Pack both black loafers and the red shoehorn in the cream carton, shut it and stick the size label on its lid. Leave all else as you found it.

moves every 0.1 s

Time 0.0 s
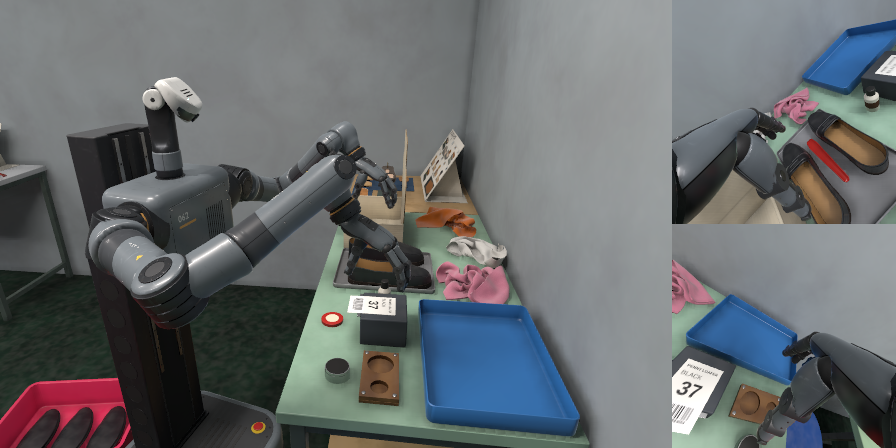C523 R515608446501600500593500464096t517487622i529606624m506607625r482607621e432586394 L524611566499600500406500535096t517513622i529394623m506393625r482393621e444618617

Lr500501500
R492500497t500506502i499494501m500494500r501494500 L497500489500504500500t500495502i499506501m500506500r501506500
R481500492t500511502i499489501m500488500r501488500 L492500471500511500500t500489502i499511501m500512500r501512500
R474500488t500511501i499489501m500488500r501488500 L488499459500515500500i499511501m500512500r501512500
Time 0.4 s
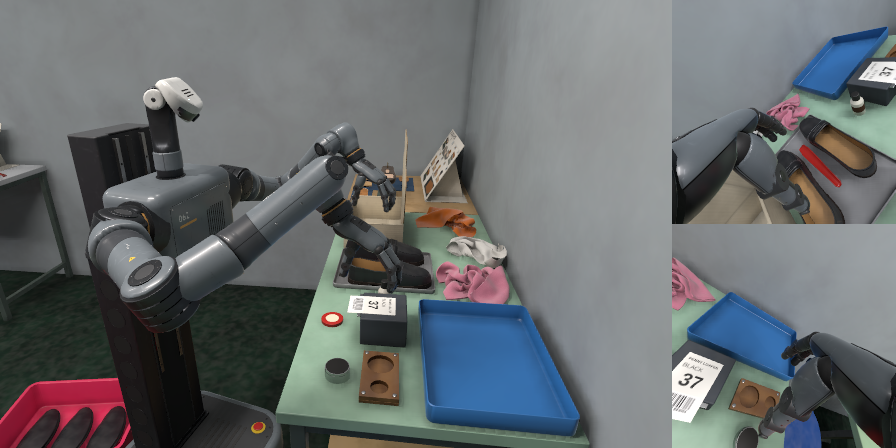C523 R510608444501600500593499464087t517495624i528597625m506599625r483598621e428586391 L521611558499600500411499545087t517505624i528403625m506401625r483402621e446618616

R472500487t500512500i499488500m500488500r501489500 L488499456500516500500t500489500i499512500m500512500r501512500
R473500488t500510500i499488500m500488500r501488500 L488500456500517500500t500490500i499512500m500512500r501512500
R474500488t500511500i499489500m500488500r501488500 L488500458500517500500t500490500i499511500m500512500r501512500
R473499488t500513500i499489500m500488500r501488500 L489500457499516500500t500489500i500504500m500506500r500505500
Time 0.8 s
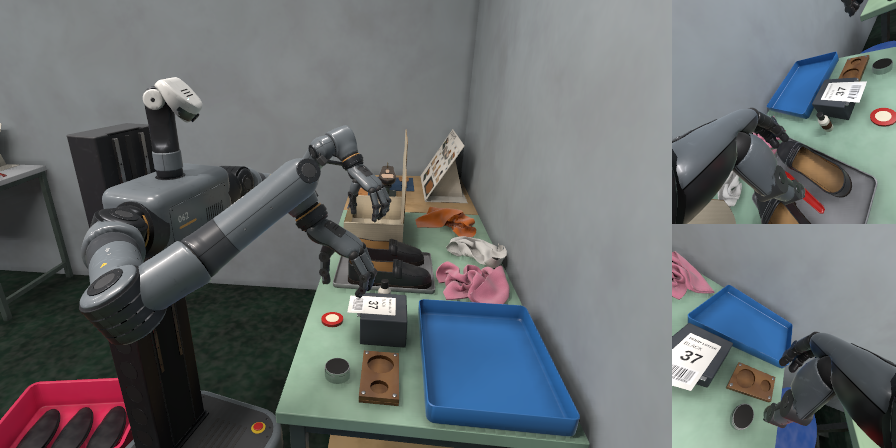C523 R498608439501600500593499464060t517508624i527583625m506584625r484584621e418586385 L516611538499600501425499566061t517493624i527416625m506416625r484416621e453614614

R472500488t500511500i499488500m500488500r501488500 L488500456499516500500t500496500i500505500m500505500r500505500
R473500488t500510500i499489500m500488500r501489500 L488499457499517499500t500497500m500503500
R473500488t500509500i499495500m500495500r500495500 L488499457499517499500t500497500m500503500
R473500489t500502500i500497500m500496500r500496500 L488500457499516500500t500494500i500502500
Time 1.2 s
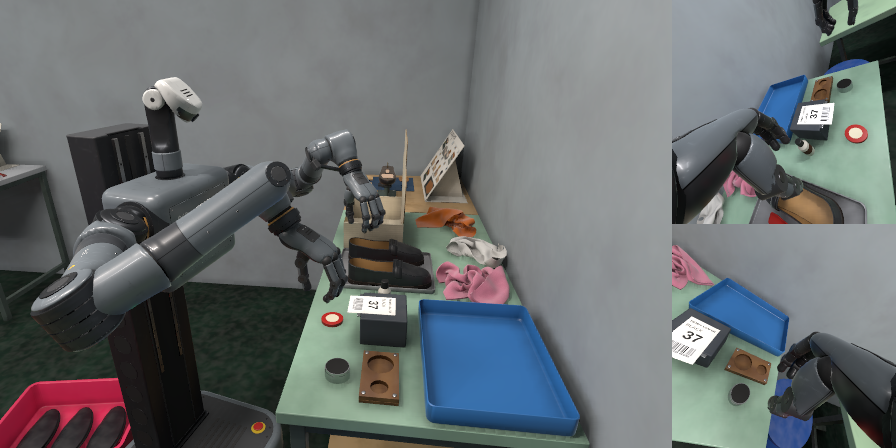C523 R485609434501600500593499464036t517520624i526572625m506573625r485573621e405585380 L511611519500600501443499582052t517488624i527420625m506419625r484419621e462608610

R473500489t500503500 L489500457499516500500t500499500i500501500
R473500488i500497500 L489500456499517500500t500498500i500502500m500502500
R473500488t500506499i500495499m500497499e463493495 L489499456499516500500t500501500i500499500m500501500
R480500491t500502500i500499500m500499500 L491499468499512500500i500499500
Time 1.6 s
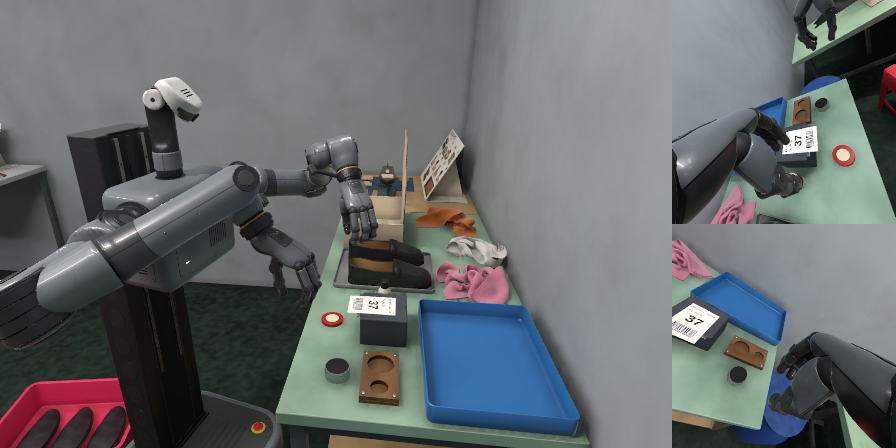C523 R474609429501600500593499464030t517523624i525569624m506570624r485571621e390582377 L506611501500600501465499594049t517486624i527421625m506421625r484419621e475606600

R491500496i500501500m500501500 L496500486i500499500m500499500
Rm500501500
Rm500501500 L501500501
L500500500500500500500
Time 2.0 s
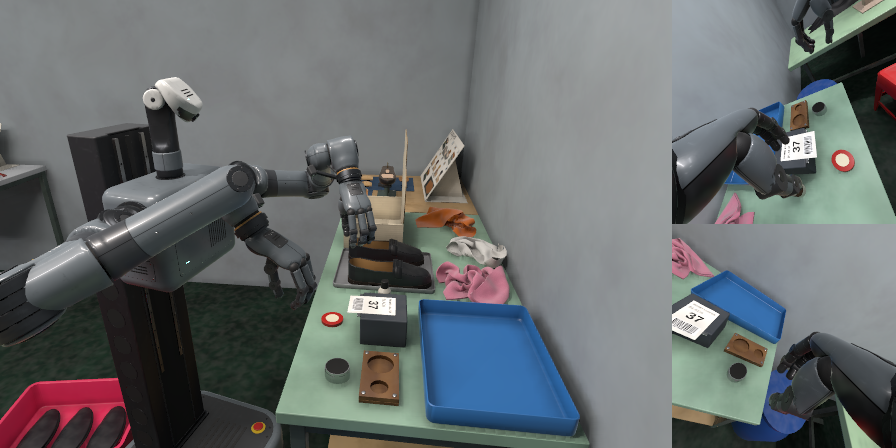C523 R473609429501600500593499464031t517523624i526570625m506571624r485571621e386581377 L505611499500600500467500594050t517487624i527420625m506420625r484419621e477606598

hold
hold
R500499499501500500500
hold
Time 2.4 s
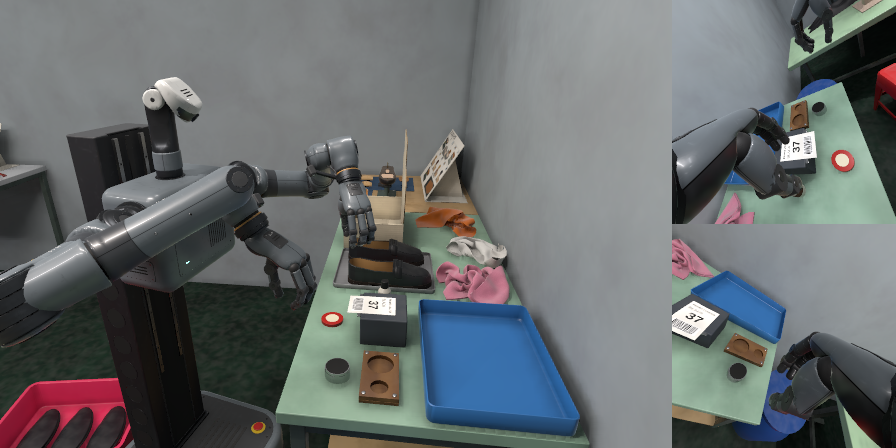C523 R473608428501600500593500464031t517523624i526570625m506571624r485571621e386581377 L505611499500600500467500594050t517487624i527420625m506420625r484419621e477606598

hold
hold
R500498500 L500497500
R500492500e501492500 L500491500e500493499
R500484500e500483500 L500484500e500485499
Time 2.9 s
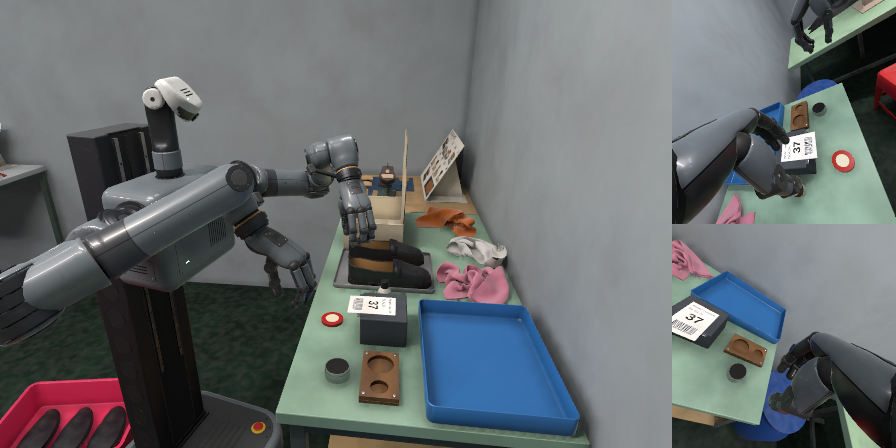C523 R473608428500600501593500464031t517523624i526570625m506571624r485571621e386579377 L505610499500600500467500594050t517487624i527420625m506420625r484419621e477605597

R499477500e500477500 L499477500e500479500
R499473500e501477500 L499473500e501476499
R500473500e502477500 L500473500e501476499
R500477500e501477500 L500477500e500478500
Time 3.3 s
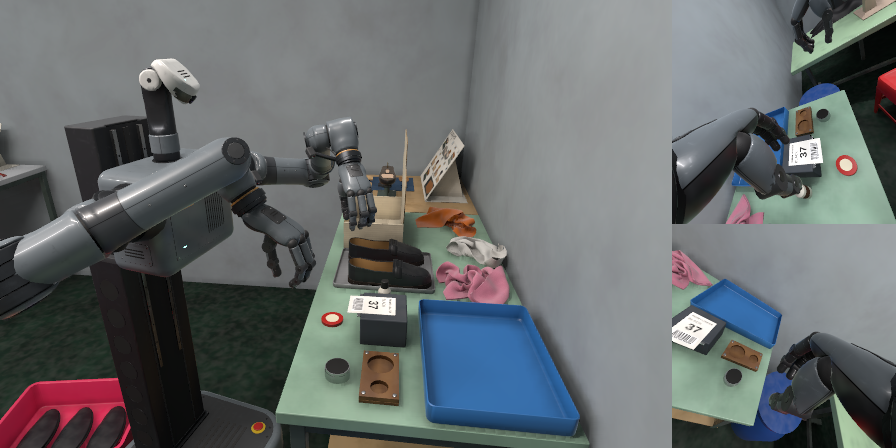C523 R472595428501600501593500464031t517523624i526570625m506571624r485571621e386569377 L505598499500600500467500594050t517487624i527420625m506420625r484419621e477594597

R500478500e500477500 L500478500e500478500
R500478500e500478500 L500478500e500478501
R500481500e500480500 L500481500e499480501
R500487500e499481500 L500487500e497483502
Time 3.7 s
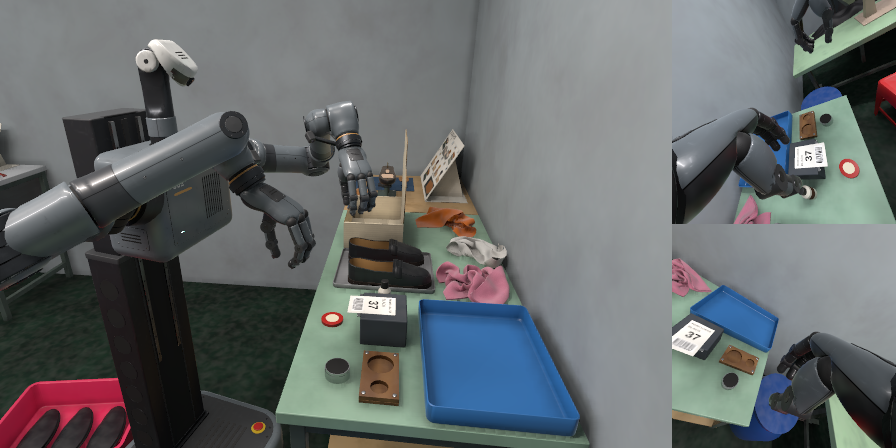C523 R473586428501600501593500464031t517523624i526570625m506571624r485571621e386560377 L505588499500600500467500594050t517487624i527420625m506420625r484419621e477585597

R500495500 L500494500
hold
hold
hold
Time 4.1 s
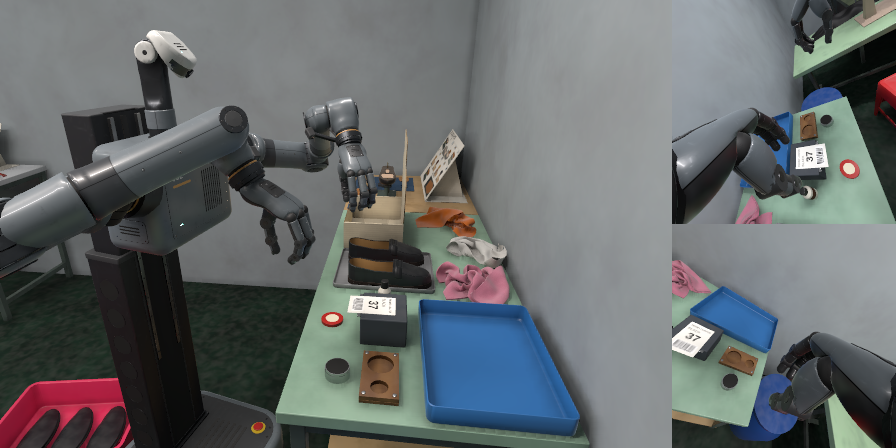C523 R473585428501600501593500464031t517523624i526570625m506571624r485571621e386557377 L505587499500600500467500594050t517487624i527420625m506420625r484419621e477583597

hold
hold
B500500496
B501500488
B502500478
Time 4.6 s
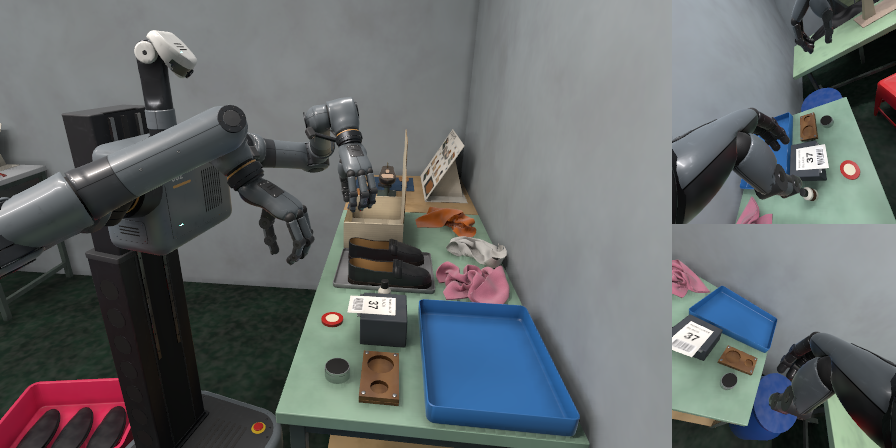C523 R472585427501600500593500463031t517523624i526570625m506571624r485571621e384557377 L505587498500600500468500595050t517487624i527420625m506420625r484419621e478583596

B503500470
R499500498 B504500463
L499500499500501500500 B505500456
L499500499 B505500449
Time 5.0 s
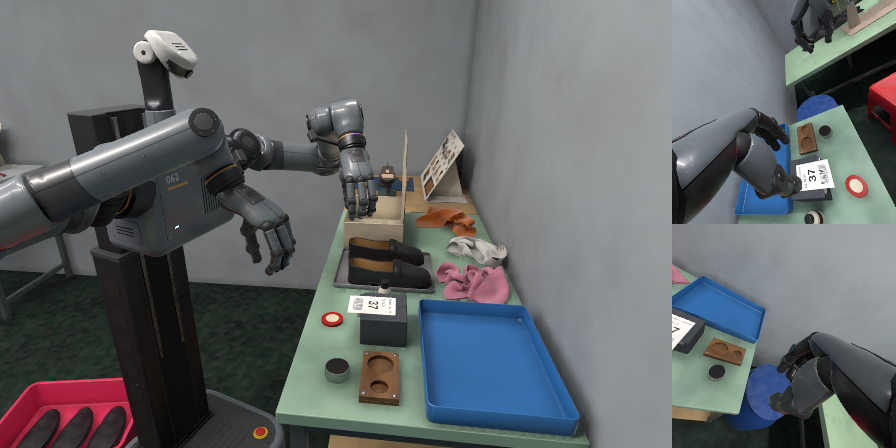C523 R464585417501600500588500453031t517523624i526570625m506571624r485571621e371557377 L505587483500600500479500598051t517487624i527420625m506420625r484419621e489583584

B505500443
B506500437
B507500432
R499500499 L500500499 B507499427
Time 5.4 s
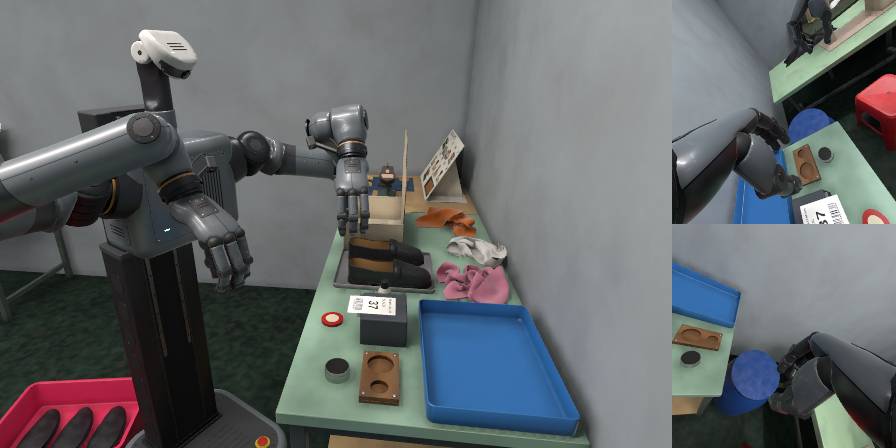C523 R447585402501600500578500437031t517523624i526570625m506571624r485571621e349557380 L500587460500600500498500600051t517487624i527420625m506420625r484419621e503583562

B508499423
R499500500500501500500 B508499422
B508499420
B508499419
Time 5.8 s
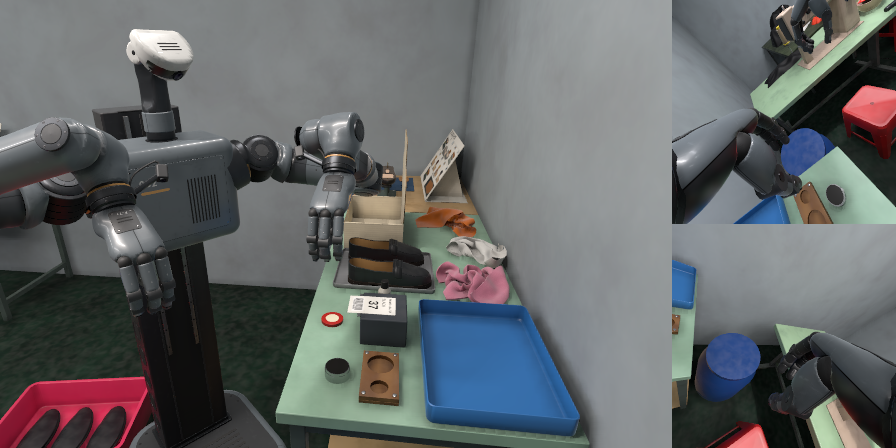C523 R423585388501600500560500420031t517523624i526570625m506571624r485571621e322557390 L488587431500600500522500598051t517487624i527420625m506420625r484419621e516583530

B508499418
B508499419
B508499420
B507499424
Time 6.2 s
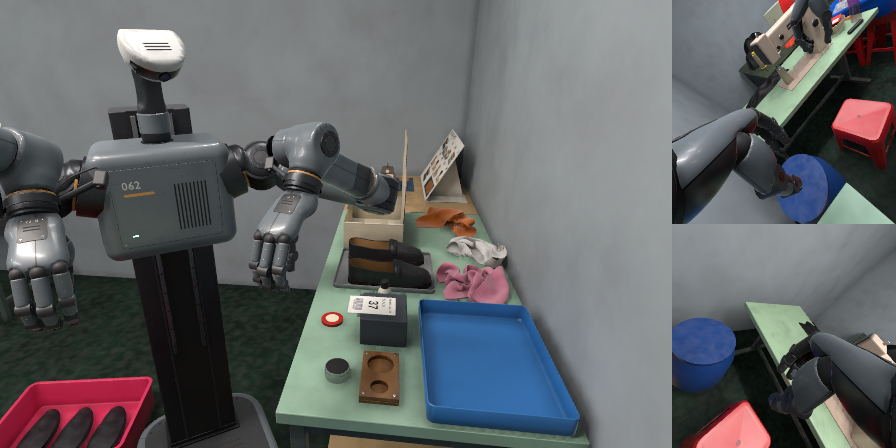C523 R395585380501600500538500407031t517523624i526570625m506571624r485571621e298557407 L469587406500600500546500589051t517487624i527420625m506420625r484419621e520583494

B507499428
B507499432
B506499436
B505499443
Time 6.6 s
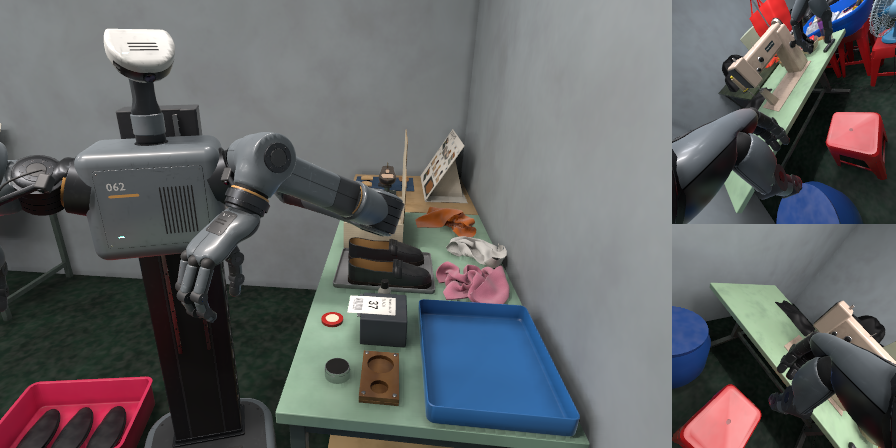C523 R370585379501600500517500402031t517523624i526570625m506571624r485571621e281557426 L448587388500600500564500577051t517487624i527420625m506420625r484419621e517583464

B505499449
R501499501 B505499455
B504500462
L501500500 B503500471
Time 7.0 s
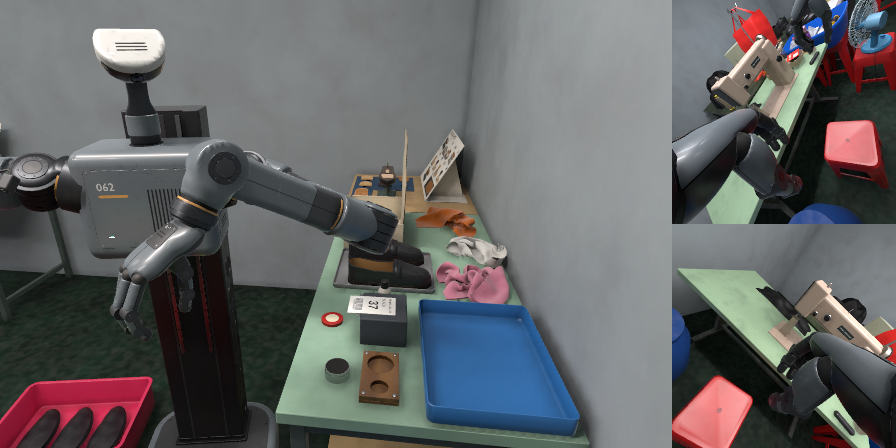C523 R354585381501600500503500400031t517523624i526570625m506571624r485571621e273557440 L432587379500600500574500567051t517487624i527420625m506420625r484419621e511583444

R501500500 B502500478
B501500486
R501499500500499500500 L502500501 B500500494
B495500497
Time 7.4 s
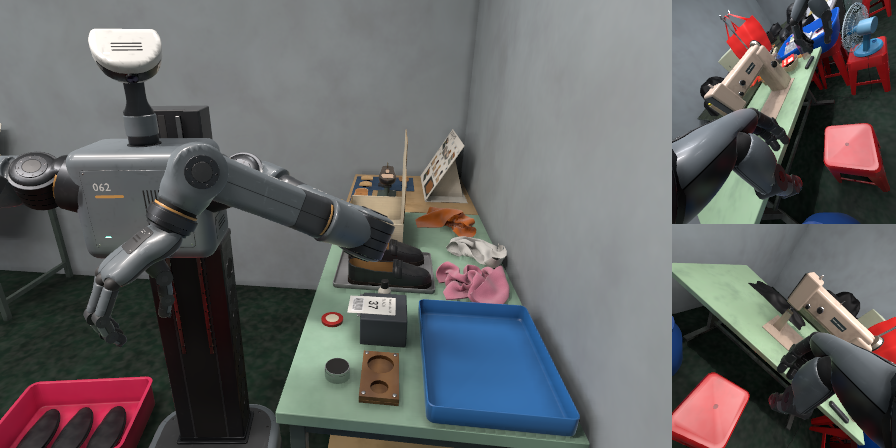C523 R349585382501600500499500400031t517523624i526570625m506571624r485571621e270557445 L427587377500600500577500564051t517487624i527420625m506420625r484419621e509583439

B484500496
B472500492
R500498506 L499497506 B462500487
B453501483
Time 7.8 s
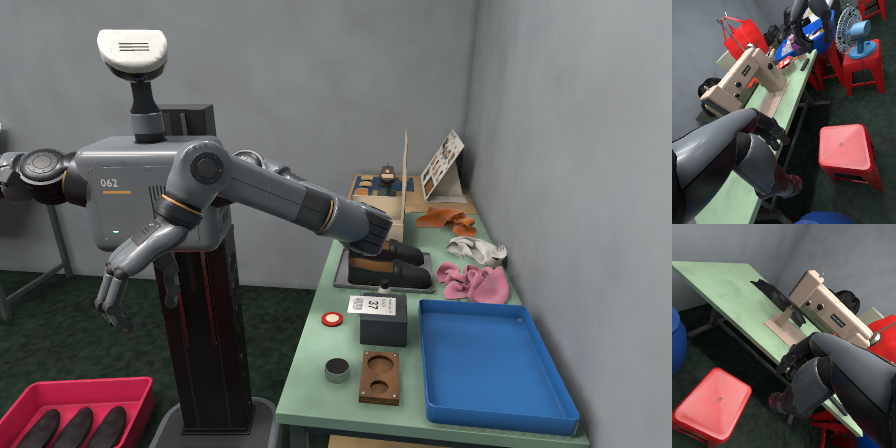C523 R348585393501600500498500400031t517523624i526571625m506571624r485571621e270557458 L426587387500600501578500563051t517487624i527420625m506420625r484419621e508583448

B445501481
B440501482
B437501482
L501499501 B436501481
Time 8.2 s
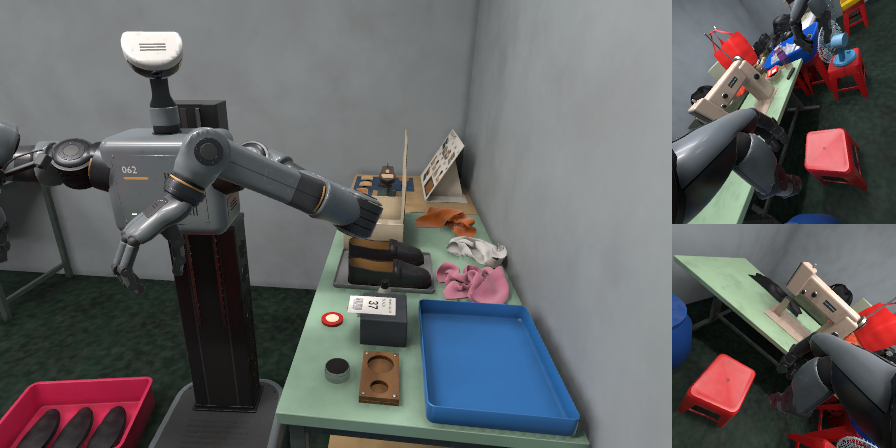C523 R343585423501600500492500400031t517523624i526571625m506571624r485571621e268557491 L420587412500600500581500558051t517487624i527420625m506420625r484419621e506583468

B438501482
B443501483
B449501485
B457501488
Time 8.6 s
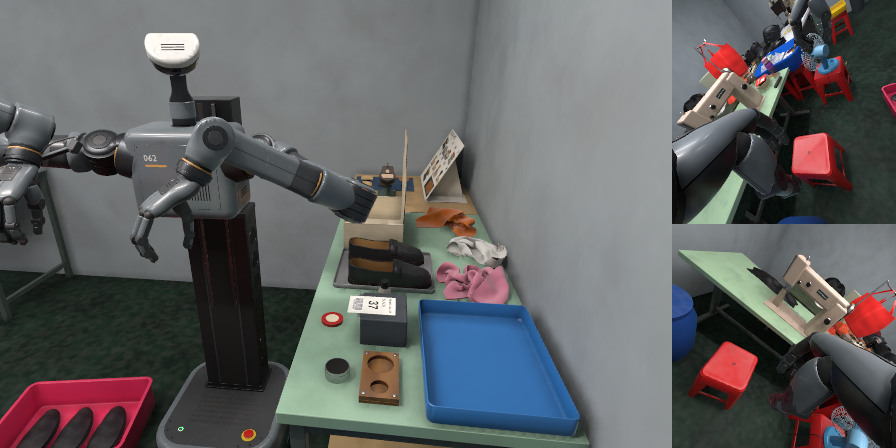C523 R339584452501600499487499401031t517523624i526571625m506571624r485571621e269557523 L416587437500600500584500554051t517487624i527420625m506420625r484419621e505583487

B467501492
B479501495
B491500499
B498500504
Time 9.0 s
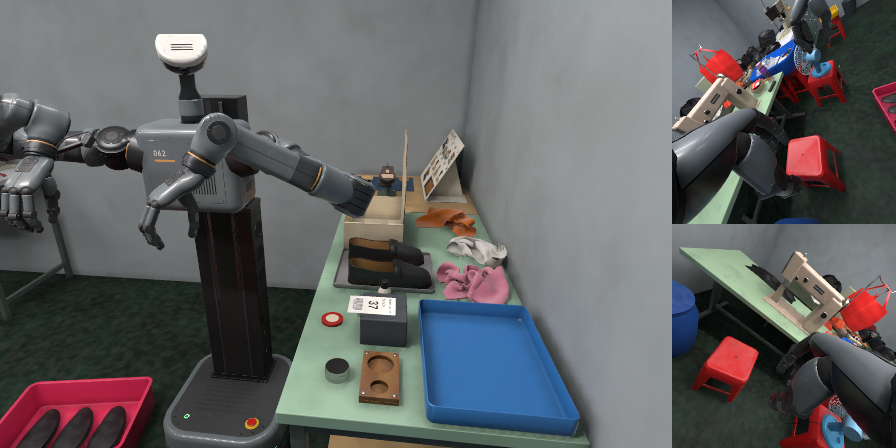C523 R339584463501600499485499401031t517523624i526571625m506571624r485571621e269557536 L415586447500600500585500552051t517487624i527420625m506420625r484419621e505583495

B500500510
B499500516
B498500523
B498500529
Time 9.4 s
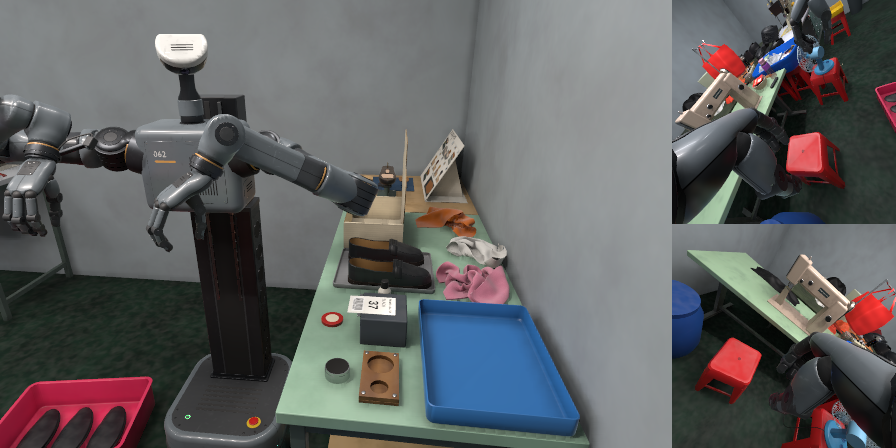C523 R343585460501600500489500401031t517523624i526571625m506571624r485571621e271557531 L420587447500600500583500556051t517487624i527420625m506420625r484419621e508583500

L501500501500499500500 B498500535
R501500498 B497500540
B497500546
B496500551
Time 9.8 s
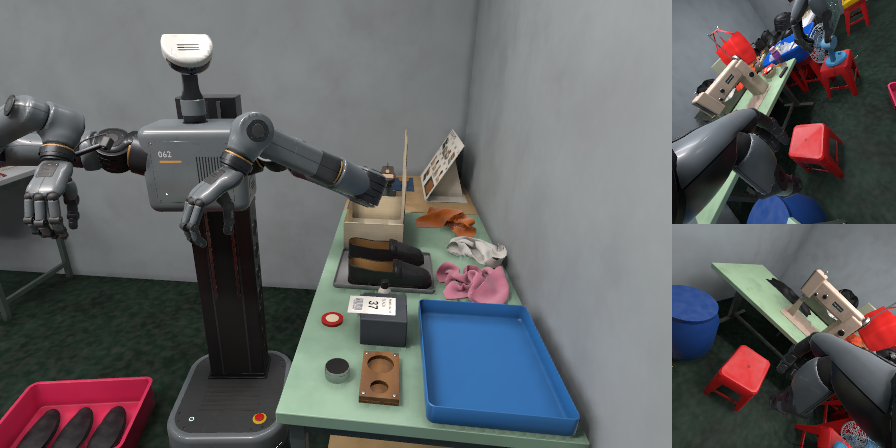C523 R357585456501600500501500400031t517523624i526571625m506571624r485571621e277557517 L434587452500600501575500566051t517487624i527420625m506420625r484419621e515583515

L501499501 B496500556
L501499501 B496500561
B495500565
B494500569
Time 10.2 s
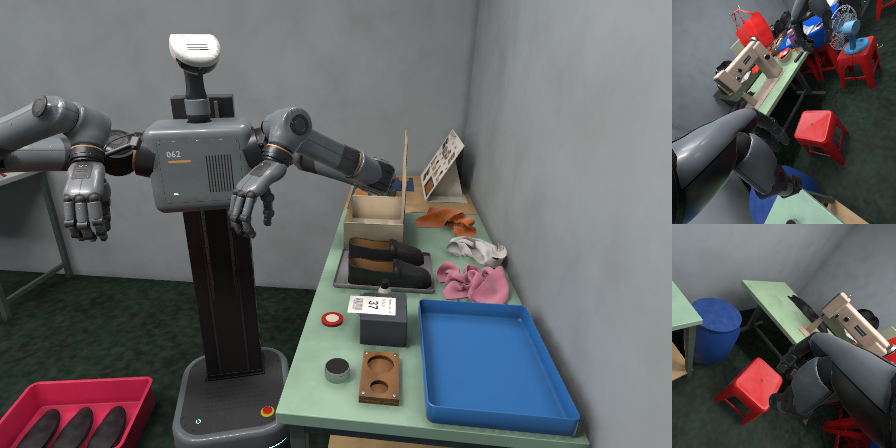C523 R378585452501600500520500402031t517523624i526571625m506571624r485571621e288557498 L455587463500600500562500579051t517487624i527420625m506420625r484419621e523583540

R501500501 B495500573
B495500577
B494500579
B494500581
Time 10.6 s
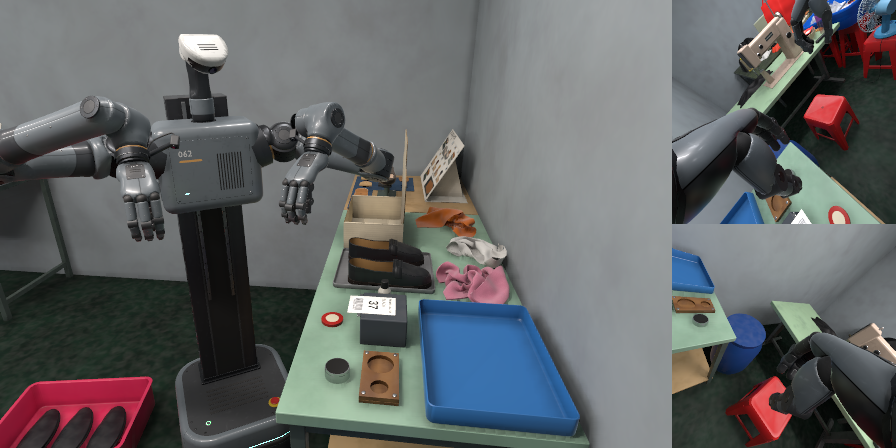C523 R405585453501600500542500409031t517523624i526571625m506571624r485571621e307557477 L478587482500600500542500591051t517487624i527420625m506420625r484419621e526583572

L500500501 B494500583
B493500584
B493500584
B494500585
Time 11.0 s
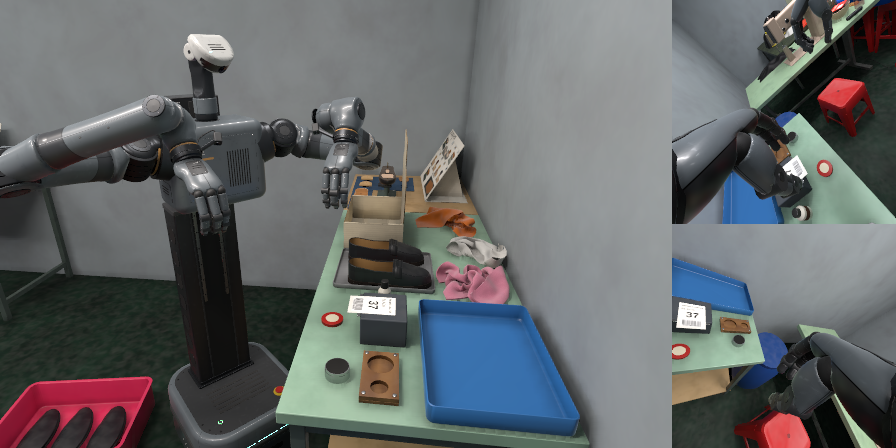C523 R434585462501600500563500422031t517523624i526571625m506571624r485571621e333557460 L497587508500600500518500598051t517487624i527420625m506420625r484419621e520583608

B494500584
B494500583
B494500581
B494500579
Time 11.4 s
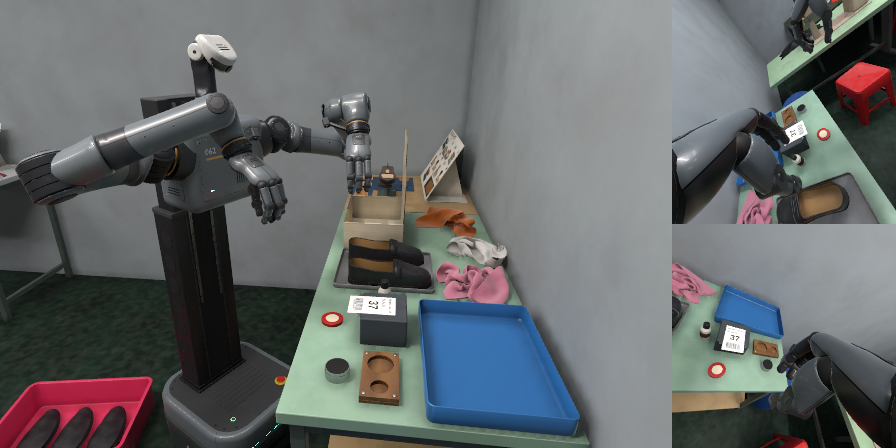C523 R459585477501600501580500441031t517523624i526571625m506571624r485571621e362557450 L509587537500600500493500600051t517487624i527420625m506420625r484419621e507583639

B494500577
B494500574
B495500570
B495500565
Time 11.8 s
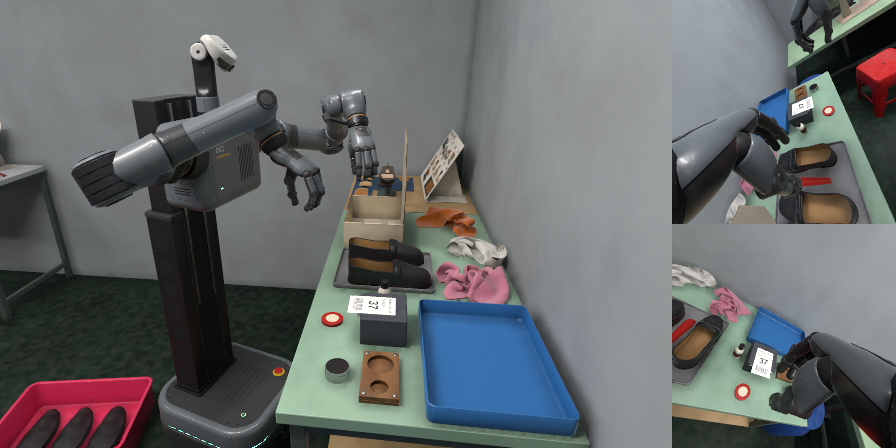C523 R478585496500600501592500460031t517523624i526571625m506571624r485571621e390557447 L513587566500600500470500596051t517487624i527420625m506420625r484419621e488583665

B495500561
B495500556
L499499499 B496500551
B497500545
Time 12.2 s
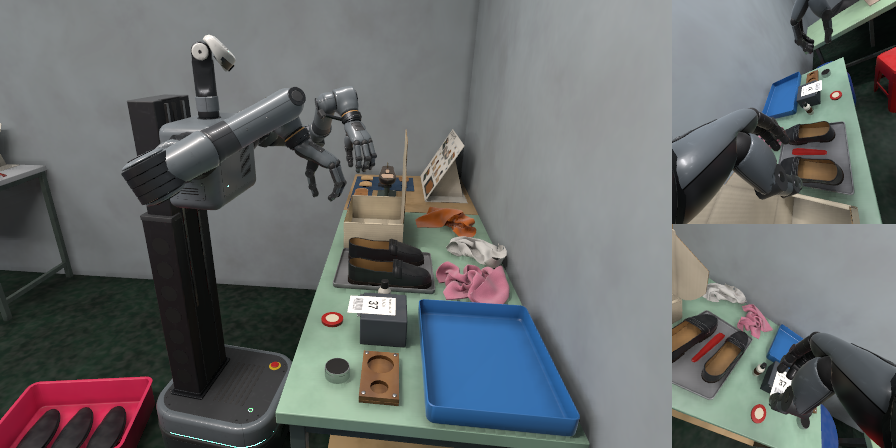C523 R489585513500600501597500477031t517523624i526571625m506571624r485571621e411557450 L511587588500600500454500589051t517487624i527420625m506420625r484419621e470583681

R500500499 B497500539
B497500533
R499500499 B498500526
B498500520
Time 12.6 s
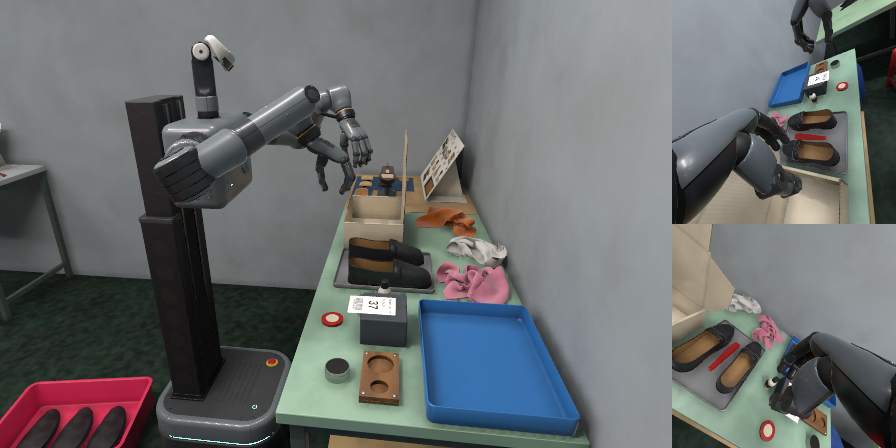C523 R494585524500600501599500487031t517523624i526571625m506571624r485571621e423557453 L509587601500600500445500584051t517487624i527420625m506420625r484419621e457583689

R500500499 L500500499 B499500513
B499500507
R500500499
L500500499
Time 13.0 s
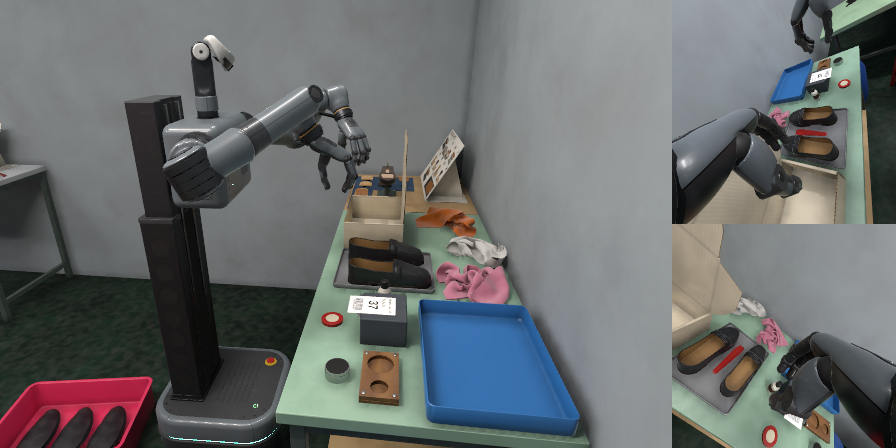C523 R495585527500600501599500490031t517523624i526571625m506571624r485571621e426557454 L508587604500600500443500582051t517487624i527420625m506420625r484419621e454583691

hold
hold
hold
hold
R500501502502500500500
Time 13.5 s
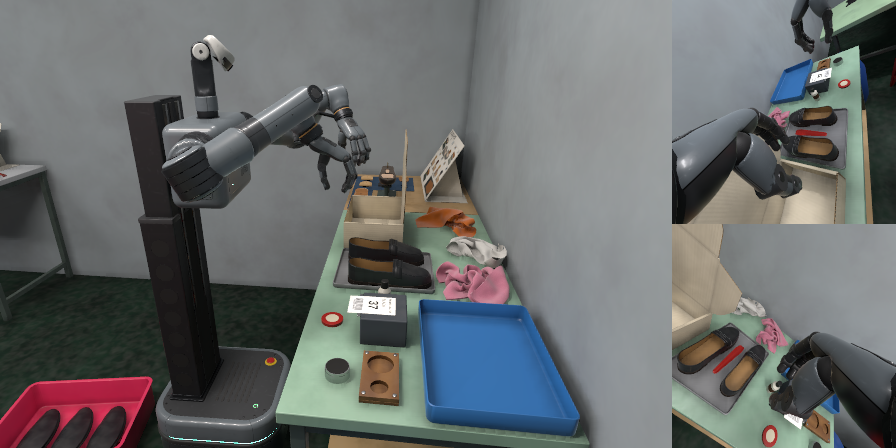C523 R495585526500600501599500490031t517523624i526571625m506571624r485571621e425557454 L508587603500600500443500582051t517487624i527420625m506420625r484419621e454583691

R500502506504500500500
R500503509506500501500
R500504513510501502500e500502500
R501504517513501502500e499503499
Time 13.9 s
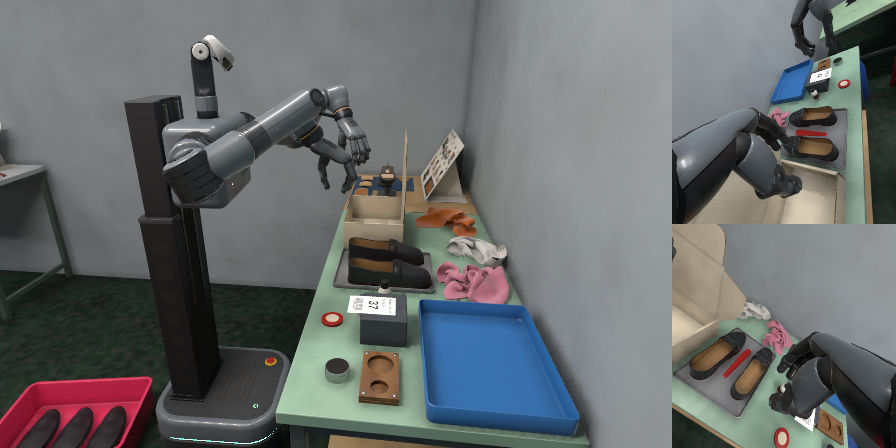C523 R495586531499599511599502489031t517523624i526571625m506571624r485571621e425558454 L508587603500600500443500582051t517487624i527420625m506420625r484419621e454583691

R500504521516501502500e499507499
R500504524519502503500e499508499
R500503527522503504500e499509499
R500500529525504506500e499509499
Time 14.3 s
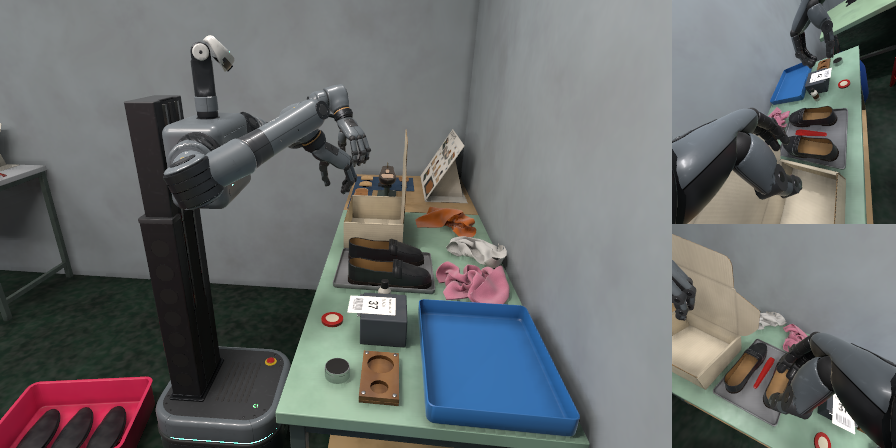C523 R495587542496592538599509488032t517523624i526571625m506571624r485571621e426561454 L508587603500600500443500582051t517487624i527420625m506420625r484419621e454583691

R500497530528506507500e498509499
R501494529531508508500e497511499
R502490528533509510500e497514499
R505485525536511512500e497514500
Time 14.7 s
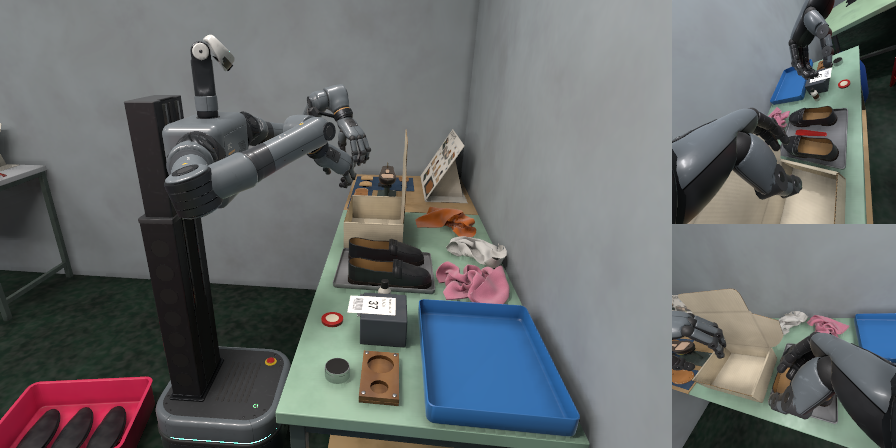C523 R496584557492565576595527486032t517523624i526571625m506571624r485571621e425566453 L508587603500600500443500582051t517487624i527420625m506420625r484419621e454583691

R509481520539513514500e494513499
R514478513540514516500e494514499
R518477506542516518500e494517499
R523478496544519520500e492517499
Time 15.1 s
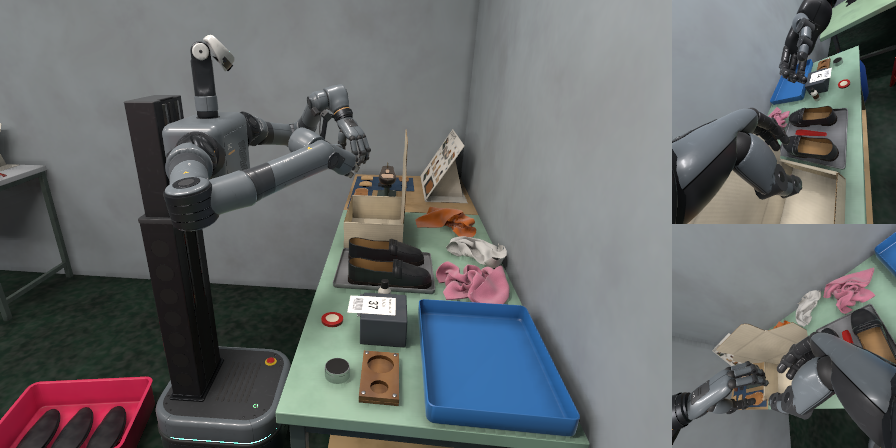C523 R502573564503508600583556493032t517523624i526571625m506571624r485571621e423573453 L508587603500600500443500582051t517487624i527420625m506420625r484419621e454583691

R529479484546521521500e491516500
R533483472547522522500e489519500
R536490460549523523500e490518501
R538496449551525524500e490518501
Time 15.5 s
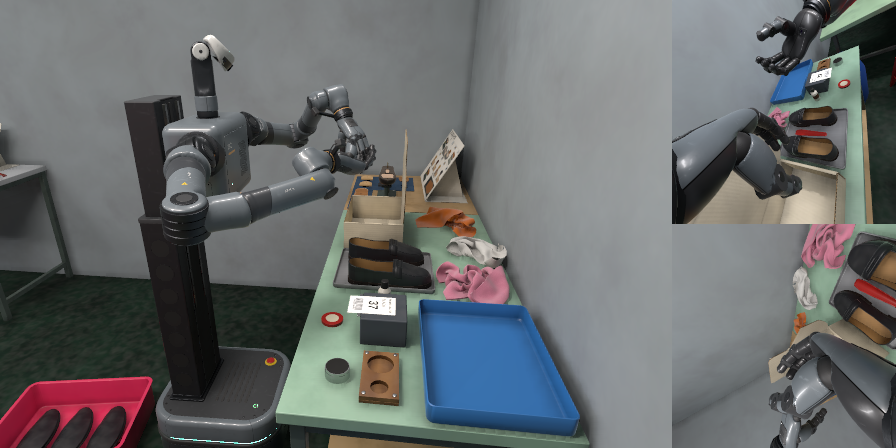C523 R517563552541448575562576519032t517523624i526571625m506571624r485571621e419580453 L508587603500600500443500582051t517487624i527420625m506420625r484419621e454583691

R537505439553526524500e490519502
R534513431555528523500
R529521426555530522500
R524532421555532522500e496518505
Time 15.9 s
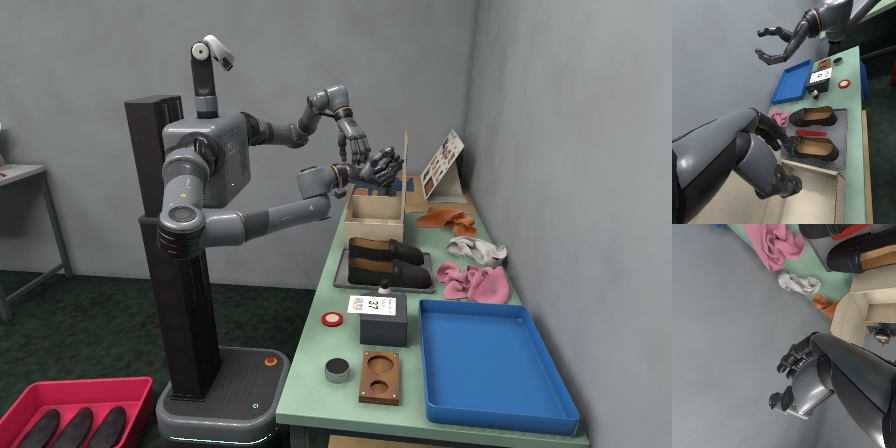C523 R533567519578437497553564556032t517523624i526571625m506571624r485571621e415589454 L508587603500600500443500582051t517487624i527420625m506420625r484419621e454583691

R517540421553533521500e499517506
R511544426548534520500e504516507
R505543436540532519500e507513507
R500539445533528520500e508510506
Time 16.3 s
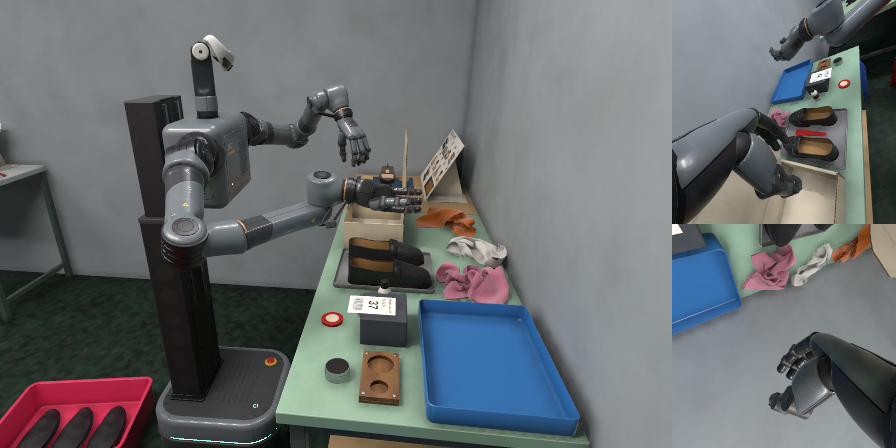C523 R538587484570489429570535562032t517523624i526571625m506571624r485571621e416595457 L508587603500600500443500582051t517487624i527420625m506420625r484419621e454582691

R496535453528524521500e510508506
R493531460524521521500e511505505
R491527466521517521500e511503505
R489523473520512522500e511502504
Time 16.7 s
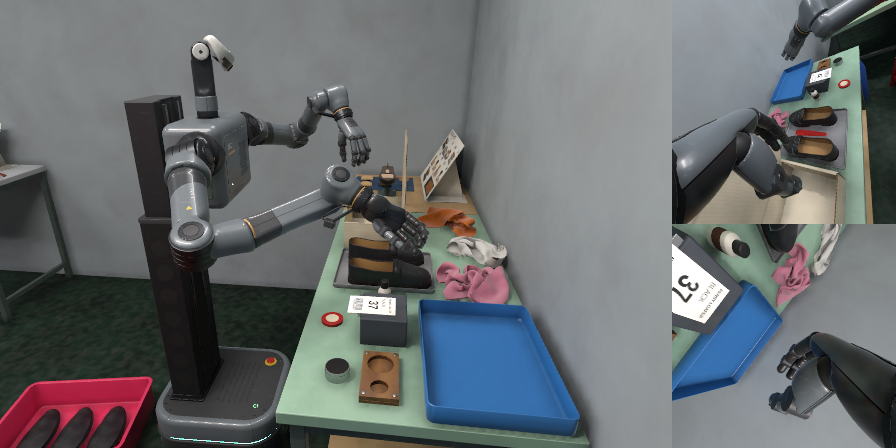C523 R534604464540537416577536552032t517523624i526571625m506571624r485571621e420598459 L508587603500600500443500582051t517487624i527420625m506420625r484419621e454583691

R487520482520508522500e511501504
R486516490520504520500e509500503
R486512497520501519500e510499503
R485509503520498518500e510500503
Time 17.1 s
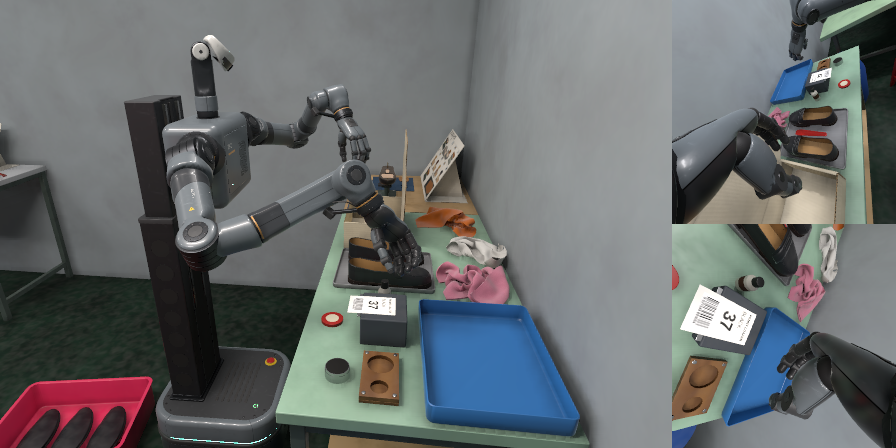C523 R527613460517570430568542559032t517523624i526571625m506571624r485571621e424598460 L508587603500600500443500582051t517487624i527420625m506420625r484419621e454583691

R485505508520495516500e509500503
R485502512519492514500e508500503
R486498514519491512500
R487495514518491511500
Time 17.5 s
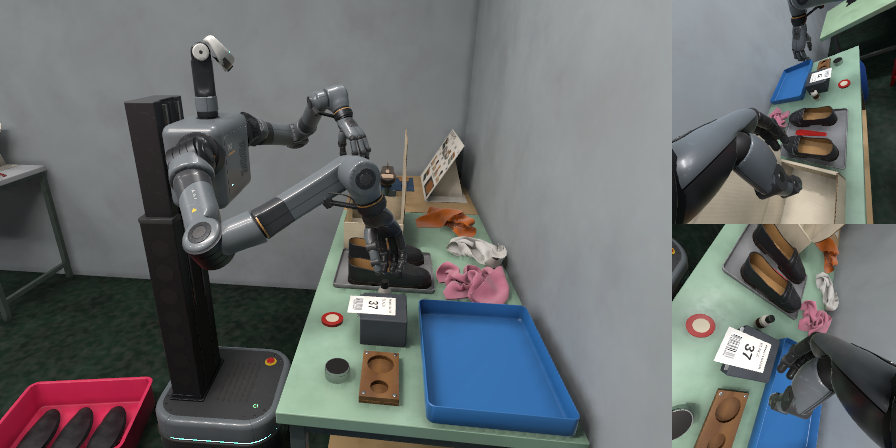C523 R520615465506589456552535578032t517523624i526571625m506571624r485571621e427598462 L508587603500600500443500582051t517487624i527420625m506420625r484419621e454583691

R487493515517490509500
R488491515516489507500
R489490513515489505500
R490489511513490504500
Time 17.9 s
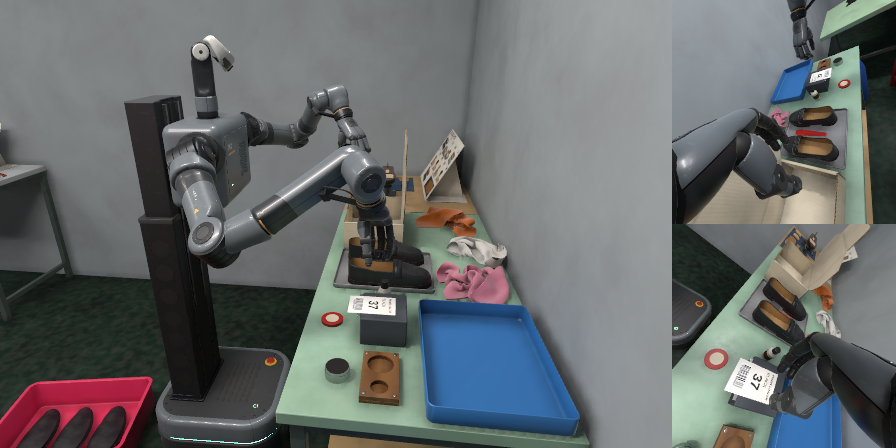C523 R515612472502597477537521591032t517523624i526571625m506571624r485571621e430598463 L508587603500600500443500582051t517487624i527420625m506420625r484419621e454583691

R491490510511491503500
R492491508510492502500
R493492507508492501500
R495493505506494501500
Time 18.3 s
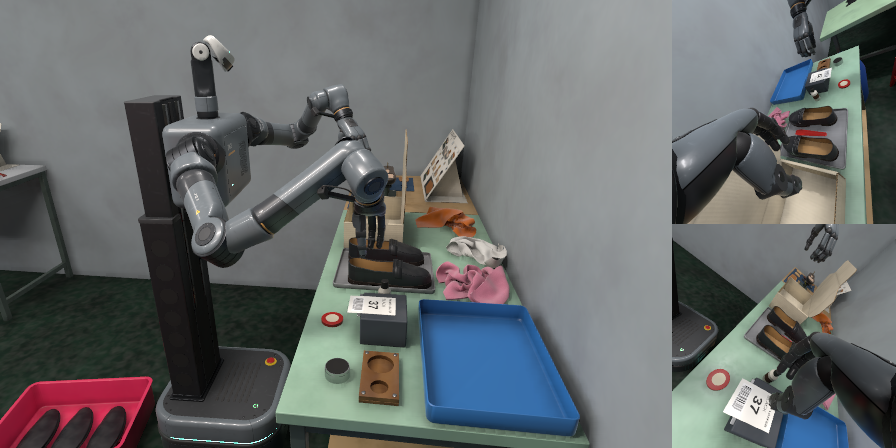C523 R511607477501600495521505598032t517523624i526571625m506571624r485571621e431598464 L508587603500600500443500582051t517487624i527420625m506420625r484419621e454583691

R496494504505496501500
R497496502503497501500
hold
hold
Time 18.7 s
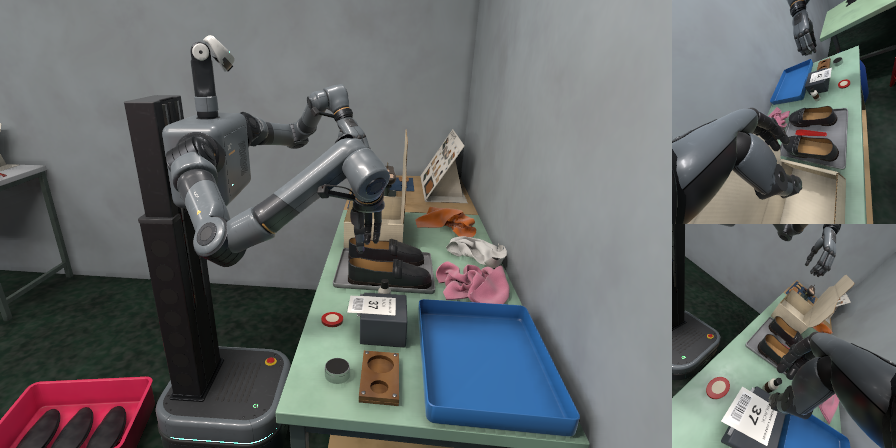C523 R509606479500600500517500599032t517523624i526571625m506571624r485571621e432598464 L508587603500600500443500582051t517487624i527420625m506420625r484419621e454583691

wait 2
R500500501
hold
R500500501
hold
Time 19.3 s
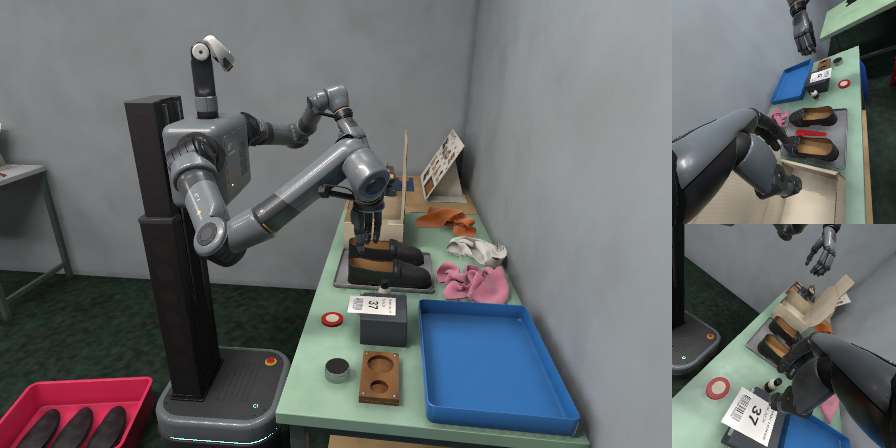C523 R510606479500600500517500599032t517523624i526571625m506571624r485571621e432598464 L508587603500600500443500582051t517487624i527420625m506420625r484419621e454583691

hold
L504510481501505499500
L508520461503509498500
L511523453503511497500
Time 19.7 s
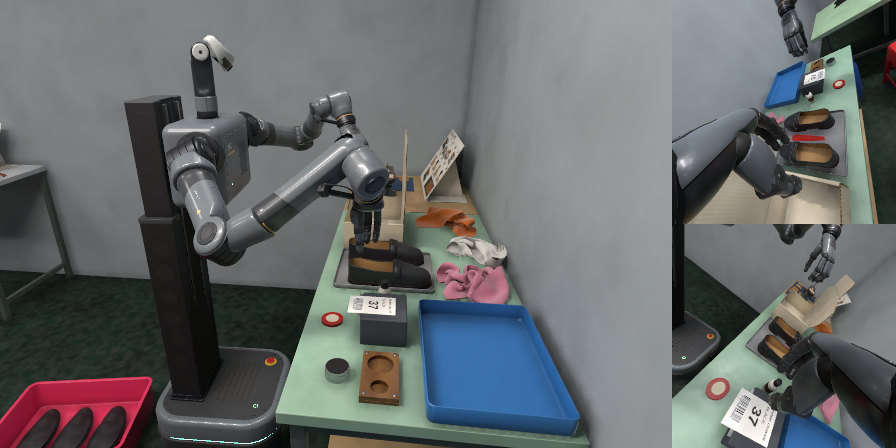C523 R509605479500600499517501599032t517523624i526571625m506571624r485571621e432598464 L510593593501600503450498587051t517487624i527420625m506420625r484419621e460584686

R500501498 L511523452503511497500
L509524453503511497500
R499499501 L509524455502511497500
L509523455502511497500
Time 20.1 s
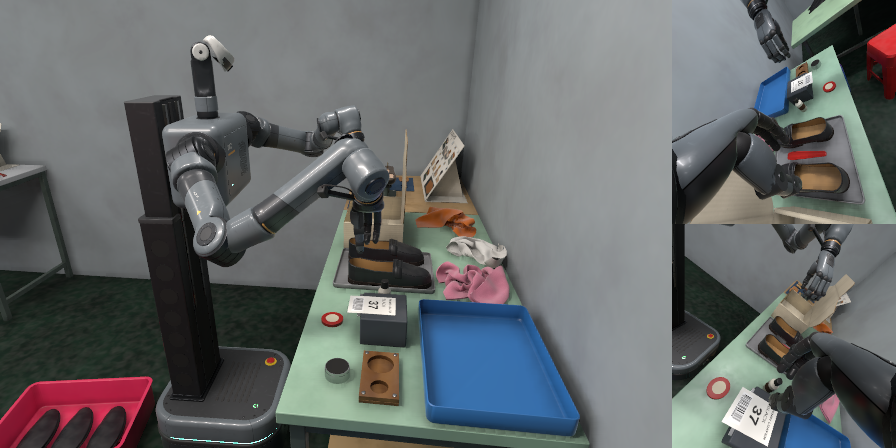C523 R509606479500600499517501599032t517523624i526571625m506571624r485571621e432598464 L514603573505600507465495594051t517487624i527420625m506420625r484419621e472587671

L510523454503511496500
L510524453503511496500
L510524454502511497500
L510524454502511497500
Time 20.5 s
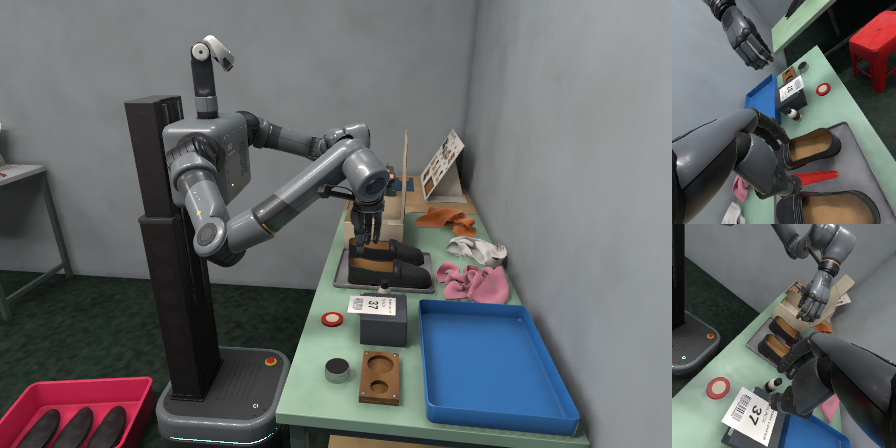C523 R509606479500600500517501599032t517523624i526571625m506571624r485571621e432598464 L519614552511599510481492598051t517487624i527420625m506420625r484419621e480589653

L510524454503511497500
L509524454503512497500
L510525455502512496500
L513530460502511496500
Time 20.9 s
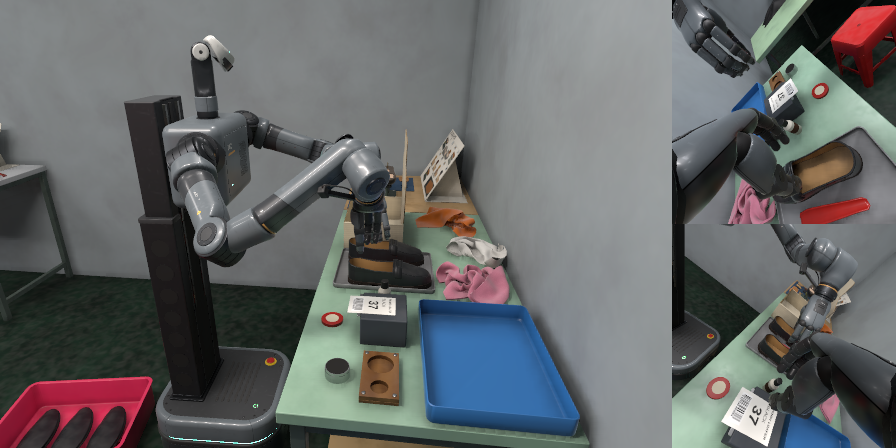C523 R509606479500600499517501599032t517523624i526571625m506571624r485571621e432598464 L524625533517598513498487599051t517487624i527420625m506420625r484419621e483589634

L516535467502511497500
L519541480502512497500
L521541491502511497500
L513526497501506498500
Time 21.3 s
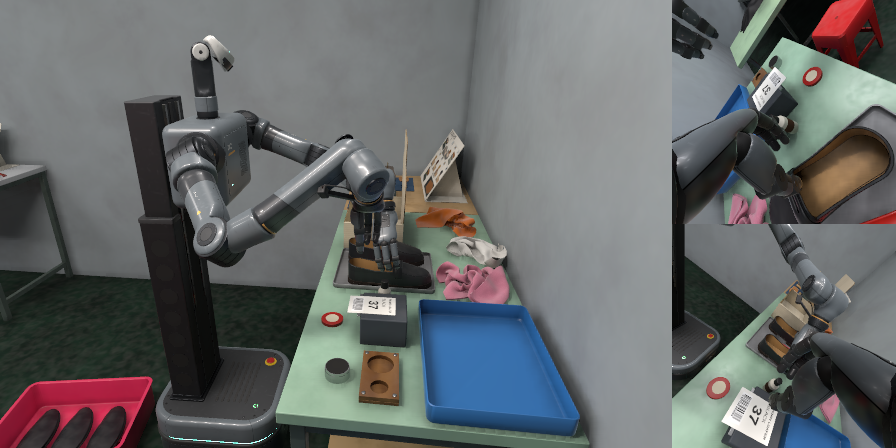C523 R509606479500600500517501599032t517523624i526571625m506571624r485571621e432598464 L532642525522597514513483598051t517487624i527420625m506420625r484419621e482589618

L505508500
hold
hold
L501514501t500497500i500503500m500503500r500503500
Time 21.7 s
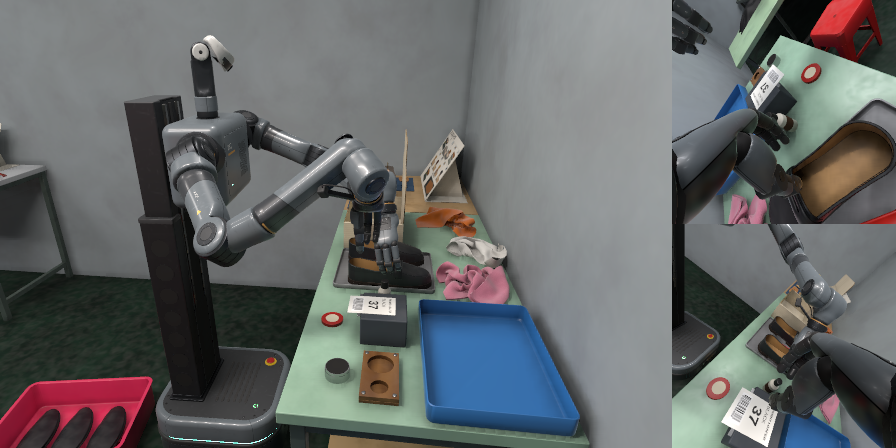C523 R509605479500600500517500599032t517523624i526571625m506571624r485571621e432598464 L532643525523596513514483598051t517487624i527420625m506420625r484420621e481590617

L502527501500499500500t500495500i500505500m500505500r500505500
L501530501m500505500
L500524500t500495500i500505500m500505500r500505500
L500514501t500495500i499505500m500505500r500505500
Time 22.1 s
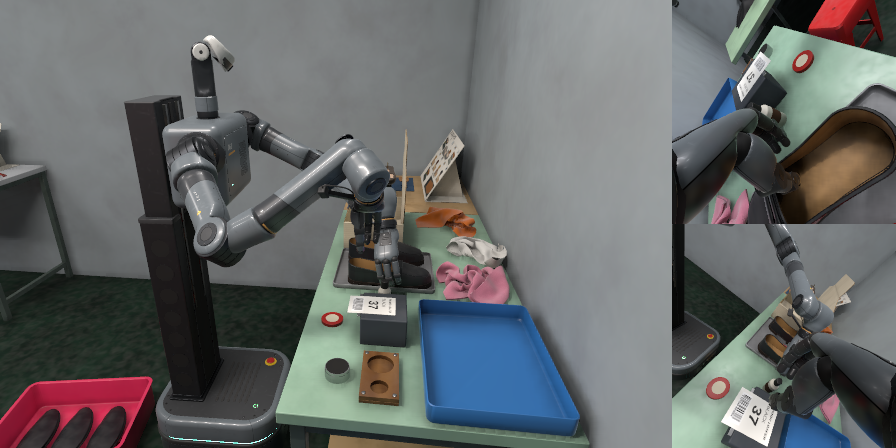C523 R509606479500600500517500599032t517523624i526571625m506571624r485571621e432598464 L533655526523596514513483598039t517481624i526426625m506426625r485425621e479594616

Li499505500m500505500r500505500
L499500500t500495500i499506500m500505500r500505500
Lt500495500i499506500m500505500r500505500
L500500500t500495500i499506500m500505500r500505500
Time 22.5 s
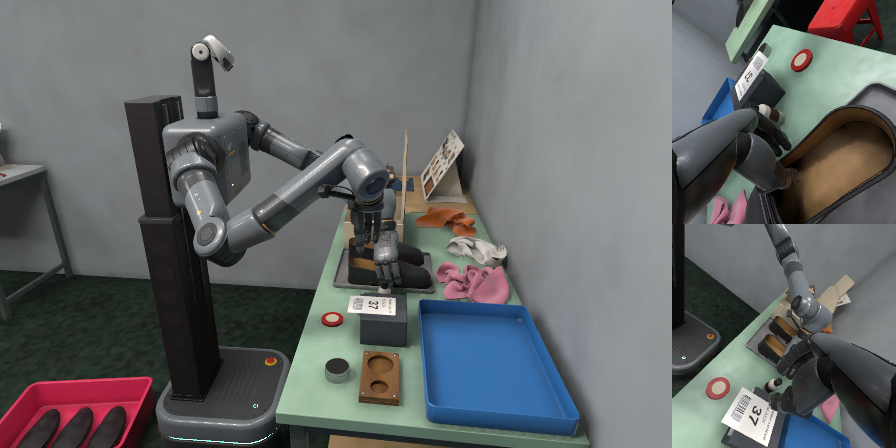C523 R509606479500600500517500599032t517523624i526571625m506571624r485571621e432598464 L533656526523596514513483598027t517476624i525433625m506432625r486432621e479595616

Lt500495500i499506500m500505500r500505500
Lt500495500i499506500m500505500r500505500
Lt500494500i499506500m500505500r500505500
Lt500494500i499506500m500505500r500505500
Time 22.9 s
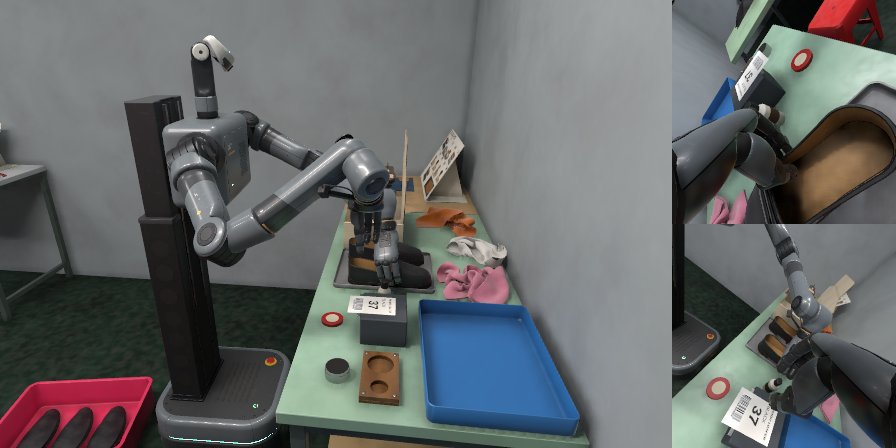C523 R509606479500600500517500599032t517523624i526571625m506571624r485571621e432598464 L533656526523596514513483598014t517469624i525440625m506438625r486438621e479595615

Lt500494500i499506500m500505500r500505500
Lt500494500i499507500m500505500r500505500
Lt500494500i499506500m500505500r500505500
Lt500494499i500504499m500506499r500505500
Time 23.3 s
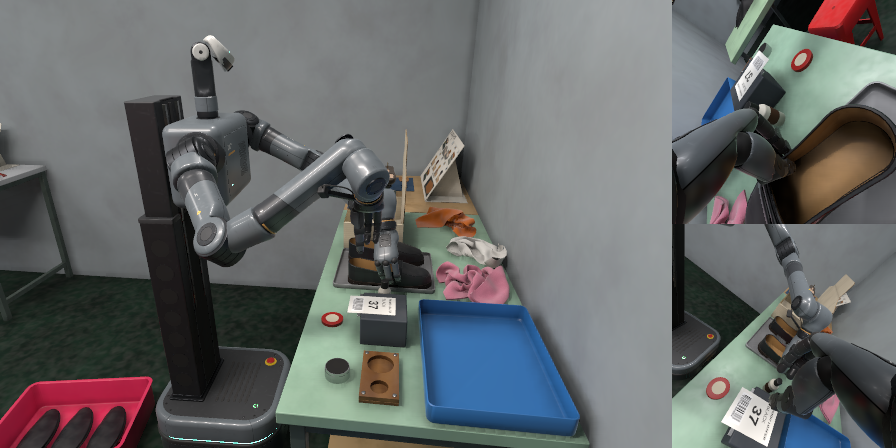C523 R509606479500600500517500599032t517523624i526571625m506571624r485571621e432598464 L533656526523596514513483598002t517464624i524446626m506444625r487444621e479595615

Lt500499499m500506500r500506500
Lt501488496i499509497m500502499r501508500
Lt502477491i499512495m500504497
L500498501t504468486i499515493m500505496r500505498
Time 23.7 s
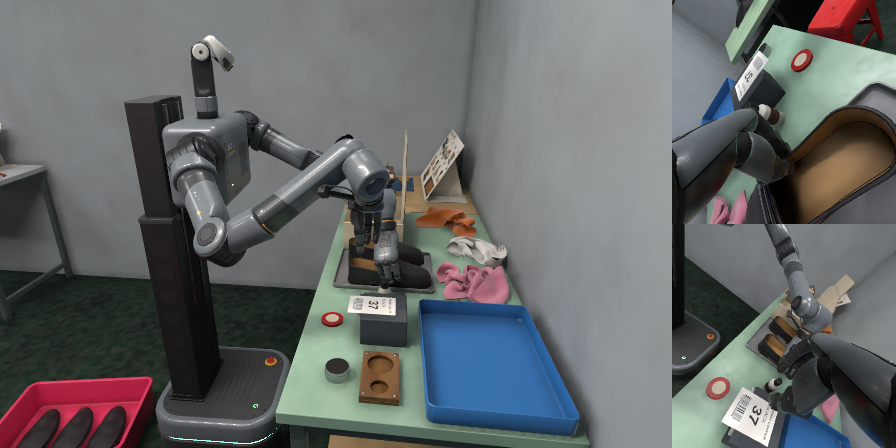C523 R509606479500600500517500599032t517523624i526571625m506571624r485571621e432598464 L533656526523596514513483598000t517463624i524449625m506447624r487449622e479595615

L499486501r501507497
L497472501i498519492
L494465502500499499500t504472487i498521491m500506497r500505498
L490464504500498500500e507488515
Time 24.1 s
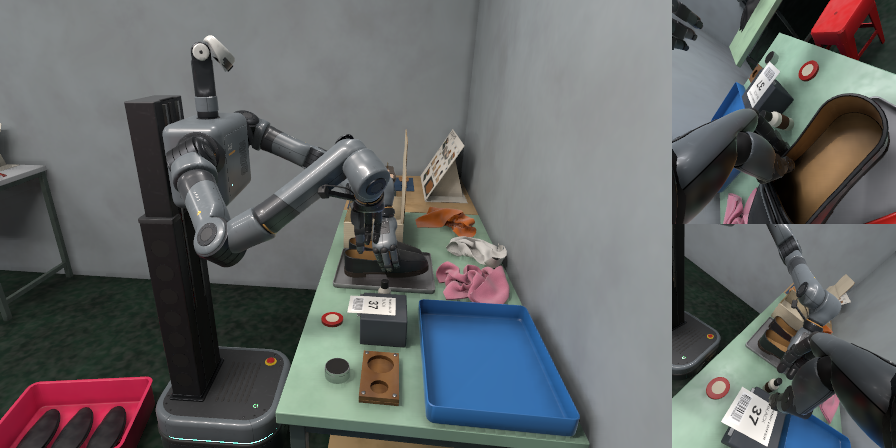C523 R510606479500600500517500599032t517523624i526571625m506571624r485571621e432598464 L531644526523596513512484598000t517461624i524448625m506448623r487451621e481592619

L482466510501495500500m500505498
L473470515501493500500
L468473518500492500500
L467473519500491500500
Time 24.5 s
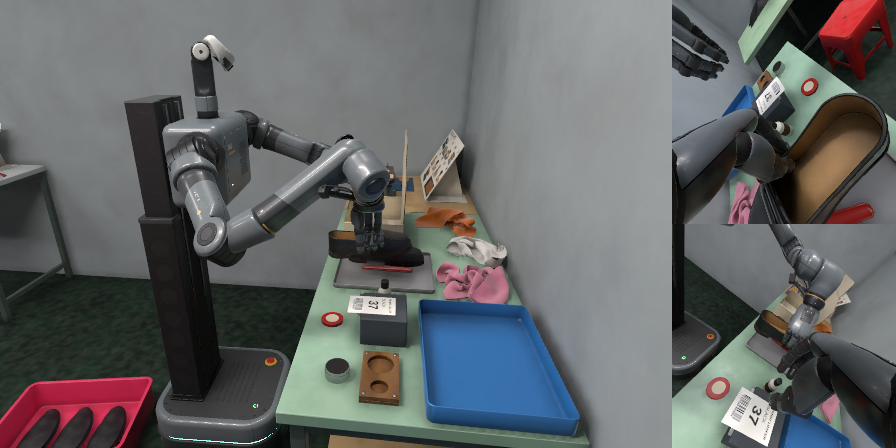C523 R510606479499600500517500599032t517523624i526571625m506571624r485571621e432598464 L519631533522596515501484599000t517461624i524448625m506448624r487451621e482591631

L467474519501491501500
L469476517501492501500
L481485510501495500500
L493495503
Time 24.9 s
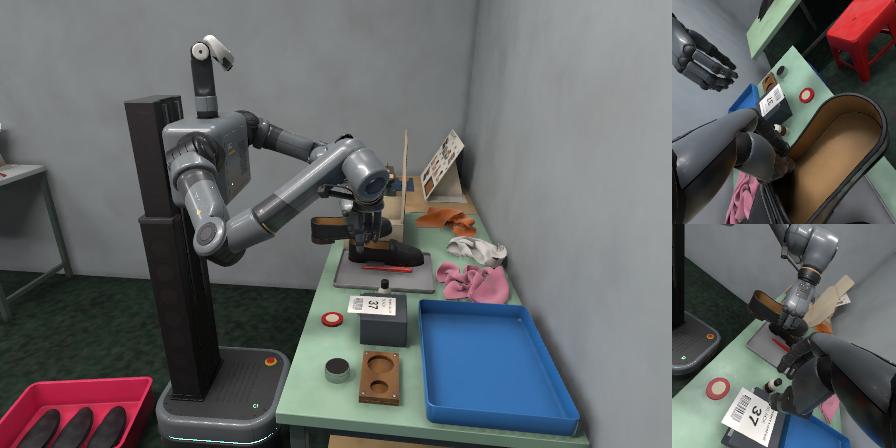C523 R509605479500600500517500599032t517523624i526571625m506571624r485571621e432598464 L508623539520596518492484598000t517461624i524448625m506448624r487451621e482591639

hold
hold
L502498516500493501500
L504497533500486500500
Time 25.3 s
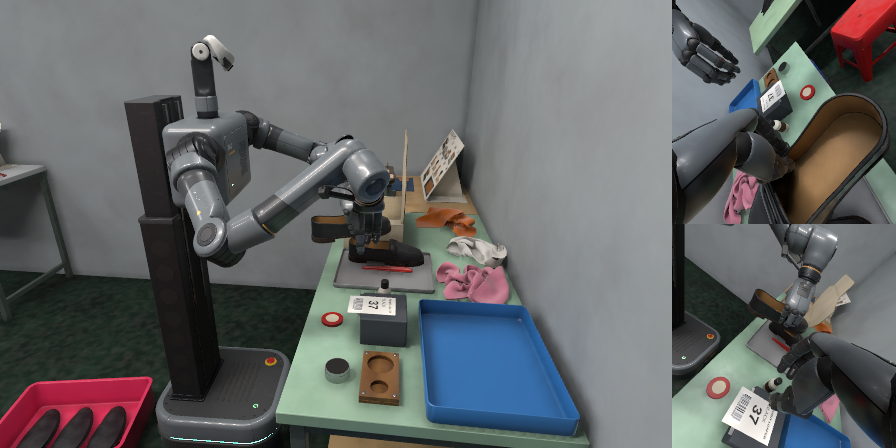C523 R509606478500600500517500599032t517523624i526571625m506571624r485571621e432598464 L509623543518596519485483597000t517461624i524448625m506448624r487451621e482592641

L505497539500483500500
R500499502 L505498538501483500500
L505498537501483500500
L505498536501483500500
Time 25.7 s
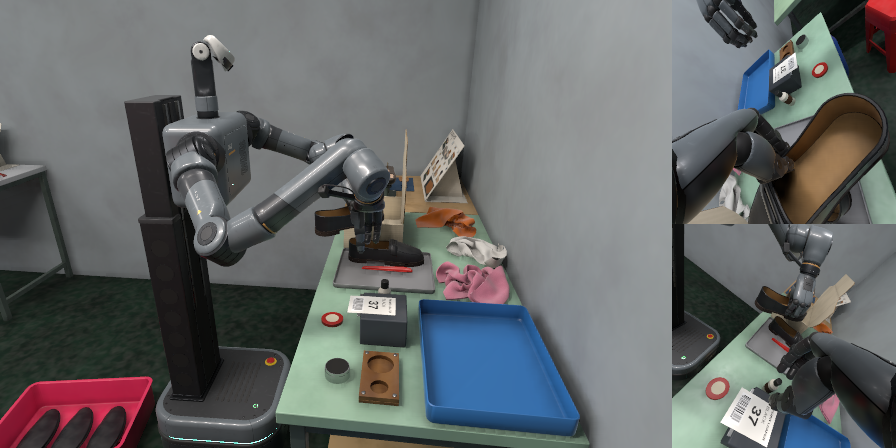C523 R510606479500600500517500599032t517523624i526571625m506571624r485571621e432598464 L512622560513596523460484590000t517461624i524448625m506448624r487451621e477594654

L505498537501483500500m500503498
L505498538500483500500
L506498538500483501500e488497525
L507499538501483501500e488495524
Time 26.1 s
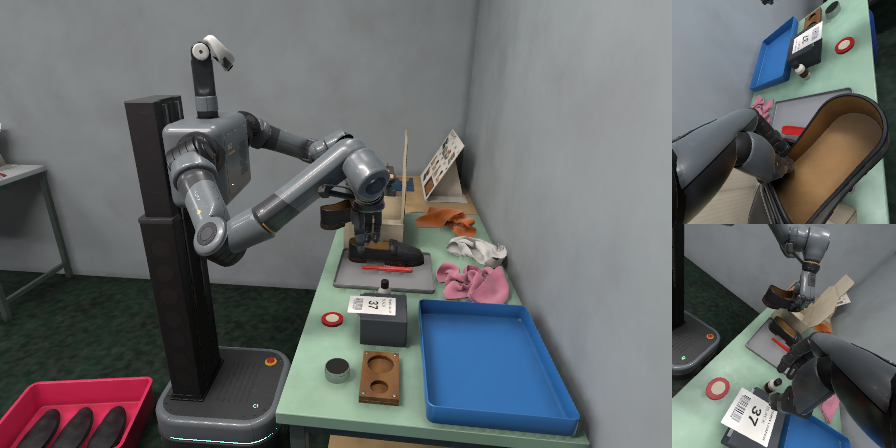C523 R510606479500600500517500599032t517523624i526571625m506571624r485571621e432598464 L514622578506597525438484577000t517461624i524448625m506448624r487451621e472594666

L509500539501483500500
L511500540501483500500
L514501541501483500500
L516502542501484500500
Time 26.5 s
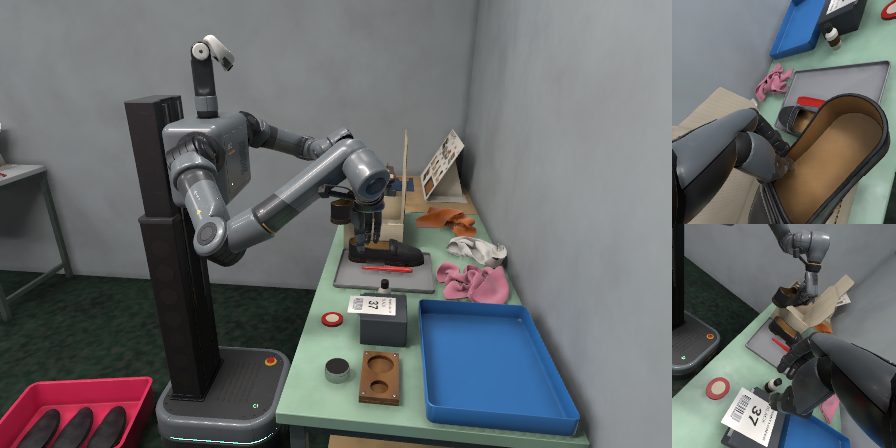C523 R510606479500600500517500599032t517523624i526571625m506571624r485571621e432598464 L520623596499596526420484558000t517461624i524448625m506448624r487451621e465592677

L518502543501484501500
L519502544500483501500
L519503544500483500500
L519503545501483500500
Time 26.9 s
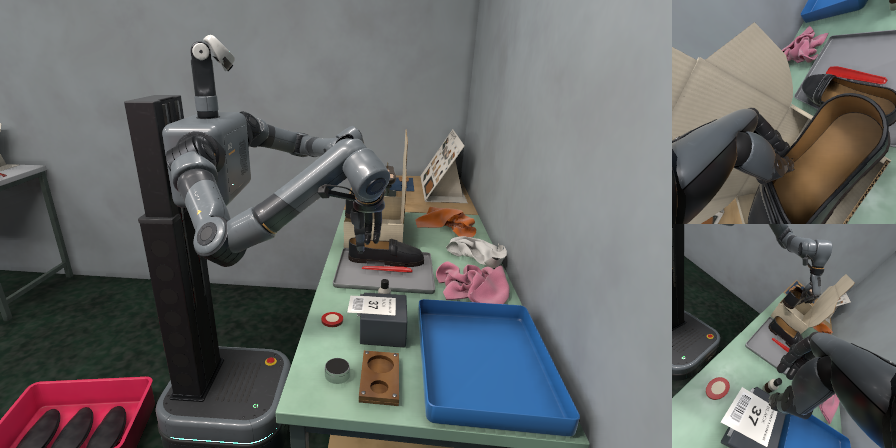C523 R510606479500600500517500599032t517523624i526571625m506571624r485571621e432598464 L528624615492597525408483535000t517461624i524448625m506448624r487451621e459591684

L519503544501483500500
L517503541501484500500e492492510
L510501525501491500500
L503499507500497500500m500503499r500505497
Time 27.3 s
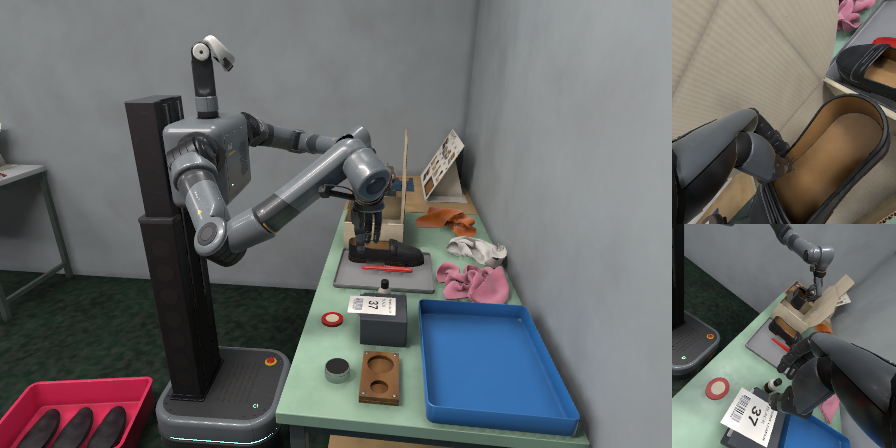C523 R510606479500600500517501599032t517523624i526571625m506571624r485571621e432598464 L534626630488596524403483518000t517461624i524448625m506448624r487451621e455588689

hold
hold
hold
L500499500
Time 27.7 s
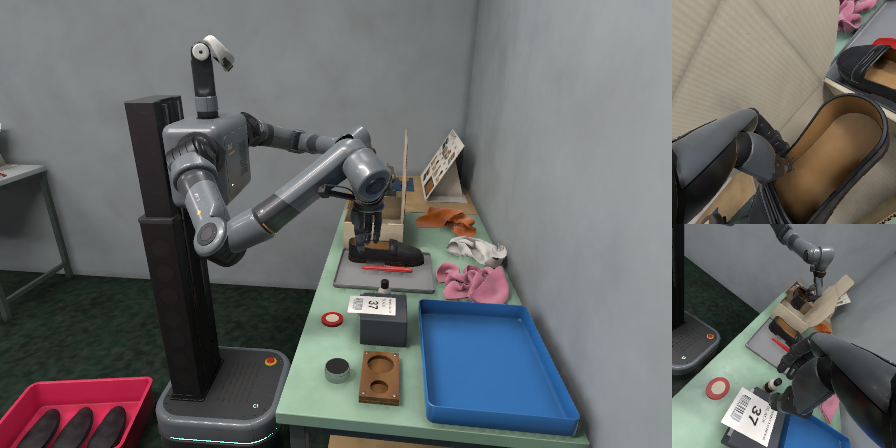C523 R510606479500600500517500599032t517523624i526571625m506571624r485571621e432598464 L534626629488596523403483518000t517461624i524448625m506448624r487451621e455588688

L497508501500502500500
L493525503498505500500
L491537503497506500500
L493540502
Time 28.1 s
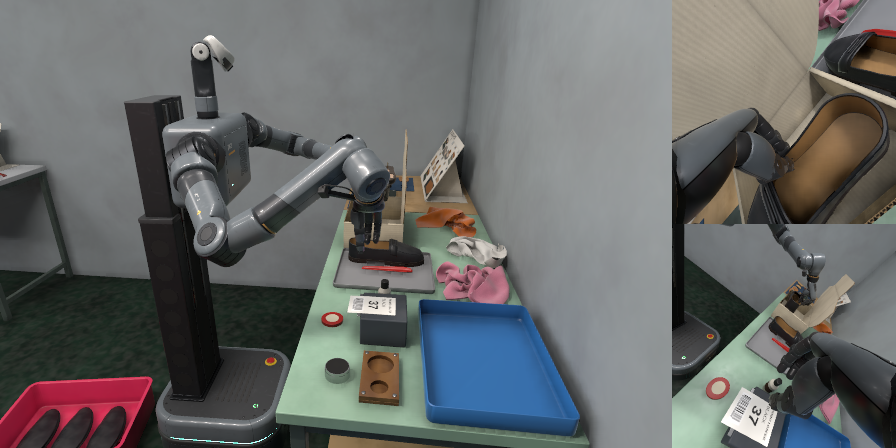C523 R510606479500600500517500599032t517523624i526571625m506571624r485571621e432598464 L531638630489597522404484524000t517461624i524448625m506448624r487451621e450591691

L496539501
L497538500500501501500
L497532499
L497523500500500500500
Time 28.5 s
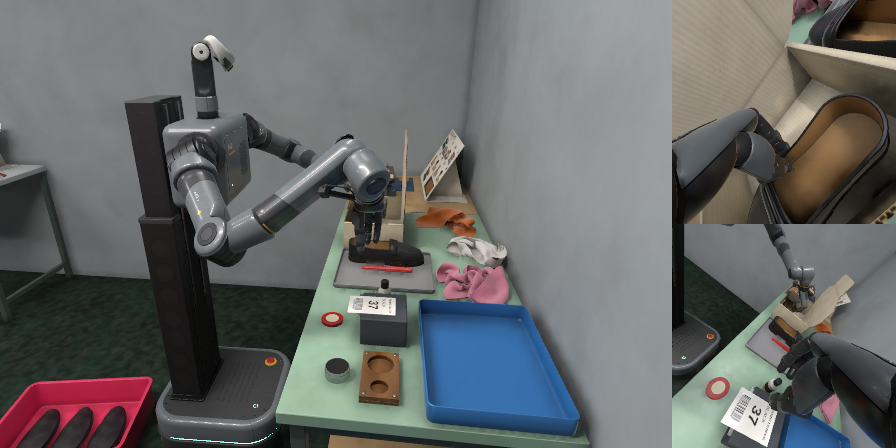C523 R510606479500600500517500599032t517523624i526571625m506571624r485571621e432598464 L530653630489597522405484525000t517461624i524448625m506448624r487451621e447597690

L497512500
L498504500
hold
L500499500m500502499r500503498
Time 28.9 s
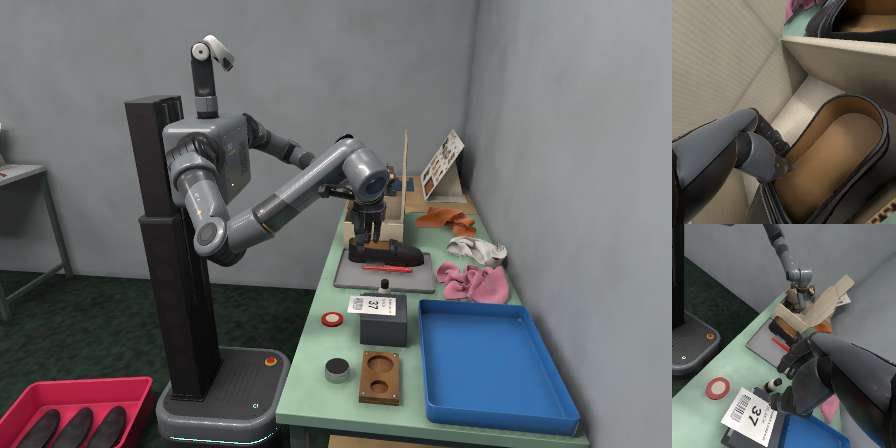C523 R510606479500600500517500599032t517523624i526571625m506571624r485571621e432598464 L529656631489597522404484525000t517461624i524448625m506448624r487451621e446599689

hold
Lt502485495i499511496m500501500r500502499
L500499500500500500500t500501500i500499500m500501500r500501500
L500498500m500499500r500499500
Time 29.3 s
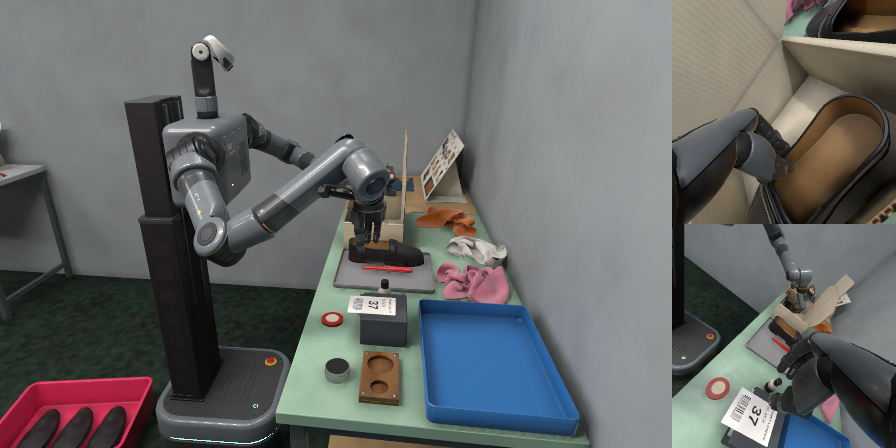C523 R510606479500600500517500599032t517523624i526571625m506571624r485571621e432598464 L529656631490597521404484525000t517463624i524447626m506447624r487451621e446599689

L500497500t500501500i500497501m500498500r500498500
Lt500501500i500498500m500497500r500498500
L500498500t500502500i500498500m500497500r500497500
L500493500t500508499i501494498m500492500r499490500
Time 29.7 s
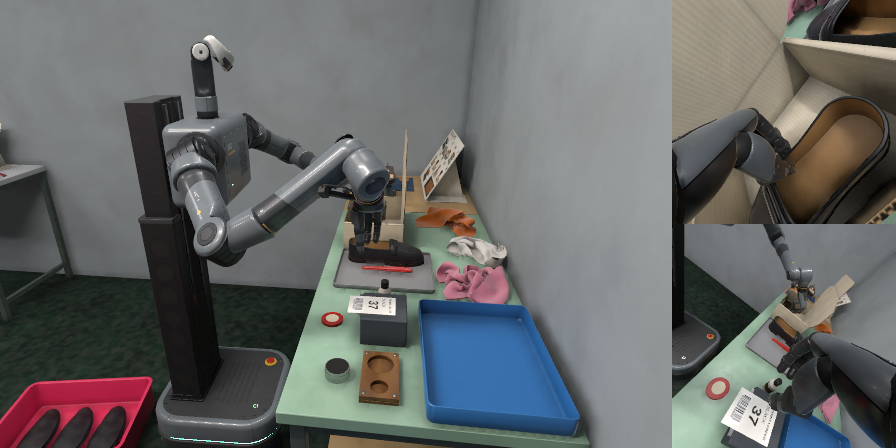C523 R509606479500600500517500599032t517523624i526571625m506571624r485571621e432598464 L529654631489597522404484525005t517465624i524444626m506444624r487448621e446598689

L499483500t500513499i501487500m500489500r499484501
L499472499500503501500t500516499i501485500m500484500r498481501
L499462497499508501500t500513500i502484500m500487500r499488500
L499459493499513501500t500507500m500490500r499491499e505477507
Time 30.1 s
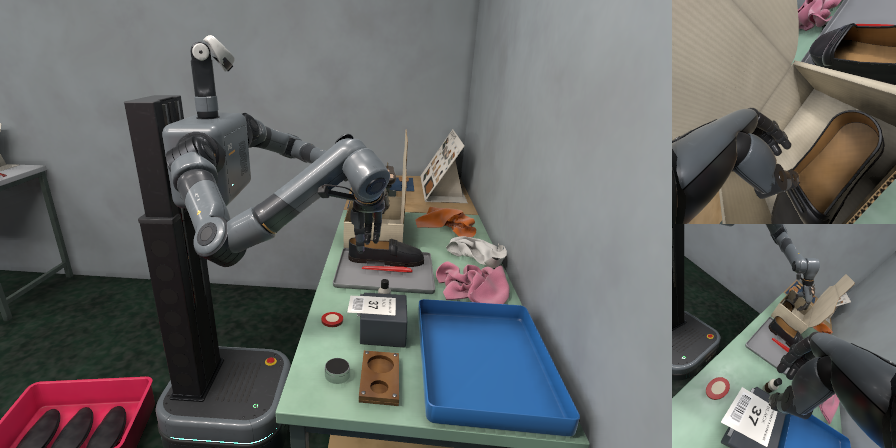C523 R510606479500600500517500599032t517523624i526571625m506571624r485571621e432598464 L529641629491597521407484533038t517481623i526427625m506428624r485429621e447593691

L498462489500516502500r499494499
L498469485500517503500
L497480480499517503500
L498488476498517502500
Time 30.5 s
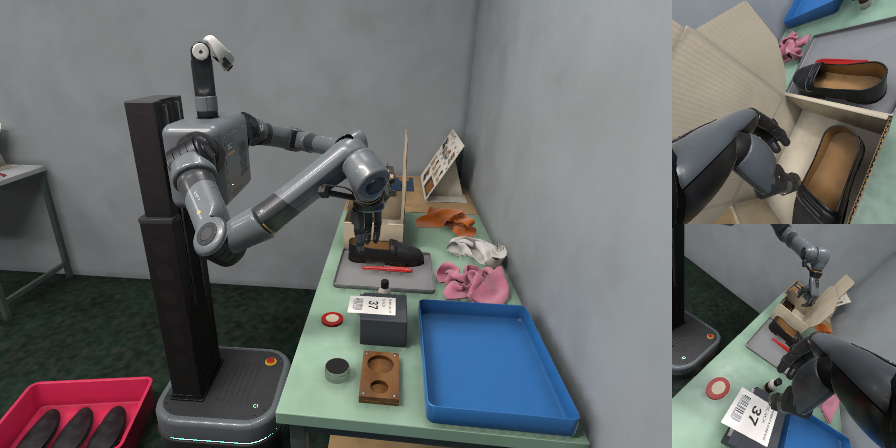C523 R510606479500600500517500599032t517523624i526571625m506571624r485571621e432598464 L528629622493597523419481556043t517483623i526424625m506424624r485424621e451587691

L498494475499517502500
L497497473499517502500
L497498472499517502500
L497498473499517502500
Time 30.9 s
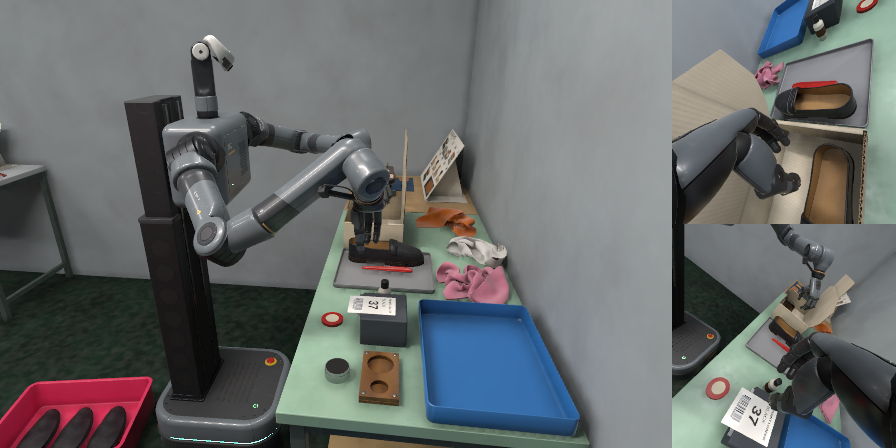C523 R510606479500600500517501599032t517523624i526571625m506571624r485571621e432598464 L527628610496597523438480576043t517483623i526424625m506424624r485424621e457588686

L497498473499516502500
L497499473499516502500
L497499473499517502500
L497498473498517503500
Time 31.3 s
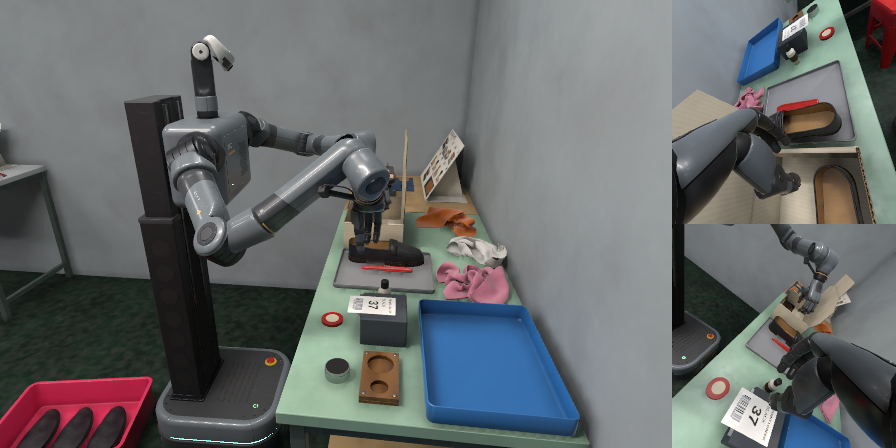C523 R510606479500600500517501599032t517523624i526571625m506571624r485571621e432598464 L526627597499598522460479589043t517483623i526424625m506424624r485424621e464589680

L497498473498517503500
L498499474499517502500
L499502475499517501500
L501508478499517502500
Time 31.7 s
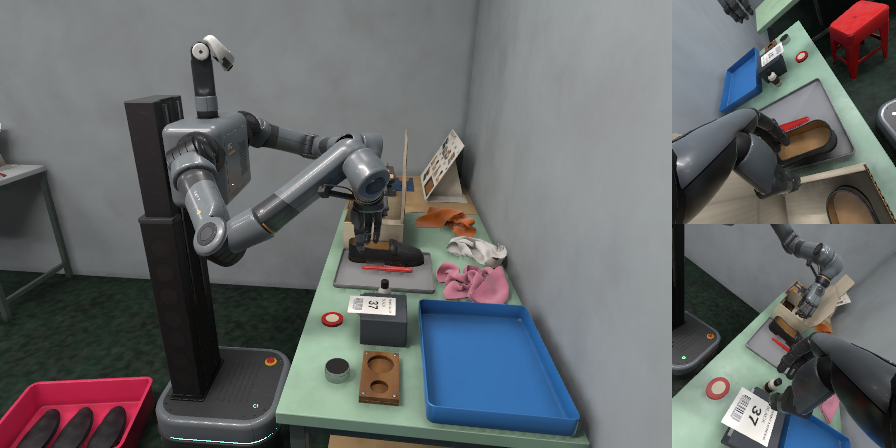C523 R509606479500600500517501599032t517523624i526571625m506571624r485571621e432598464 L525628586501598520486480597043t517483623i526424625m506424624r485424621e471590671

L503516482499517502500
L507527488499517502500
L511538494499517502500
L510534498498513501500
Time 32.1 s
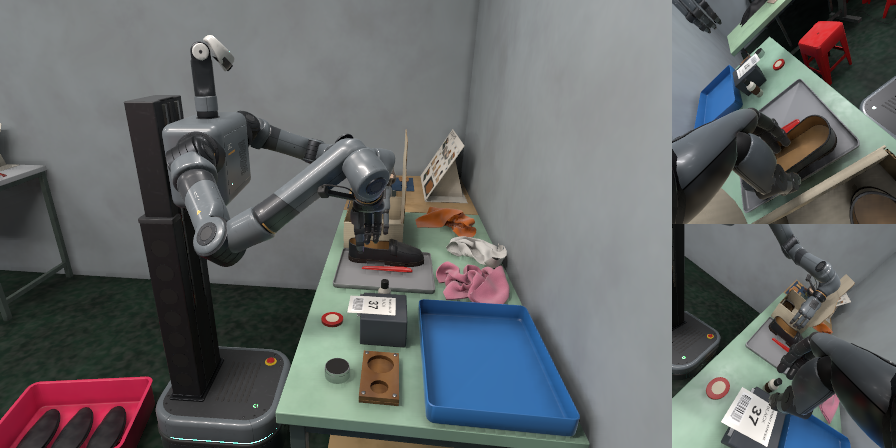C523 R510606479500600500517501599032t517523624i526571625m506571624r485571621e432598464 L529641581502598518512481598043t517483623i526424625m506424624r485424621e474593662

L504516500
L500503501500501500500
hold
hold
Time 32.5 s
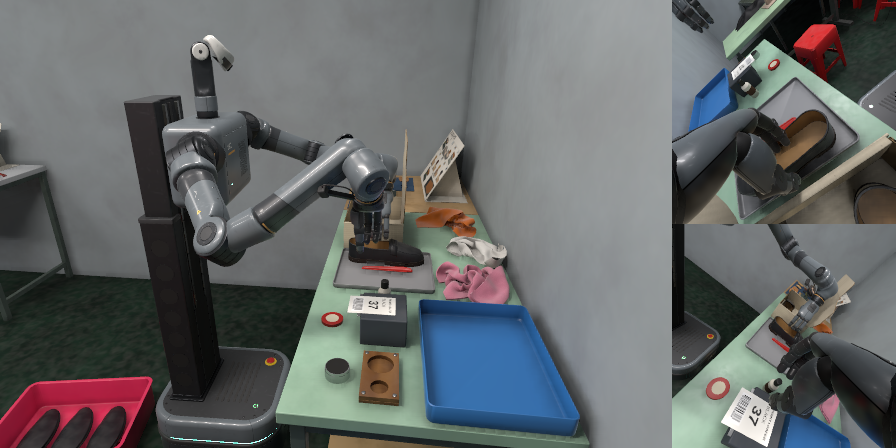C523 R509605479500600500517500599032t517523624i526571625m506571624r485571621e432598464 L529643581503598518514482597043t517483623i526424625m506424624r485424621e475595660

L501513500t500495500i499506500m500504500r500504500
L501526500
L500529500t500495500m500504500r500504500
L500523500t500496500i499506499m500504500r500504500
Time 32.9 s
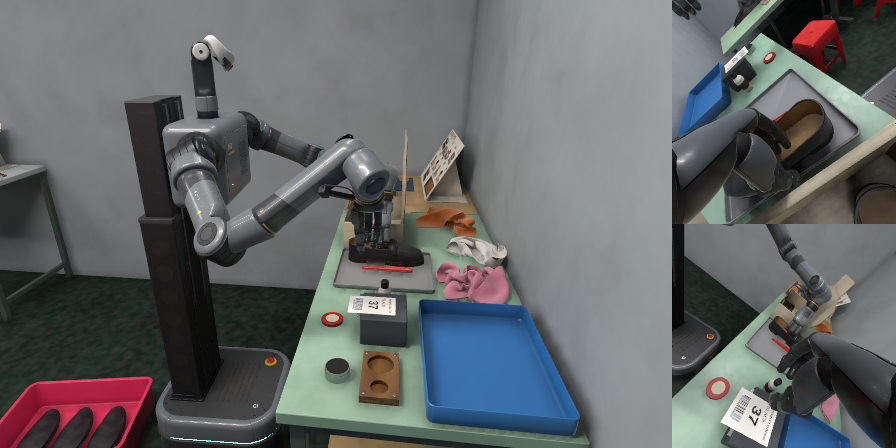C523 R510606479500600500517500599032t517523624i526571625m506571624r485571621e432598464 L529653582502598518514482597033t517478623i526430625m506428624r485428621e473598659

L499514500t500497500i499506499m500504500r500504500
Lt500497500i500505500m500504500r500504500
Lt500497500i500503500m500504500r500504500
Lt500497500i500503500m500504500r500504500
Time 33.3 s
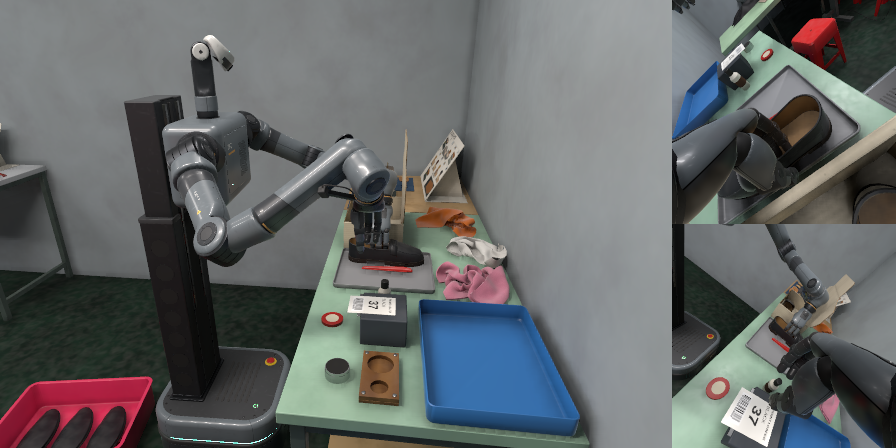C523 R510606479500600500517500599032t517523624i526571625m506571624r485571621e432598464 L529655581503598518514482597024t517474623i525435624m506433624r486433621e473599659

L500500500t499496500i500504500m500504500r500504500
Lt499496500i500504500m500504500r500504500
Lt500496500i500504500m500504500r500504500
Lt500496500i500504500m500504500r500504500
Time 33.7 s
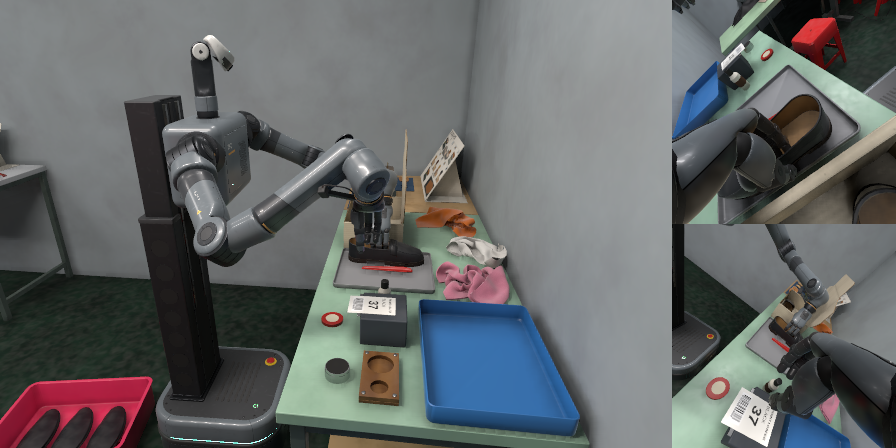C523 R510606479500600500517500599032t517523624i526571625m506571624r485571621e432598464 L529656581503598518514482597015t517470623i525440624m506438624r486438621e473599659

Lt500496500i500504500m500504500r500504500
Lt500496500i500504500m500504500r500504500
Lt500496500i500505500m500504500r500504500
Lt500496500i500505500m500505500r500504500
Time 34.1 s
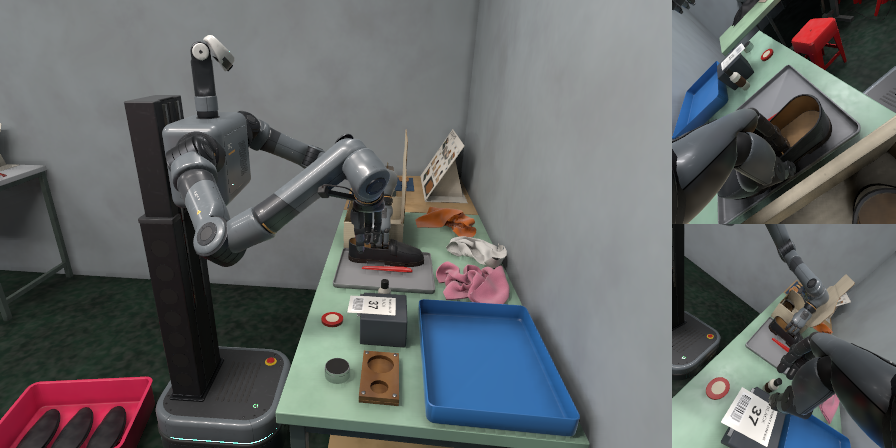C523 R510606479500600500517500599032t517523624i526571625m506571624r485571621e432598464 L529656581503598518514482597005t517465623i524445625m506443624r486442621e473599659

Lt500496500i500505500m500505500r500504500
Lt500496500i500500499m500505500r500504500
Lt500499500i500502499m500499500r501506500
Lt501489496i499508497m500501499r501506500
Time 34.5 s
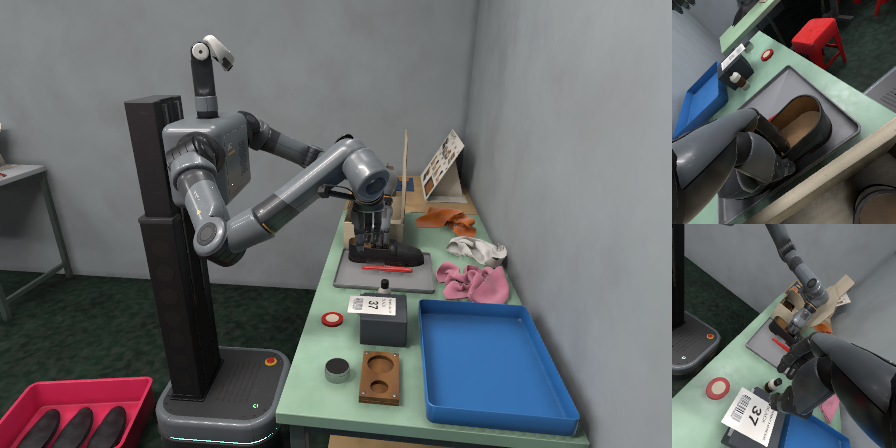C523 R509606479500600500517500599032t517523624i526571625m506571624r485571621e432598464 L529655581503598518514482597001t517463624i524445625m506446625r487448621e473599659

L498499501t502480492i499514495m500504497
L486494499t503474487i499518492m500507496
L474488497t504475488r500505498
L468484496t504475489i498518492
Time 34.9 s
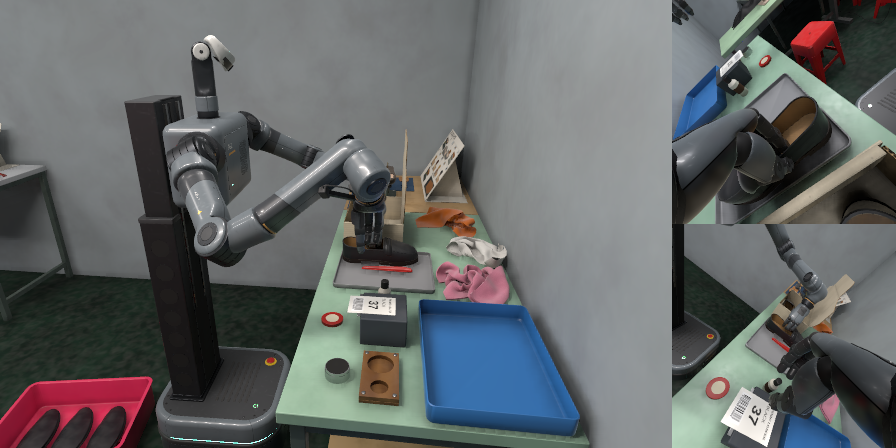C523 R510606479499600500517500599032t517523624i526571625m506571624r485571621e432598464 L522652581503598518514482597000t517460622i524446625m506448623r487451621e471600662

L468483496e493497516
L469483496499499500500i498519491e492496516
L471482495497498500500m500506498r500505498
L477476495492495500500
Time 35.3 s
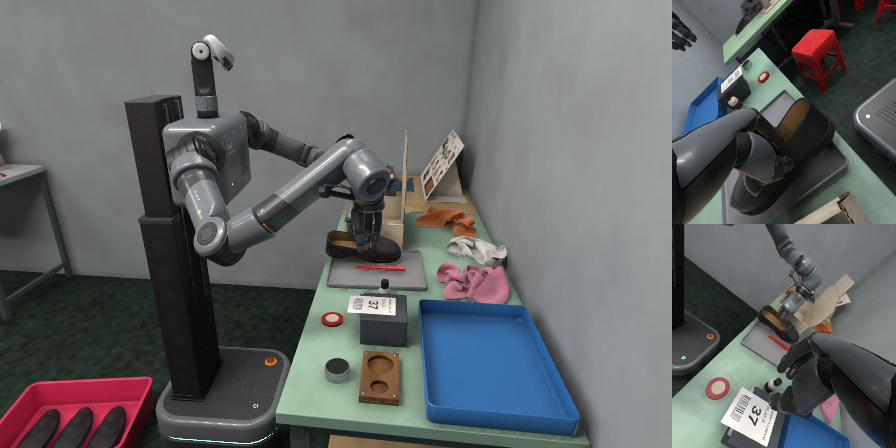C523 R510606479499600500517500599032t517523624i526571625m506571624r485571621e432598464 L509644578503599515511485598000t517460622i524446625m506447624r487450622e467599669

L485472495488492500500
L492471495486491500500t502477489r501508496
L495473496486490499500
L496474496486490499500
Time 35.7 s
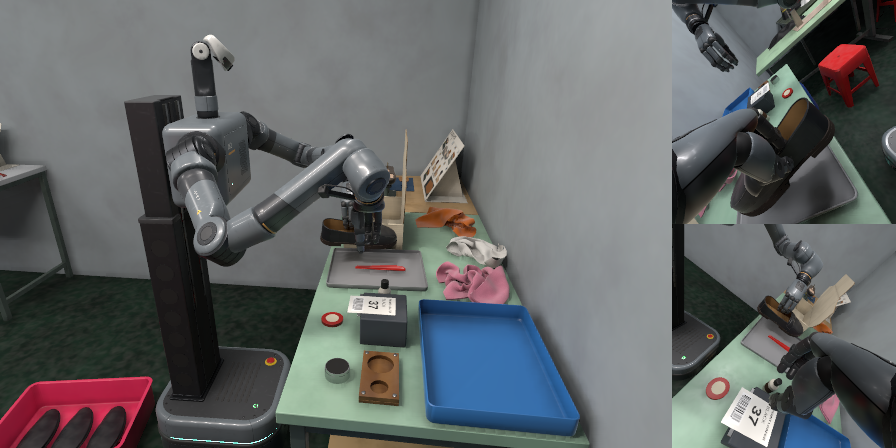C523 R510606479500600500517500599032t517523624i526571625m506571624r485571621e432598464 L505632576503600495496506600000t517460622i524446625m506448624r487450622e461599677

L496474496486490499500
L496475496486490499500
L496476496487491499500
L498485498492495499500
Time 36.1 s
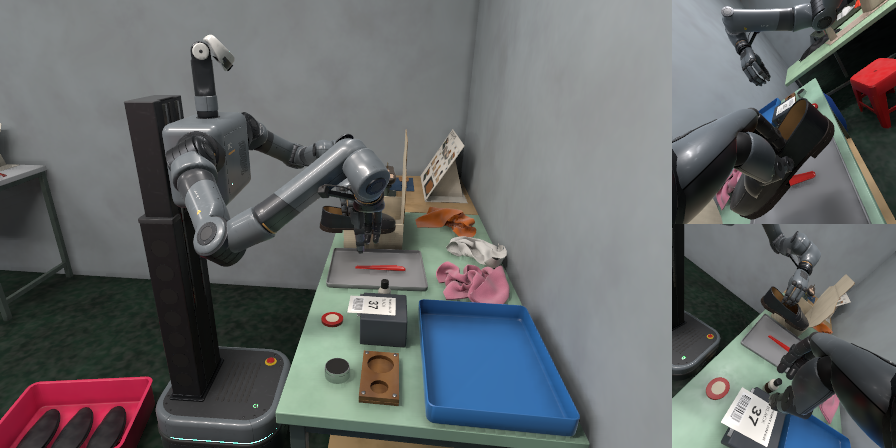C523 R510606479500600500517500599032t517523624i526571625m506571624r485571621e432598464 L504622573506597476483525595000t517460622i524446625m506448624r487451621e454602682

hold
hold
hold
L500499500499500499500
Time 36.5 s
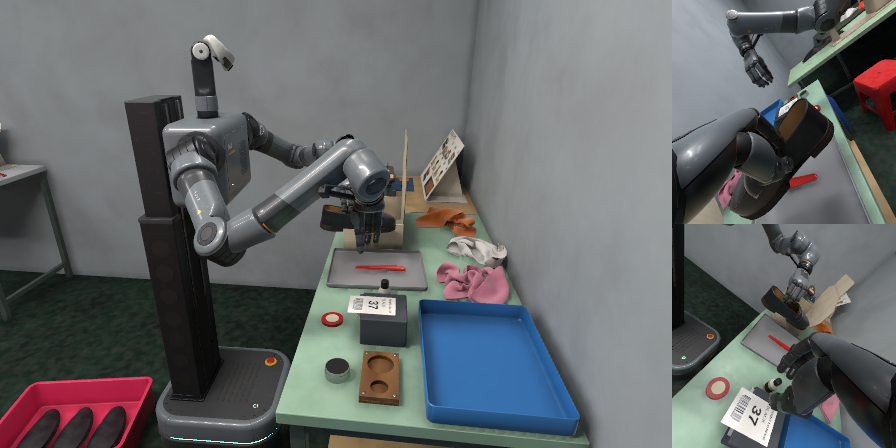C523 R510606479500600500517500599032t517523624i526571625m506571624r485571621e432598464 L504622573506597475483525595000t517460622i524446625m506448624r487451621e453602682

L501499502499496499500
L504499506500488499500
L507499509500483500500
L507498509500482500500
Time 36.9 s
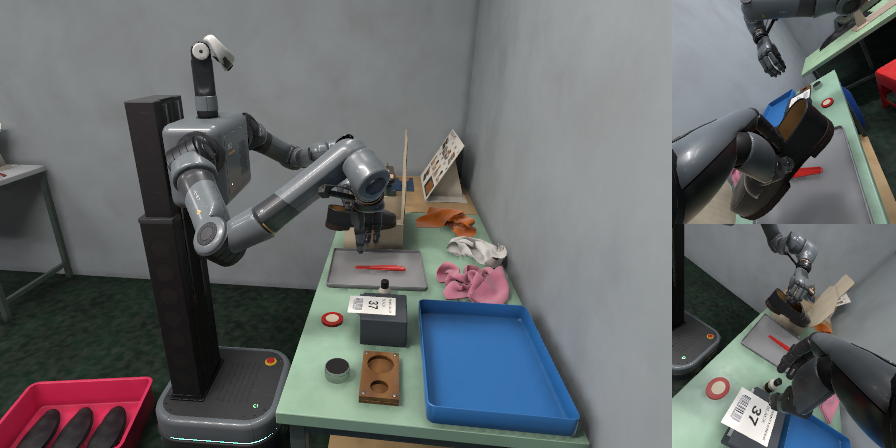C523 R510606479500600500517500599032t517523624i526571625m506571624r485571621e432598464 L506622576510597477465526590000t517460622i524446625m506448624r487451621e450603683

L507498509500482499500
L507498509499482499500
L507499510499482499500
L508499511500482499500
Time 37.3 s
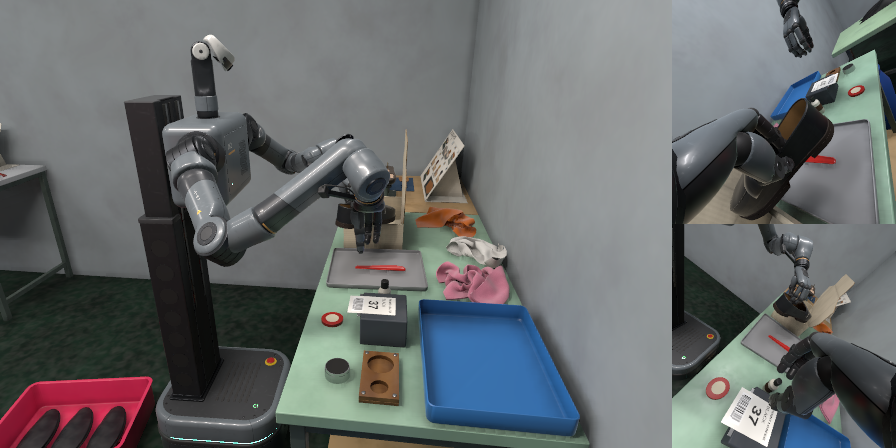C523 R510606479500600500517500599032t517523624i526571625m506571624r485571621e432598464 L510622581517597480442526577000t517460622i524446625m506448624r487451621e445608683

L509499512500482499500
L510499514500482499500
L512500519500482500500
L513501523500482500500t501477490m500505497r501507496
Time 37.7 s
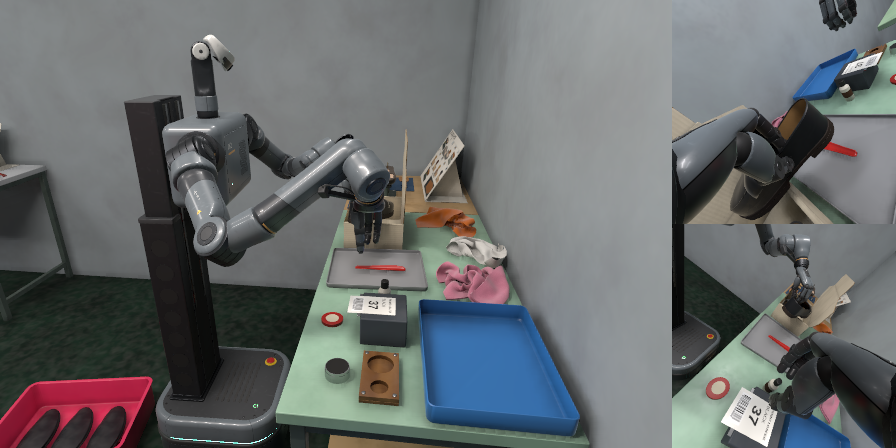C523 R510606479500600500517500599032t517523624i526571625m506571624r485571621e432598464 L515622588521597485423526558000t517460622i524446625m506448624r487451621e442612682

L516502529501482499500
L519502536501483499500
L521503542500484500500
L522504545500485500500e489495511
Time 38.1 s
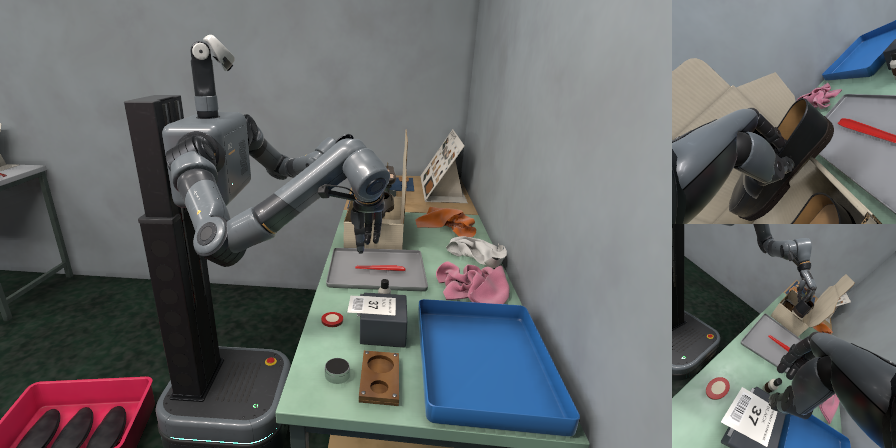C523 R510606479500600500517500599032t517523624i526571625m506571624r485571621e432598464 L524623605524597491410526536000t517461622i524446625m506448624r487451621e437613683

L522504546501486499500e490494510
L523503546501486499500e491496507
L517502534500489499500e495498503
L507500516501494499500
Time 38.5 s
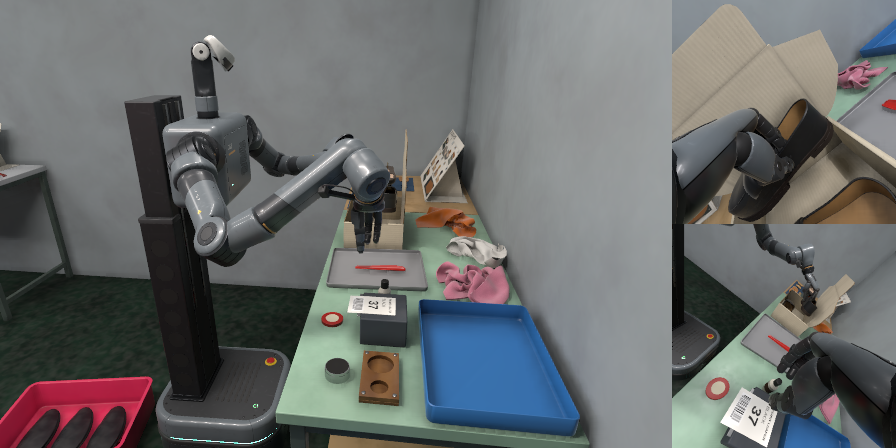C523 R510606479500600500517501599032t517523624i526571625m506571624r485571621e432598464 L533625622526597495405526520000t517461622i524446625m506448624r487451621e433611687

L501499503
hold
hold
hold
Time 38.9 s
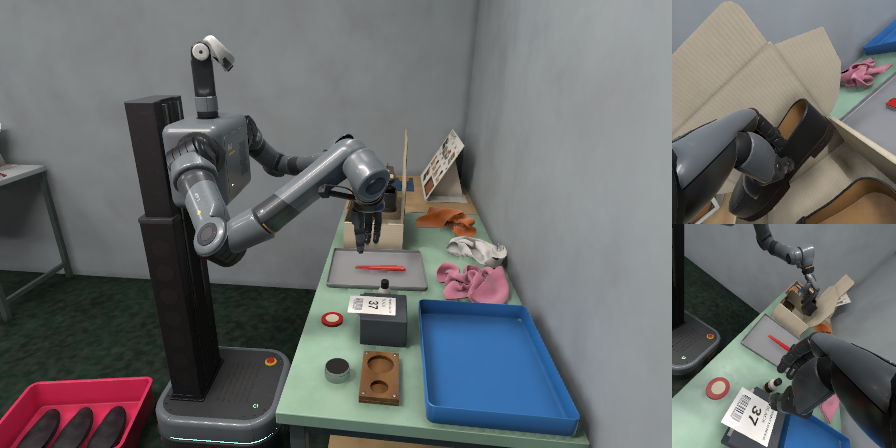C523 R510606479500600500517500599032t517523624i526571625m506571624r485571621e432598464 L533625622526596496405526519000t517461622i524446625m506448624r487451621e433611687

R507507518e497492495 L501507499503500499500
R514514536e499488494 L503514498506500497500
R516517542e506497502 L504518497507500496500
R516517543501500499500e512507510 L504518497506500497500
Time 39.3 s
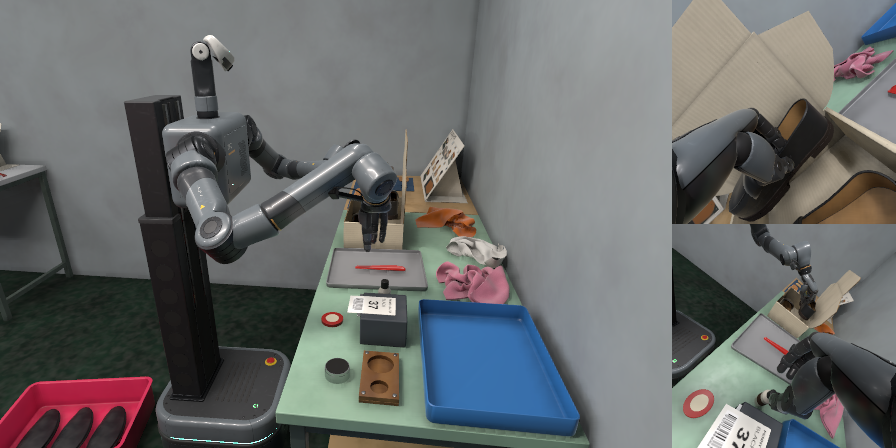C523 R516612493499600499517501599032t517523624i526571625m506571624r485571621e433595463 L534632621529595504406528521000t517461622i524446625m506448624r487451621e433613685

R516517543e514510513 L504518498505500498500
R516517542 L503517499504500499500
R516516542 L502517499503499501500
R516517543 L501518499501499502500
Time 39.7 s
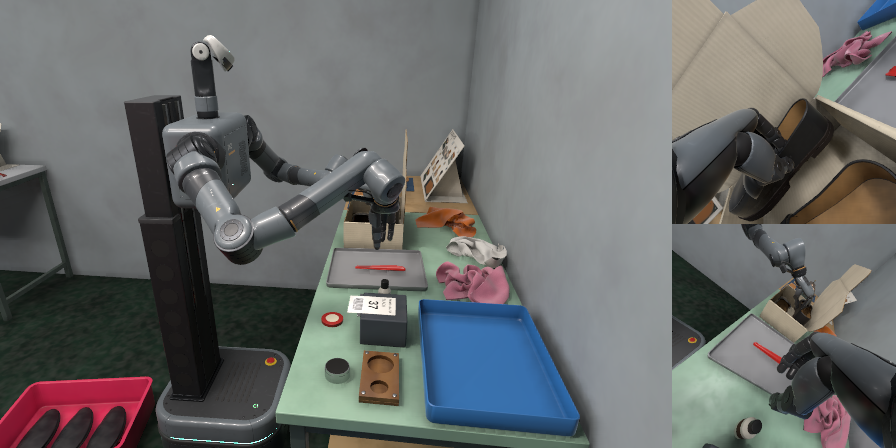C523 R523619512500600500517500599032t517523624i526571625m506571624r485571621e441599470 L536640621529595509406526522000t517461622i524446625m506448624r487451621e434616683

R516517542 L501518500500500502500
R516516542 L501518500501500502500
R516516542 L502517500501500502500
R516517542 L502516499501500502500t501478491i498520491m500504498
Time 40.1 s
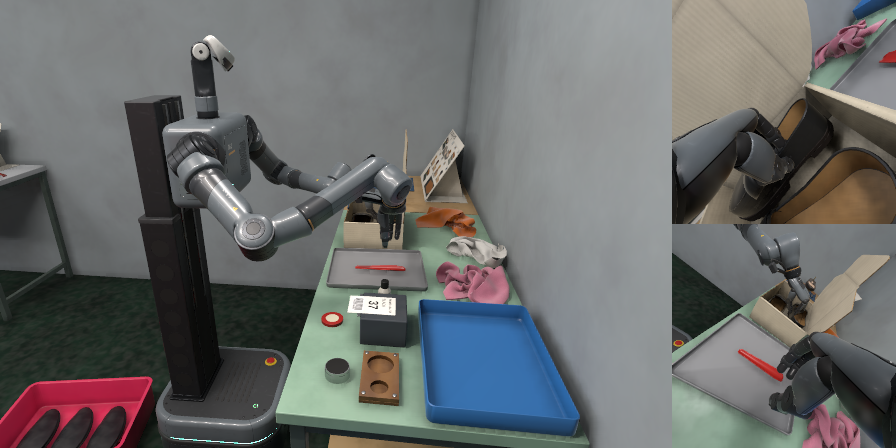C523 R531627531500600500517500599032t517523624i526571625m506571624r485571621e449602479 L536649621525596510405523522000t517461622i524446625m506448624r487451621e434617681

R516517542 L501515499501499503500
R516517541 L500512499501499504500
R516521540 L500508500501499505500
R515525536 L501506500501499505500
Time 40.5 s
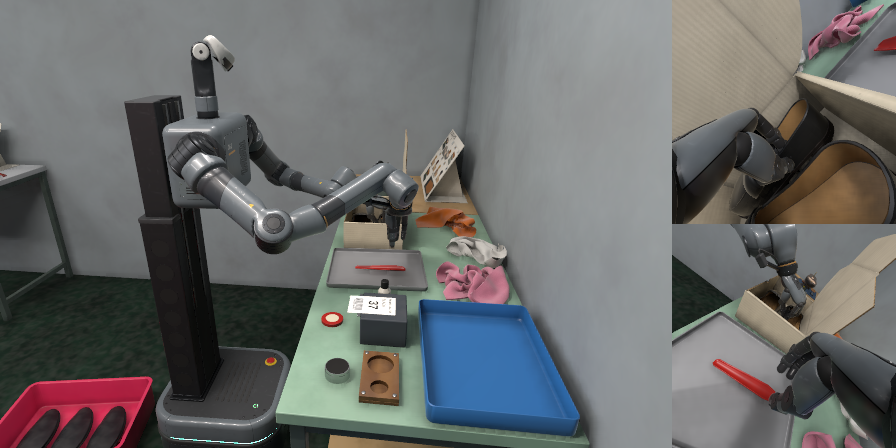C523 R539636548499600500517500599032t517523624i526571625m506571624r485571621e457604491 L537654621518598511403515521000t517461623i524447625m506448624r487451621e435618679

R513533528 L501506500502499505500
R511536520500499499500 L500506499502500505500
R506525510 L500504499501500504500
L500502499
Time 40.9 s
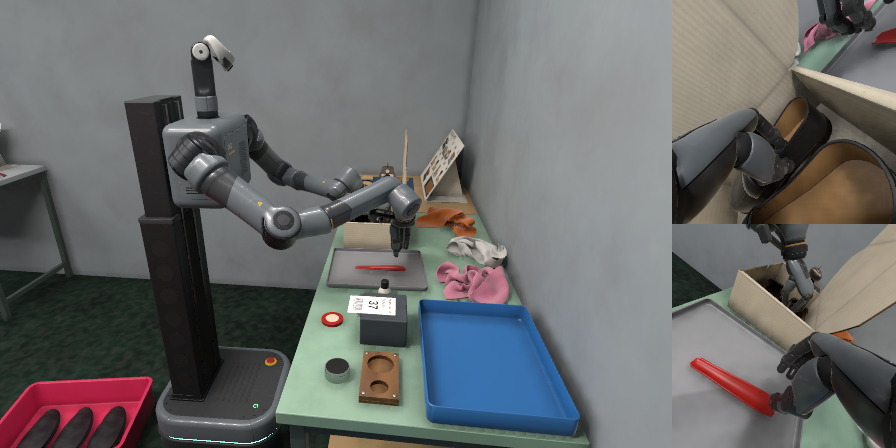C523 R543648556500600500516500599032t517523624i526571625m506571624r485571621e460605500 L537656621512599512402509520000t517462623i524447625m506449623r487452621e438618678

hold
hold
R490501500500498500500
R481502502500496500500
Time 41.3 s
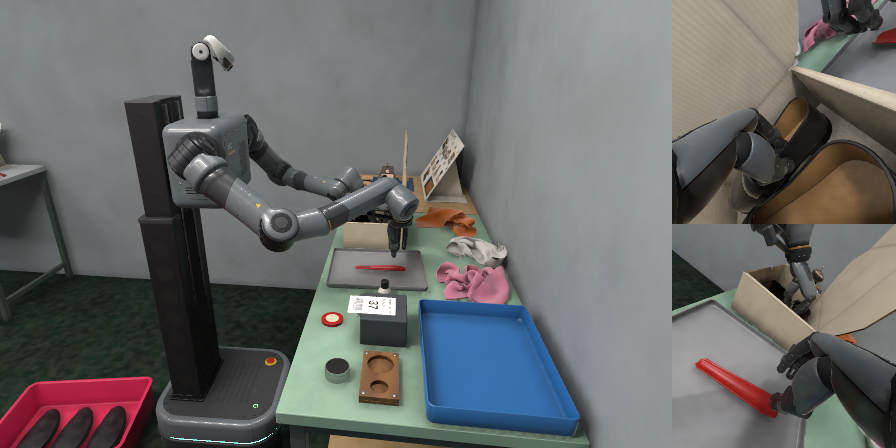C523 R540648556500600500514500599032t517523624i526571625m506571624r485571621e459606499 L537656621512599512402509520000t517462623i524447625m506449623r487452621e439618678

R486501501
R496500500
L500502499
Lt502476490m500502499
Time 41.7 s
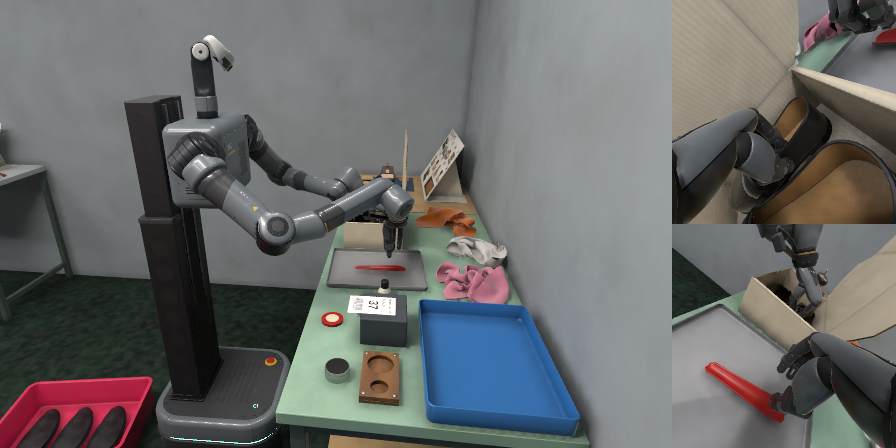C523 R537648556500600500512500599032t517523624i526571625m506571624r485571621e457608497 L537656621512598512402509520000t517462623i524447625m506449623r487452621e439618678

R500502501 L500503500t501482493i499514494r500505497
R500511500 Lt500494498i500505498m500501500r500502499
R500520500 L501503501t500501500i500499500m500499500r500499500
R500523500 L503502501t500501500i500499500r500499500
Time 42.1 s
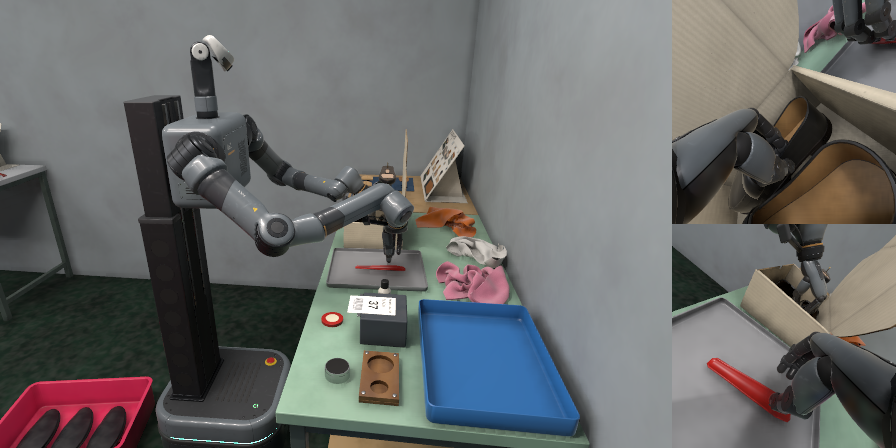C523 R537654556500600500512500599032t517523624i526571625m506571624r485571621e456609498 L537656621512598512403509520000t517464623i524446625m506449624r487452621e439618678

R500521500 L504501500t500501500i500498500m500498500r500498500
R500517500 L504500500t500501500i500497500m500497500r500497500
R500512501 L504497501t500504500i501493500m500492501r499493500
L503488501t500511500i501488500m500488501r499485500
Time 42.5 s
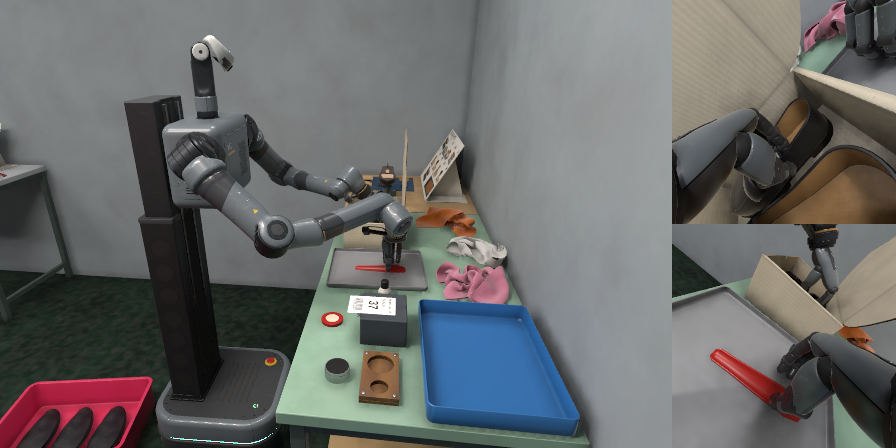C523 R537660556500600500512500599032t517523624i526571625m506571624r485571621e455611499 L538655621511599513402509520010t517468624i524442625m506443624r487447620e440618677

R500502500 L502480501t500518499i502484500m500487500r498480501e506492504
L501485500t500517499i501486500m500488500r499486500e505493504
L500495500t500507500m500490501r499490500
Lt500499501m500493501r499494500
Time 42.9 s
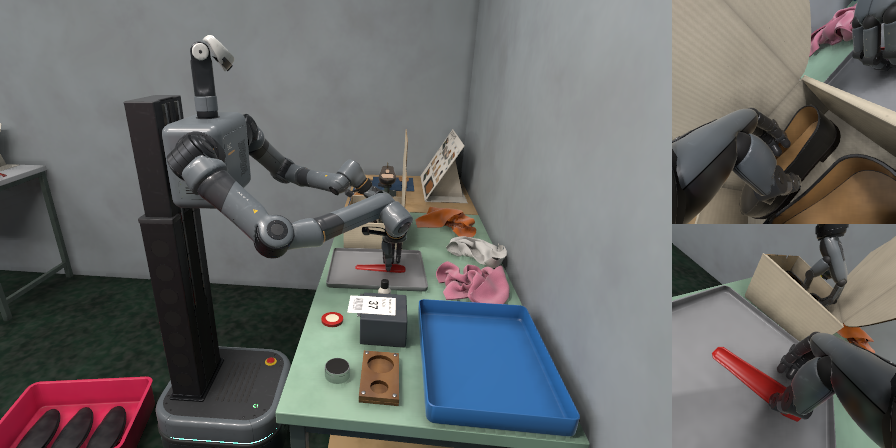C523 R537660556500600500512500599032t517523624i526571625m506571624r485571621e455611500 L539650621512598513402509520040t517484623i526426625m506429625r485429621e442616678

Lt500496500
R500501500t500501500i500497500m500498500r500497500 L499497501t500497500r500498500
Ri500495500m500495500r500495500 L494482506497500500500
R500502499i500495500r500494500 L487467511495499500500
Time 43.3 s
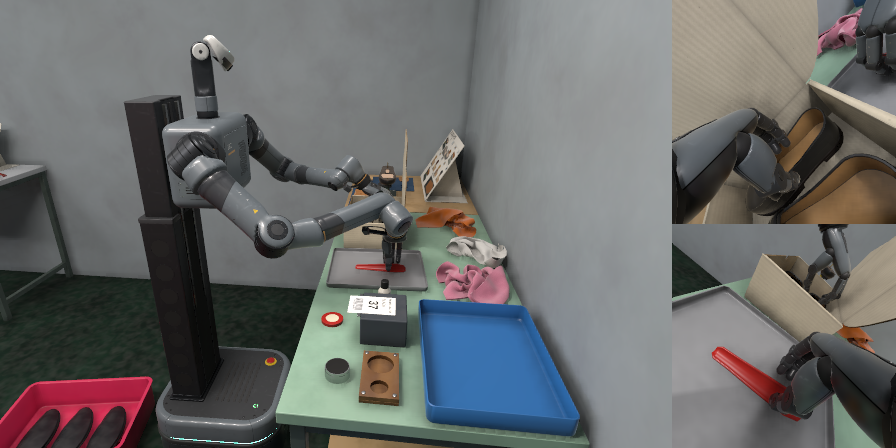C523 R537660556500600500512500599028t517523624i525567625m506568624r486567621e455611499 L537644623512599510402510520038t517480624i526426625m506426625r485426621e441615680

R500502498i499495500m500495500r500494500 L482459515494499499500
R500502498501500500500i500495500m500495500r501494500 L482457518493499499500
R500502498i499495500m500495500r501494500 L486458524491499500500
R500502498i499494500m500495500r501494500 L493461530490499500500
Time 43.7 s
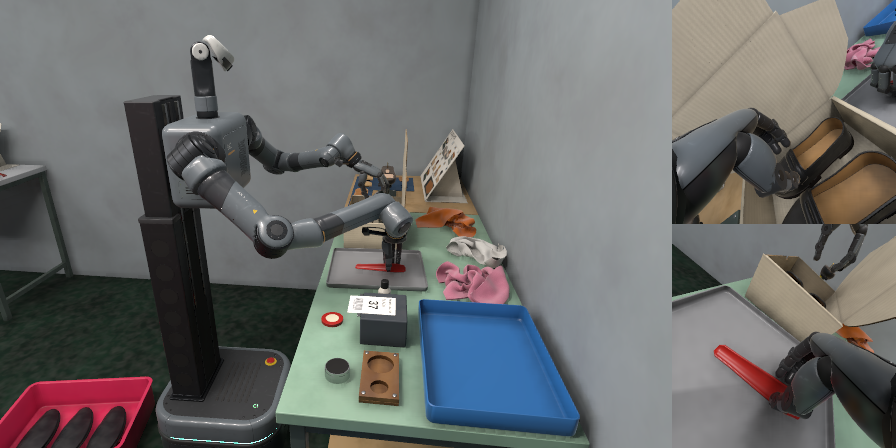C523 R537660556500600500512500599022t517524624i525561625m506562624r486560621e455611499 L530625632514599498402514517038t517480624i526426625m506426625r485426621e433609689

R499501498i499494500m500495500r501494500 L502468537488498499500
R499501497i499494500m500495500r501494500 L510474542487498499500
R500501497i499494500m500495500r501494500 L515478545487498499500
Ri499494500m500495500 L517480546487498499500
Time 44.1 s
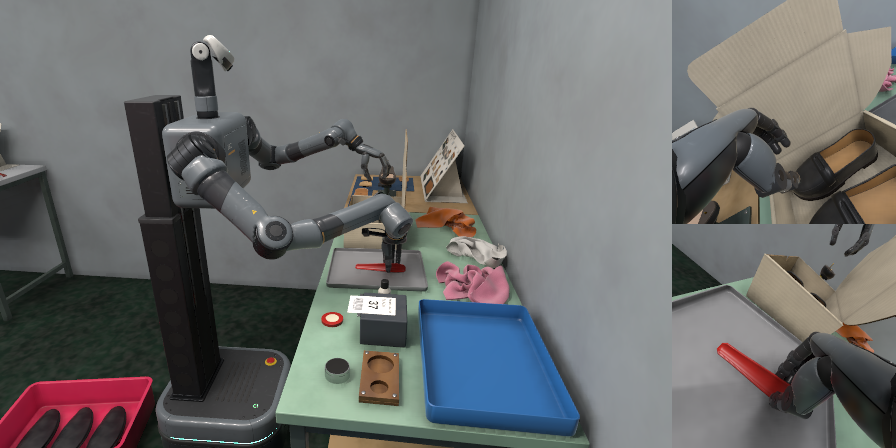C523 R537660555500600501512499599015t517524624i524554625m506556625r487553622e455611498 L535614649516596479402518511038t517480624i526426625m506426625r485426621e426606693

R500500498m500495500 L518481547486498498500
Rt500506500i500497499m500499500 L518482547486498498500
Rt500512498i500495498m500499499 L517482547487497499500
Rt501516497i499492497m500498499r500496500 L517481546487497499500
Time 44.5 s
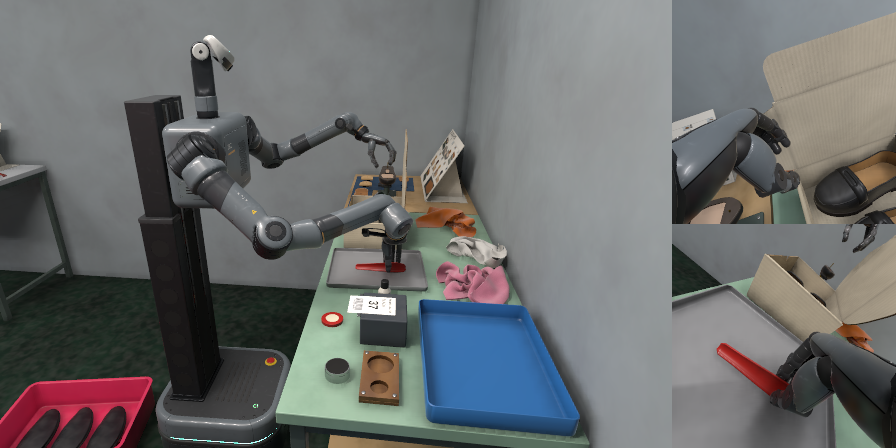C523 R537660554500600501512499599008t517527624i524551625m506553624r487552622e455611498 L543605670519589459402522503038t517480624i526426625m506426625r485426621e428604694

Rt501515496i499491496m500497498 L517482546487498498500
Rt501514497i499489496m500496499r500496498 L517482545487498498500
Ri499489496r500494497 L518482545486497499500
L522484542486497499500
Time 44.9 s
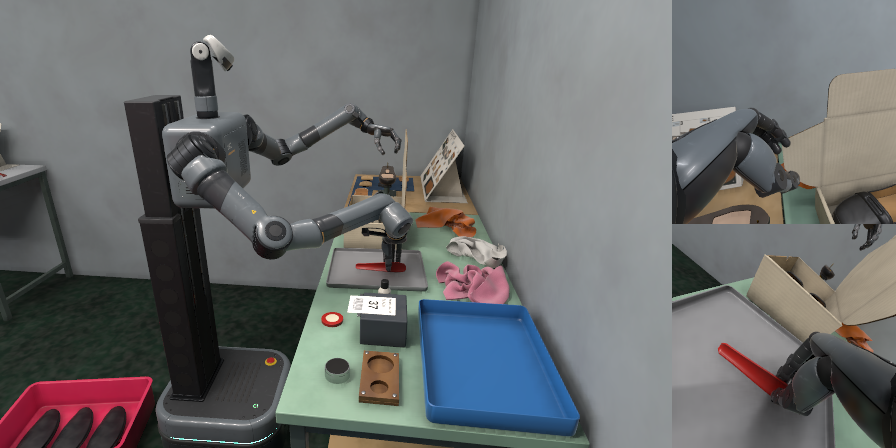C523 R537660554501600501512499599005t517529624i524550625m506551624r487549621e455611498 L551596689522578441403524495038t517480624i526426625m506426625r485426621e436600693

R500497500t502514496r500497498 L532490529486498498500
R500493499 L539498512487498498500
R500487499t502516496i499493497m500500499r500498499 L531510492492498499500
R499481501r500499500 L517517482497498500500
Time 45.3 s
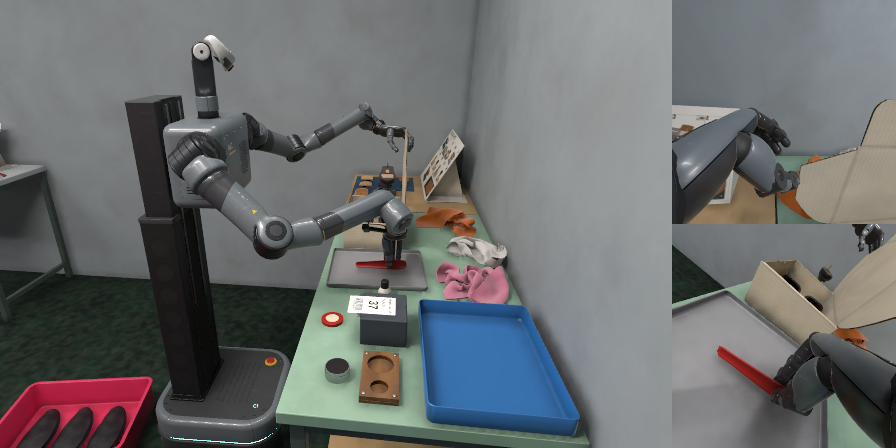C523 R537656554500600501512499599004t517529624i524549624m506550623r487549621e455610497 L565597691525567430404524489038t517480624i526426625m506426625r485426621e451595688

R496473503 L505512487499499500500
R495466505 L499504496
R495464506
R496467505
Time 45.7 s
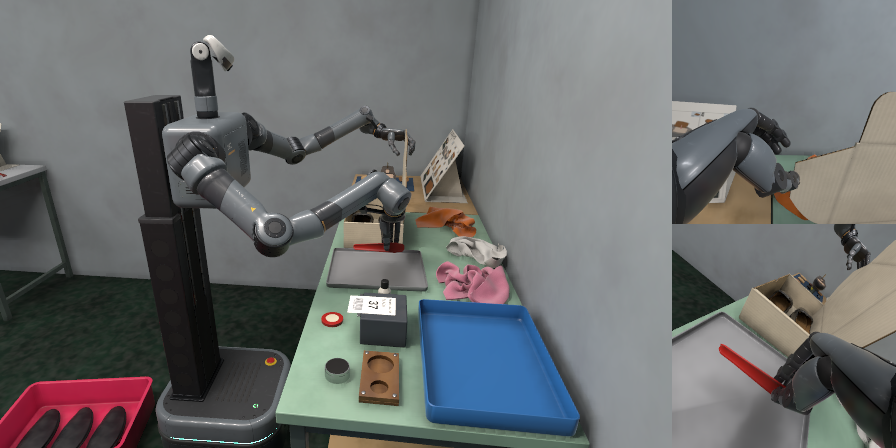C523 R535641557501600501512499599004t517530624i524550625m506551623r487549621e456608495 L565599689525566429404524489038t517480624i526426625m506426625r485426621e451597687

R498480502 L500500500
hold
hold
hold
R498488520500505500500
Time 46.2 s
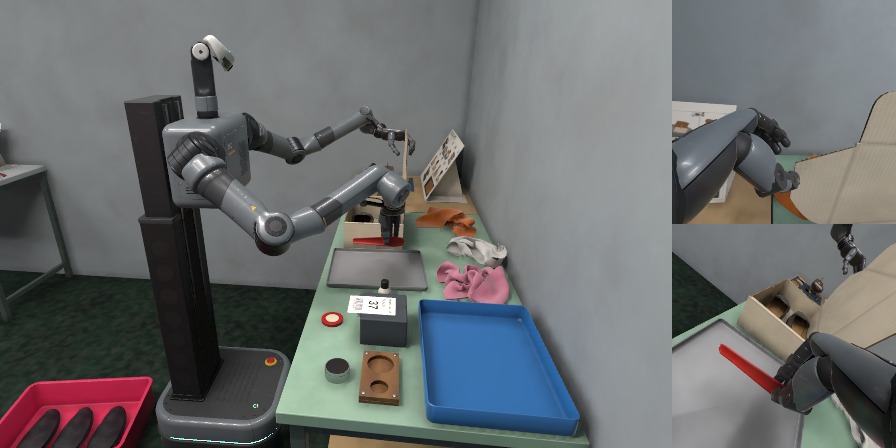C523 R534638557500600501512499599004t517530624i524550625m506551623r487549621e457607495 L565599689525566429404524488038t517480624i526426625m506426625r485426621e451597687

R495476539500511500500
R494472546500513500500
R494475547500512500500
R497481549500510500500
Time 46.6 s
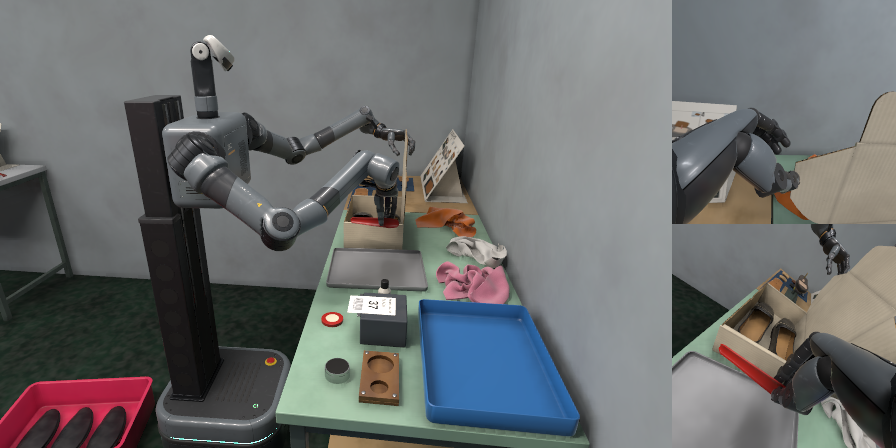C523 R533627576500600501530499596004t517530624i524550625m506551623r487549621e460606502 L565599689525566429404524488038t517480624i526426625m506426625r485426621e451597687

R500488550500507500500
R503495551500504499500
R504500552500502499500e513488534
R505504552e516478530 L500500500
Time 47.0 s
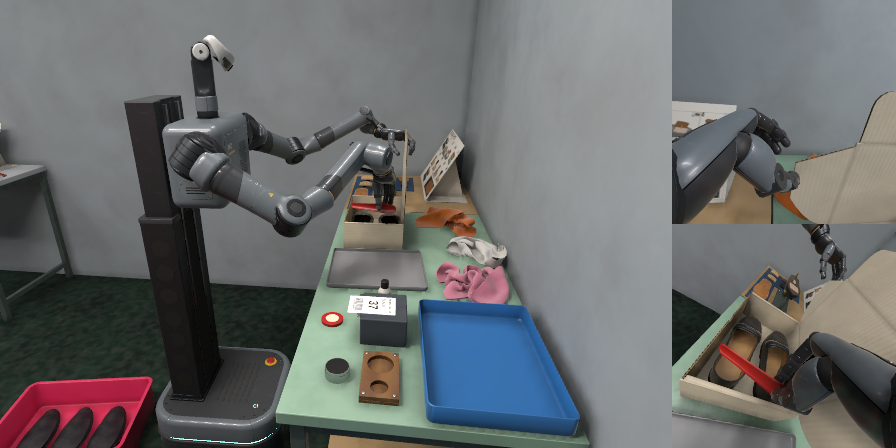C523 R534624598500600500537500593004t517530624i524550625m506551623r487549621e466602516 L565599689525566430404524488038t517480624i526426625m506426625r485426621e451597687

R505507550t502513496i499491496m500499500r500497499e516472527
R505516541e509482527
R504525531
R503532516 L500500499
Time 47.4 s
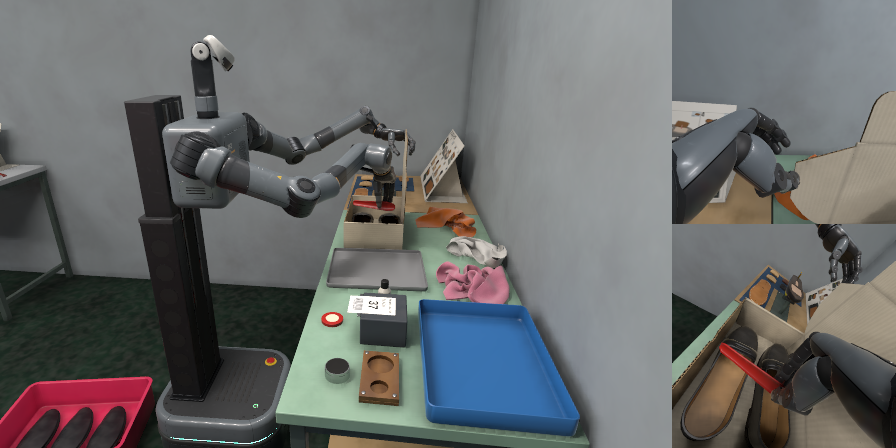C523 R536631617500600500537500593004t517530624i524550624m506551623r487549621e471594528 L565599689525566430404524488038t517480624i526426625m506426625r485426621e451597687

R502534504
R501529499
R500520499
R499509500
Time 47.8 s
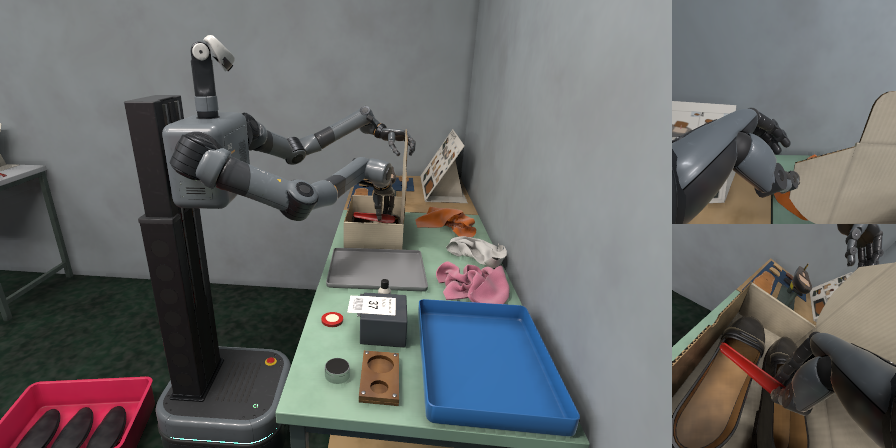C523 R537643618500600500537500593004t517530624i524550624m506551623r487549621e468598531 L566599689525566430404524489038t517480624i526426625m506426625r485426621e451597687

L499500501
hold
hold
R500499500t501510497i499493497
Rt500503499i500498499r500499500
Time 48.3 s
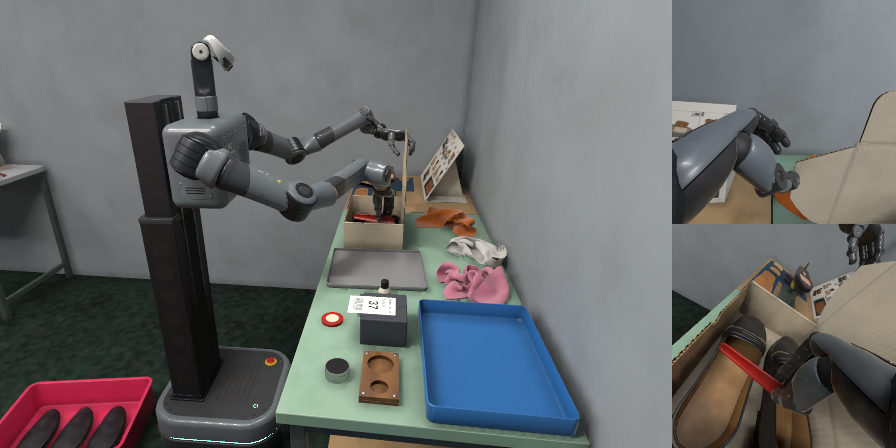C523 R537644618500600501537499593004t517530624i524550624m506551623r487548621e468598531 L565599689525566429404524489038t517480624i526426625m506426625r485426621e451597687

R500498500t500499500i500501500m500501500r500501500
R500498500t500499500i500502500m500502500r500502500
R500498500t500499500i500502500m500503500r500503500
R499496499t500498500i500502500m500503500r500503500
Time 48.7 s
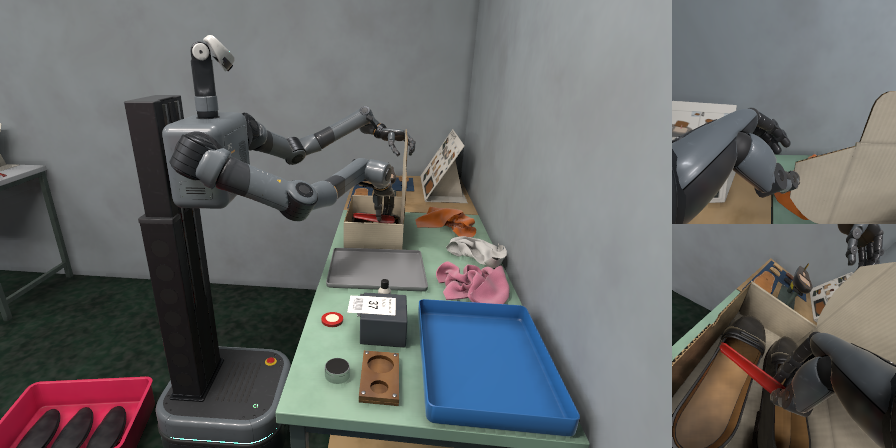C523 R537643618500600500537499593008t517528624i524552624m506552623r487550621e468598531 L565599689525566429404524489038t517480624i526426625m506426625r485426621e451597687

R498486499500501500500t500495500i501507500m500508501r499507500
R495475497501502500500t500491500i501516501m500512501r499515500
R486466491505507500500t500488500i502519500m500517501r498518500e502501472
R478462484508513501500t500493500i501515500r499513500e497508460
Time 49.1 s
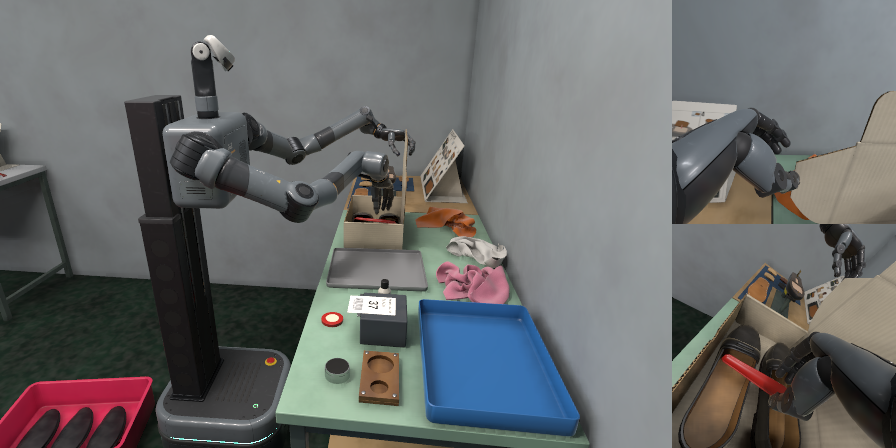C523 R534633617501600504542496591029t517520624i525565625m506564624r486564621e469598524 L565599689525566429404524488038t517480624i526426625m506426625r485426621e451597687

R479464479509515502500t500498500i501509500m500510501r499509500
R486468476509515502500t500502500m500505500r499506500 L500499498
R494473476509516501500t500503500
R499478476509516501500 L500500501
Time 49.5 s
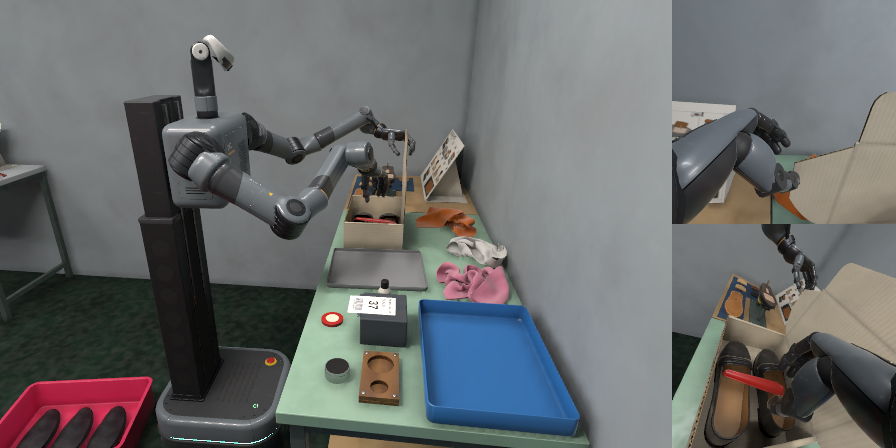C523 R527619608502598518562485577039t517518624i526574625m506574624r485574621e464603510 L565599689525566429404524489038t517480624i526426625m506426625r485426621e451597687

R502481475510515502500
R504483474509515502500
R506484473509516501500
R506484473509516501500 L500500500
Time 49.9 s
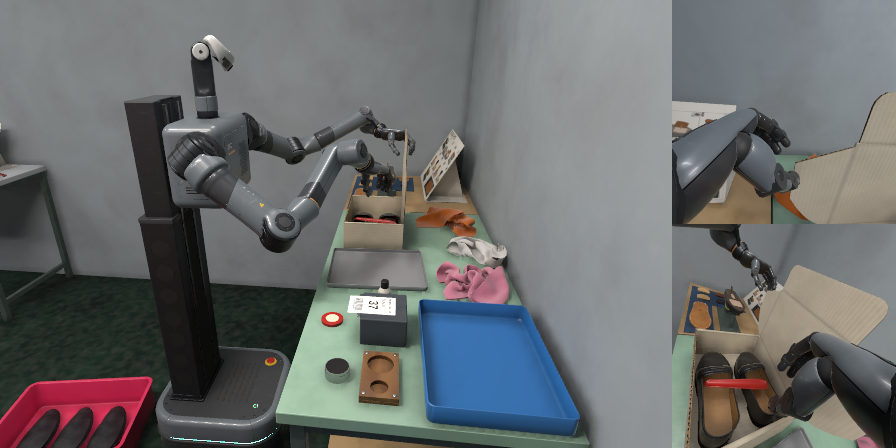C523 R529610596507595531579476557038t517519624i526574625m506574624r485574621e458609502 L565599689525566429404524489038t517480624i526426625m506426625r485426621e451597687

R506485473509515501500
R506485474509515501500
R506485474509515501500
R506484474509516501500
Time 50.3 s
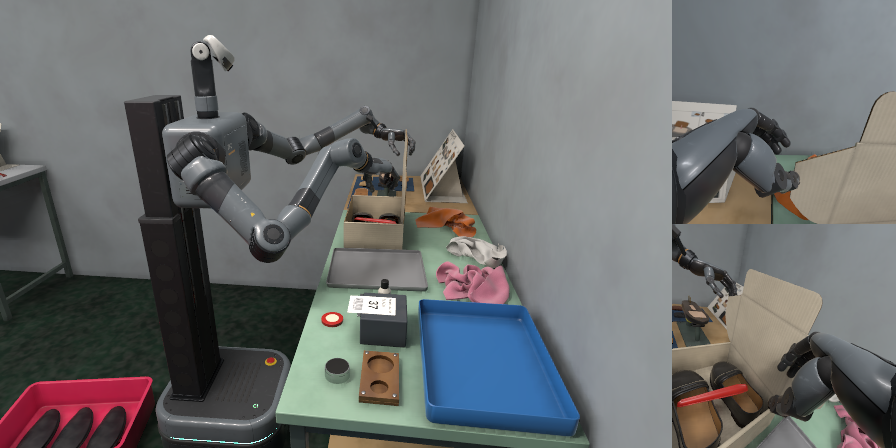C523 R532603585514590542590470533038t517519624i526574625m506574624r485574621e452614497 L565599689525566429404524489038t517480624i526426625m506426625r485426621e451597687

R505484474509516501500
R505484474509516501500
R506485474509515501500
R507485475509515501500
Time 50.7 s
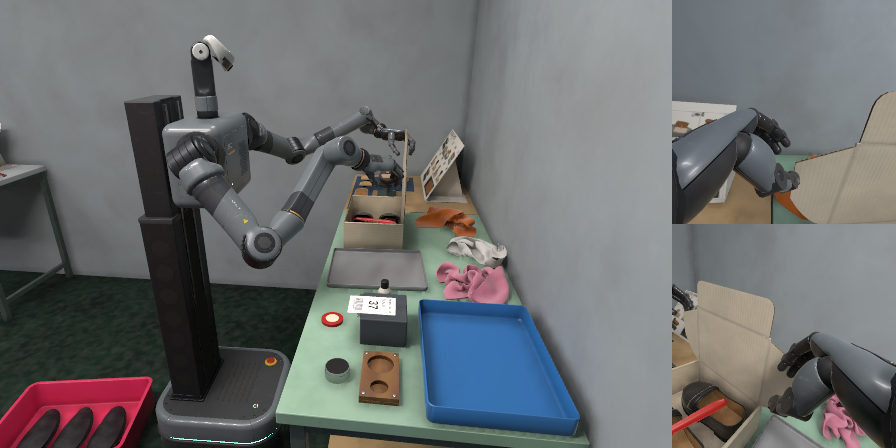C523 R534596573524583550595469506038t517519624i526574625m506574624r485574621e447618496 L565599689525566429404524489038t517480624i526426625m506426625r485426621e451597687

R509486476509516501500
R513488479509516501500
R522494485509516501500
R529501493509515501500
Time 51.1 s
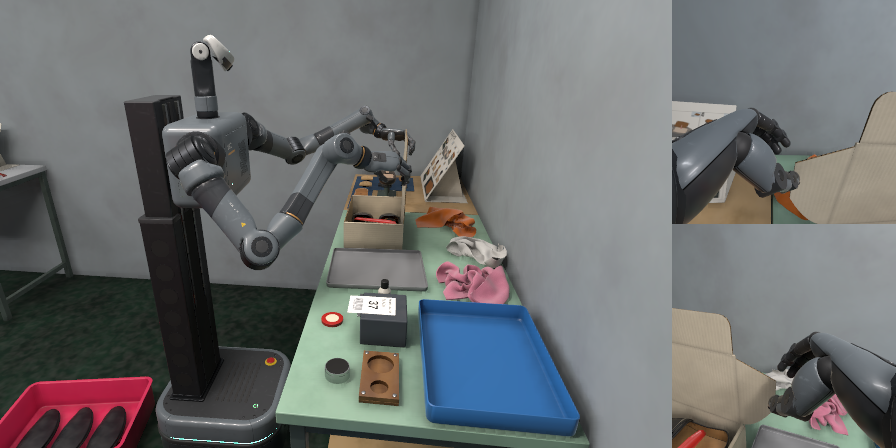C523 R541591564536576554593471478038t517519624i526574625m506574624r485574621e446620499 L565599689525566430404524489038t517480624i526426625m506426625r485426621e451597687

R526511504506510500500
R518518513503506500500
R509513510
R502504504
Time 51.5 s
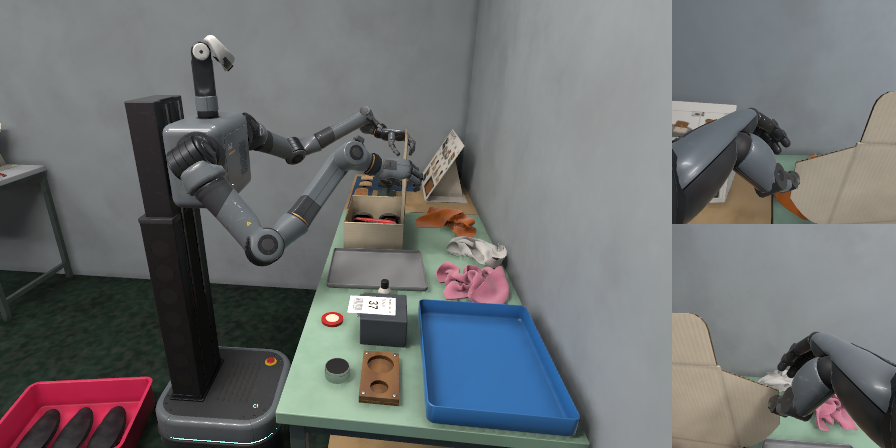C523 R550596567541573555591474467038t517519624i526574625m506574624r485574621e448621506 L565599689525566430404524488038t517480624i526426625m506426625r485426621e451597687

hold
hold
R501507505t500504500i500496500m500498500r500497500 L500506493t500497500i500504500m500504500r500502500
R502514510t500506500i499494500m500495500r500495500 L499512486t500495500i499506500m500506500r500505500
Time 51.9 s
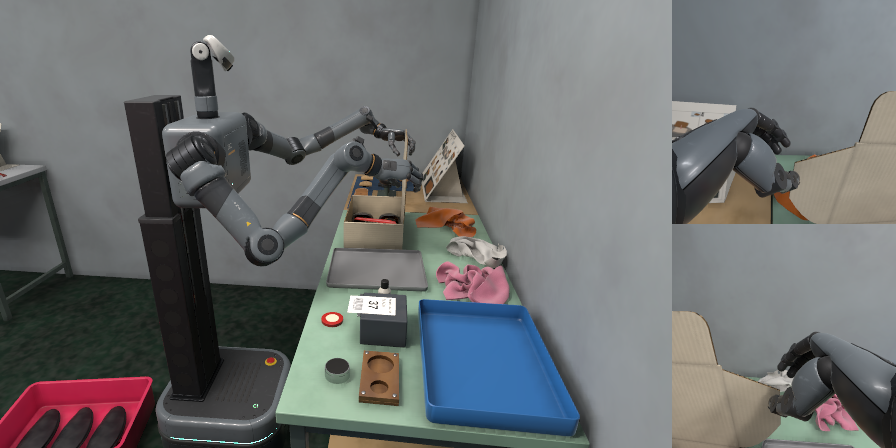C523 R550598568541573555590473467037t517520624i526574625m506574624r485574621e447621506 L565600688525566430404524488037t517480624i526426625m506427625r485426621e451598686

R502517512i499494500r500495500e497504504 L498515484t500495500
R501516512t500505500i499494500m500495500r500495500e497504504 L499514484t500496500i499506500m500506500r500505500
R501516512t500504500i499494500m500495500r500495500e497504506 L499513483t500496500i499506500m500506500r500505500
R501514511t500504500i499494500r500495500e497504506 L499512485t500496500i499506500m500506500r500505500
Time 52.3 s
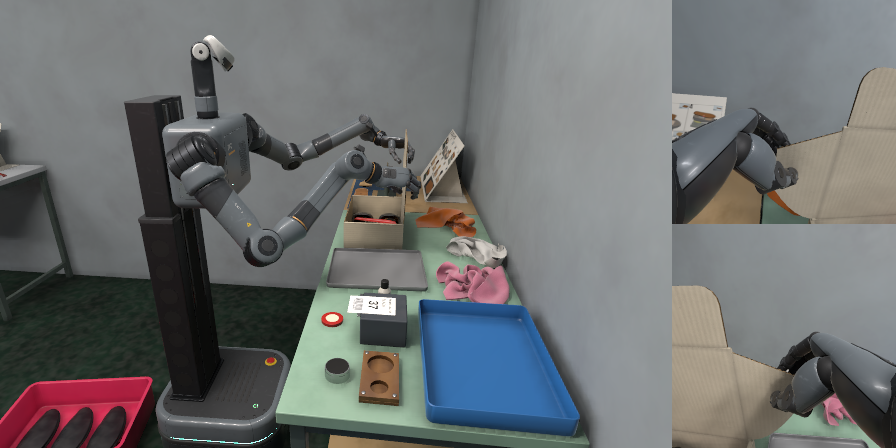C523 R551605573541573554590473467024t517527624i525566625m506568624r486567621e446623509 L565606681525566430404524489024t517474624i525434625m506434625r486432621e448604685

R501509507t500504500i499493499m500495500r500495500e498502504 L499508491t500496500i499506500m500506500r500505500
Rt500504500i499493499m500495500r500495500e499501501 L499502497t500496500i499507500m500506500r500505500
R499500500500501500500t500505500i499494500m500495500r500495500 Lt500496500i499507500m500506500r500505500
Rt500505500i500496500m500495500r500495500 Lt500495500i499507499m500506499r500505500
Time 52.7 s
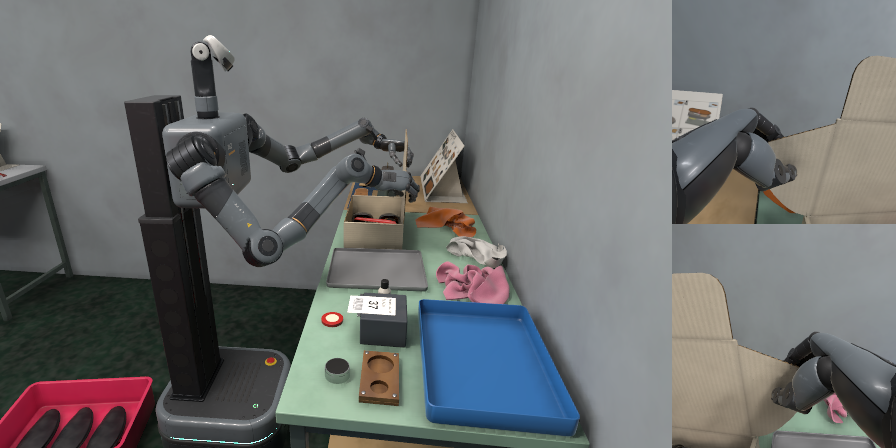C523 R551607575542573554590473467013t517531624i525558624m506563624r486562621e445624510 L565609678525566430404524488013t517470624i525441625m506441625r486438621e446605685

Rt500505500i500495500m500495500r500495500 Lt500495500i499507499m500506499r500505500
Rt500505500i499495500m500495500r500495500 Lt500495500m500505500r500505500
Rt500505500m500495500r500495500 Lt500495500r500505500
Rt500501500i500499500m500495500r500495500 Lt500497499m500499500r501507500
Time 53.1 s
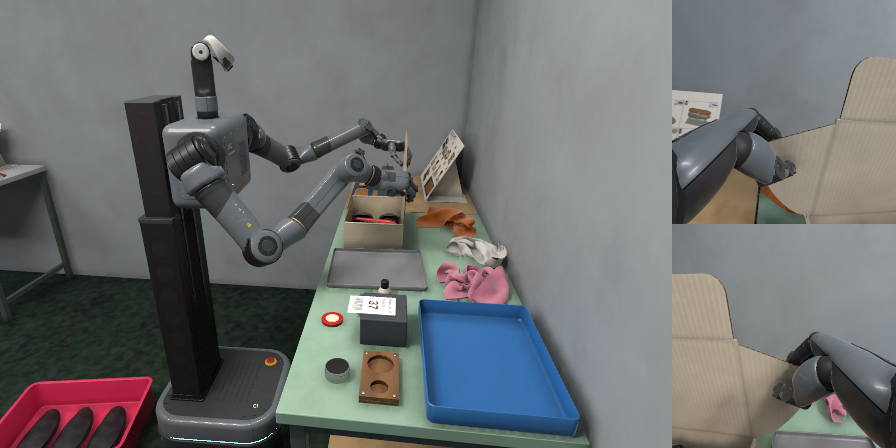C523 R551607575542573554590473466003t517536624i524554625m506556625r487555621e445624510 L564608678525566430404524489002t517466624i524448625m506448625r487444621e446605685

Rm500495500 Lt500493497i500504498m500501498r501508500
R500500500500501500500t500507498i500495498m500500499r501494500 L500500500500499500500t501488496i499507497m500502498
R496500501501507501500t501513496i499492497m500500499r500498499 L495500500500492501500t501487495r500503499
R490500503501514502500t501516494i499491496m500499498r500497499e500502509 L490500500500486502500t501487496m500502499r500504498
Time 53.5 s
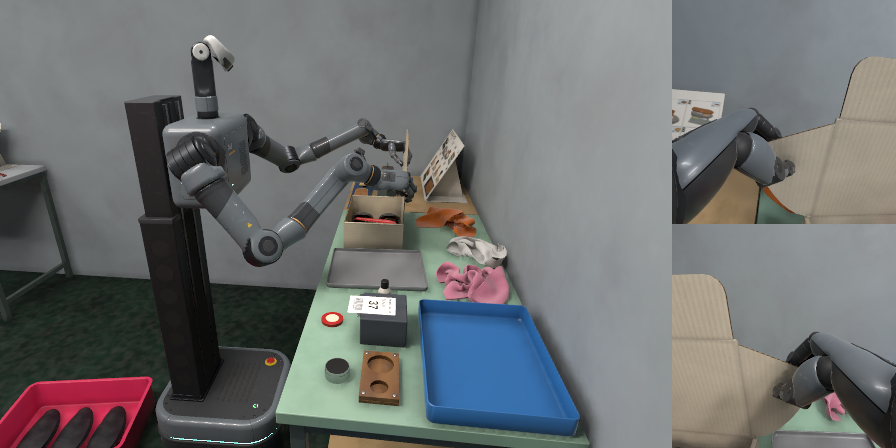C523 R550607575544573553589474462000t517536624i524553625m506554624r487552622e445624512 L564608678528567431404523484000t517465623i524449624m506448624r487449622e444607685

R487500505501517503500i499491497r500496498e504497507 L487500499500484502500
R488500505501518504500t501514495e508494507 L487500498499483503500
R489500506502517504500i499492497e511492509 L487500496498483504500t502488496
R489500507502517505500t502514496e513491511 L488499495498484505500
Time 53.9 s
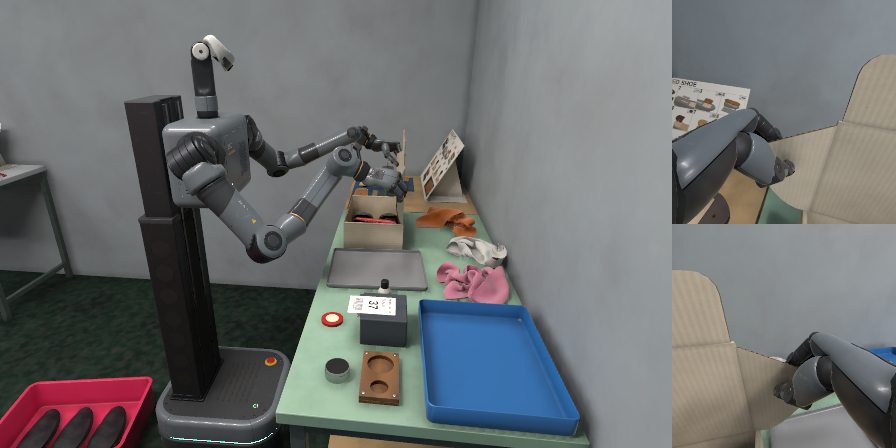C523 R545607577552574542577480439000t516537623i524552625m506554624r487554622e448623515 L559609678541568439410519460000t516464623i524449624m506448624r487447622e432612687

R489499509503517506500e514490514 L488499493498484505500
R490499510504516505500e514489516 L488499492497484505500
R491499511505516505500e513489518 L488498491496484506500
R491499511507516506500e509491523 L489498490495485507500
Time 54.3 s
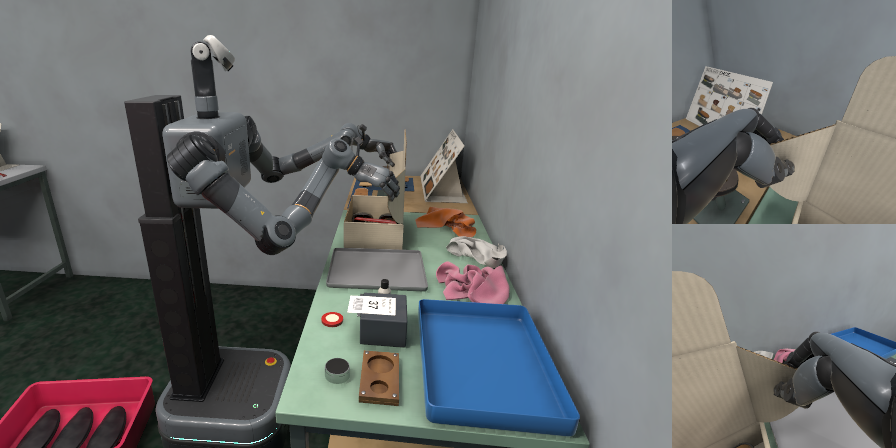C523 R541607580556576532560489421000t516538624i524552625m506554624r487553622e454618521 L554609676549570448422510439000t516464623i524449624m506448624r487449622e428617684

R492499512508515506500 L490499489494486507500
R492499513508514506500 L490499489493486506500
R492500513510514505500e503494523 L490499488492486506500
R493500513511513504500e505492516 L490499488491487506500
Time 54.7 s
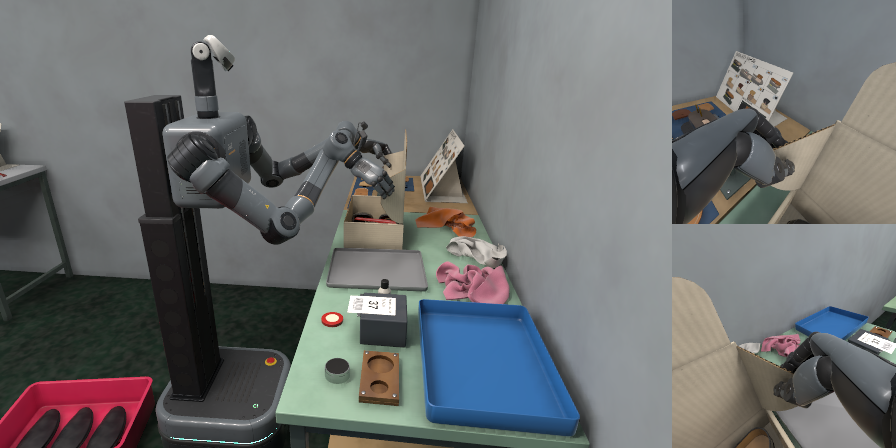C523 R538607585557577530541505409000t517538624i524552625m506553623r487552622e455616532 L549609672554570452437496423000t517464623i524449624m506448623r487450621e429620680

R493501514512513503500e505492513 L490500487489488505500
R492502514512513502500e503493512 L490501486488489503500
R490503514512512500500e501497509 L487503486488489501500
R489505515512511497500e499500505 L485506488489490498500e487513486
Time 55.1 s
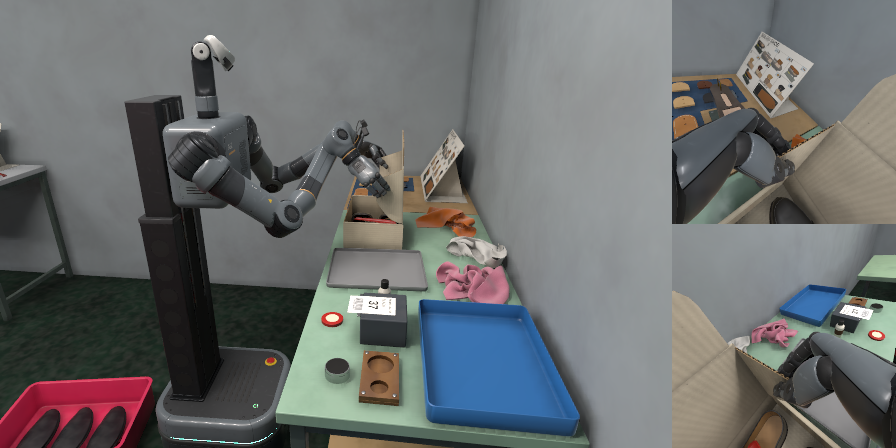C523 R535608590562572531522522405000t517537624i524553625m506554623r487552622e457613537 L545610667560564452453480414000t517464623i524448624m506448624r487450621e428625674

R485509514510509495500e497503500 L483510490490493495500e477515486
R483513512508506494500e496506494 L482513493492496492500e469515484
R482516509505502493500t504513496r501493497e495508488 L483517495495499491500t503489497m500505498r500506497
R482519507503498493500e492511486 L484519497496502491500
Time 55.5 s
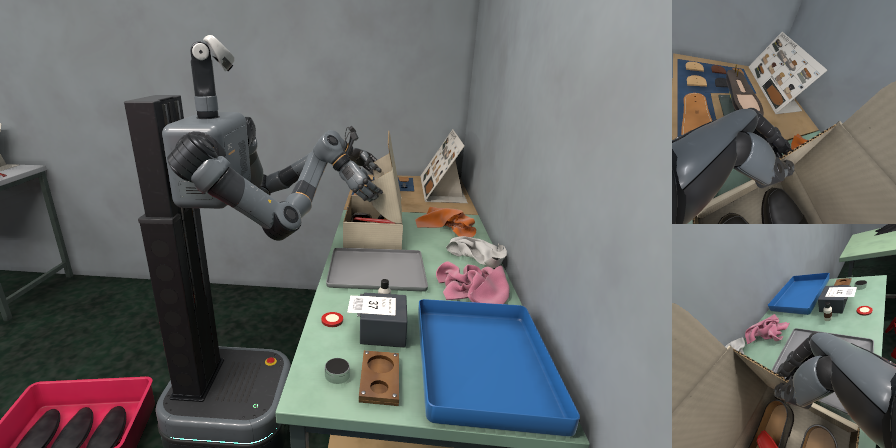C523 R529612594574562528513528405002t516537624i524555625m506556624r487555623e456615534 L538614666572551453459477412002t516464623i524446625m506445624r487447622e415631668

R483521506502496493500 L485521498496504491500
R484523505502495493500e483519487 L486523499496505491500
R486524504502495494500e478521490 L488524499497505492500
R488523504502495495500e477520492 L490524498497504492500
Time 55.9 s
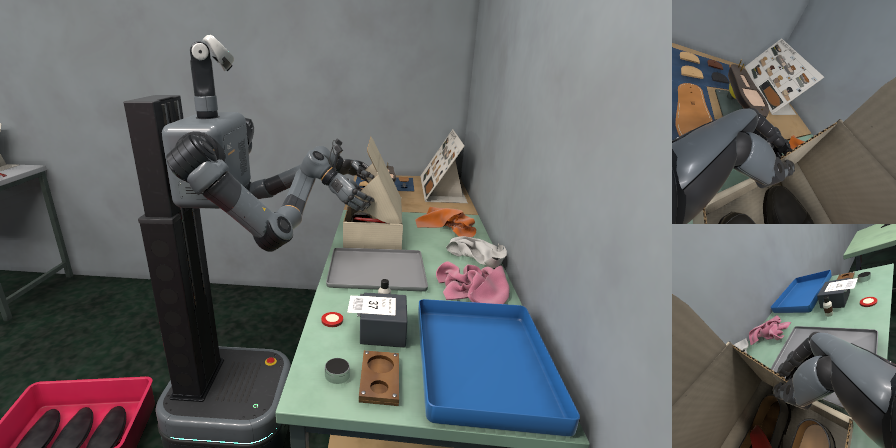C523 R522620595580552529519524405003t517537624i524556626m506557625r487555623e449622530 L531621667578538450453483414003t517464623i524446625m506445625r487447622e399634660

R494515503e485513494 L495516497497504496500
R499507502503497500500
Lt503490498m500508497
L502505496
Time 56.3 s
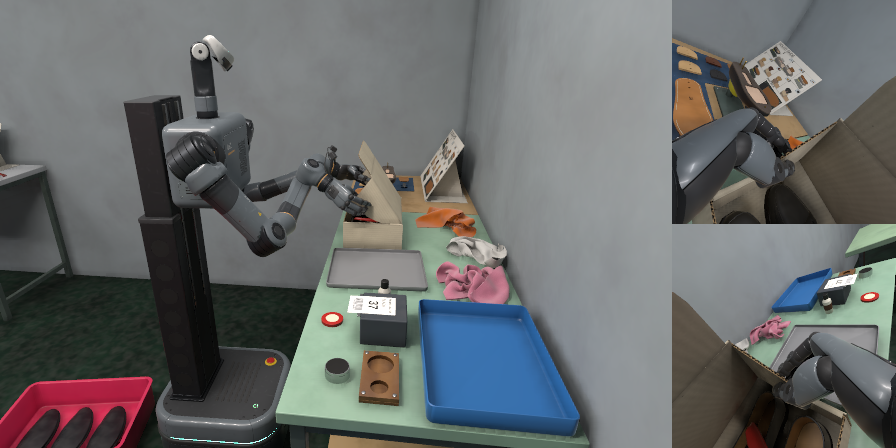C523 R520623595582549529520523405003t518537624i524556626m506557625r487555622e446625529 L529624667579533449451485414004t517465623i524445625m506445625r487446622e395635657

R501503502t501509497i499491497m500495498r500494497
Rt500503499i500497499m500498499r500498499
R500503502t500499500i500501500m500501500r500501500e492505500
Rt500499500i500501500m500502500r500502500e489507502
R497502503t500499500i500501500m500502500r500502500e489507503 Lt504489497i499511496
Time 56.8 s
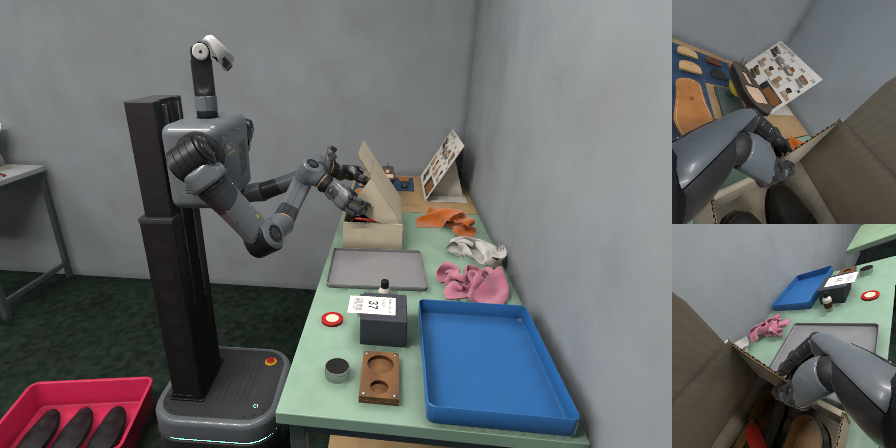C523 R520624595581549531521524405008t518535624i525559626m506559625r487556622e443626530 L529624667579533449451485414004t517465623i524445625m506445625r487446622e395634657

R486504503t500498500i500501500m500502500r500503500e484510503
R475505503500498500500t500495500i501505499m500505500r499507500e482511500
R472500498497495500500t500494500i501508499m500504499r499507499e482511494
R476494492493492500500t499496500i501506498e482511489 L501503498499502502500
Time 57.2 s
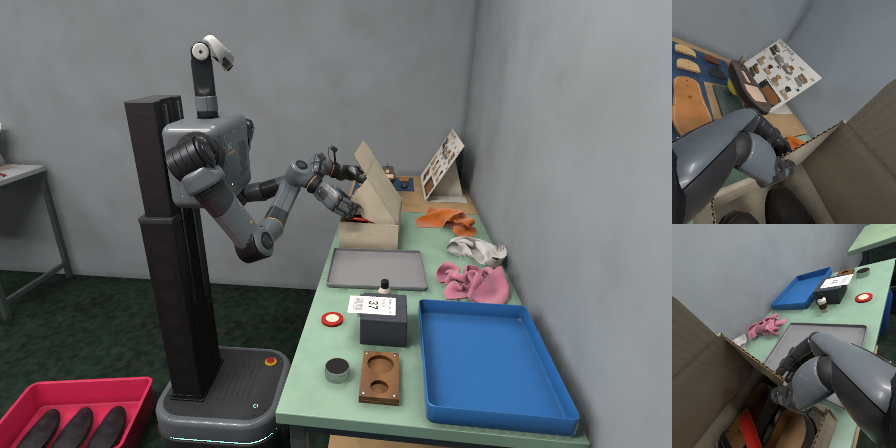C523 R509624595580550534526522406018t517530624i525566626m506564625r486562622e436630530 L530624667579533448450484415001t518464623i524447625m506446625r487447622e395634658

R484488486490489499500t499500500i500501498m500500499r500502499e487508483 Lt502490497i499508497
R492484483488487499500i500497499m500499500 L500503498
R496482481487487499500i500496500
R497481483487487499500
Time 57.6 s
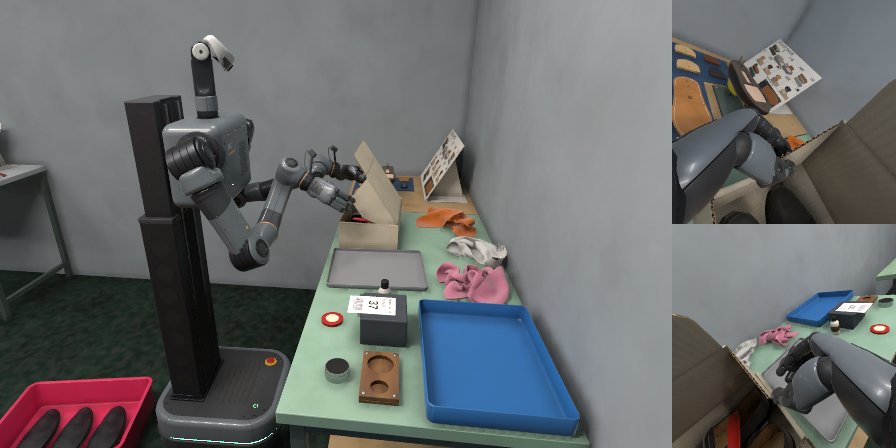C523 R505617588573556538544504410016t517531624i525564625m506563624r486563621e434632520 L530624667579533448450484415001t518465623i524447625m506446625r487447622e395634658

R499480486488487499500m500499500
R501478490487486499500i500499500
R504477494487486498500
R506476498488487498500e520485488
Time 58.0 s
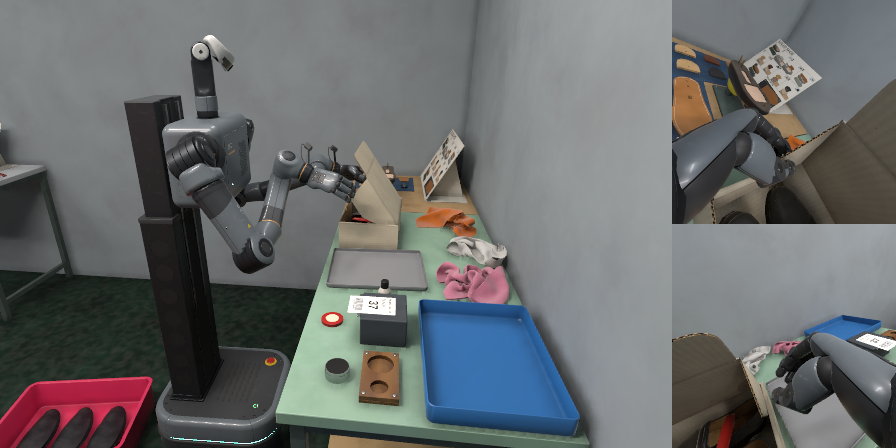C523 R506608584566563541562487422015t517531624i525563625m506563624r486563621e439628511 L530624667579533448450484415001t518465623i524447625m506446625r487447622e395634658

R509474502488488499500e523483493
R511473505487487499500e523483497
R511473506487487499500e522482498
R511472506488487499500e521481498
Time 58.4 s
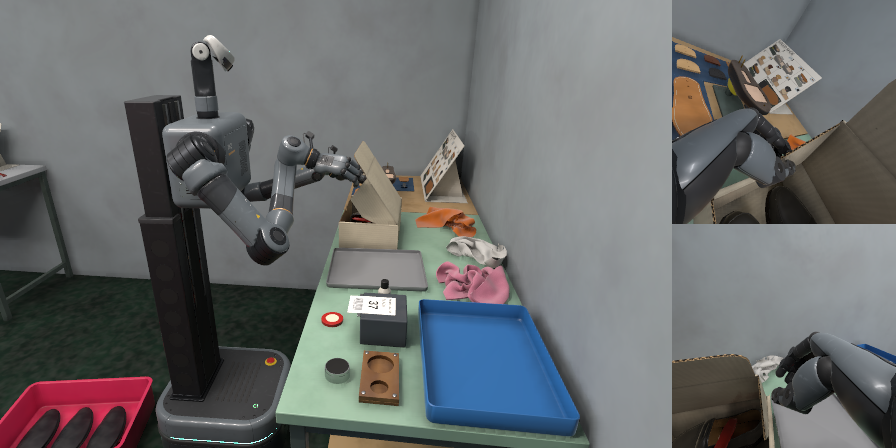C523 R511596587558571540575472440015t517531624i525563625m506563624r486563621e449620509 L530624667579533448450484415001t518465623i524448625m506446625r487447622e395634658

R511472506488487498500e520480498
R512473506487487498500e520479498
R512473507487487499500e520478499
R511474508488487499500 Lt501490497m500507496r501507496
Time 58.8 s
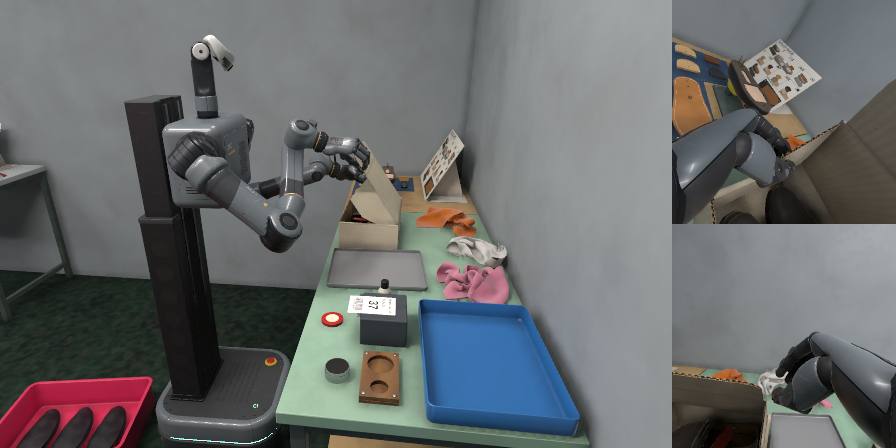C523 R516584590551578537585461463015t517531624i525563625m506563624r486563621e459611508 L530624667579533448450484415001t518465623i524448625m506446625r487447622e395634658

R510477512488486499500
R510480517488486498500
R510485525487487498500
R510492532487487499500 Li499507497r500505497
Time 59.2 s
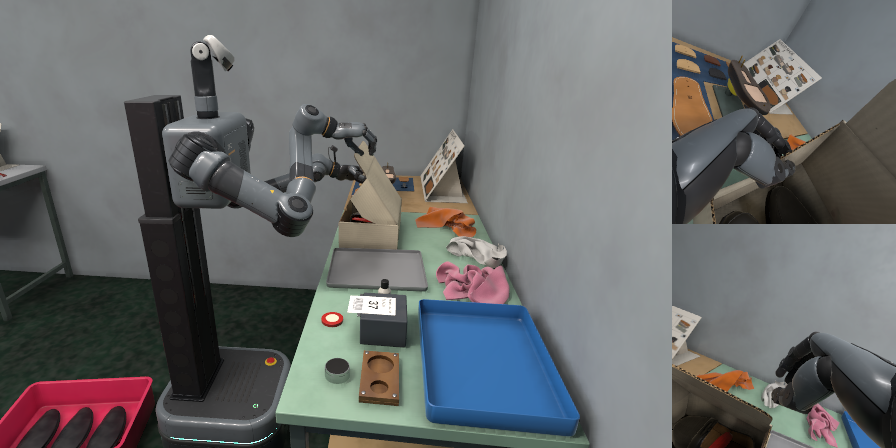C523 R520576599546584531589455490015t517531624i525563625m506563624r486563621e466601512 L530624667579533448450484415001t517465623i524448625m506447624r487448621e395634658

R509499541488487499500e515477520
R507504548488487498500e514474523
R507507552488487498500e514468525
R507508553488487499500e514459523
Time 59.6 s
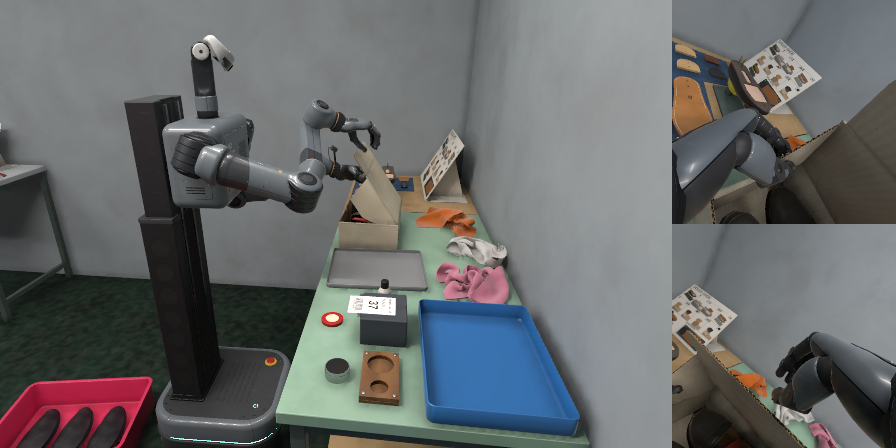C523 R524578620541588522588455516015t517531624i525563625m506563624r486563621e473589522 L530625667579533448450484415001t517465623i524448625m506447624r487448621e395634658

R507509552488487499500e512453524
R507507547490488499500e506463527
R504504529494492499500
R501502510
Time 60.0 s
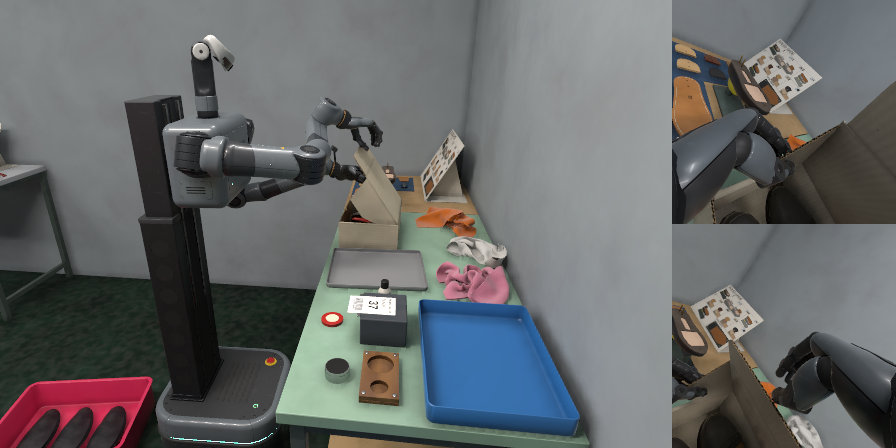C523 R527581636539591516584458534015t517531624i525563625m506563624r486563621e476573532 L530625667579533448450484415001t517465623i524448624m506447624r487448621e395634658

L501503497
hold
L500503498m500507496r500504498
hold
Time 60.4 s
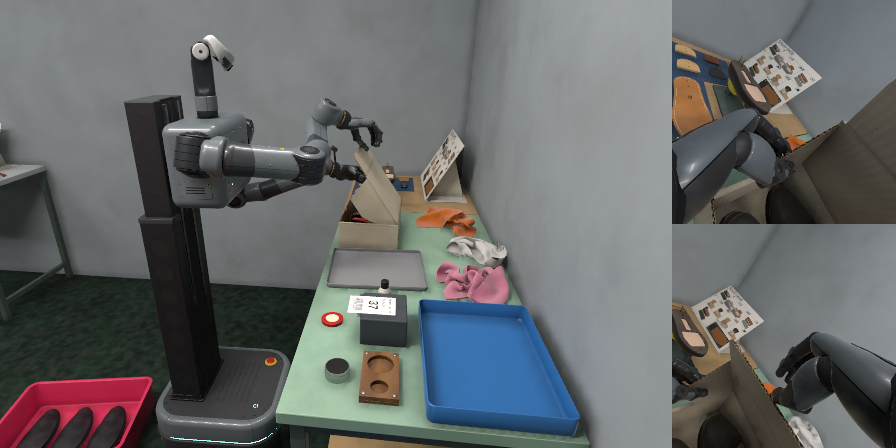C523 R527581636539590517583457535015t517531624i525563625m506563624r486563621e476574532 L530625667579533448450484415001t517465623i524448624m506447624r487448621e395634658

R495504500t500505500i500495500m500496500r500495500 L501503498
R484511501501500498500 L500503498
R476518502502500495500t500505500i500495500m500495500r500495500
R475522502504500492500t501505500i499494500m500495500r500495500
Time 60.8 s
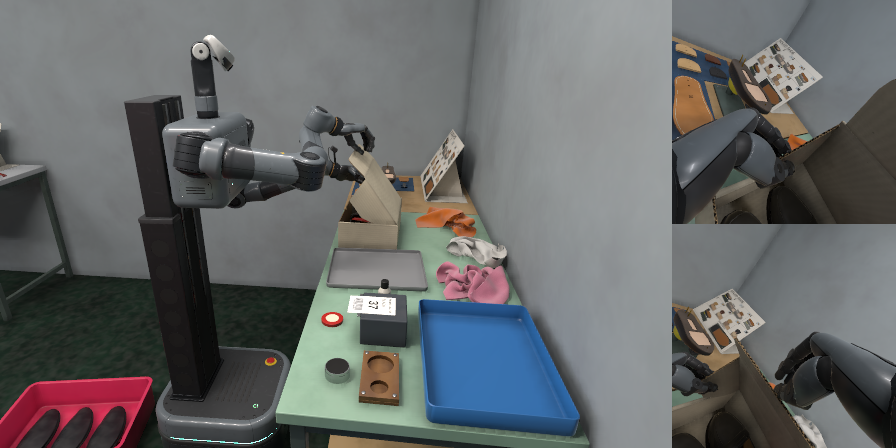C523 R520586637544588518581452533003t516538623i524558625m506558624r486558621e475577531 L529625667578534448450484415000t517465623i524448624m506447624r487447621e395634658

R479524502505500489500t501503500m500495500r500495500 L501501498
R483527501506500486500t500502501i499494500m500495500r500495500e496518492
R488531500507500484500t500497501i500498499m500499500r500496500e496517492
R494534499507500484500t501499500i500494498m500499499r500497500
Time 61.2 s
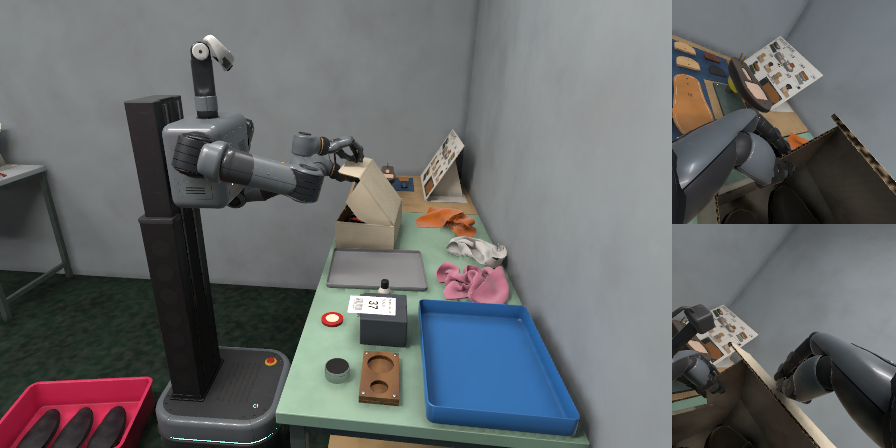C523 R514596637563573526568432528000t517546622i524556626m506555625r487553621e474585528 L529626666578534447450483415000t516465623i524449624m506448624r487447621e395634658

R500534499507500484500t501504498i499491496m500496498
R505531498507500484500t502508497i499488496m500495498
R508530498507500484500t501507498i499490497r500498499
R513531498508500484500t501504499i499494498m500498499r500497499e495511503 Lt504489497i500505498r500503498
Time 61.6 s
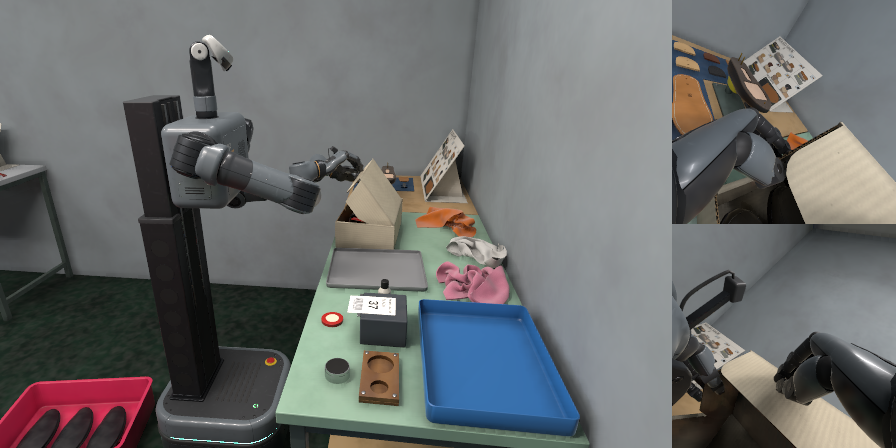C523 R515606637580551532547414520000t516544622i524553625m506553624r487555621e471592527 L530625666578533447449484415000t516465623i524449624m506448623r487448620e395634658

R517529498508499485500t501505499i499493498r500496498e496508505
R520522496508500485500t502507498i499493497m500498499e496508508
R513513497505500491500t502508497i499492497
R501500499499500503500t502509497m500497499 Lr500501499
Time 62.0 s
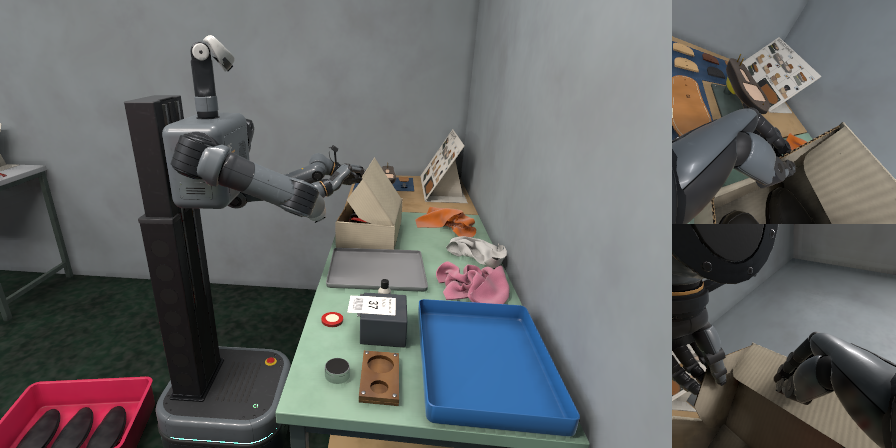C523 R520612636587535536532406513000t516544623i524553625m506553624r487550619e470595530 L530625666578533447449484415000t518465623i524449624m506448623r487448620e395634659

R494491501496500511500t502506498i499493498m500498500r500503502
R493488501495500513500t501500500i500497499m500499500
R494487501494500513500
R494486501494500513500
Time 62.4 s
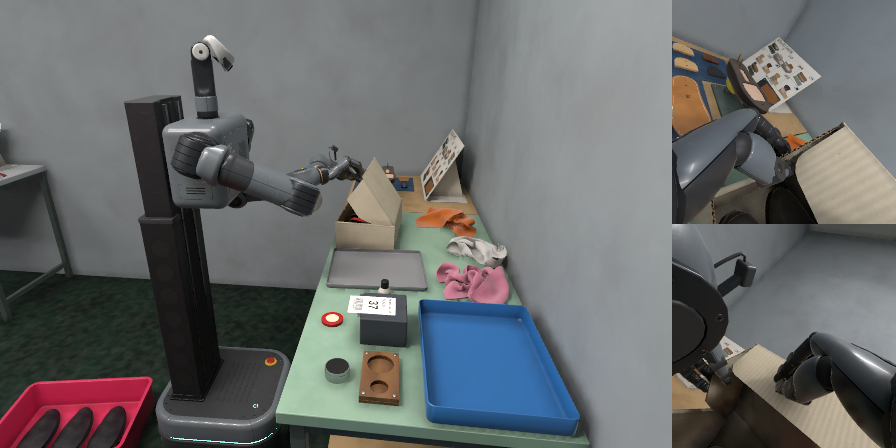C523 R516608637578554532550416520000t516542623i524553625m506553625r487550619e471594527 L530624666578533447449484415000t518465623i524449624m506448623r487447619e396634659

R496488501496499510500
R498494500498499505500r500502501
R500499500499500501500
Rr500502501 Li500506498r500501500
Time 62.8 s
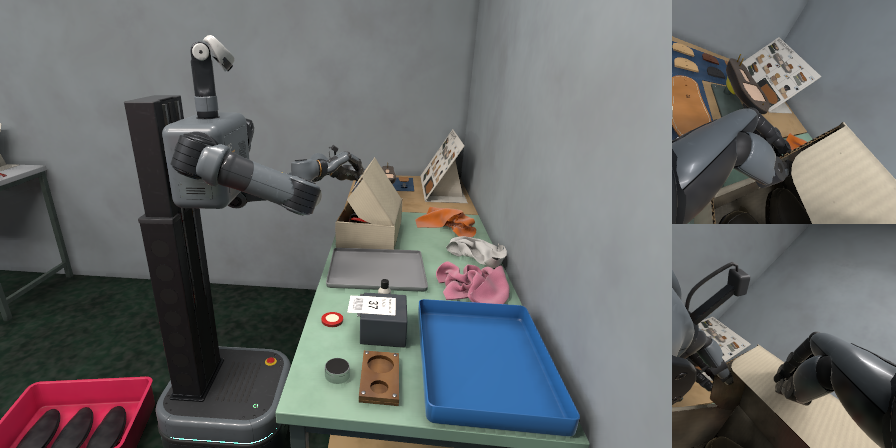C523 R515606637574560531556420523000t516542623i524553625m506553625r487550620e471593526 L530624666578533447449484415000t518465623i524449624m506448623r487447619e396634659

hold
Lt501494499i500503499m500503499r500501500
L498504501t500501500i500500499m500501500r500500499
L497504501i500499500m500499500r500499500
Rt500501499 L497504501t500502500i500498500m500498500r500498500
Ri500498499 L490505502i500498500m500498499r500498500
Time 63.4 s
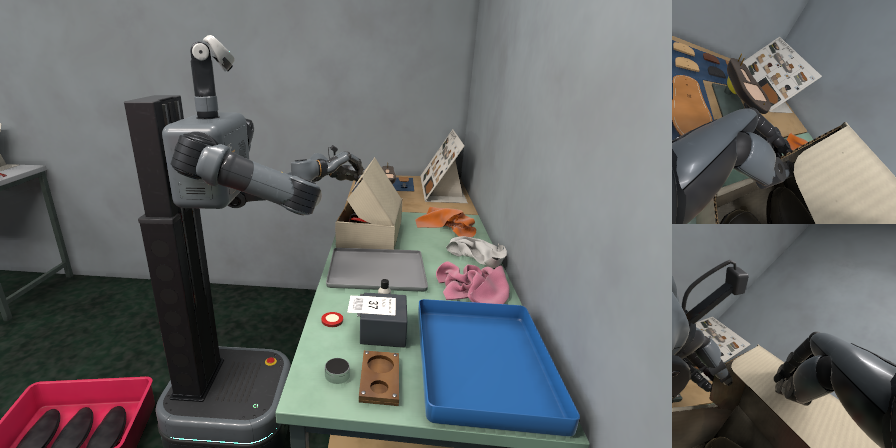C523 R515606637574560531555420523000t516542623i524553625m506553625r487551620e471593527 L529625666578533447449483415004t518467623i524447624m506446624r487446620e395634659

L478506505t500503500i500497500m500497500r500497500
Ri500498499 L474504511501502502500t500503500i501492500m500493500r499494501
L482499520505505504500t499502500i501492500m500493501r499494501
L494494526508508507500t499500500r500495501
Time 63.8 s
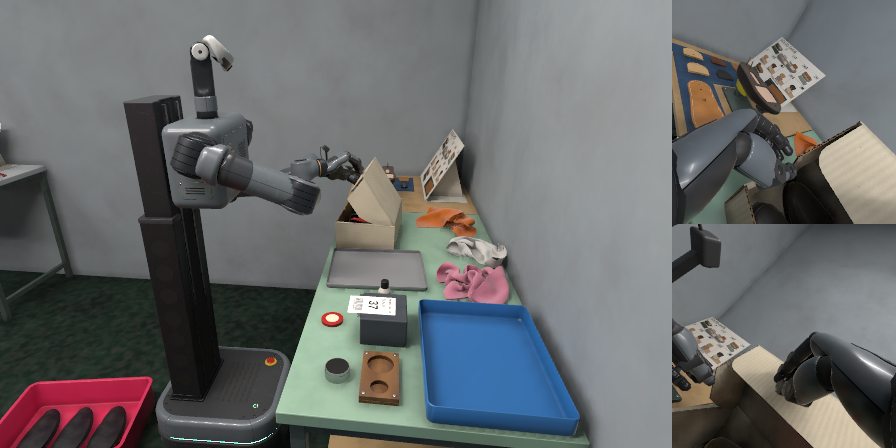C523 R515606637574560531555420523000t516542622i524553625m506552624r487552621e471593527 L520626672575538445447485417013t517469623i525440624m506439624r486441620e385629664

L506490529509510509500r500497501e507463558
L514486526511511510500e517459558
R502501499 L518484519512511511500r500499500
L521483510511511511500
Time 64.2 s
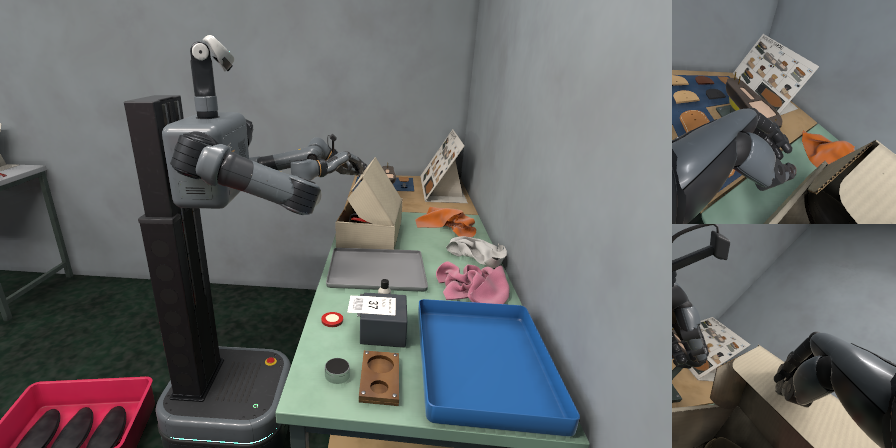C523 R515606637574560531555420523000t516542622i524553625m506552624r487552620e471593526 L524621682559556442436489424015t517469623i525437624m506437625r486438621e392612688

L523482502512511510500
L525483495512511510500
L526483490511511510500
L527483488511511510500
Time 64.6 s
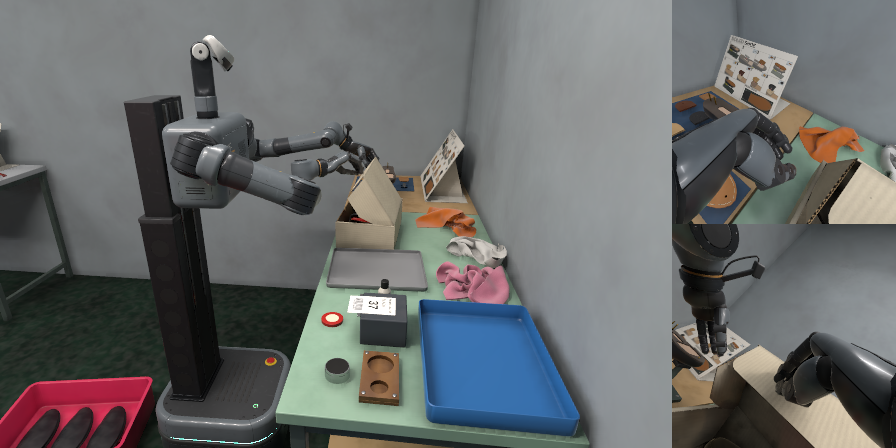C523 R515606637574560531555420523000t516542622i524553625m506552624r487553621e471593526 L535613681539573444425490435015t517469623i525437624m506437625r486437621e409597700

L527482487512511510500
R501501500 L526482487512511510500
Ri500497499e501497501 L526483487512511510500
L523485484512511510500
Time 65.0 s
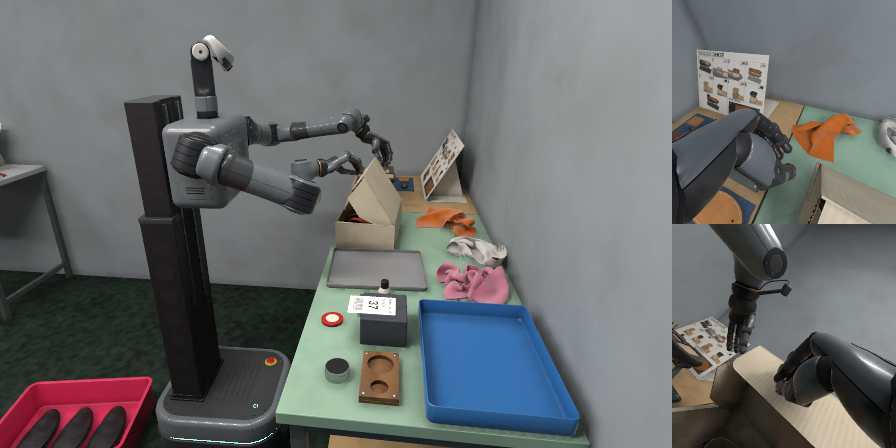C523 R515606637574560531555420523000t516542622i524553625m506552624r487553621e471592527 L545606675517587454416488447015t517469623i525437624m506437625r486437621e429582702

L518487479511511509500
Rt501502500 L507492472511511509500
L495498462511510509500
L486504455511510508500
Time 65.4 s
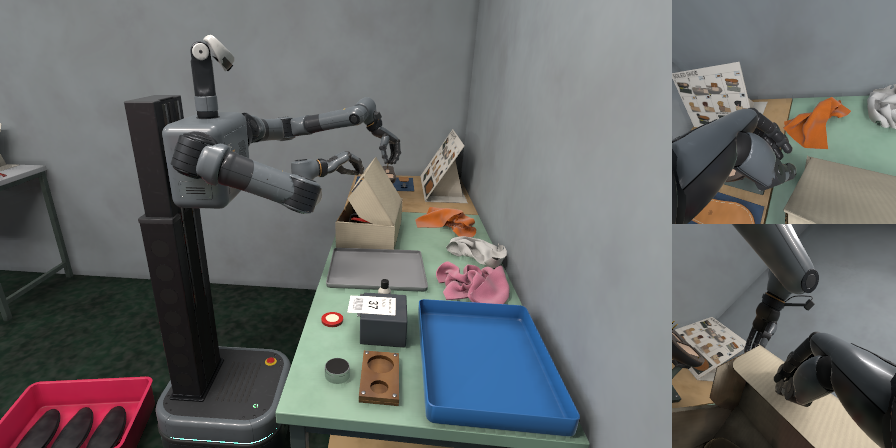C523 R515606637574560531555420523000t516542623i524553625m506552624r487553621e471592527 L548603663497595468411484458015t517469623i525437624m506437625r486437621e443577698

L480508453510510508500
R495508501501503499500 L477511464507508507500
R485520504501508498500 L477515485
R480528505502509496500 L477518502t499504501
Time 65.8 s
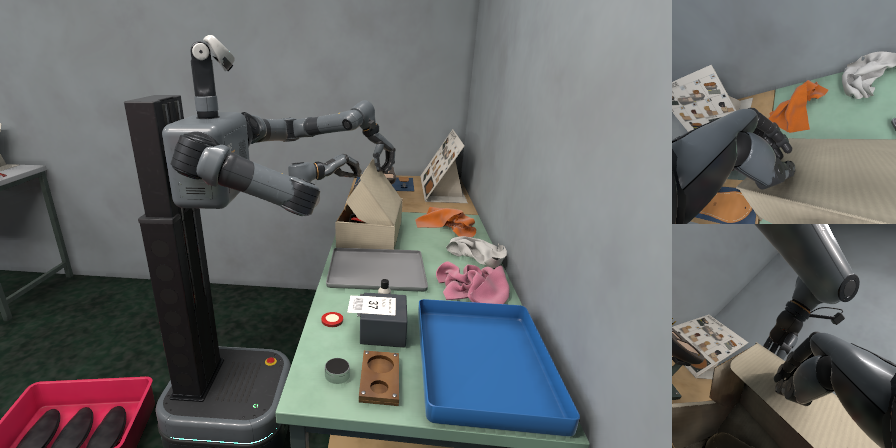C523 R512610637577558527555419519000t516542623i524553625m506552624r487552620e470595530 L538608649486597480408480466012t517465623i525437624m506437625r486437621e445578697

R481531505502505494500e489516516 L478518506t499505501
R487531503502501494500e492511511 L481517505t499506501
R491531501502500495500e492511508 L484518503e481494508
R493529500502500496500e490515506 L486519502t499504501
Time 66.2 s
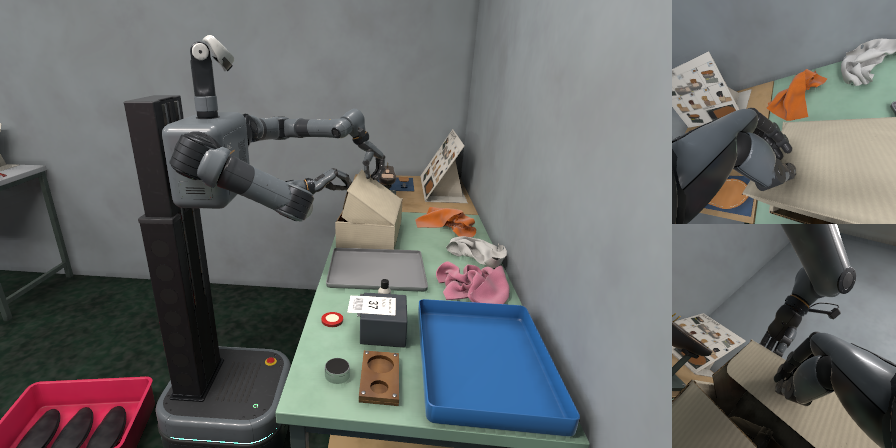C523 R505623639582551525549414514000t516542623i524553625m506552624r487551620e465602536 L529616652486597480408480467016t517469623i525437624m506437625r486436621e436576701

R494526501501500497500i500498499e487519503 L488518503
R496522500e485520500 L490515502t500499500
R498517500e486518499 L493513501
R500512500t500501499e490513499 L496509500
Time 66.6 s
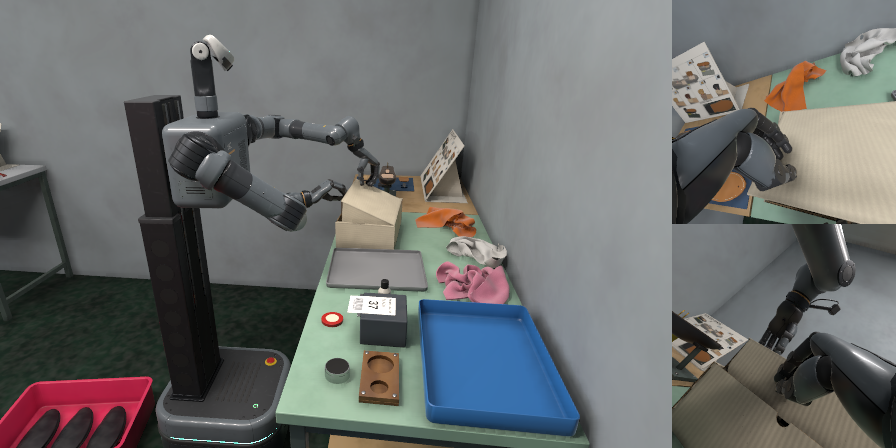C523 R503632640584548525546412514000t516542623i524553625m506552624r487550620e459610537 L525622653486597480408480467017t516471624i525437624m506437625r486436621e431575703

Re495507499 L498505500r500502500
Lt500499500
hold
hold
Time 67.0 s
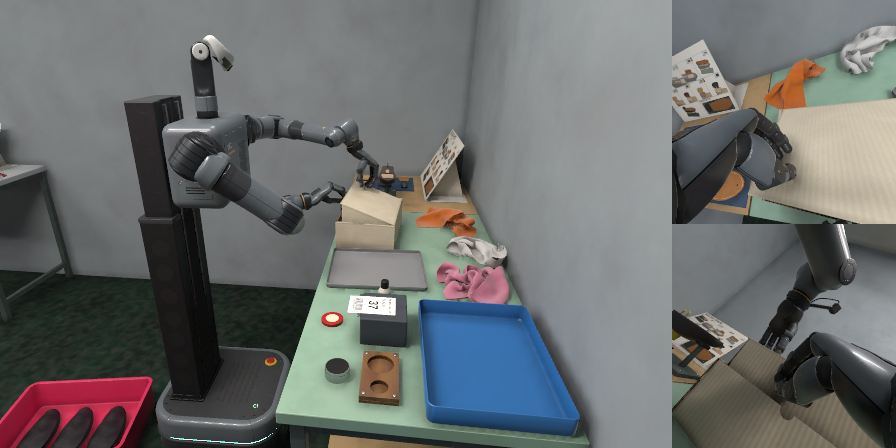C523 R503634640584548525546412514000t516542622i524553625m506552624r487550620e458612537 L525623653486597480408480467016t517469624i525437624m506437625r486437621e431576703

R490498496t501500500i500499500m500501500r500504501e494509494 L497508501
R480495489t500492501i501507501m500507500r499511502e491514487 L495515502
R484496472500502500500t500483501i501515501m500517502r499514501e497509475 L494517502
R494499457500503500500t500482501i501511500m500512500r499515500e502503463 L494517501
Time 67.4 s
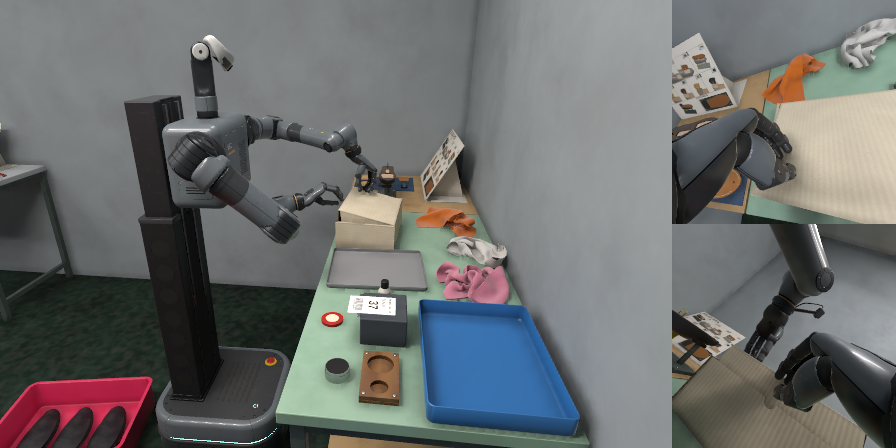C523 R496633631584549523547413513014t516532623i525562626m506563625r486561621e456616531 L523629654486597480408480467016t517469624i525437624m506437625r486438621e429576703

R498501450501503500500i501512500m500511500r499511500e503500456 L495518500
R499502449500503500500e502497456 L496518500r500499500
R499502449500503500500e500495456 L496518500
R499502449500503500500t501500500i500501499e497493456 L497515500
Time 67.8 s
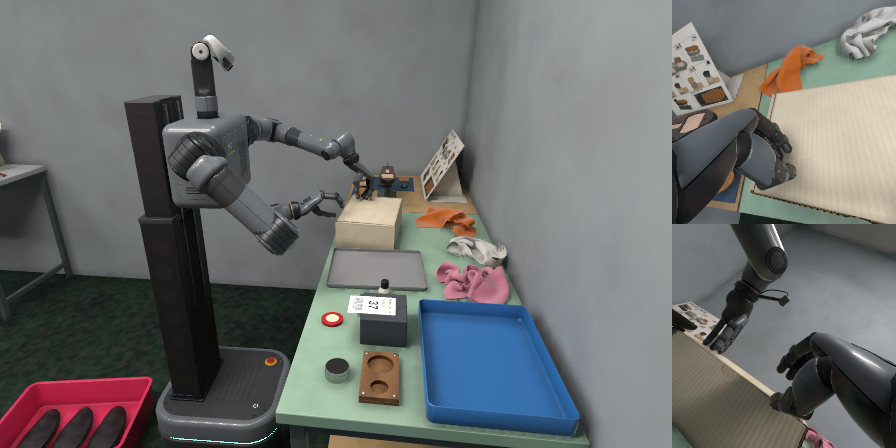C523 R495633608585549520548413511031t516523623i526571625m506570625r485570621e456615512 L521636654486597480408479467016t517469624i525437624m506438624r486438621e427579703

R500501448500504500500e495491456 L499497500500501500500
R500501449500504500500e493489458 L501479500500503499500
R499502448500504500500e491487458 L504477498501508498500
R499502448500503500500e489484459 L507485496502514497500
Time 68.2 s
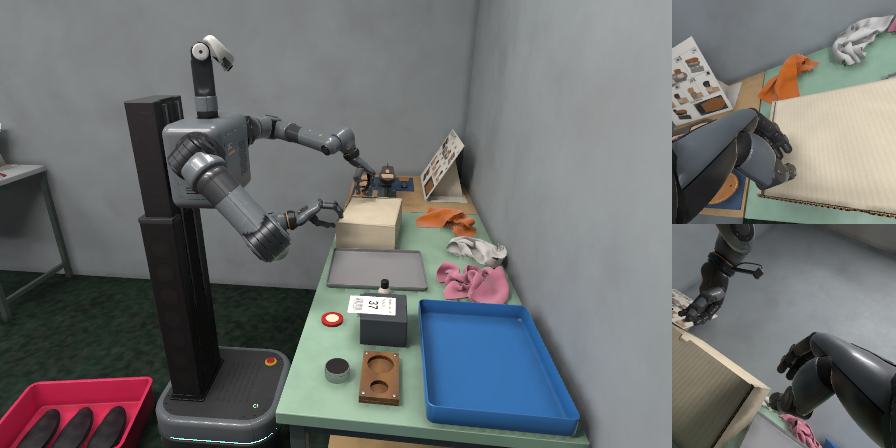C523 R494634585586549516548413508030t517523623i526570624m506570625r485570621e453610492 L522630653486597482405482475016t517469624i525437624m506437625r486437621e427576704

R499501449500503500500e486482460 L509491496502517496500
R500501449500504500500e484479461 L508495496502517495500
R499502449500504500500e483477464 L507497496502517495500
R499502449500503499500e480476465 L507498496502517496500
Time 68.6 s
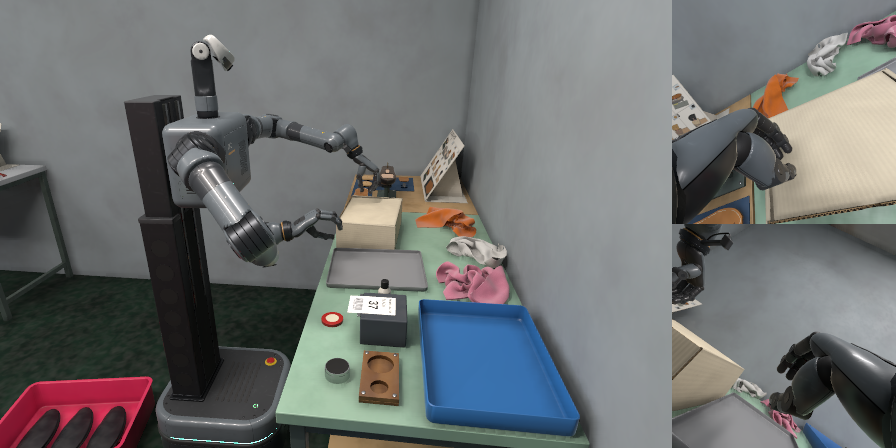C523 R494634562586549512549413506030t517523623i526570624m506570625r485570621e446600475 L526628652489599489401489501016t517469624i525437624m506437625r486437621e428575704

R499501449500503500500e479473467 L508498496502517496500
R499501450500504500500e478473471 L508497496502517495500
R499501449500504500500e476472474 L507498496502517496500
R499502449500504500500e476471477 L507498496502517496500
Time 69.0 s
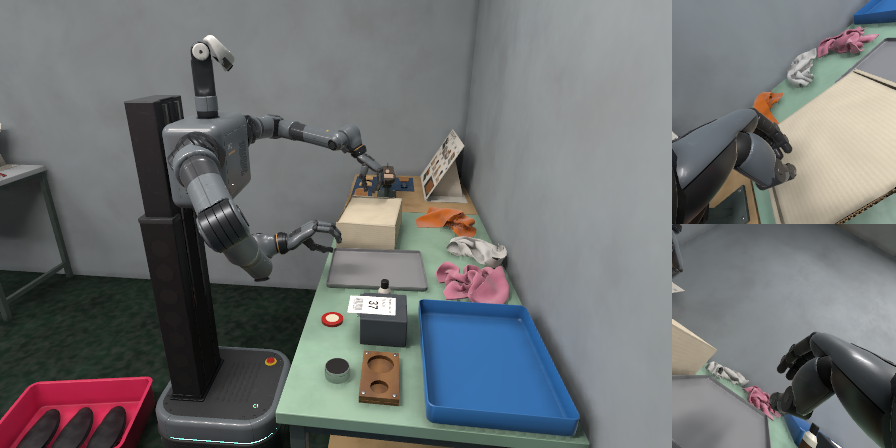C523 R493635539587549508549413504030t517523623i526570624m506570625r485570621e435587461 L529627650493600495404494527016t517469624i525437624m506437625r486437621e430575703

R500502449500503500500 L507498496502517495500
R499501450500503500500 L507498496502517495500
R498502450500504500500 L507498496502517496500
R499503449500504500500 L507498497502515496500
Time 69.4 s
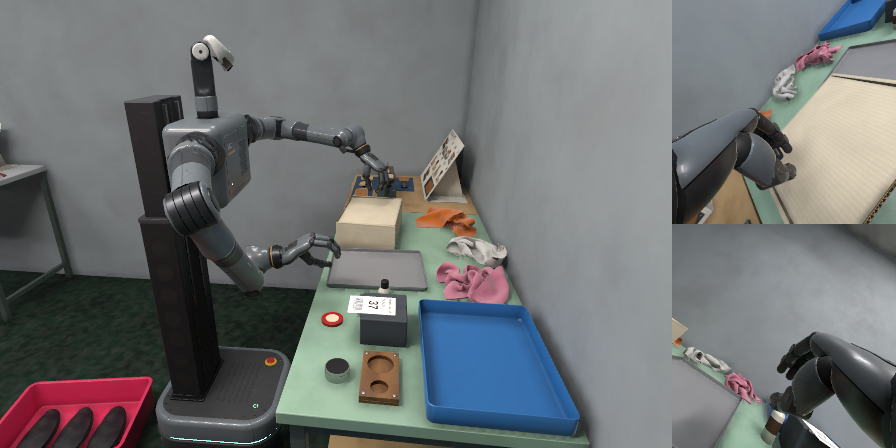C523 R492635517587549504549413501030t517523623i526570624m506570625r485570621e423575453 L533626648499600499414500551016t517469624i525437624m506437625r486437621e432577702

R500505449500504500500e481477493 L504499498502509498500
R500507450500504500500 L501499499501503499500
R501511450499504500500
R502516452499504500500
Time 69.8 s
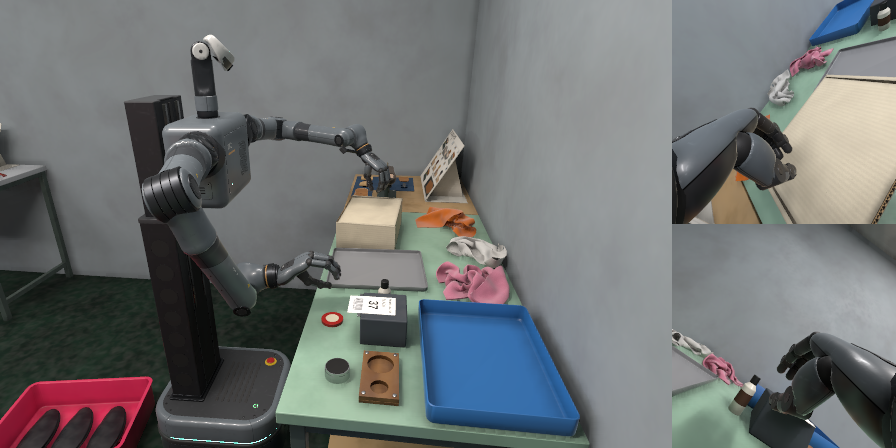C523 R492640494587549499549413499030t517523623i526570624m506570625r485570621e415566451 L533626648501600500417500555016t517469624i525437624m506437625r486437621e433577702

R503518454500504500500
R503519457500504501500
R501512474500503501500
R500504491
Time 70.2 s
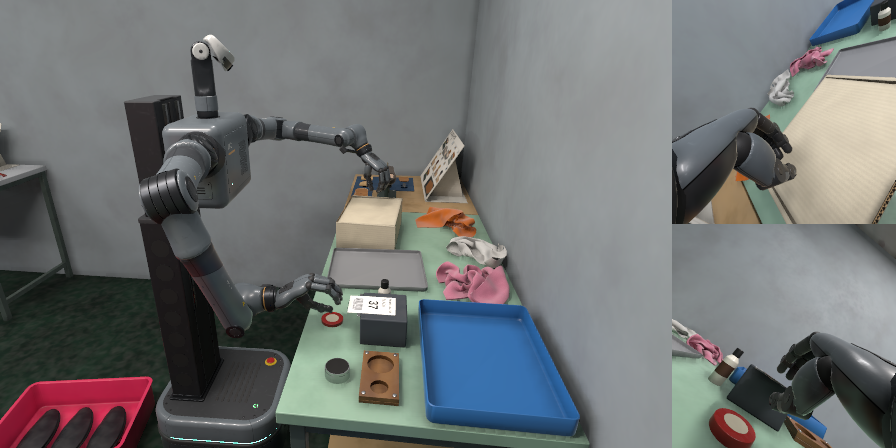C523 R492646479587550496550413497030t517523623i526570624m506570625r485570621e413567451 L533626648500600500417500555016t517469624i525437624m506437625r486437621e433577702

hold
hold
hold
hold
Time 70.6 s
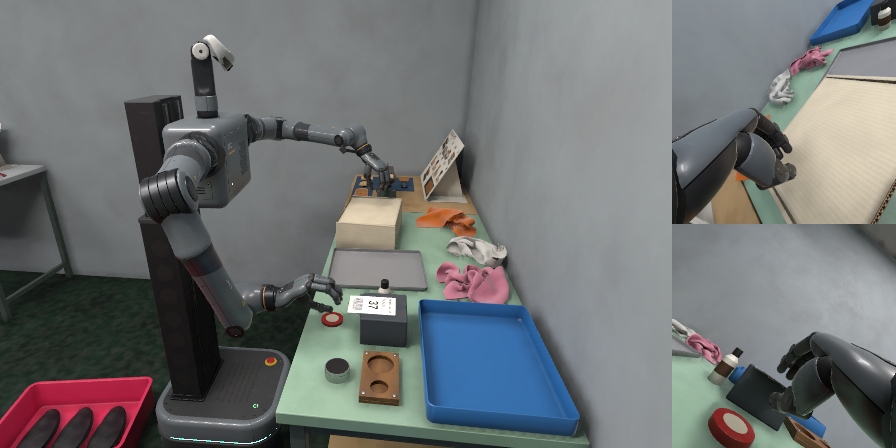C523 R492646479586550495550413497030t517523623i526570624m506570625r485570621e413567451 L533626648500600500416500555016t517469624i525437624m506437625r486437621e433577702

R508501500 L500500500
R516501500e511503502
R519500500
R519501499
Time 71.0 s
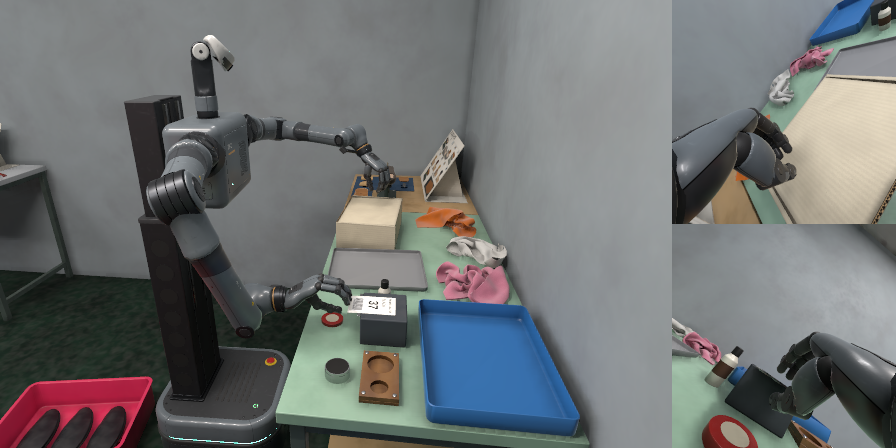C523 R499646479586550495550413497030t517523623i526570624m506570625r485570621e417568451 L533626648500600500416500555016t517469624i525437624m506437625r486437621e433577702

R518501499
R516500499
R510500500
hold
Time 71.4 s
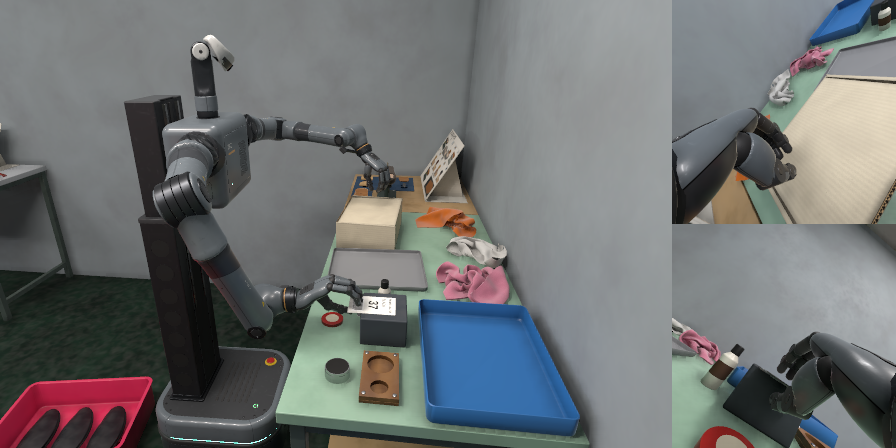C523 R505646479586550495550413496030t517523623i526570624m506570625r485570621e419569452 L533626648500600500416500555016t517469624i525437624m506437625r486437621e433577702

hold
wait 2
Rt500503500i500498500m500497500r500497500 L501500498499508501500t500497500i500502500m500503500r500502500
Rt500505500i500496500m500494500r500495500 L502500496499516502500t500494500i500504500m500505500r500504500
Rr500495500 L502500495498519502500m500505500r500504500
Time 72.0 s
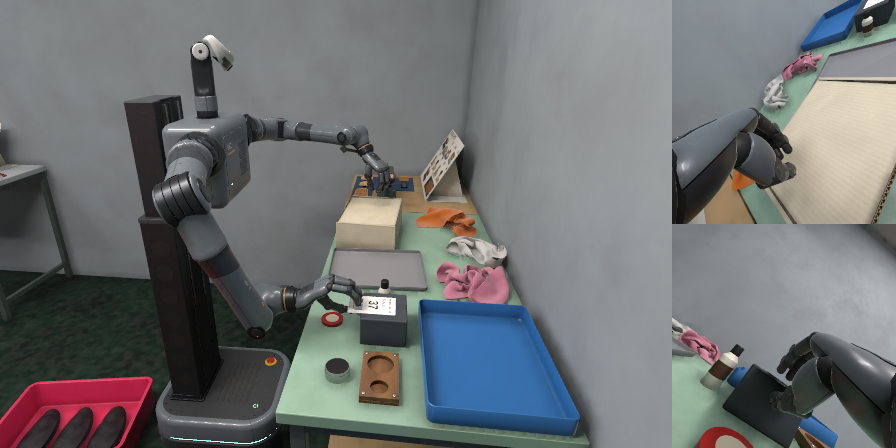C523 R505646479586550495550413496026t517526623i525568624m506568625r486568621e419569452 L534626647499600499424500565012t517467624i525439624m506440625r486439621e436578701

Rt500504500i500496500m500494499r500495500 L502500495498519502500t500495500i500504500m500505500r500505500
Rt500503500i500496500m500494499r500495500 L502500496498518501500t500495500i500504500m500505500r500505500
Rt500503500i500496500m500495500r500495500 L502500496499518501500t500495500i500504500m500505500r500505500
Rt500504500i500496500m500496500r500495500 L502500495499519502500t500495500i500504500m500505500r500505500
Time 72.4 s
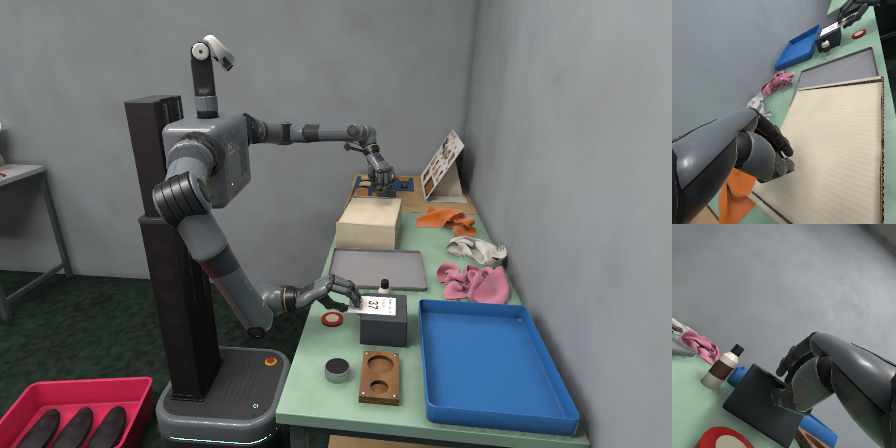C523 R505646479586550495550413496016t517530623i525563624m506560624r486562621e419569452 L534626645496600497445500584000t517461624i524444625m506446625r487445621e442583698

Rt500504500i500496500m500496500r500495500 L502500495498519502500i500505500
Rt500504500i500496500m500501500r500495500 L502500495498518502500t500497499i500501500m500501500
Rt500504500i500496500m500501500r500494500 L502500495499518502500t501493498i500503499m500502499r500501500
Rt500504500i500496500r500497500 L503500495499518501500t501495498
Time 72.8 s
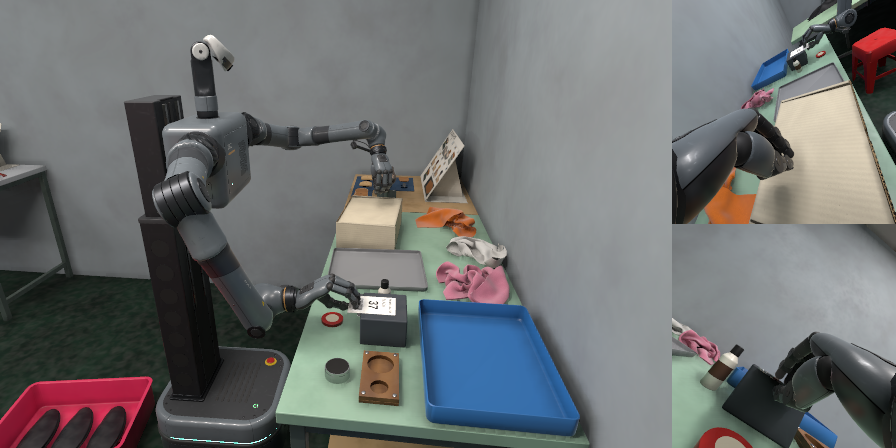C523 R505646479587550495550413497009t517535623i525559625m506560625r487557622e419569452 L535626643493600496471502596000t517458624i524446625m506448625r487448621e450586692

R499500500t500504500i500499500r500500499 L503500495499518501500
R497494500t500504500i500501500r500500499 L502500495499518502500
R494485500t499504500 L502500496499519502500
R494475501t499504500 L502500495498519502500
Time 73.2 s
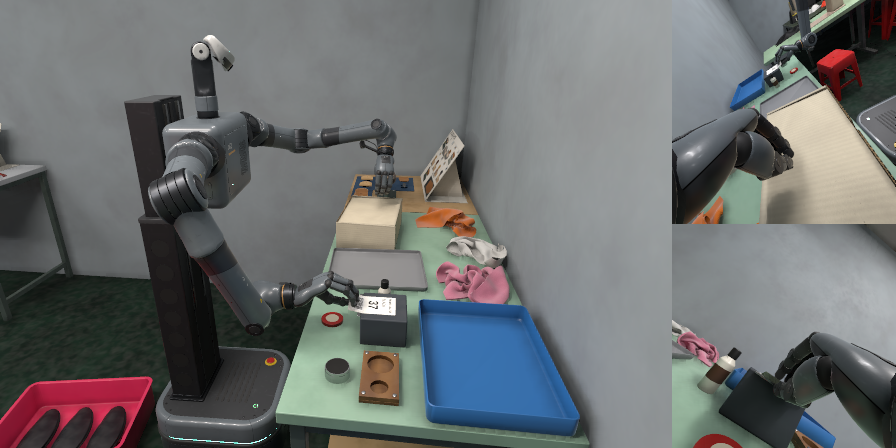C523 R503643479586550495550413497004t517539624i525559625m506560625r487556621e417567451 L536626641489599496500504600000t517458623i524446625m506448625r487448621e459587685

R496469503t500502499i500497499m500498499 L502499495499517502500
R498464504t501507497i499494498m500496499r500499500 L501500497500510501500
R499462504t500501500i500495500m500495500r500495500 L500500500500503500500
R500461505 L499500501
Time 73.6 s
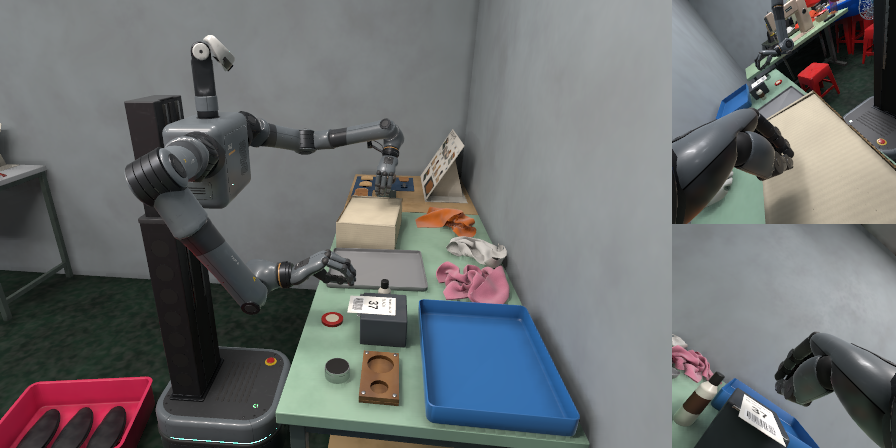C523 R502628480586550495550414497000t517543622i524556624m506557624r487555621e408556451 L536626639487599497516505599000t517458623i524446625m506449625r487448621e464587680

R500463505i500497501m500496501
R500477503t500499500r500499500
Rt501505498i500496498m500498499
R501500499t501511496i499493497m500497498
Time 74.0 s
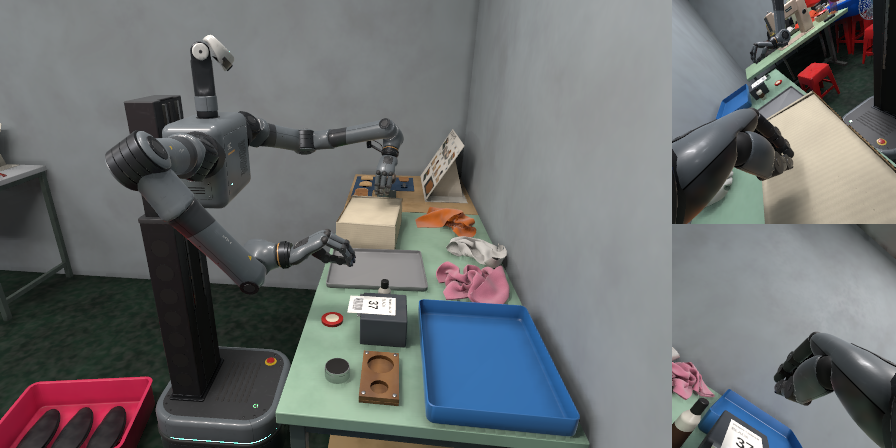C523 R502618482586550495550414497000t516541624i524554625m506554625r487551621e401550452 L536626639487599497516505599000t517458623i524446625m506449625r487448621e464587681

Rt502514495i499492497m500497498
R498503500t501509497i500495498m500498499
R490517498t501502499i500500499m500503500r500505500
R482532496t501489501i501510501m500507500r499513501
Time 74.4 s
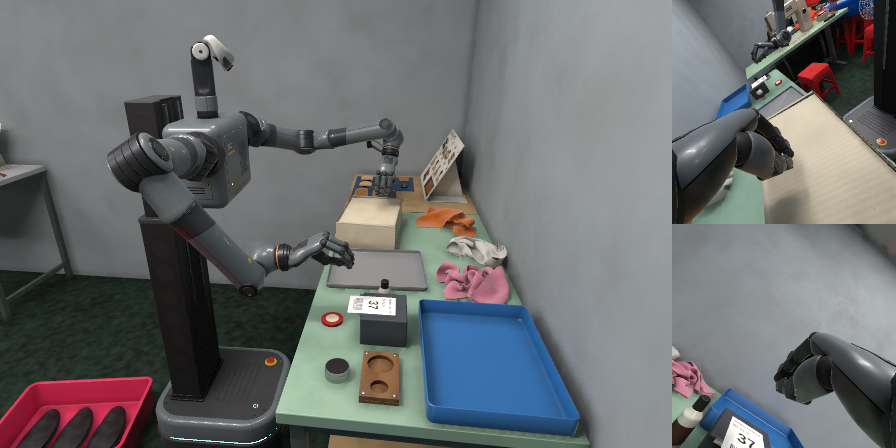C523 R500621481586550495550413497000t516544623i524554624m506554624r487552621e403551451 L536626639487599497516505599000t517458623i524446625m506449625r487448621e464587681

R479539495t501480502i501512501m500512501r498518501
R481540495t500481501i501514500m500512500r499512500e519521498
R487543497m500511500r499508499
R494541500
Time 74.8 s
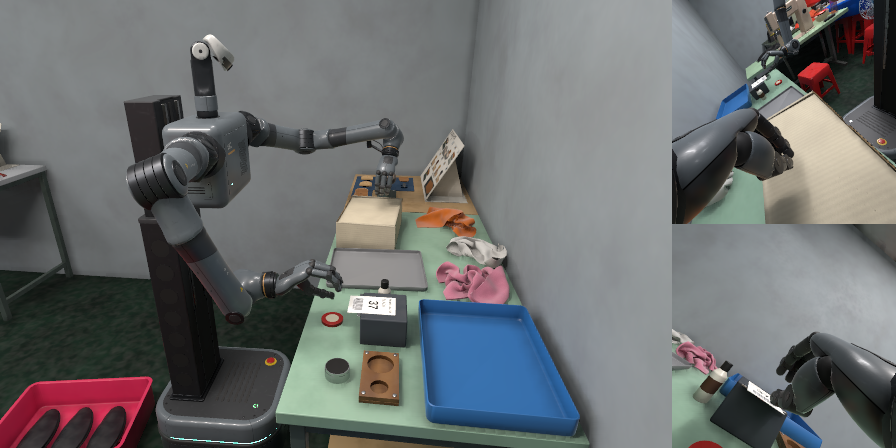C523 R493639480587550495549413497025t517525624i525568625m506567624r486568621e411561450 L536626639487599497516505599000t517458623i524446625m506449625r487448621e464587681

R498526500t500498500
R500508500i500501500
hold
hold
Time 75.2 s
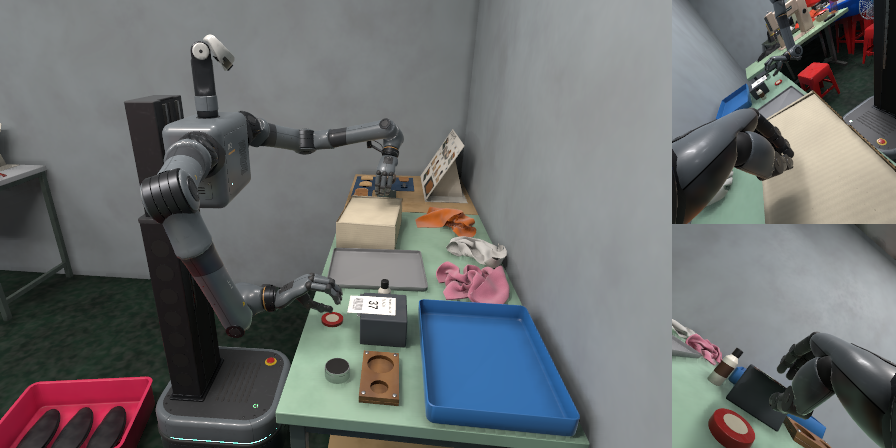C523 R492646480587550495550413497030t516523624i526570624m506570624r485571621e414567451 L536626639487599497516505599000t517458623i524446625m506449625r487448621e464587681

hold
hold
R508500499
R516501499
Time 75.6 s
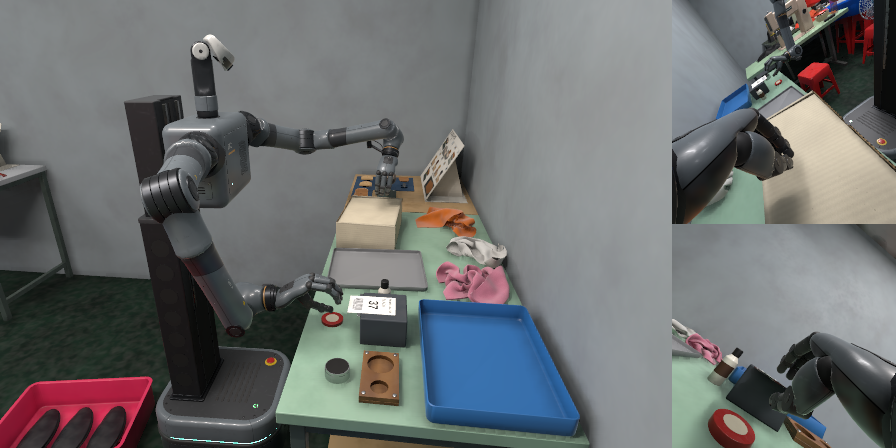C523 R493646479586550495550413497030t516523624i526570624m506570624r485571621e414567451 L536626639487599497516505599000t517458623i524446625m506449625r487448621e464587681

R519501500
R519501499
R518501499
R517501499
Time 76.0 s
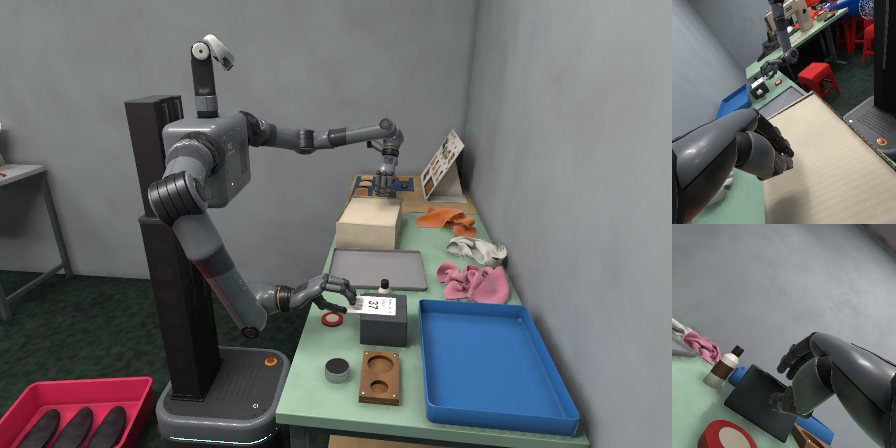C523 R502646479587550495550413497030t516523624i526570624m506570624r485571621e418569451 L536626639487599497516505599000t517458623i524446625m506449625r487448621e464587681

R510501500
R503500500
hold
hold
Rt500504500i500498500m500498500r500498500
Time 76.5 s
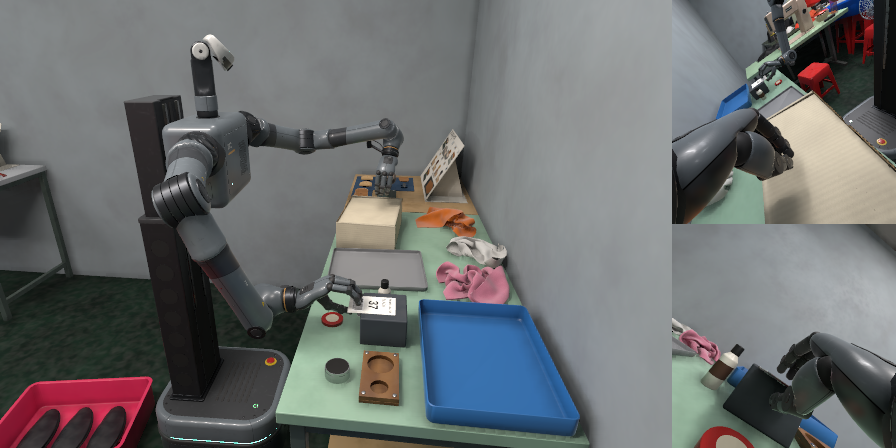C523 R505646479586550495550413496030t516523624i526570624m506570624r485571621e419570452 L536626639487599497516505599000t517458623i524446625m506449625r487448621e464587681

Rt500506500i500496500m500496500r500495500
Rt500506500 L500500499
Rt500505500i500496500m500496500r500495500
Rt500505500i500496500m500496500r500495500
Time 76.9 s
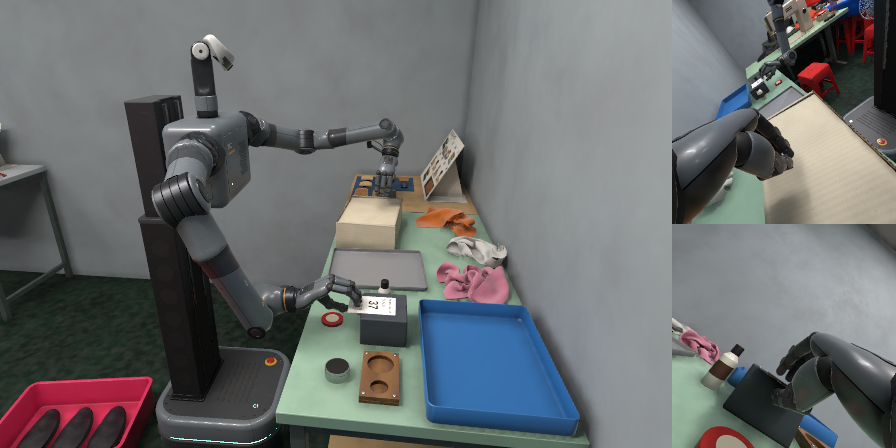C523 R505646479586550495550413496019t517530624i525565625m506566624r486565621e419570452 L536626639487599497516505599000t517458623i524446625m506449625r487448621e464587680

Rt500505500i500496500m500496500r500495500
Rt500505500i500496500m500496500r500495500
Rt500505500i500496500m500496500r500495500
Rt500505500i500495500m500496500r500495500
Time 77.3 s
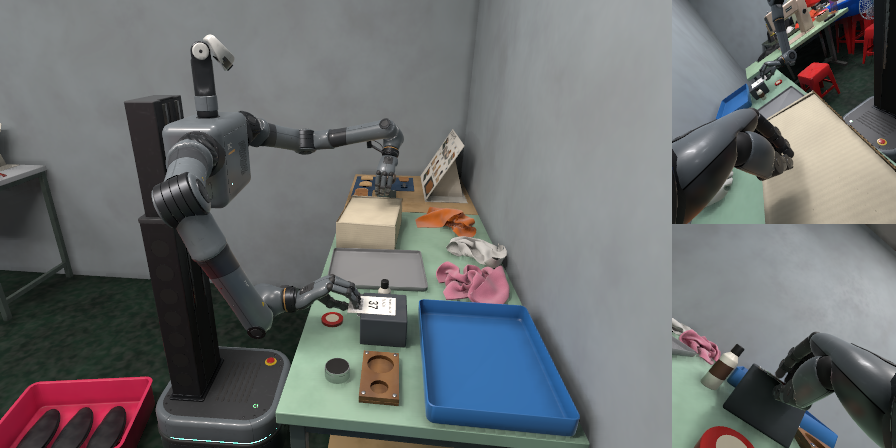C523 R505646479586550495550413496008t517536624i525561625m506561624r486559621e419570452 L536626639487599497516505599000t517458623i524446625m506449625r487448621e464587680

Rt500505500i500495500m500496500r500495500
Rt500505500i500500499m500501500r500497500
R499499500t500502499i500499499m500500499r500499500
R497493500t501506497i500496498m500499499r500498499e499491499
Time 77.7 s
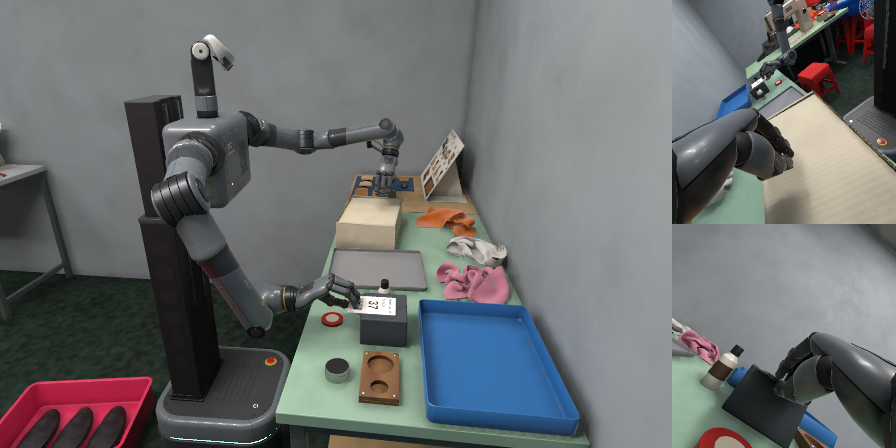C523 R504646479586550495550413497003t517540624i525559624m506560624r487557621e419569452 L536626639487599497516505599000t517458623i524446625m506449625r487448621e464587680

R494484500t501506497m500498499
R494475501t501506498i500496499m500498500
R495469503t501505498i500496499m500498500
R497464504t501507497
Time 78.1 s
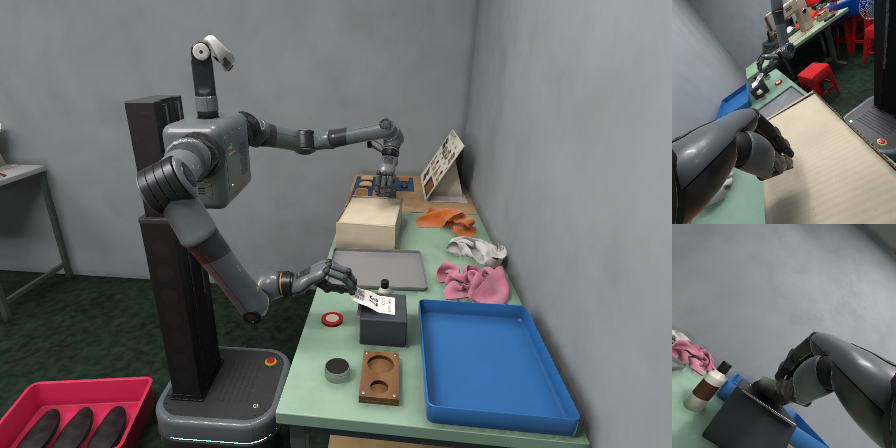C523 R502634480586550495550414497000t517543622i524556623m506558624r487555621e413561451 L536626639487599497516505599000t517458623i524446625m506449625r487448621e464587681

R497462505t501507497i500497499
R499460505i500495498m500498499r500499500
R501463505i500495499
R501478503t501505498i500496499m500499499
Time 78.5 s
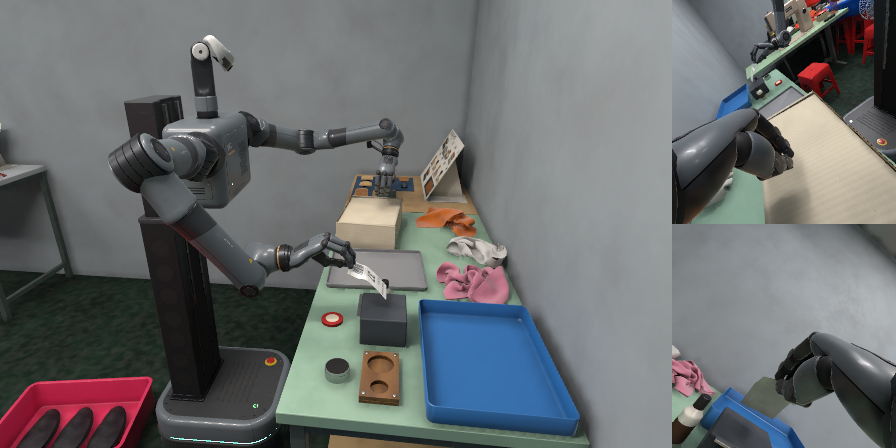C523 R502618482586550495550413497000t517544622i524555624m506558624r487554621e403551452 L536626639487599497516505599000t517458623i524446625m506449625r487448621e464587680

Rt501503500i500498500
Rt501503499
Rm500499500
R500500500t501504498i500497498
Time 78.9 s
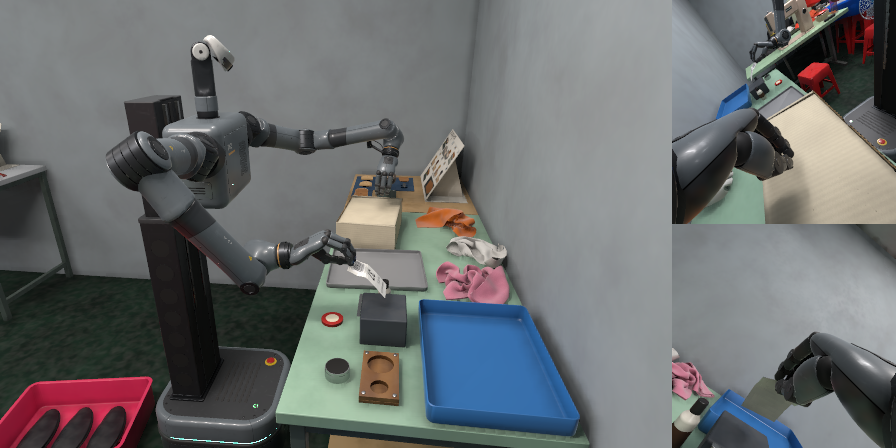C523 R502618482586550495550413497000t517543622i524556624m506558624r487554621e402550452 L536626639487599497516505599000t517458623i524446625m506449625r487448621e464587681

Ri500496499
R497498511i500497499
R491494532500501500500
R487491546
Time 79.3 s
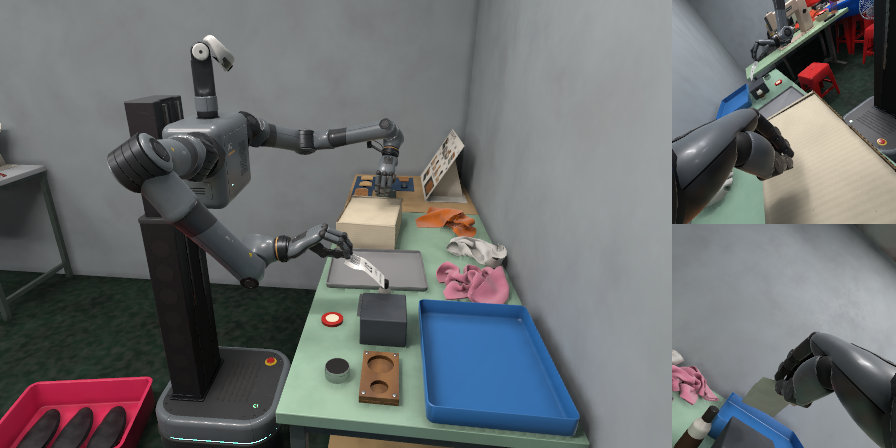C523 R500616491586550494550413496000t517543622i524555624m506558624r487554621e402551452 L536626639487599497516505599000t517458623i524446625m506449625r487448621e464587681

R486491551500501501500 L500500501
R488491551500501501500
R491492551500501501500t500504499e530520499
R495494550500501501500e542526504
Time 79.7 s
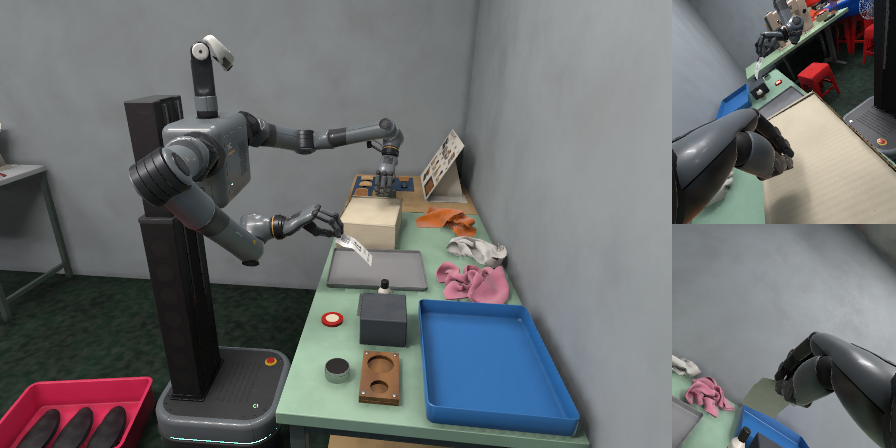C523 R495612514585551493551414495000t517543622i524555624m506558624r487554621e411557451 L536626639487599497516505599000t517458623i524446625m506449625r487448621e464587681

R500495551500501501500e549532508
R505495552500501501500t501504499e553539517
R509495553500502501500e557539524
R511497552500502502500t501505498i500496498e555537532
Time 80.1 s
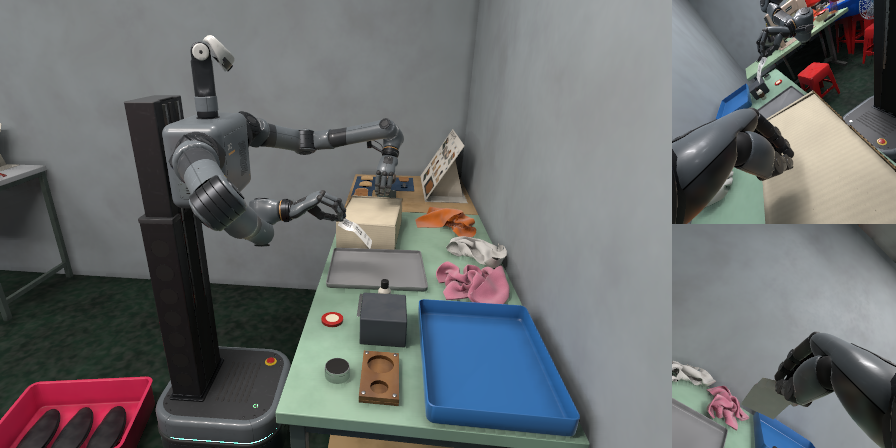C523 R498610537584553491553415493000t517543622i524555624m506558624r487554621e435573458 L536626639487599497516505599000t517458623i524446625m506449625r487448621e464587681

R512497551i500497499e544539536
R513497552500501501500t501506498i500496499e532547539
R512497551500501501500t501507497m500498499r500499500e521552542
R512497551500501501500t501508497i500495498e513552546
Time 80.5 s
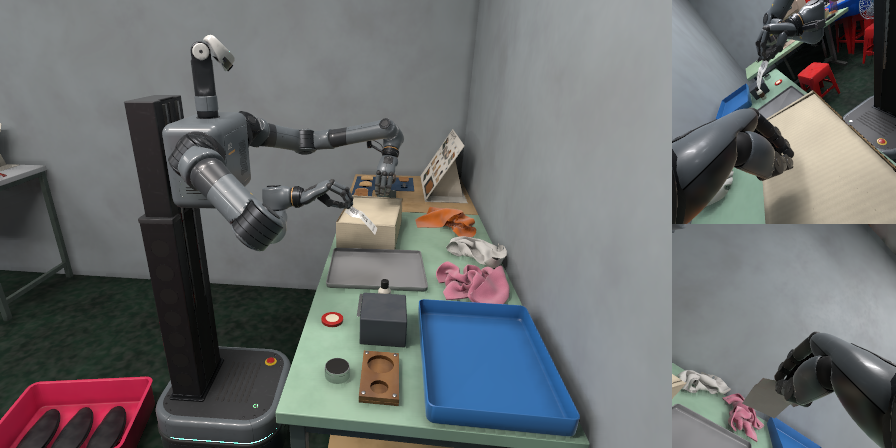C523 R504609559583555488555417492000t517543622i524555624m506558624r487554621e451593475 L536626639487599497516505599000t517458623i524446625m506449625r487448621e464587681

R513499552e507550550
R515501551500500500500e507538551
R516503550r500499500e512522550
R516505550e514510549
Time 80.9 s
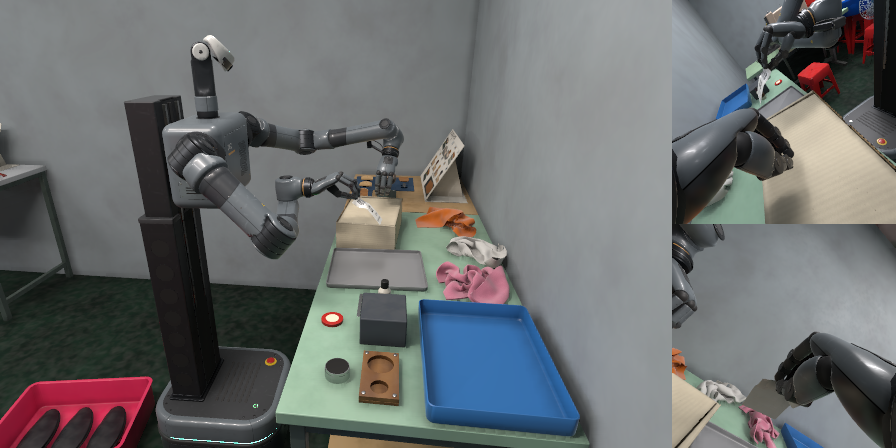C523 R511610581582556487556417491000t516543622i524554623m506558624r487553621e455610498 L536626639487599497516505599000t517458623i524446625m506449625r487448621e464587681

R516506549e513504548
R516506549r500499500e510501548
R516506549e507499548
R515508548501499499500e503498546
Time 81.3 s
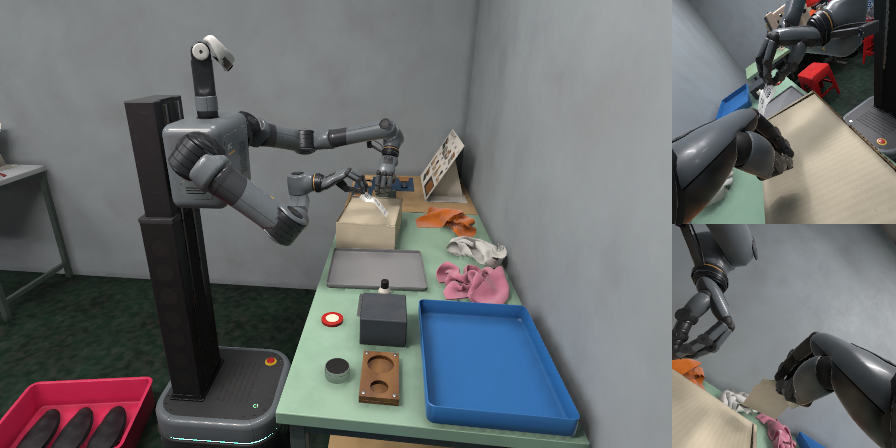C523 R519613603582556487555417491000t516543622i524554623m506558624r487552621e460611519 L536626639487599497516505599000t517458623i524446625m506449625r487448621e464587681

R512512545r500499500e500498543
R505516534e496500533
R497521520t502507498e495502519
R491525510e498499510 L497501488
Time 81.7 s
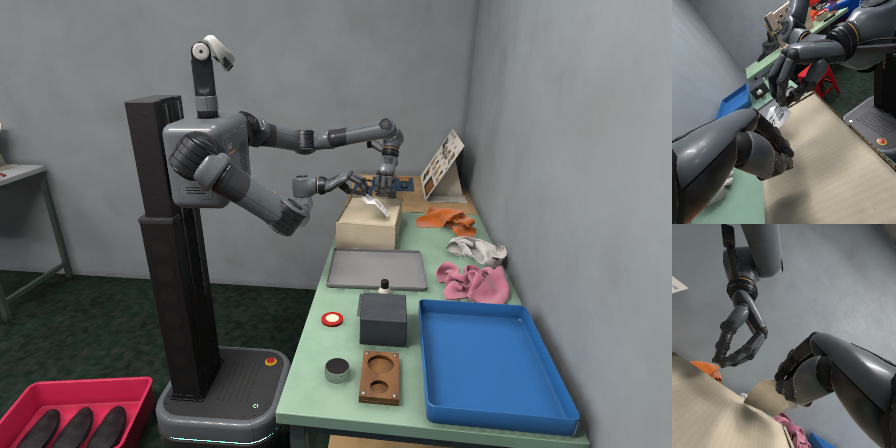C523 R520621616582556487555417491000t517544622i524554623m506558624r487551621e459611535 L536626639487599497515505599000t517458623i524446625m506449625r487448621e464587681

R489525504e501497505 L492505468
R488523502t502506498r500501500e499500504 L489509454500499500500
R488522501t501503499i500497499e495505504 L489510450
R491517501 L491513460
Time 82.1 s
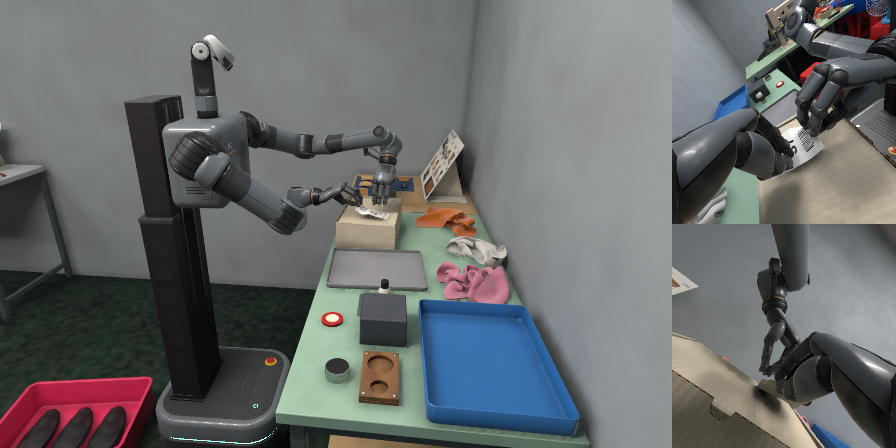C523 R515632617582555488555417491000t517543622i524554623m506557624r487552621e458611537 L532630619487599497515505599000t517458623i524446625m506449625r487448621e464591678

R496508501 L494519477
Rm500499500r500499500 L497521490
Rt501501500i500499500 L499518497
L500512500
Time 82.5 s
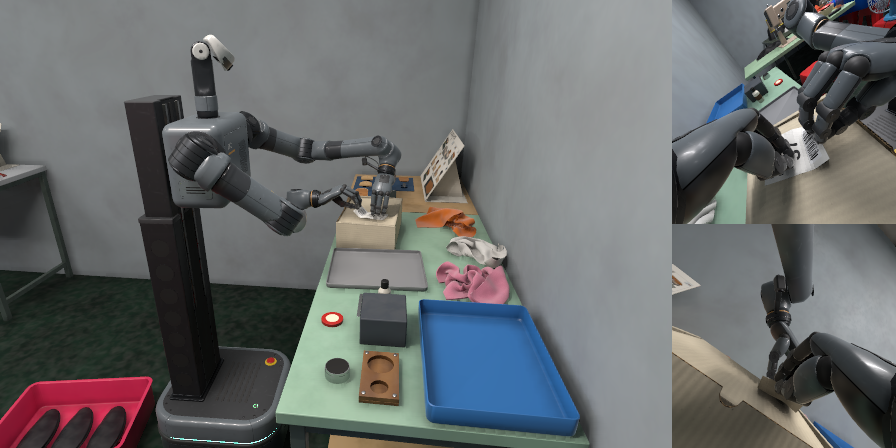C523 R515633618582556488555417491000t517542623i524553623m506557624r487552621e457612537 L531637615487599496515505599000t517458623i524446625m506449624r487448621e464595676

Rt501503499 Lt500491497i500505498m500502499
Rt501505498 Lt501486495i499507497m500503499
hold
hold
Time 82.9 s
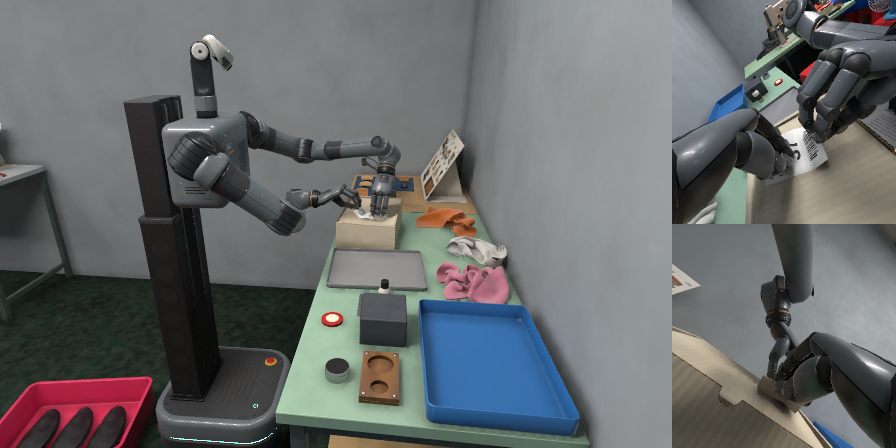C523 R514633618582556488555417491000t517542623i524554624m506556623r487551621e457612537 L530637615488599496515505599000t517456623i524447624m506450623r487449621e464595676

Rt500503499i500501500r500501500
R501499500t500497500i500504501m500503501r500505500
R502499500t500491501i501507501m500505501r499508500
R503499500500500501500t500489501i501507501m500506501r499508500
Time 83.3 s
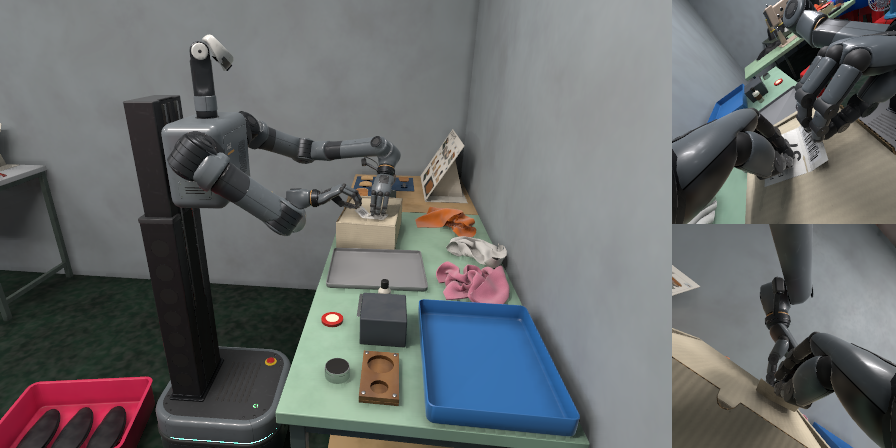C523 R514632618582556488555417491005t517538623i525559624m506560624r487557621e457612537 L530638615488599496515506599000t517456623i524447624m506450623r487450620e464595676

R503500500501500507500t500491501r499508500
R504501500501500514500e505496496
R504502500502500516500t500497500e508492496
R504502500502500516500t500499500e505495496
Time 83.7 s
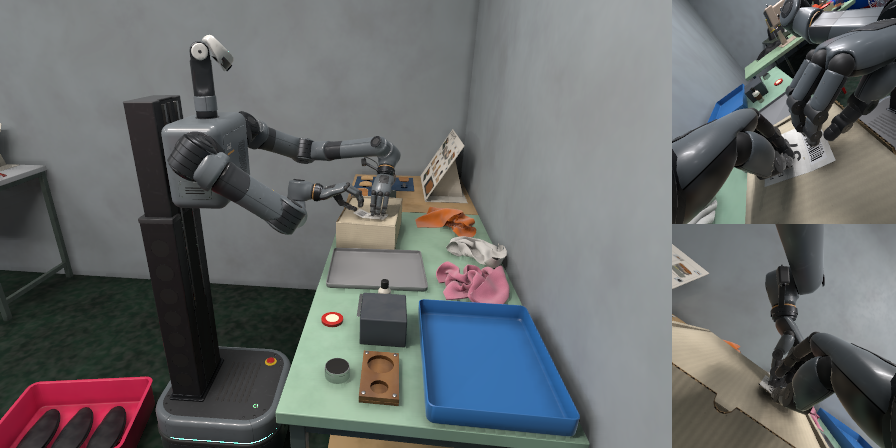C523 R515633618570571490570429489015t517531623i525562625m506563625r486563621e459610536 L530638615488599496515506599000t517456623i524447624m506450623r487450620e464595676

R504502500502500517500e502499497
R503502500502500517500
R501502501502500516500
R498502501502500516500
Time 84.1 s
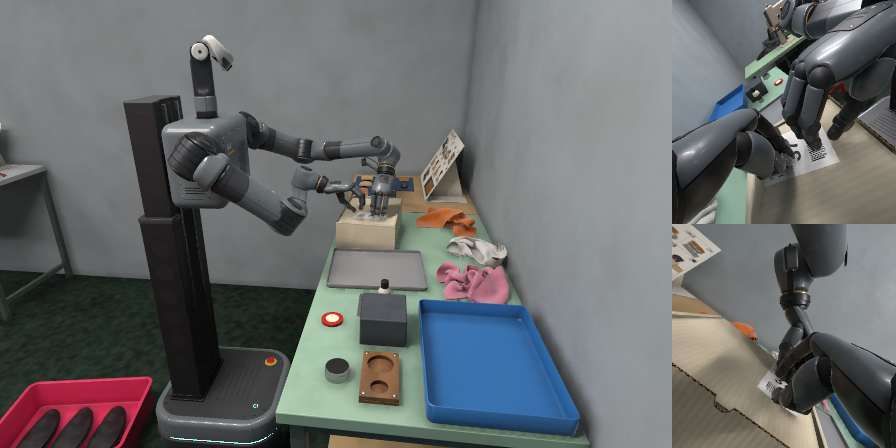C523 R515634618550586493585450487016t517531624i525562625m506563625r486563621e459611535 L530638615488599496515506599000t517456623i524447624m506450623r487450620e464596676

R495502501502500514500e502497501
R493501502501500511500e506492500
R492499502500500507500e504495502
R490499503500500504500e500500502
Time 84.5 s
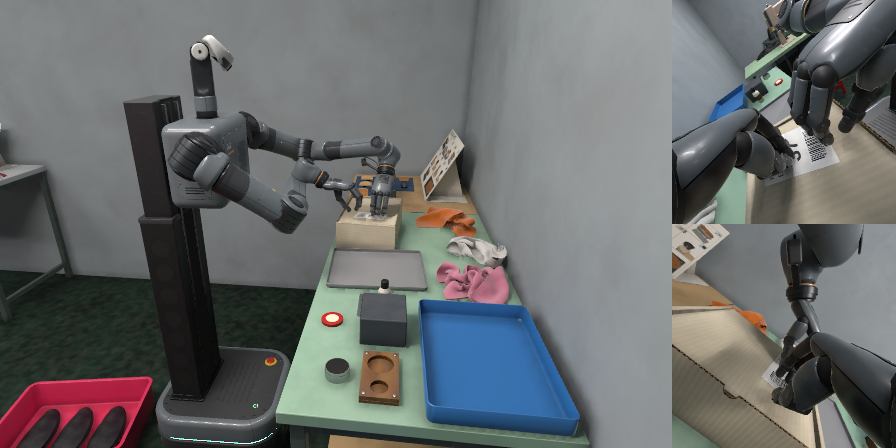C523 R510634618537593495592463486016t517531624i525562625m506563625r486563621e460609535 L530638615488599496515506599000t517456623i524447624m506450623r487450620e464596676

hold
R499501501500500501500
R501501500
hold
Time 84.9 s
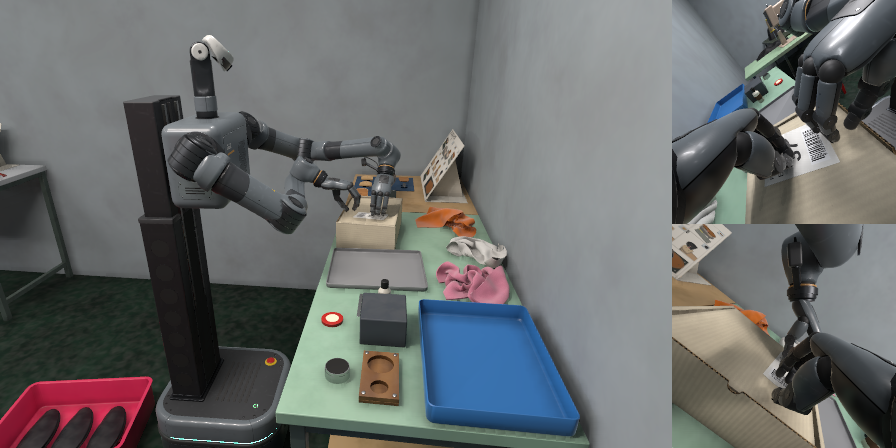C523 R509634619536593495592464486016t517531624i525562625m506563625r486563621e460610535 L530638615488599496515506599000t517456623i524447624m506450623r487450620e464596676

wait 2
R502501501 Lt501491497i500505498m500501500
R502502501 Lt500498499i500502500m500499501
Li500501500
Lt501493498i500504499m500501501
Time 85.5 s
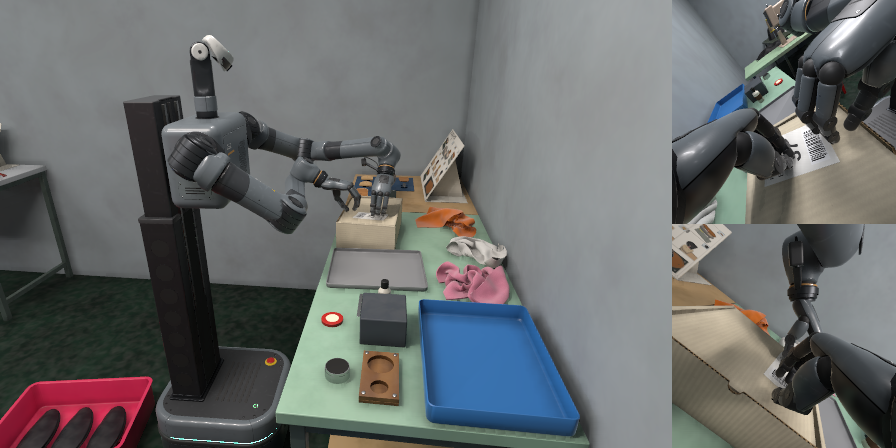C523 R509634619536593495592464486016t517531624i525562625m506563625r486563621e460610536 L530638615488599496515506599000t517457623i524446625m506450623r487450620e464596676

Lt502487496i499508497m500502500
hold
R500492495t500495500i501506500m500505500r500505500 L501505503
R496478485t500489500i501511500m500511500r499510500 L502502504t501489496i499506497
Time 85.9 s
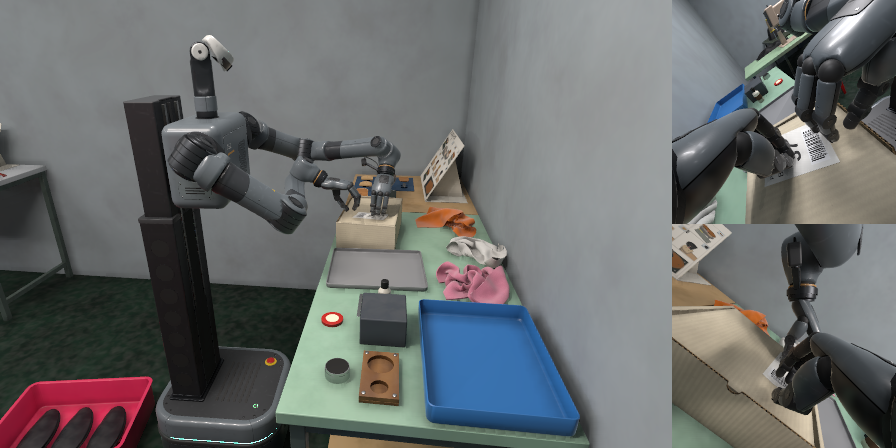C523 R509633618536593495592464486017t517530624i525563625m506563625r486564621e460610535 L530638615488599496515506599000t517456623i524446625m506450623r487449620e464596676

R494473474500499499500t500484500i501516500m500516500r499514500 L504501508501501501500t501490496
R495478465500496497500t500482500i502517500m500517500r498517500 L506501514
R496484460500495496500t500482500i502518500m500518500r498517501e503498455 L504501508t502489496i499507498
R497487458499495495500t500482500i502518500m500518500r499516500 L500501493
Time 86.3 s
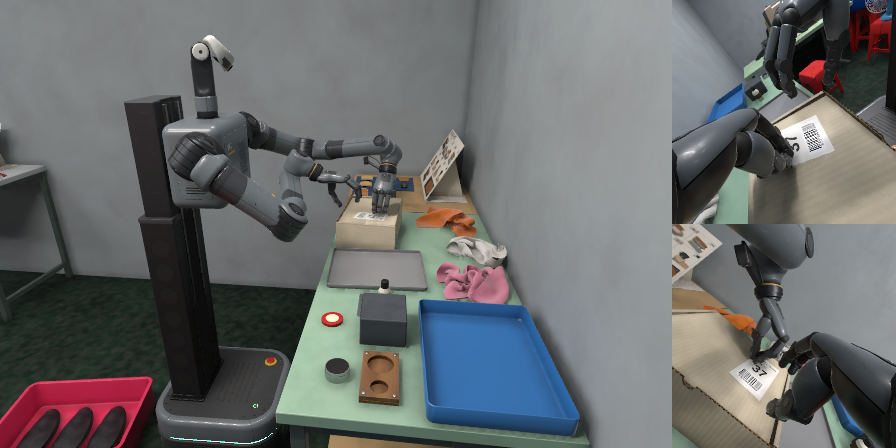C523 R506623604540592497591460490057t517510624i527584625m506583625r484583621e461609520 L532637618487599497516505599000t517456623i524446624m506450624r487449621e464595676

R498488457499495495500t500484500i502517500m500518500r498518500 L496501481i499508497m500503499
R497489456500495495500t501485499i501513500m500518500r499516500 L495501476t501491497i499506498m500502500e503501495
R497489455500495495500t500488498i501508499 L493501477e502501497
R497489456499494495500i501506498r499507500 L490501480t501491497m500501500
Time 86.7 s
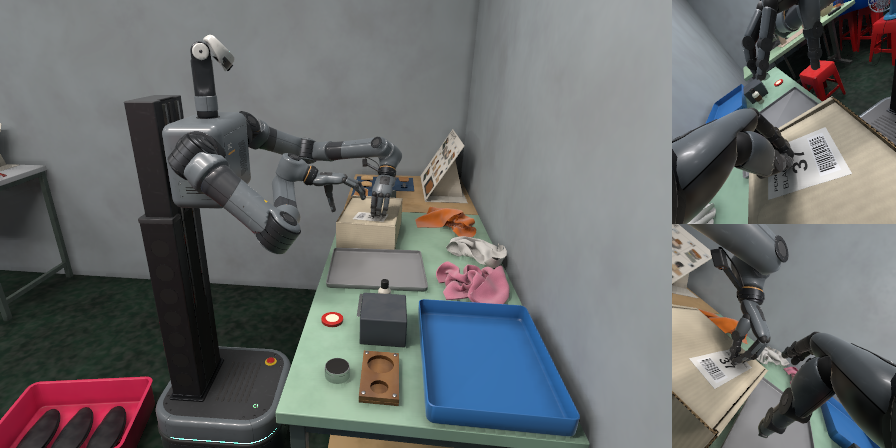C523 R505618588547588500588453497094t517493623i529602625m506603625r482602621e457607497 L530637611487599497516505599000t517456623i524446625m506451624r487449621e466595674

R498492468499496497500t500496499e487488460 L486501488t501493497i500505498
R499496486 L480501498
R500499499500500500500i500503499 L477501506
L477501508t501492497
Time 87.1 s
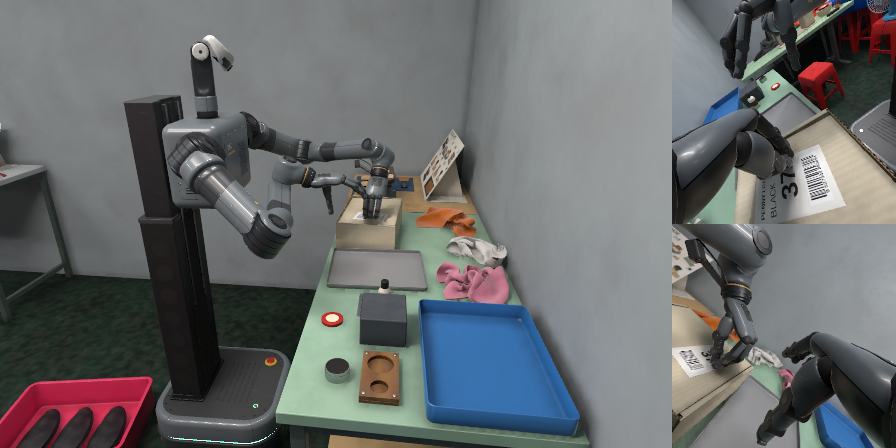C523 R504615576550587502587450502096t517487622i529604624m506607625r482607621e454604487 L522637607488599497516504599000t517457623i524447625m506450624r487449621e461597679

L480501509t501497499i500502499m500499500
L487501513t500497499
L495501518i500502499
L502501521t500497499
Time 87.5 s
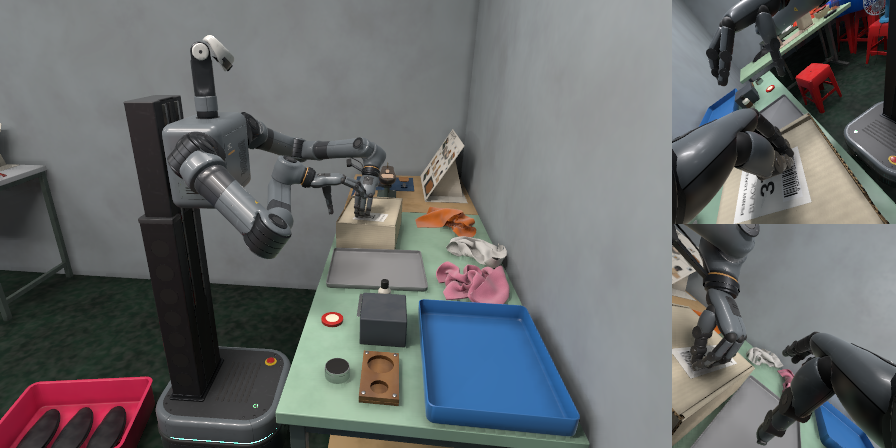C523 R504615577550587502587450502096t517487622i529606624m506607625r482607621e454604487 L516638613488599497516505599000t517457623i524446625m506449624r487449621e455596684

L505500523m500501500
L506500523i500502500
L504500517
L502500508
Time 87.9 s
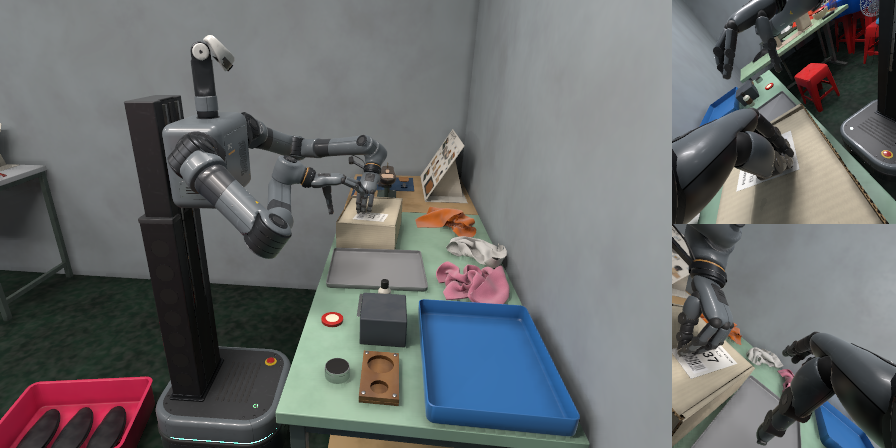C523 R504615577550587502587450502096t517487622i529606624m506607625r482607621e454604487 L518638622487599497516505599000t517457623i524446625m506449624r487449621e453595686

L500501502500500500500i500502499
hold
hold
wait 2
R500500499
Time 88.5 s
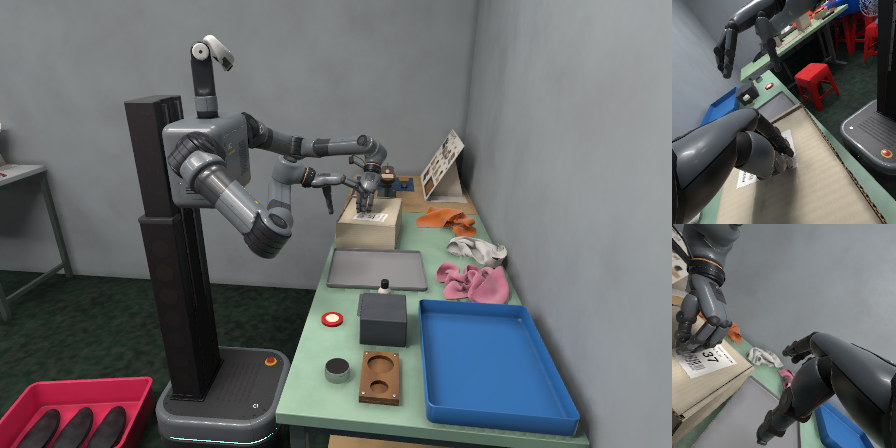C523 R504615577550587502587450502096t517487622i529606624m506607625r482607621e454604487 L518638623487599497516505599000t517457623i524446625m506449624r487449621e453594687

hold
hold
hold
L501486504500497500500t500503501i500497501m500495502r500495502
L501473509500494500500t499524503i502477504m500475505r498482504
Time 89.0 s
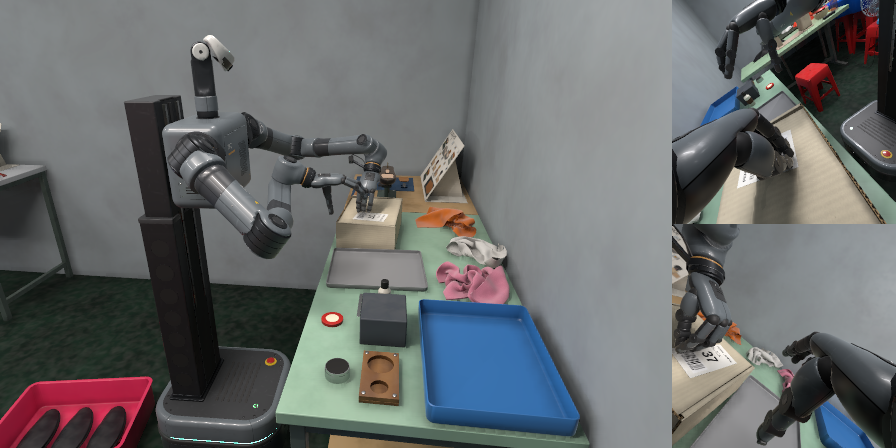C523 R504615576550587502587450502096t517487622i529606624m506607625r482607621e454604487 L519635623487599497514505599000t517457623i524445625m506449625r487448621e453594687

R499499500 L501473517501489500500t498541502i504460502m500456503r496459503
L500480524501485500500t500551498i504456498m500456500r496456500e482482518
L501483527501482499500t501537495i503470495m500471497
L502484527501482499500i502484496m500484497r499485498
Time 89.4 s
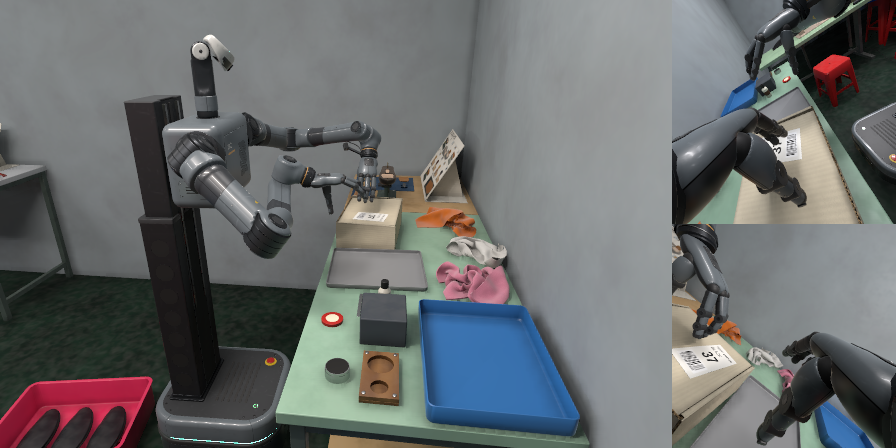C523 R504615576550587502587450502096t517487622i529606624m506607625r482607621e454604487 L519626631489599496496504600080t516501625i528404627m506405628r483407625e446586695

L502484527502482499500t501507498i501493498m500491497r499490497
L502484527502482499500
L502483526501483499500
L501485524501484500500m500499500
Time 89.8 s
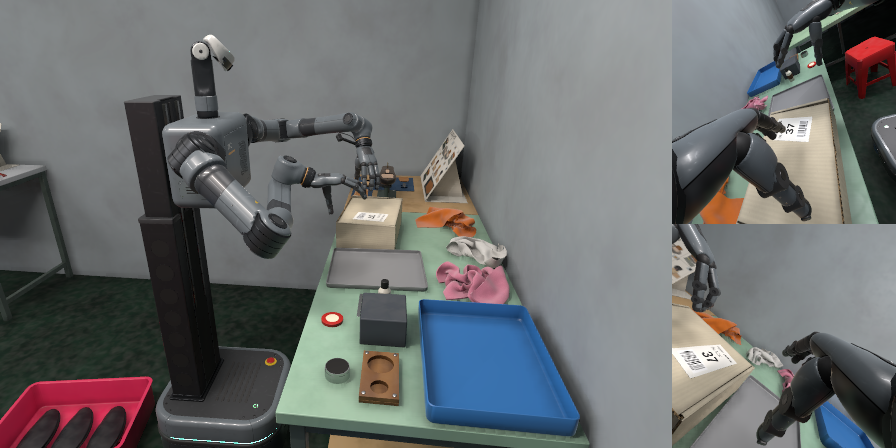C523 R504615577550587502587450502096t517487622i529606624m506607625r482607621e453604487 L521618645492600495466502594096t517513622i529395624m506393624r482393621e436578701

L500491515501490500500
L500497506
hold
hold
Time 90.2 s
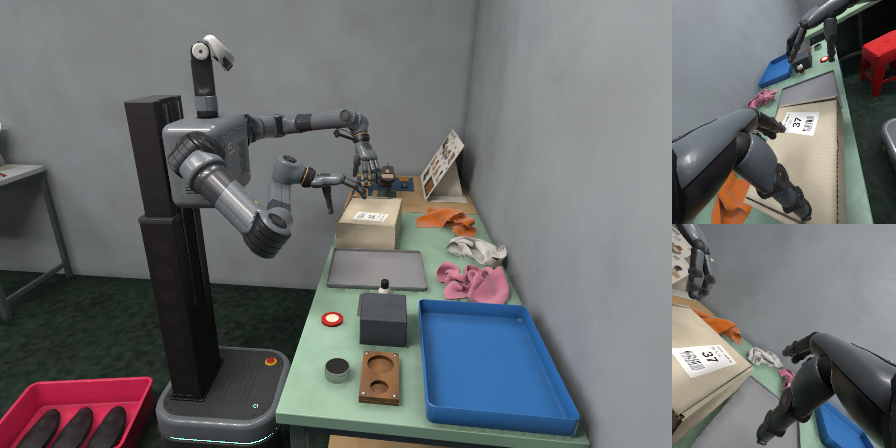C523 R504615577550587502587450502096t517487622i529606624m506607625r482607621e453604487 L521615649493600495457501590096t517513622i529395624m506393625r482393621e433575702

hold
hold
hold
hold
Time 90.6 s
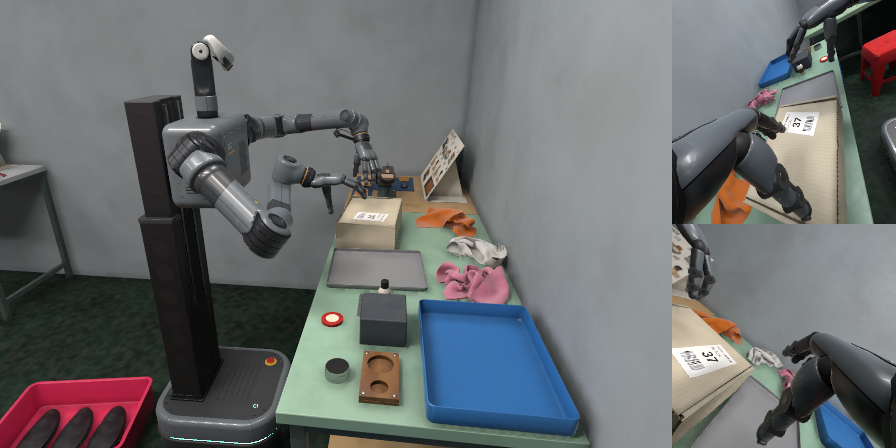C523 R504615577550587502587450502096t517487622i529606624m506607625r482607621e453604487 L521615649493600496458501591096t517513622i529395624m506393625r482393621e433575702

hold
hold
hold
hold
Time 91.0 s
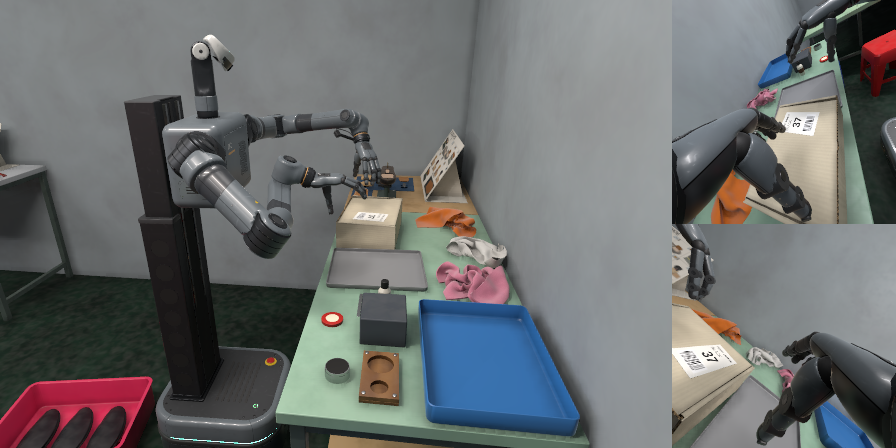C523 R504615577550587502587450502096t517487622i529606624m506607625r482607621e453604487 L521615649493600496458501591096t517513622i529395624m506393625r482393621e433575702

done
